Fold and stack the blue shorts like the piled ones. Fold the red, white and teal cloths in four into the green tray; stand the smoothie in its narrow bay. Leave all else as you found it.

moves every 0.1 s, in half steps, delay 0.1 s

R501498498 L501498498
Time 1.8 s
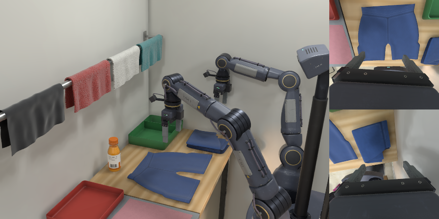C523 R570681687500600500546500589110e642638659 L508681604500600500546500589110e561642550

R501500498 L501500498
hold
Re502490501 Le500488497
Re503482500 Le501480496
Re503478500 Le501476493
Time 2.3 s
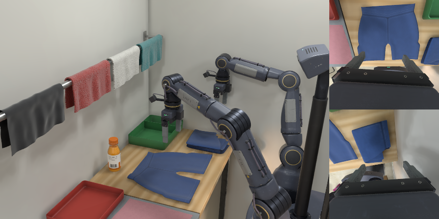C523 R570681687500600500546500589110e642637659 L508681604500600500546500589110e561641550

Re503476500 Le499476494
Re503472500 Le499470494
R501500498e504468501 Le501466493
Re503464502 L501500498e501464493
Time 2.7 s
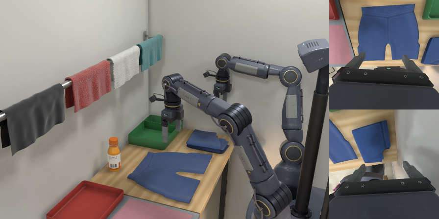C523 R570681687500600500546500589110e643631659 L508681604500600500546500589110e561636548

Re502462501 Le499462494
Re500460500 Le499460494
Re499460502 Le498460496
Re499460502 Le497460498
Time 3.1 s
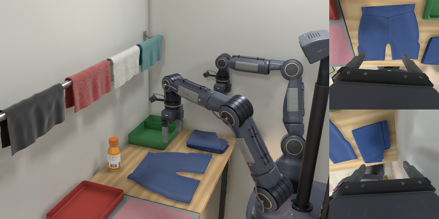C523 R570681687500600500546500589110e643623659 L508681604500600500546500589110e561627547

Re498460503 Le497460498
Re498460503 Le496460499
Re495460503 Le496460499
Re495460503 Le494460501
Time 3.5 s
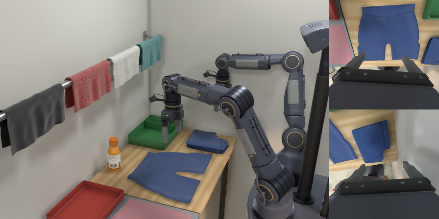C523 R570681687500600500546500589110e643615660 L508681604500600500546500589110e561619546

Re495460503 Le494462501
Re492460504 Le493462502
Re492460504 Le495462503
Re491460505 Le493462505
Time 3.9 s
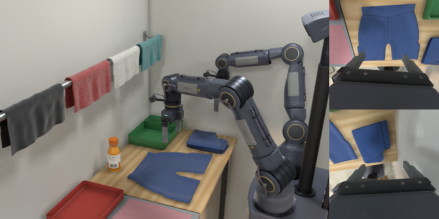C523 R570681687500600500546500589110e642606660 L508681604500600500546500589110e559610546

Re492466504 Le493468505
R501498498e493476502 L501498498e495478503
R501496498e493482502 Le496482502
Re496486502 L501496498e496486502
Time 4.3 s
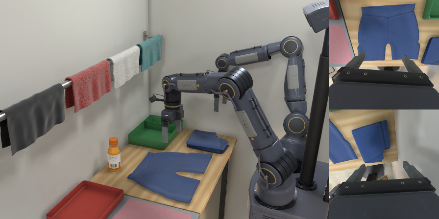C523 R570681687500600500546500589110e640599661 L508681604500600500546500589110e558603547

Le496490502
hold
hold
hold
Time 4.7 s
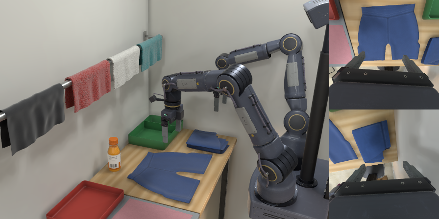C523 R570681687500600500546500589110e639596662 L508681604500600500546500589110e558601547

hold
B499502498
B497509491
B495521478
B492533466
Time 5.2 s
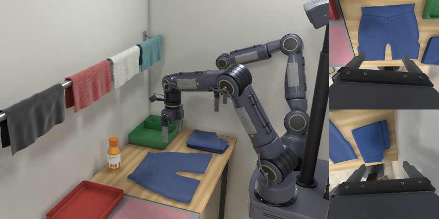C523 R571681687500600500547500588110e640596660 L508681605500600500547500588110e557601547

B489544455
B487553446
B487560439
B487563436
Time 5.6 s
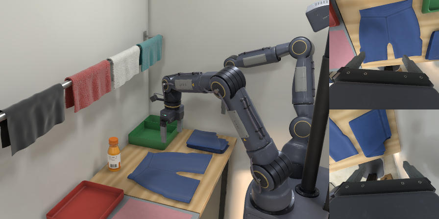C523 R581681676500600500558500582110e646596641 L508681603500600500558500582110e549601539

B486563435
B486561437
B487556442
B489548451
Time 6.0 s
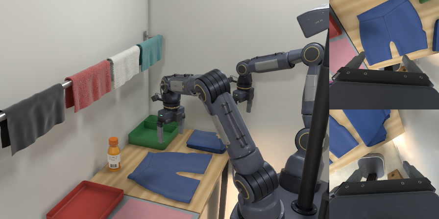C523 R592681659500600500572500569110e650596612 L507681600500600500572500569110e536601530

B491539460
B493528471
B496515485
hold
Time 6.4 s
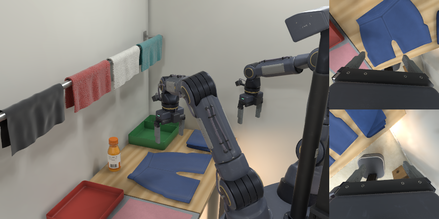C523 R597681647500600500580500560110e649596594 L506681599500600500580500560110e526601526

L504498501
hold
hold
hold
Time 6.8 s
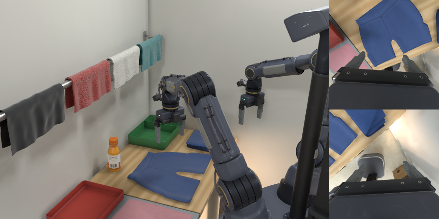C523 R598681646500600500581500559110e649596592 L506681599500600500581500559110e525601526

R490500497500496500460 L494500511500498500460
R475500496500492500460 L489502527502494501460
R461502495500488500460 L481508544503490502460
R449506493500484500500 L477510555503486502500
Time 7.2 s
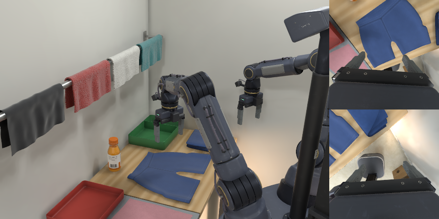C523 R596681646500600500579500562110e648597593 L505681602500600500579500561110e525602528

R439510493502480501460 L469516568502482504500
R435516492500478500460 L466520572503482505460
R435522492500478500467 L468524572505480507464
R439526493500478500500 L471526566506480505500
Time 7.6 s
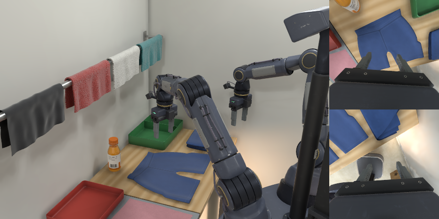C523 R583684645500600500569500572070e640599598 L498685616497600501572501570069e524610542

R444528494502476501500 L474530561505480504500
R445532492502476501500 L472534557505480504500
R448534495502476501500 L475536554505480507500
R453536496500476500500 L476538550505480507500
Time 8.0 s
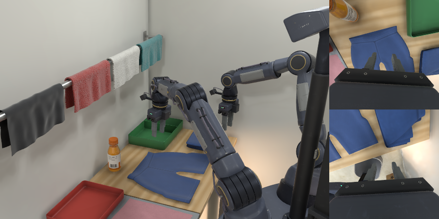C523 R571690644500600500556500583044e631602603 L492691630494600503560501580044e523621555

R457538496500478500500 L481538544503480505500
R461540495500478500500 L481540536505482504500
R465542495502478501500 L484542530506482505500
R467544497500480503500 L486544524503482505500
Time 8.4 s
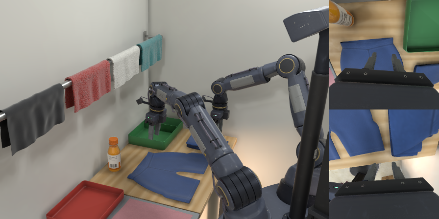C523 R561699643501600500541500591044e622607608 L488700640490599505548501588044e523633564

R471550498499484502500 L488548521503486505500
R474558500500488500500 L489554520502490504500
R480560499502492501500 L492554514502492504500
R484554498502494501500 L494550511502494504500
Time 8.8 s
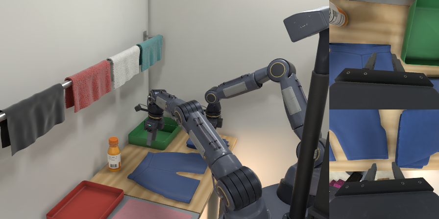C523 R554710643500600500529500596044e615613612 L485711645486599505538500593044e523643570

R490542497500494500500 L498538506503496502500
R493530499 L499528502502496501500
R497514500500498500500
L500502497
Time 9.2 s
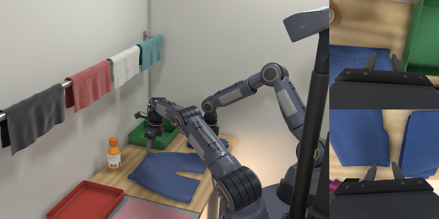C523 R552720643500600500526500597044e611617615 L484720647484599506534500594044e523648572

R501498498
hold
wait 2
L502498497
R501496496 L504496495
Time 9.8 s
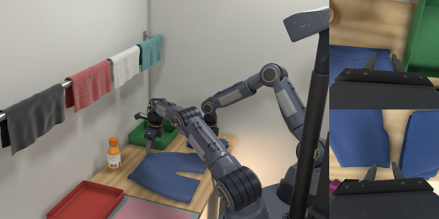C523 R551720643500600500525500597044e610618615 L483720647484599506534500594044e523648572

hold
hold
hold
R501502498 L501502498
R500506500 L501506498
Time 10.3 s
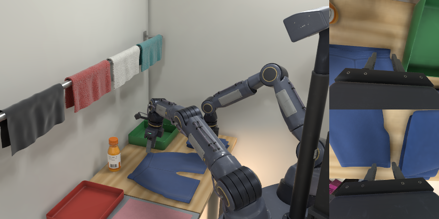C523 R551720643500600500525500597044e610617615 L484720647484599506534500594044e523648572

R502512501 L501512498
R502516501 L502516501
R500520500 L502518501
R499522502 L502520501
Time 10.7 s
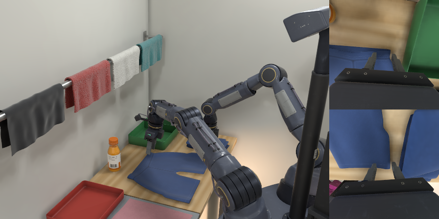C523 R551723643500600500525500597044e610619616 L484723647484599506534500594044e523649572

R500522503502500501500 L502520501
R500518503 L503518500
R500512500 L501512498
R500508500 L501508498
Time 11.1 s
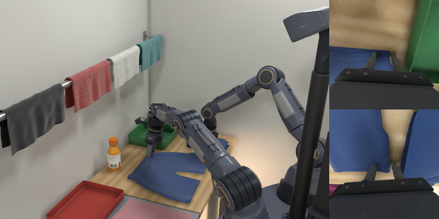C523 R551727644500600500525500597044e608621617 L484727648484599506534500594044e523652573

hold
hold
R500506500500500500497 L501508498500500500497
hold
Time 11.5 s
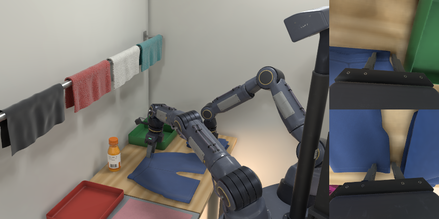C523 R551728644500600500525500597044e608621617 L484727648483598506534500594044e523653573

L501506498503500500496
R500504500503500500497
hold
R500504500503500500497 L503508500500502500497
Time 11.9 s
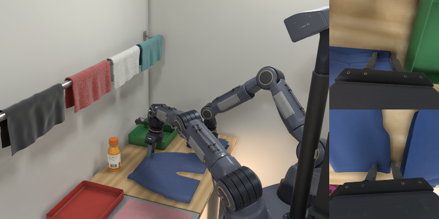C523 R551728644499600499525501597040e608622618 L484727648483598506534500594040e523652573

hold
R503504500503500500497 L503506500501500498497
hold
R502504501501500498497 L502506501501500498497
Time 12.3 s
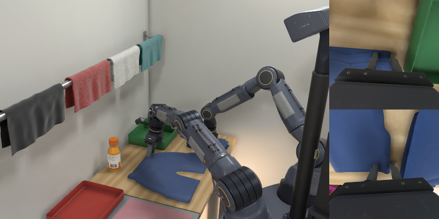C523 R551728644499600500524500597034e608622617 L484727647483598506534501594035e523653573

hold
R503504500500500500497 L503506500503500500497
hold
R503504500503502500497 L503508500500500500497
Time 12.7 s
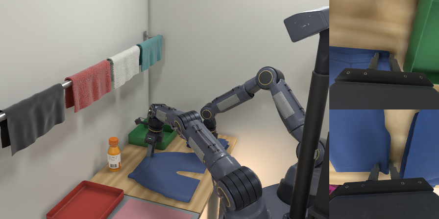C523 R551728644500600499524501597029e608622617 L484727648483598506534500594029e523653573

hold
R502504501501500498497 L503508500501500498497
hold
R503506500500500500497 L503506500501500498497
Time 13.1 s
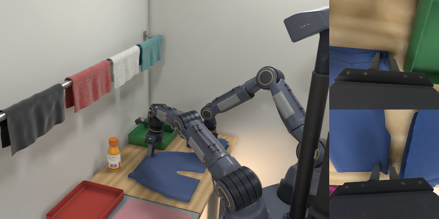C523 R551728644500600500525500597023e607622617 L484727648483598506534500594024e523653573

hold
R503504500503500500497 L503508500500500500497
hold
R503506500501500498497 L503506500500500500497
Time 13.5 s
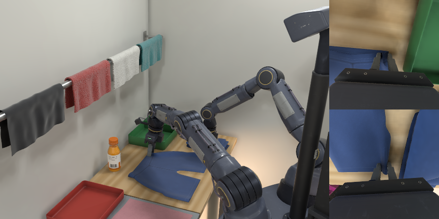C523 R551728644499600500525500597018e608622617 L484727648483598506534500594019e523653573

hold
R504504501500500500497 L501508498501500498497
hold
R503506500501500498497 L502508497500500500497
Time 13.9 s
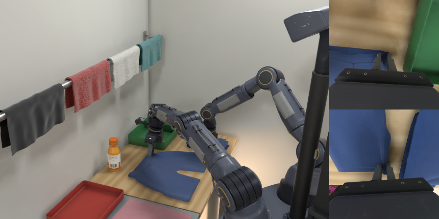C523 R551728644500600500524500597013e608622617 L484727648483598506534500594015e523653574

hold
R503504500500502500497 L503508500500500500497
hold
R504506501500500500497 L503508500501500498497
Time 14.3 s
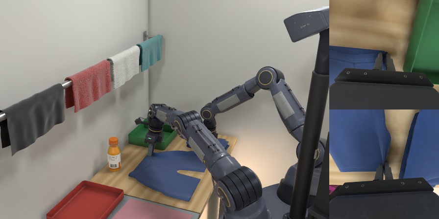C523 R551728644500600500525500597004e608622617 L484727648483598506534500594010e523653574

hold
R503506500501500498500 L502508497
hold
R503504500
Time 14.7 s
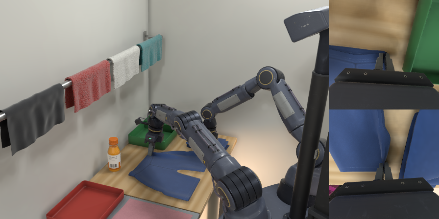C523 R551728644499600500525500597003e608622617 L484727648484598506534500594006e523653573

R503504500500500500508 L502506497
hold
hold
hold
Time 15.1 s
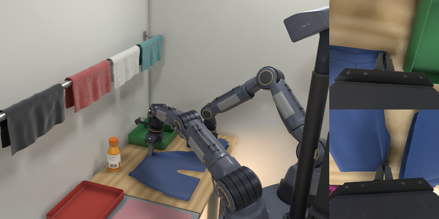C523 R551728644499600500525501597004e608622617 L484727648484598506534500594006e523653573

hold
L501506496
hold
hold
L501504496
R501502498
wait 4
R502494497503500500504 L501500496502500501497
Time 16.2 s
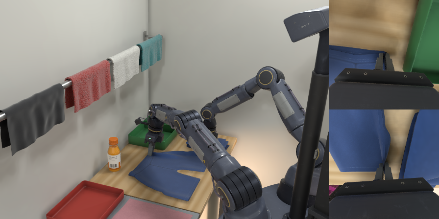C523 R551728644499600500525500597004e608621617 L484727648484598506534500594006e523652573

R502482497504502498500 L501494496503500500500
R499468494505502497500 L499486494504500498500
R499458492507502498500 L499478494507502498500
R497448488508504496500 L499472492510502497500
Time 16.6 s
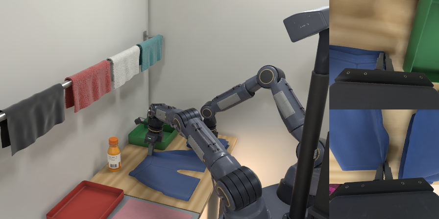C523 R551724643501600502525498597004e608619615 L484726647484598508534498594004e522650572

R496444482508504496500 L499470489508500496500
R491444475510504497500 L496472486508500496504
R490450471508504496500 L496474486508500496500
R489452466508504496500 L495474483510500497500
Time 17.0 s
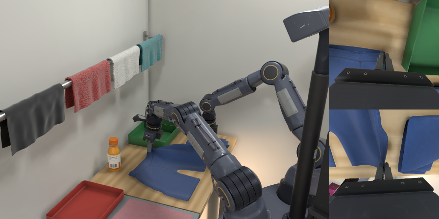C523 R549713640502600508528491596003e609613608 L483720646487598514534491594004e520641567

R487454464510504497500 L495476481510500497500
R487458459510504497500 L493478479508500496500
R485462458508504496500 L493480479508500496500
R483464454508502496500 L492482478507502498500
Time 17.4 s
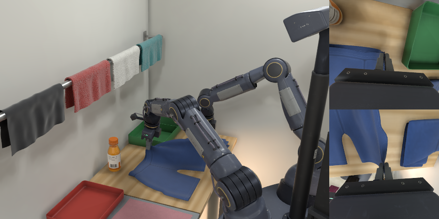C523 R547703632505599515530484594003e609607601 L482715642489597520534484593004e518633561

R483468451507502498500 L493482477507502498500
R483474451507504498500 L494486475508500496500
R481476449507504498500 L493488474508500496500
R481480447510504497500 L491488473508500496500
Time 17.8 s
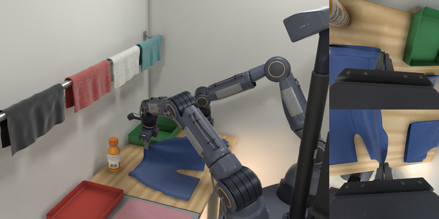C523 R543697623508598520532479592003e607605594 L480712637491596526534478591004e515627555

R482484445510502497500 L491488473508500496500
R482488445507502498500 L490492474507500498500
R479490445507504498500 L491494475507500498500
R479494443508504499500 L491496473508500496500
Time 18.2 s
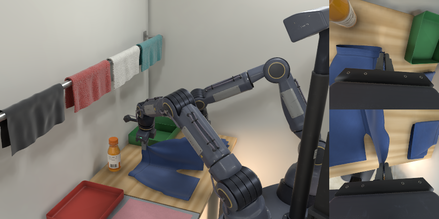C523 R538693611510596526534472590003e603603587 L478710632494595531534472590004e512623548

R481500444508502499500 L491496473510500497500
R482502445507502498500 L493498474508500499500
R481504447507504498500 L493500474507502498500
R481510447508504499500 L491502473508502496500
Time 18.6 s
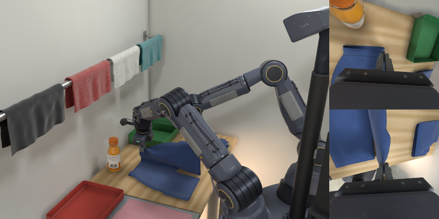C523 R534693599512594531535466587003e598604580 L475710626495593537533466588004e509620542

R482514445508504499500 L493504474508500496500
R481516447508502499500 L493506477508500496500
R483520451508502499500 L495508478508500496500
R484526452508504499500 L491510475510500497500
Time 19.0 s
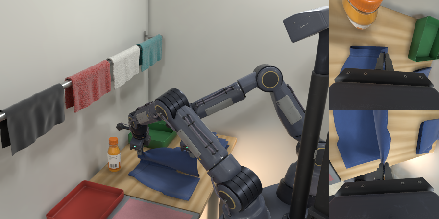C523 R529696588514592537537461584003e591607572 L473711621498591542533461586004e506619535

R486530453508504499500 L493510477508500499500
R486534456510502497500 L495514478507500498500
R485538458510502497500 L495516481508500496500
R487542462508504499500 L494518482510500497500
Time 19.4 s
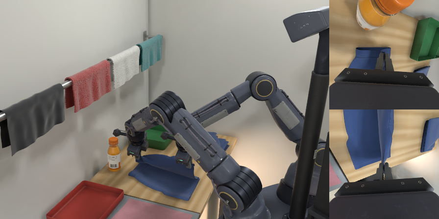C523 R525702578516589543538454580003e583612564 L471714616500588548532455583004e502620529

R492544465508504499500 L497518485511500496500
R494546472510502500500 L499520489510502497500
R495550478511502499500 L497520490510500497500
R497548485510504497500 L499520492508500496500
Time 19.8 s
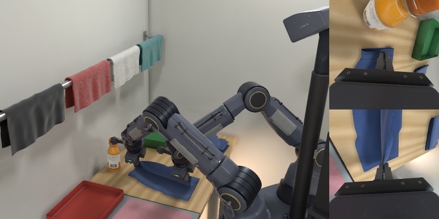C523 R522712571518586548540449576003e576619556 L470718613502584554531448580004e497623524

R499544489507504498500 L499518494508500496500
R501534493506502499500 L501514498507500498500
R502522497504500501500 L503508500506500499500
R503510500
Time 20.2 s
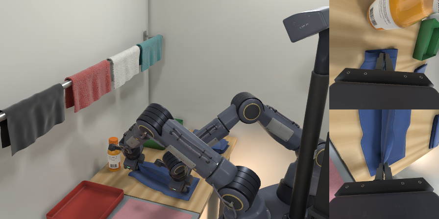C523 R521722568521582553540443572003e571627551 L469722611504581558530443577004e493627521

L503500500
hold
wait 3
L502498501
R504498501 L503498502
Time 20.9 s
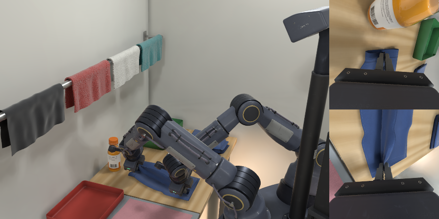C523 R521723568520582554541443571003e571628550 L470723611505580559530442576004e492627520

L503498502
hold
hold
R506490505 L502494504
R508480512 L504488508
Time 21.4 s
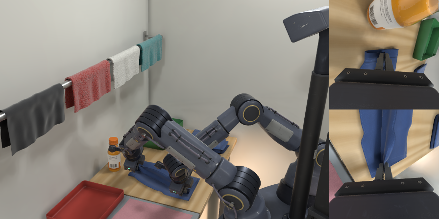C523 R521723568520582554541443571003e571627550 L470723612505580559530442576004e492627520

R512468520 L508484512
R514462527500498497500 L509482515
R516460528e517474526 L509482515
R514466524 L507482513
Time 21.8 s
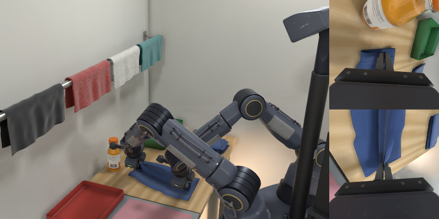C523 R523717572521582554540443572003e574623553 L471721614504580559530442576004e493626522

R512474520500498500500 L506486512
R510482513500498497500 L504490508
L503496502
R504504498 L503500500
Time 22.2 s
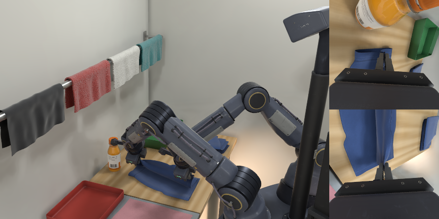C523 R526712577521582553538443573003e577619557 L471718617504580559530442576004e495625523

R502518494 L501506496
R500528490 L501512493
R500536484 L499516492
R498540483 L499516489
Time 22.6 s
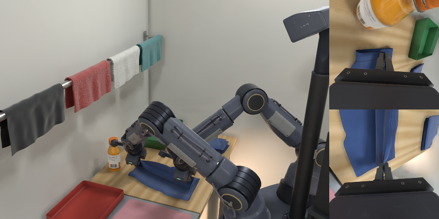C523 R525715576521582554538442573003e575621556 L471720616504580559530442576004e494626523

R497534485 L499514492
R500524487 L499510494
R502512491
hold
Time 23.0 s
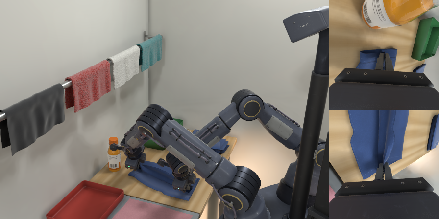C523 R525723573521582554538442572003e572625554 L471723614505580559530442576004e492628522

hold
hold
R501498498500500500530 L500496497500500500529
hold
R501496496 L500496497
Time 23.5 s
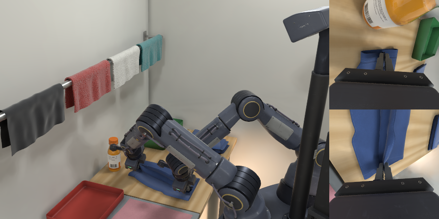C523 R524723572521582554538443573003e572625553 L471723614505581559530442576004e492628522

R501496496 L502496497
R501496496 L502496497
R501496496 L501496496
R501496496 L501496496
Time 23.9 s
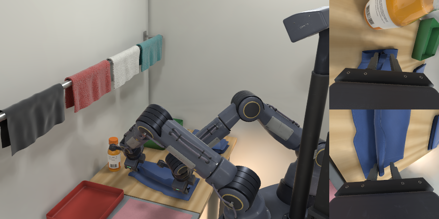C523 R524723572521582554538443573033e572626553 L470723613505580559530442576033e492627521

L502496497
L504496498
R503498500
hold
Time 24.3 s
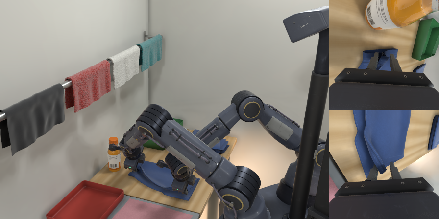C523 R524722571521582554538442573033e572626553 L470722613505580559530442576033e492627521

hold
R497498485 L497498488
R491496473 L491496473
R485492458 L487492459
R483488451 L483486451
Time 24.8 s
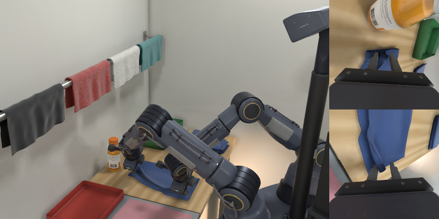C523 R523722568521582554538442573033e571627551 L469722610505581559530442576033e492627519

R484474452 L483472448
R488458457 L486456450499500502500
R493448474498500503500 L495450465498506503500
R499448489495502503500 L501452480497510508500
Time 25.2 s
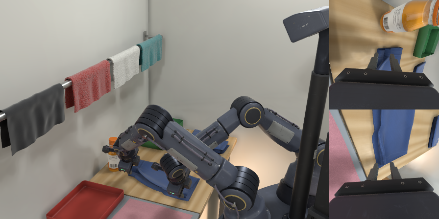C523 R519717558521582554538442572033e571628546 L465717599504581559530442576033e493622510

R505456507492504507500 L506460492494516511500
R511464519491506508500 L512468502492520514500
R516472528489506507500 L513476506492522514500
R520476533489504507500 L515480507492524514500
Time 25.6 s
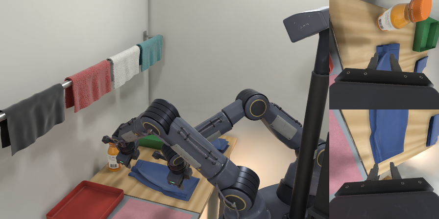C523 R519707559519585549542448574033e575621549 L466708597505583555542448574033e498617508

R520478536489504507500 L514484508492522514500e504498508
R520480536489506507500 L514486508492522514500
R521482537491508508500 L513492510493524512500
R521484537492508507500 L510496510493524512500
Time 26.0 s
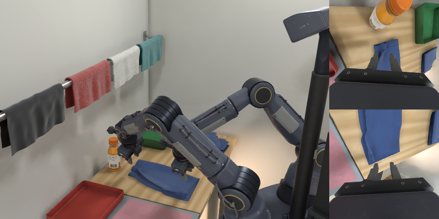C523 R523703566516590541547456577033e581614558 L468705599505587549559458569033e499616510

R521484537492510507500 L510498510491524511500
R523486541491510508500 L511498512490524510500
R525486543491510508500 L510498510491524511500
R525486543491510505500 L511498512491524511500
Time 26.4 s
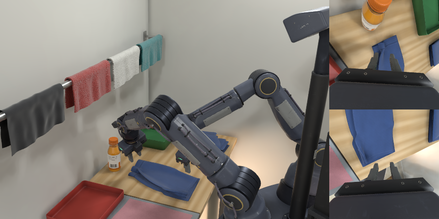C523 R527700575514593534555464576033e588608565 L470705601506590543574467559033e499617514

R526488544491512505500 L510498513493524509500
R526488544492510507500 L510498513491524508500
R528490545491510508500 L508498512491524511500
R528490548491510508500 L510498513491526511500
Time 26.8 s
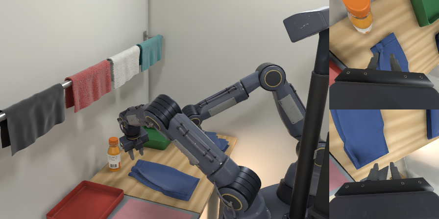C523 R532697584512596527562472573033e595604573 L472705604507593536586476546033e499618518

R527492550492510507500 L509498515491524511500
R527494547492510507500 L509498515491524508500
R527496547492512507500 L508500512491524508500
R525496545491512505500 L508498512493524509500
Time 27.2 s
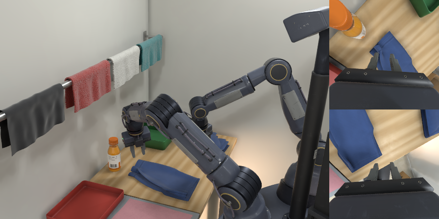C523 R538696595508598520569480570033e602601580 L473705607506596528594485530033e499620523

R525498545492512504500 L507498511491524508500
R526498548493514505500 L507500513491526505500
R527500550493514505500 L506502512491526505500
R526498548495514503500 L506502512491526505500
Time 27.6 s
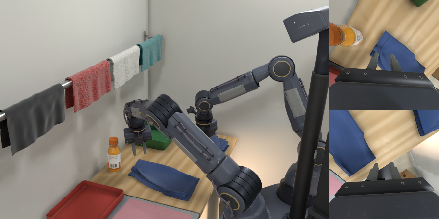C523 R543696605506599513576487564033e608601586 L474705609505598521599492513033e499622528

R526498548495516503500 L506502512491526505500
R524498547495514503500 L503504512491524505500
R527498550493514505500 L503504512491526505500
R527500550493514505500 L503504512491526505500
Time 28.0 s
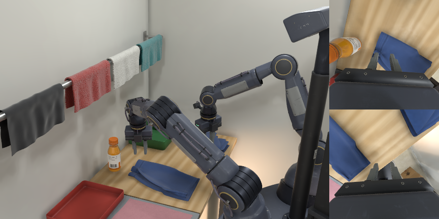C523 R548696615504600509583492556033e612601590 L475706612505599513600496494033e499625534

R526500551495516503500 L503506512491526505500
R523498549495516503500 L500506513491524505500
R522498546495514503500 L500506510491522505500
R520498536495510503500 L503504510493520505500
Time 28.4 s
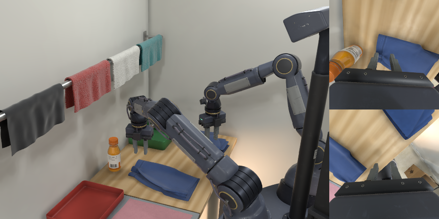C523 R553696626502600504589497546033e616601595 L475707615503600505597498475033e500630541

R515498530496508502500 L502502507495516503500
R511498522499506502500 L500502503496510502500
L499500502
L503500500500502500500
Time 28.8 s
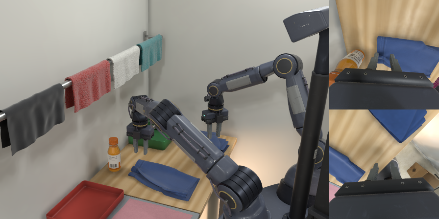C523 R556696633500600500591500541033e618602598 L475708617501600500593499464033e501632545

R501500498500500500500 L503498500
hold
L501498498500500500509
L500504497
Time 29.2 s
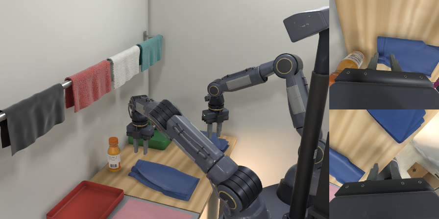C523 R556696633500600500592500540033e618602598 L475708617501600500593499463033e501632545

L497510498498500499500
L494516498
L492522497498500496500
L492528497499500494500
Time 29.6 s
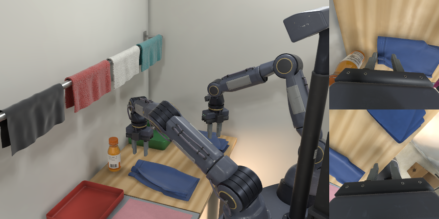C523 R556696633500600500592500540033e618602598 L474710617502600499593498463042e501634546

L492532497499500494500
L495530496498500496500
L500532497498500496500
L500532500
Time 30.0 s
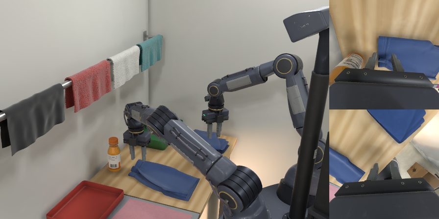C523 R556696633500600501592500540033e618602598 L472717616506600498593494463042e499639547

L501534498
L501530498
L501526498
L501520498
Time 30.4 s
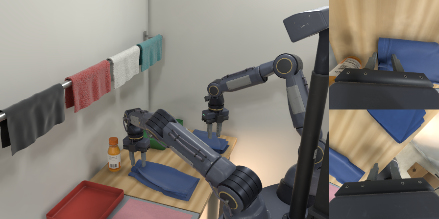C523 R556696633500600501592500540033e618602598 L472724617507600498593493463042e498643549

L501512498
L501504498500500500500
hold
hold
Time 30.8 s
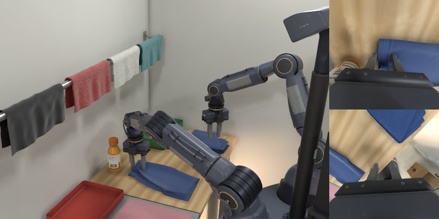C523 R556696633500600501592500540033e618602598 L472727617507600498593493463042e497644549

L503502500500500500497
hold
L504502498
hold
L501502498500500500497
hold
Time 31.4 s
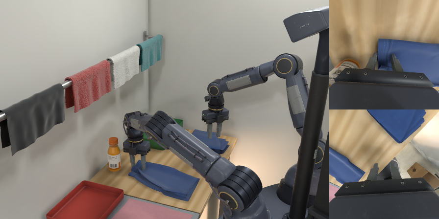C523 R556696633500600500592500540033e618602598 L472727616507600498593492463039e497645549

L501502498500500500497
hold
L501502498500500503497
hold
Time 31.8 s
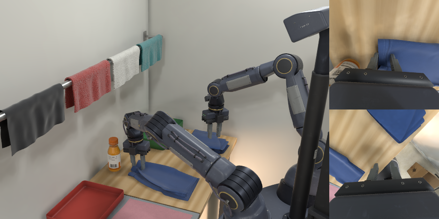C523 R556696633500600500592500540033e618602598 L472727616508600497593492464033e497645549

L501502498500500500497
hold
L501502498500500500497
hold
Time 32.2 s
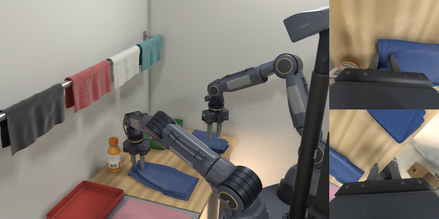C523 R556696633500600500592500540033e618602598 L472727617507600498593492464029e497645549

L504504498500500500497
hold
L504504498500500500497
hold
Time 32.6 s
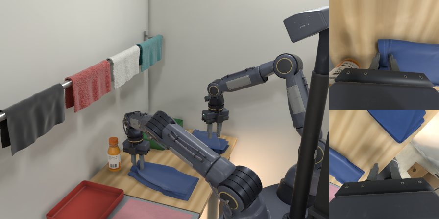C523 R556696633500600501592500540033e618602598 L472727617507600498593492464025e497645549

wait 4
L504504498500500500495
hold
L504502498500500500495
hold
L504502498500500500504
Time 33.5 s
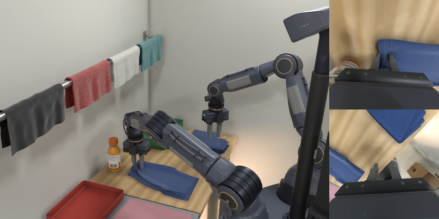C523 R556696633500600500592500540033e618602598 L472727617507600498593493464020e497644549

L504504498500500500504
L504504498500500500504
L502504497500500500504
hold
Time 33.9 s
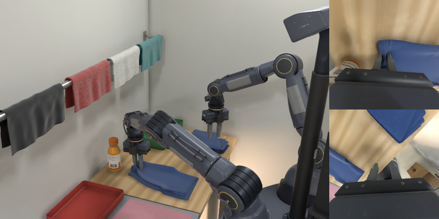C523 R556696633500600501592500540033e618602598 L472727617507600498593493464011e497644549

L502506497498500499504
R501498498
L502508497499500502504
hold
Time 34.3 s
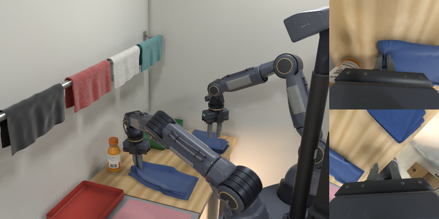C523 R556696633500600500592500540033e618602598 L472727617507600498593492464008e497644549

L502508497
hold
L502502497
L502492497500500503500
L505480497502500504504
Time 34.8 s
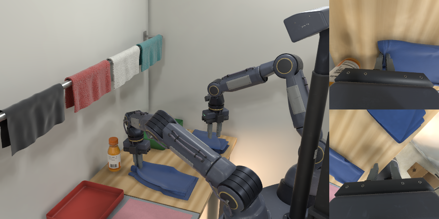C523 R556696633500600500592500540033e618602598 L472726617507600498593493464007e498644549

L505470497502500507504
L508460496504502508504
L511452496504500508500
L515450494504500511504e509462479
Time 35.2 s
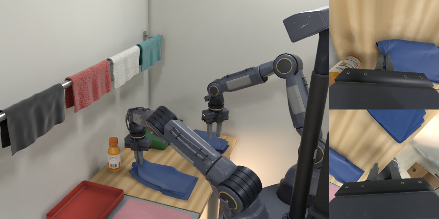C523 R556696633500600500592500540033e618602598 L473721616502600499593498463003e499638547

L519452492503500510500e509464479
L520456491504500508500e513460480
L523458490504500508500e518460481
L523464490504500508500
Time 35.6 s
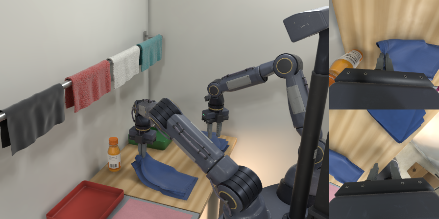C523 R556696633500600500592500540033e618602598 L477711615495600502593505464003e501629542

L523468490502500507500
L519476492501500506500
L515484494502500504500
hold
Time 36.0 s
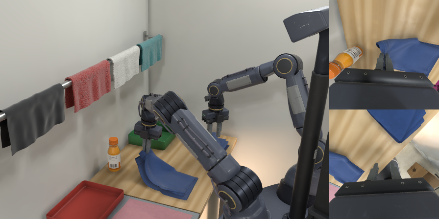C523 R556696633500600500592500540033e618602598 L481704613490599504593511464003e505622538

L504496498
hold
hold
L508494496500500503500
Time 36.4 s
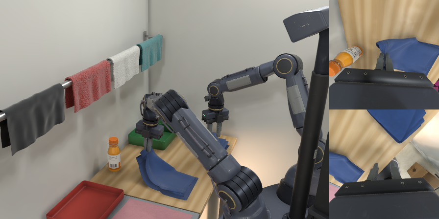C523 R556696633500600500592500540033e618602598 L482704613489599505593512464003e505621537

L513488493502500504500
L523482490502500507500
L530480488504500508500
L538478484503500510500
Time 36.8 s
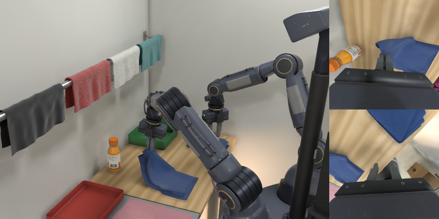C523 R556696633500600500592500540033e618602598 L485701611486599506592515464003e507618535

L542476482503500510500
L545478482504500511500
L546482480504500511500
L548484482503500510500
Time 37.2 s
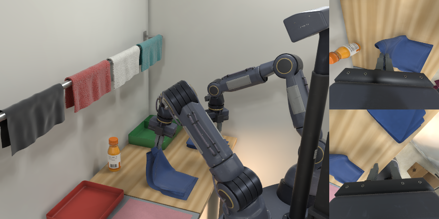C523 R556696633500600500592500540033e618602598 L494697608478597509591524465003e513611531

L551486481503500510500
L549492480503500510500
L547496479505500509500
L549500480505500509500
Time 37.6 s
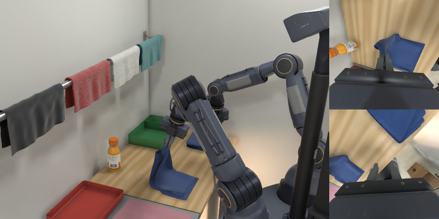C523 R556696633500600500592500540033e618602598 L504695604471595511589531465003e519605527

L550502479504500511500
L548506482503500510500
L548510482503500510500
L546514480503500510500
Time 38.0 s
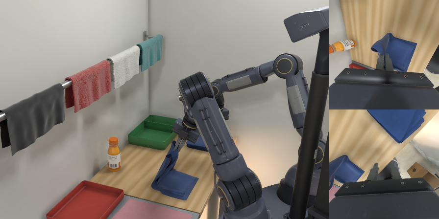C523 R556696633500600500592500540033e618602598 L514696600464592514586538467003e524602525

L546518480504502511500
L544520484504502511500
L542524482504500511500
L538530484504500511500
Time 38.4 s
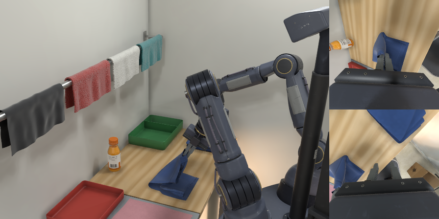C523 R556696633500600500592500540033e618602598 L524700596457589517582546467003e529600527

L537534486504500511500
L534538486504500511500
L528540487506500512500e521514545
L524542489506500512500
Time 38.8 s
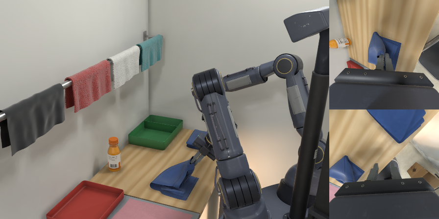C523 R556696633500600500592500540033e618602598 L531708593450584520578554469003e535601534

L520544491504500511500
L515542494504500511500
L508536496504500508500
L505528497502500507500
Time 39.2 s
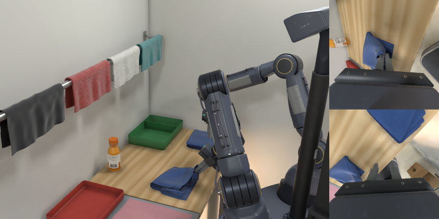C523 R556696633500600500592500540033e618603598 L535717592443579523573561471003e540605545

L502520497502500504500
L502510497
L501504498502500501500
hold
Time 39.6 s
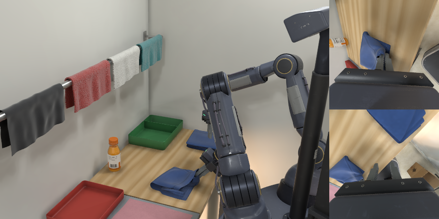C523 R556696633500600500592500540033e618603598 L535721592441577523572564472003e543608550

hold
L500498497
hold
L501498498500500500521
L502498497
hold
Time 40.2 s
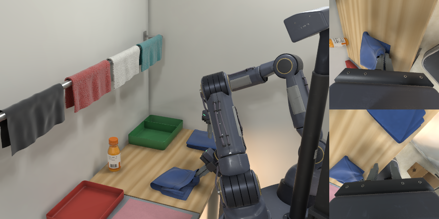C523 R556696633500600500592500540033e618603598 L535721592441577524572564472003e543608550

L502498497
L504496498
L504496498
hold
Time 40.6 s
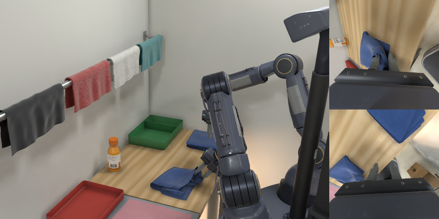C523 R556696633500600500592500540033e618603598 L536721592441577524572564472024e544608550

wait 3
L501500496
hold
L500498497
hold
hold
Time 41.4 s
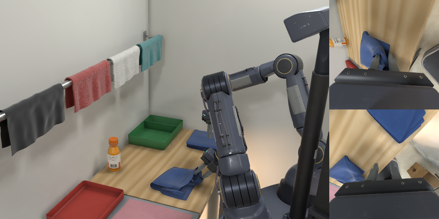C523 R556696633500600500592500540033e618603598 L536721591441577524572564472024e544608550

hold
L507500498
L514498496
L522496495
L527492491
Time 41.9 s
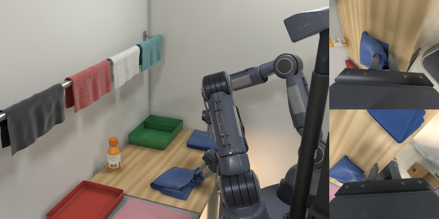C523 R556696633500600500592500540033e618603598 L538721591441577524572564472024e544608550

L531490489
L531486489
L530482488
L528478487
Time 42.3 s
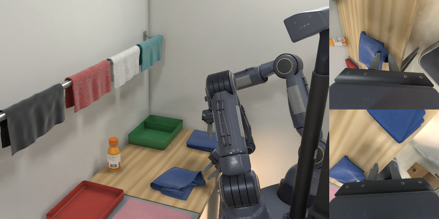C523 R556696633500600500592500540033e618603598 L544718589441577524572564472024e548607549

L524474483
L519470482
L511468480
L502470481
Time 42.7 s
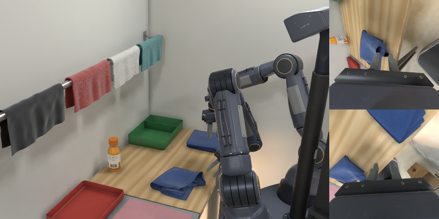C523 R556696633500600500592500540033e618603598 L549713586441577524572564472024e549603545

L496476479
L495482478
L493486479
L494490485
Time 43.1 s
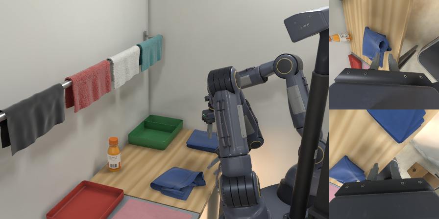C523 R556696633500600500592500540033e618603598 L548708581441577524572564472024e548600539

hold
hold
hold
L495498491500502503500
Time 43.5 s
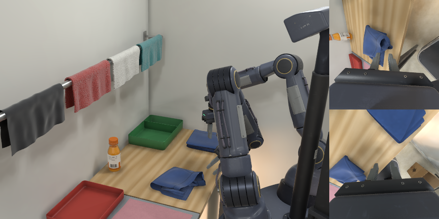C523 R556696633500600500592500540033e618603598 L547707580441577524572564472024e547599537

L488498483502504504500
L479498475503506505500
L471500472504508508500
L464504469504512511500
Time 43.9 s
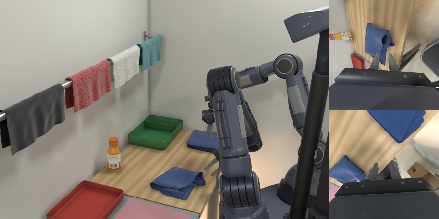C523 R556696633500600500592500540033e618603598 L544707577439575527569567470024e546598535

L462506467506514512500
L461506472507512511500
L463508476507512511500
L462510480506512512500
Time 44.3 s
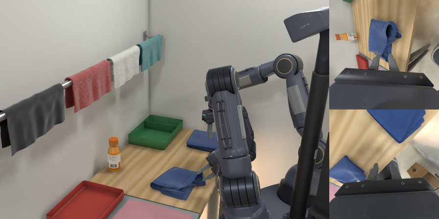C523 R556696633500600500592500540033e618603598 L536708571436568536560573468024e545597533

L464514484506514512500
L466516491507512511500
L468522495505508509500
L467528500504506508500
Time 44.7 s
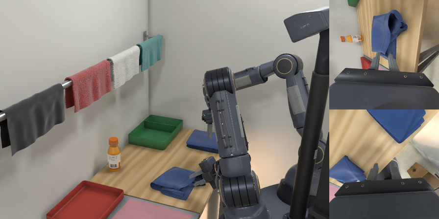C523 R556696633500600500592500540033e618603598 L528712568435561545551579466024e544600539

L469534504503508505500
L475534506
L479530507502502501500
L487522507
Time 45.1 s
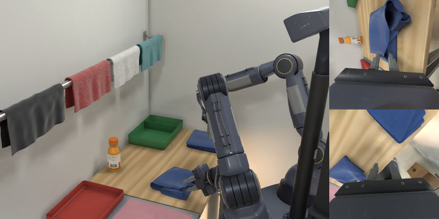C523 R556696633500600501592500540033e618603598 L521719569435558548547581465024e541609551

L492514504
L496506502
L500502500
L501500498
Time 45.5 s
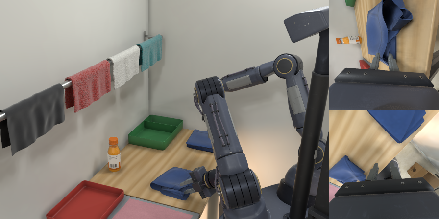C523 R556696633500600500592500540033e618603598 L520722571434558549547582466024e539614555

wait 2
L500498500
L496498502
L493498502
L492498504
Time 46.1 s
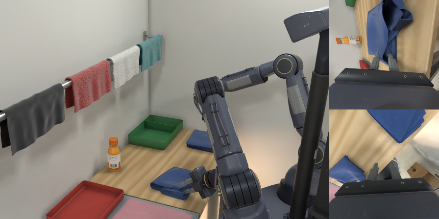C523 R556696633500600500592500540033e618603598 L519722571435558548547581466024e538614555

L489498507
L488500508
L489500507
L489498507
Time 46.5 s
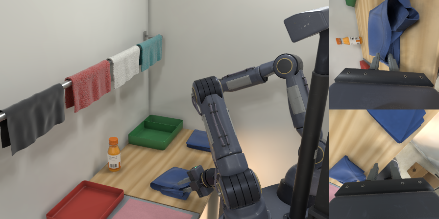C523 R556696633500600500592500540033e618603598 L517722572434558549547582466024e536613554

L489498507
L491498505
L492498504
hold
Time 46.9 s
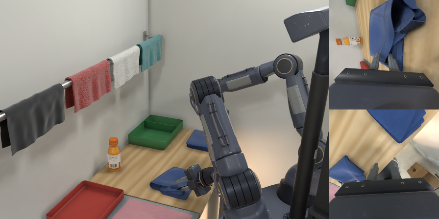C523 R556696633500600500592500540033e618603598 L515722574435558549547582466024e535612552

L500500500
hold
hold
hold
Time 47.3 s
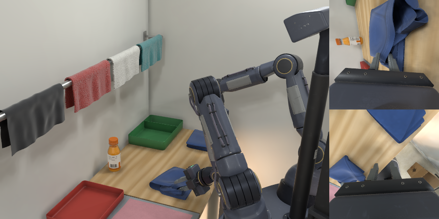C523 R556696633500600500592500540033e618603598 L514722575435558548547581466024e534612552

L500498500502500501497
hold
L501498498500500500500
L501498498500500500497
hold
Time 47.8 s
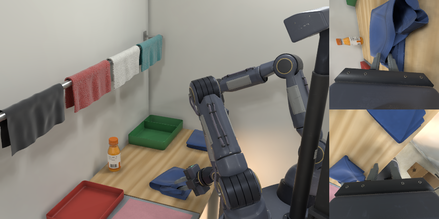C523 R556696633500600500592500540033e618603598 L514722575434558549546582466017e534612552

L501500498500500500497
hold
L500498497500500500497
hold
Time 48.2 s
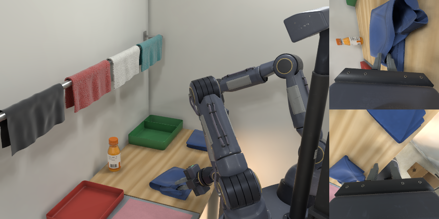C523 R556696633500600500592500540033e618603598 L514722575434558549546582466011e534612552

L501500498500500500497
hold
L500498500500500500497
hold
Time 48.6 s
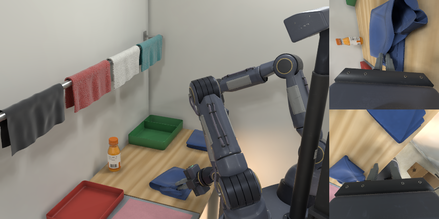C523 R556696633500600500592500540033e618603598 L514722575434558549546582466002e534613552

hold
hold
L501498498500500500497
hold
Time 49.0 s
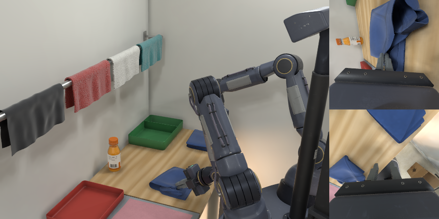C523 R556696633500600500592500540033e618603598 L514722575434558549547582466001e534612552

hold
L501498498500500500507
hold
hold
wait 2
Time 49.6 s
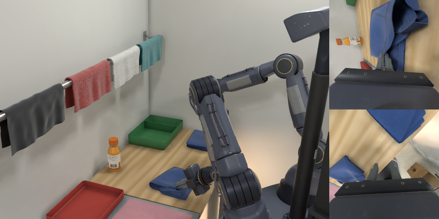C523 R556696633500600500592500540033e618603598 L514722575435558548547581466002e534612551

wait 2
L503494500
L506488499502498501500
L508480499502496501500
L510478500500496500500
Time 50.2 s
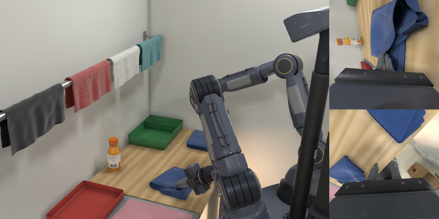C523 R556696633500600500592500540033e618603598 L514721575434558548547582466002e535611550

L514482501500494500500
L520486501500490500500
L526490503500488500500
L530494504500488500500
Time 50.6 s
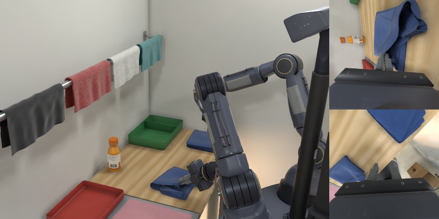C523 R556696633500600500592500540033e618603598 L517717575432558545548582469002e539607547

L533496503500488500500
L533496503500486500500
L533498503500486500500
L532502502500488500500
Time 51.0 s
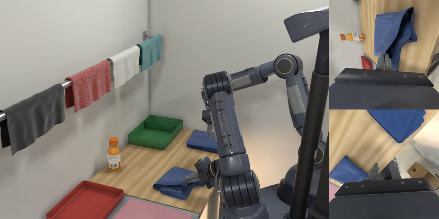C523 R556696633500600500592500540033e618603598 L524716576428558538551582473002e545607549

L530506501500488500500
L530508501500486500500
L526508503500488500500e531512519
L522508502500490500500
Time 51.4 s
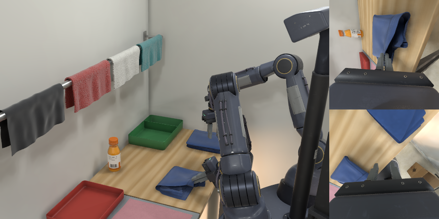C523 R556696633500600500592500540033e618603598 L531717577424558531553582478002e551609553

L518508499500492500500
L514506498500494500500
hold
hold
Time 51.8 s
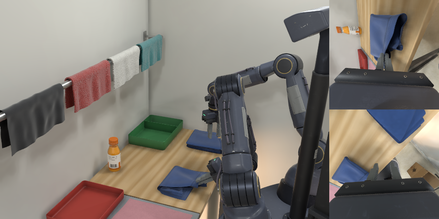C523 R556696633500600500592500540033e617602598 L534719577423558526554582481002e556611556

hold
L501500498
L504502498
L506504499
L507504498
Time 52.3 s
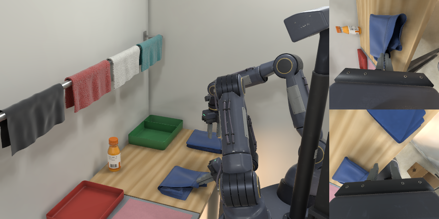C523 R556696633500600500592500540033e617602598 L535719577423558526555582482002e556611557

L508506496
L508508496
L507506498
L507506498
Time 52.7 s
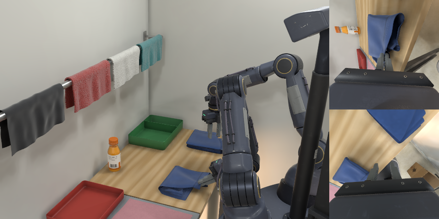C523 R556696633500600500592500540033e618602598 L536721577422558526555582482002e558613558

L507504498
L504502498
hold
L501500498
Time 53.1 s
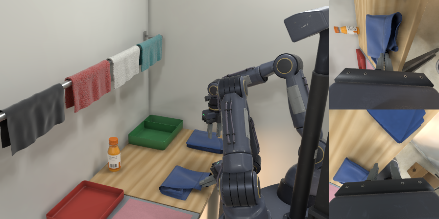C523 R556696633500600500592500540033e618602598 L538722577423558526555582482002e559614559

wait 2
L501496498500500500516
hold
L502496497
L502496497
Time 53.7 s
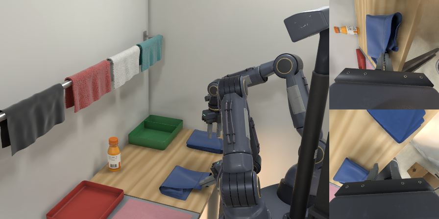C523 R556696633500600500592500540033e617602598 L538722577423558526555582481002e559614559

hold
hold
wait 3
R501498498500500500527 L502498497
L512496494
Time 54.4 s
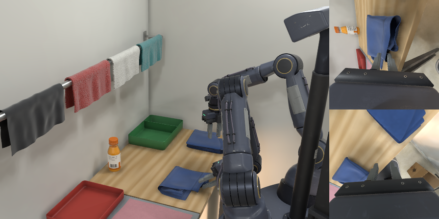C523 R556696633500600500592500540033e617602598 L538721577423558526555582482018e559613559

L522494492
L530488488
L532482485
L524468483498502493500
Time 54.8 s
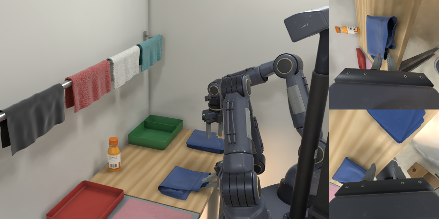C523 R557696633500600500592500540056e618602598 L542720575423558526555582482018e562612558

L508456481495506483500
L497448472492506478500
L492448465492506478500
R497500498500506500500 L490458464492506478500
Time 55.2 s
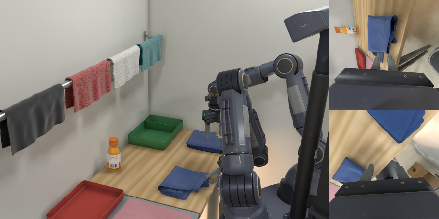C523 R556696633500600500592500540060e618602598 L545711571430566526562575477018e554602545

R494500495500510497500 L485470465490504477500
R488500493500512497500 L476476463489504476500
R480498489500512497500 L471476462489504476500
R476500486500514497500 L465478460490504477500
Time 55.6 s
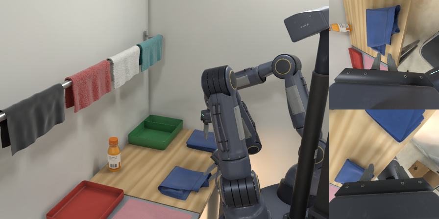C523 R555696633501600500594499535060e616603598 L541704564443579523573562469018e540594521

R471500485500514497500 L461480459489504476500
R467502484498512499500 L455484460489504476500
R465502483498512499500 L456486462490504477500
R465502483500514497500 L456488462490504477500
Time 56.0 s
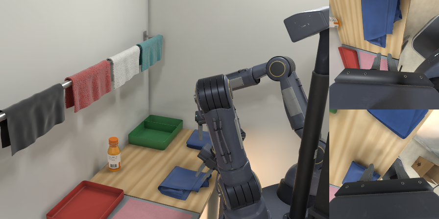C523 R549696630503600499597497525060e610605597 L533700555459589518581545463018e534594492

R465502483500514497500 L456490462490506477500
R464502481500516497500 L455494464492504478500
R464504481501518498500 L456498468495500478500
R464504481501522498500 L455498467497498478500
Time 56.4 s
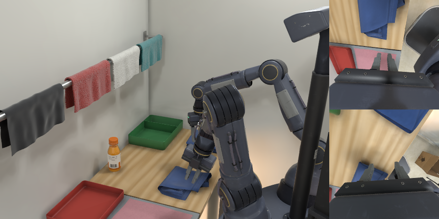C523 R541697626506600498599495515060e602608596 L523698548476596513587528458018e539595477

R463506479500524497500 L454498468501498480500
R461508475501526496500 L451498471501496480500
R459510475501524496500 L450500473501496480500
R460508476500522497500 L455500477501496483500
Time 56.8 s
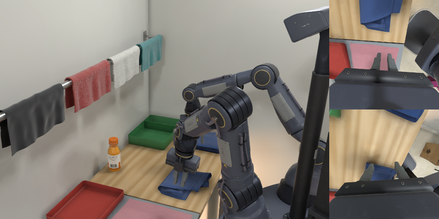C523 R532699622508600498600492497060e594612593 L512698541492599513591512461018e542596474

R465508480500520497500 L461498479501496486500
R475506483501514498500 L470498484500498487500
R484504488501510498500 L480498489501498493500
R492500494 L491498495500498497500
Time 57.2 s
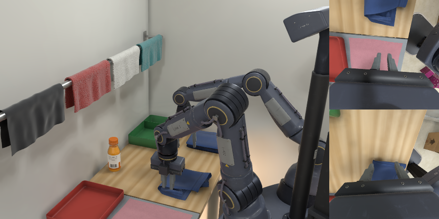C523 R524701617510599497598489483060e587617591 L503698537504599513593501463018e540595478

hold
hold
hold
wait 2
L504498501
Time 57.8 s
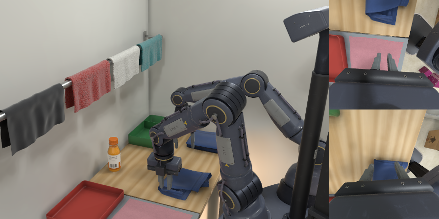C523 R523701617510599496597489481060e586618590 L502698536505599513593500464018e539595479

hold
hold
hold
R498498493500502500500
R493500487500504500500
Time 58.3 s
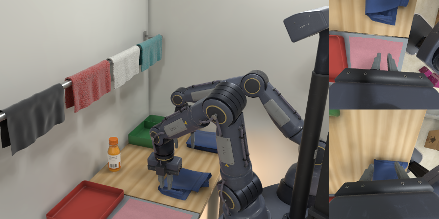C523 R523701617510599496597489481060e586618590 L502698536505599513593500464018e539595479

R486502479500506500500 L503498500
R483504474500508500500
R480506467501510498500
R480510464500510497500
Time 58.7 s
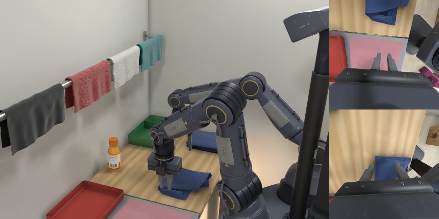C523 R519702612511599496596489476060e583619588 L502698536505599513593500464018e539595479

R479512465500510497500
R480516467501510498500
R483518466501512498500
R486520466501512498500
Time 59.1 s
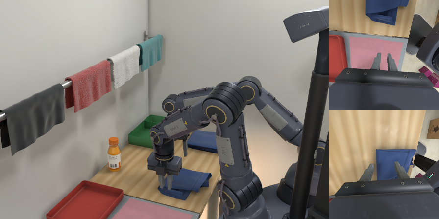C523 R514705604513599496594487468060e579622585 L502698536505599513593500464018e539595479

R488520470500510500500
R490522471500508500500
R491526470
R491530470500504500500
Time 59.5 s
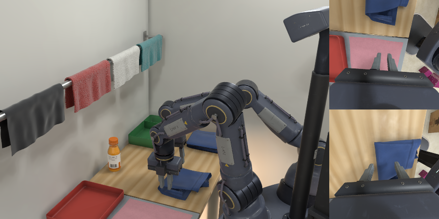C523 R511710598513599495591486462060e575625581 L502698536505599513593500464018e539595479

R494534475
R496536482500504500500
R499538489
R501538496
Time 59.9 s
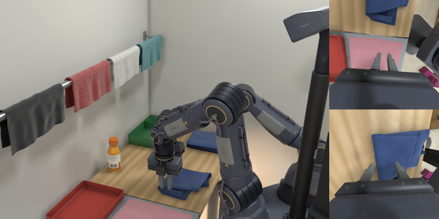C523 R509718593513599495590486459060e572628579 L502698536505599513593500464018e539595479

R503536500
R502534501
R503526500
R503516500
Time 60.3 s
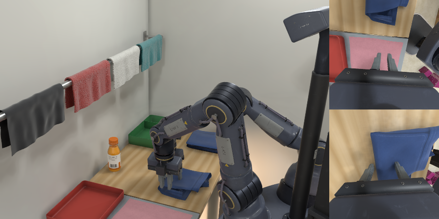C523 R509726593513599495590486459060e570632579 L502698536505599513593500464018e539595479

R503506500
hold
hold
R507502498498500499493
R511500496497500498500
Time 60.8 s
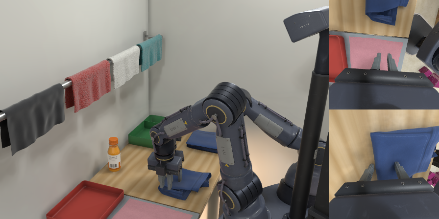C523 R509727593513599495590486459060e569633579 L502698536505599513593500464018e539595479

hold
hold
R504500498501500498497
hold
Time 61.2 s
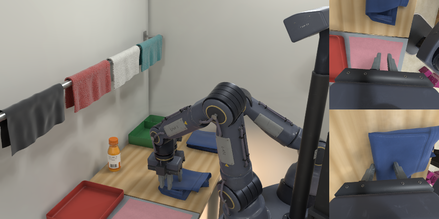C523 R511727592514599493590484459050e570632580 L502698536505599513593500464018e539595479

R501500498500500500500
hold
hold
R507500498498500499493
R511500496498500496500
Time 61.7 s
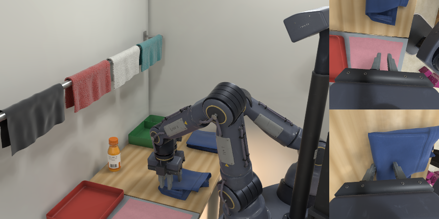C523 R511727592515599494590484459044e570633579 L502698536505599513593500464018e539595479

R508498496500500497496
hold
R503500500
hold
R503500500499500502493
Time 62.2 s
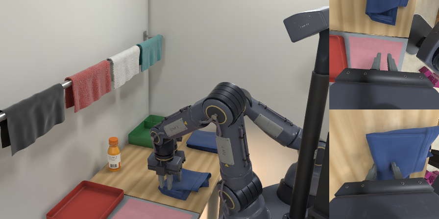C523 R512727592517598493590482459040e569633579 L502698536505599513593500464018e539595479

R507498498498500499500
R511500496500500497496
R508500496498500499500
hold
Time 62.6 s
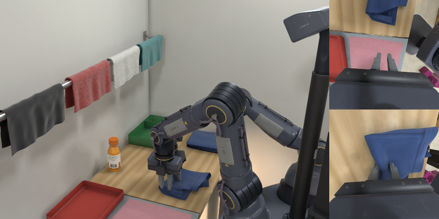C523 R512727591518598493589481459030e570632579 L502698536505599513593500464018e539595479

hold
hold
R508500496500500497493
R511500496
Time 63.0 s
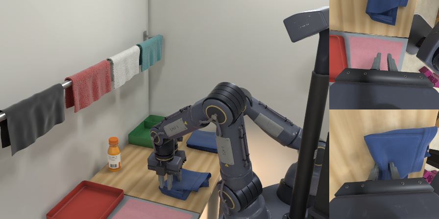C523 R513727591518598492589481460030e570632580 L502698536505599513593500464018e539595479

R510500497500500497496
hold
hold
hold
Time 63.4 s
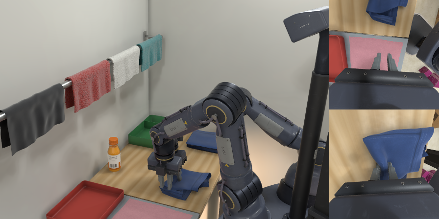C523 R514726591519598492589479460021e570632579 L502698536505599513593500464018e539595479

R506502499500500500495
R507502498
R507504498500500500495
R507504498
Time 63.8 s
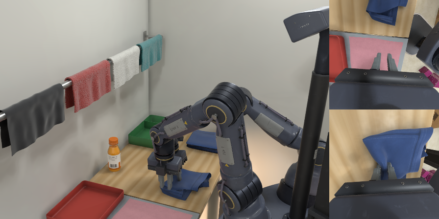C523 R514726591519598492589479460016e570632579 L502698536505599513593500464018e539595479

R507504498500500500495
hold
R504504498500500500495
R504504498
hold
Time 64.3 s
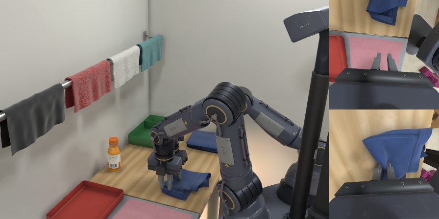C523 R514726591519598492589479459014e570631579 L502698536505599513593500464018e539595479

R504502498498500499500
R505496497498500496500
R507486498497500495500
R507474498496500492505
R507462498495500491500
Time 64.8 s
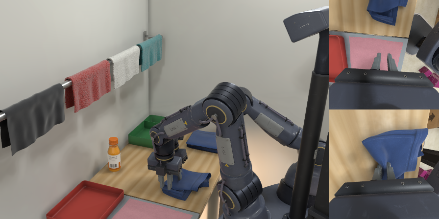C523 R515724590522597490588476460013e570632580 L502698536505599513593500464018e539595479

R507452498496498489505
R508444499496498489500
R513444500496496489500
R517442501496494492500
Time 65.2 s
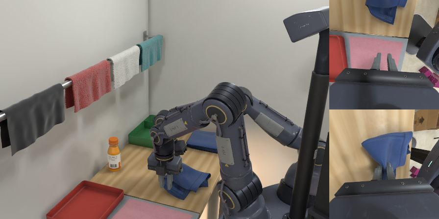C523 R516713590530595487587468462012e570631580 L502698536505599513593500464018e539595479

R519446505496494492500
R517446508498492493500
R514452514498486496500
R514454518498482499500
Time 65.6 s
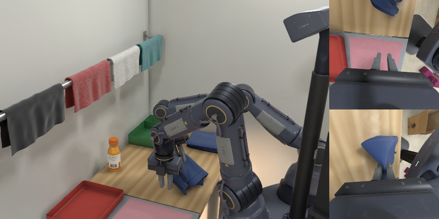C523 R519702592535593487587463467012e572629580 L502698536505599513593500464018e539595479

R516454528500478500500
R515456532500478500500
R515462535501478498500
R515468532501482498505
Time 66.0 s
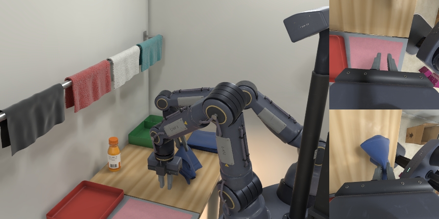C523 R522693598537593492591463481012e575626581 L502698536505599513593500464018e539595479

R513476523500488500500
R509484517500490500500
R507492508
hold
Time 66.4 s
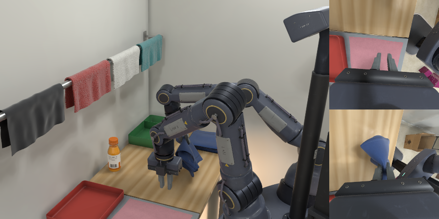C523 R524689603538593496592462490012e576624582 L502698536505599513593500464018e539595479

hold
R503498500
hold
hold
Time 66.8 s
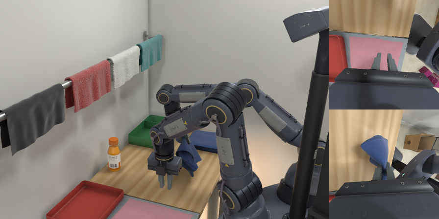C523 R524689602538593496592462490012e576624582 L502698536505599513593500464018e539595479

hold
hold
hold
hold
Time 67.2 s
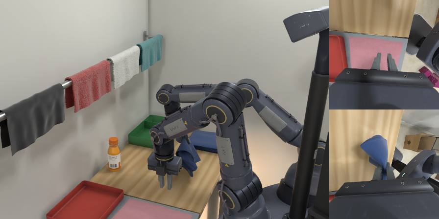C523 R524689603538593496592462490012e576624583 L502698536505599513593500464018e539595479

hold
hold
hold
hold
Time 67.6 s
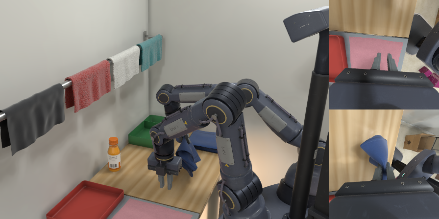C523 R524689602538593496592462490012e576624582 L502698536505599513593500464018e539595479

R507494508500496500500
R511492519500490500500
R515488532500484500500
R519486541500480500500
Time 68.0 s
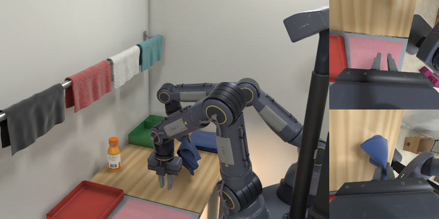C523 R525688605538593498592462494012e577624583 L502698536505599513593500464018e539595479

R521484550500476500500
R525484558500474500500
R526484561500472500500
R525486558500472500500
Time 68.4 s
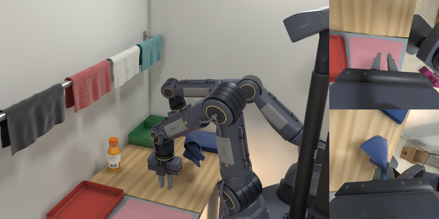C523 R529685616537593504592462511011e580622586 L502698536505599513593500464018e539595479

R527486560500470500500
R525490558500472500500
R527492560501472498500
R525496558501472498505
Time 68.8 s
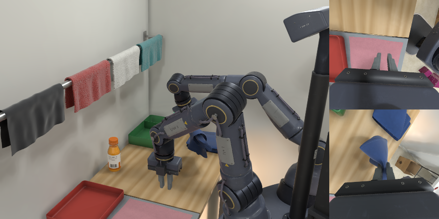C523 R534683629536593512588462530011e584619590 L502698536505599513593500464018e539595479

R525496558502472501500
R525498558502470501500
R525498558500470500500
R524498557500472500500
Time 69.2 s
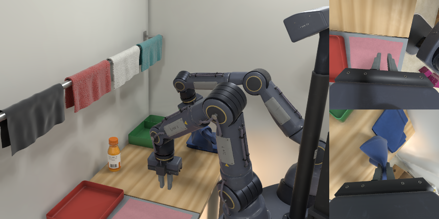C523 R539683642532593520579462548011e589617594 L502698536505599513593500464018e539595479

R524498557500472500500
R525498555500472500500e527496527
R526500557500472500500
R525500558502472501500
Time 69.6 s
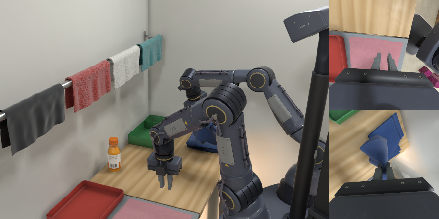C523 R544683654528593526568462563011e594616599 L502698536505599513593500464018e539595479

R524500557502472501500
R525500558500472500500
R526500561500474500500
R526500564502478501500
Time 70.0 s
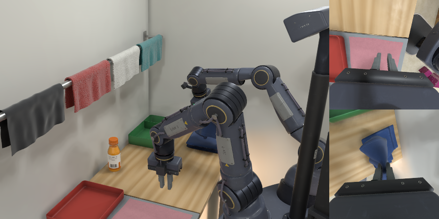C523 R549683667522593530553462576011e599615604 L502698536505599513593500464018e539595479

R527504562502480501500
R529506564500480500505
R527508565500482500500
R527510565500482500500
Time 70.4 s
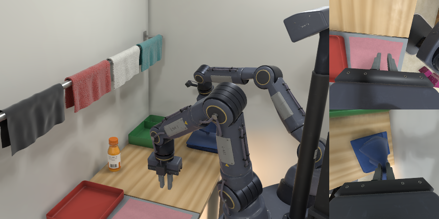C523 R554685681517593533542463583011e603617610 L502698536505599513593500464018e539595479

R525510558502484501500
R523508551503486500500
R519506541503488500500
R513504526500492500500
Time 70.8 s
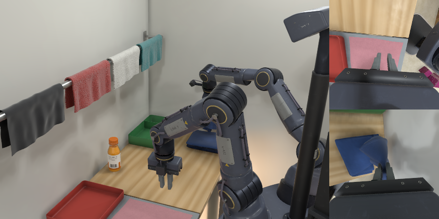C523 R559687693513593536532462587010e606622616 L502698536505599513593500464018e539595479

R507500511
R503498502
hold
R501498498
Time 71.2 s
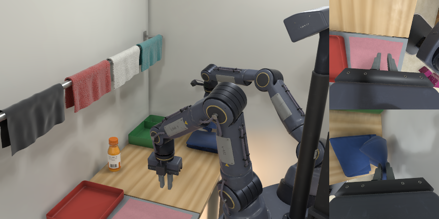C523 R560688696512593536530462588010e607623618 L502698536505599513593500464018e539595479

hold
hold
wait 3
R501504498
R501510498
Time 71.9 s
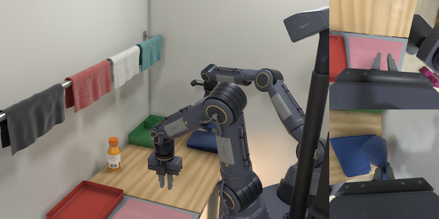C523 R560688696512593536530462588010e607623618 L502698536505599513593500464018e539595479

R501518498
R501522498
R501528496
R501530493
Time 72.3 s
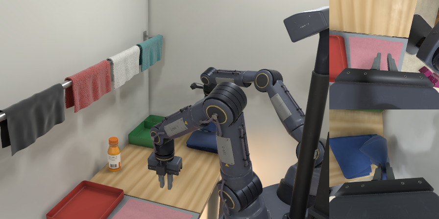C523 R560692696512593536530462588010e606624619 L502698536505599513593500464018e539595479

R499530489503498500500
R497528485
R493526477503500500500
R493526474503500500500
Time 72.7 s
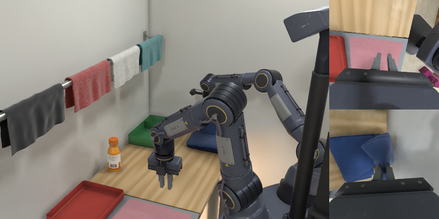C523 R559699693512592537530461587010e606624618 L502698536505599513593500464018e539595479

R491526473504500498500
R491524475
R491524475
R493524474
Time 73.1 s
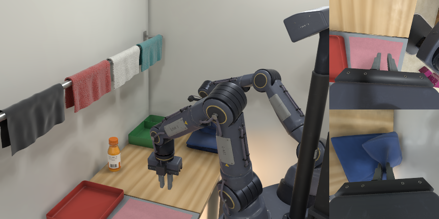C523 R557705688513591539530459586010e604623616 L502698536505599513593500464018e539595479

R493524474503500500500
R493524474
R493522474
R490522474
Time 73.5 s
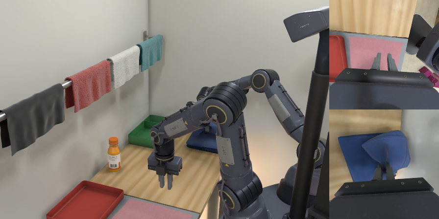C523 R555710683513591540530458586010e601622614 L502698536505599513593500464018e539595479

R493522474
R493522474
R491518475
R492514478
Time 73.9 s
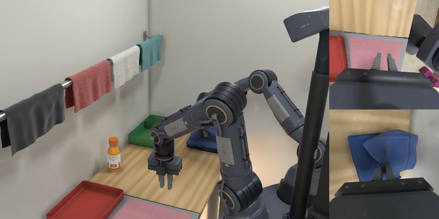C523 R553715677514591540530458586010e599622612 L502698536505599513593500464018e539595479

R495510483
R497508488500498500500
R499506492
hold
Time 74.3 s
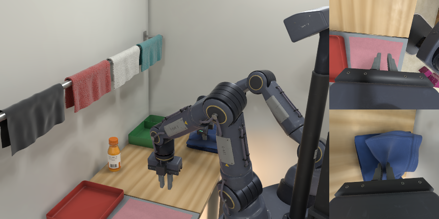C523 R552717674513590541529457586011e597623611 L502698536505599513593500464018e539595479

R502502497
hold
R501502496497500500540
R499502489490500503540
R496502479483500505540
R494502475479500507540
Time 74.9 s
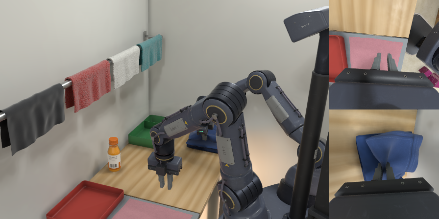C523 R551717673513591539529459586011e598623611 L502698536505599513593500464018e539595479

R493500477478500508540
R495498478479500507531
R496498479482500506500
R497498485488500506500
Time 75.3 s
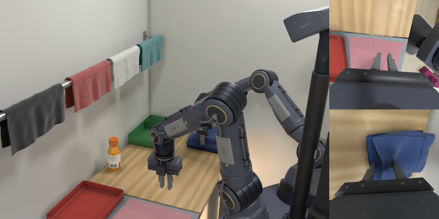C523 R550718668509596525531473591051e601623614 L502698536505599513593500464018e539595479

hold
hold
hold
hold
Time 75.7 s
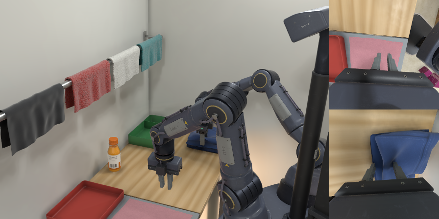C523 R549718667506598520532479593058e603623616 L502698536505599513593500464018e539595479

hold
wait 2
R501490498
R502480497
R502470494
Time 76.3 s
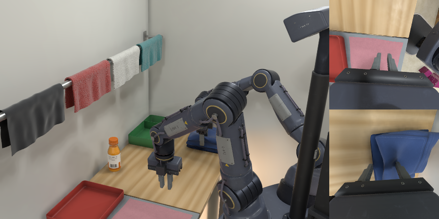C523 R549717667506598520531479593066e603623616 L502698536505599513593500464018e539595479

R500464490
R498462486
R498464480
R496470476
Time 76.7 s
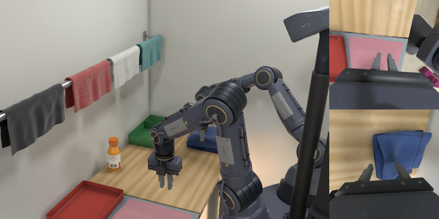C523 R549710664506598520531479593066e604620613 L502698536505599513593500464018e539595479

R494476472
R492480468
R489482463
R488484457
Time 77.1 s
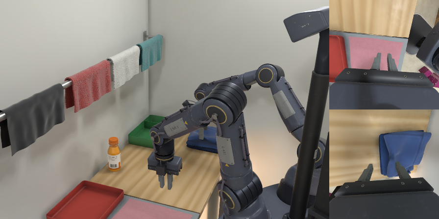C523 R547704658506598520532479593066e605616610 L502698536505599513593500464018e539595479

R487486452
R484488446
R483490444
R482492445
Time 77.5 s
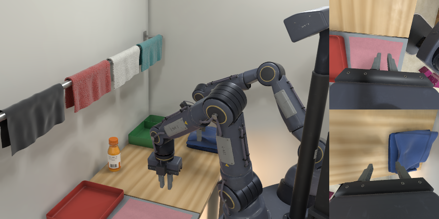C523 R543702648506598520532479593066e604613605 L502698536505599513593500464018e539595479

R484494449
R488498460
R492498471
R497498485
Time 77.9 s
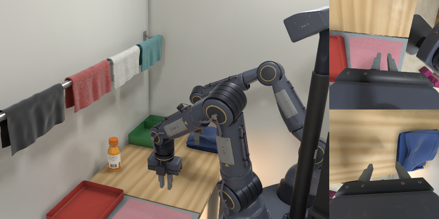C523 R540701638506598520532479593066e603611601 L502698536505599513593500464018e539595479

hold
hold
R505500509499500502533
R508500519499500504500
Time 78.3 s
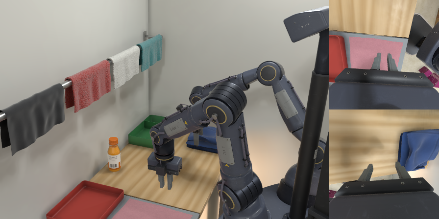C523 R539701637506598520531479593066e602610600 L502698536505599513593500464018e539595479

R512498533499500507500
R516498544498502509500
R519500553497502510500
R521500560497500513500
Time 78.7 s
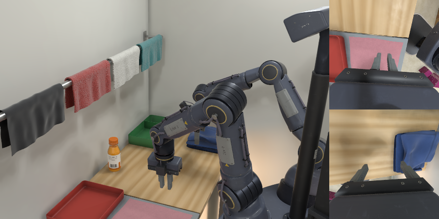C523 R542701645501598518533482593099e605611603 L502698536505599513593500464018e539595479

R520500562497500513500
R521500560497500513500
R520500562497502513500
R518498561497502513500
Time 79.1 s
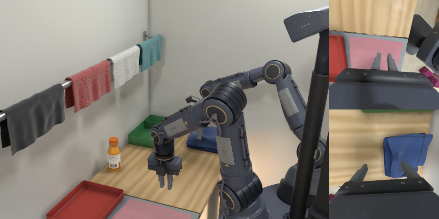C523 R546702658492598516535487593099e611613610 L502698536505599513593500464018e539595479

R518500558497500513500
R520502559497500513500
R522506563496500512500
R520512565495500509500
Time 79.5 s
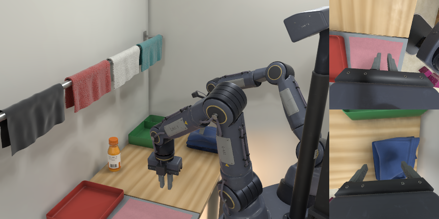C523 R550702671483598514536493593099e616616616 L502698536505599513593500464018e539595479

R518522561495500509500
R514530550495500509500
R510536526497500508500
R503536505
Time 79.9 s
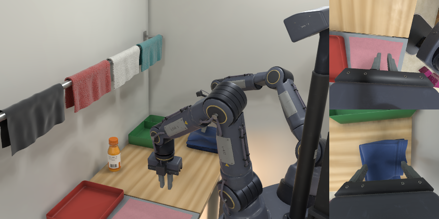C523 R553708683477597510536499593099e619624624 L502698537505599513593500464018e539595479

R501532496
R501528493
R499514494
hold
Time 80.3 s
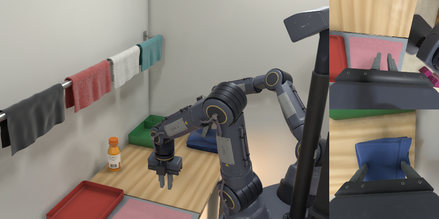C523 R553714683476597510536500593099e619627626 L502698536505599513593500464018e539595479

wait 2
R501500498
R501502498
R501506498
R501508498
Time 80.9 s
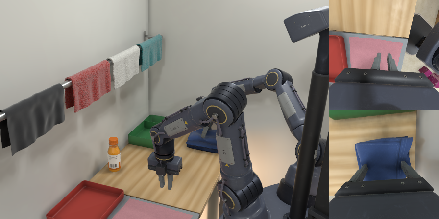C523 R553715682476597510536500593099e619627627 L502698536505599513593500464018e539595479

R500508497
R501510496
R501512496
R502512497
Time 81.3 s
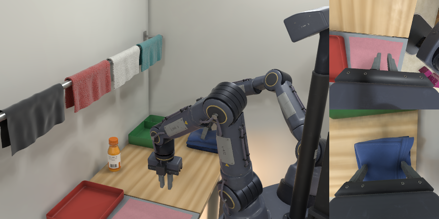C523 R553716682476597510536500593099e618627627 L502698536505599513593500464018e539595479

R501510498
R503508500
hold
hold
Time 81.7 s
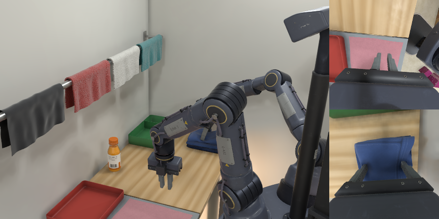C523 R552718682475596509536500593099e618628627 L502698536505599513593500464018e539595479

R504500501
R504492501
R502482501
R498474503
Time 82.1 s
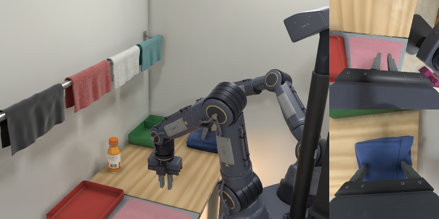C523 R553716682476597509536500593099e619628627 L502698536505599513593500464018e539595479

R493470502
R489470504
R485474506
R478480508
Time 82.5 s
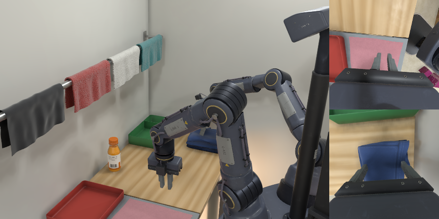C523 R551711683476597510536500593099e618627626 L502698536505599513593500464018e539595479

R474484510
R473490509
R479494507
R483496505
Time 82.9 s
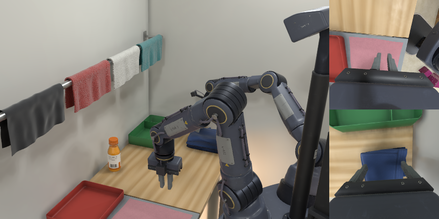C523 R545708685476597510536500593099e614629626 L502698536505599513593500464018e539595479

hold
hold
hold
R497500500
R493502502
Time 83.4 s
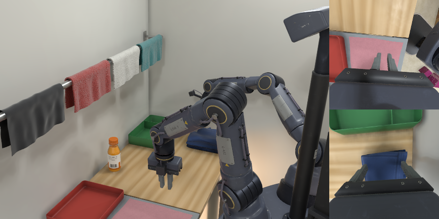C523 R543708686476597510536500593099e612631627 L502698536505599513593500464018e539595479

R488506503
R488508503
R485512503
R488514503
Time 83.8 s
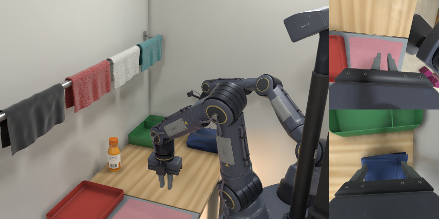C523 R541709686476597510536500593099e609634627 L502698536505599513593500464018e539595479

R492514501
R494516501
R497518500
R501520498
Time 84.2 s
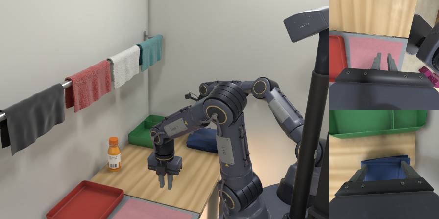C523 R538712687476597510536500593099e607637628 L502698536505599513593500464018e539595479

R501520498
R501518498
R501514498
R501508498
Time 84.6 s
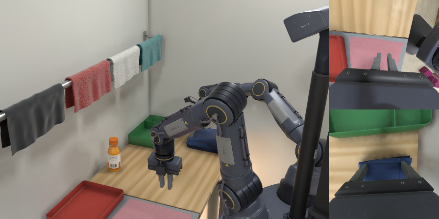C523 R538717687476597510536500593099e606639628 L502698536505599513593500464018e539595479

R501506498
hold
hold
hold
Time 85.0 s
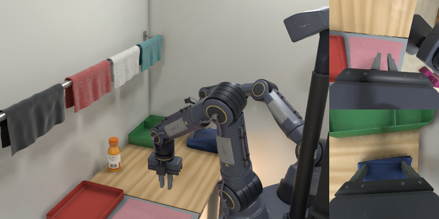C523 R538718687476597509536500593099e606639629 L502698536505599513593500464018e539595479

R502492497
R502480497
R505468497
R512460494
R524460489500500497500
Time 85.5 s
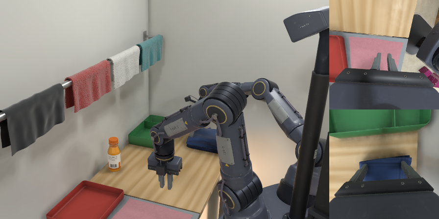C523 R539714687476597510536500593099e607637628 L502698536505599513593500464018e539595479

R536468483498500493500
R550476476496500492500
R559480470496500492500
R565486470496500492500
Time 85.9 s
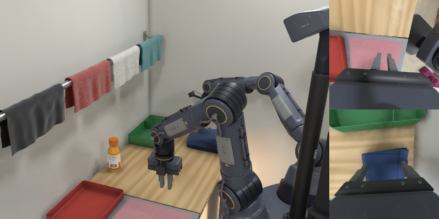C523 R546708683479598508536500593099e612629626 L502698536505599513593500464018e539595479

R566492468496500492500
R565500467496500492500e541470490
R563508468496500492500
R562514470497500490500
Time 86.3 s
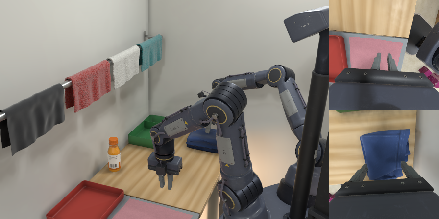C523 R559706677485599506536500593099e621621622 L502698536505599513593500464018e539595479

R552518473497500490500
R540524478
R526526487498500496500
R513526493
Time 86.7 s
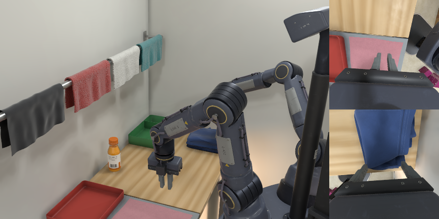C523 R570710671491599504537499593099e626617620 L502698536505599513593500464018e539595479

R507524495498500499500
hold
R502504497
hold
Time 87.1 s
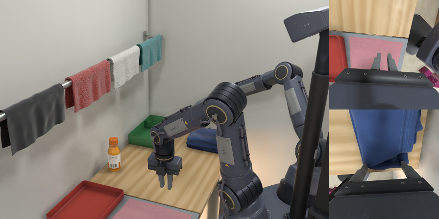C523 R572715670492600503537500593099e626618621 L502698537505599513593500464018e539595479

hold
R501500498500500500495
hold
R501504496
R501506496500500500505
R501508496500500500505
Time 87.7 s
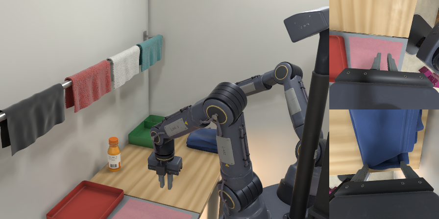C523 R572716670492600503537500593094e626618621 L502698536505599513593500464018e539595479

R501508496500500500505
R502508494502500501505
R502508494502500501505
R504510495500500500505
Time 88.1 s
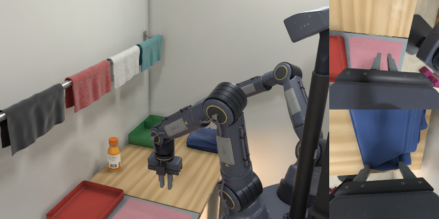C523 R572718669491600503537500593084e626618621 L502698536505599513593500464018e539595479

R502508497500500500505
R502506497500500500505
R502504497
hold
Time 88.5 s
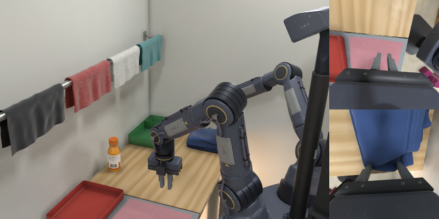C523 R572719668491600503537500593074e626618622 L502698536505599513593500464018e539595479

hold
R504492498
R502478497
R501460496
R498446493
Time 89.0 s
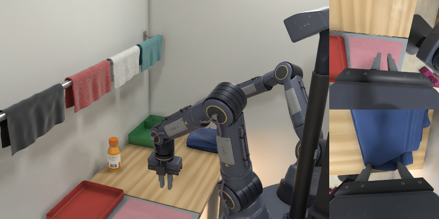C523 R572717668491600503537500593074e627617621 L502698537505599513593500464018e539595479

R496440486502500501500
R493442479502500504500
R490446464502500507500
R485448448504500508500
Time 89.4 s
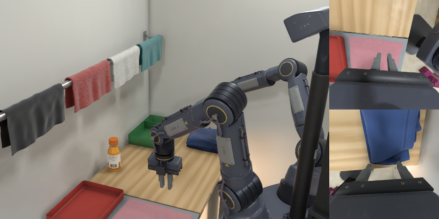C523 R571706666490599504537500593074e629612616 L502698536505599513593500464018e539595479

R483452435503500510500
R482458432503500510500
R482462429504500508500
R481464431504502508500
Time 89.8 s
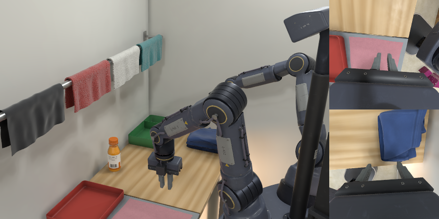C523 R567696653483598507537500593074e635604607 L502698536505599513593500464018e539595479

R481468434503508510500
R481468434504512511500
R480472435504514511500
R478474434504514511500
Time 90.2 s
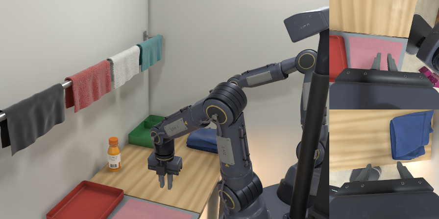C523 R563689639477597511542499591074e639599598 L502698536505599513593500464018e539595479

R482480439504512508500
R485482448504510508500
R490488459502508507500
R492492471502506504500
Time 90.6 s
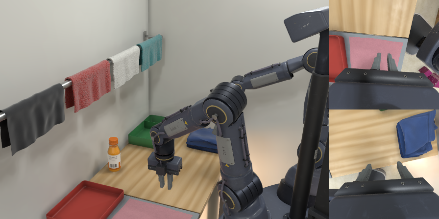C523 R559684626472595517550500587074e642596591 L502698536505599513593500464018e539595479

R495496483
hold
hold
R503498500
R503492500e502494501 L501492498e499492502
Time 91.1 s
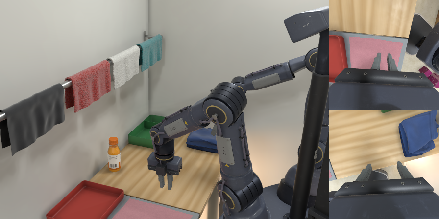C523 R557683622471594518552500585074e642595590 L502698536505599513593500464018e539595479

R501480498e502480501 L501480498e499480502
R501466498e500466500 L503466500e499466502
R501454498e501458498 L503454500e501458498
R503444500e504456498 L501446498e504458495
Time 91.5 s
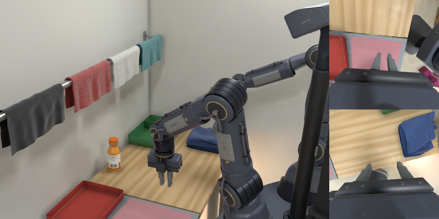C523 R557679622471594518552500585074e642591590 L502694537505599513593500464018e539591479

R501446498e504458498 L501446498e504458495
R501454498e500460500 L504454498e501460498
R501458498e500460500 L501458498e499460502
R503462500e499460502 L501462498e498460503
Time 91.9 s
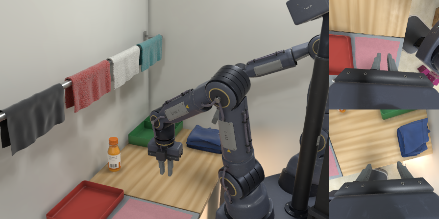C523 R557668622471594518552500585074e643582590 L502683536505599513593500464018e540582478

R503458500e500458500 L501458498e499458502
R503458500e500458500 L504458498e499460502
R501456498e500458500 L503456500e500458500
R501458498e500458500 L501458498e499458502
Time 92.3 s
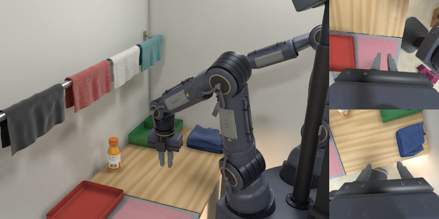C523 R557660622471594518552500585074e643573590 L502675536505599513593500464018e540573478

R501460498e500460500 L501460498e499460502
R501458498e500458500 L501460498e499458502
R503466500e499460502 L504466498e495458506
R503478500e496466502 L504478498e494466508
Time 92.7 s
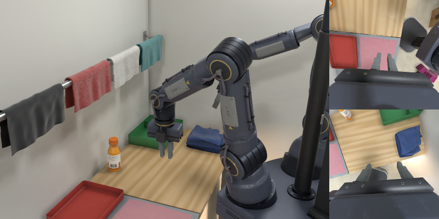C523 R557651622471594518552500585074e643564590 L502666536505599513593500464018e540564478

hold
hold
hold
hold
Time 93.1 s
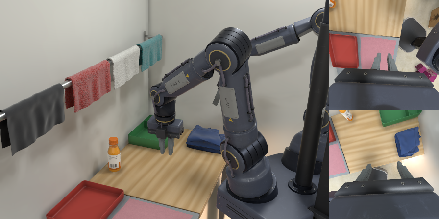C523 R557649622471594518552500585074e642560590 L502664536505599513593500464018e539560479

hold
B500500501
B502498509
B505496523
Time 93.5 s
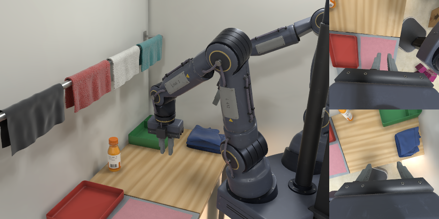C523 R557648622471594518552500585074e642560590 L502663536505599513593500464018e539560479

B508494537
B510492548
B512490560
B514489568
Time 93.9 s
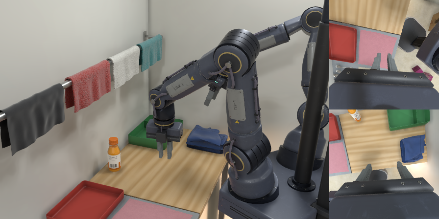C523 R545648620469594514541500591074e635560597 L501663528504599514597500476018e543560476

B515489572
B516488576
L500498500 B516489575
B515489569
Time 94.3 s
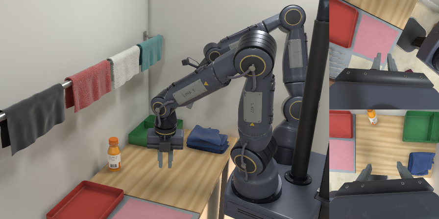C523 R524648612467594507521500598074e617560608 L501663512501599514600500497018e554560471

B513490563
B511492553
L504498498 B509493542
B505495528
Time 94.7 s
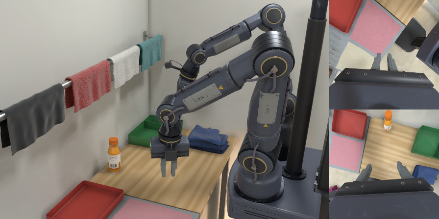C523 R509648602466594501503500600074e600560615 L503663500498599514599500515018e563560468

B503497515
hold
hold
hold
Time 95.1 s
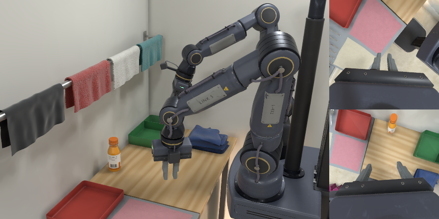C523 R506648600466594500499500600074e595560617 L504663497497599514598500519018e566560468

hold
R500494500499504502495 L496492505500502503537
R498486499498510503500 L487482510500504503500
R495478496496516502500 L476472517501506506500
R492472494495522503495 L468464521502508507500
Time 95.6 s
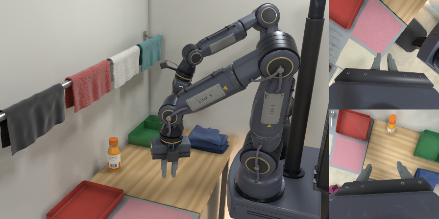C523 R505647599465594500503501600069e595560617 L503662498496599514599501517018e566560468

R489466494493526505500 L463458524503510510500
R488462493492530507495 L458452528501512511500
R487460494492532507500 L456450529501512511500
R485462493492532507496 L456450529501512511500
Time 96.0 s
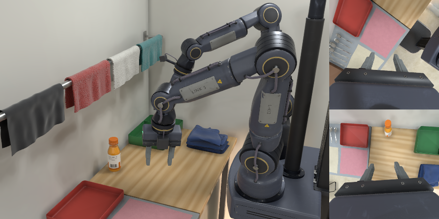C523 R502640598462593503521506598059e596559615 L494653504491598516599507510055e565560469

R483462492491530505500 L458450528503512510500
R482460494491530505500 L458450528503512510500
R482462494492532507500 L459452529503510512500
R482462494492532507500 L462450529503512512500
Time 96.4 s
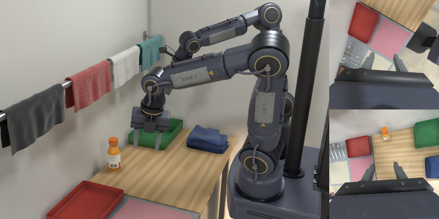C523 R498632597459591506543513589055e596559613 L484642510486597518599514501055e561560470

R481460492492532507500 L462450529501512511500
R479462494492530507500 L462452529501512511500
R479462494492530507500 L463452527501512511500
R479462494492532507500 L463450527503512512500
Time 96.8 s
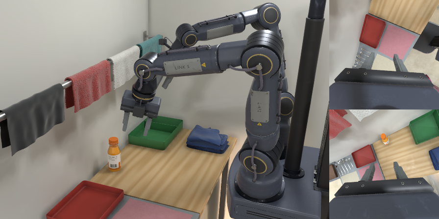C523 R494624595457590511562521576055e593559611 L476632516479596521597523493055e558560472

R479462491492532507500 L465452525504510511500
R478462493491532505500 L466452527503510510500
R478462493489530507500 L468452528501512511500
R476460491488528508500 L469450526503510512500
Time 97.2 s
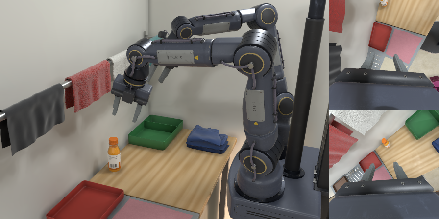C523 R489616594457589515577528558055e589559607 L468622522474593525594530486055e554560475

R476458489485526509500 L471448523503508512500
R477456487481524511500 L474446523503508512500
R476454489481524511500 L476444524502508514500
R474450487480524512500 L479440524502508514500
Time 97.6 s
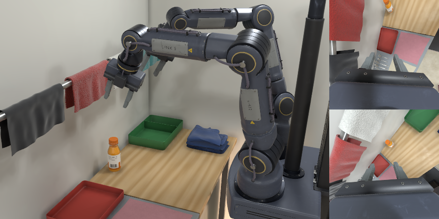C523 R483608591454588515584538538055e586559604 L461611527468590528590539480055e551560477

R470450486480524512500 L479440524503508512500
R470452486481524511500 L478444521503508512500
R467458490481524511500 L477450523503506512500
R466462491481524511500 L476454524503506512500
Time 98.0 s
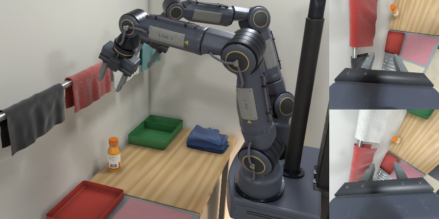C523 R476597588449586511586549515055e581560601 L455599532461586532585547475055e548560479

R463468491481524511500 L472462526503508512500
R458474492480524512500 L468470528503508515500
R451484494480524512500 L459480529503506512500
R446494498483522512500 L454490532503504510500
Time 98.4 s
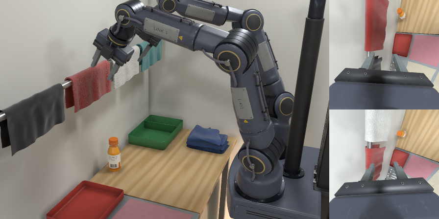C523 R468591586445583508583556493055e574562598 L449591537455582536578555472055e544561483

R438502504486516512500 L448500533502502507500
R437506509487512510500 L447506532502502507500
R447506509491510508500 L455506525501500506500
R464506507494506508500 L468504518502500504500
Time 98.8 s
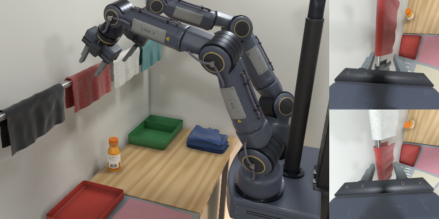C523 R454591587439579507576560475055e564568595 L437591544452579538574560471055e535564489

R485500503496502505500 L485500509
R499496502
L504498501
hold
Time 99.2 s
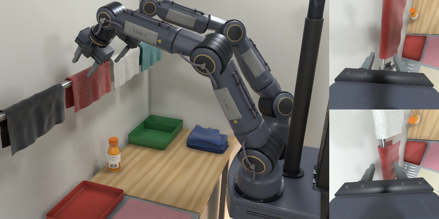C523 R449591588437578506573561471055e560571594 L433591546450578539573561471055e531565492

hold
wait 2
L506498499
hold
hold
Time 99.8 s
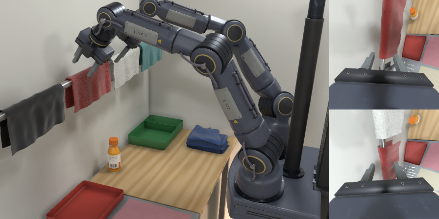C523 R449591588437578506573561471055e560571594 L433592546450578539573561471055e531565492

hold
R500502503500500500495 L499502502500500500497
R498508503 L496506502
R492514507 L493512505
R489516507500500500497 L489516507499500502497
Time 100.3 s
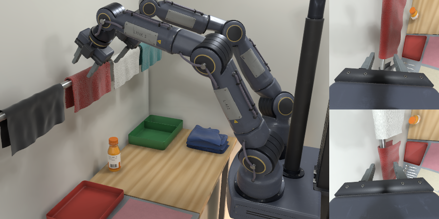C523 R448592588437578506573561471049e559571594 L432592546450578539574561471052e531566492

R487520507 L485520509
R485522509 L484522508500500500497
R484524510 L484524508
R484524510 L484524508
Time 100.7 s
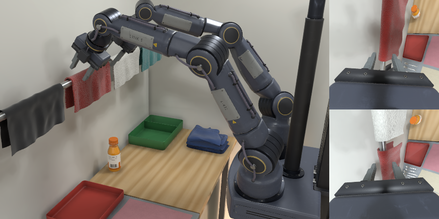C523 R445597590438578506574561471046e557573595 L429597548450578538573561471046e528567493

R487520507 L487520507
R488516506 L489518507
R491512505 L491514505
R495510506 L495508503
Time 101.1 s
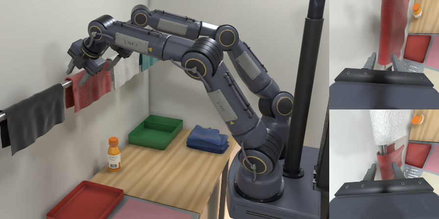C523 R441602591437578506574561471046e554576595 L425602549450578539573561471046e525569495

L500502503
hold
hold
hold
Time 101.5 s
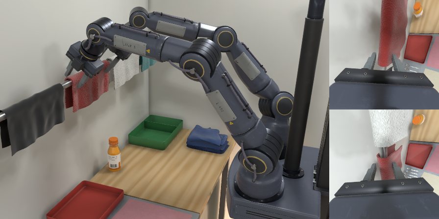C523 R440603592437578506574561471046e553576595 L424603550450578539573561471046e524570495

hold
hold
hold
R504500498
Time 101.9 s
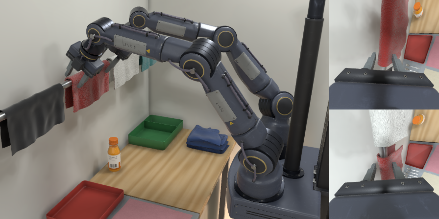C523 R440603592437578506574561471046e553576595 L424603550450578539573561471046e524570495

hold
hold
hold
hold
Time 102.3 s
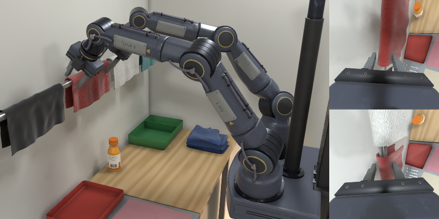C523 R440603591437578506574561471046e553576595 L424603550450578539573561471046e524570495

hold
hold
hold
hold
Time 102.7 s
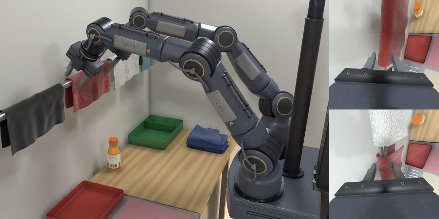C523 R440603592437578506574561471046e553576595 L424603550450578539573561471046e524570495

hold
R504498501500500500497 L503498500500500500497
hold
R504496501500500500496
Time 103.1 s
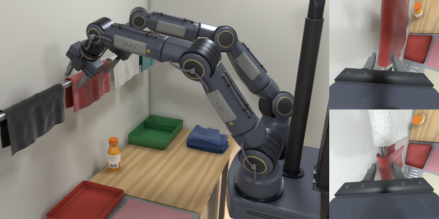C523 R440603592438578506574561471046e553576595 L424603550450578539573561471046e524570495

L504498501500500500497
hold
R503500500500500500497 L504498501500500500497
hold
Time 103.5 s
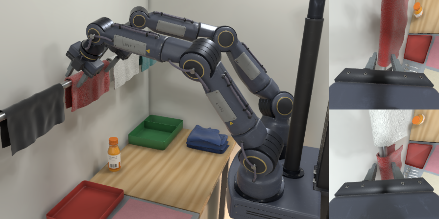C523 R440603592438578506574561471042e553576595 L424603550451578539574561471040e524570495

R504498501502500501497 L502498501499500502497
R504498501
R503498502499500502497 L503498500500500500497
hold
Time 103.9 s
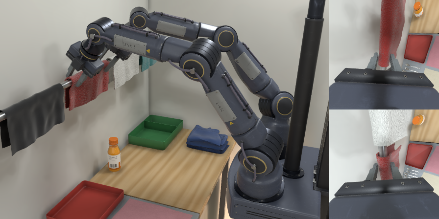C523 R440603591437578506574562472037e553576595 L424603550450578538573561471034e524570495

R502498501500500500497 L502498501500500500497
hold
R502496501500500500497
hold
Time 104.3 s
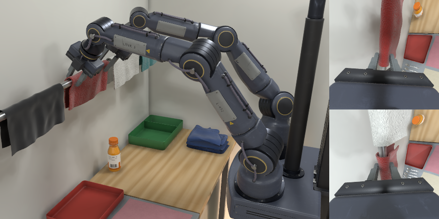C523 R440603591438578506574561471032e553576595 L424603550451578538574561471030e524570495

hold
R502496501500500503500
hold
L504498501
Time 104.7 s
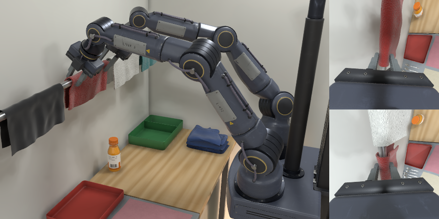C523 R440603591438578506574561471031e553576595 L424603550451578538574561471030e524570495

hold
hold
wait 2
R504494501 L504496501
hold
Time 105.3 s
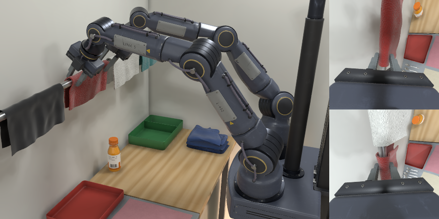C523 R440603591438578506574561471031e553576595 L424603550450578538573561471030e524570495

R504492501 L506494499
R506492499 L506492499
R506490499 L506494499
R504492501 L506496499502500501497
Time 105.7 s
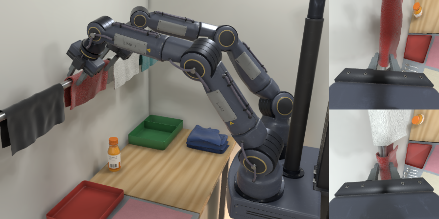C523 R441603591437578506574561471030e554576595 L424602549451578538574561471029e524569495

R503494502500500500497 L504496501500500500496
R504494501500500500496 L504494501500500500508
R504496501502500501508 L504494501
R503494502500500503497 L506494499
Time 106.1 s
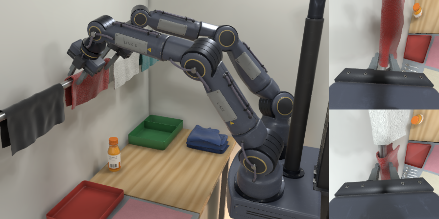C523 R442601591438578506574561471026e554576595 L425601549450578539574561471026e525569495

R503496502 L506496499500500500497
R504496501 L506496499
R504494501502500501497 L506494499
hold
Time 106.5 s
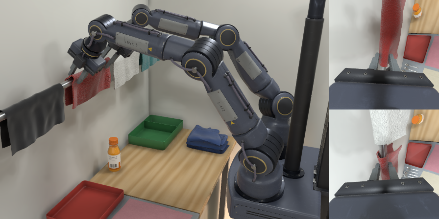C523 R442601591437578506574561471022e554575595 L425601549451578539574561471027e525569495

R503498500500500500497
L503498500499500502497
R502500501500500500497
L504498501500500500497
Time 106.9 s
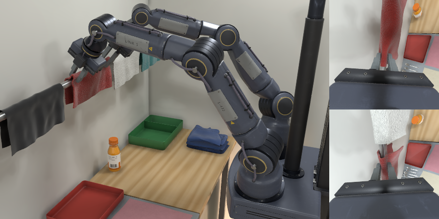C523 R442600591437578506574561471016e554575595 L426600549450578538573561471020e525569494

R502500501500500500497
L502498501500500500497
hold
L502500501500500500497
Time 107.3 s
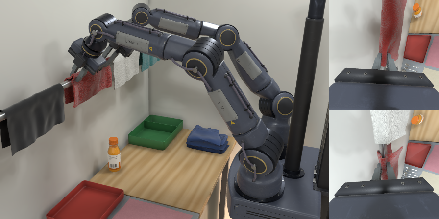C523 R442600591438578506574561471014e554575595 L426600549450578539573561471015e525569494

hold
hold
hold
hold
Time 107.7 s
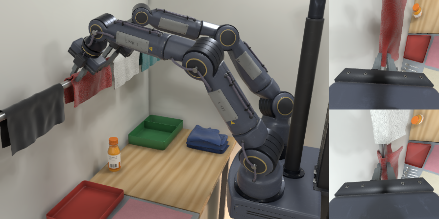C523 R442600591438578506574561471014e554575595 L426600549450578539573561471014e525569494

hold
hold
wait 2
R502500501502500501497 L502500501500500500497
L503498500
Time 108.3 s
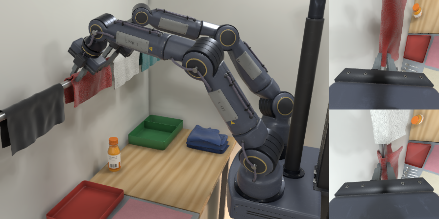C523 R442600591438578506574561471014e554575595 L426600549450578539573561471014e525569494

R504498501 L504496501
R504496501500500500497 L504496501
R506494499 L506494499
R506494499499500502497 L507494498
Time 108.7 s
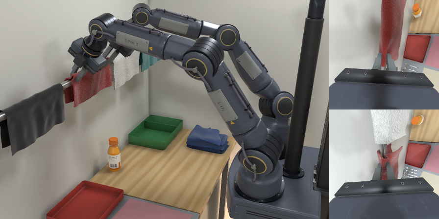C523 R442600591437578506574561472013e555575595 L426600549450578539573561471014e526569494

R507494498 L507494501
L507494501500500500497
R506494499 L506494499
R507494501 L506494499500500500497
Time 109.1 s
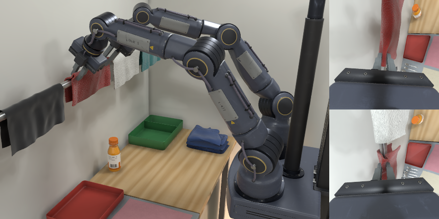C523 R443599590437577506573562471012e555574595 L427599548450578539574561471013e526568494

R507494501 L506494499
R506496499
L504496501
hold
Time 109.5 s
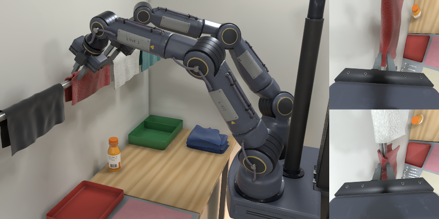C523 R443598590437577506573562471012e556574595 L427598548451578539574561471013e526568494

hold
hold
hold
R511486499 L510486497
R519472495 L518472494
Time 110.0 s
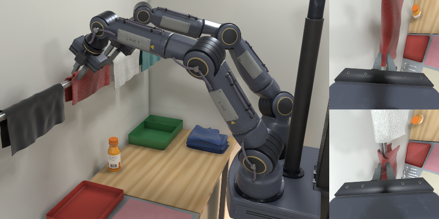C523 R443598590437577506573562471012e556574595 L427598548451578539574561471013e527568494

R530458491 L530458491
R538452487 L540452488
R551458481 L551458484
R562472480500500497500 L560472479
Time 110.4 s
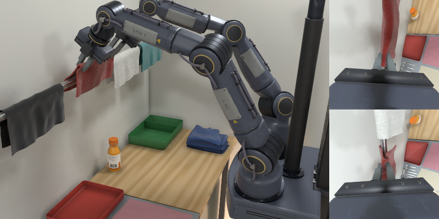C523 R450590588437577506573562471012e559571594 L433590546450578539573561471013e531566492

R576488478 L576486478498500499500
R585500480498500496500 L585500480498500496500
R584510487498500496500 L582510486498500496500
R572516496498500496500 L572516496497500495500
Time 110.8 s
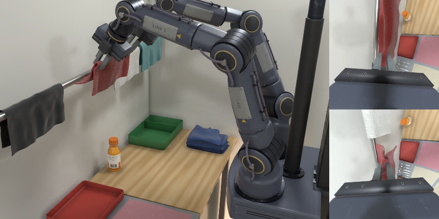C523 R465588583438579505574560471012e574563596 L449588541451579538574560471013e543561484

R556528506498500493500 L558528508498500493500
R546538516496500492500 L547538514498500493500
R543554524496500492500 L541552522498500493500
R542566528498500493500 L542564531498500493500
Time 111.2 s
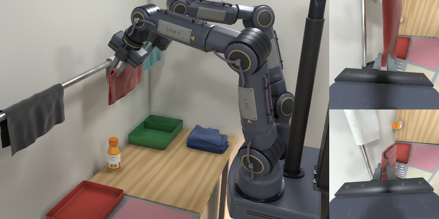C523 R477595585442581504577556470012e585559600 L460595543455581537577557470013e551559478

R540572534498500493500 L540574534496500492500
R536576539498500493500 L535576536496500492500
R530576539498500493500 L531576538498500493500
R527576540498502493500 L527576540498500493500
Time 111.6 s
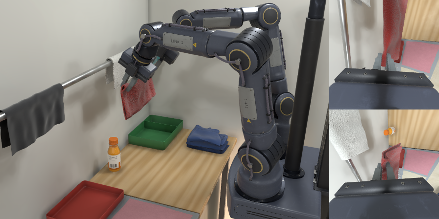C523 R484611592446584503580552469012e592558606 L468611550459584535580551469013e552559478

R521568537498500493500 L521570537497500495500
R519566538498500493500 L519566538498500496500
R517566539497500495500 L517564539499500494500
R515566540497500495500 L515564540498500493500
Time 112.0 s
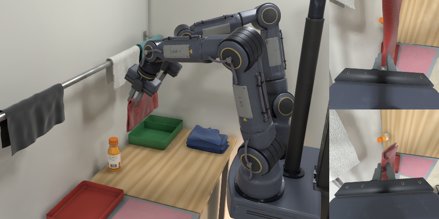C523 R488627601450587501582548468012e594558609 L472627559462586533582548468013e548560483

R515566540498500493500 L513566541e474504543
R513568541499500494500 L513568541498500496500e473506547
R512564540498500496500 L512564540498502493500e471508546
R513566541497500495500 L512566540498500493500e466512550
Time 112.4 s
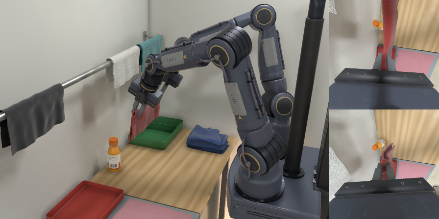C523 R491641609454589500584544467012e591559612 L474641568466589532584544467013e542560491

R510566541498500493500 L509566540498500496500
R509566540499500494500 L510566541498500496500
R509566540498500496500 L510566539499500494500
R509566540498500496500 L507566539499500494500
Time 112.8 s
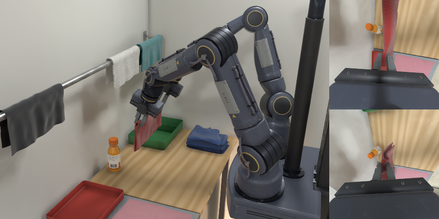C523 R492656618458591498586539467012e585562615 L476656577470591530586539466013e535563502

R505564539498500496500e465524531 L503564538498500496500
R500564538e464528533 L502564540
R497564539500500497500e462530531 L499564540500500497500
R495564539500500497500 L495564539
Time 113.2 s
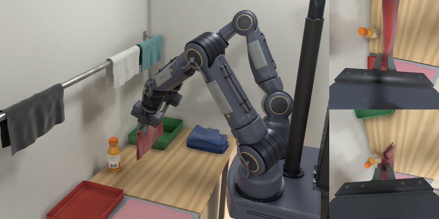C523 R493671627460592497587537466012e578567621 L477670585473592529587537466013e528569514

R491562541 L490564538
R489562540498500499500 L489564540498500499500
R487556536 L487556536
R488548531501500498500 L488548531501500498500
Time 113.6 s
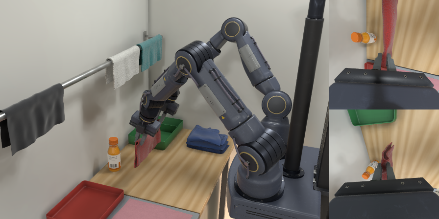C523 R490684636462592496587535466012e570575629 L474685594474592528587535466013e522578526

R490536523 L490536523501500498500
R493524515 L494524513
R498512506 L498512506
hold
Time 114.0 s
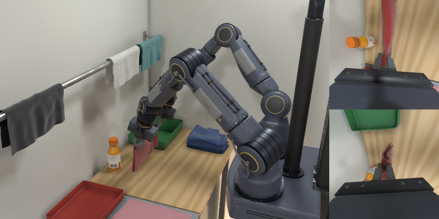C523 R488692641462592496587534466012e565581633 L472692599475593528588534466013e518585532

hold
hold
hold
hold
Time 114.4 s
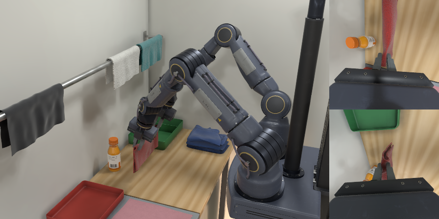C523 R488692641462592497587535466012e564581633 L472692599475593528588534466013e518585533

L500498497
R500496497 L498498496
hold
hold
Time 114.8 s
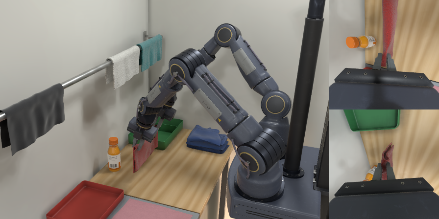C523 R488692641462592497587535466012e564581633 L471692599475593528588534466013e518585533

hold
hold
L502498497
hold
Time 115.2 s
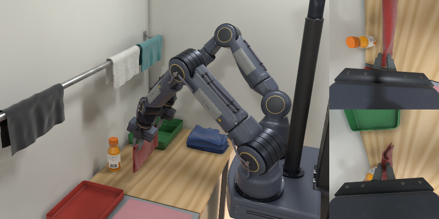C523 R488692641462592497587535466012e564581633 L471692599475593528588534466013e518585533

hold
hold
hold
hold
hold
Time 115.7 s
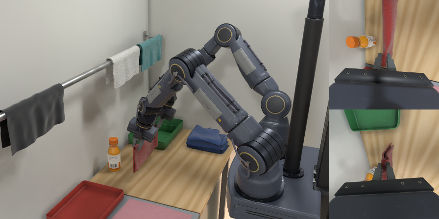C523 R488692641462592497587535466012e564581633 L471692599475593528588534466013e518585532

hold
R501504498 L501504498
R501512498 L501512498
R501520498499500502500 L502520497500500503500
R502526497500500503500 L502526497
R505530497502500504500 L507530498502500504500
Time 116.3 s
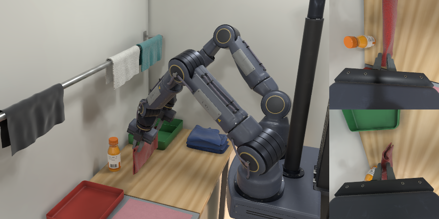C523 R488695641462592496587535466012e563583634 L471695599474592528587535466013e517586534

R507532495502500504500 L508532496502500504500
R509532495502500507500 L509532495503500505500
R512530494504500508500 L511530493504500508500
R516526492504500508500 L516528492503500510500
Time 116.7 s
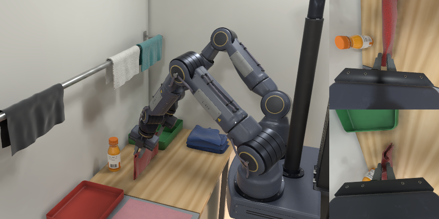C523 R489702640459591497586538466012e561586635 L473702598472591530586538466013e518589538

R520526491504500511500 L522526492504500511500
R524524489504500511500 L526524490504500511500
R527524488504500511500 L527524488504500511500
R527524488504500511500 L527524488504500511500
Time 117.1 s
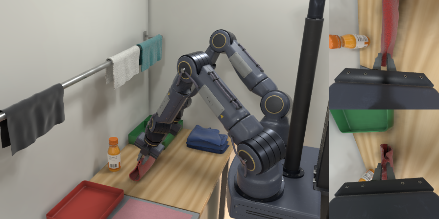C523 R493708639452588500583545468012e561588637 L477708597465588532583545467013e526590547

R526522490504500511500 L526522490506500512500
R524522489506500512500 L527522488504500514500
R526522487504500514500 L526522487504500514500
R527520488504500514500e488522508 L524522489506500512500
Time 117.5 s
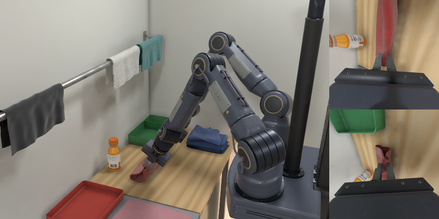C523 R498713637445583503579553469012e560592640 L482713595458583535579553469013e539594560

R527520488506500512500e485524506 L524522489506500512500
R527520486506500512500 L527520488504500514500
R526518490506502512500 L527518488503500512500
R527518488504502511500 L530518485504500511500
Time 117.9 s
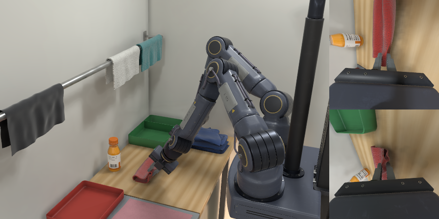C523 R504718634437578506574561471012e558597642 L487718593450578538573561471013e553603571

R528518487504500511497 L528518487504500511500
R527516488504500511500 L527516488504500511500
R524512489504500508500 L524512489504500508500
R517508491503500505500 L516508490502500507500
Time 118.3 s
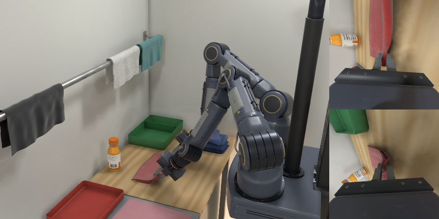C523 R509722632431572508568568473012e556604646 L493722590444572541568568473013e565612577

R511504493502500504500 L512506492502500504500
R507502495500500503500
hold
hold
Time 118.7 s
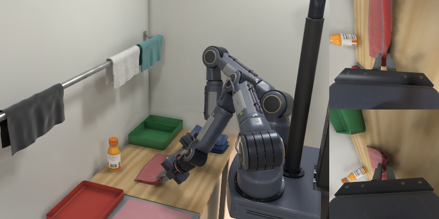C523 R512723631429570509566571474012e555607647 L496723589442570542566570474013e569616578

R501498498
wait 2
R501498498500500500515 L501498498502500501513
hold
R501496498 L502496497500500500500
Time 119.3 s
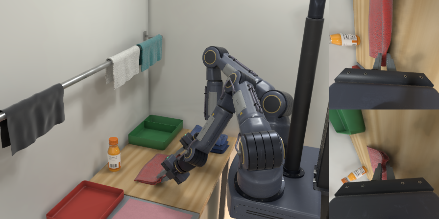C523 R512723631429570509566571474012e555607647 L496723589442570542566571474013e569616578

hold
hold
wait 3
R502498497
R512496492 L509496495
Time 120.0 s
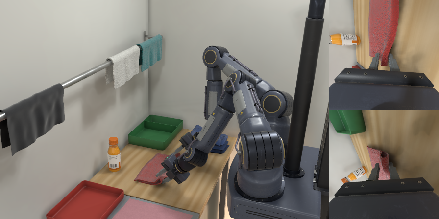C523 R512723631429570509566571474027e555607647 L496723589442570542566571474026e570616578

R523494487 L522494489
R534488486 L535490485
R541482484 L541482484
R538466484499500494500 L542466482500500497500
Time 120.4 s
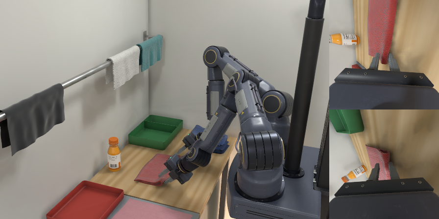C523 R516722629429570509566571474027e556607648 L500722587442570542566571474026e573615578

R531452486497500490500 L538454484497500495500
R522448489497496488500e532422472 L527450486496500492500
R513454493500492484500 L519450489496500492500
R504466495505484484500 L507460488496500492500
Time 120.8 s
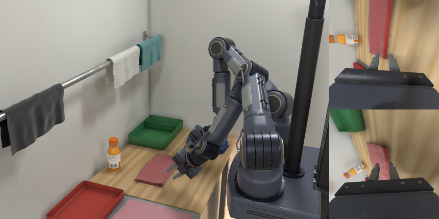C523 R523713627433574508570566473027e562595645 L508713585444572541568568473026e578604574

R498476499511478483500 L500468487498500493500
R495482503514476483500 L493474479498500493500
R492484504512474484500 L491476475497500490500
R491486505512474484500 L491480470497500490500
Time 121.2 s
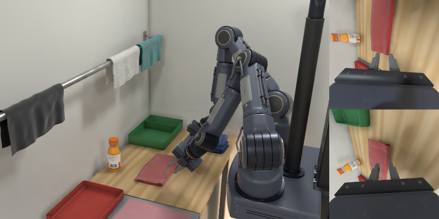C523 R523708627442581504581558488027e566583638 L508706582448576539572563471026e573592567

R488488506514474483500 L492482468498500493500
R484490508514474483500 L492482465498500493500
R485490509514474483500 L490482461496500492500
R485492509512474484500 L487486462496500492500
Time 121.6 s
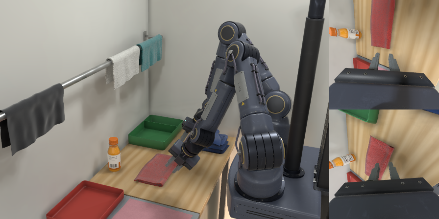C523 R520706629452588501587548510027e568578632 L506702575453580537576558470026e564583560

R484494510514476486500 L489486463496500492500
R484496510515476484500 L490486467498498493500
R485496509514474483500 L492488468498498493500
R487498507508472486500 L492488471496500492500
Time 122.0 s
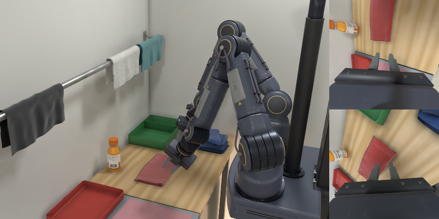C523 R517705631462593502589535530027e566577628 L503699568458584535579553469026e555577551

R488500506503470490500 L493488477496500492500
R487502507502468491500 L493488479498500493500
R487500507501468493500 L491488480499500492500
R485502506501468493500 L488490480497500490500
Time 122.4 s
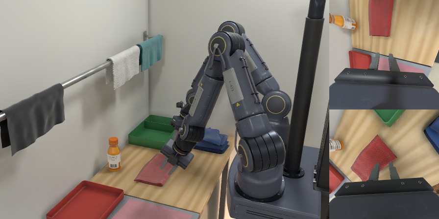C523 R514705633471596499582526551027e567579633 L502697563463587533582547468026e548572542

R485502506499468492500 L486490482496500492500
R485502506499468492500 L486490482498500493500
R487504507499468494500 L487490484498500493500
R485506506499468494500 L486492486498500493500
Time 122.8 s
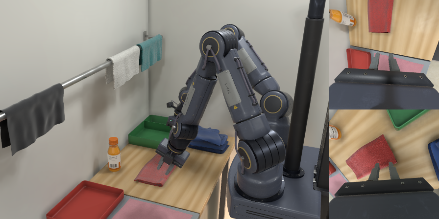C523 R510705635478597492569521569027e569585641 L499695559468590531585542467026e540568530

R484506508498470493500 L484492485498500493500
R487508507498472493500 L486494486498500493500
R491508505499476494500 L486494489497500495500
R492504504501482496500 L491496493498500496500
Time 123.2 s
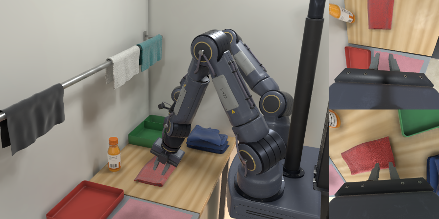C523 R507707637485598487552519583027e568591647 L495694556473592530587537466026e532567518

R494502501501486498500 L495496493500500497500
R497500500 L498498496
R500500500500498500500
hold
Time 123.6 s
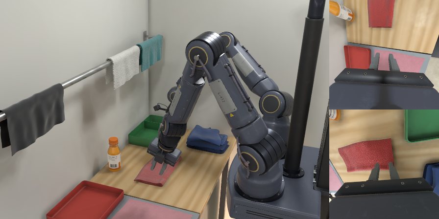C523 R505708638488598486543518588027e567594648 L493693555475592529587534466026e529568512

hold
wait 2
L504500498
hold
L503500500
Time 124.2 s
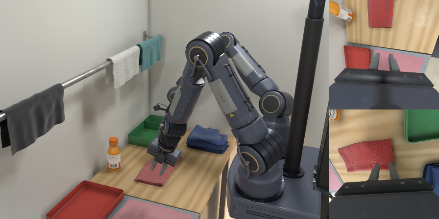C523 R505708638489598485543518588027e567594648 L493693555475593529587534466026e529568512

hold
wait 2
R501504498500500500511
R501510498500498500500
R500516500500496497500
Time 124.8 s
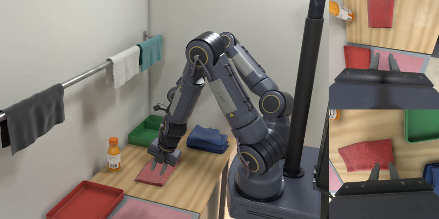C523 R505709638489598485543518588027e567594648 L494693555475593529587534466026e529568513

R500520500500494497500
R501526498498494499500e492530514
R500530500498494499500
R500532500497494498500
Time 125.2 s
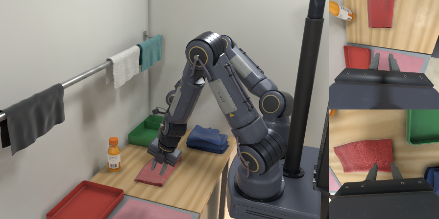C523 R505713638491598484540518590038e565598650 L493693555475593529587534466026e529568512

R500532497498492499500
R501532498498494499500
R501530498
R501528498
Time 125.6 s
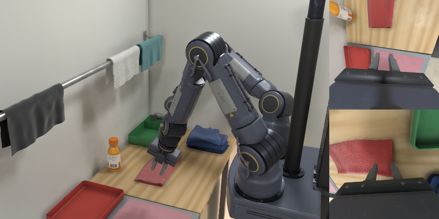C523 R505720638493598482536519591038e562605652 L493693555475593529587534466026e529568512

R501524498
R501518498
R501512498
hold
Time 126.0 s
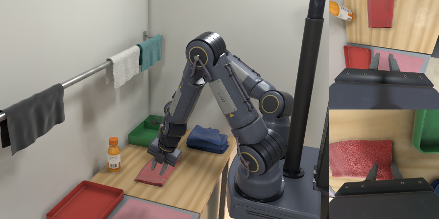C523 R505726638493598482536519591038e560609652 L493693555475593529587534466026e529568512

R503506500 L501500498
hold
hold
R501506496493500502496
R499504492489500504500
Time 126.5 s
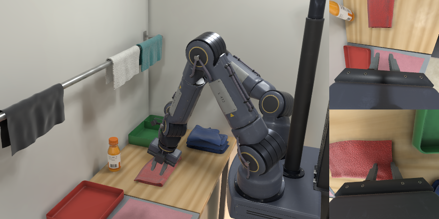C523 R505726638493598482536519591037e560609652 L494693555475592529587534466026e529568512

hold
R501506493
R501506493499500502496
hold
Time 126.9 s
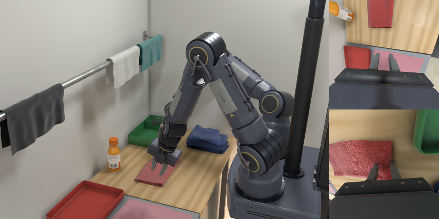C523 R505726637491597478536523590033e562610654 L494693555475593529587534466026e529568512

R502504494497500500497
hold
hold
R502504491493500502496
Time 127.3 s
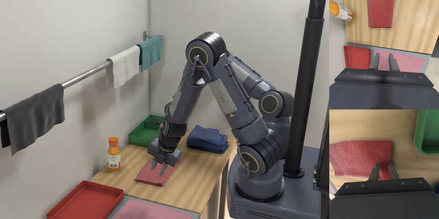C523 R504726637491597478536524590027e562611654 L494693555475593529587534466026e529568512

R499504489489500504500
R499504492492500504497
R501504493
hold
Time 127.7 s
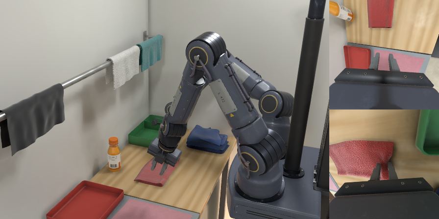C523 R504726637489596473535529589021e564613657 L494693555475593529587534466026e529568512

hold
R502504494508498496503
R502504494516498492500
R502506494519500492500
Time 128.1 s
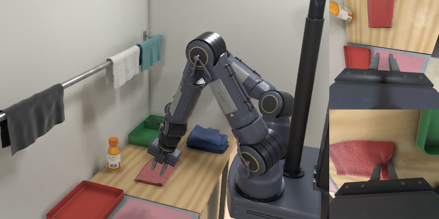C523 R504726636491597477535525590021e563612655 L494693555475593529587534466026e529568512

R504504495519500492500
R504504495520500491500
R502504497519500492500
R502504497514500496500
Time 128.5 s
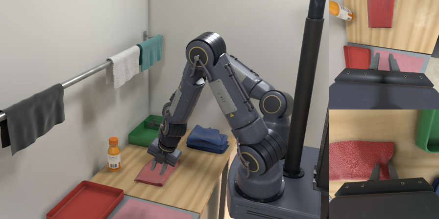C523 R504727636497600491536510593024e555607647 L493693555475593529587534466026e529568512

R502502497
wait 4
R502502497500500500496
hold
hold
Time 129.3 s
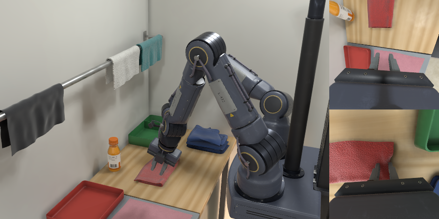C523 R504727636498600495536505593024e552605643 L493693555475593529587534466026e529568512

R502502497498500499500
R502502497498500499496
hold
R502502497500500500496
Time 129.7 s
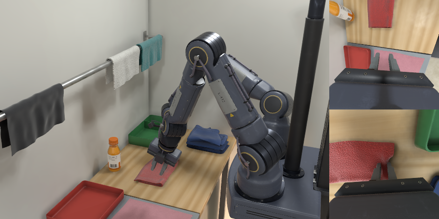C523 R504727636498600495536505593017e552605643 L494693555475593529587534466026e529568512

hold
R502502497500500500496
hold
R502502497500500500497
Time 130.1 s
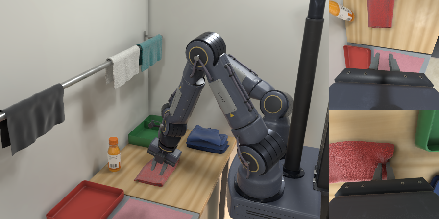C523 R504727636498600495536505593012e552605643 L494693555475593529587534466026e529568512

hold
R502504497500500500497
hold
R502502497500500500497
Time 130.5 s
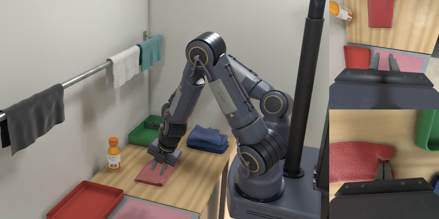C523 R504727636498600495536505593002e552605643 L494693555475593529587534466026e529568512

hold
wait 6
R502500497
R502496497501500498500
R502490497
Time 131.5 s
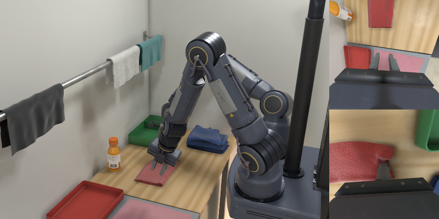C523 R504726636498600495536505593000e552605643 L493693555475593529587534466026e529568512

R502484497503500500500
R501480496504500498500
R501478496504500498500
R500478497504500498500
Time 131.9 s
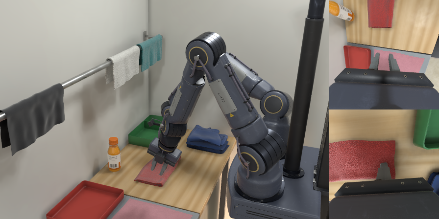C523 R504723635499600498536503593000e552603641 L494693555475593529587534466026e529568512

R500480497
R500486497503500500500
R501490498
R501494498
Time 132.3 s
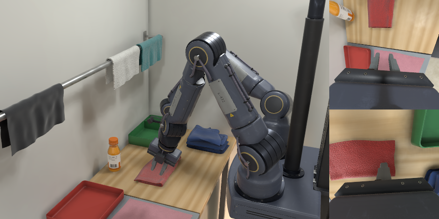C523 R504720635500600500536500593000e552600639 L493693555475593529587534466026e529568512

hold
hold
hold
R501494493500500500540
R497488485500500500540
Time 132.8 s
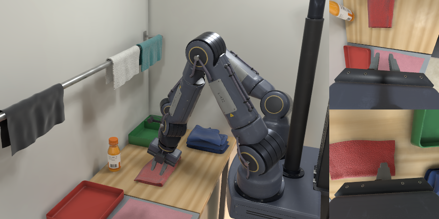C523 R504719635500600500537500593000e552599639 L493693555475593529587534466026e529568512

R491482475500500500540
R488480467500500500540
R485482458500500500540
R485486455500500500540
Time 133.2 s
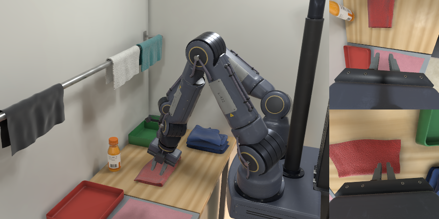C523 R501716629500600500536500593020e552597636 L493693555475593529587534466026e529568512

R483492451500500500540e483502479
R483498451500500500533
R485504455
R487508462
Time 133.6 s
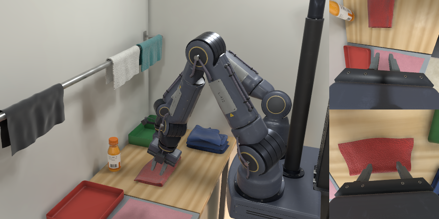C523 R497715619500600500536500593075e548597631 L493693555475593529587534466026e529568512

R491510470
R493508479
hold
hold
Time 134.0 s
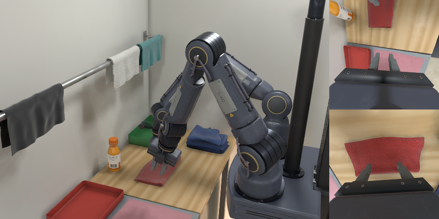C523 R495717613500600500536500593075e545598627 L493693555475593529587534466026e529568512

R501498498
hold
hold
R503502500
R503508500
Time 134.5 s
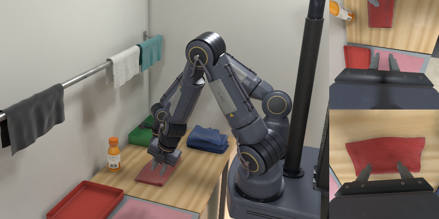C523 R495717613500600500536500593075e545598627 L493693555475593529587534466026e529568512

R504514501
R503518502
R503524502
R504526501
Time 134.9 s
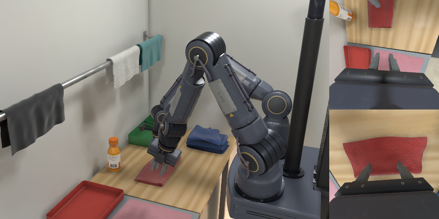C523 R496720613500600500536500593075e544600627 L493693555475593529587534466026e529568512

R504524501
R503520500
R504516498
R503510500
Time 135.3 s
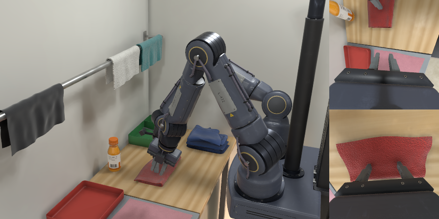C523 R496725614500600500537500593075e541604626 L493693555475593529587534466026e529568512

R503506500
hold
hold
R503502500500500500497
hold
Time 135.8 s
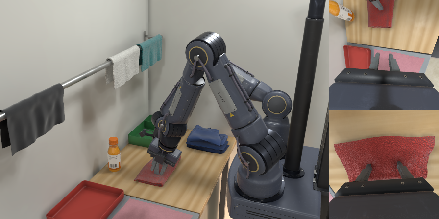C523 R496727614500600500536500593075e541605626 L493693555475592529587534466026e529568512

hold
R503502500501500498497
hold
R503502500500500500497
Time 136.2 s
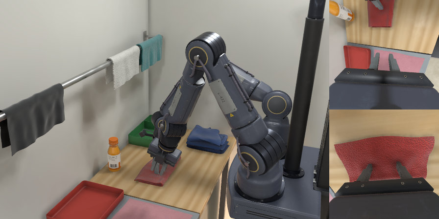C523 R496727614500600500536500593070e541605626 L493693555475593529587534466026e529568512

hold
R503502500500500500497
hold
R503502500500500500497
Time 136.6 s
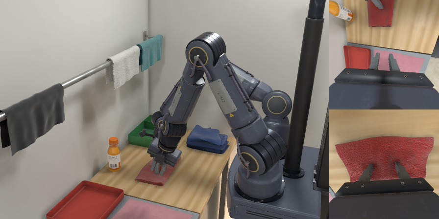C523 R496727614500600500537500593065e541605626 L493693555475592529587534466026e529568512

hold
R503502500500500500497
hold
R504502498500500500497
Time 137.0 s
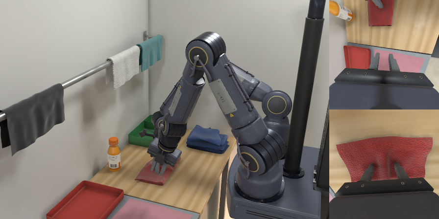C523 R496727614500600500537500593059e541605626 L493693555475592529587534466026e529568512

hold
R503502500500500500497
hold
R503502500500500500497
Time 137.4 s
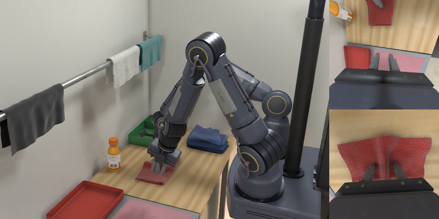C523 R496727614500600500537500593054e541604626 L493693555475592529587534466026e529568512

hold
R503502500500500500497
hold
R503502500501500498497
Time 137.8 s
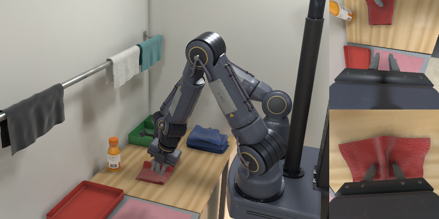C523 R496727614500600500537500593048e541604626 L493693555475592529587534466026e529568512

hold
R504502498500500500497
hold
R503502500500500500497
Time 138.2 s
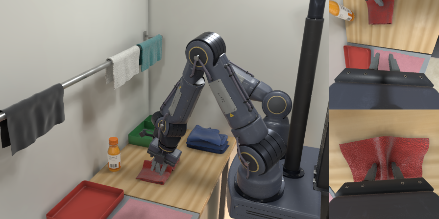C523 R496726614500600500537500593043e541604626 L493693555475593529587534466026e529568512

hold
R503502500500500500497
hold
R503502500500500500497
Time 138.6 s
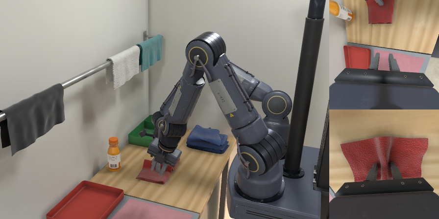C523 R496726614500600500537500593037e541604626 L493693555475592529587534466026e529568512

hold
R503502500500500500497
hold
R503502500500500500497
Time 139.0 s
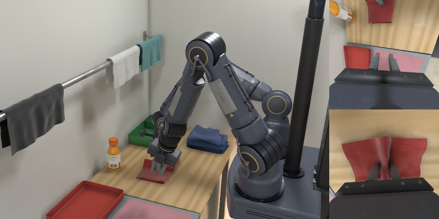C523 R496726614499600500537500593032e541604626 L493693555475592529587534466026e529568512

hold
R503502500501500498497
hold
R504502498500500500497
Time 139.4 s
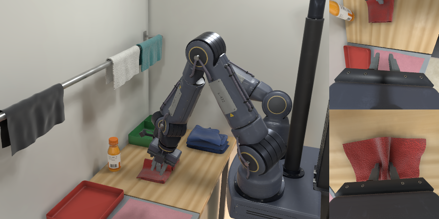C523 R496726614500600500537500593027e541604626 L493693555475593529587534466026e529568512

hold
R503502500498500499497
hold
R503502500500500500497
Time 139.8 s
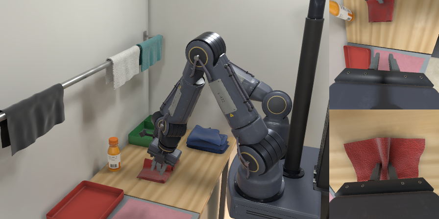C523 R496726614500600500537500593021e541604626 L493693555475592529587534466026e529568512

hold
R503502500500500500497
hold
R503502500500500500497
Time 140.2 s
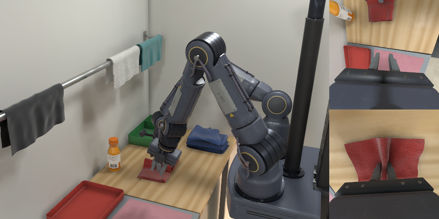C523 R496726614500600500537500593017e541604626 L493693555475592529587534466026e529568512

hold
hold
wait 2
R504492501501500498496
R504478501
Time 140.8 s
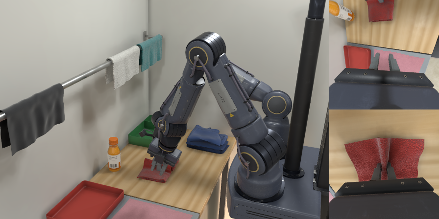C523 R496726614500600500537500593014e541604626 L493693555475593529587534466026e529568512

R503462500500500500496
R501448498
R501436498500504503500
R500430503502508504500
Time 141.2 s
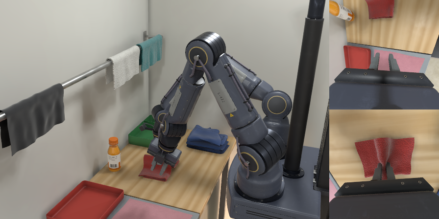C523 R496717614500600500537500593012e544599626 L493693555475593529587534466026e529568512

R502426514502516507497e539450505
R503422525503524512500e548446507
R505430535503526512497
R507438539503526512500
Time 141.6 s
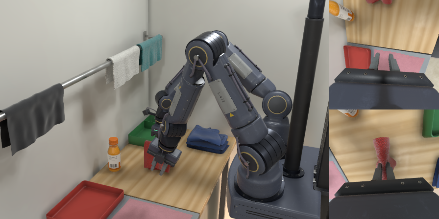C523 R496702618493600502549502587011e552588627 L493693555475593529587534466026e529568513

R506454541501526511500
R504468537500526513500
R501478537498526512500
R501480537497526510500
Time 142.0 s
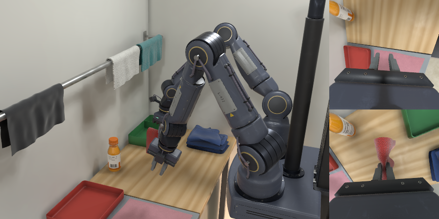C523 R497693626485599505564506576011e561580627 L493693555475593529587534466026e529568512

R502484540496526512500
R501484541496528512500
R499484540498526512500
R498486542498526512500
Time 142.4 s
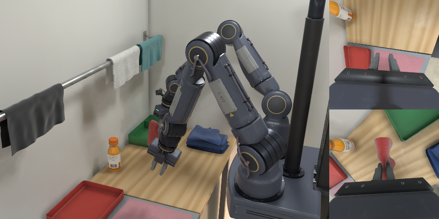C523 R497690635478597506577514562011e566578629 L493693555475593529587534466026e529568512

R499488543496526512500
R497488546496528512497
R497488546496526512500
R494490546497526513500
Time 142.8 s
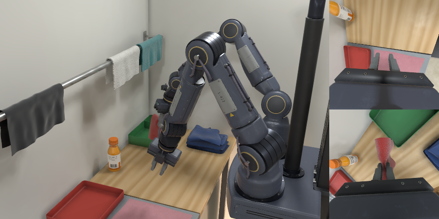C523 R496687645471595509586522545011e569577631 L494693555475593529587534466026e529568513

R494492546497526513500
R494492546496528512500
R496494547496528512500
R494496546496526512500
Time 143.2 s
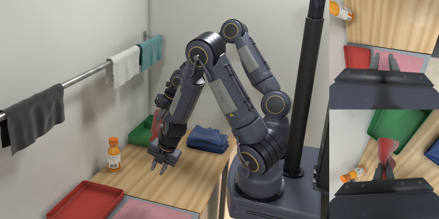C523 R495686655465593512591531527010e570577633 L493693555475593529587534466026e529568513

R493498548496526512500
R491498547493526512500
R488500547492524514500
R487500548490524515500
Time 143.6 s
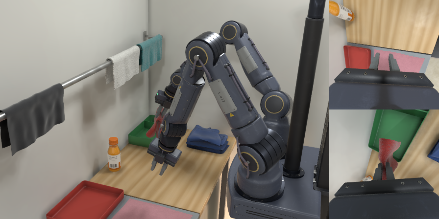C523 R493686665459590515591540508010e571579636 L493693555475593529587534466026e529568513

R487502548490524515500
R486504550492524514500
R483506550492524514500
R482508552492526514500
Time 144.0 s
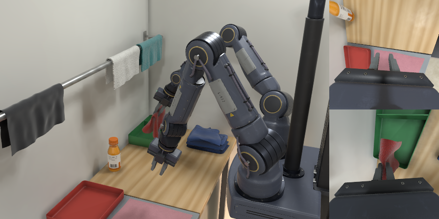C523 R489687676453587517587549489010e571583641 L494693555475593529587534466026e529568513

R483508548492524514500
R486506540493520512500
R490504528494514508500
R492500519498508506500
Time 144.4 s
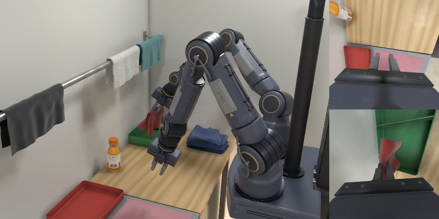C523 R486689686449584520579555473010e570589646 L493693555475593529587534466026e529568513

R497500510499506504500
hold
hold
R502498497500500500500
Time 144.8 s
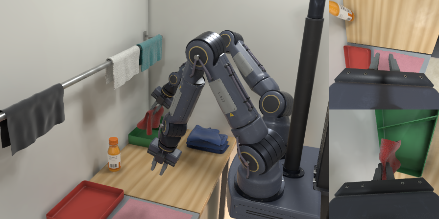C523 R485690688448583521577556469010e569591648 L494693555475593529587534466026e529568513

hold
hold
hold
hold
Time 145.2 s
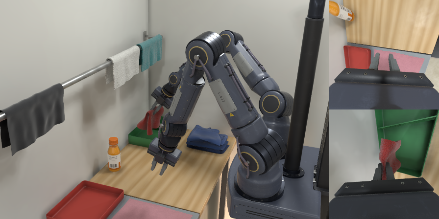C523 R485690688448583520577556469010e569591648 L494693555475593529587534466026e529568513

hold
hold
R497498500
R490502503500500503500
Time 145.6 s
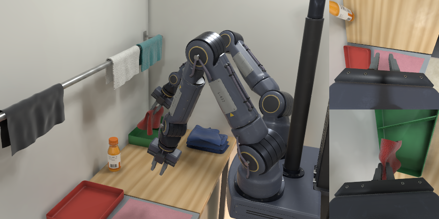C523 R485690688448583520577556470010e569591648 L494693555475593529587534466026e529568513

R485506503502500504500
R482510506503500505500
R479512507502500507500
R477514507503500510500
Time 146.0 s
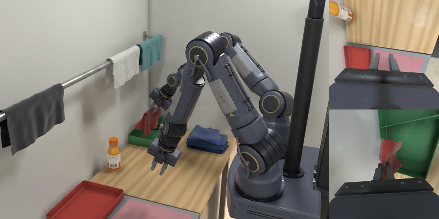C523 R481692689446581521576559471010e568594648 L493693555475593529587534466026e529568513

R477516507503502510500
R478518508504502508500
R479520507504500508500
R481522505504500508500
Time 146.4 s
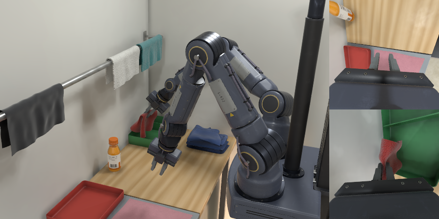C523 R476696692441577523572563472010e565599651 L493693555475593529587534466026e529568513

R482524506502500507500
R483526505502500507500
R489524504
R496520499502500504500
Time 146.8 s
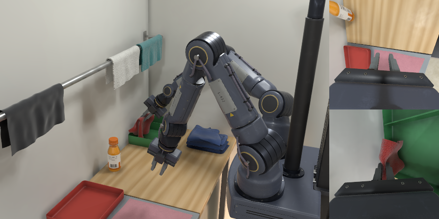C523 R472702693438574524569567473010e563606653 L494693555475593529587534466026e529568513

R511516496502500504500
R523514490
R531512486
R530512485500500500500
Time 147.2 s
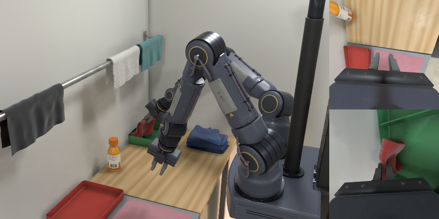C523 R475706692436573525568568473010e564608655 L494693555475593529587534466026e529568513

R528514487500500497500
R527516488
R527516488500500497500
R527518488
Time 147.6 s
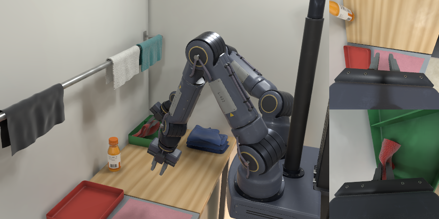C523 R481709690438574525569567473010e566607656 L493693555475593529587534466026e529568513

R524516489497500498500
R526518490498500496500
R526518490
R524518489500500497500
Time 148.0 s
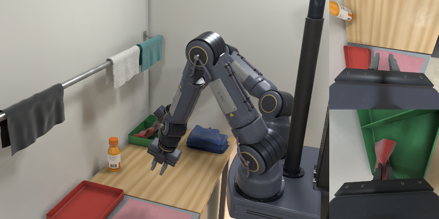C523 R486714688440576524571565472010e567607657 L494693555475593529587534466026e529568513

R524520489498500496500
R524520489498500496500
R523516490
R522512492500500497500
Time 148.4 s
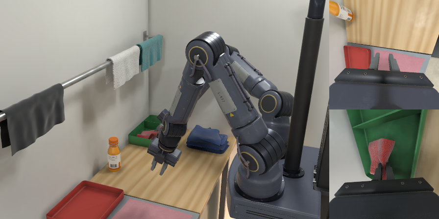C523 R491718686441578523572563472010e568608658 L494693555475593529587534466026e529568513

R516510492
R511506493498500499500
hold
R504498498
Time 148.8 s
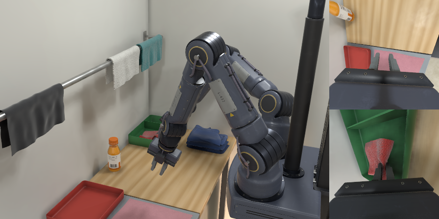C523 R494720684442579522573562471010e569609658 L494693555475593529587534466026e529568513

hold
hold
R501496498500500497515
hold
hold
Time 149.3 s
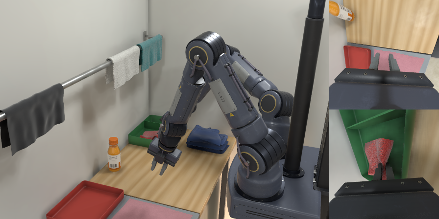C523 R494720685443579522574561471010e569608658 L494693555475593529587534466026e529568513

R501496498500500497500
hold
hold
hold
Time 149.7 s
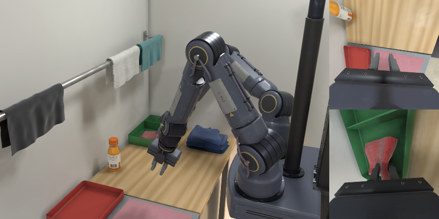C523 R494720685444580522575560471025e568608657 L494693555475593529587534466026e529568513

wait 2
R505494497
R509488495
R513482493500500497500
R516476492498500496500
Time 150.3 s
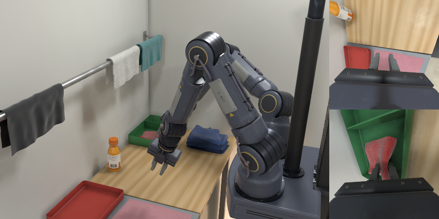C523 R495718684444580522575560471025e569606657 L494693555475593529587534466026e529568513

R520472491498500496500
R522470489498500496500
R522466489498500496500
R522466492498500496500
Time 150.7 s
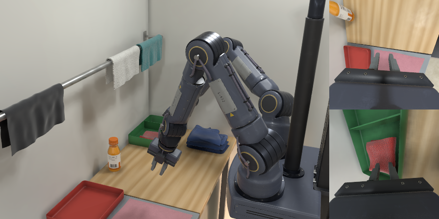C523 R499713682447582521577557470025e571600655 L494693555475593529587534466026e529568513

R522466492497500495500
R519466489498500493500
R517464488499500494500
R516464487498500496500
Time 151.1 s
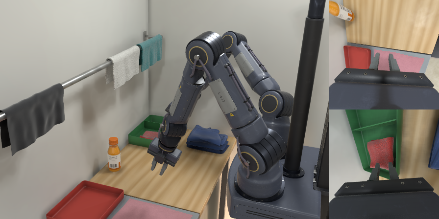C523 R503706681450585519579553469025e574593652 L494693555475593529587534466026e529568513

R516468487498500496500
R513472487498500496500
R507478491
R505484494500500497500
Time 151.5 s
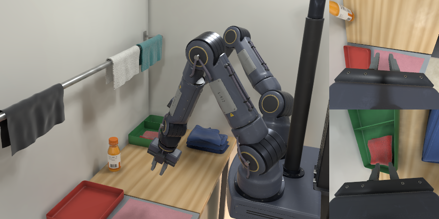C523 R506700678453586518580551469025e576586648 L494693555475593529587534466026e529568513

R504492495
hold
hold
R503486492500500500521 L502486501500500500520
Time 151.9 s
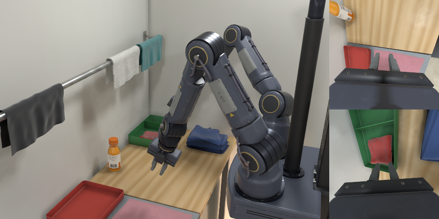C523 R506698678454587518581550468025e576585646 L493693555475593529587534466026e529568513

R506470487 L501472506502500501500
R508452481499500502500e527472486 L500456510500500503500
R509440476 L499444514502500504500
R510428472498498503500 L497430520502500504500
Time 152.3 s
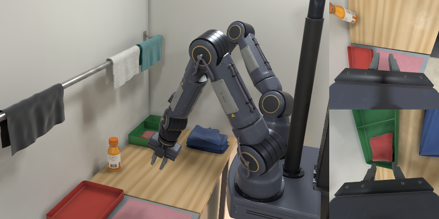C523 R507691675453587517581550468046e579581644 L493687557474592529587535466033e531566508

R508416468 L493422525502500504500
R506414469498498503500 L493418528502500507500
R502414468 L493418528
R501418470498498503500 L492422529502500504500
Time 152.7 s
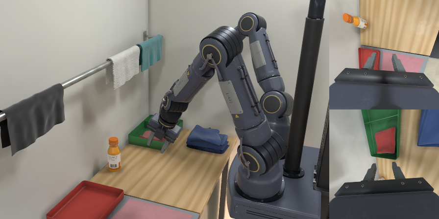C523 R509674669451586516580551468046e589571637 L492670563470591530585539466046e537562498

R500416472 L488422528503500505500
R498416473499498502500 L489420530502500507500
R496418473498498503500 L489422530502500507500
R494418475496498502500 L488422531
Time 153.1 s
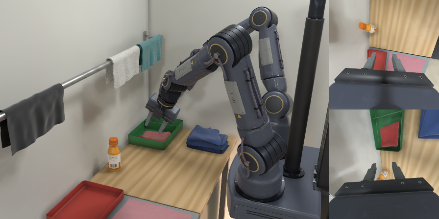C523 R508656663449585514579552469046e597565629 L489653569467589532584543467046e542560493

R494420475496498502500 L485424532502500504500
R493416474 L485422534503500505500
R491416473498498503500 L487420533503500505500
R489412476 L487416533502500507500
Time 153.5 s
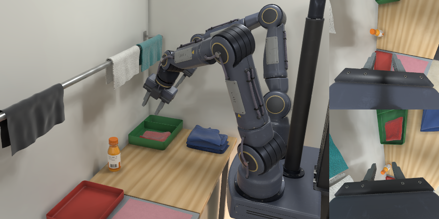C523 R507639658448585511579553469046e604562624 L486637577464587533583546468046e544560493

R485406478499498504500 L484412536502500507500
R480402477499498504500 L485408539502500507500
R476400479498498503500 L482404539
R472398480498498503500 L481404541503500505500
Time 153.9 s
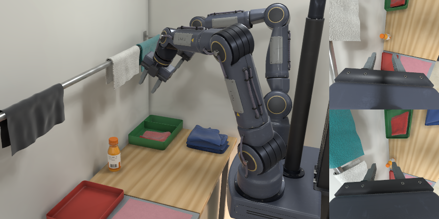C523 R503619653446583510578555469046e608560621 L483618585460585534580550468046e544559495

R469404481498498503500 L478408541503500505500
R468410482499498504500 L478416541502500507500
R467422487499498504500 L475428541502500507500
R465438490 L469444539502500507500
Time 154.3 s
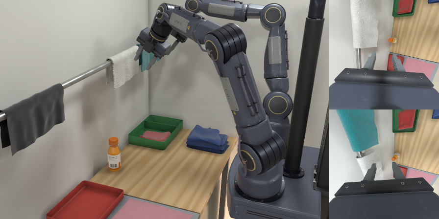C523 R496599650443582508577556469046e604560621 L478599594457583536578554469046e541561504

R461456492499498504500 L463458540502500507500
R453474496499498504500 L456474539
R448488502499498504500 L449488539502500504500
R440498508 L443498536502500504500
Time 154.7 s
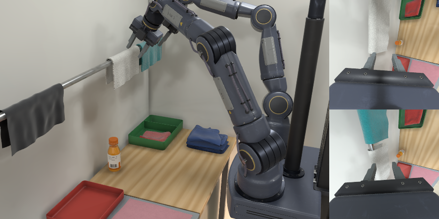C523 R487591649442581506576557470046e595562622 L469591603454581536577557470046e536565516

R436502513500498503500 L444502532502500504500
R447502512 L456504524
R463502509500500503500 L468504515
R483500502 L485498506
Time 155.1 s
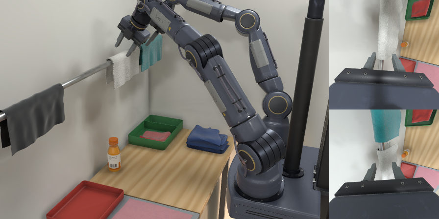C523 R474592652441580505576558471046e581567624 L458592610453580537576558470046e529573528

L497498500502500501500
hold
hold
R501498498
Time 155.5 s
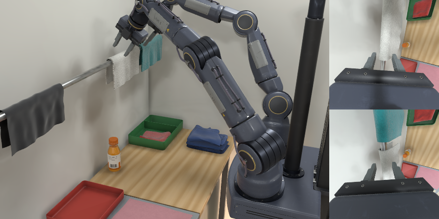C523 R473592652440580505575559470046e579568624 L457592610453580537575559470046e528575531

hold
hold
L501498496
hold
L502498497
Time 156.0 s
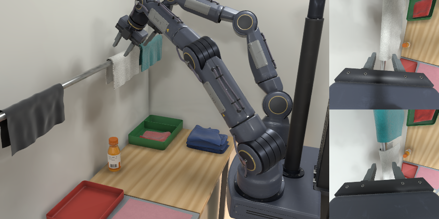C523 R472592652440580505575559470046e579568624 L456592610453580537575559470046e528575531

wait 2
R500502497 L500502497
R496506499 L496506499
R493512502 L492512501
R490516503 L490516503
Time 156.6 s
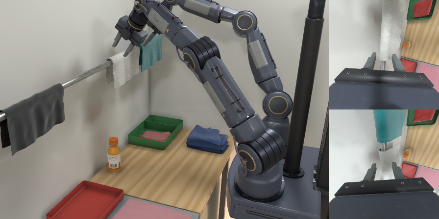C523 R472593653440580505575559470046e578568624 L456593611453580537575559470046e528576531

R488520503 L489520501
R488522503 L486522502
R486522504 L485524503
R485524503 L486524504
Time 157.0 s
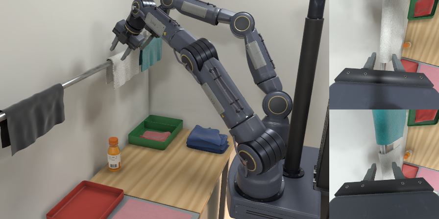C523 R469597654440580505575559470046e576569625 L453597612453580537575559470046e526577532

R485520503 L488522503
R489516501 L489518501
R494512501 L492512501
R497508500 L496508499
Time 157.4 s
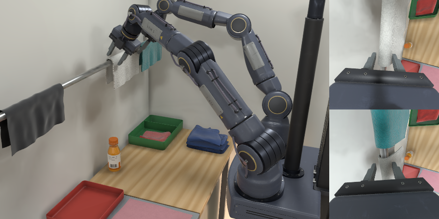C523 R466602655440580505575559470046e573571626 L449602613453580537575559470046e524579533

R498504499
hold
hold
hold
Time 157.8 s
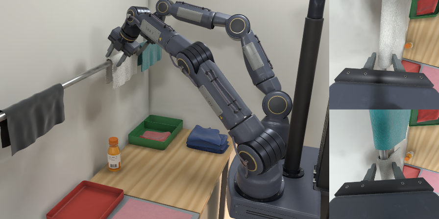C523 R465603655440580505575559470046e573572626 L449603613453580537575559470046e524580533

hold
hold
hold
R502496497500500500497 L502498497500500500497
hold
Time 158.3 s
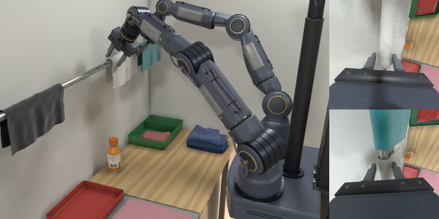C523 R465603655440580505575559470046e573572626 L449603613453580537575559470046e524580533

L504498498
L504498498500500500497
R502498497500500500497 L502498497
L501498496500500500497
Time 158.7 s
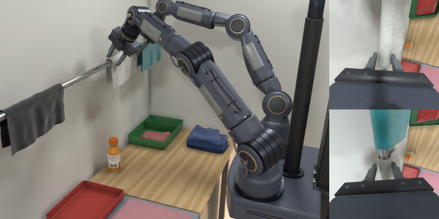C523 R465603655440580505575559470043e573572626 L449603614453580537575558470040e524580533

R501498498500500500497
L502498497502500501497
R501498498500500500497
L502498497500500500497
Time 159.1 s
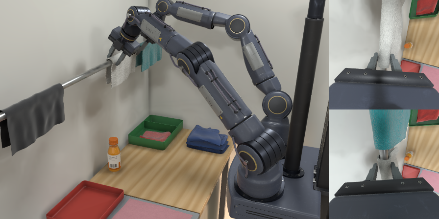C523 R465603655440580505576558470037e573572626 L449603613453580537575559470034e524580533

R501496498500500503497
L501500498500500500497
R500496500502500501497
hold
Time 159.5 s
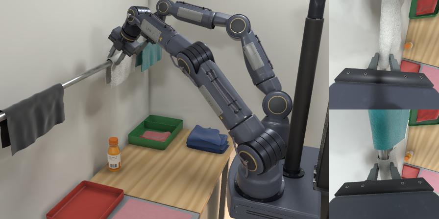C523 R465603655440580505576558470032e573572626 L449603613453580537575558470029e524580533

R498494499
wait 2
L502496497
R501492498
R502490497 L502494497
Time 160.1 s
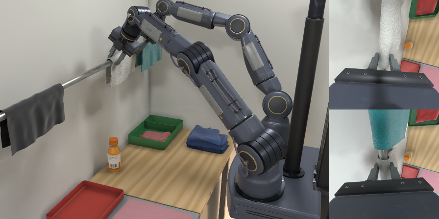C523 R465603655441580505576558470031e573572626 L449603613453580537576558470029e524580533

R502490497 L504494495
R502488497 L505492497
R502488497 L504492495
R502490497 L504494495502500501497
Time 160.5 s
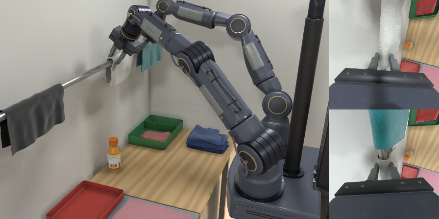C523 R466602655441580505576558470031e573571626 L450602613453580537576558470029e524580533

R501492498500500503497 L502496497500500500496
R502492497500500503496 L502496497500500500508
R502494497500500500508 L502496497
R502494497500500500500 L504494495502500501497
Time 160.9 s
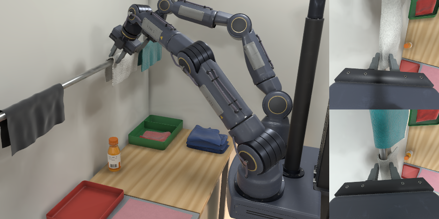C523 R466601655440580505575559470030e574571626 L450601613453580537576558470025e524579533

L504496495
R502494497502500501497 L504494495
R504494495 L505494497
R504494495 L505494497500500500497
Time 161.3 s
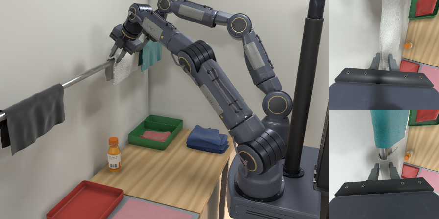C523 R467600655440580505575559471028e574571626 L450601613453580538575559470023e525579532

R504496495500500500496
R505494497500500500508 L502496497500500500497
R505494497500500500497 L505494497
R504494495 L505494497499500502497
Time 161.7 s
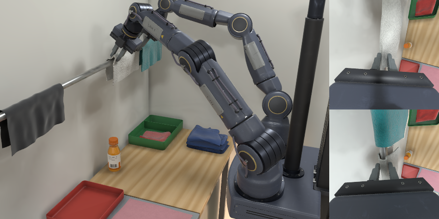C523 R467600655440580505576559470024e575570625 L451600612453580538576558470017e525578532

R504494495 L505496497
L502498497500500500497
R502498497500500500497 L502498497
R501498498 L502498497500500500497
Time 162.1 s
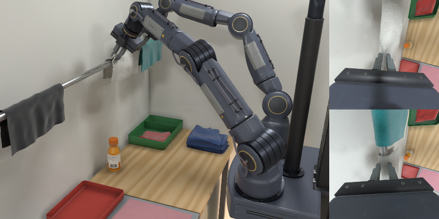C523 R468599654440580505575559470018e575570625 L451599612453580537575559470012e525578532

R501498498500500500497
hold
R502498497500500500497 L502498497500500500497
hold
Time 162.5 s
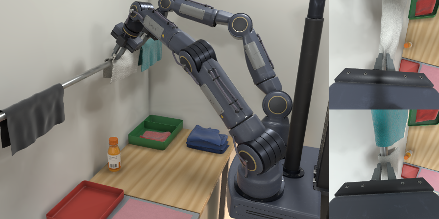C523 R467599654440580505576558470012e575570625 L451599612452580537575559470006e525578532

R501498498500500500497
hold
R502498497500500500497
R502498497
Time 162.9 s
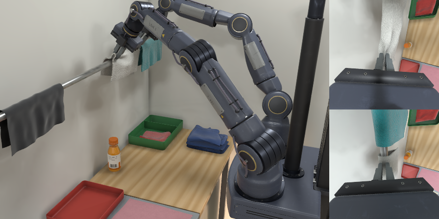C523 R467599655440580505576558470003e574570625 L451599612452580537575559470006e525578532

R502498497500500500497
hold
hold
hold
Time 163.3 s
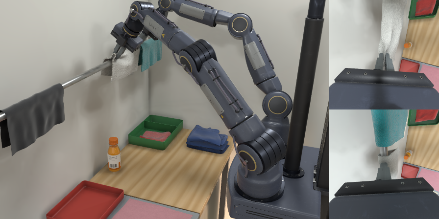C523 R468599654440580505576558470000e575570625 L451599612452580537575559470006e525578532

hold
hold
hold
hold
R502498497502500501540
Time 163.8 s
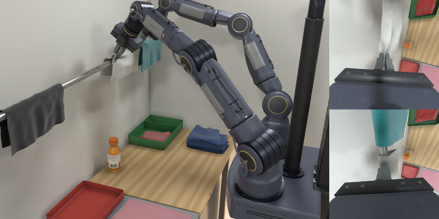C523 R468599654440580505576558470000e575570625 L451599612452580537575559470006e525578532

R502498497502500501540
R505496497500500500540
R505496497500500500540
R504496498500500500539
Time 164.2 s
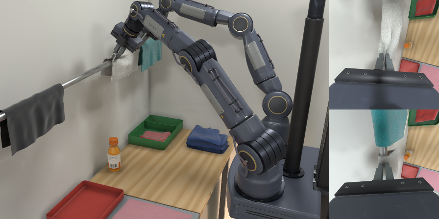C523 R468599654440580505575559470015e575570625 L451599612452580537575559470006e525578532

R502498497
hold
hold
hold
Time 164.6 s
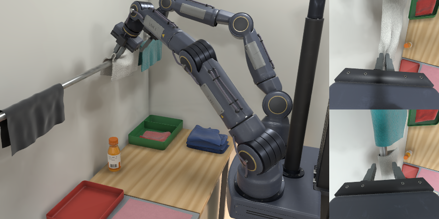C523 R468599654440580505576558470046e575570625 L451599612452580537575559470006e525578532

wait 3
R502498497
hold
hold
R501502498
R498506499
R494510501
R492512501
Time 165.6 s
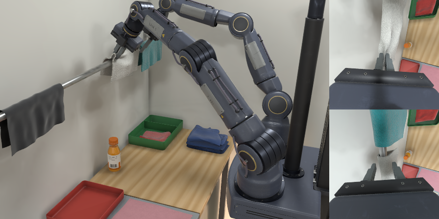C523 R468600654440580505576558470046e575570625 L451599612452580537575559470006e525578532

R492512501
R493512502
R494510501
R497508500
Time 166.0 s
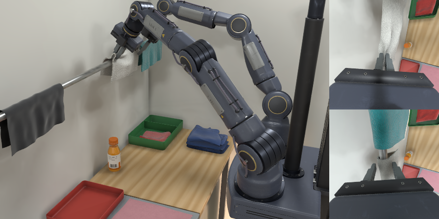C523 R466603655440580505576558470046e574571626 L451599612452580537575559470006e525578532

hold
hold
hold
hold
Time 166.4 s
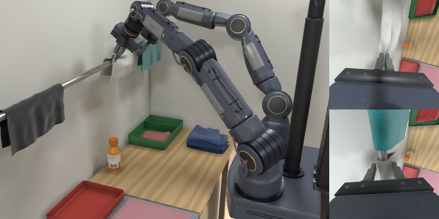C523 R465604656440580505576558470046e573571626 L451599612452580537575559470006e525578532

hold
hold
hold
hold
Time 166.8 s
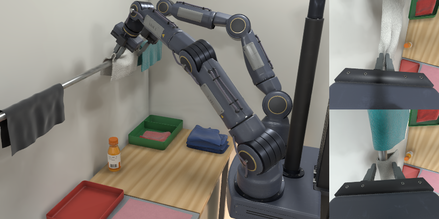C523 R465604656440580505576558470046e573571626 L451599612452580537575559470006e525578532

hold
hold
hold
R502498497500500500497
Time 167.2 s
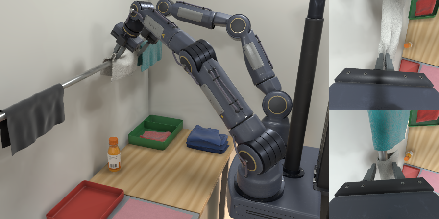C523 R465604656440580505576558470046e573571626 L451599612452580537575559470006e525578532

hold
hold
hold
R502498497502500501497
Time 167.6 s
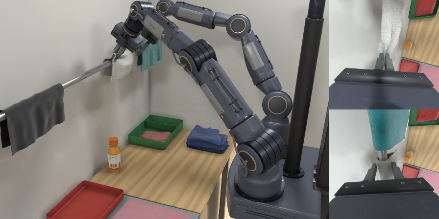C523 R465604655440580505576558470043e573571626 L451599612452580537575559470006e525578532

hold
R502498497500500500497
R500498497
R500498497500500500497
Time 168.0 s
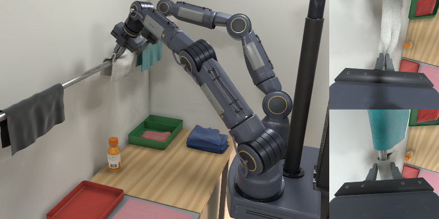C523 R466603655440580505575559471037e574571626 L451599612452580537575559470006e525578532

hold
R502498497500500500497
hold
R501498498500500500497
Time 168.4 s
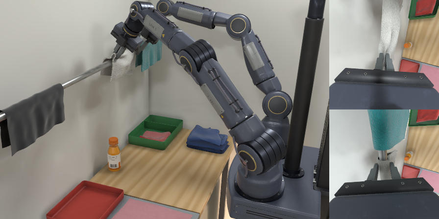C523 R465604655440580505576559470032e573571626 L451599612452580537575559470006e525578532

hold
R502496497
hold
R504496498
R504494498
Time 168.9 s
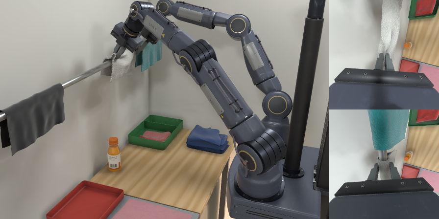C523 R465603655440580505576558471031e573571626 L451599612452580537575559470006e525578532

hold
R504496495502500501497
R504496495
hold
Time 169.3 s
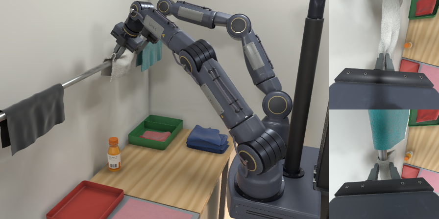C523 R466603655440580505575559471030e574571626 L451599612452580537575559470006e525578532

R502496497
hold
R502496497499500502497
R502496497
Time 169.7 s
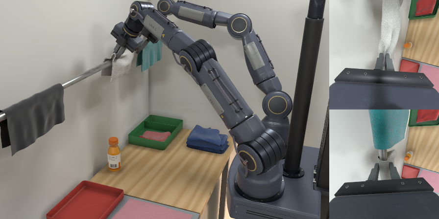C523 R466602655440580505575559471029e574571626 L451599612452580537575559470006e525578532

R502496497500500500500
R502498497501500498497
R502498497
R502498497500500500497
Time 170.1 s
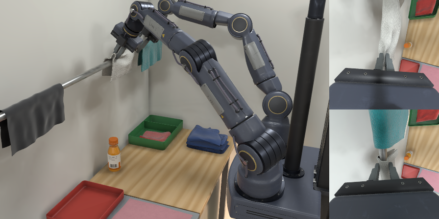C523 R467602655440580505575559471026e574570626 L451599612452580537575559470006e525578532

hold
R501500498500500500497
R501498498
R502498497500500500497
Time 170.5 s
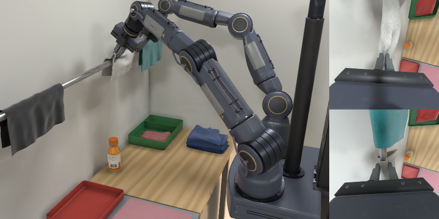C523 R467601655440580505575559471022e575570626 L451599612452580537575559470006e525578532

hold
R501500498500500500497
R502498497
R501500498500500500497
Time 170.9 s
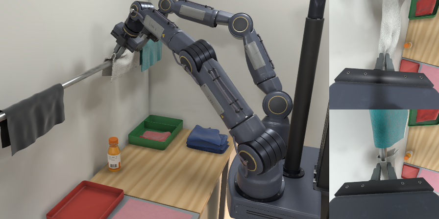C523 R467601655440580505575559471018e575570626 L451599612452580537575559470006e525578532

hold
R501500498500500500497
hold
hold
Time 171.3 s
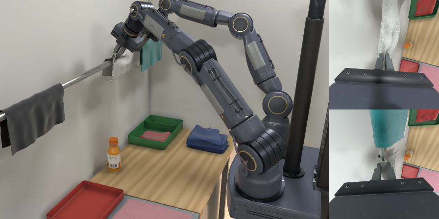C523 R468600655440580505575559471015e575570626 L451599612452580537575559470006e525578532

hold
hold
hold
hold
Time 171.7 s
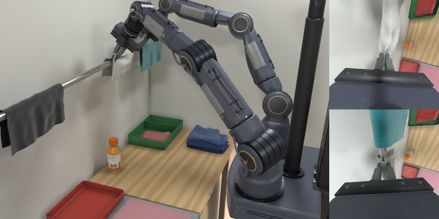C523 R467600655440580505575559471015e575570626 L451599612452580537575559470006e525578532

R502500497500500500497
R502498497
R502498497 L502500497
R502496497
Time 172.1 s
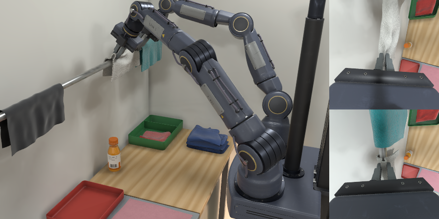C523 R468600655440579505575559471015e575570625 L451599612452580537575559470006e525578532

R505496497500500500497
R505494497 L502500497
R505494497500500500497 L505498497
R504494495
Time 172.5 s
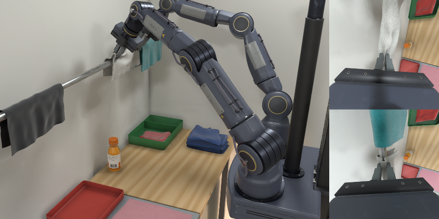C523 R468600655440580505575559470014e576570625 L451599612452580537575559470006e525578532

R504496495500500500497
R505494497
L502498497
R504494495
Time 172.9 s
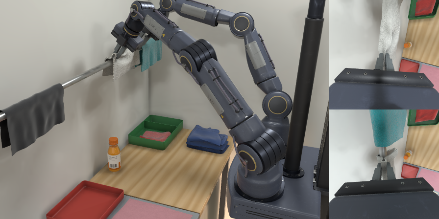C523 R469599654440580505575559470013e576569625 L452598612452580537575559470006e526578532

hold
hold
hold
hold
R508486496 L509486495
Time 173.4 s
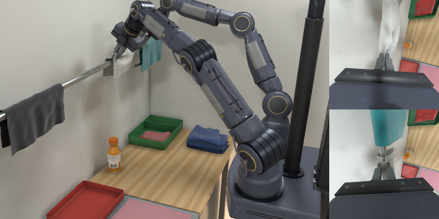C523 R469598654440580505575559470013e577569625 L452598612453580537575559470006e526578532

R516474492 L517474491
R527460488 L528460487
R536452483 L536454483
R546458480 L547458479
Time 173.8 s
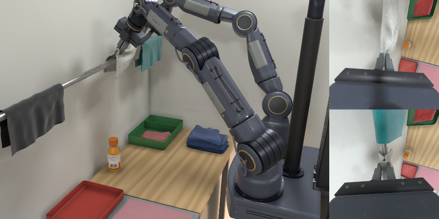C523 R473592653440580505575559470013e579568624 L456592611453580537575559470005e527576531

R555470475 L555470475
R568486469 L568484469
R574500464500500497500 L574500464500500497500
R573508463 L573508463
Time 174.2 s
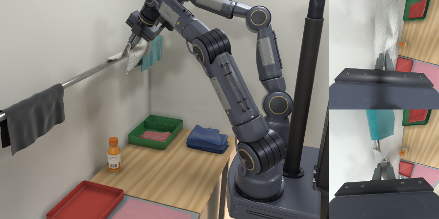C523 R485588648440580505575559470013e591563622 L468587606452580537575559470005e534568523

R563514466500500497500 L565514467500500497500
R548526472498500496500 L549526470498500496500
R533538478497500495500 L534538476498500493500
R525556479496500492500 L522558479498500493500
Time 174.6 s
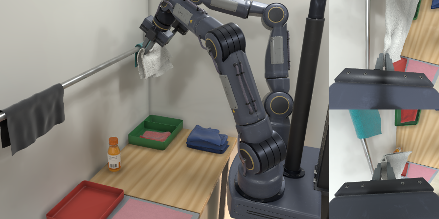C523 R497592641441581504576557470013e605560620 L480592599454581536577557470005e541561510

R519570479498500493500 L519572479498500493500
R516582480498500493500 L516582480498500493500
R515586481498500493500 L513586480498500493500
R510586485498500493500 L508586483498500493500
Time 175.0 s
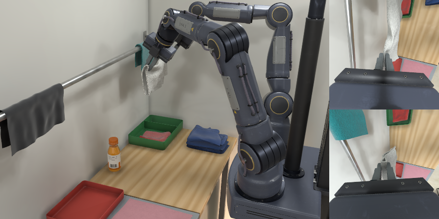C523 R500608637446584503579552469013e609560619 L484608595458584535579553469005e543560505

R504582488 L504582485498500493500
R499578489498500496500 L499578489497500495500
R496574489497500495500 L496576489498500496500
R495574491497500495500 L493574492498500496500
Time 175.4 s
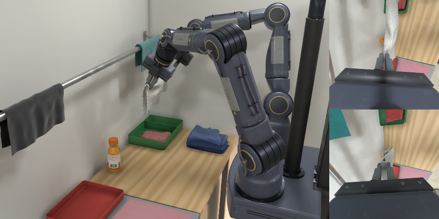C523 R501626635449586501581549468013e607560620 L484626593462586533581549468005e541561504

R492572494499500494500 L491572493499500494500
R489572494499500494500 L491574493499500494500
R488574493498500496500 L488574493498500496500
R487574494498500496500 L488574496498500496500
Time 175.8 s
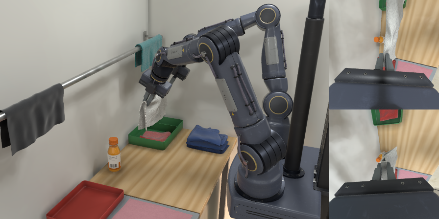C523 R498642634453588500583545467013e599561622 L482642592465588533583545468005e537563507

R487572497498500496500 L485572496498500496500
R485572496498500496500 L485572496498500496500
R485570496498500496500 L485570496498500496500
R484570498 L484570498498500496500
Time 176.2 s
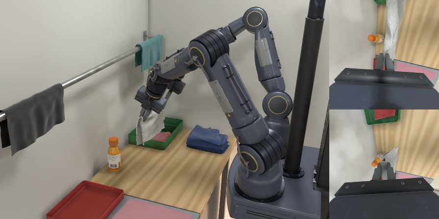C523 R495658633456590499585541467013e589564624 L478658591468589531585542467005e531567512

R483568499500500497500 L481570498498500496500
R480568499 L480568499500500497500
R476568501 L476568501500500497500
R472566503498500499500 L472566503
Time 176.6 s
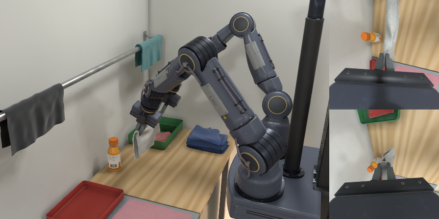C523 R490674634457590498586540466013e577570626 L473673592470591530586539467005e524573518

R471564505 L471566505
R471560505500500497500e449546519 L472560503500500497500
R473552504 L475552503
R480536502 L482536504
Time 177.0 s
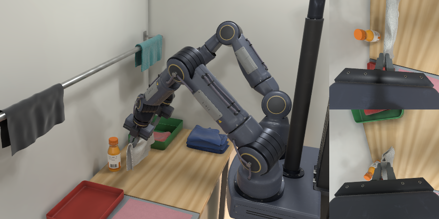C523 R484688635459591497586537466013e565578630 L467687593472591530586538466005e516582524

R489524501 L488524503
R494510501 L494510501
R500502500
hold
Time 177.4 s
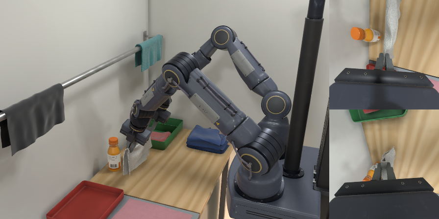C523 R481692636459591497586538466013e561583631 L464692594472591530586538466005e513587526

hold
hold
hold
hold
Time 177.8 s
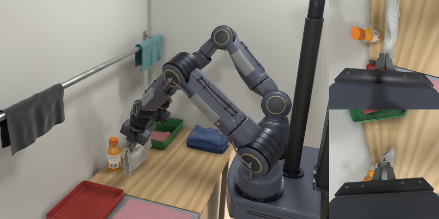C523 R481692636459591498586538466013e561583631 L464692594472591530586538466005e513587526

R500498500 L503498500
hold
hold
L501498498
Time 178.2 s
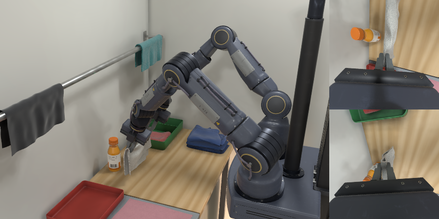C523 R481692636459591497586538466013e561583631 L464692594472591530586538466005e513587526

hold
hold
hold
R501504498 L501504498
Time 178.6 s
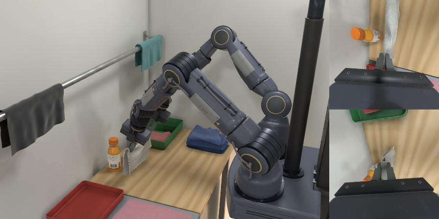C523 R481692636459591498586538466013e561583631 L464692594472591530586538466005e513587526

R501512498 L501512498
R501520498500500503500 L501520498500500503500
R504526498 L502526497
R505530497502500504500 L507532498502500504500
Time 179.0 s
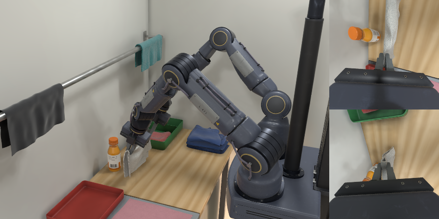C523 R481696636458591498586539466013e559585631 L464695594471591530586539466005e512588528

R505532497502500504500 L507532498502500504500
R509532495502500507500 L509530495502500507500
R515528494504500508500 L513530493504500508500
R523524490504500511500 L522526492504500511500
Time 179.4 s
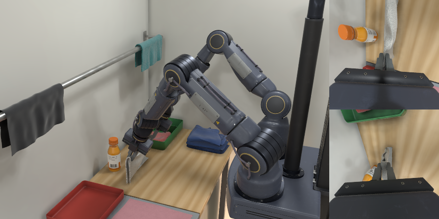C523 R482703635455589499584542467013e557588632 L466702593467589531584542467005e514590533

R527522488504500511500 L529524490504500511500
R530522488504500511500 L531522489504500511500
R528520487504500511500 L531522486503500510500
R530522488505500509500 L528522487503500510500
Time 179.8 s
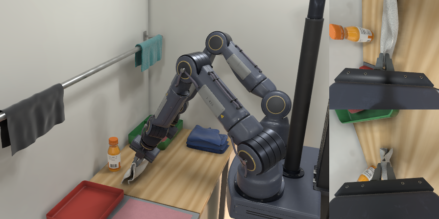C523 R488708633448585502581550468013e556588632 L471708591461586534581550468005e524589545

R527522488504500508500 L526522487504500511500
R527524488503500510500 L526522487504500511500
R527524488504500511500 L527522488504500511500
R527522488505500509500 L526522490504500511500
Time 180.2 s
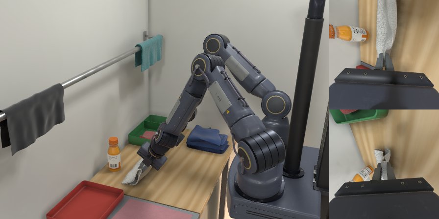C523 R494713631442581504577556470013e553591632 L477713589455581536577556470005e537594559

R526520487504500508500e479520494 L526522487503500510500
R528520487504500508500 L528522487504500508500
R528522487504500508497 L530522488504500508500
R530520488502500507500 L528520487504500508500
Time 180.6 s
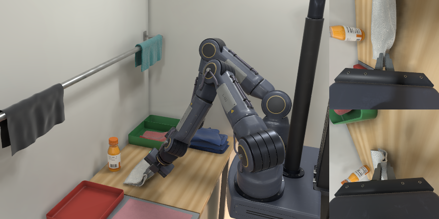C523 R499718628437577506573562472013e549595631 L483718587450577539573562471005e548603569

R530518488502500507500 L528518487502500507500
R527516488502500507500 L526516487502500507500
R524514489 L524514489
R519510489500500503500 L519510492502500504500
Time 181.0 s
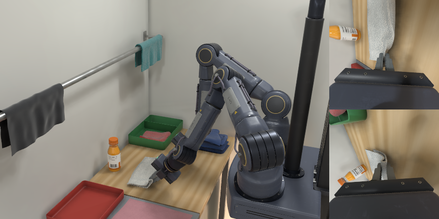C523 R505722626433574507570566473013e547601632 L488722584446574540570566472005e557611575

R512506494 L513506493
R507502495502500501500
hold
hold
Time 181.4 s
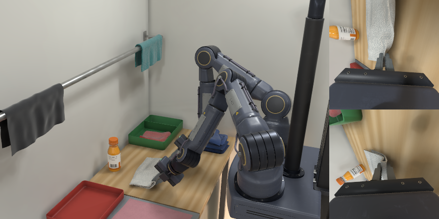C523 R507724625432573508569567473013e546603633 L491723584445573540569567473005e560614577

hold
R501498498500500500513 L501498498500500500521
R501496498
L501496498
R501496498
hold
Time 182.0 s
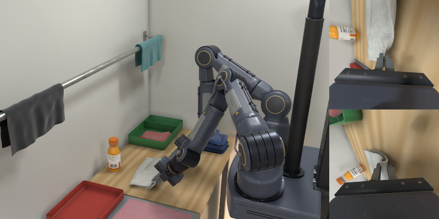C523 R507723625432573508569567473025e546603633 L491723584445573540569567473010e560613577

hold
hold
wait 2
R511496493500500500540 L513496493500500500539
R524494489 L524494489
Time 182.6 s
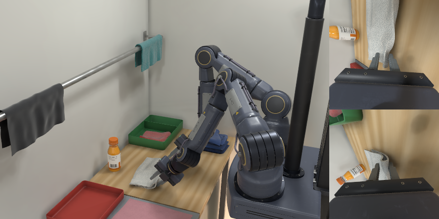C523 R507723625433573508569567473026e546603633 L491723584445573540569567473026e560613577

R535488485 L535490485
R542482482e502488494 L541482484
R535464485500500497500 L541464484501500498500
R528448487498500493500 L535450485499500494500
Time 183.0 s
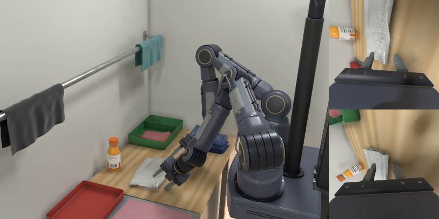C523 R514721623433573508569567473055e546602633 L497721581445573540569567473063e566611577

R520446491499496489500 L524446489498500493500
R511456493501490486500 L512452492496500492500
R501468498508484483500 L501464493496500489500
R495476503512478482500 L493472489496500486500
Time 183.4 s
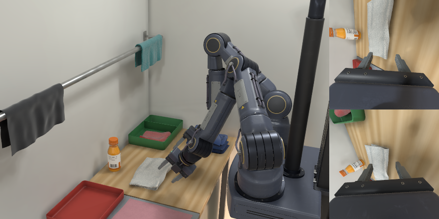C523 R518711621438578505575561475066e555588630 L503710579448576539572563472065e568597570

R491482505514476483500 L486478489496500486500
R487484507514474483500 L480480487494500488500
R485486509514474483500 L477482484494500488500
R481486511514474483500 L474484485496500486500
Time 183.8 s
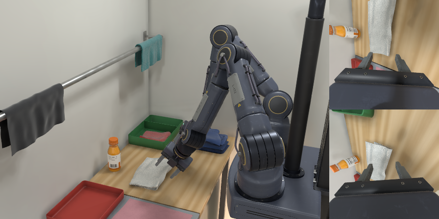C523 R516707622448585503585552494066e559580624 L500706577456582536578555469065e557586561

R481490511514474483500 L472486483496500486500
R480492512514476483500 L472488483496500486500
R480492512514476483500 L474492485496500486500
R480494512514474483500 L474494487496500486500
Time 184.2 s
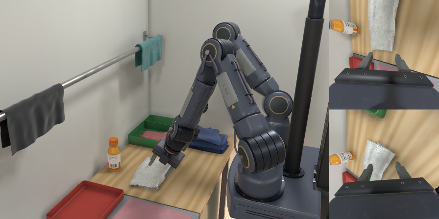C523 R512705625459591503590540516066e561577622 L494703574465588533583546467065e541578547

R481498508511472483500 L479496491494500488500
R481500508508470486500 L481496492494500488500
R481500508505470491500 L484498495496500489500
R481500508501468493500 L481498495496500489500
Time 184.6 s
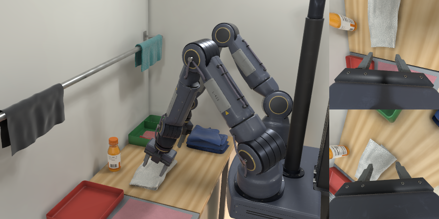C523 R508705628470595503589527537066e560578623 L489702572473592529587536466065e526577531

R481500508501468493500 L482498496496500489500
R478500508501468493500 L482498496496500489500
R478500505501466493500 L482498496496500489500
R478502508501468493500e502534542 L482498496496500489500
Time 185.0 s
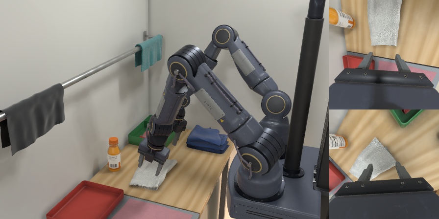C523 R503705630475597497579522558066e562583633 L484702571481595526589528465065e515580519

R478504508501468493500 L484500498496500489500
R478504508501468493500 L486500499497500490500
R479504507499470494500 L488500498497500490500
R482504506501474496500 L490498500497500490500
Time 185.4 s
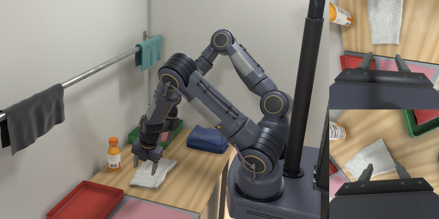C523 R498706632482598492564517575066e561590640 L480702571488597523591520464065e509585512

R488504506501482496500 L493498499498500493500
R492502501500486497500 L494498498
R497502500 L498500499
hold
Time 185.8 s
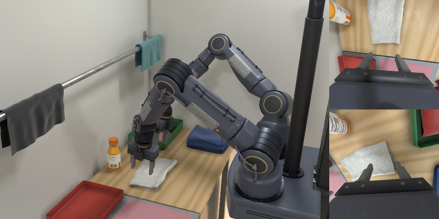C523 R495707633487599490552516584066e560595643 L478702571493597521592514464065e506588510

hold
hold
R495500496503498500497
R489502494504496498500
R481506492504494495500
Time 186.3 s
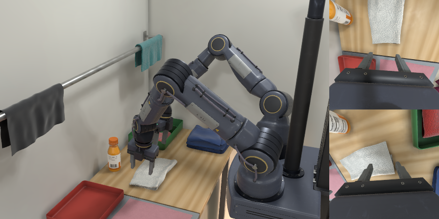C523 R494707633487599490551515585066e559596643 L478702571493597521592515464065e506588510

R476510491504494495500
R472514488505492494500
R472516488508490493500
R473518489508490493500
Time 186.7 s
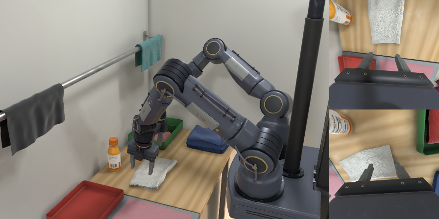C523 R489710631491599493547511588063e553599640 L478702571493597521592515464065e506588510

R476520491508490493500
R481524492506488492500
R485524493506490492500
R491524495505492497500
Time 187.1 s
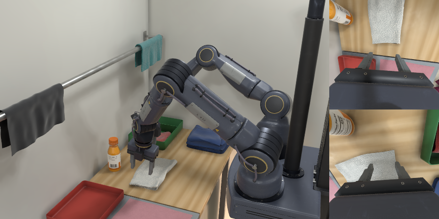C523 R483714629497600497540504592063e546606635 L478702571493597521592515464065e506588510

R495526496504496498500
R497530498
R497532498
R497532498
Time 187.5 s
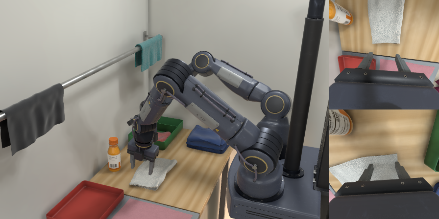C523 R482721628500600500537500593063e542611633 L478702571493597521592515464065e506588510

R498528499
R500520500
R501514498
R501508498500500500497
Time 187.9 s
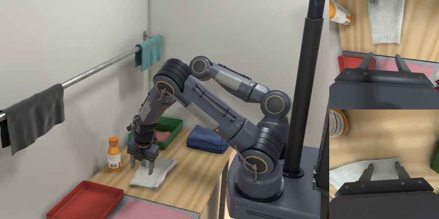C523 R481727628500600500537500593063e540616633 L478702571493597521592515464065e506588510

R501504498500500500508
hold
hold
hold
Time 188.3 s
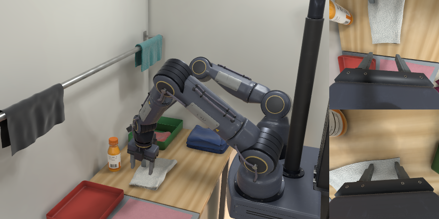C523 R481727628500600500537500593061e539617632 L478702571493597521592515464065e506588510

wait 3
R503504500500500500497
hold
hold
R503504500500500500496
R503504500500500500508
R503504500500500500497
hold
hold
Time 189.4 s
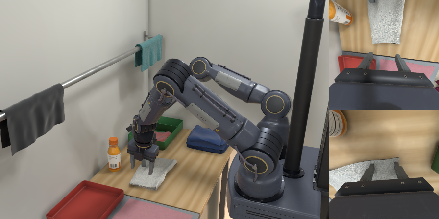C523 R481727628500600500537500593057e539617632 L478702571493597521592515464065e506588510

R503504500500498500496
R504504498500498500497
R504504498500500500497
hold
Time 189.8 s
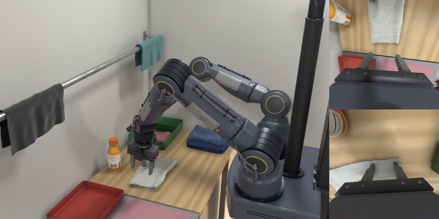C523 R481727628500600500536500593054e539617633 L478702571493597521592515464065e506588510

hold
hold
R504504498500500500497
hold
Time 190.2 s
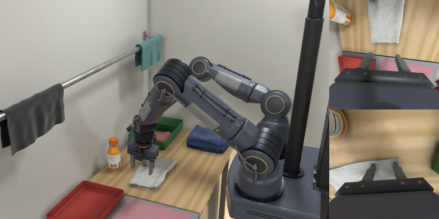C523 R481727628500600500537500593051e539616632 L478702571493597521592515464065e506588510

R504504498500500500497
hold
R504504498500500500497
hold
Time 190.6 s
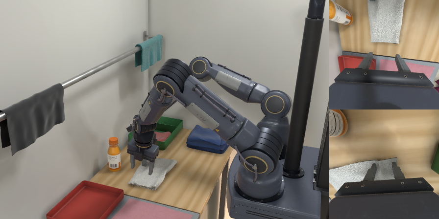C523 R481727628500600500537500593045e539616632 L478702571493597521592515464065e506588510

R503504500498500499497
hold
R503504500500500500497
hold
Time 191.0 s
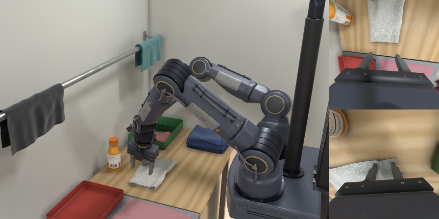C523 R481727628500600500537500593040e540617633 L478702571493597521592515464065e506588510

R504502498500500500497
hold
R504504498500500500497
hold
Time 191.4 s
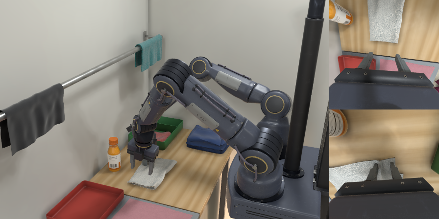C523 R481727628500600500537500593035e540616633 L478702571493597521592515464065e506588510

R504504498500500500497
hold
R503504500498500499497
hold
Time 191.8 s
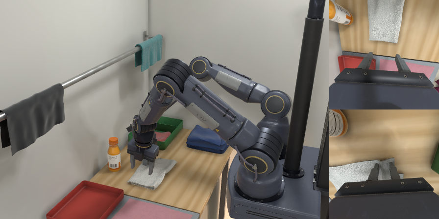C523 R481727628499600500537500593029e540616632 L478702571493597521592515464065e506588510

R503504500500500500497
hold
R504504498500500500497
hold
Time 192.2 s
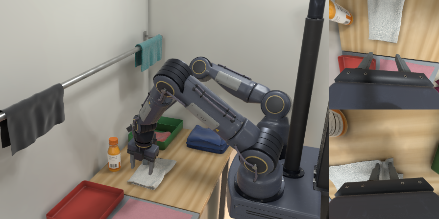C523 R481727628500600500537500593024e540616633 L478702571493597521592515464065e506588510

R504504498500500500497
hold
R504504498500500500497
hold
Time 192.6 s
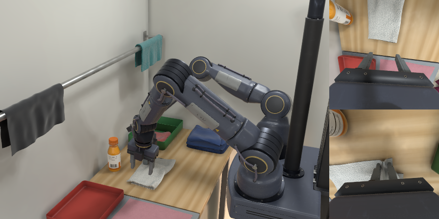C523 R481727628499600500537500593019e540616633 L478702571493597521592515464065e506588510

R504504498498500499497
hold
R504504498500500500497
hold
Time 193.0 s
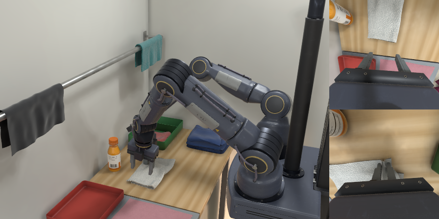C523 R481727628500600500537501593014e540616633 L478702571493597521592515464065e506588510

R504504498501500498497
hold
hold
hold
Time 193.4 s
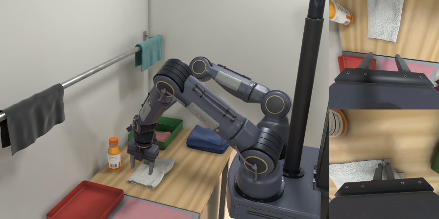C523 R481727628500600500537500593010e539616632 L478702571493597521592515464065e506588510

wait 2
R504498498499500502497
R507490498500500503500
R508482496502500507500
R509472495503500510500
R515466494504498511500
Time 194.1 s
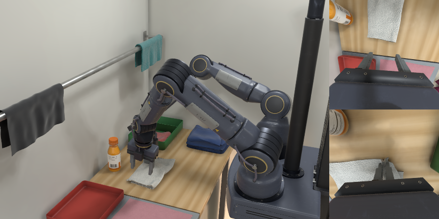C523 R481726628497600501537500593008e541613632 L478702571493597521592515464065e506588510

R518462494506500512500
R519464492506500512500
R519468492506500512500e522456495
R522470492504500514500
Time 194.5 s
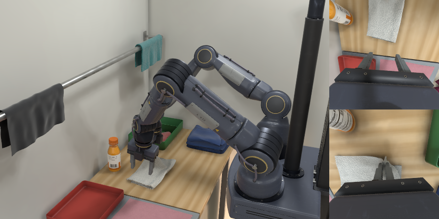C523 R485718627489599504537500593008e545602631 L478702571493597521592515464065e506588510

R526470490504500514500
R529470490506500515500
R530474491506500515500
R531478489507500513500
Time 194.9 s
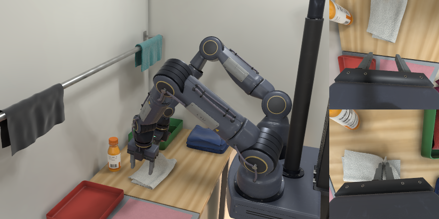C523 R490712625478597508537500593008e549592627 L478702571493597521592515464065e506588510

R534482489506500512500
R536484487506500512500
R534486489504500511500
R533488488504500508500
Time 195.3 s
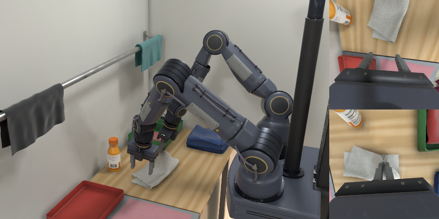C523 R496708623469594512537500593008e551583615 L478702571493597521592515464065e506588510

R530492491504500508500
R523494493
R515496494502500504500
R510498497 L502498501
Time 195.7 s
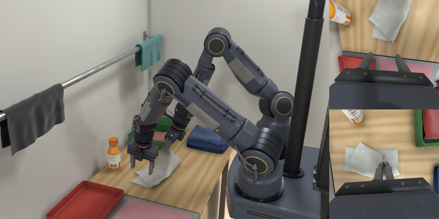C523 R502706621463592514536500593008e550580598 L478702571493597521592515464065e506588510

R504498498502500501500
hold
R503500500
hold
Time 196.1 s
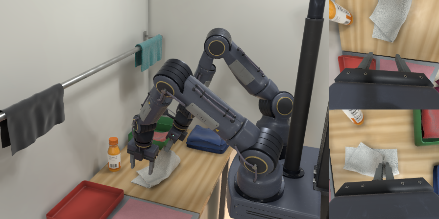C523 R503706621462591515537500593008e549580593 L478702571493597521592515464065e506588510

R499502502498500499500
R495506503498500496500
R491512505496502492500
R487512507496502489500
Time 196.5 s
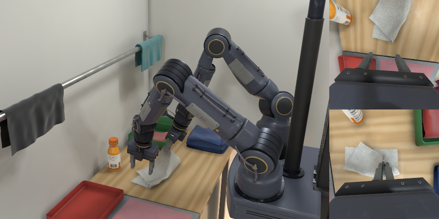C523 R503707621464592514537500593008e549580597 L478702571493597521592515464065e506588510

R483512512496504489500
R480514512496504489500
R481518511493504487500e502542588
R485522509494504485500e499546576
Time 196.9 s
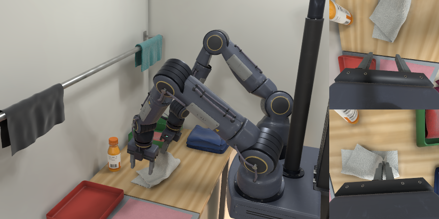C523 R499710623472595512539500592008e551584617 L478702571493597521592515464065e506588510

R487524510493504487500e494548559
R487526507491502485500e489548543
R487526507491502485500e485550534
R489528507494504485500e485550529
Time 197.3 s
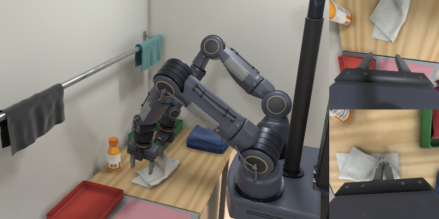C523 R495715625483598507542501591008e550594630 L478702571493597521592515464065e506588510

R492528507496504486500e484548523
R493528505494502488500e485544516
R493526505494502488500e486542512
R495522503495502491500
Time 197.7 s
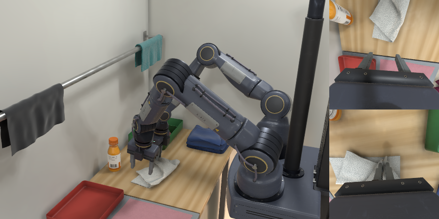C523 R493722627494600503543500590008e547603635 L478702571493597521592515464065e506588510

R499518502498502493500
R503514500498502496500
R501508498
hold
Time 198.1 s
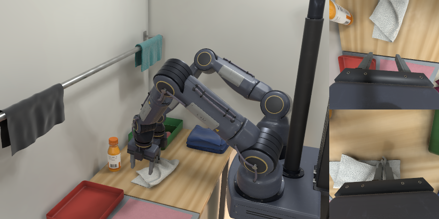C523 R492725628499600500544500590008e545609636 L478702571493597521592515464065e506588510

hold
R502504497500500500540
R502504497500500500540
R501506498500500500540
R501506498500500500540
R502504497500500500540
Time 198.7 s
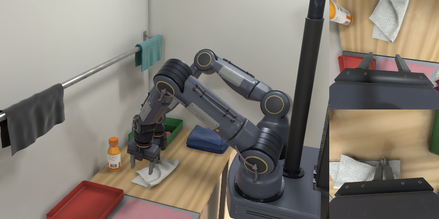C523 R492726628500600500545500590011e545610637 L478702571493597521592515464065e506588510

R502502497500500500535
hold
hold
hold
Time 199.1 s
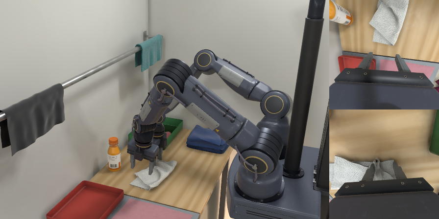C523 R492726628500600499545501590059e545610637 L478702571493597521592515464065e506588510

hold
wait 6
R501500498
R503494500
R503488500
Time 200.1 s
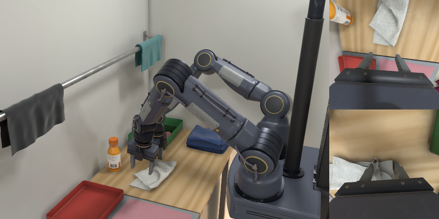C523 R492726628500600499545501590060e545610637 L478702571493597521592515464065e506588510

R503482500
R503476500
R502472501
R502472501
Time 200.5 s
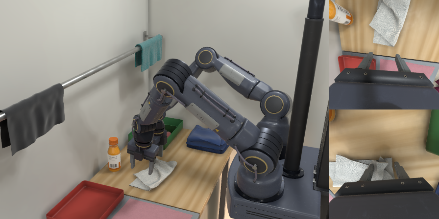C523 R492722628500600499545501590060e546607637 L478702571493597521592515464065e506588510

R502474501
R503476500
R503478500
R503482500
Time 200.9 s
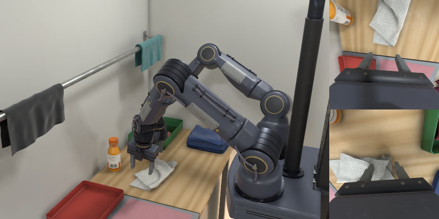C523 R492717628500600499545500590060e548604637 L478702571493597521592515464065e506588510

R502486501
hold
hold
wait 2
R504498498500498500497 L498500506500502500497
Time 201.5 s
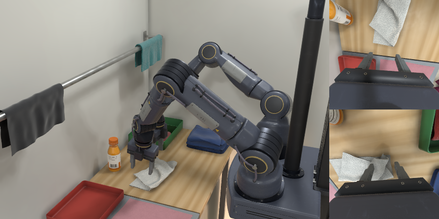C523 R492715628500600499545501590060e549602637 L478702571493597521592515464065e506588510

R505498497500496500500 L494502513499504502500
R507500495499494502500 L491504521499506504500
R511500493499492502500 L489506527499508507500
R513498493498490503497 L487508533500510510500
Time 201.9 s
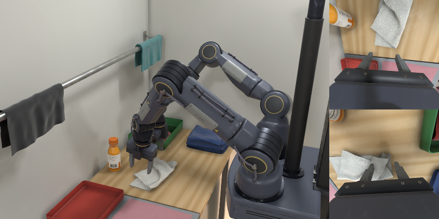C523 R493715628500600499541501591057e549602637 L476703574492597521590516460062e506589512

R512496492496488502497 L486512537500512510497
R512498492496488502500 L486514540500512510500
R512500492496488502497 L486516537500512510497
R513498493496488502500 L487516536500512510500
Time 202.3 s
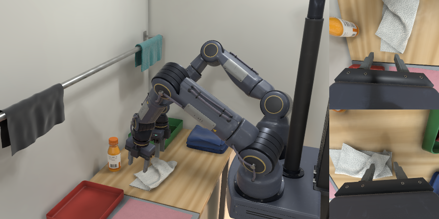C523 R496715626498600496533504594051e551601639 L473706583487597521585522453056e505593519

R511498493499488502497 L488518534500512510497
R512498492499488502500 L490518535498512512500
R512500492496488502497 L492520532500512510497
R511502493496488502500 L492522532498512509500
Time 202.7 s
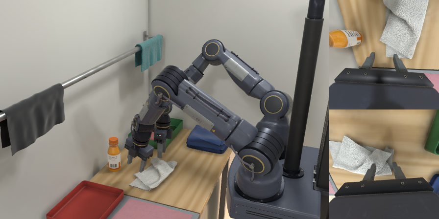C523 R498715625497600494525506597045e553600640 L470710590482596522579527445050e505597526

R509506492499490502497 L492526527495512509497
R509512492499490502500 L493528528495514509500
R509516492498490503497 L496530528498514509497
R508516493496492502500 L497528523497512508500
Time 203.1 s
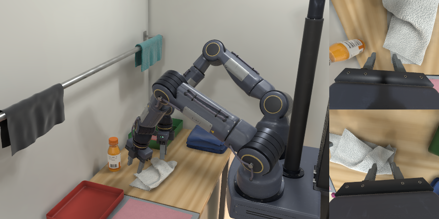C523 R500717624497600492517508598039e554601642 L469716597478595521571530437044e505603533

R508516493497492500497 L498526519497510508497
R507512495499494502500 L497520513498506506500
R505508497500496500497 L498514509499504504497
R502502497500498500500
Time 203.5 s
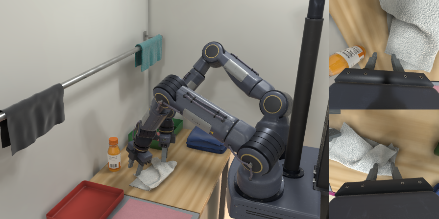C523 R501720623496599490512510599033e554603643 L468721601475595521566532432038e505609539

R501500498500500500497 L500500500502502501497
L501498498
R501498498502500501497 L502498497500500500497
hold
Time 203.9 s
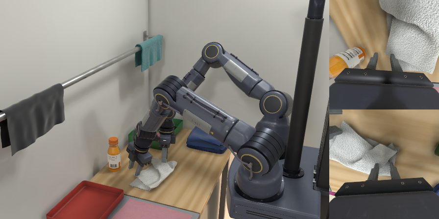C523 R501720623496599490511510599027e553604643 L468722601475594521564533431032e505610540

R501498498500500500497 L501498498500500500497
hold
R501498498500500500497 L501498498500500500497
hold
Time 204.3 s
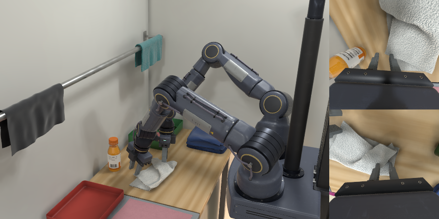C523 R501720623496599490511510599021e553604643 L468722601475594521564533431026e505609540

R501498498500500500497 L501498498500500500497
hold
R501498498500500500497 L501498498500500500497
hold
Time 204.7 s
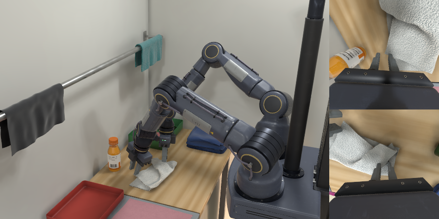C523 R501720623496599490511510599015e554604643 L468722601475595521565532431020e505610540

R501498498500500500497 L501498498500500500497
hold
R501500498500500500497 L501500498500500500497
hold
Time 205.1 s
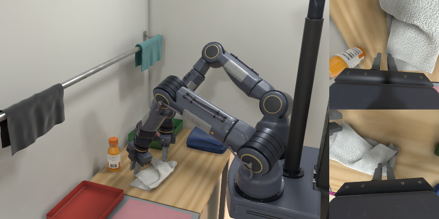C523 R501720623496599490511510599008e554604643 L468722601475595521565532431014e505610540

R501498498502500501497 L501498498500500500497
hold
L501498498502500501497
hold
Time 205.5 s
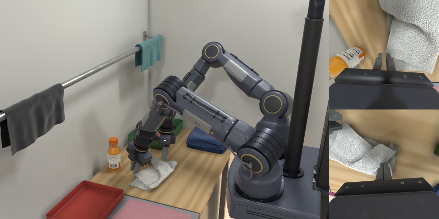C523 R501720623496599490511510599000e553603643 L468722601475595521565532431007e505610540

L504498498500500500497
hold
R501500498 L501498498
R501502498 L500500500
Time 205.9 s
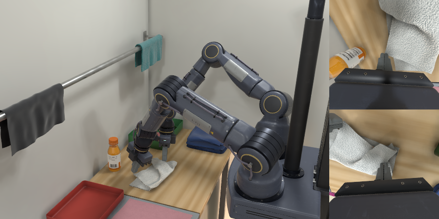C523 R501720623496599490511510599000e553603643 L468722601475595521565532431000e506609540

R501504498 L502504501
R502506497 L503506500
R502510497 L503506500
R502512497 L503508502
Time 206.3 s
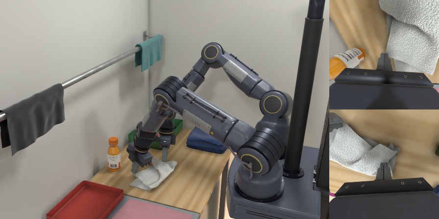C523 R501722622496599490511510599000e553604643 L468723602475595521565532431000e505610540

R502512497 L503510502
R502514497 L503510502
R501512496 L503508502
R501512498e497516508 L503508502
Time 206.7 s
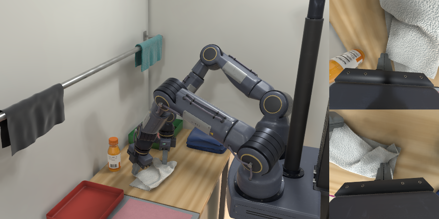C523 R501725622496599490511510599000e552606643 L468725603475595521565532431000e505612541

R501510498 L502506501
R502510497 L502504501
L501504498
R502508497
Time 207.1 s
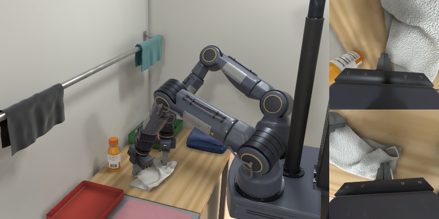C523 R501726622496599491511510599000e551607644 L468727603475595521565532431000e506613542

hold
hold
L501502496500498500500
L499500492500496500500
L497500488501492498500
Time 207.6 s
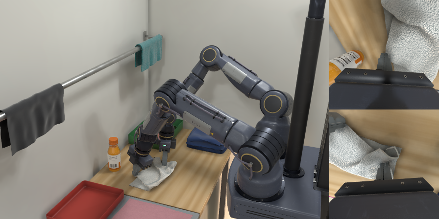C523 R501726622496599491511510599000e551608643 L468727603475594521565533431000e506613543

L495502483501490498500
L493502479501490498500
L495500478501488498500
L493500477501488498500
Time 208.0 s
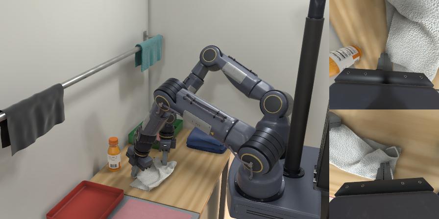C523 R501726622496599491511510599000e551608643 L467727600474595520570533437000e505612542

L493502477498488499500e495500491
L492502478498488499500
L492500478501488498500
L493500477501486498500
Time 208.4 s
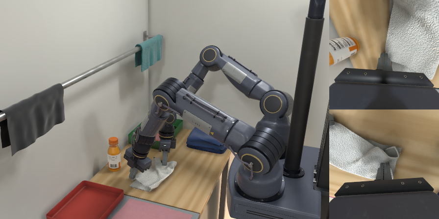C523 R501726622496599491511510599000e551608643 L466727596474595518576532443000e505612540

L493500477501488498500
L493500479500490500500
L490502477500488500500
L491500480501488498500
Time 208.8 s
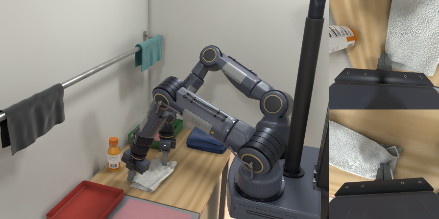C523 R501726622496599491511510599000e551608643 L464727592473595517581532450000e505610539

L491500480501490498500
L492500481500490500500
L494500482500492500500
L496500486500494500500
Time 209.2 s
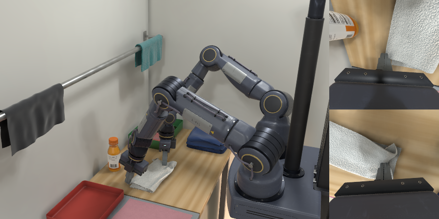C523 R501726622496599491511510599000e551608643 L462727588472595515585532457000e504609538

L496500489500494500500
hold
L500500497
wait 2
R502502497 L501496498
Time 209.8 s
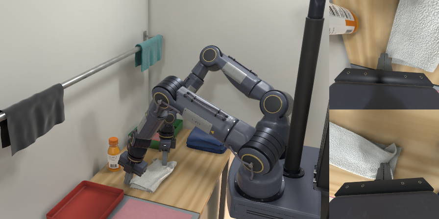C523 R501726622496599491511510599000e551608643 L461727586472595515586531460000e504609538

R504496498 L501490498500500497500
R503490500 L501484498498500496500
R503482500 L502478497498498496500
R503476500 L507480498499498494500
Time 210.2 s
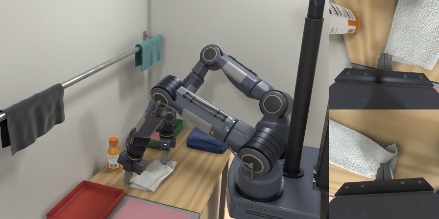C523 R501724622496599491511510599000e552607644 L461725586474596514587529459000e504608536

R502472501 L507482498499498494500
R499474507498502499500 L508488499498498493500
R498478512497506500500 L516494502498498493500
R497480520497508500500 L523496503498498493500
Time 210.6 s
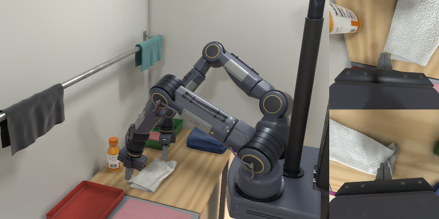C523 R501719623496599490512511599000e554603644 L463722586478597512589525461000e503607534

R497482523497506500500 L528496504498500493500
R496484528497506500500 L528496504498500493500
R495484529497508500500 L528500504498498493500
R494486526497508500500 L522504502
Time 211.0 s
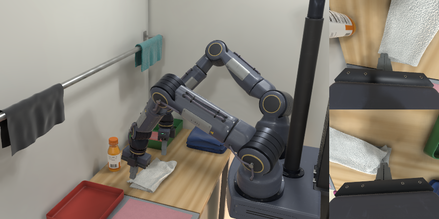C523 R500716629495599488517513598000e558603647 L468721587483598510590519461000e503606534

R497490523494510501500 L516508500500500497500
R498492519494510501500 L510516497
R498494516497510500500 L507522498
R496496512497508500500 L504522498
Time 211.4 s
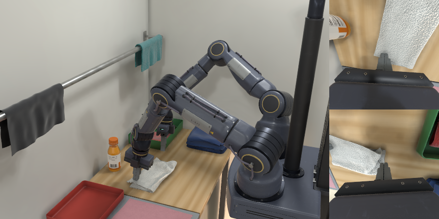C523 R499714634494599485524516596000e560603650 L471724588485598510590517461000e504607535

R499498507497506500500 L501514498
R500498503
L502504497
R501498498
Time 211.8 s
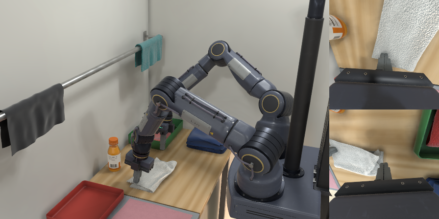C523 R498713636493598483528518594000e561604651 L471726588485598510590518461000e503609536

hold
R501498498500500500540 L502500497
R501498496501500498540 L502492497
R500496490503502500540 L505480497
R498496483503502500540 L508462493500500503500
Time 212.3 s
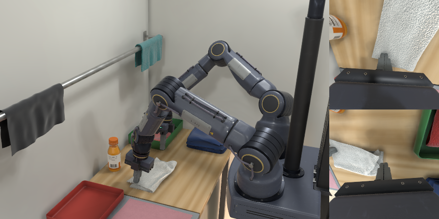C523 R498713636494598484528517594000e561604651 L471726588485598510590518461000e503609536

R499494479503502500540 L510448490502500504500
R498496470504504498540 L516442487503500505500
R496496466505506497540 L521440481507500508500
R493496461505508497531 L527442473508500509500
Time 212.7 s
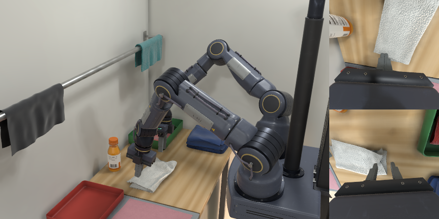C523 R498713631494599486530515594044e559602647 L473716586482598511590521461000e507599533

R492496458505508497500 L530444465510500510500
R494498457507508498500 L534448460510500510500
R493498454507508498500 L539448457510502510500
R492496455508508496500 L539448457508500509500
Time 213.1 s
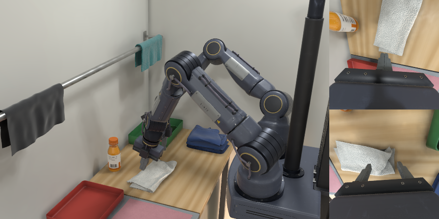C523 R496712623496599490536510593075e554599640 L479704579475595518588530463000e516584529

R490498454507508495500e475500465 L539446460508500509500
R491502450505508497500e475504465 L537444466510502510500
R491508444506508499500e470504458 L538440469513502513500
R489514443506508499500 L538440471513502513500
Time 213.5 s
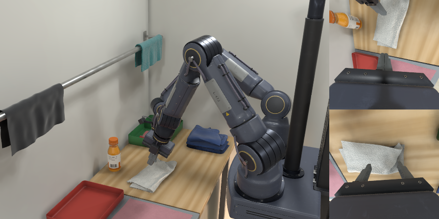C523 R494713613499600495542505591075e548599632 L487693571468592525585539465000e530571525

R490522451507508498500 L538442474513502513500
R493530467504506498500 L531456481508500509500
R498534483503504500500 L524468489506500505500
R499534494 L516480492
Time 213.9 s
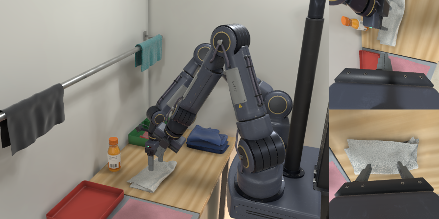C523 R492717603500600500547500589075e541601623 L495681566461586533581549468000e549562524

R500528497 L512488494
R501516498 L508494496
R501504498
hold
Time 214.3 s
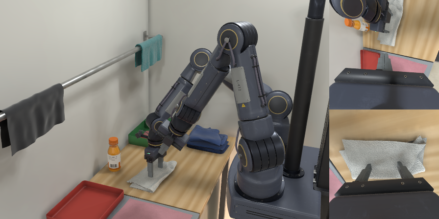C523 R491723602500600500547500588075e538605622 L497678565461585534581550468000e552560521

hold
R503490502500500500496 L495506503498500499500
R502480507 L487516507497498498500
R503470512500498500500 L477526513494498495500
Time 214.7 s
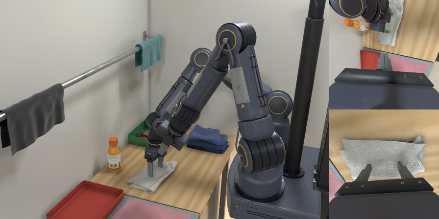C523 R491722603500600500547500588075e539604622 L496679565461586534581549468000e551561521

R506466515 L472534519492498494500
R508472522501498498496 L465540521492498491500
R509480530501496498496 L462544526492498491500
R509486537501494498496 L458546530491498493500
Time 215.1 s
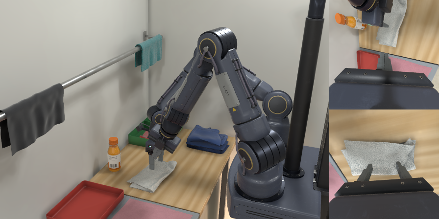C523 R492716607500600501546499589067e542600624 L489687569466590528584543467000e538566523

R509488540503494500496 L461548533491500493500
R509492543503496500496 L461546533491500493500
R511492544503496500496 L460546532489498491500
R511496544501494498496 L460546535489498491500
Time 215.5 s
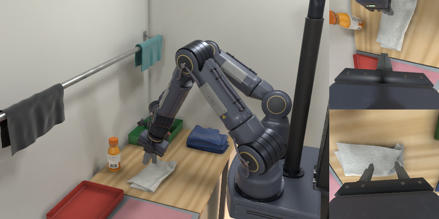C523 R494714616500600502542498591059e545599628 L480698577471593520587535465000e522577526

R510498541501494498496e513508526 L461546533491500493500
R508502542504496498496e510510523 L460546535492500491500
R508506542506496499496 L459546536492500491500
R506512541504496498496 L460548535492500491500
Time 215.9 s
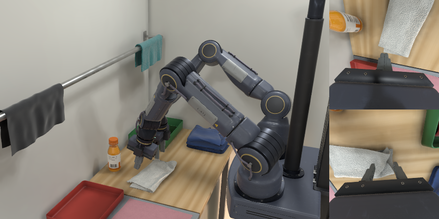C523 R496714625502600504539496592051e548599633 L471708584478597513589526463000e511591529

R507518536504496498496 L465550531491500493500
R507526526503498500496 L474550523492500494500
R504530514502498501496 L487544513495502496500
R504530508501500498496 L493536505
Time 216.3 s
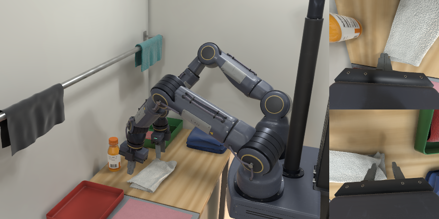C523 R497719632502600506537494593043e548602636 L464719591483598507590518461000e504607535

R500526503500500500496 L498526503
R501516498500500500496 L500514500
R501504498500500500496
R501498498500500500496
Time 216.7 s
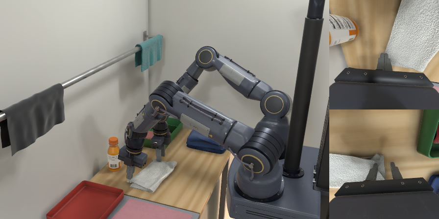C523 R497724633503600506536493593035e546606636 L464724591484598506590517461000e502613537

R503498500502500501496
R501500498502500501496
R501500498500500500496
R501498498500500500496
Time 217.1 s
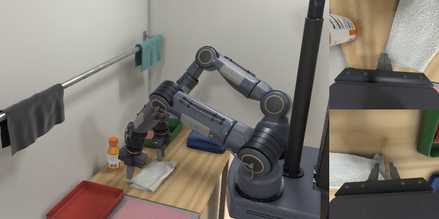C523 R497724633502600506536493593027e546606636 L464724591484598506590518461000e502613537

R501498498500500500496
R501498498500500500496
R501500498500500500496
R501502498500500500496 L501502498
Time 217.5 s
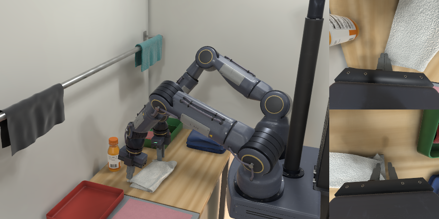C523 R497724633502600506536493593019e546606636 L464724591484598506590518461000e502613537

R501504498500500500496 L501504498
R503508500500500500496 L501508498
R503510500500500500496 L501508498
R501510498500500500496 L501510498
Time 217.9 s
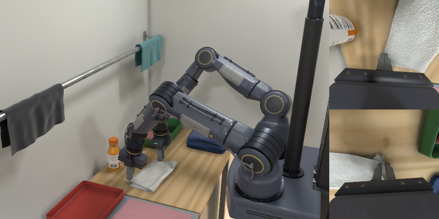C523 R497726633502600506536494593011e546607637 L464725591484598506590518461000e502614537

R500510500 L501508498
R502510501503500500497 L501506498
R503510500
R504510501501500498497 L501502498
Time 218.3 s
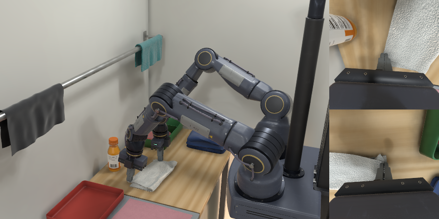C523 R496726633502600506536493593001e545608636 L464727591483598506590518461000e502615538

hold
hold
R505506504
R505502504
R506498502
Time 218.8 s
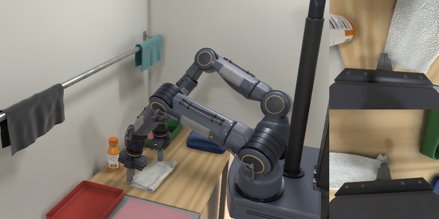C523 R496726632502600506536494593000e545608636 L464727591484598507590518461000e502615538

R506492502
R506490502
R507490501
R512492502
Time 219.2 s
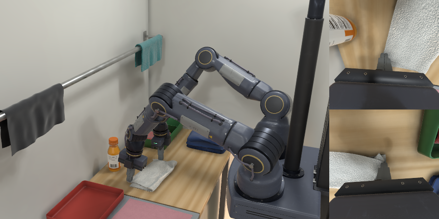C523 R497725633503600506536493593000e546607636 L464727591484598506590518461000e502615538

R513496506
R512504504
R508510503
R503512500
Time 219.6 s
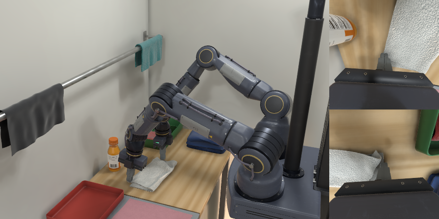C523 R499725634503600506536493593000e547606637 L464727591484598506590518461000e502615538

R501510498
R501508498
R501506498
hold
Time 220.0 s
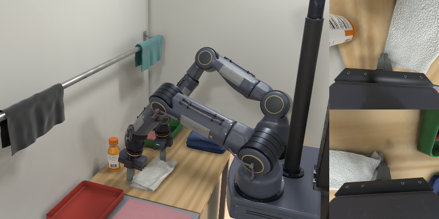C523 R499727634503600506536493593000e546607637 L464727591484598506590518461000e502615538

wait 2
L500502497
L499502494
L499500492
L499500489
L499502489
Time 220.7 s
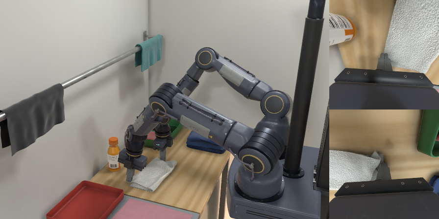C523 R499727634503600506536493593000e546607637 L463727591484598507590518461000e502615537

L499502489
L499500489
L499502489
L499502489
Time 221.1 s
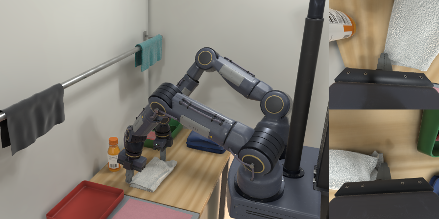C523 R499727634503600506536493593000e546607637 L463727589483598507590518461000e501615536

L499500489
L499502489
L500502490
L499500489
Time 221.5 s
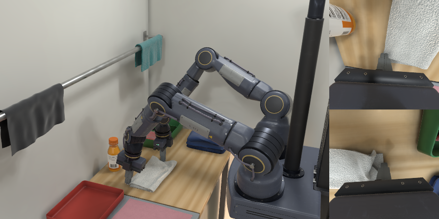C523 R499727634503600506536493593000e546607637 L462727587484598507590518461000e501614535

L499500489
L499502492
L501502493
hold
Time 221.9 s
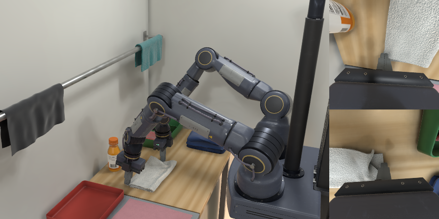C523 R499727634503600506536493593000e546607637 L462727586483598507590518461000e501614534

L501500496
hold
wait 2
L501502496
hold
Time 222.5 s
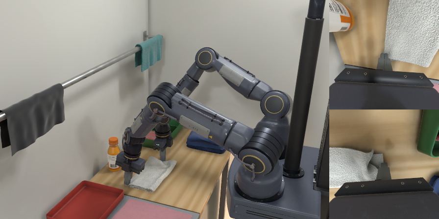C523 R499727634503600506536493593000e546607637 L462727585483598506590518461000e501614534

L501500496
L501500493
L501502493
L501502493
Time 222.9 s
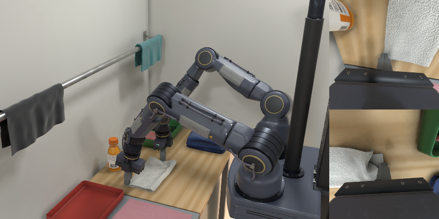C523 R499727634503600506536493593000e546607637 L462727585484598506590518461000e500613534

hold
L501500496
L501500496
hold
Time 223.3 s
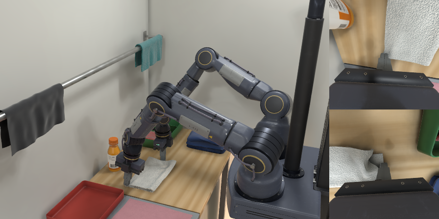C523 R499727634503600506536493593000e546607637 L461727584483598507590518461000e500613533

hold
hold
R501492498 L501490498
R503480500 L501480498
R503472500 L503474500
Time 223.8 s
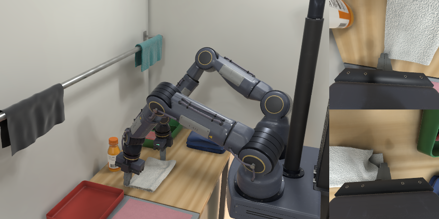C523 R499727634503600506536493593000e546607637 L461726583484598506590518461000e500613533

R503472500 L504474501
R501482498 L504484498
L501494498
hold
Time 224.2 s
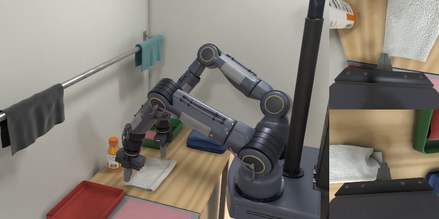C523 R499722634503600507536493593000e548603637 L462722584483598506590518461000e501609532

hold
R501492498499500502540 L507488495502500501500
R501486498499500502540 L512478492503500502500
R502476497500500500540 L517466488506498505500
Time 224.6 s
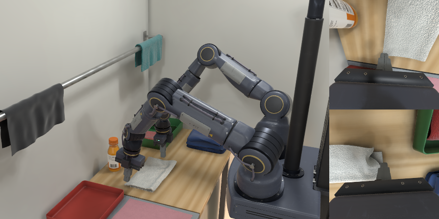C523 R499722634502600506536493593000e549603637 L462721583483598507590518461000e501608531

R502472494500500500540 L524458486508498506500
R500468490499500502540 L529450482508500509500
R499468489499500502540 L533446478510500510500
R498476486497502500540 L537444476510500510500
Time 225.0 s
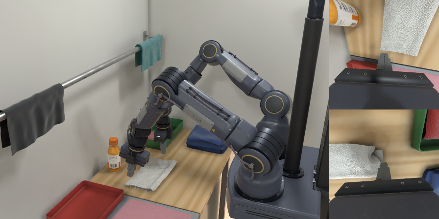C523 R499716633502600506536494593000e551599637 L466713580478597512589524462000e506597528

R496482482497502500540 L540446475511500509500
R494486472497502500540e498500496 L543450475511502509500
R490488461499502502540e492500491 L542450472511502509500
R486490453499502502529 L544450474511502509500
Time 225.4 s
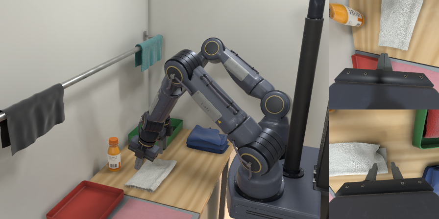C523 R498712629502600504537496593046e552597636 L474702575472594520587534464000e516583525

R483492448497502500500 L547450473511500509500
R481496447497504500500 L547452476511500509500
R481498444498504503500 L547452479510502510500
R478508437498502503500 L550450479508502509500
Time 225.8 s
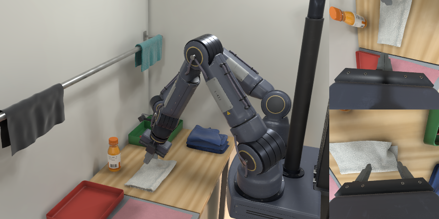C523 R494711619501600502539498592075e548597632 L484691570466590528584543467000e531570525

R477518436497502500500 L552452480507502508500
R480526448497502500500 L543460481506502505500
R489528469 L531470486505502504500
R495530483 L522480492
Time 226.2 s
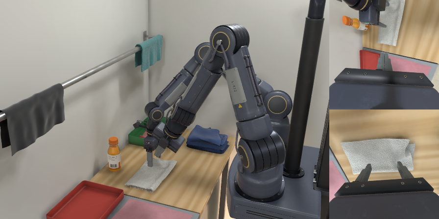C523 R490714607500600500541500591075e542601625 L494681566461586534581549468000e548562524

R499526492 L517488495
R500514497
L504498498
hold
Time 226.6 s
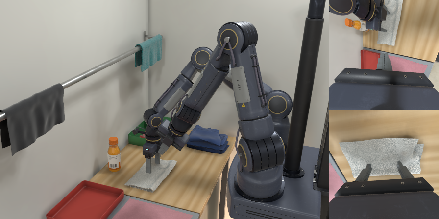C523 R489720604500600500541500591075e540604623 L497678565461585535581550468000e552560521

hold
R503502500
R503506500
R503510500
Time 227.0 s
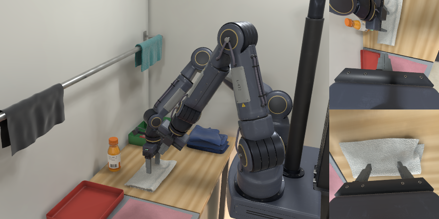C523 R489720604500600500541500591075e539604623 L497678565461585534581550468000e552560521

R503514500
R503518500
R503518500
R503518500
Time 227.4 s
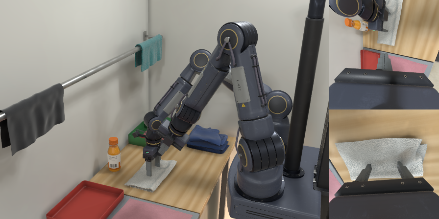C523 R489724604500600500541500591075e538606623 L497678565461585534581550468000e552560521

R503514500
R503512500
R503508500
hold
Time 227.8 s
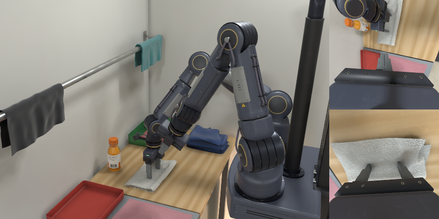C523 R489727604500600500541500591075e537609623 L497678565461585534581550468000e552560521

hold
R503504500500500500497
R503504500500500500508
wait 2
R503502500500500500497
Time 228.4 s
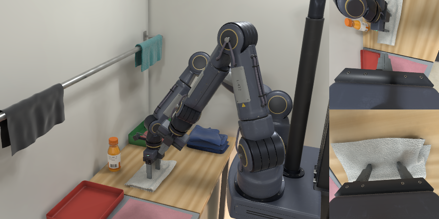C523 R489727604500600500541500591073e537609623 L497678565461585534581550468000e552560521

hold
hold
R503504500500500500508
R503504500500500500497
hold
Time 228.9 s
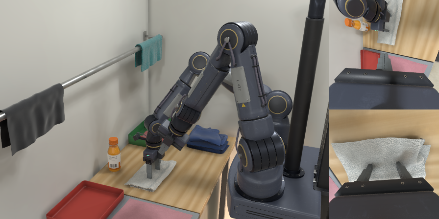C523 R489727605500600500541500591070e537609623 L497678565461585534581550468000e552560521

hold
hold
R503502500500500500497
hold
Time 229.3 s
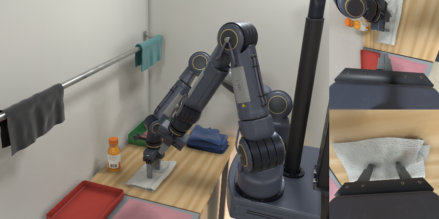C523 R489727605500600500541500591064e537609623 L497678565461585535581550468000e552560521

R501504498500500500497
hold
R501502498500500500497
hold
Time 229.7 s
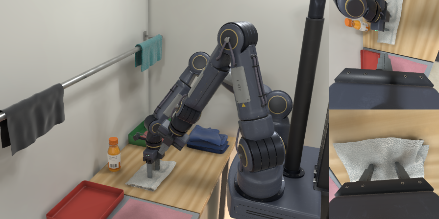C523 R489727605500600500541500591059e537609623 L497678565461585534581550468000e552560521

R503504500500500500497
hold
R503502500500500500497
hold
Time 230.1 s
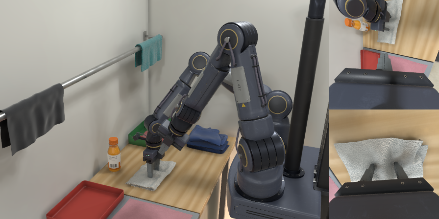C523 R489727605500600500541500591054e537609623 L497678565461585534581550468000e552560521

R504504498500500500497
hold
R503504500500500500497
hold
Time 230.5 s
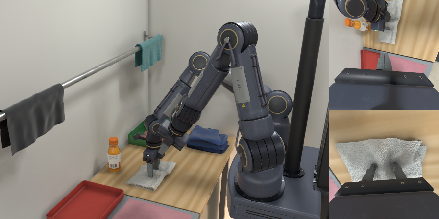C523 R489727605500600500542500591048e537609623 L497678565461585534581550468000e552560521

R503504500500500500497
hold
R504502498500500500497
hold
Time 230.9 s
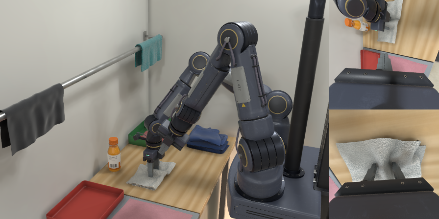C523 R489727605500600500542500591043e537609623 L497678565461585535581550468000e552560521

R501504498500500500497
hold
R503504500500500500497
hold
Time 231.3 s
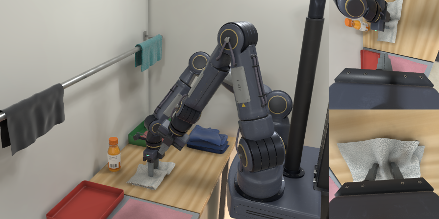C523 R489727605500600500542500591038e537609623 L497678565461585534581550468000e552560521

R503504500500500500497
hold
R504504498500500500497
hold
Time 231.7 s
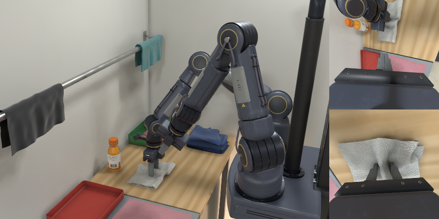C523 R489727605499600500542500591033e537609623 L497678565461585535581550468000e552560521

R502504497501498498497
hold
R503504500500500500497
hold
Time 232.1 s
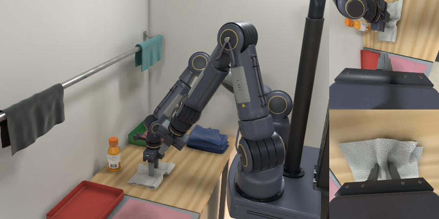C523 R489727604500600500541500591028e537609622 L497678565461585534581550468000e552560521

R503504500500500500497
hold
R504504498500500500497
hold
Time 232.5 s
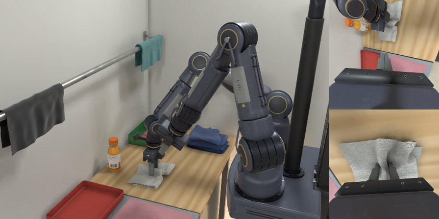C523 R489727605500600500541500591024e537609622 L497678565461585534581550468000e552560521

R503504500498500499497
hold
R503504500500500500497
hold
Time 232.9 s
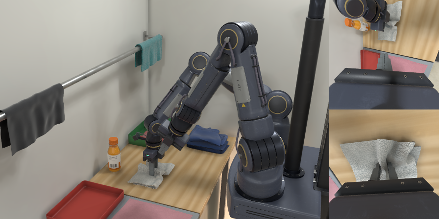C523 R489727605500600500541500591020e537609623 L497678565461585534581550468000e552560521

R504504498500500500497
hold
hold
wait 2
R503494500500500500496
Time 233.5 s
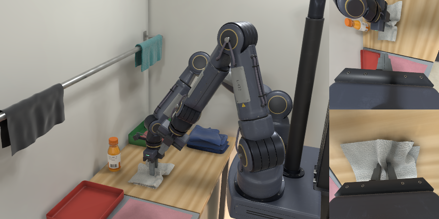C523 R489727605500600500541500591018e537608623 L497678565461585534581550468000e552560521

R503484500
R503470500500500500496e511486509
R503458500
R502448501500500500497
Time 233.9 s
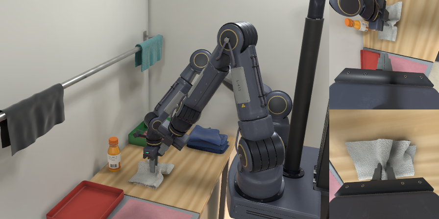C523 R489722605500600500542500591013e539606623 L497678565461585534581550468000e552560521

R502444501
R503446505502504501497
R506450512502508504497
R509450525502512507497
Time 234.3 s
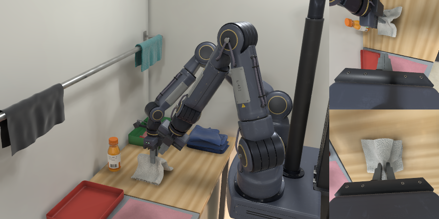C523 R490711606499600500543500590012e543599624 L497678565461585534581550468000e552560521

R511452534501514508500
R515454542501514508497
R517454546502514507500
R517458546502512507500
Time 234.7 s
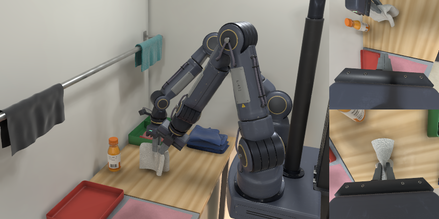C523 R492701614493600502552502585011e551590627 L497678565461585535581550468000e552560521

R516464548502514507500
R515470545502514507500
R513476541501516508500
R510478539500518510500
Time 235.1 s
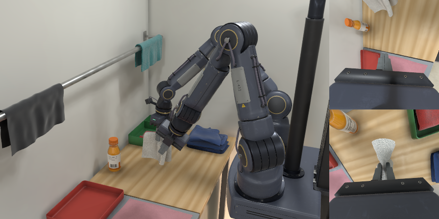C523 R495694624488599504560504580011e559584630 L497678565461585534581550468000e552560521

R508480535498522509500
R507482533498522509500e524490514
R507484533498522509500
R504484534497522510500
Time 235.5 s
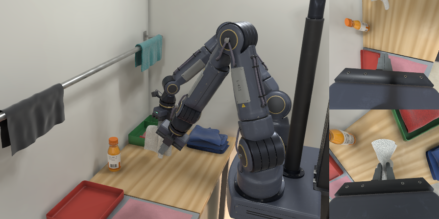C523 R496690632482598505571509570011e565580632 L497678565461585534581550468000e552560521

R502484532497522510500
R501484531497522510500
R501484534497522510500
R500486536497522510500
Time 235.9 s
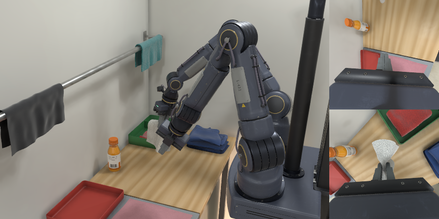C523 R497687639475597507580517557011e569578634 L497678565461585534581550468000e552560521

R500488533498522509500
R497488533498524509500
R497488533497522510500
R497490536497522510500
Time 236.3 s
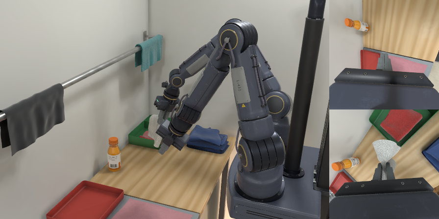C523 R496685646470595509587523543011e572577634 L497678565461585534581550468000e552560521

R497492536497522510500
R497492533497522510500
R497492536497522510500
R497494536497522510500
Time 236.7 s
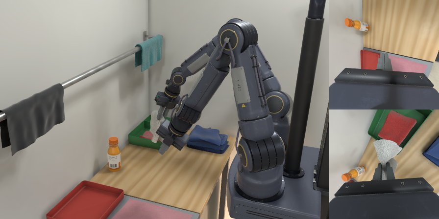C523 R495683654465593512591531528011e574577636 L497678565461585534581550468000e552560521

R497496536497522510500
R494496536497522510500
R494498536494522511500
R493500538491520511500
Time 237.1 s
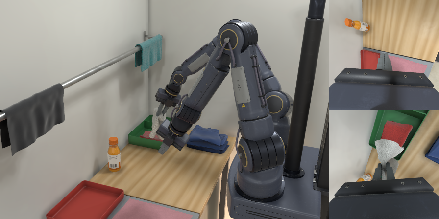C523 R494683663460591516592538513011e574578637 L497678565461585534581550468000e552560521

R492500539493520512500
R492500539493520512500
R490498538493520512500
R489500540493520509500
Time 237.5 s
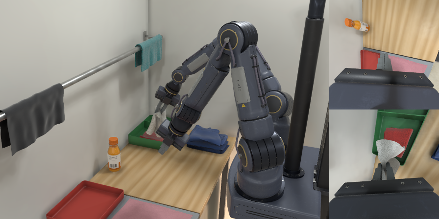C523 R492683672455588516589546497011e574581641 L497678565461585534581550468000e552560521

R486502540493520512500
R485504542493520512500
R488502541493520512500
R487502536494518511500
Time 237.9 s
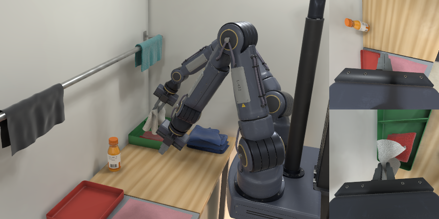C523 R489684681451585518583552481011e574585645 L497678565461585534581550468000e552560521

R488502531495516509500
R490502523495512506500
R495502516496508505500
hold
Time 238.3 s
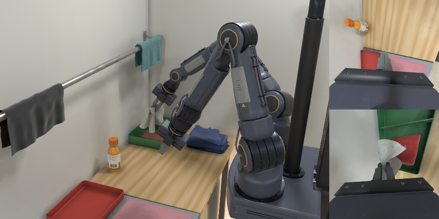C523 R486685687448583520578555471011e573588648 L497678565461585534581550468000e552560521

hold
R501496498
hold
hold
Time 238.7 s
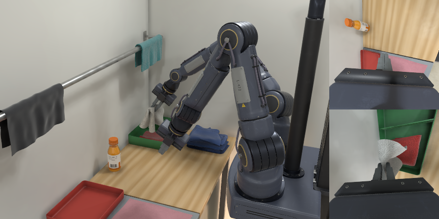C523 R486685688448583520577556470011e573589648 L497678565461585534581550468000e552560521

hold
hold
hold
hold
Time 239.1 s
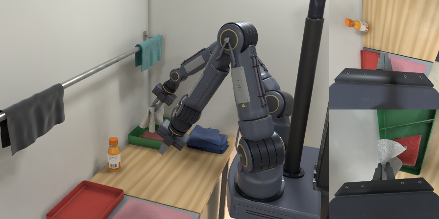C523 R486685688448583520577556470011e573589648 L497678565461585534581550468000e552560521

hold
hold
hold
hold
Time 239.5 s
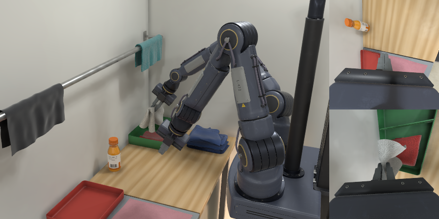C523 R486685688448583520577556470011e573589648 L497678565461585534581550468000e552560521

hold
hold
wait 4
R497498500500502503500
R493498505
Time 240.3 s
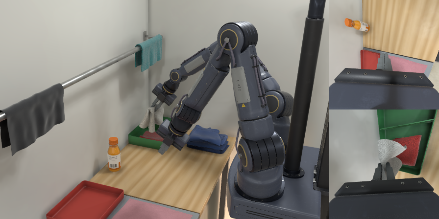C523 R486685688448583520577556470011e573589648 L497678565461585534581550468000e552560521

R490500510501502506500
R486500512504500508500
R483502515505500509500
R482502516504500511500
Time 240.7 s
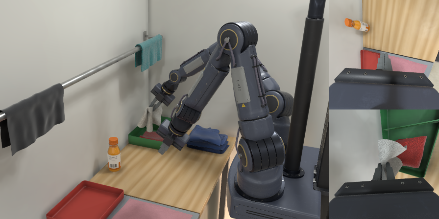C523 R483686691445580522575560471011e572591649 L497678565461585534581550468000e552560521

R482504516504502511500
R482506516504502511500
R480508512503500510500
R482508514503500510500
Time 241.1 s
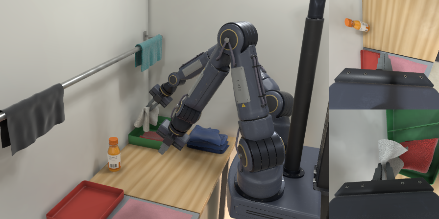C523 R479688695439576524570566472011e571595652 L497678565461585534581550468000e552560521

R483510512503500510500
R481512511505500509500
R483518509504500508500
R485518509504500508497
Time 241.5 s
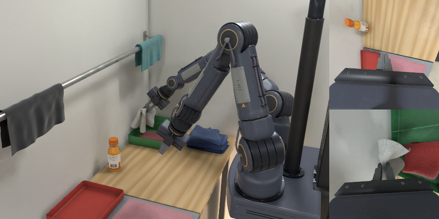C523 R475691698435571526566570474011e570601655 L497678565461585534581550468000e552560521

R493520505502500507500
R497520500502500507500
R500522497
R501524496502500504500
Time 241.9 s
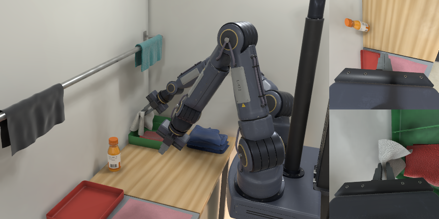C523 R473696699432568527563573475011e570607658 L497678565461585534581550468000e552560521

R505520494
R513516490
R518510486500500500500
R522508482500500497500
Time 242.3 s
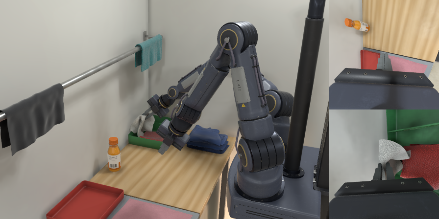C523 R475701698431567527562574475011e570609659 L497678565461585534581550468000e552560521

R522508482500500497500
R521508481500500497500
R521508483498500496500
R517506485
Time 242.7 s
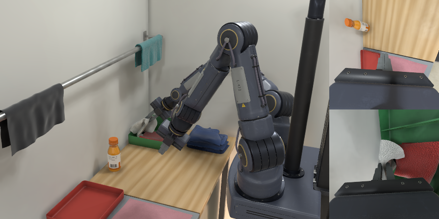C523 R479703694433569527564572475011e570607659 L497678565461585534581550468000e552560521

R513504487500500497500
R509500492
R505498494
hold
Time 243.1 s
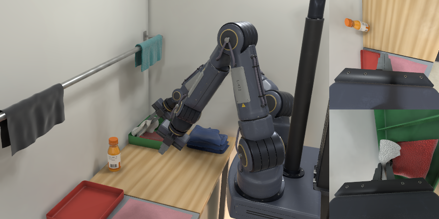C523 R481704692434571526566571475011e570605658 L497678565461585534581550468000e552560521

hold
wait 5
R500496497
R500488497498500499500
R502476497498500496500
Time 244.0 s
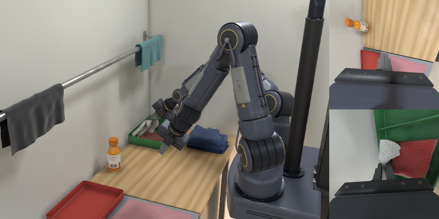C523 R481704692434571526566571474011e571605658 L497678565461585534581550468000e552560521

R502464497498500493500
R504456495497500490500
R502450497494500488500
R505450497496498486500e502470481
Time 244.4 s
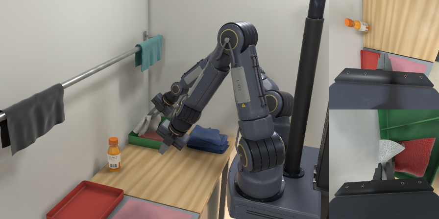C523 R482696692438575524570566473011e570600654 L497678565461585534581550468000e552560521

R505456494502490484500e506478489
R507464495510480485500e508484493
R509466495514474483500e511486496
R515470491514470483500e512486497
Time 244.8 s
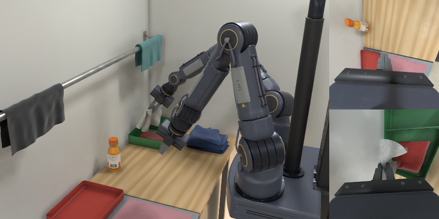C523 R483688692445581521579559482011e572594652 L497678565461585534581550468000e552560521

R516474492515470484500e511488499
R515478494515470484500
R512484494515470484500
R509488495517470485500
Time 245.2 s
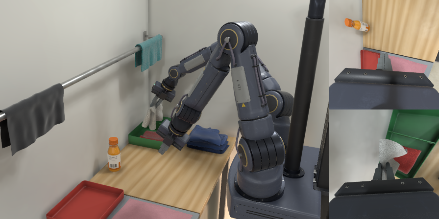C523 R486683690451585519587549507011e575591651 L497678565461585534581550468000e552560521

R509494495517470488500
R507496495516468490500
R507496495516466492500
R505496497516466492500
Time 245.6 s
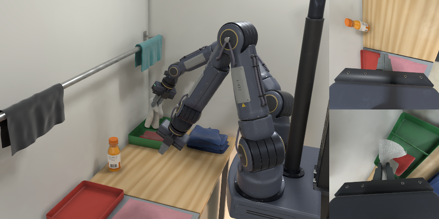C523 R487682690454587518586539532010e576591651 L497678565461585534581550468000e552560521

R505496497516466492500
R505496497516468492500
R505496497516468492500
R505496497518468494500
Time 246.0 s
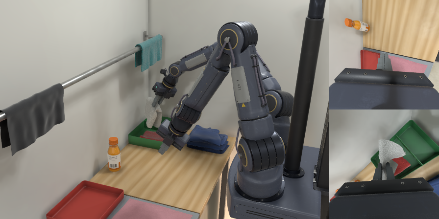C523 R488682690454587517577529556010e578591653 L497678565461585534581550468000e552560521

R504498498518468494500
R504498498516468492500
R502496497516468492500
R504496498517466491500
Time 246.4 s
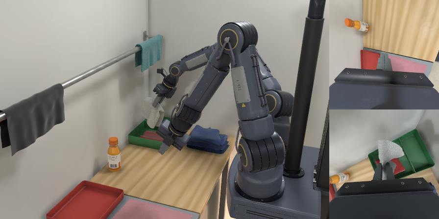C523 R489682690455588517563518576010e579592654 L497678565461585534581550468000e552560521

R504498498516466492500
R503498500518468494500
R501498498518468494500
R501496496518468494500
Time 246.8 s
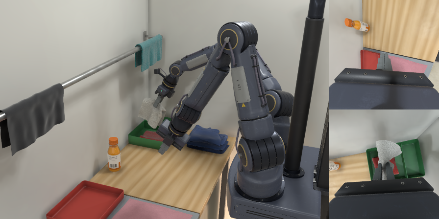C523 R489682690456588517543504590010e580593655 L497678565461585534581550468000e552560521

R503498500516468492500
R503498500518468494500
R501498498517468495500
R500496497517466495500e508512512
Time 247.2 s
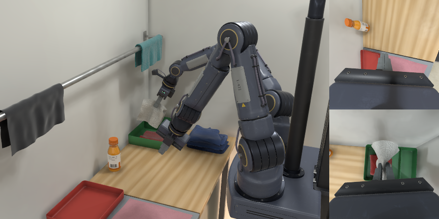C523 R489682690456588518520491598010e581594656 L497678565461585534581550468000e552560521

R500496500517468495500
R502498501519468495500
R500500500519466495500
R498500499517468495500
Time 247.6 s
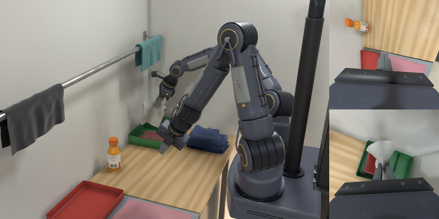C523 R489682690455588518496478597010e583596658 L497678565461585534581550468000e552560521

R500498500518468494500
R500498500518468494500
R498498499517468495500
R500500500517468495500
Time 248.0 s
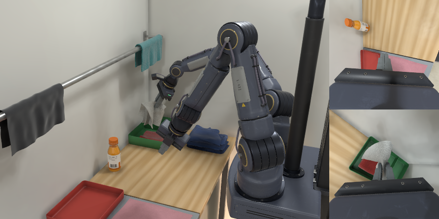C523 R489682691455587518472467590010e584597659 L497678565461585534581550468000e552560521

R500500500519466495500
R500498500519466495500
R498500499518468496500
R497500500520470498500
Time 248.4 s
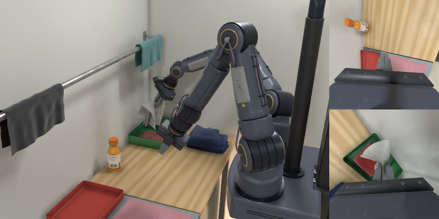C523 R488682692453587518450457575010e585599661 L497678565461585534581550468000e552560521

R497502500521470499500
R498502503521470499500
R496504505521470499500
R495504503520470501500e507518511
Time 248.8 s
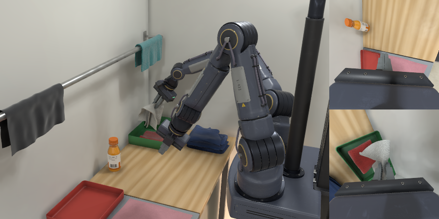C523 R488683692450584520435448555010e585600662 L497678565461585534581550468000e552560521

R494502501520472501500
R497502500517476501500
R496502499513482500500
R497502500510486500500
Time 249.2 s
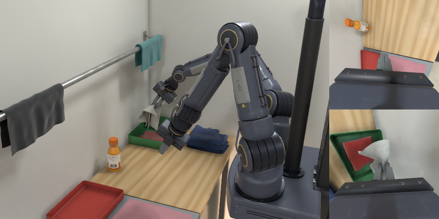C523 R486684693446582521426442535010e587603663 L497678565461585534581550468000e552560521

hold
hold
hold
hold
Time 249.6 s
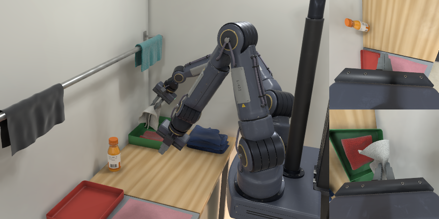C523 R486685694445581521425441530010e587603664 L497678565461585534581550468000e552561521

hold
hold
hold
hold
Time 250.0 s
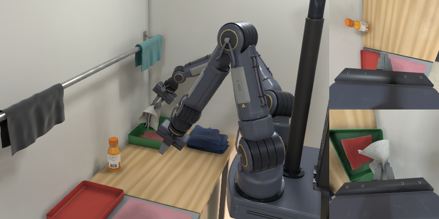C523 R486685694445581521425441530010e587603664 L497678565461585534581550468000e552561521

hold
hold
hold
hold
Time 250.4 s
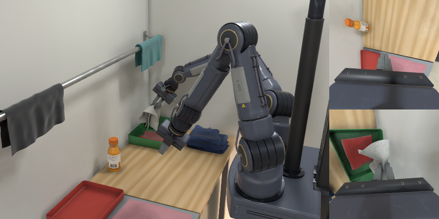C523 R486685694445581521425441530010e587603664 L497678565461585534581550468000e552561521

hold
hold
hold
hold
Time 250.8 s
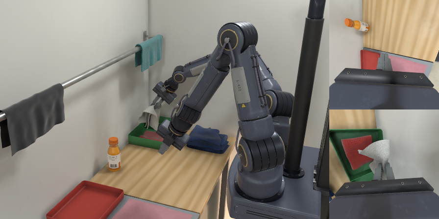C523 R486685694445581521425441530010e587603664 L497678565461585534581550468000e552561521

R501498493497502500500
R502496488493506499500
R498494483488510498500
R498494480486516499500
R497494475481520498500
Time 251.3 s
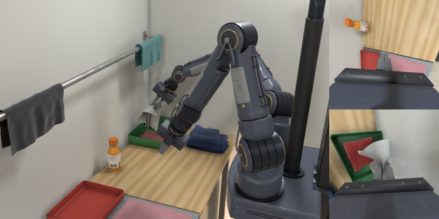C523 R486684692446582520426443536010e587603664 L497678565461585534581550468000e552561521

R497494472478520498500
R496494469476522499500
R496496469476524499500
R495496471477524500500
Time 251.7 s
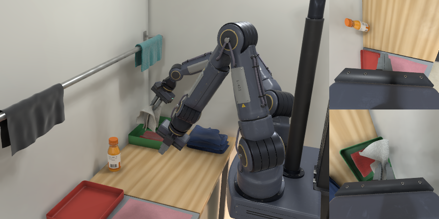C523 R485684687450585514432451555010e584602662 L497678565461585534581550468000e552561521

R495496471477524500500
R496496469477524497500
R495498468477524497500
R495500468477524497500
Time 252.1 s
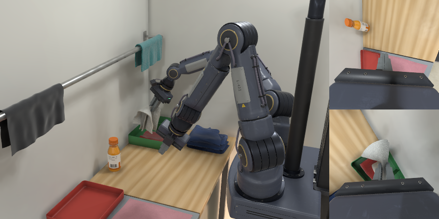C523 R484683681453588508443463574010e582601661 L497678565461585534581550468000e552561521

R496500469477522497500
R495498468477522497500e489508501
R494500469478524495500e487508500
R494500469478524495500
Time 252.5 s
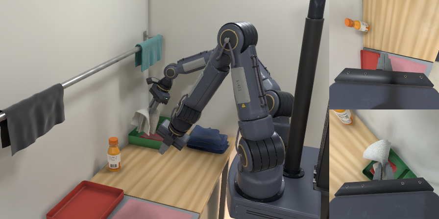C523 R482684674456590501456478587010e580602660 L497678565461585534581550468000e552560521

R493500467478524495500
R493500467478524495500
R493500467477524497497
R495502468477522497500
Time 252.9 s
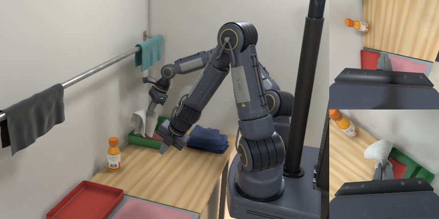C523 R480684668458591494473494596010e577602660 L497678565461585534581550468000e552560521

R494500469478522495500
R492500468478524495500
R492502468478524495500
R492504465477524494500
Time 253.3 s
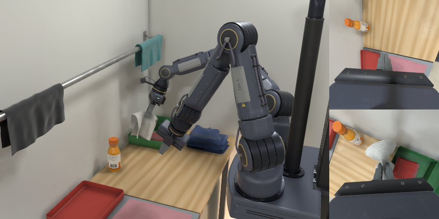C523 R479685662459590486490511599009e575603659 L497678565461585534581550468000e552560521

R490504464476522491500
R489506463477522490500
R489510466477522490500
R492514465476522491500
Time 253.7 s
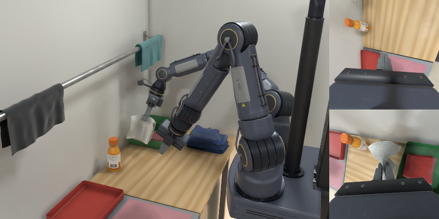C523 R476686655461590478507527596009e571605658 L497678565461585534581550468000e552560521

R492516471476522491500
R496520479477518490500
R498528486479512491500
R498538493481506492500
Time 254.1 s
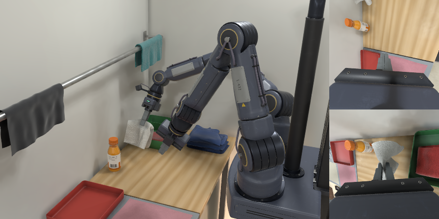C523 R475690649464588468524542588009e568609658 L497678565461585534581550468000e552560521

R502544501481500492500
R509538517485498496500
R517526536490498500500
R519514541
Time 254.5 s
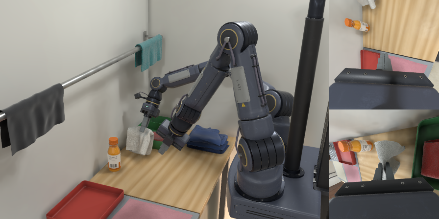C523 R475699650468585457528551581009e565620660 L497678565461585534581550468000e552560521

R515508535
R513504526
R511500519
R505498509
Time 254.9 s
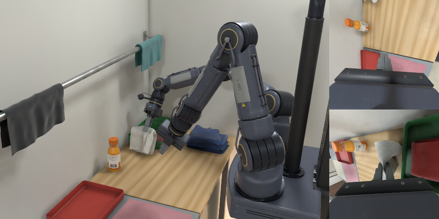C523 R478702658468584455527553580009e567624662 L497678565461585534581550468000e552560521

hold
hold
hold
R501498498498500499500
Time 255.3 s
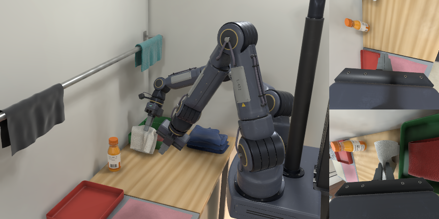C523 R479702660468584456527553580009e567624662 L497678565461585534581550468000e552560521

hold
hold
hold
hold
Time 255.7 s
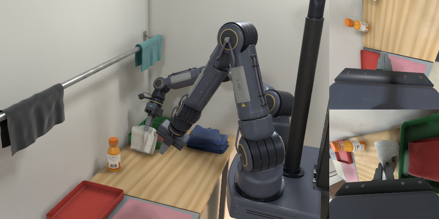C523 R479702660468584455527553580009e567625662 L497678565461585534581550468000e552560521

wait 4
R503496500
R505496504
R507498511e505510504
R508498516e502514504
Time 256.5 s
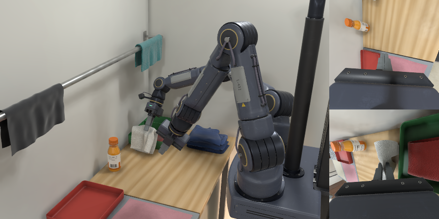C523 R479702660468584455527553580009e567625662 L497678565461585534581550468000e552560521

R509500520e503512502
R511500519e503510502
R511500522e504508501
R511500522e500514503
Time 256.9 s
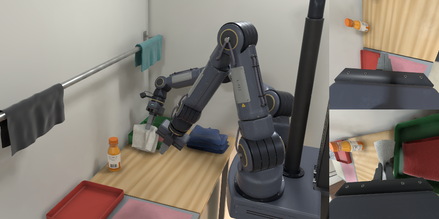C523 R481702665468584455527553580009e568627663 L497678565461585534581550468000e552560521

R511500522
R511500522
R510500523502502501500
R511502522
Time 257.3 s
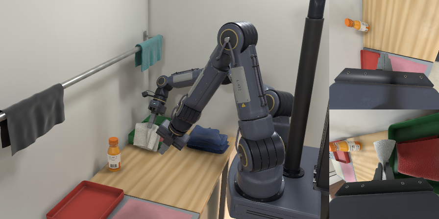C523 R483703670468584455527553580009e569629664 L497678565461585534581550468000e552560521

R511504522
R511504522499500502500
R509504520
R509504520
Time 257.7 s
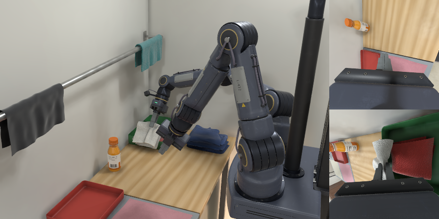C523 R485704675467583456527553580009e569631665 L497678565461585534581550468000e552560521

R511504522502500501500
R511506522
R511506522503502500500
R511506519503502500500
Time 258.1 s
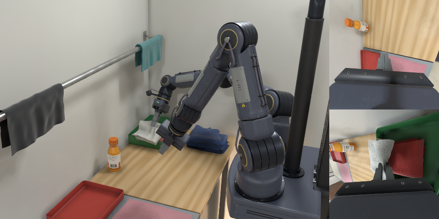C523 R487705680467583456527553581009e569633665 L497678565461585534581550468000e552560521

R511506519
R509508520502500501500
R509510520503500500500
R511510519503500500500
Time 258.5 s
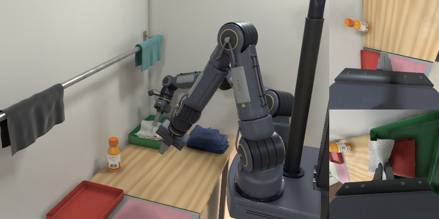C523 R489707685466584458527552581009e569636665 L497678565461585534581550468000e552560521

R511508519503502500500
R509510520
R509512520
R509512517503500500500
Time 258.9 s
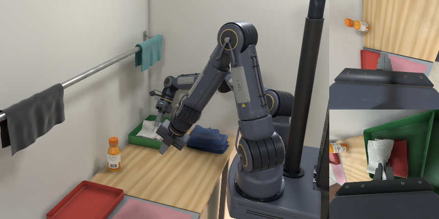C523 R490710690466585459528550582009e568639664 L497678565461585534581550468000e552560521

R509512517
R509512517
R509512515
R507510511
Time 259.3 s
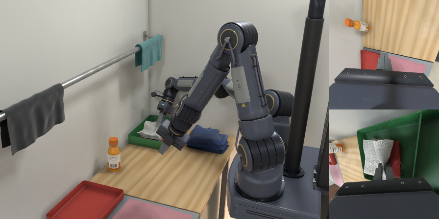C523 R492713695466585460528549583009e564646662 L497678565461585534581550468000e552560521

R506508505503500500500
R506504502
R506500499
hold
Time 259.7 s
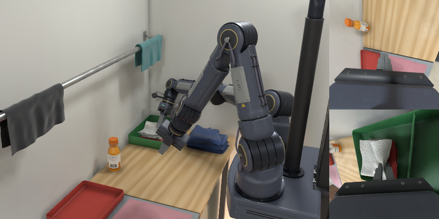C523 R493715697466586461528548583009e560651658 L497678565461585534581550468000e552560521

R502498497
hold
hold
R502496497500500500516
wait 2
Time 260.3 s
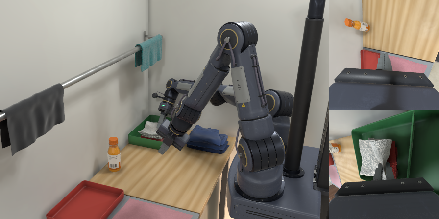C523 R493715697466586461527549583009e560652658 L497678565461585534581550468000e552560521

hold
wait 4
R503496500
R503492502503500500500e506490505
R506488505504500501500e521472522
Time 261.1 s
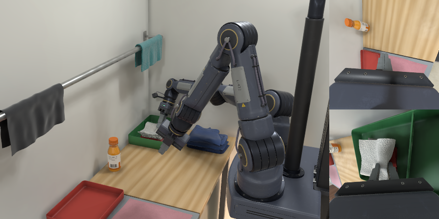C523 R493715697466586461528548583025e560652658 L497678565461585534581550468000e552560521

R509486505504502501500e538458530
R512482507507502501500e543454529
R512478504509502502500
R510476503509502502500
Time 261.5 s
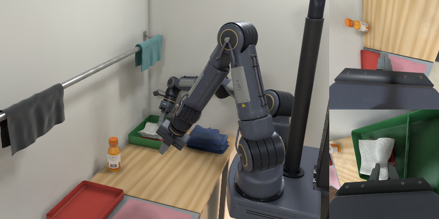C523 R495713699466587465528545585025e567644664 L497678565461585534581550468000e552560521

R508476503510502500500
R506476502510502500500
R506476499512502502500
R506476499512502502500
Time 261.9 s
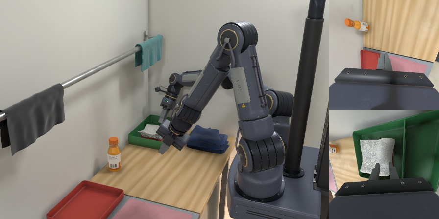C523 R496708700465589472529539587025e574634667 L497678565461585534581550468000e552560521

R505476497513502500500
R502478494511502499500
R501482493511502499500
R501486493
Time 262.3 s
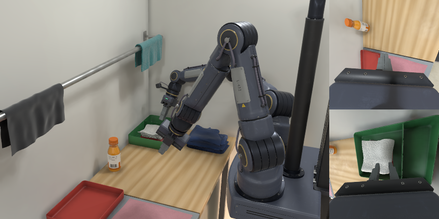C523 R497704700464591480531532590025e578625668 L497678565461585534581550468000e552560521

R502488494504500501500
hold
hold
hold
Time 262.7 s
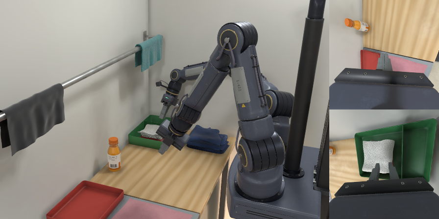C523 R497702700464592484531528591025e579621668 L497678565461585534581550468000e552560521

R500498497
R500498497501500498540
R497498495503500500540
R491498493504500498540
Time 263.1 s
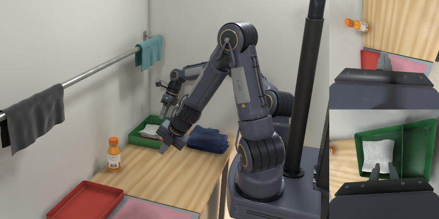C523 R497702699465592484531527591025e579621667 L497678565461585534581550468000e552560521

R486498492507502498540
R482498488509502495540
R477498487512502494500
R473498486512502494500
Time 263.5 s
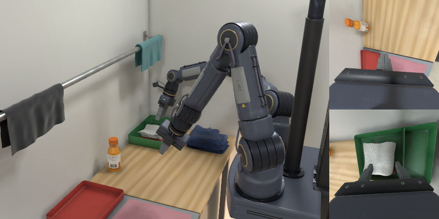C523 R493703698467594490533522592069e576620666 L497678565461585534581550468000e552560521

R474498487512502494500
R476500489512500494500
R476502489511500493500
R473504489511502493500
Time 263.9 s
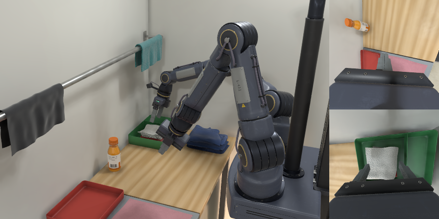C523 R488703696471596498534512593085e570618662 L497678565461585534581550468000e552560521

R472510488509502495500
R475514490511502496500
R481520492509502495500
R485520493508500496500
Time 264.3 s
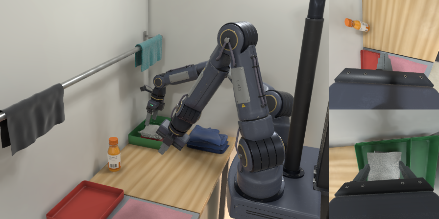C523 R482706694476597505536504593085e562620658 L497678565461585534581550468000e552560521

R492522494507500498500
R498520496
R501516496
R502512497
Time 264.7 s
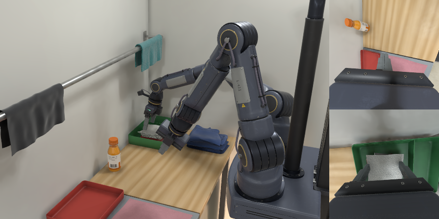C523 R480711693477597509536500593085e559623656 L497678565461585534581550468000e552560521

R501504498500500500500
hold
hold
hold
hold
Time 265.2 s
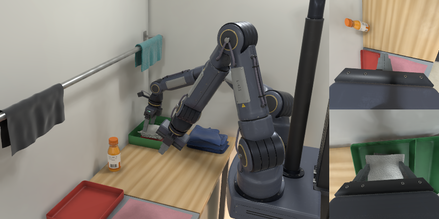C523 R480712693477597509536500593085e558624656 L497678565461585534581550468000e552560521

R502500497
R502504497
R501508498
R501510498
R501514498
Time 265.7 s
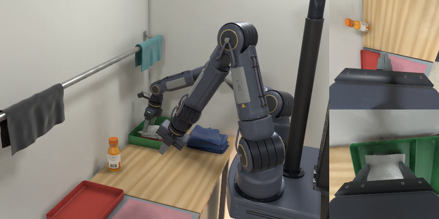C523 R480714693477597509536500593085e558625656 L497678565461585534581550468000e552560521

R502516497
R502516497
R501516498
R501514498
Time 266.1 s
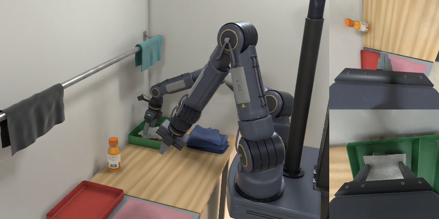C523 R480717693477597509536500593085e557627656 L497678565461585534581550468000e552560521

R501512498
R501510498
R502508497
R502506497
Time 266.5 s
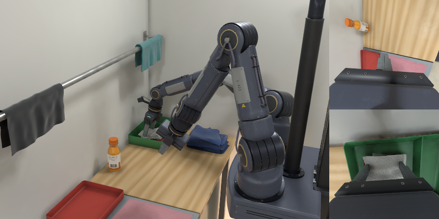C523 R480720693477597509536500593085e557629656 L497678565461585534581550468000e552560521

hold
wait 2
R504498498
R504492498
R502486497
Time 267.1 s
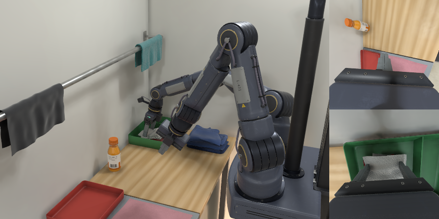C523 R480720693477597509536500593085e557629656 L497678565461585534581550468000e552561521

R502478497
R505472497
R505470497
R507470495
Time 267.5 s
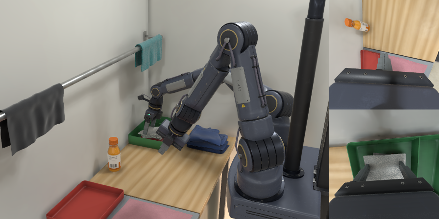C523 R480716693477597509536500593085e558626656 L497678565461585534581550468000e552561521

R509474495498500499500
R516474492498500496500
R522476489e513478506
R527478486498500496500e518476506
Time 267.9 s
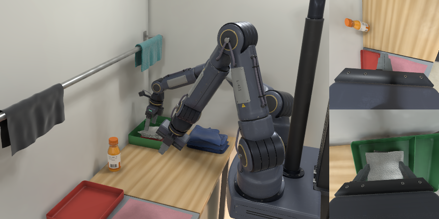C523 R482711692479597508537500593085e560621657 L497678565461585534581550468000e552560521

R530482485498500496500e516476505
R528490484499500494500e513480503
R528494484499500494500
R529502482497500495500
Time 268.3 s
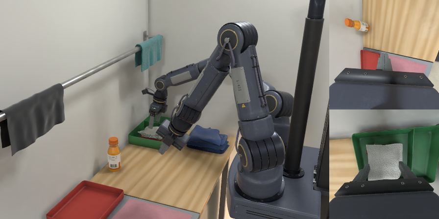C523 R488707690482598507537500593085e564615658 L497678565461585534581550468000e552560521

R531506484497500495500
R528512484498500496500
R523516487499500494500
R515520491
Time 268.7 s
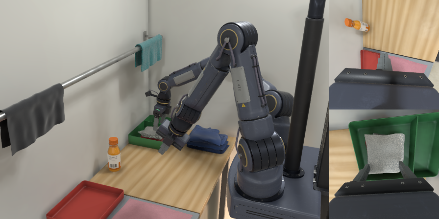C523 R494709686485599505537500593085e566612658 L497678565461585534581550468000e552560521

R508524493
R504528498
R503528500
R501524498
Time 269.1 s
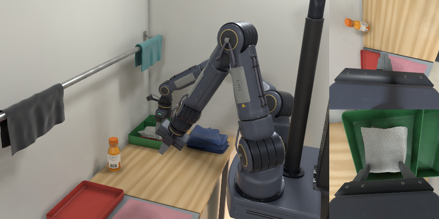C523 R496714686487599505537500593085e566614659 L497678565461585534581550468000e552560521

R501520498
R501516496
R502512497
hold
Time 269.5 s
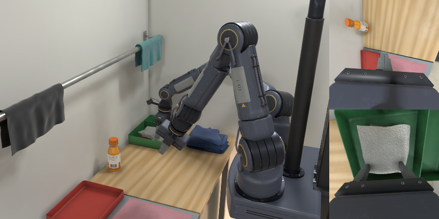C523 R496719686487599505537500593085e565617659 L497678565461585534581550468000e552560521

R501506498
hold
R502504497
R502500497
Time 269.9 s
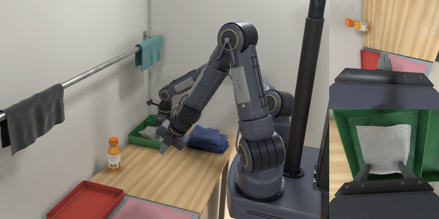C523 R496720686487599505536500593085e564618659 L497678565461585534581550468000e552560521

R502488497500500500500
R502476497
R504468498
R502464497502500501500
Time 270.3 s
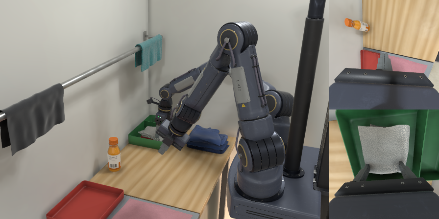C523 R496717686487599505537500593085e565616659 L497678565461585534581550468000e552560521

R502460497
R502464497500500503500
R502478497
R501492498
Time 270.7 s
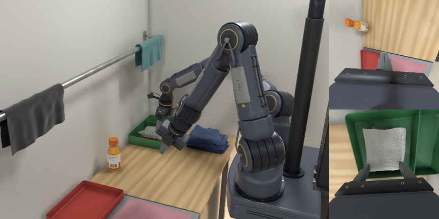C523 R496710685485599505536500593085e567611658 L497678565461585534581550468000e552560521

hold
hold
R504488495500504503495 L500492500500500500540
R505478494499510504500 L500486503500500500540
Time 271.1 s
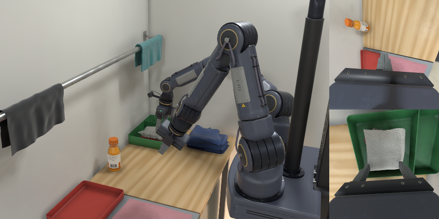C523 R496709685485599505537501593085e568610658 L497678565461585534581550468000e552560521

R507466491499516507495 L499478507502500501540
R509456489499520507500 L497470510502500501540
R511444486500524510495 L496462515502500501540
R512440482497528513500 L495460516502502501530
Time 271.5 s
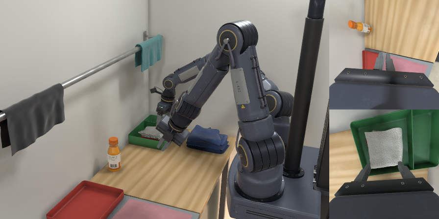C523 R497703684481598507546503589080e571603657 L497674567460585535580550469016e551559514

R513438480497530513495 L498458519502502501500
R515438478497530513495 L497456520503500502500
R517438475494528513495e538450481 L497456520
R521442473493528512495e541454481 L497458520
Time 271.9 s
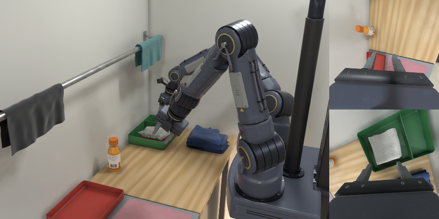C523 R500690680474596510564509577072e578591652 L496665571459584536580552469046e549558505

R522444469493530512495 L497458523503500500500
R522444466492530514495 L497460523
R522444466492528514495 L497460523502500501500
R522444466491528511495 L499460524503500502500
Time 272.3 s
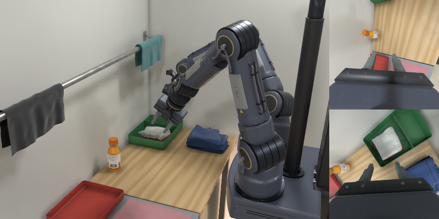C523 R504678674467594511577520560062e586580647 L495656576459584537580552470046e548558501

R519442466491528511495 L499458527
R516440467493530512495 L497456526
R512438469493530512495 L497454526502500501500
R506436469492528514495 L496452528
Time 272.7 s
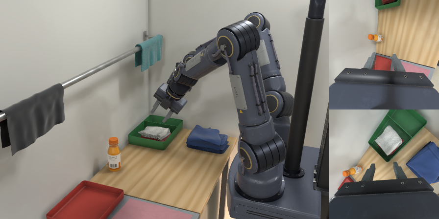C523 R508666668461591514586531541052e594571638 L494647582459583538579553470046e548558500

R501430473492528514496 L495448529503500502500
R496426476491526511500 L496446530
R493418477488526511500 L497438533503498502500
R491408475488526511500 L497430536
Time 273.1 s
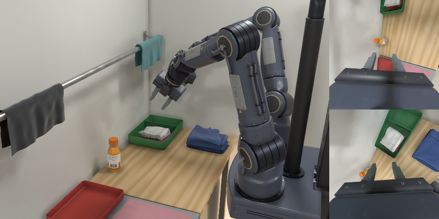C523 R508651662456588517589541520046e601565630 L493637589458582539578555471046e549558500

R491402475488524511500 L497426536504498501500
R489396476488526511500 L495420539
R490398477488526511500 L493420538503500502500
R489396478488524511500 L489420537503500502500
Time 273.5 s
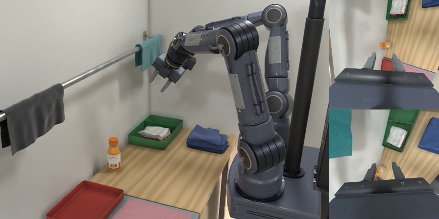C523 R506631657452586519587549499046e608562625 L492621597457580540579556473046e548558503

R489400481488520511500 L484424533503498502500
R484404485490518510500 L476426530
R472412493491510508500 L468434528
R457416499492504507500 L458436528500498500500
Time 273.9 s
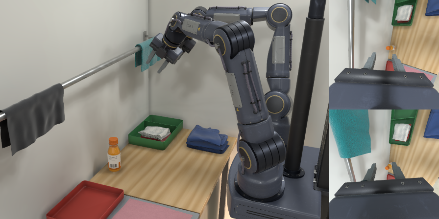C523 R503610654448583520581555481046e610561622 L488605605455579541578557475046e547559509

R449428503492500504500 L456444526499498502500
R448438507493500505500 L457452525
R459454506496500505500e449516519 L466464517
R472468503498500503500 L475474509
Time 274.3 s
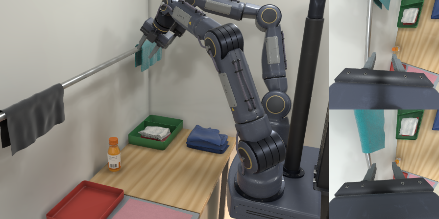C523 R493594655445582515579557476046e599563625 L479593611455580540578557475046e541564520

R488482503 L489486501
L498494499
hold
hold
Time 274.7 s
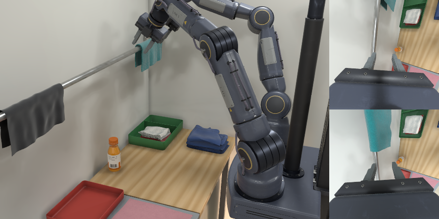C523 R489590656444582514578557475046e594564627 L475590613455579540578557475046e539566524

hold
Re493496492
Re494492482
Re492490478
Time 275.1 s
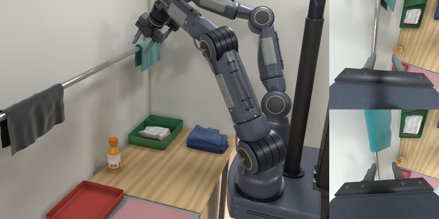C523 R489590656444582514578557475046e594564626 L475589613454579540578558475046e539566524

R501498496e492492478
Re490492477
Re490492477
Re489494478
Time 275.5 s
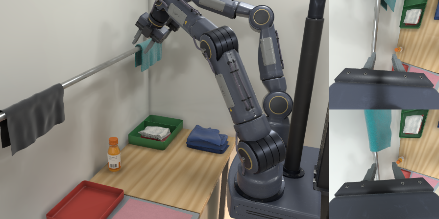C523 R489590656444582514578558475046e593562621 L475589613454579540578558475046e539566524

Re489494478
Re487494477
Re487494477
Re486496476
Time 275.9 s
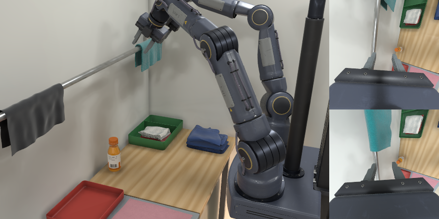C523 R489590656444582514578558475046e592561617 L475589613454579540578558475046e539566524

Re484496475
Re483496474
Re481498472
hold
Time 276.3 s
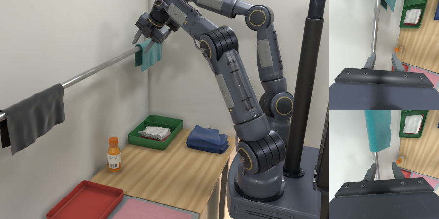C523 R489590656444582514578558475046e589560611 L475589613454579540578558475046e539566524

hold
Re492500494
hold
hold
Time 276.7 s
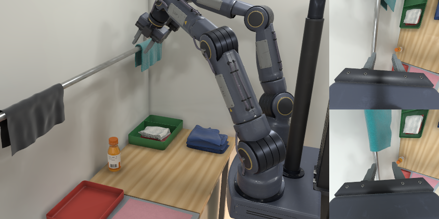C523 R489590656444582514578558475046e588559608 L475589613454579540578558475046e539566524

hold
B500496499
B501486497
B501471494
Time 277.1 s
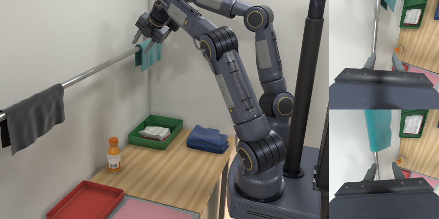C523 R489590656444582515578558475046e588559609 L475589613454579541578558475046e540566524

B501458491
B501447488
R506498505 B502442487
B502441487
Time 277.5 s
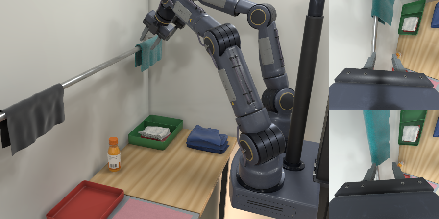C523 R498590674445582516577558473046e595559624 L483590632456579542577558473046e545566541

B502447488
B501454489
B501467492
B501480495
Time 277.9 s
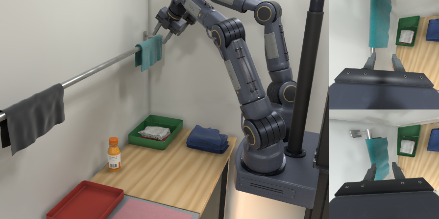C523 R511590701445582518576558470046e606559646 L495590659457579543576558470046e553566565

hold
hold
hold
hold
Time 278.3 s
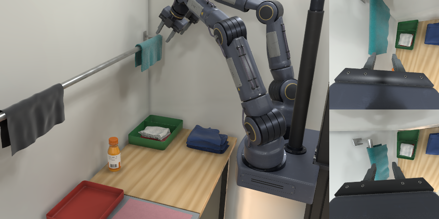C523 R513590705445582518576558470046e609559651 L497590663457579544576558470046e555566570

hold
hold
hold
hold
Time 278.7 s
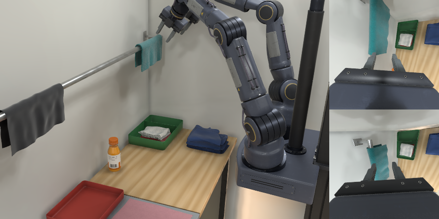C523 R514590706445582518576558470046e609559651 L497589664457579544576558470046e555566570

R494498501 L494498501
R485498506 L486498504
R476498511 L476500511
R469498514 L469498514
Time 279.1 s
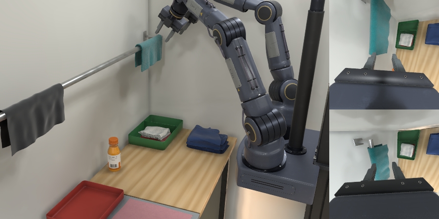C523 R512589706445582518576558470046e606560651 L496589664457579544576558470046e554567572

R463496514 L464498517
R462496516 L462498519
R464498517500498500500 L464498517503500500500
R466498514 L466498514
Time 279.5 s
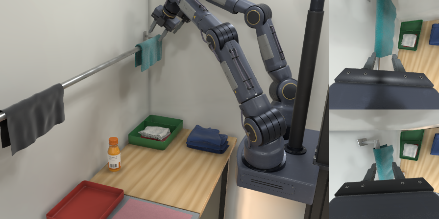C523 R504589710446582518576557470046e596565654 L488589668457579543576557470046e549574580

R470502509 L470502512
R473508509 L473508509500500500500
R477518507 L478518505
R483524505 L483528505
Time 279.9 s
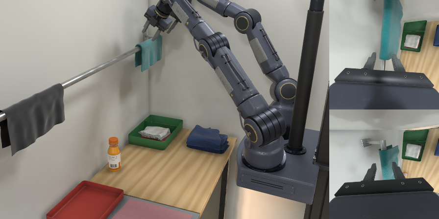C523 R497590713446582518576557470046e587571658 L481590671458579544576557470046e545585591

R490522500 L490524500
R494516498 L494518498
R497510498 L498508496
hold
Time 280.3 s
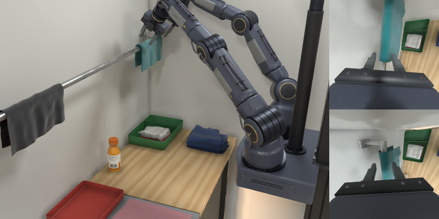C523 R494595714445582518576557470046e586572659 L478595673458579544576557470046e543585590

L502498497
hold
hold
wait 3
L504500495
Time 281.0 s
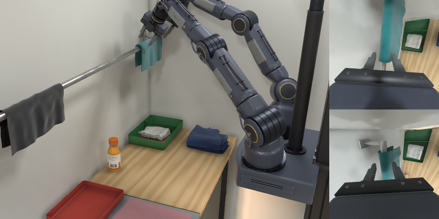C523 R494596715445582518576557470046e586572659 L477596673458579544576557470046e543585590

hold
R504498495 L502498494
hold
hold
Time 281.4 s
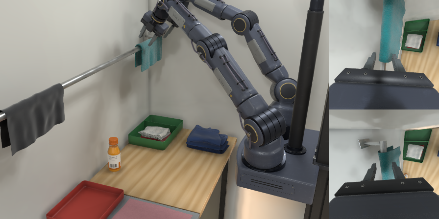C523 R494596714445582518576557470046e586572659 L477596673458579544576557470046e543584589

R500500497 L501502496
R498504499 L500506497
R496508499 L496508499
R494510501 L494510501
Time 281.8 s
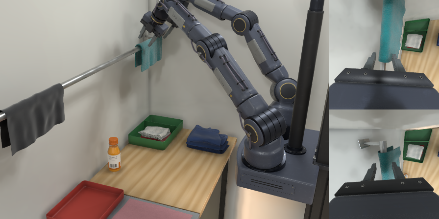C523 R494597715445582518576557470046e586572659 L477597673458579544576557470046e543584589

R492512501 L494512501
R492514501 L493514499
R492514501 L490516500
R492514501 L490516500
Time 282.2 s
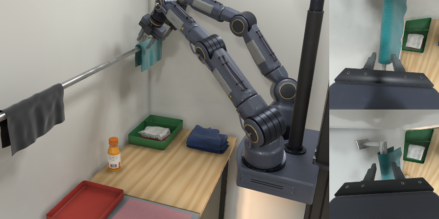C523 R492600715445582518576557470046e584573659 L475600674458579544576557470046e542585589

R492514501 L493514499
R493512499 L494512501
R496508499 L497508500
R498504499 L498506499
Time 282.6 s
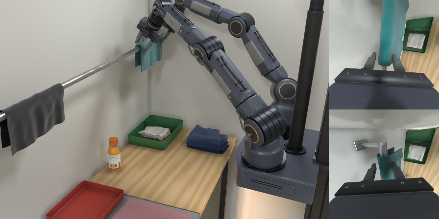C523 R489603716445582518576557470046e583575660 L473603674458579544576557470046e541587590

hold
hold
hold
R501498496500500500497 L504498495500500500497
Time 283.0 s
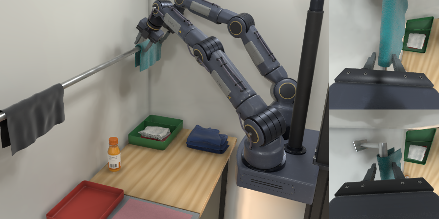C523 R489603716445582518576557470046e582575660 L473603675458579544576557470046e540587590

hold
hold
L502500497500500500497
R502498497500500500497
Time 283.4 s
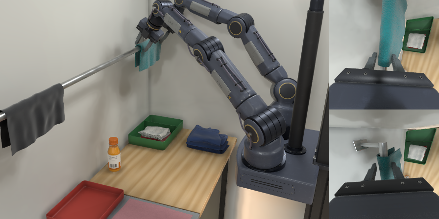C523 R489603716445582518576557470043e582575660 L473603675458579544576557470039e540587590

L501498496500500500497
R502498497500500500497 L501498496
L502500497502500501497
R502498497502500501497
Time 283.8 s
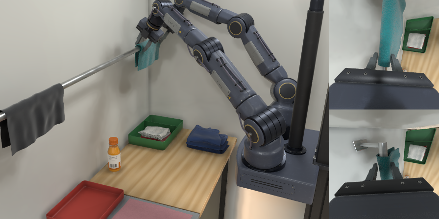C523 R489603716446582517576557470038e582575660 L473603675458579544576557470034e540588591

L502498494500500500497
R501498498500500500497 L501498496
L501498496500500500497
R500498497500500500497
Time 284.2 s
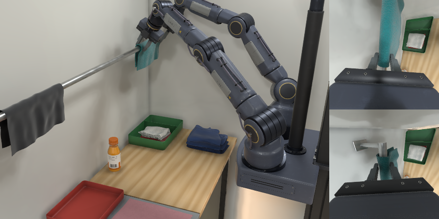C523 R489604716446582517576557470032e582575660 L473604675458579544576557470030e540587590

hold
R500496497502500501497
hold
hold
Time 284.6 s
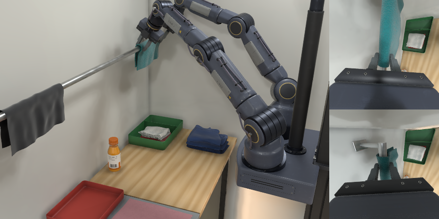C523 R489604716446582518577557470030e582575660 L473604674458579544576557470030e540587590

hold
hold
hold
hold
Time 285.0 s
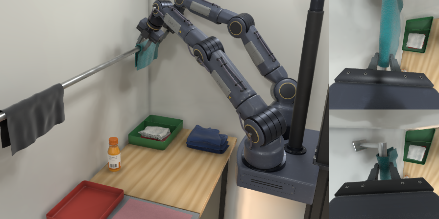C523 R489604716446582518577557470030e582575660 L473604674458579544576557470030e540587590

hold
hold
hold
hold
hold
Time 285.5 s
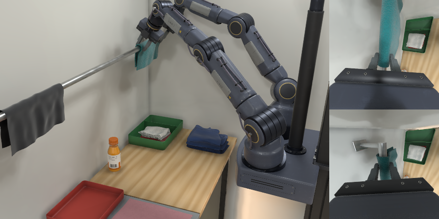C523 R489604716446582518577557470030e582575660 L473604674458579544576557470030e540587590

R501494496 L502496497
hold
R502494497 L504494495
R502492497
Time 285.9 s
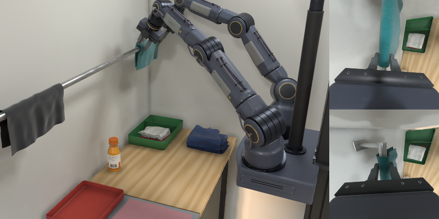C523 R489604716446582518577557470030e582575660 L473604674458580544576557470030e540587590

L504494495
R504492495 L504494495
L504494495
L504494495
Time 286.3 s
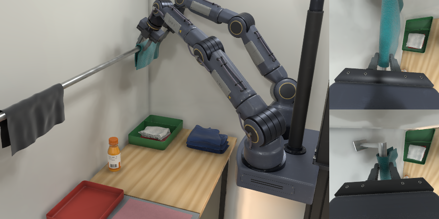C523 R490603716446582518577557470030e583575660 L473603674458580544576557470030e541587590

R502496497 L504494495
R502496497500500500497
L502496497502500501497
R501498496 L502496497
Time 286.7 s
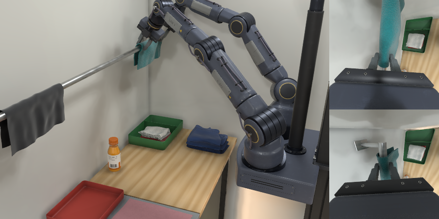C523 R490602716446582518577557470028e583574660 L473603674458579544576557470030e541587590

R501498496502500501497
R501498496 L502496497
R501498498500500500497
L501500496
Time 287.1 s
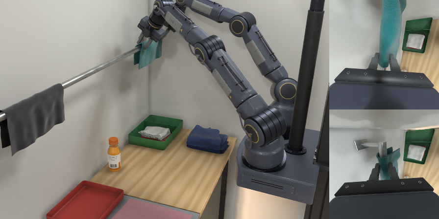C523 R491601716445582518576557470024e583574659 L474602674458579545576557470029e541586589

R501500498500500500497 L501500496
L501500496500500500497
R500500497500500500497 L501500498
L501500498500500500497
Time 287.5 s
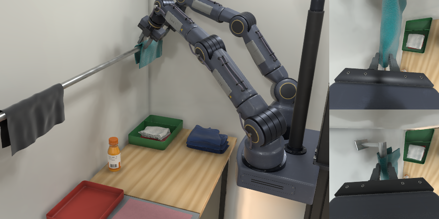C523 R491601716445582518576557470019e583574660 L474601674458579545576557470026e541585589

R500502497500500500497
R501500498 L500502497500500500497
R501500498500500500497 L500502497
L500502497499500502497
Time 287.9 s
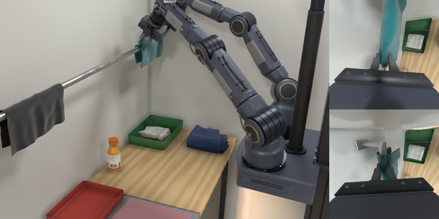C523 R491601716445582518576557470015e584574660 L475601674458579545576557470022e541586589

R502500497500500500497
L500502497500500500497
R502500497
L500504497500500500497
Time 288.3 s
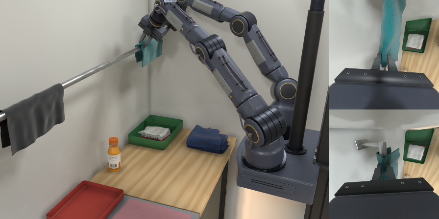C523 R491600716445582518576557470014e584573659 L475600674458579545576558470017e542585589

hold
L500504497498500499497
hold
L498506499500500500497
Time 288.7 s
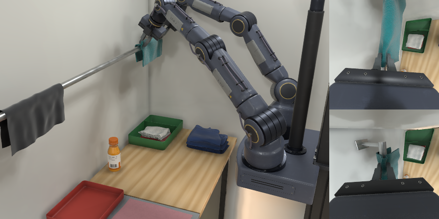C523 R491600716445582518576558470014e584573659 L475600674458579545576557470013e542585589

hold
hold
hold
hold
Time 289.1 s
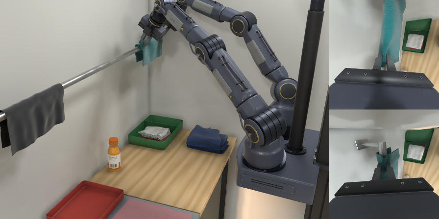C523 R492600715445582518576558470014e584573659 L475600674458579545576558470012e542585589

hold
hold
hold
R502496497500500500497 L501504498498500499497
L502502497
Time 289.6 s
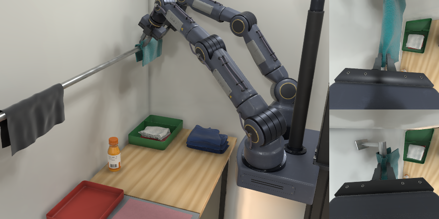C523 R492600715445582518576558470014e584573659 L475600674458579545576558470012e542585589

R504494498 L504502495
R505492497 L505500497
R507492495500500500497 L505498497499500502497
R504492495 L505496497
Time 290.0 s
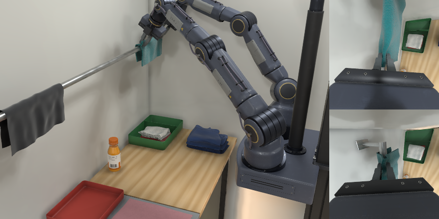C523 R492599715445582518576557470013e584573659 L475599674458579545576557470010e542586590

R504492495500500500497 L505494494500500500500
R504494495 L505494494
R505494497 L505494494500500500497
R505494497 L507494495
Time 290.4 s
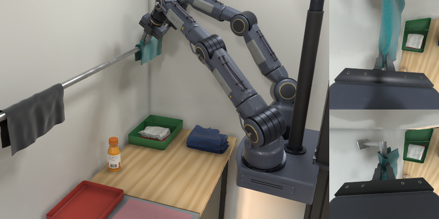C523 R492598715445582517576557470012e585573659 L476598673458579544576557470006e542585590

R504494495
hold
hold
hold
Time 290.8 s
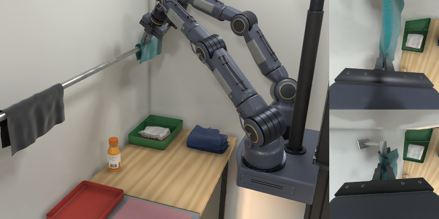C523 R493598715445582517576557470012e585573659 L476598673458579544576557470006e542585590

hold
hold
hold
hold
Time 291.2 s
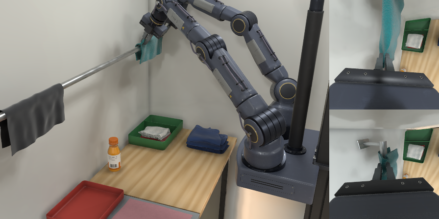C523 R493598715445582517576557470012e585573659 L476598673458579544576557470006e542585590

hold
hold
hold
hold
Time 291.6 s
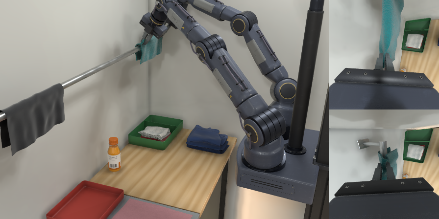C523 R493598715445582517576557470012e585573659 L476598673458579544576557470006e542585590

hold
R502498497 L502498497
R505492497 L507492495
R509486495 L511488493
R516478492 L515478491
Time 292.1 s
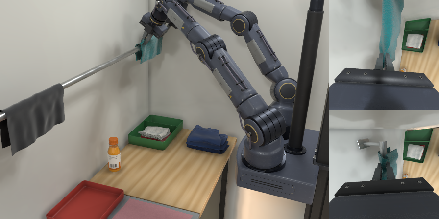C523 R493597715445582517576557470012e585573659 L476597673458579544576557470006e543585590

R519472489502500501500 L519472489502500501500
R523468487 L523468487
R527468486 L527468486
R528470487 L530472485
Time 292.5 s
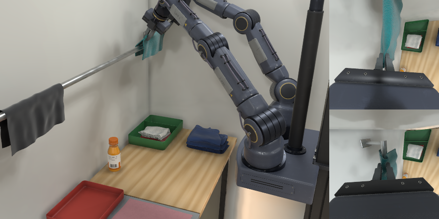C523 R496592714445581518576558470012e588570658 L480592672457579545576558470006e545583589

R528476487 L530478485502500501500
R531484486502500501500 L530486485
R532490485 L531490484
R531494484500500500500 L532494485
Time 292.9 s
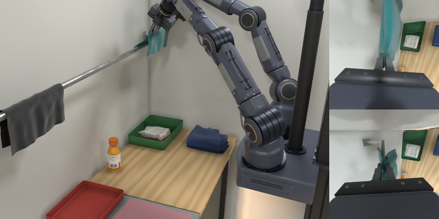C523 R502588711444581518576558471012e594566656 L485588670457578545576558471006e548576583

R531498484 L532498482
R532500482 L532502482
R535502479 L535502479498500499500
R535502479498500499500 L536502477
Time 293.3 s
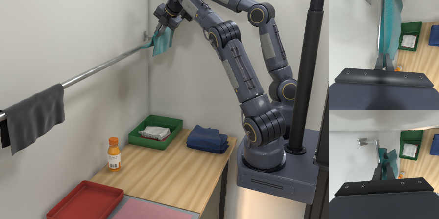C523 R509587708444581518576558471012e602562653 L492587667457578545576559471006e552569575

R536504477 L536504477
R533504480 L532506479
R529506482501500498500 L528506481
R522506485 L522506485
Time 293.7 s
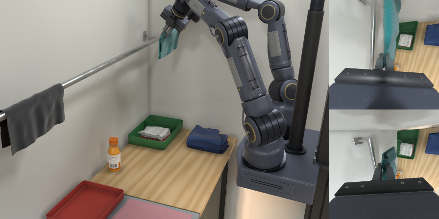C523 R516588704445581518576558470012e612559651 L499588662457579545576558470006e556565568

R516504487 L517504488500500497500
R509502492
L504498495500500500500
hold
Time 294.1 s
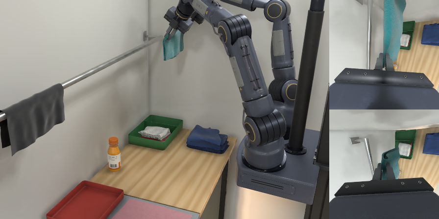C523 R519590702445582518576558471012e616558651 L502590660458579544576557470006e558563565

L502498497
hold
hold
hold
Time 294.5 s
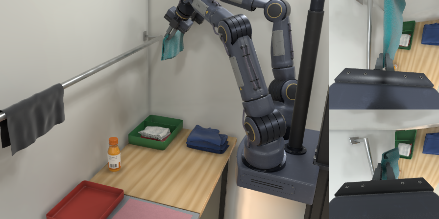C523 R519590702445582518576557471012e616558651 L502590660458579544576557470006e558563565

hold
hold
hold
hold
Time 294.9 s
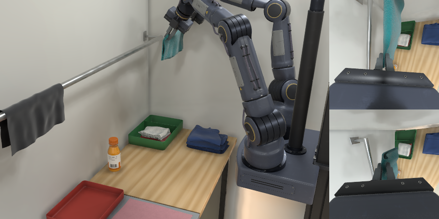C523 R519590702445582518576557471012e616558651 L502590660458579544576557470006e558563565

hold
hold
hold
hold
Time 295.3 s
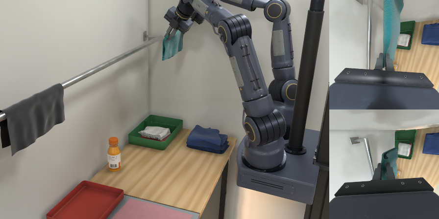C523 R519590702445582518576557471012e616558651 L502590660458579544576557470006e558563565

hold
hold
hold
hold
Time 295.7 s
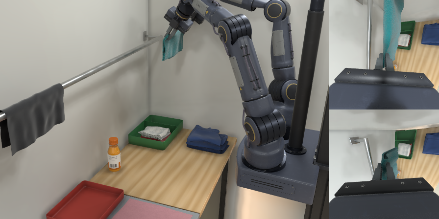C523 R519590702445582518576557471012e616558651 L502590660458579544576557470006e558563565

hold
hold
hold
hold
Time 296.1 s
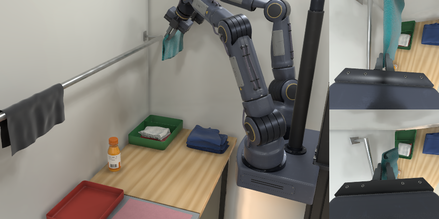C523 R519590702445582518576557471012e616558651 L502590660458579544576557470006e558563565

hold
B500501500
B500510502
B499524506
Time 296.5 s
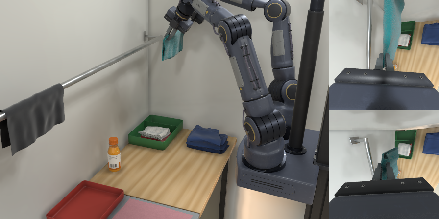C523 R519590702445582518576557471012e616558651 L502590660458579544576557470006e558563565

R499496489 B499540510
B498550513
B498556515
B498554515
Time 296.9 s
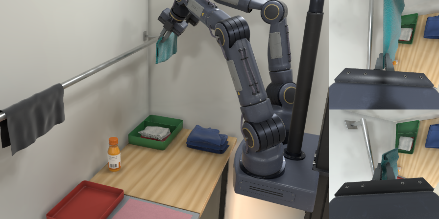C523 R510590685445582516577557473012e608558636 L494590643457579543577557472006e552563548

B499548513
B499537509
B499521505
hold
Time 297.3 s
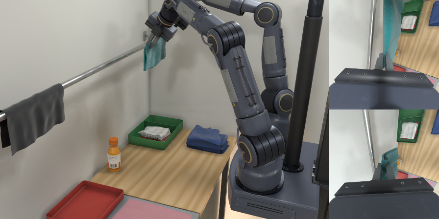C523 R497589662444582515578557476012e598558618 L483590619455579542578557475006e545563528

hold
hold
hold
R499496492500500500500
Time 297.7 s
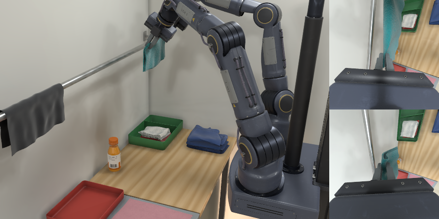C523 R497590661444582514578557476012e597558616 L483590618455579541578557475006e545563526

hold
hold
hold
hold
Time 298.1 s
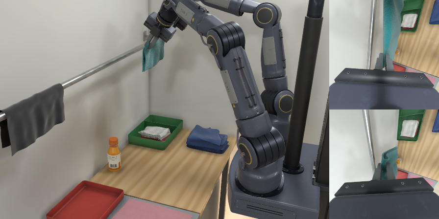C523 R497589660444582514578557476012e597558616 L483590618455579541578557475006e545563526

hold
hold
hold
hold
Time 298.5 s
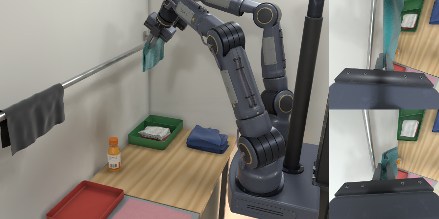C523 R497589660444582514578557475012e597558616 L483590618455579541578557475006e545563526

R508510493 L505510494
R514524488500502497500 L510524490500502497500
R521540483498504496500 L516540487498504496500
R526556480498504496500 L518556484498504496500
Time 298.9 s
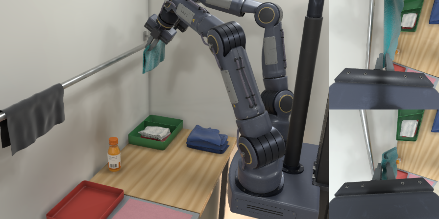C523 R498592660445582514578557475012e599558616 L484592617456579541578557475006e545562524

R529568480499504494500 L519568479499504494500
R529578477498506493500 L520578478498506493500
R521582476496506492500 L515582478498506493500
R513582480498506493500 L509582482498504493500
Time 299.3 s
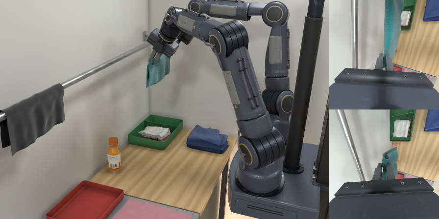C523 R503607656449585515580553471012e606557617 L488607613460582542579553471006e545561518

R506586482498504493500 L504586482498502493500
R500582484498502493500 L498582483498502493500
R495582483 L492584484498502493500
R491584483498500496500 L492584484498500493500
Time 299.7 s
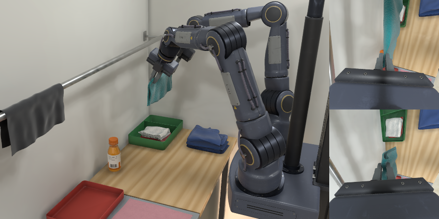C523 R505625652454588515581548468012e603557616 L488625610465584541581549468006e543562517

R491586483497498495500 L491586483497500495500
R490584484497500495500 L487584484498500496500
R488586486499500494500 L487586484499500494500
R486584486499500494500 L487586484498500493500
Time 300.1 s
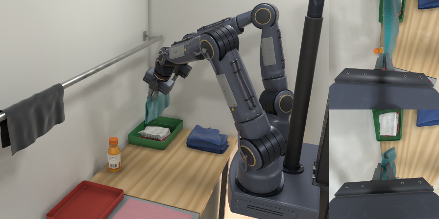C523 R502644649457589513583545467012e593558614 L485644607469586540583545467006e538564519

R484586485498500496500 L486586486497500495500
R484582488498500496500 L484582488498500496500
R484584488498500496500 L484584488498500496500
R480580489 L480582489500500497500
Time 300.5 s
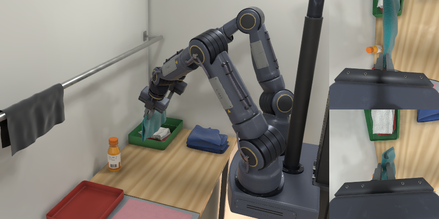C523 R498663647461591512585541466012e579563614 L482663605472588538585541467006e531569524

R476580491498500499500 L478582493500500497500
R474580494500500497500 L474582494500500497500
R474572497500500497500 L472572496500500497500
R477562497498500499500 L475562496
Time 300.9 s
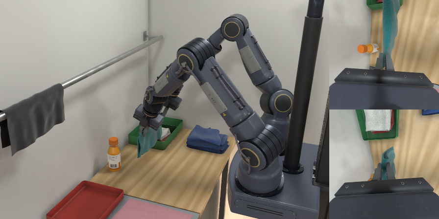C523 R493681645463592511586539466012e565571616 L477681603474589538586539466006e522577529

R482546496 L484544498498500499500
R488530498 L488530498
R496512499500500500500 L494514498
R498502499 L500504497
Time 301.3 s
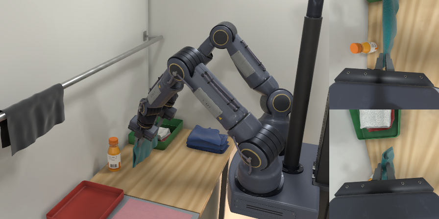C523 R489692645464593511586538466012e557578618 L472691603476590537586538466006e516584533

hold
hold
hold
hold
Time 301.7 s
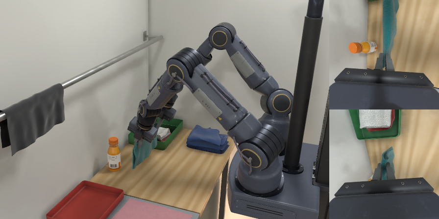C523 R488692645464593511586538466012e557578618 L472692603475590537586538466006e516585533

R501498498 L500498500
hold
hold
hold
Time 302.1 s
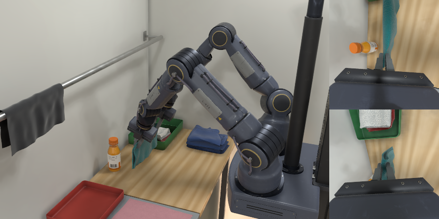C523 R488692645464593511586538466012e557578618 L472692603475590537586538466006e516585533

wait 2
R501504498 L501504498
R501510498 L501510498
R503518500 L501518498
R503524500 L504526498
R504530498 L504530498
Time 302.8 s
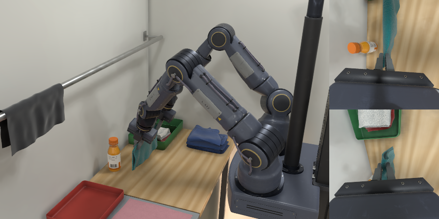C523 R488694645464593511586538466012e555579618 L472694603475590537586538466006e515586534

R504530498 L506530499
R508530496502500504500 L508530496502500504500
R512528494504500508500 L512528494504500508500
R519524492503500510500 L519524492505500509500
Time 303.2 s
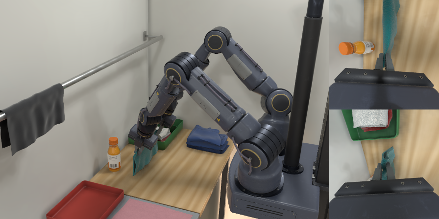C523 R489701645463592511586538466012e553583620 L472701603475589538586539466006e514589537

R523522490503500510500 L525524491504500508500
R526522490504500511500 L526522490503500510500
R529524490504500511500 L527524488503500510500
R527522488504500511500 L527522488504500511500
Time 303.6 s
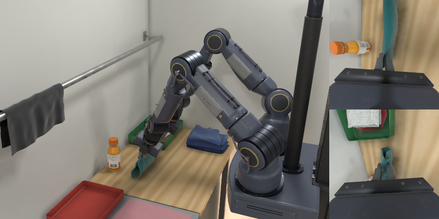C523 R493707643456589513583546467012e553584625 L477707601469586540583545467006e520589546

R524520489504500508500 L526522490504500511500
R524522489504500508500 L526522490504500511500
R524520489504500511500 L524522489504500511500
R526522490504500511500 L526522487504500511500e532522543
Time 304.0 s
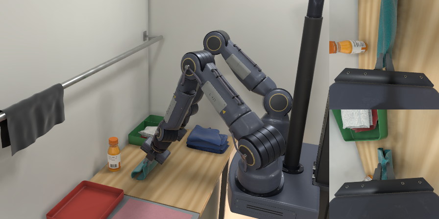C523 R498712641450585516579552469012e553587629 L482712599462582543579552469006e529591557

R526520490504500511500 L526518490504500511500
R524520489504500511500 L524518489504500511500
R527518488504500511500 L527518488503500510500
R527518488504500508500 L527518488504500508500
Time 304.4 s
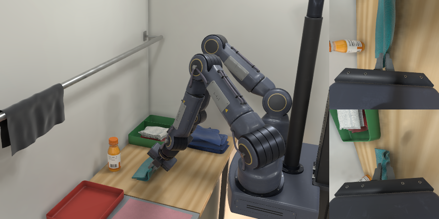C523 R504716639444580519575559470012e551593635 L487716597456578545575559470006e536596566

R527516488502500507500 L527518488504500508500
R528516487502500507500 L527516488504500508500
R528514487502500507500 L528514487502500507500
R527512488502500507500 L527512488502500507500
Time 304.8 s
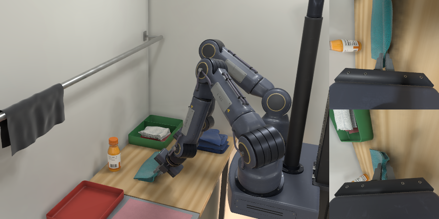C523 R509720637439577520571564472012e549598638 L493720595452574547571564472006e543602573

R523510490502500507500 L524510489502500507500
R519508492502500504500 L519508492
R513504493503500502497 L513504493502500504500
R507502495502500501500 L507502495
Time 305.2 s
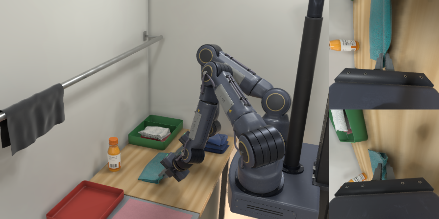C523 R514723635436574521568568473012e548604640 L498723593449571548569567473006e547606577

hold
R501498498
hold
hold
hold
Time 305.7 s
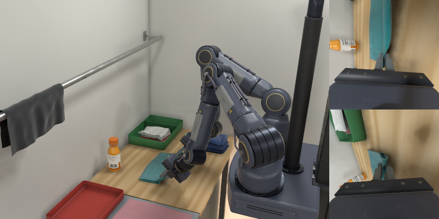C523 R515723634435573522568568473011e547605640 L498723593448571548568568473006e548607578

R501498498500500500515 L501498498500500500520
hold
hold
hold
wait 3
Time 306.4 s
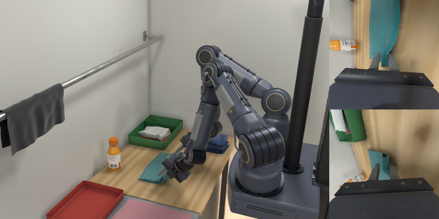C523 R515723634435573522568568473026e547605640 L498723593448571548568568473026e548607578

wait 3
R505498497 L507498495
R512496494 L513498493
R520494491 L520494491
R524492489 L524492489
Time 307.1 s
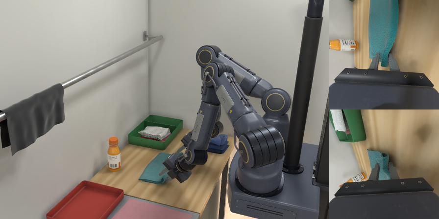C523 R517723634435573522568568473026e547605641 L500723592448571548568568473026e549607578

R527488488 L529488490
R527484488 L527486488
R523482490500500497500 L523482490500500497500
R520480491498500496500 L519480492498500496500
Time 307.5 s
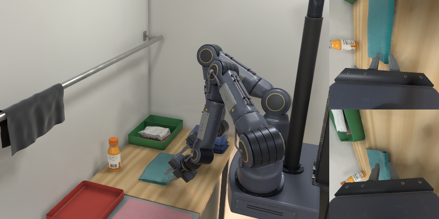C523 R522720632436573522568568473026e548604641 L506720590448571548568568473026e553605579

R517476491498500493500 L516474492498500493500
R513470493498500493500 L513470493498500493500
R509470495498500493500 L509470495498500493500
R508470496498500493500 L507472495498500493500
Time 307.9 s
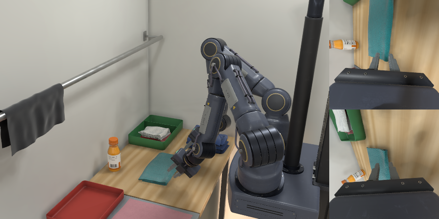C523 R525715630439577520571564472026e552597640 L509715589452574547571564472026e554598575

R505476497e517464485 L505476497
R502482497500500497500 L502482497500500497500
hold
hold
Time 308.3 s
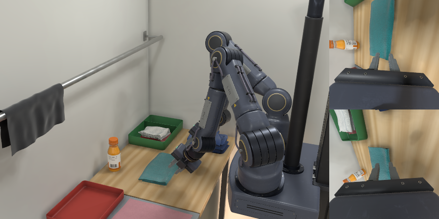C523 R526711630441579519573562471026e556589637 L509711588454576546573562471026e554591571

hold
hold
R497496498501496498540 L501494493498500499500
R492492497502492494540 L498488486
R488488496506488489540 L494480475498498499500
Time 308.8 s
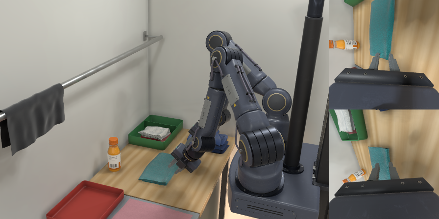C523 R526711630442579519574561472026e556588637 L509710588454576546573561471026e553590570

R485484493510484485540 L491474470497498498500
R482484494511480480532 L492472465495498496500
R479484494511476480500 L489470463497498495500
R481488492512476479500 L489468463497498495500
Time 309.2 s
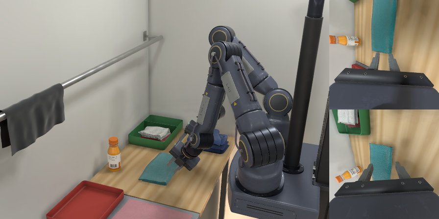C523 R522708629449584517583554484072e558581629 L507706582455578543575559470026e551584564

R479490491512476479500 L489470466
R480494489509474482500 L492474468497500498500
R482496491508472483500 L492476471495500496500
R482500491507470485500 L493476474497498498500
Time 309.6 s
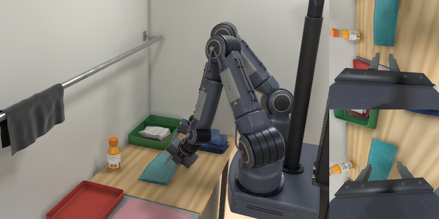C523 R518706628458590515591541505075e558577618 L505700575457580541577556470026e547576554

R482500488505470484500 L491478475498498499500
R482502488504470485500 L493480477497500498500
R483500486506470487500 L493480477497500498500
R484502488506472487500 L492482478498498499500
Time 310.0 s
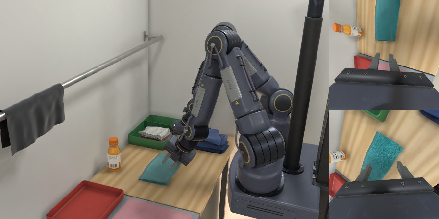C523 R513707626466594510592530527075e556577613 L503695570459582539578554469026e546571545

R484502488504472485500 L493482479498498499500
R484502488504470485500 L493482479497498498500
R484502488504470485500 L493482479
R484502488504470485500 L495482481500500497500
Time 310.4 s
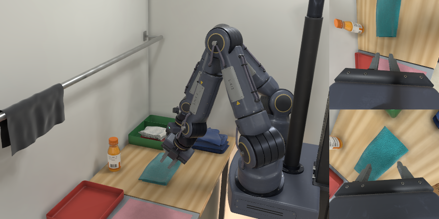C523 R510707623475597507586519547075e554579610 L501691565460584537579552469026e545567537

R484502488504468485500 L495482481498500496500
R486502489503468487500 L494482482
R486504492503470487500 L495482483498500499500
R486506492502470488500 L497480485497498498500
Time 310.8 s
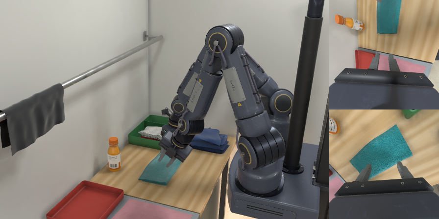C523 R506708621484599505574509567075e551581610 L500687561461585536580550468026e545564528

R484508488500468490500 L497478485
R486512489497468490500 L496478486498500499500
R486516489499468489500 L496482486498500499500
R487520490499468489500 L496482486
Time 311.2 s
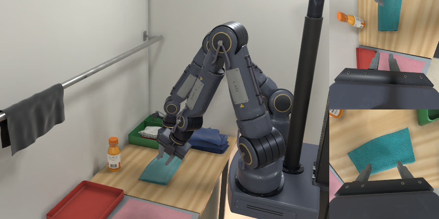C523 R502710618492600502557503582075e548585612 L498683558462586535581549468026e546561519

R492524491497470490500 L496480486498500499500
R495530493498478493500 L497482488
R497534495499486494500 L499486489498498499500
R500534497500492497500 L499490492
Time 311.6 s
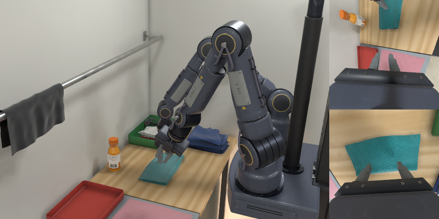C523 R500716617499600500538501592075e544591615 L497680555463587534582548468026e547559511

R500530500 L499492494
R501518498
hold
hold
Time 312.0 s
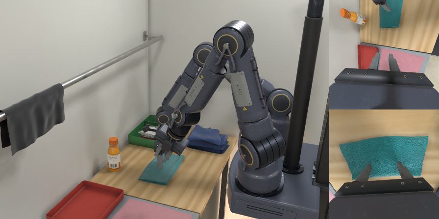C523 R500722616500600500535500594075e541596615 L497678554463587533582547468026e547559509

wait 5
L503500500
hold
hold
L503498500
R502500501
R502504501
R503508500
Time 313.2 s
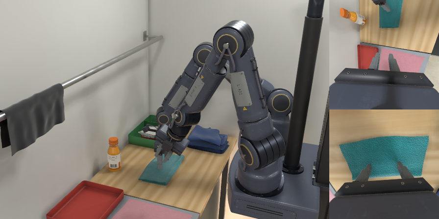C523 R500722616500600500535500594075e541596615 L497678554463587533582547468026e547559509

R501512498
R500514500
R500514500
R503512500
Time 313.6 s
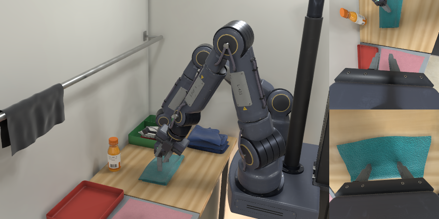C523 R499725617500600500535500594075e540598615 L497678554463587533582547468026e547559509

R503508500
R503504500
hold
R503502500
hold
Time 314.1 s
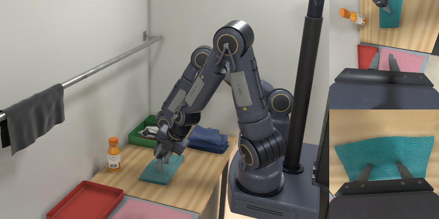C523 R499727617500600500535500594075e539600615 L497678554463587533582547468026e547559509

hold
R503502500500500500497
hold
hold
R503502500500500500496
R503502500500500500508
R503502500500500500497
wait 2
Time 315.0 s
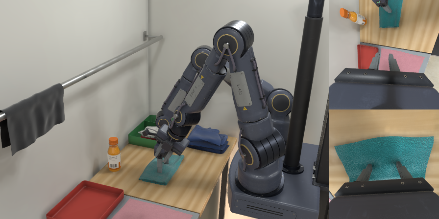C523 R499727617500600500535500594071e539600615 L497678554463587533582547468026e547559509

R503502500500500500508
R503502500500500500497
hold
hold
hold
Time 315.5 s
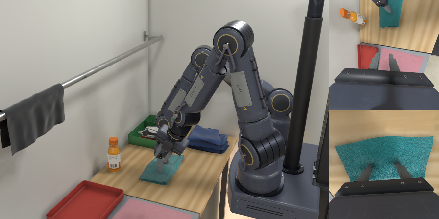C523 R499727617500600500535500594066e539600615 L497678554463587533582547468026e547559509

R503502500500500500497
hold
R503502500500500500497
hold
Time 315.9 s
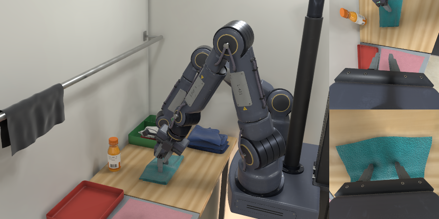C523 R499727617500600500535500594060e539600615 L497678554463587533582547468026e547559509

R503502500500500500497
hold
R503502500500500500497
hold
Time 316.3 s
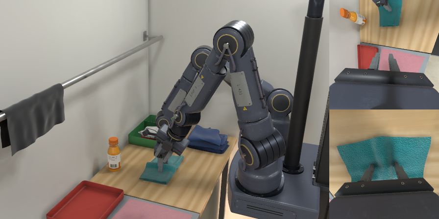C523 R499727617500600500535500594055e539600615 L497678554463587533582547468026e547559509

R503502500500500500497
hold
R503502500500500500497
hold
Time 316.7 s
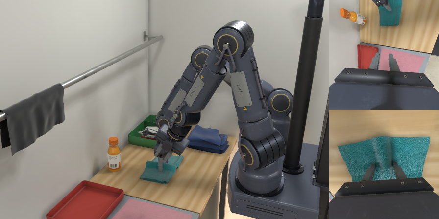C523 R499727617500600500535500594050e539600615 L497678554463587533582547468026e547559509

R503502500500500500497
hold
R503502500500500500497
hold
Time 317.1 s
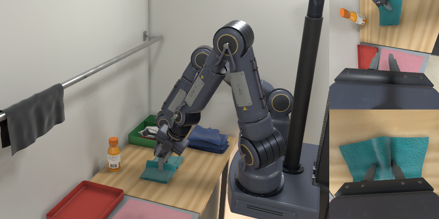C523 R499727617500600500535500594044e539600615 L497678554463587533582547468026e547559509

R503502500500500500497
hold
R503502500500500500497
hold
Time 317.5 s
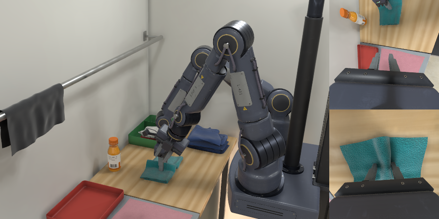C523 R499727617500600500535500594039e539600615 L497678554463587533582547468026e547559509

R503502500500500500497
hold
R503502500500500500497
hold
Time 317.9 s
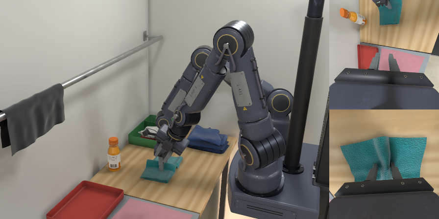C523 R499727617500600500535500594034e539600615 L497678554463587533582547468026e547559509

R503502500500500500497
hold
R503502500500500500497
hold
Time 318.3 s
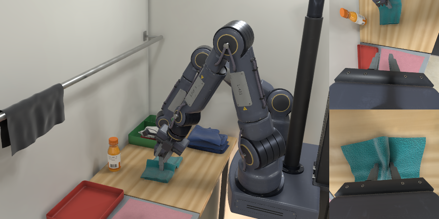C523 R499727617500600500535500594029e539600615 L497678554463587533582547468026e547559509

R503502500500500500497
hold
R503502500500500500497
hold
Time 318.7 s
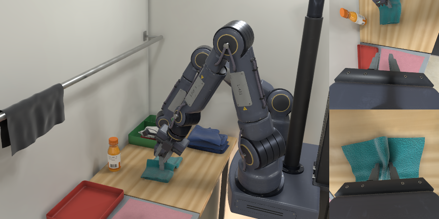C523 R499727617500600500535500594024e539600616 L497678554463587533582547468026e547559509

R503502500500500500497
hold
R503502500500500500497
hold
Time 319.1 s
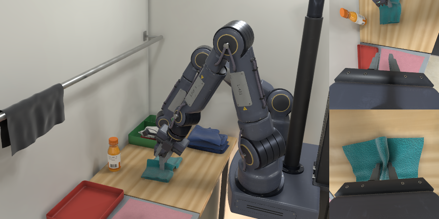C523 R499727617500600500535500594019e539600616 L497678554463587533582547468026e547559509

R503502500500500500497
hold
R503502500500500500497
hold
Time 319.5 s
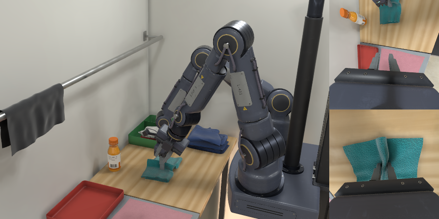C523 R499727617500600500535501594015e539600616 L497678554463587533582547468026e547559509

R503502500501500498497
hold
hold
R503492500500500500496
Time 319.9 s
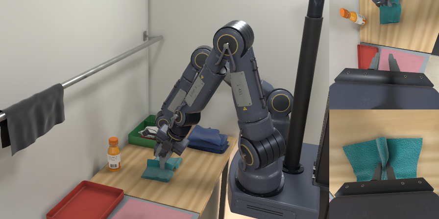C523 R499727617500600500535500594014e539600615 L497678554463587533582547468026e547559509

R503480500
R502466501500500500497
R500454503
R498444506
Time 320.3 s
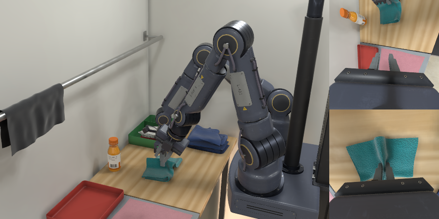C523 R499721617500600500535500594009e540597615 L497678554463587533582547468026e547559509

R498442509
R499444514503500500497
R498444519506500502500
R499444524509500502500
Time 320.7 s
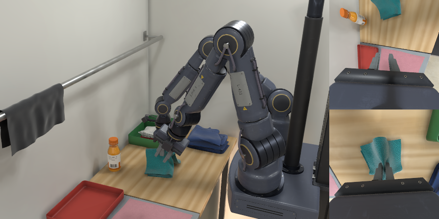C523 R499710619500600501535499594008e546589616 L497678554463587533582547468026e547559509

R500444533510500500500
R499444540510500500500
R500446548510502500500
R500450551510502500500
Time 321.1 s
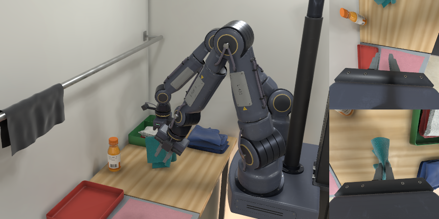C523 R498697627499600508535493593008e551582615 L497678554463587533582547468026e547559509

R501454554510500500500
R499460556512500502500
R501466557512502502500
R500472558512502502500
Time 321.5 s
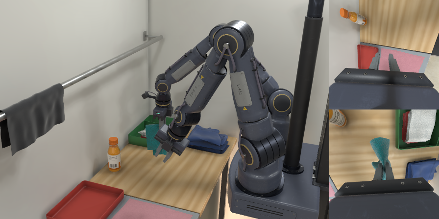C523 R498688639499599515536486592008e556578616 L497678554463587533582547468026e547559509

R499480556510500500500
R498484557511500499500
R497486559511500499500
R496488560511500499500
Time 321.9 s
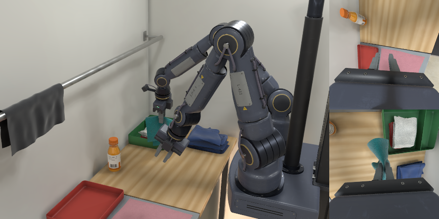C523 R497684651499597522536480591008e557578618 L497678554463587533582547468026e547559509

R496488563513500500500
R496488563513500500500
R496488566513502500500
R495490567511502499500
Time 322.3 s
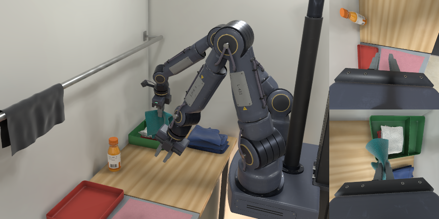C523 R496682665499595530537472589008e555580621 L497678554463587533582547468026e547559509

R495492567511500499500
R497492569513500500500
R499492566513500500500
R502494565511500499500
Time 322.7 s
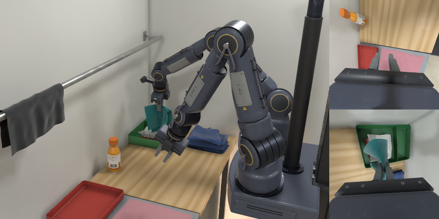C523 R495681679500593538537465586008e553584624 L497678554463587533582547468026e547559509

R503496564511500499500
R505498565511500499500
R506500566512500497500
R509500566511500496500
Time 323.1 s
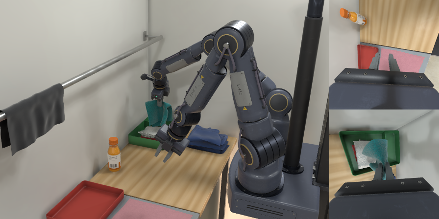C523 R495680693502589545536458583008e552588629 L497678554463587533582547468026e547559509

R509502566510502497500
R511506567510502497500
R510506564510500497500
R513508561511500496500
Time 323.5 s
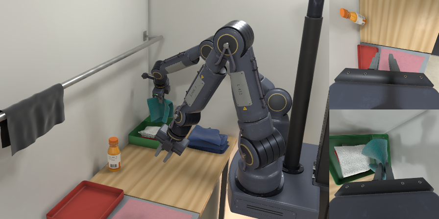C523 R497682708504586550536452580008e550594634 L497678554463587533582547468026e547559509

R512510558512500497500
R512514553510500497500
R510516549510502497500
R509524540508502496500
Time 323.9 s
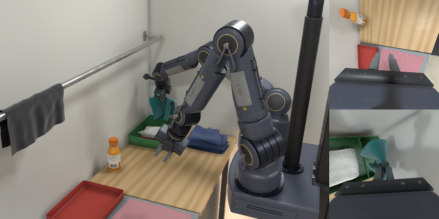C523 R499685720507583556535445576008e548601639 L497678554463587533582547468026e548559509

R508532529505500497500
R505528519504500498500
R506520512504500498500
R503510505
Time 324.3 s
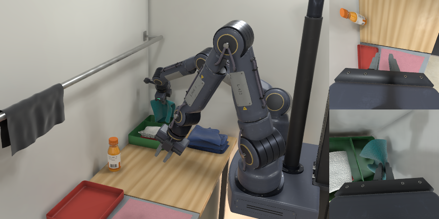C523 R500691727509580559534442574008e546609642 L497678554463587533582547468026e548559509

hold
hold
hold
hold
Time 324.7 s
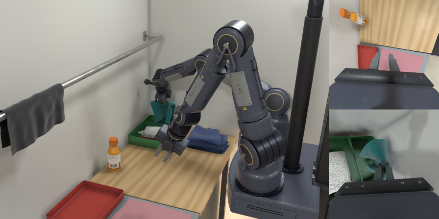C523 R501692727509580559533442574008e546611643 L497678554463587533582547468026e548559509

hold
hold
hold
hold
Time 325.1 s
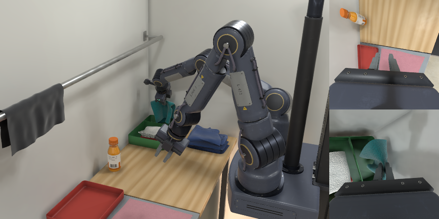C523 R501692727509580559533442574008e546611643 L497678554463587533582547468026e548559509

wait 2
R502502497
R501506496
R499512494503500500500
R497516490
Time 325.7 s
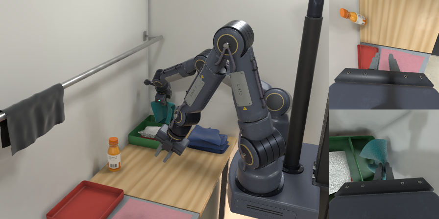C523 R501693727509580559533442574008e546611643 L497678554463587533582547468026e548559509

R497516485504500498500
R496514482
R493512477
R491510473503500500500
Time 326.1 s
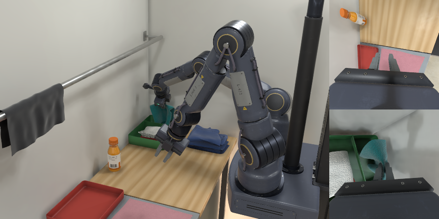C523 R500697725510579561533440573008e544613641 L497678554463587533582547468026e548559509

R491508473
R491506473
R491502473
R491500470
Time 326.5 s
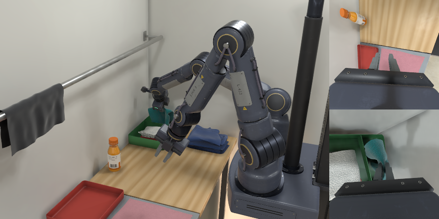C523 R497699719510578562533439572008e541613637 L497678554463587533582547468026e548559509

R491500470
R491500473501502498500
R491500470
R492502471
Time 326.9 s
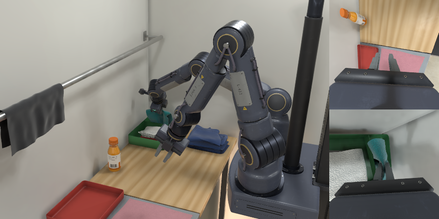C523 R495700713510578562533439572008e539612633 L497678554463587533582547468026e548559509

R491500470
R491500473
R491500473
R490500471
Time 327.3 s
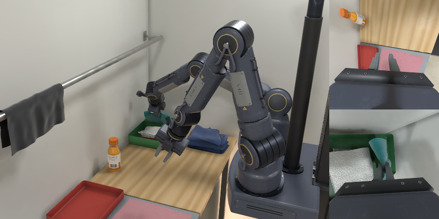C523 R493700707511578562533439572008e538612629 L497678554463587533582547468026e548559509

R491500470
R492502471
R491504473
R493504474
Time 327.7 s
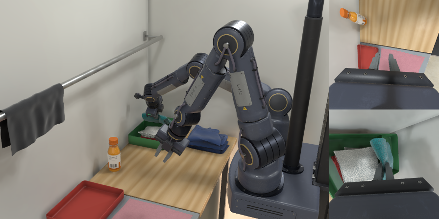C523 R490701701511578562533439572008e537612625 L497678554463587533582547468026e548559509

R491506473
R491508473
R493510474
R493512474
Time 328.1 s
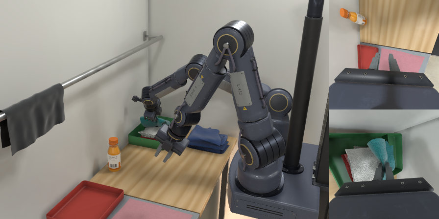C523 R488703695511578562533439572008e535612622 L497678554463587533582547468026e548559509

R491512475
R491512475
R491514475
R493514477
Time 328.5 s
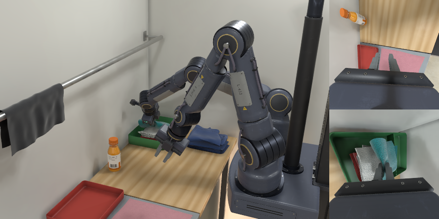C523 R486706690511578562533439572008e534614619 L497678554463587533582547468026e548559509

R495514478
R496512482
R498510486
R499506492
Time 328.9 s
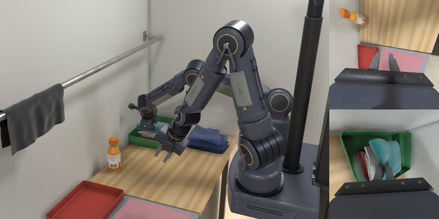C523 R484709686511578562533439572008e532616617 L497678554463587533582547468026e548559509

R499502494
R501500498
hold
hold
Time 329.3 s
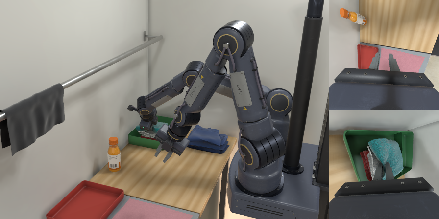C523 R484710685511578562533439572008e532617616 L497678554463587533582547468026e548559509

hold
R503498500500500500517
hold
hold
hold
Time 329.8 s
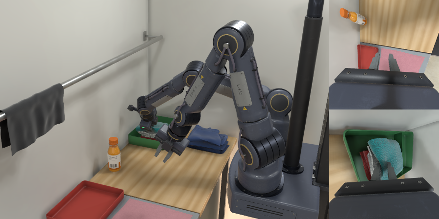C523 R484710685511578562533439572024e532617616 L497678554463587533582547468026e547559509

hold
hold
hold
R501496496499500502500
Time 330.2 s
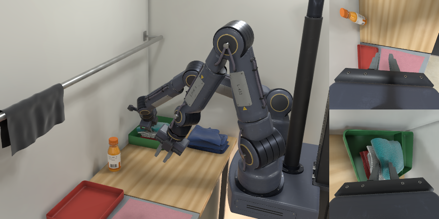C523 R484710685511578562533439572025e532617616 L497678554463587533582547468026e548559509

R499494492
R499490489499498502500
R498490486497498500500
R495486483496500502500
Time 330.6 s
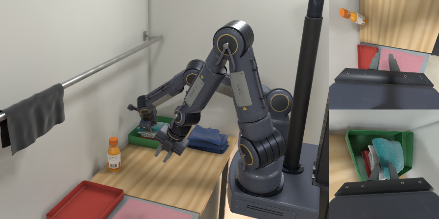C523 R484709683510579561533440573025e532616616 L497678554463587533582547468026e548559509

R496484482
R498482483496500502500
R499482482492500504500
R499480482489500504500
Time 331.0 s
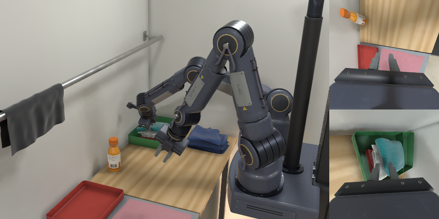C523 R482706679509581558534442574025e533613615 L497678554463587533582547468026e547559509

R498478483489498504500
R501480486489498504500
R503480490489500504500
R503478492486500504500
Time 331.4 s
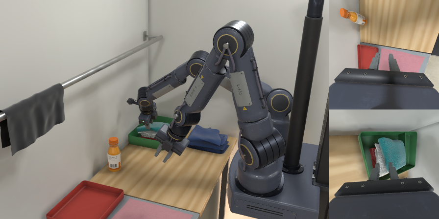C523 R482702676506585552535450579025e536607616 L497678554463587533582547468026e547559509

R504480495486500504500
R504482498488500506500
R504482498488498506500
R504486498490498503500
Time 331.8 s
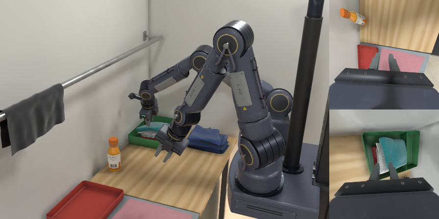C523 R482698675502590543536459584025e539602620 L497678554463587533582547468026e547559509

R503490500493500502500
hold
hold
hold
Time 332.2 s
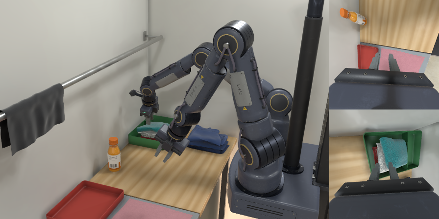C523 R482696675501592539537463585025e541599623 L497678554463587533582547468026e547559509

R506498499500498503537
R509498502501498508500
R512498507500498516500
R517498508499496520500
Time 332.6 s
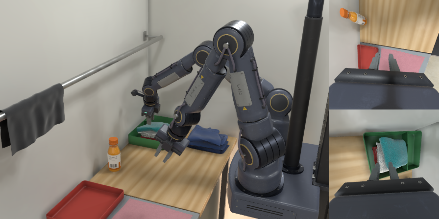C523 R483696676497592540537464586025e542598623 L497678554463587533582547468026e547559509

R520498511499494524500
R520498511499494527500
R521498512500494528500
R521498512500494528500
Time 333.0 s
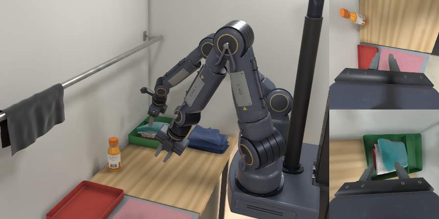C523 R487696678478590539540472587062e548590625 L497678554463587533582547468026e547559509

R522498515500494528500
R522498515499496527500
R522500515499494527500
R522500515498494529500
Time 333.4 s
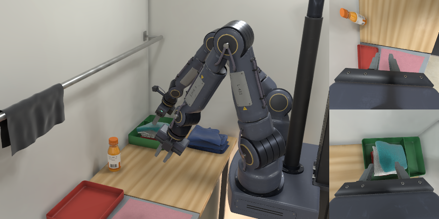C523 R491696681459583537541480589062e554586629 L497678554463587533582547468026e547559509

R522504515498494529500
R522508515498494529500
R522512515498494529500
R520510516499492527500e519524551
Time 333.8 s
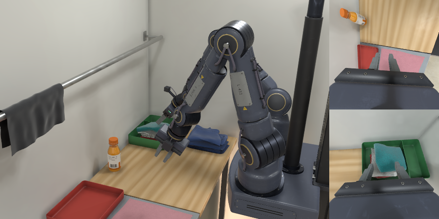C523 R496698685441573534540491591062e559586638 L497678554463587533582547468026e547559509

R520510513499494524500
R518510512497494523500
R514510508498496519500
R511506506500498513500
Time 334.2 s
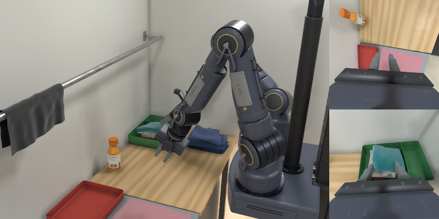C523 R500700688427562530537499593062e563591648 L497678554463587533582547468026e547559509

hold
hold
hold
R499498502498500499500
R493498505498500496500
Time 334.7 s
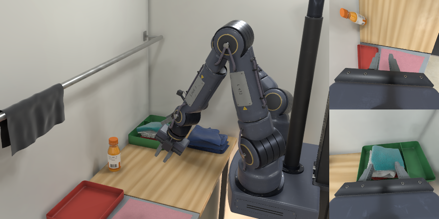C523 R501701688425559530537500593062e564593650 L497678554463587533582547468026e547559509

R488498506496500492500
R486498504496500489500
R485498506496500486500
R482500506494498485500
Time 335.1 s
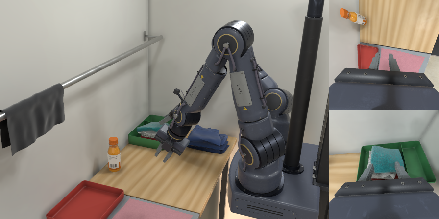C523 R498701690428563528537500593062e565593651 L497678554463587533582547468026e547559509

R482500506494498485500
R487502507494500485500
R488504503494500485500
R489504504496500486500
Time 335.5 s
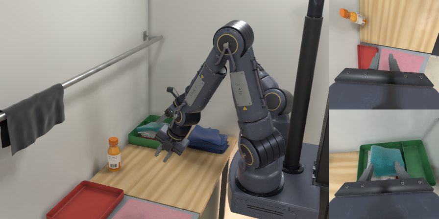C523 R494702691435572525536501593062e568593654 L497678554463587533582547468026e547559509

R489510504496500486500
R491516505496502489500
R495518503496502492500
R497518498498500493500
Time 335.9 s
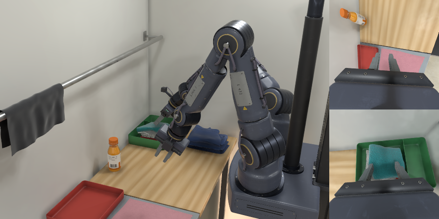C523 R492704693443579522537500593062e575600663 L497678554463587533582547468026e547559509

R501520498
R501520498
R502522497
R502520497
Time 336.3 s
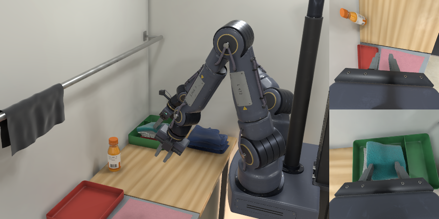C523 R491709693446581521537500593062e575604665 L497678554463587533582547468026e547559509

R502520497
R502518497
R501514498
R503510500
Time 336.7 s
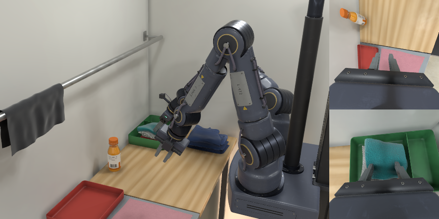C523 R491713693445581521537500593062e572606664 L497678554463587533582547468026e547559509

hold
R504506498
hold
R504504498
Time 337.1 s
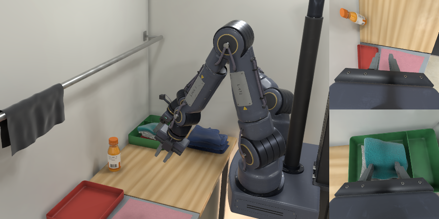C523 R491714693445581522537500593062e571606664 L497678554463587533582547468026e547559509

R504502498
R504498498
R504492498
R503486500e520500511
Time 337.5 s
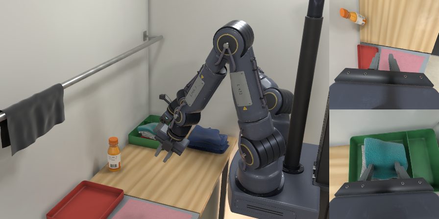C523 R491714693445581522537500593062e571606664 L497678554463587533582547468026e547559509

R503478500e523498513
R503472500e523494510
R500470497e519490505
R498472499e519496508
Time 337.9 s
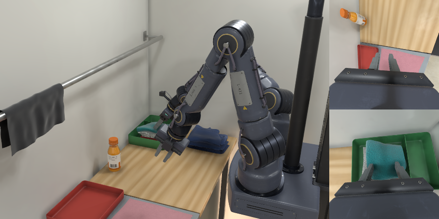C523 R492709693445581522537500593062e575605666 L497678554463587533582547468026e547559509

R494470501500500497500e518500509
R488472503498500496500e516510512
R480474502498500496500e508516512
R478480505498500496500e498518509
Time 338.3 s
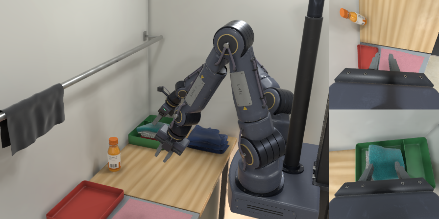C523 R489704693447582521537500593062e579604667 L497678554463587533582547468026e547559509

R474486507498500496500e491520505
R471492508498500496500e482526504
R469500506498500496500
R469506506499500494500
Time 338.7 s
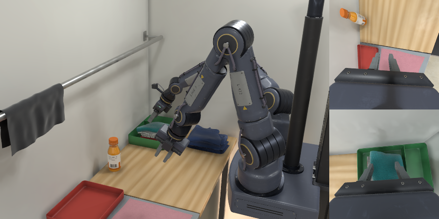C523 R484702695450584520537500593062e578609669 L497678554463587533582547468026e547559509

R472512506499500494500
R481516505498500496500
R490518503
R497522500
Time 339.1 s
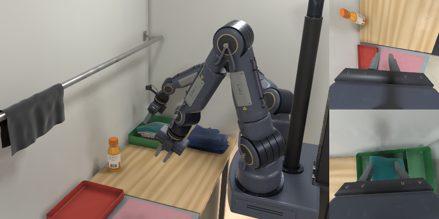C523 R478705697453586518537500593062e573615669 L497678554463587533582547468026e547559509

R498528499500500500500
R500530497
R501528498
R503524500
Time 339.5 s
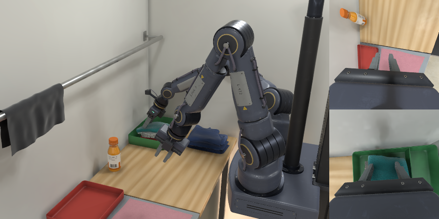C523 R478711697453587518537501593062e571620669 L497678554463587533582547468026e547559509

R504522498
R502518497
R502512497
hold
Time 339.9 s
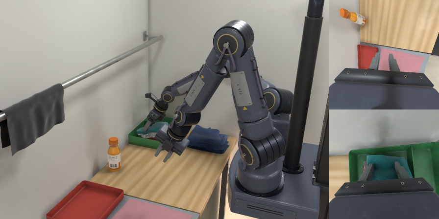C523 R478715697453586518537501593062e570622669 L497678554463587533582547468026e547559509

R504504498
hold
hold
R502488497
R502472497
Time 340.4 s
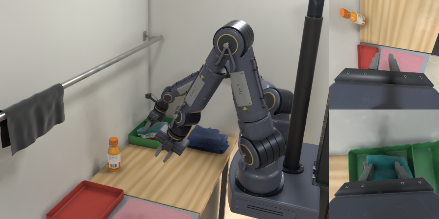C523 R478716697453586518537501593062e570623669 L497678554463587533582547468026e547559509

R502454494
R503442487501498498500
R503436467e512454492
R503434444500496500500e511444486
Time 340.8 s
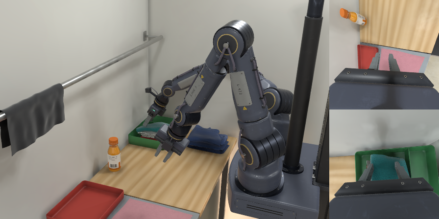C523 R478706695453587518536500593062e571616668 L497678554463587533582547468026e547559509

R500442426500496500500
R494448414500494500500
R490460413500494500500
R486464418500494500500
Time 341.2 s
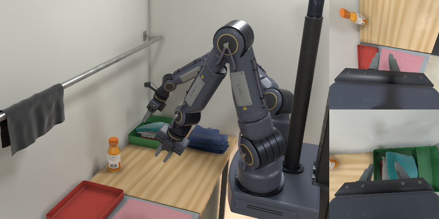C523 R478694679453586517533500594062e572603663 L497678554463587533582547468026e547559509

R483468415500494500500
R483472415500494500500e482478471
R480474413500494500500e480482471
R477474410500494500500
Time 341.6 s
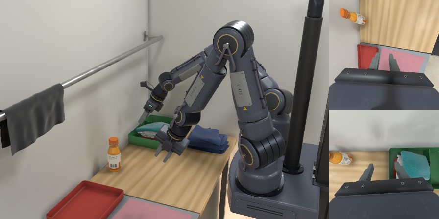C523 R474688661452586515529500596062e569596656 L497678554463587533582547468026e547559509

R475476409498494499500
R473480412498494499500
R470482412500492500500
R467482410500492500500
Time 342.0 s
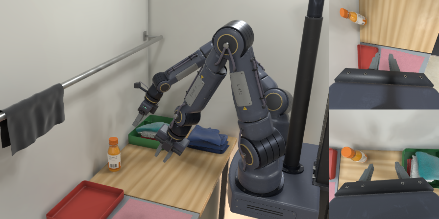C523 R468684643452587512525500597062e563592648 L497678554463587533582547468026e547559509

R461482408500494500500
R456484404500494500500e455512457
R454486413500494500500e457518461
R458490428500494500500e460522466
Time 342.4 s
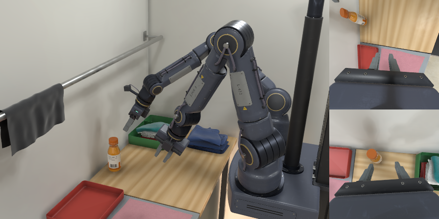C523 R459680623451587510520500598062e555592639 L497678554463587533582547468026e547559509

R464502456500494503500
R471516482
R478526498500498500500
R485530503
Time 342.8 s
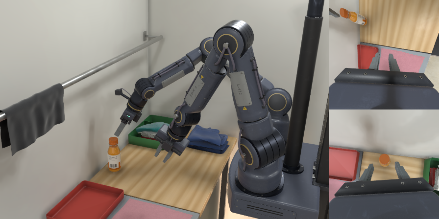C523 R451682615451587508517500599062e548597634 L497678554463587533582547468026e547559509

R492520504
hold
hold
R503498500
hold
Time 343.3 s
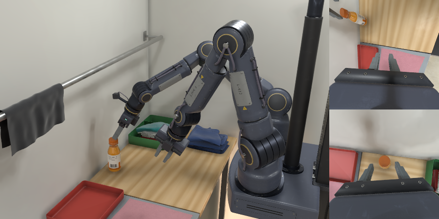C523 R449686615451587508516500599062e545601633 L497678554463587533582547468026e547559509

R500502500
R498506499
R496510499
R494512501
R492516501
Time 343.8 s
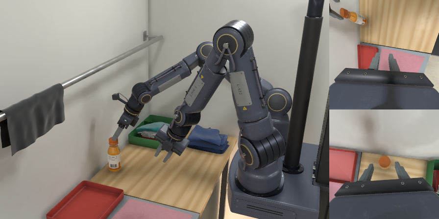C523 R448687615451587508516500599062e544602633 L497678554463587533582547468026e547559509

R490520503
R490520503
R490520503
R492516501
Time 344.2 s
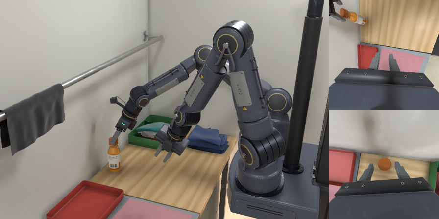C523 R446691616451587508516500599062e542606632 L497678554463587533582547468026e547559509

R493514499
R494510501
R497508500
hold
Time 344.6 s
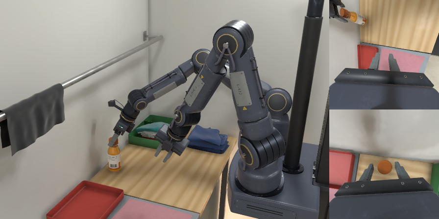C523 R444695616451587508516500599062e540609632 L497678554463587533582547468026e547559509

hold
hold
R502498501500500500492
hold
hold
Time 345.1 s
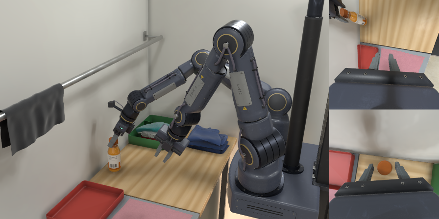C523 R443695616451587508516500599062e540609632 L497678554463587533582547468026e547559509

R501498498
R501498498500500500492
hold
R503498500500500500492
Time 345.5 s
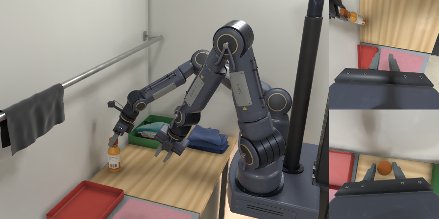C523 R443695616451587508516500599046e540610631 L497678554463587533582547468026e547559509

hold
R503498500499500502492
hold
R503498500500500500492
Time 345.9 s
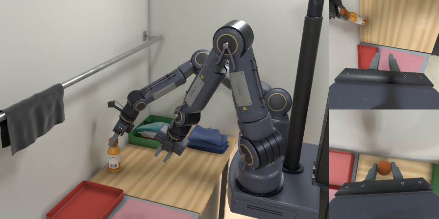C523 R443695616451587508516500599040e540610632 L497678554463587533582547468026e547559509

R501498498
hold
hold
R504488498
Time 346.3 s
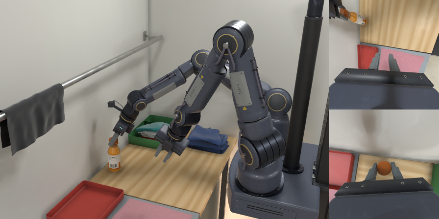C523 R443695616451587508516500599039e540610632 L497678554463587533582547468026e547559509

R506476499502502501500
R509458502502504501500
R512448504500504500500
R517446508500508500500
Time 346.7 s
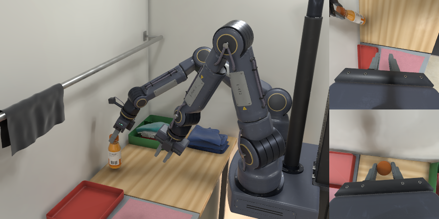C523 R444690617451587509518500598039e541606631 L497678554463587533582547468026e547559509

R520450513500512500500e521470506
R527454521500514500500
R532456530500518500500
R536458539500520500500
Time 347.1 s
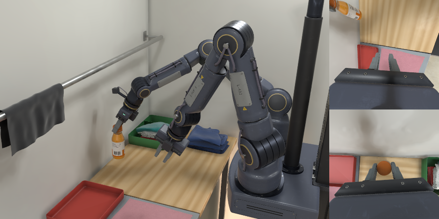C523 R449680620452587513527500596039e546599633 L497678554463587533582547468026e548559509

R538462545500520500500
R542466554500520500500
R545470556500520500500
R544474558500520500500
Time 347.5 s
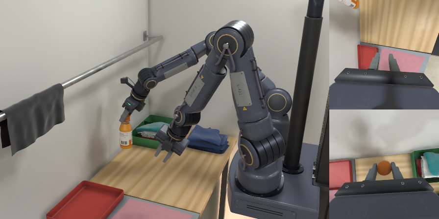C523 R457673630454587520541500591039e553591635 L497678554463587533582547468026e548559509

R541476558500520500500
R538482558500520500500e526486518
R538486558500520500500
R533490555500520500500
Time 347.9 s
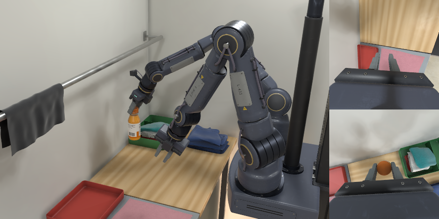C523 R465669643458587527554500584039e560586638 L497678554463587533582547468026e547559509

R531490555502520501500
R532492553500520500500
R532492556500522500500
R534492557500522500500
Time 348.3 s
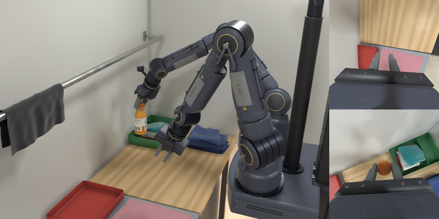C523 R472667655463587533566501575039e565583640 L497678554463587533582547468026e547559509

R532492556501520498500
R534494560501522498500
R532494559502522501500e513502516
R531494558502520501500
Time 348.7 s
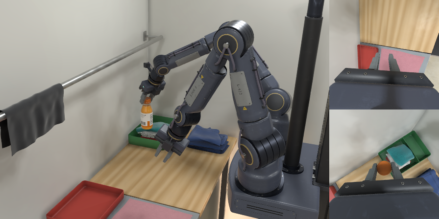C523 R479667668469587539578500563039e568582642 L497678554463587533582547468026e547559509

R531494560500520500500
R531494560500522500500
R530494559500522500500
R528494558502520501500
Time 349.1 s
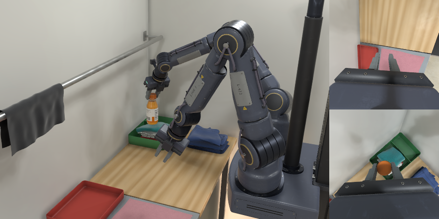C523 R485666681475587543586500550039e570582645 L497678554463587533582547468026e547559509

R530496559502520501500
R528496561502520501500
R528498561500518500500
R529500566500516500500
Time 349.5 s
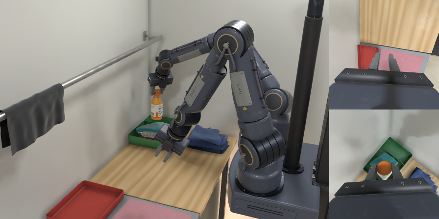C523 R491666695481587547593500537039e571584647 L497678554463587533582547468026e547559509

R527502565500514500500
R526504567500514500500
R525506565502514501500
R523510561502514501500e496530525
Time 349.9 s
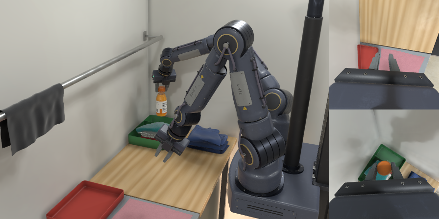C523 R496667709487587548596500527039e572587651 L497678554463587533582547468026e547559509

R521512557503514500500
R515514545501514498500
R513518536500512500500
R507530526
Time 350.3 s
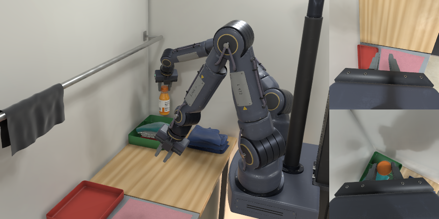C523 R500671721492587549599500516039e570594656 L497678554463587533582547468026e547559509

R505538519
R503534510
R500524503
R500510500
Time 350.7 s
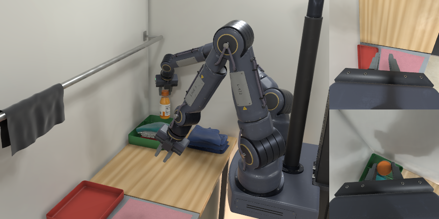C523 R501679725492587549599500515039e568599658 L497678554463587533582547468026e547559509

hold
R502496497
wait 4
R501494496
hold
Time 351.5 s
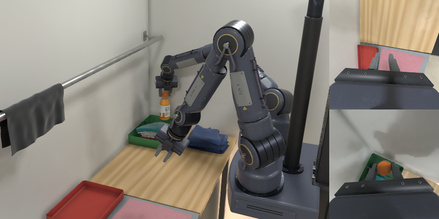C523 R501680725492587549599500515039e568600658 L497678554463587533582547468026e547559509

hold
hold
R501500498
R502506497
R502512497
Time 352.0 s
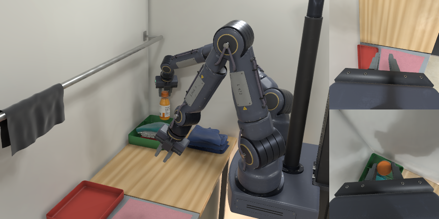C523 R500680725492587549599500515039e568600658 L497678554463587533582547468026e547559509

R501514498
R501518498
R501522498
R502524497
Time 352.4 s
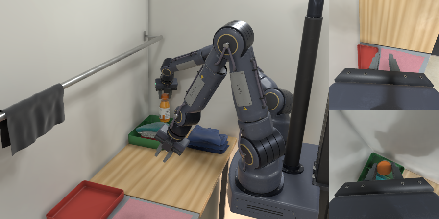C523 R500684725492587549599500515039e567602659 L497678554463587533582547468026e547559509

R502522497
R501520496
R500518497
R501512498
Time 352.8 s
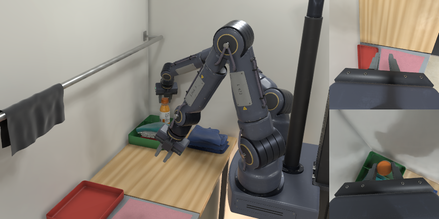C523 R501690725492587549599500515039e565604659 L497678554463587533582547468026e547559509

R501506498
R502500497
hold
hold
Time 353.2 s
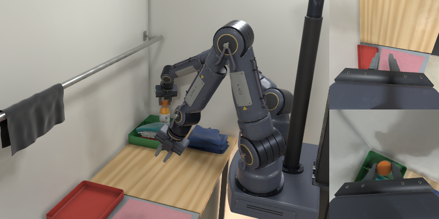C523 R500692725492587549599500515039e565605660 L497678554463587533582547468026e548559509

hold
R501500498
R501502498
R501504498
R501504496
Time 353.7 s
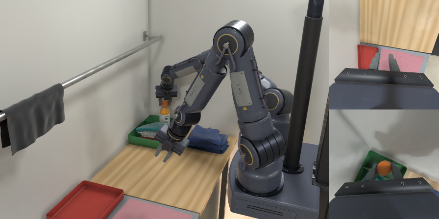C523 R501693725492587549599500515039e565606660 L497678554463587533582547468026e547559509

R501504496
R501504496
hold
hold
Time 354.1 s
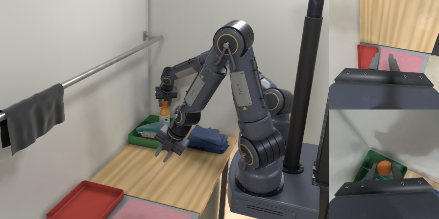C523 R500694725492587549599500515039e564606660 L497678554463587533582547468026e547559509

R501502498500500500529
hold
hold
hold
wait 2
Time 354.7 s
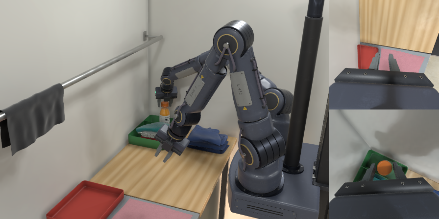C523 R500695725492587549599500515058e564607660 L497678554463587533582547468026e547559509

hold
hold
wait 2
R502486494
R502474488
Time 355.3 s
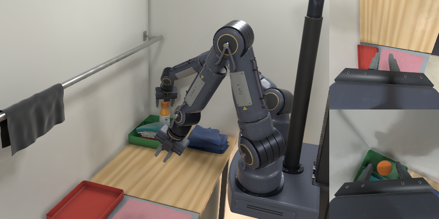C523 R500695725492587549599500515068e564607660 L497678554463587533582547468026e547559509

R502458481e512474494
R506450474e516466492
R509446466500498500500
R509446456500496500500
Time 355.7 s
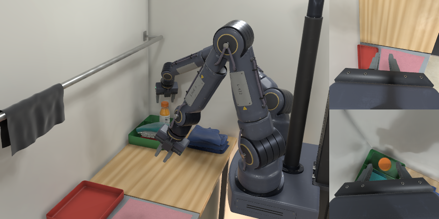C523 R501686721492587550599500515068e567601658 L497678554463587533582547468026e547559509

R515448448500492500500
R522454441500486500500
R525460436500484500500
R525464433498486499500
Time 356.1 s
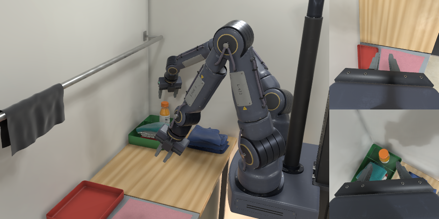C523 R504676709488586549597500523068e573588653 L497678554463587533582547468026e547559509

R525468430498486499500
R522476431500486500500
R522480431500486500500
R520482429500486500500
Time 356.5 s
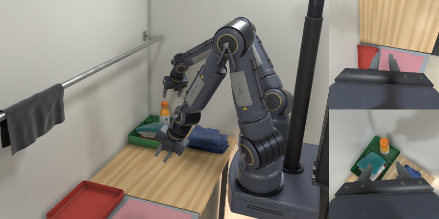C523 R509670695483586547594500533068e581578647 L497678554463587533582547468026e547559509

R519484431498488499500
R519486428498488499500
R519486428500488500500
R519486428500488500500e528482484
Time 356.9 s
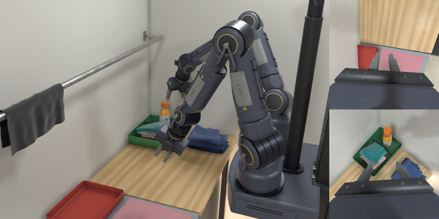C523 R513667680479587545591500542068e588571642 L497678554463587533582547468026e547559509

R517488427500488500500
R517490427500488500500
R515490423500486500500
R515490423498488499500
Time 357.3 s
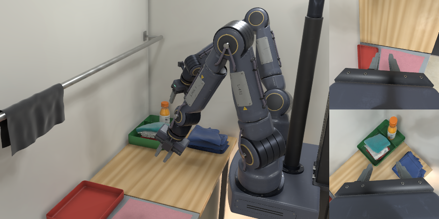C523 R516665664474586544586500551068e593567637 L497678554463587533582547468026e547559509

R515492423498488499500
R515494423500488500500
R512494427500488500500
R511496437500490500500
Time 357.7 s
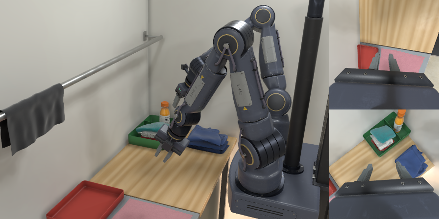C523 R519663648471586541581500558068e597564633 L497678554463587533582547468026e547559509

R510498452498494499500
R506498467498494499500
R504500482
hold
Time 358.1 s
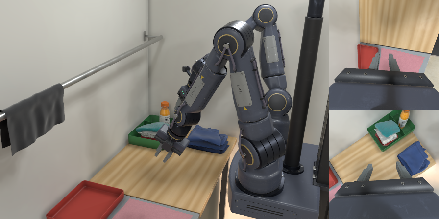C523 R521663639469587539578500562068e598563631 L497678554463587533582547468026e547559509

hold
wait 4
R501500498
hold
hold
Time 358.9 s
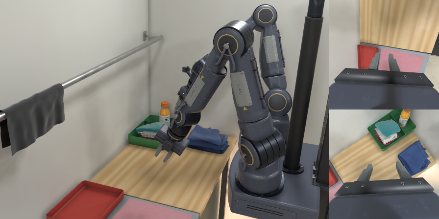C523 R521663639469587539578500562068e598563631 L497678554463587533582547468026e547559509

hold
R503498500502500501540 L503498500500500500540
R503498500502500501540 L503498500500500500540
R501498498500500500540 L501498498500500500540
R501500498500500500540 L501500498500500500540
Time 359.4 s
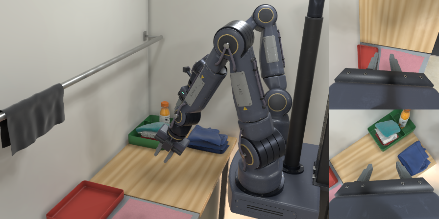C523 R521663639469586539578500562068e598563631 L497678554463587533582547468038e547559509

R501500498500500500536 L501500498500500500540
L503500500500500500540
L503498500500500500535
R503498500
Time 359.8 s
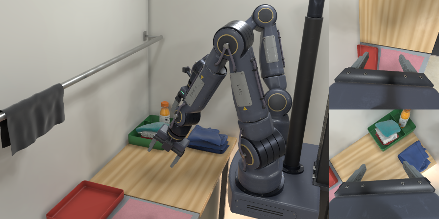C523 R521663639469587539578500562108e598563631 L497678554463587533582547468096e547559509

hold
hold
hold
hold
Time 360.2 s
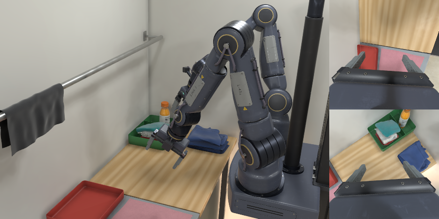C523 R521663639469587539578500562110e598563631 L497678554463587533582547468109e547559509

hold
hold
hold
hold
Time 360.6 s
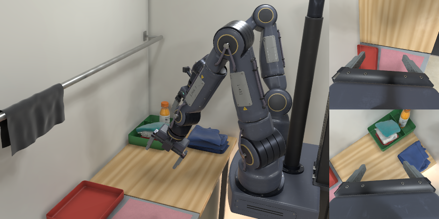C523 R521663639469587539578500562110e598563631 L497678554463587533582547468109e547559509

done
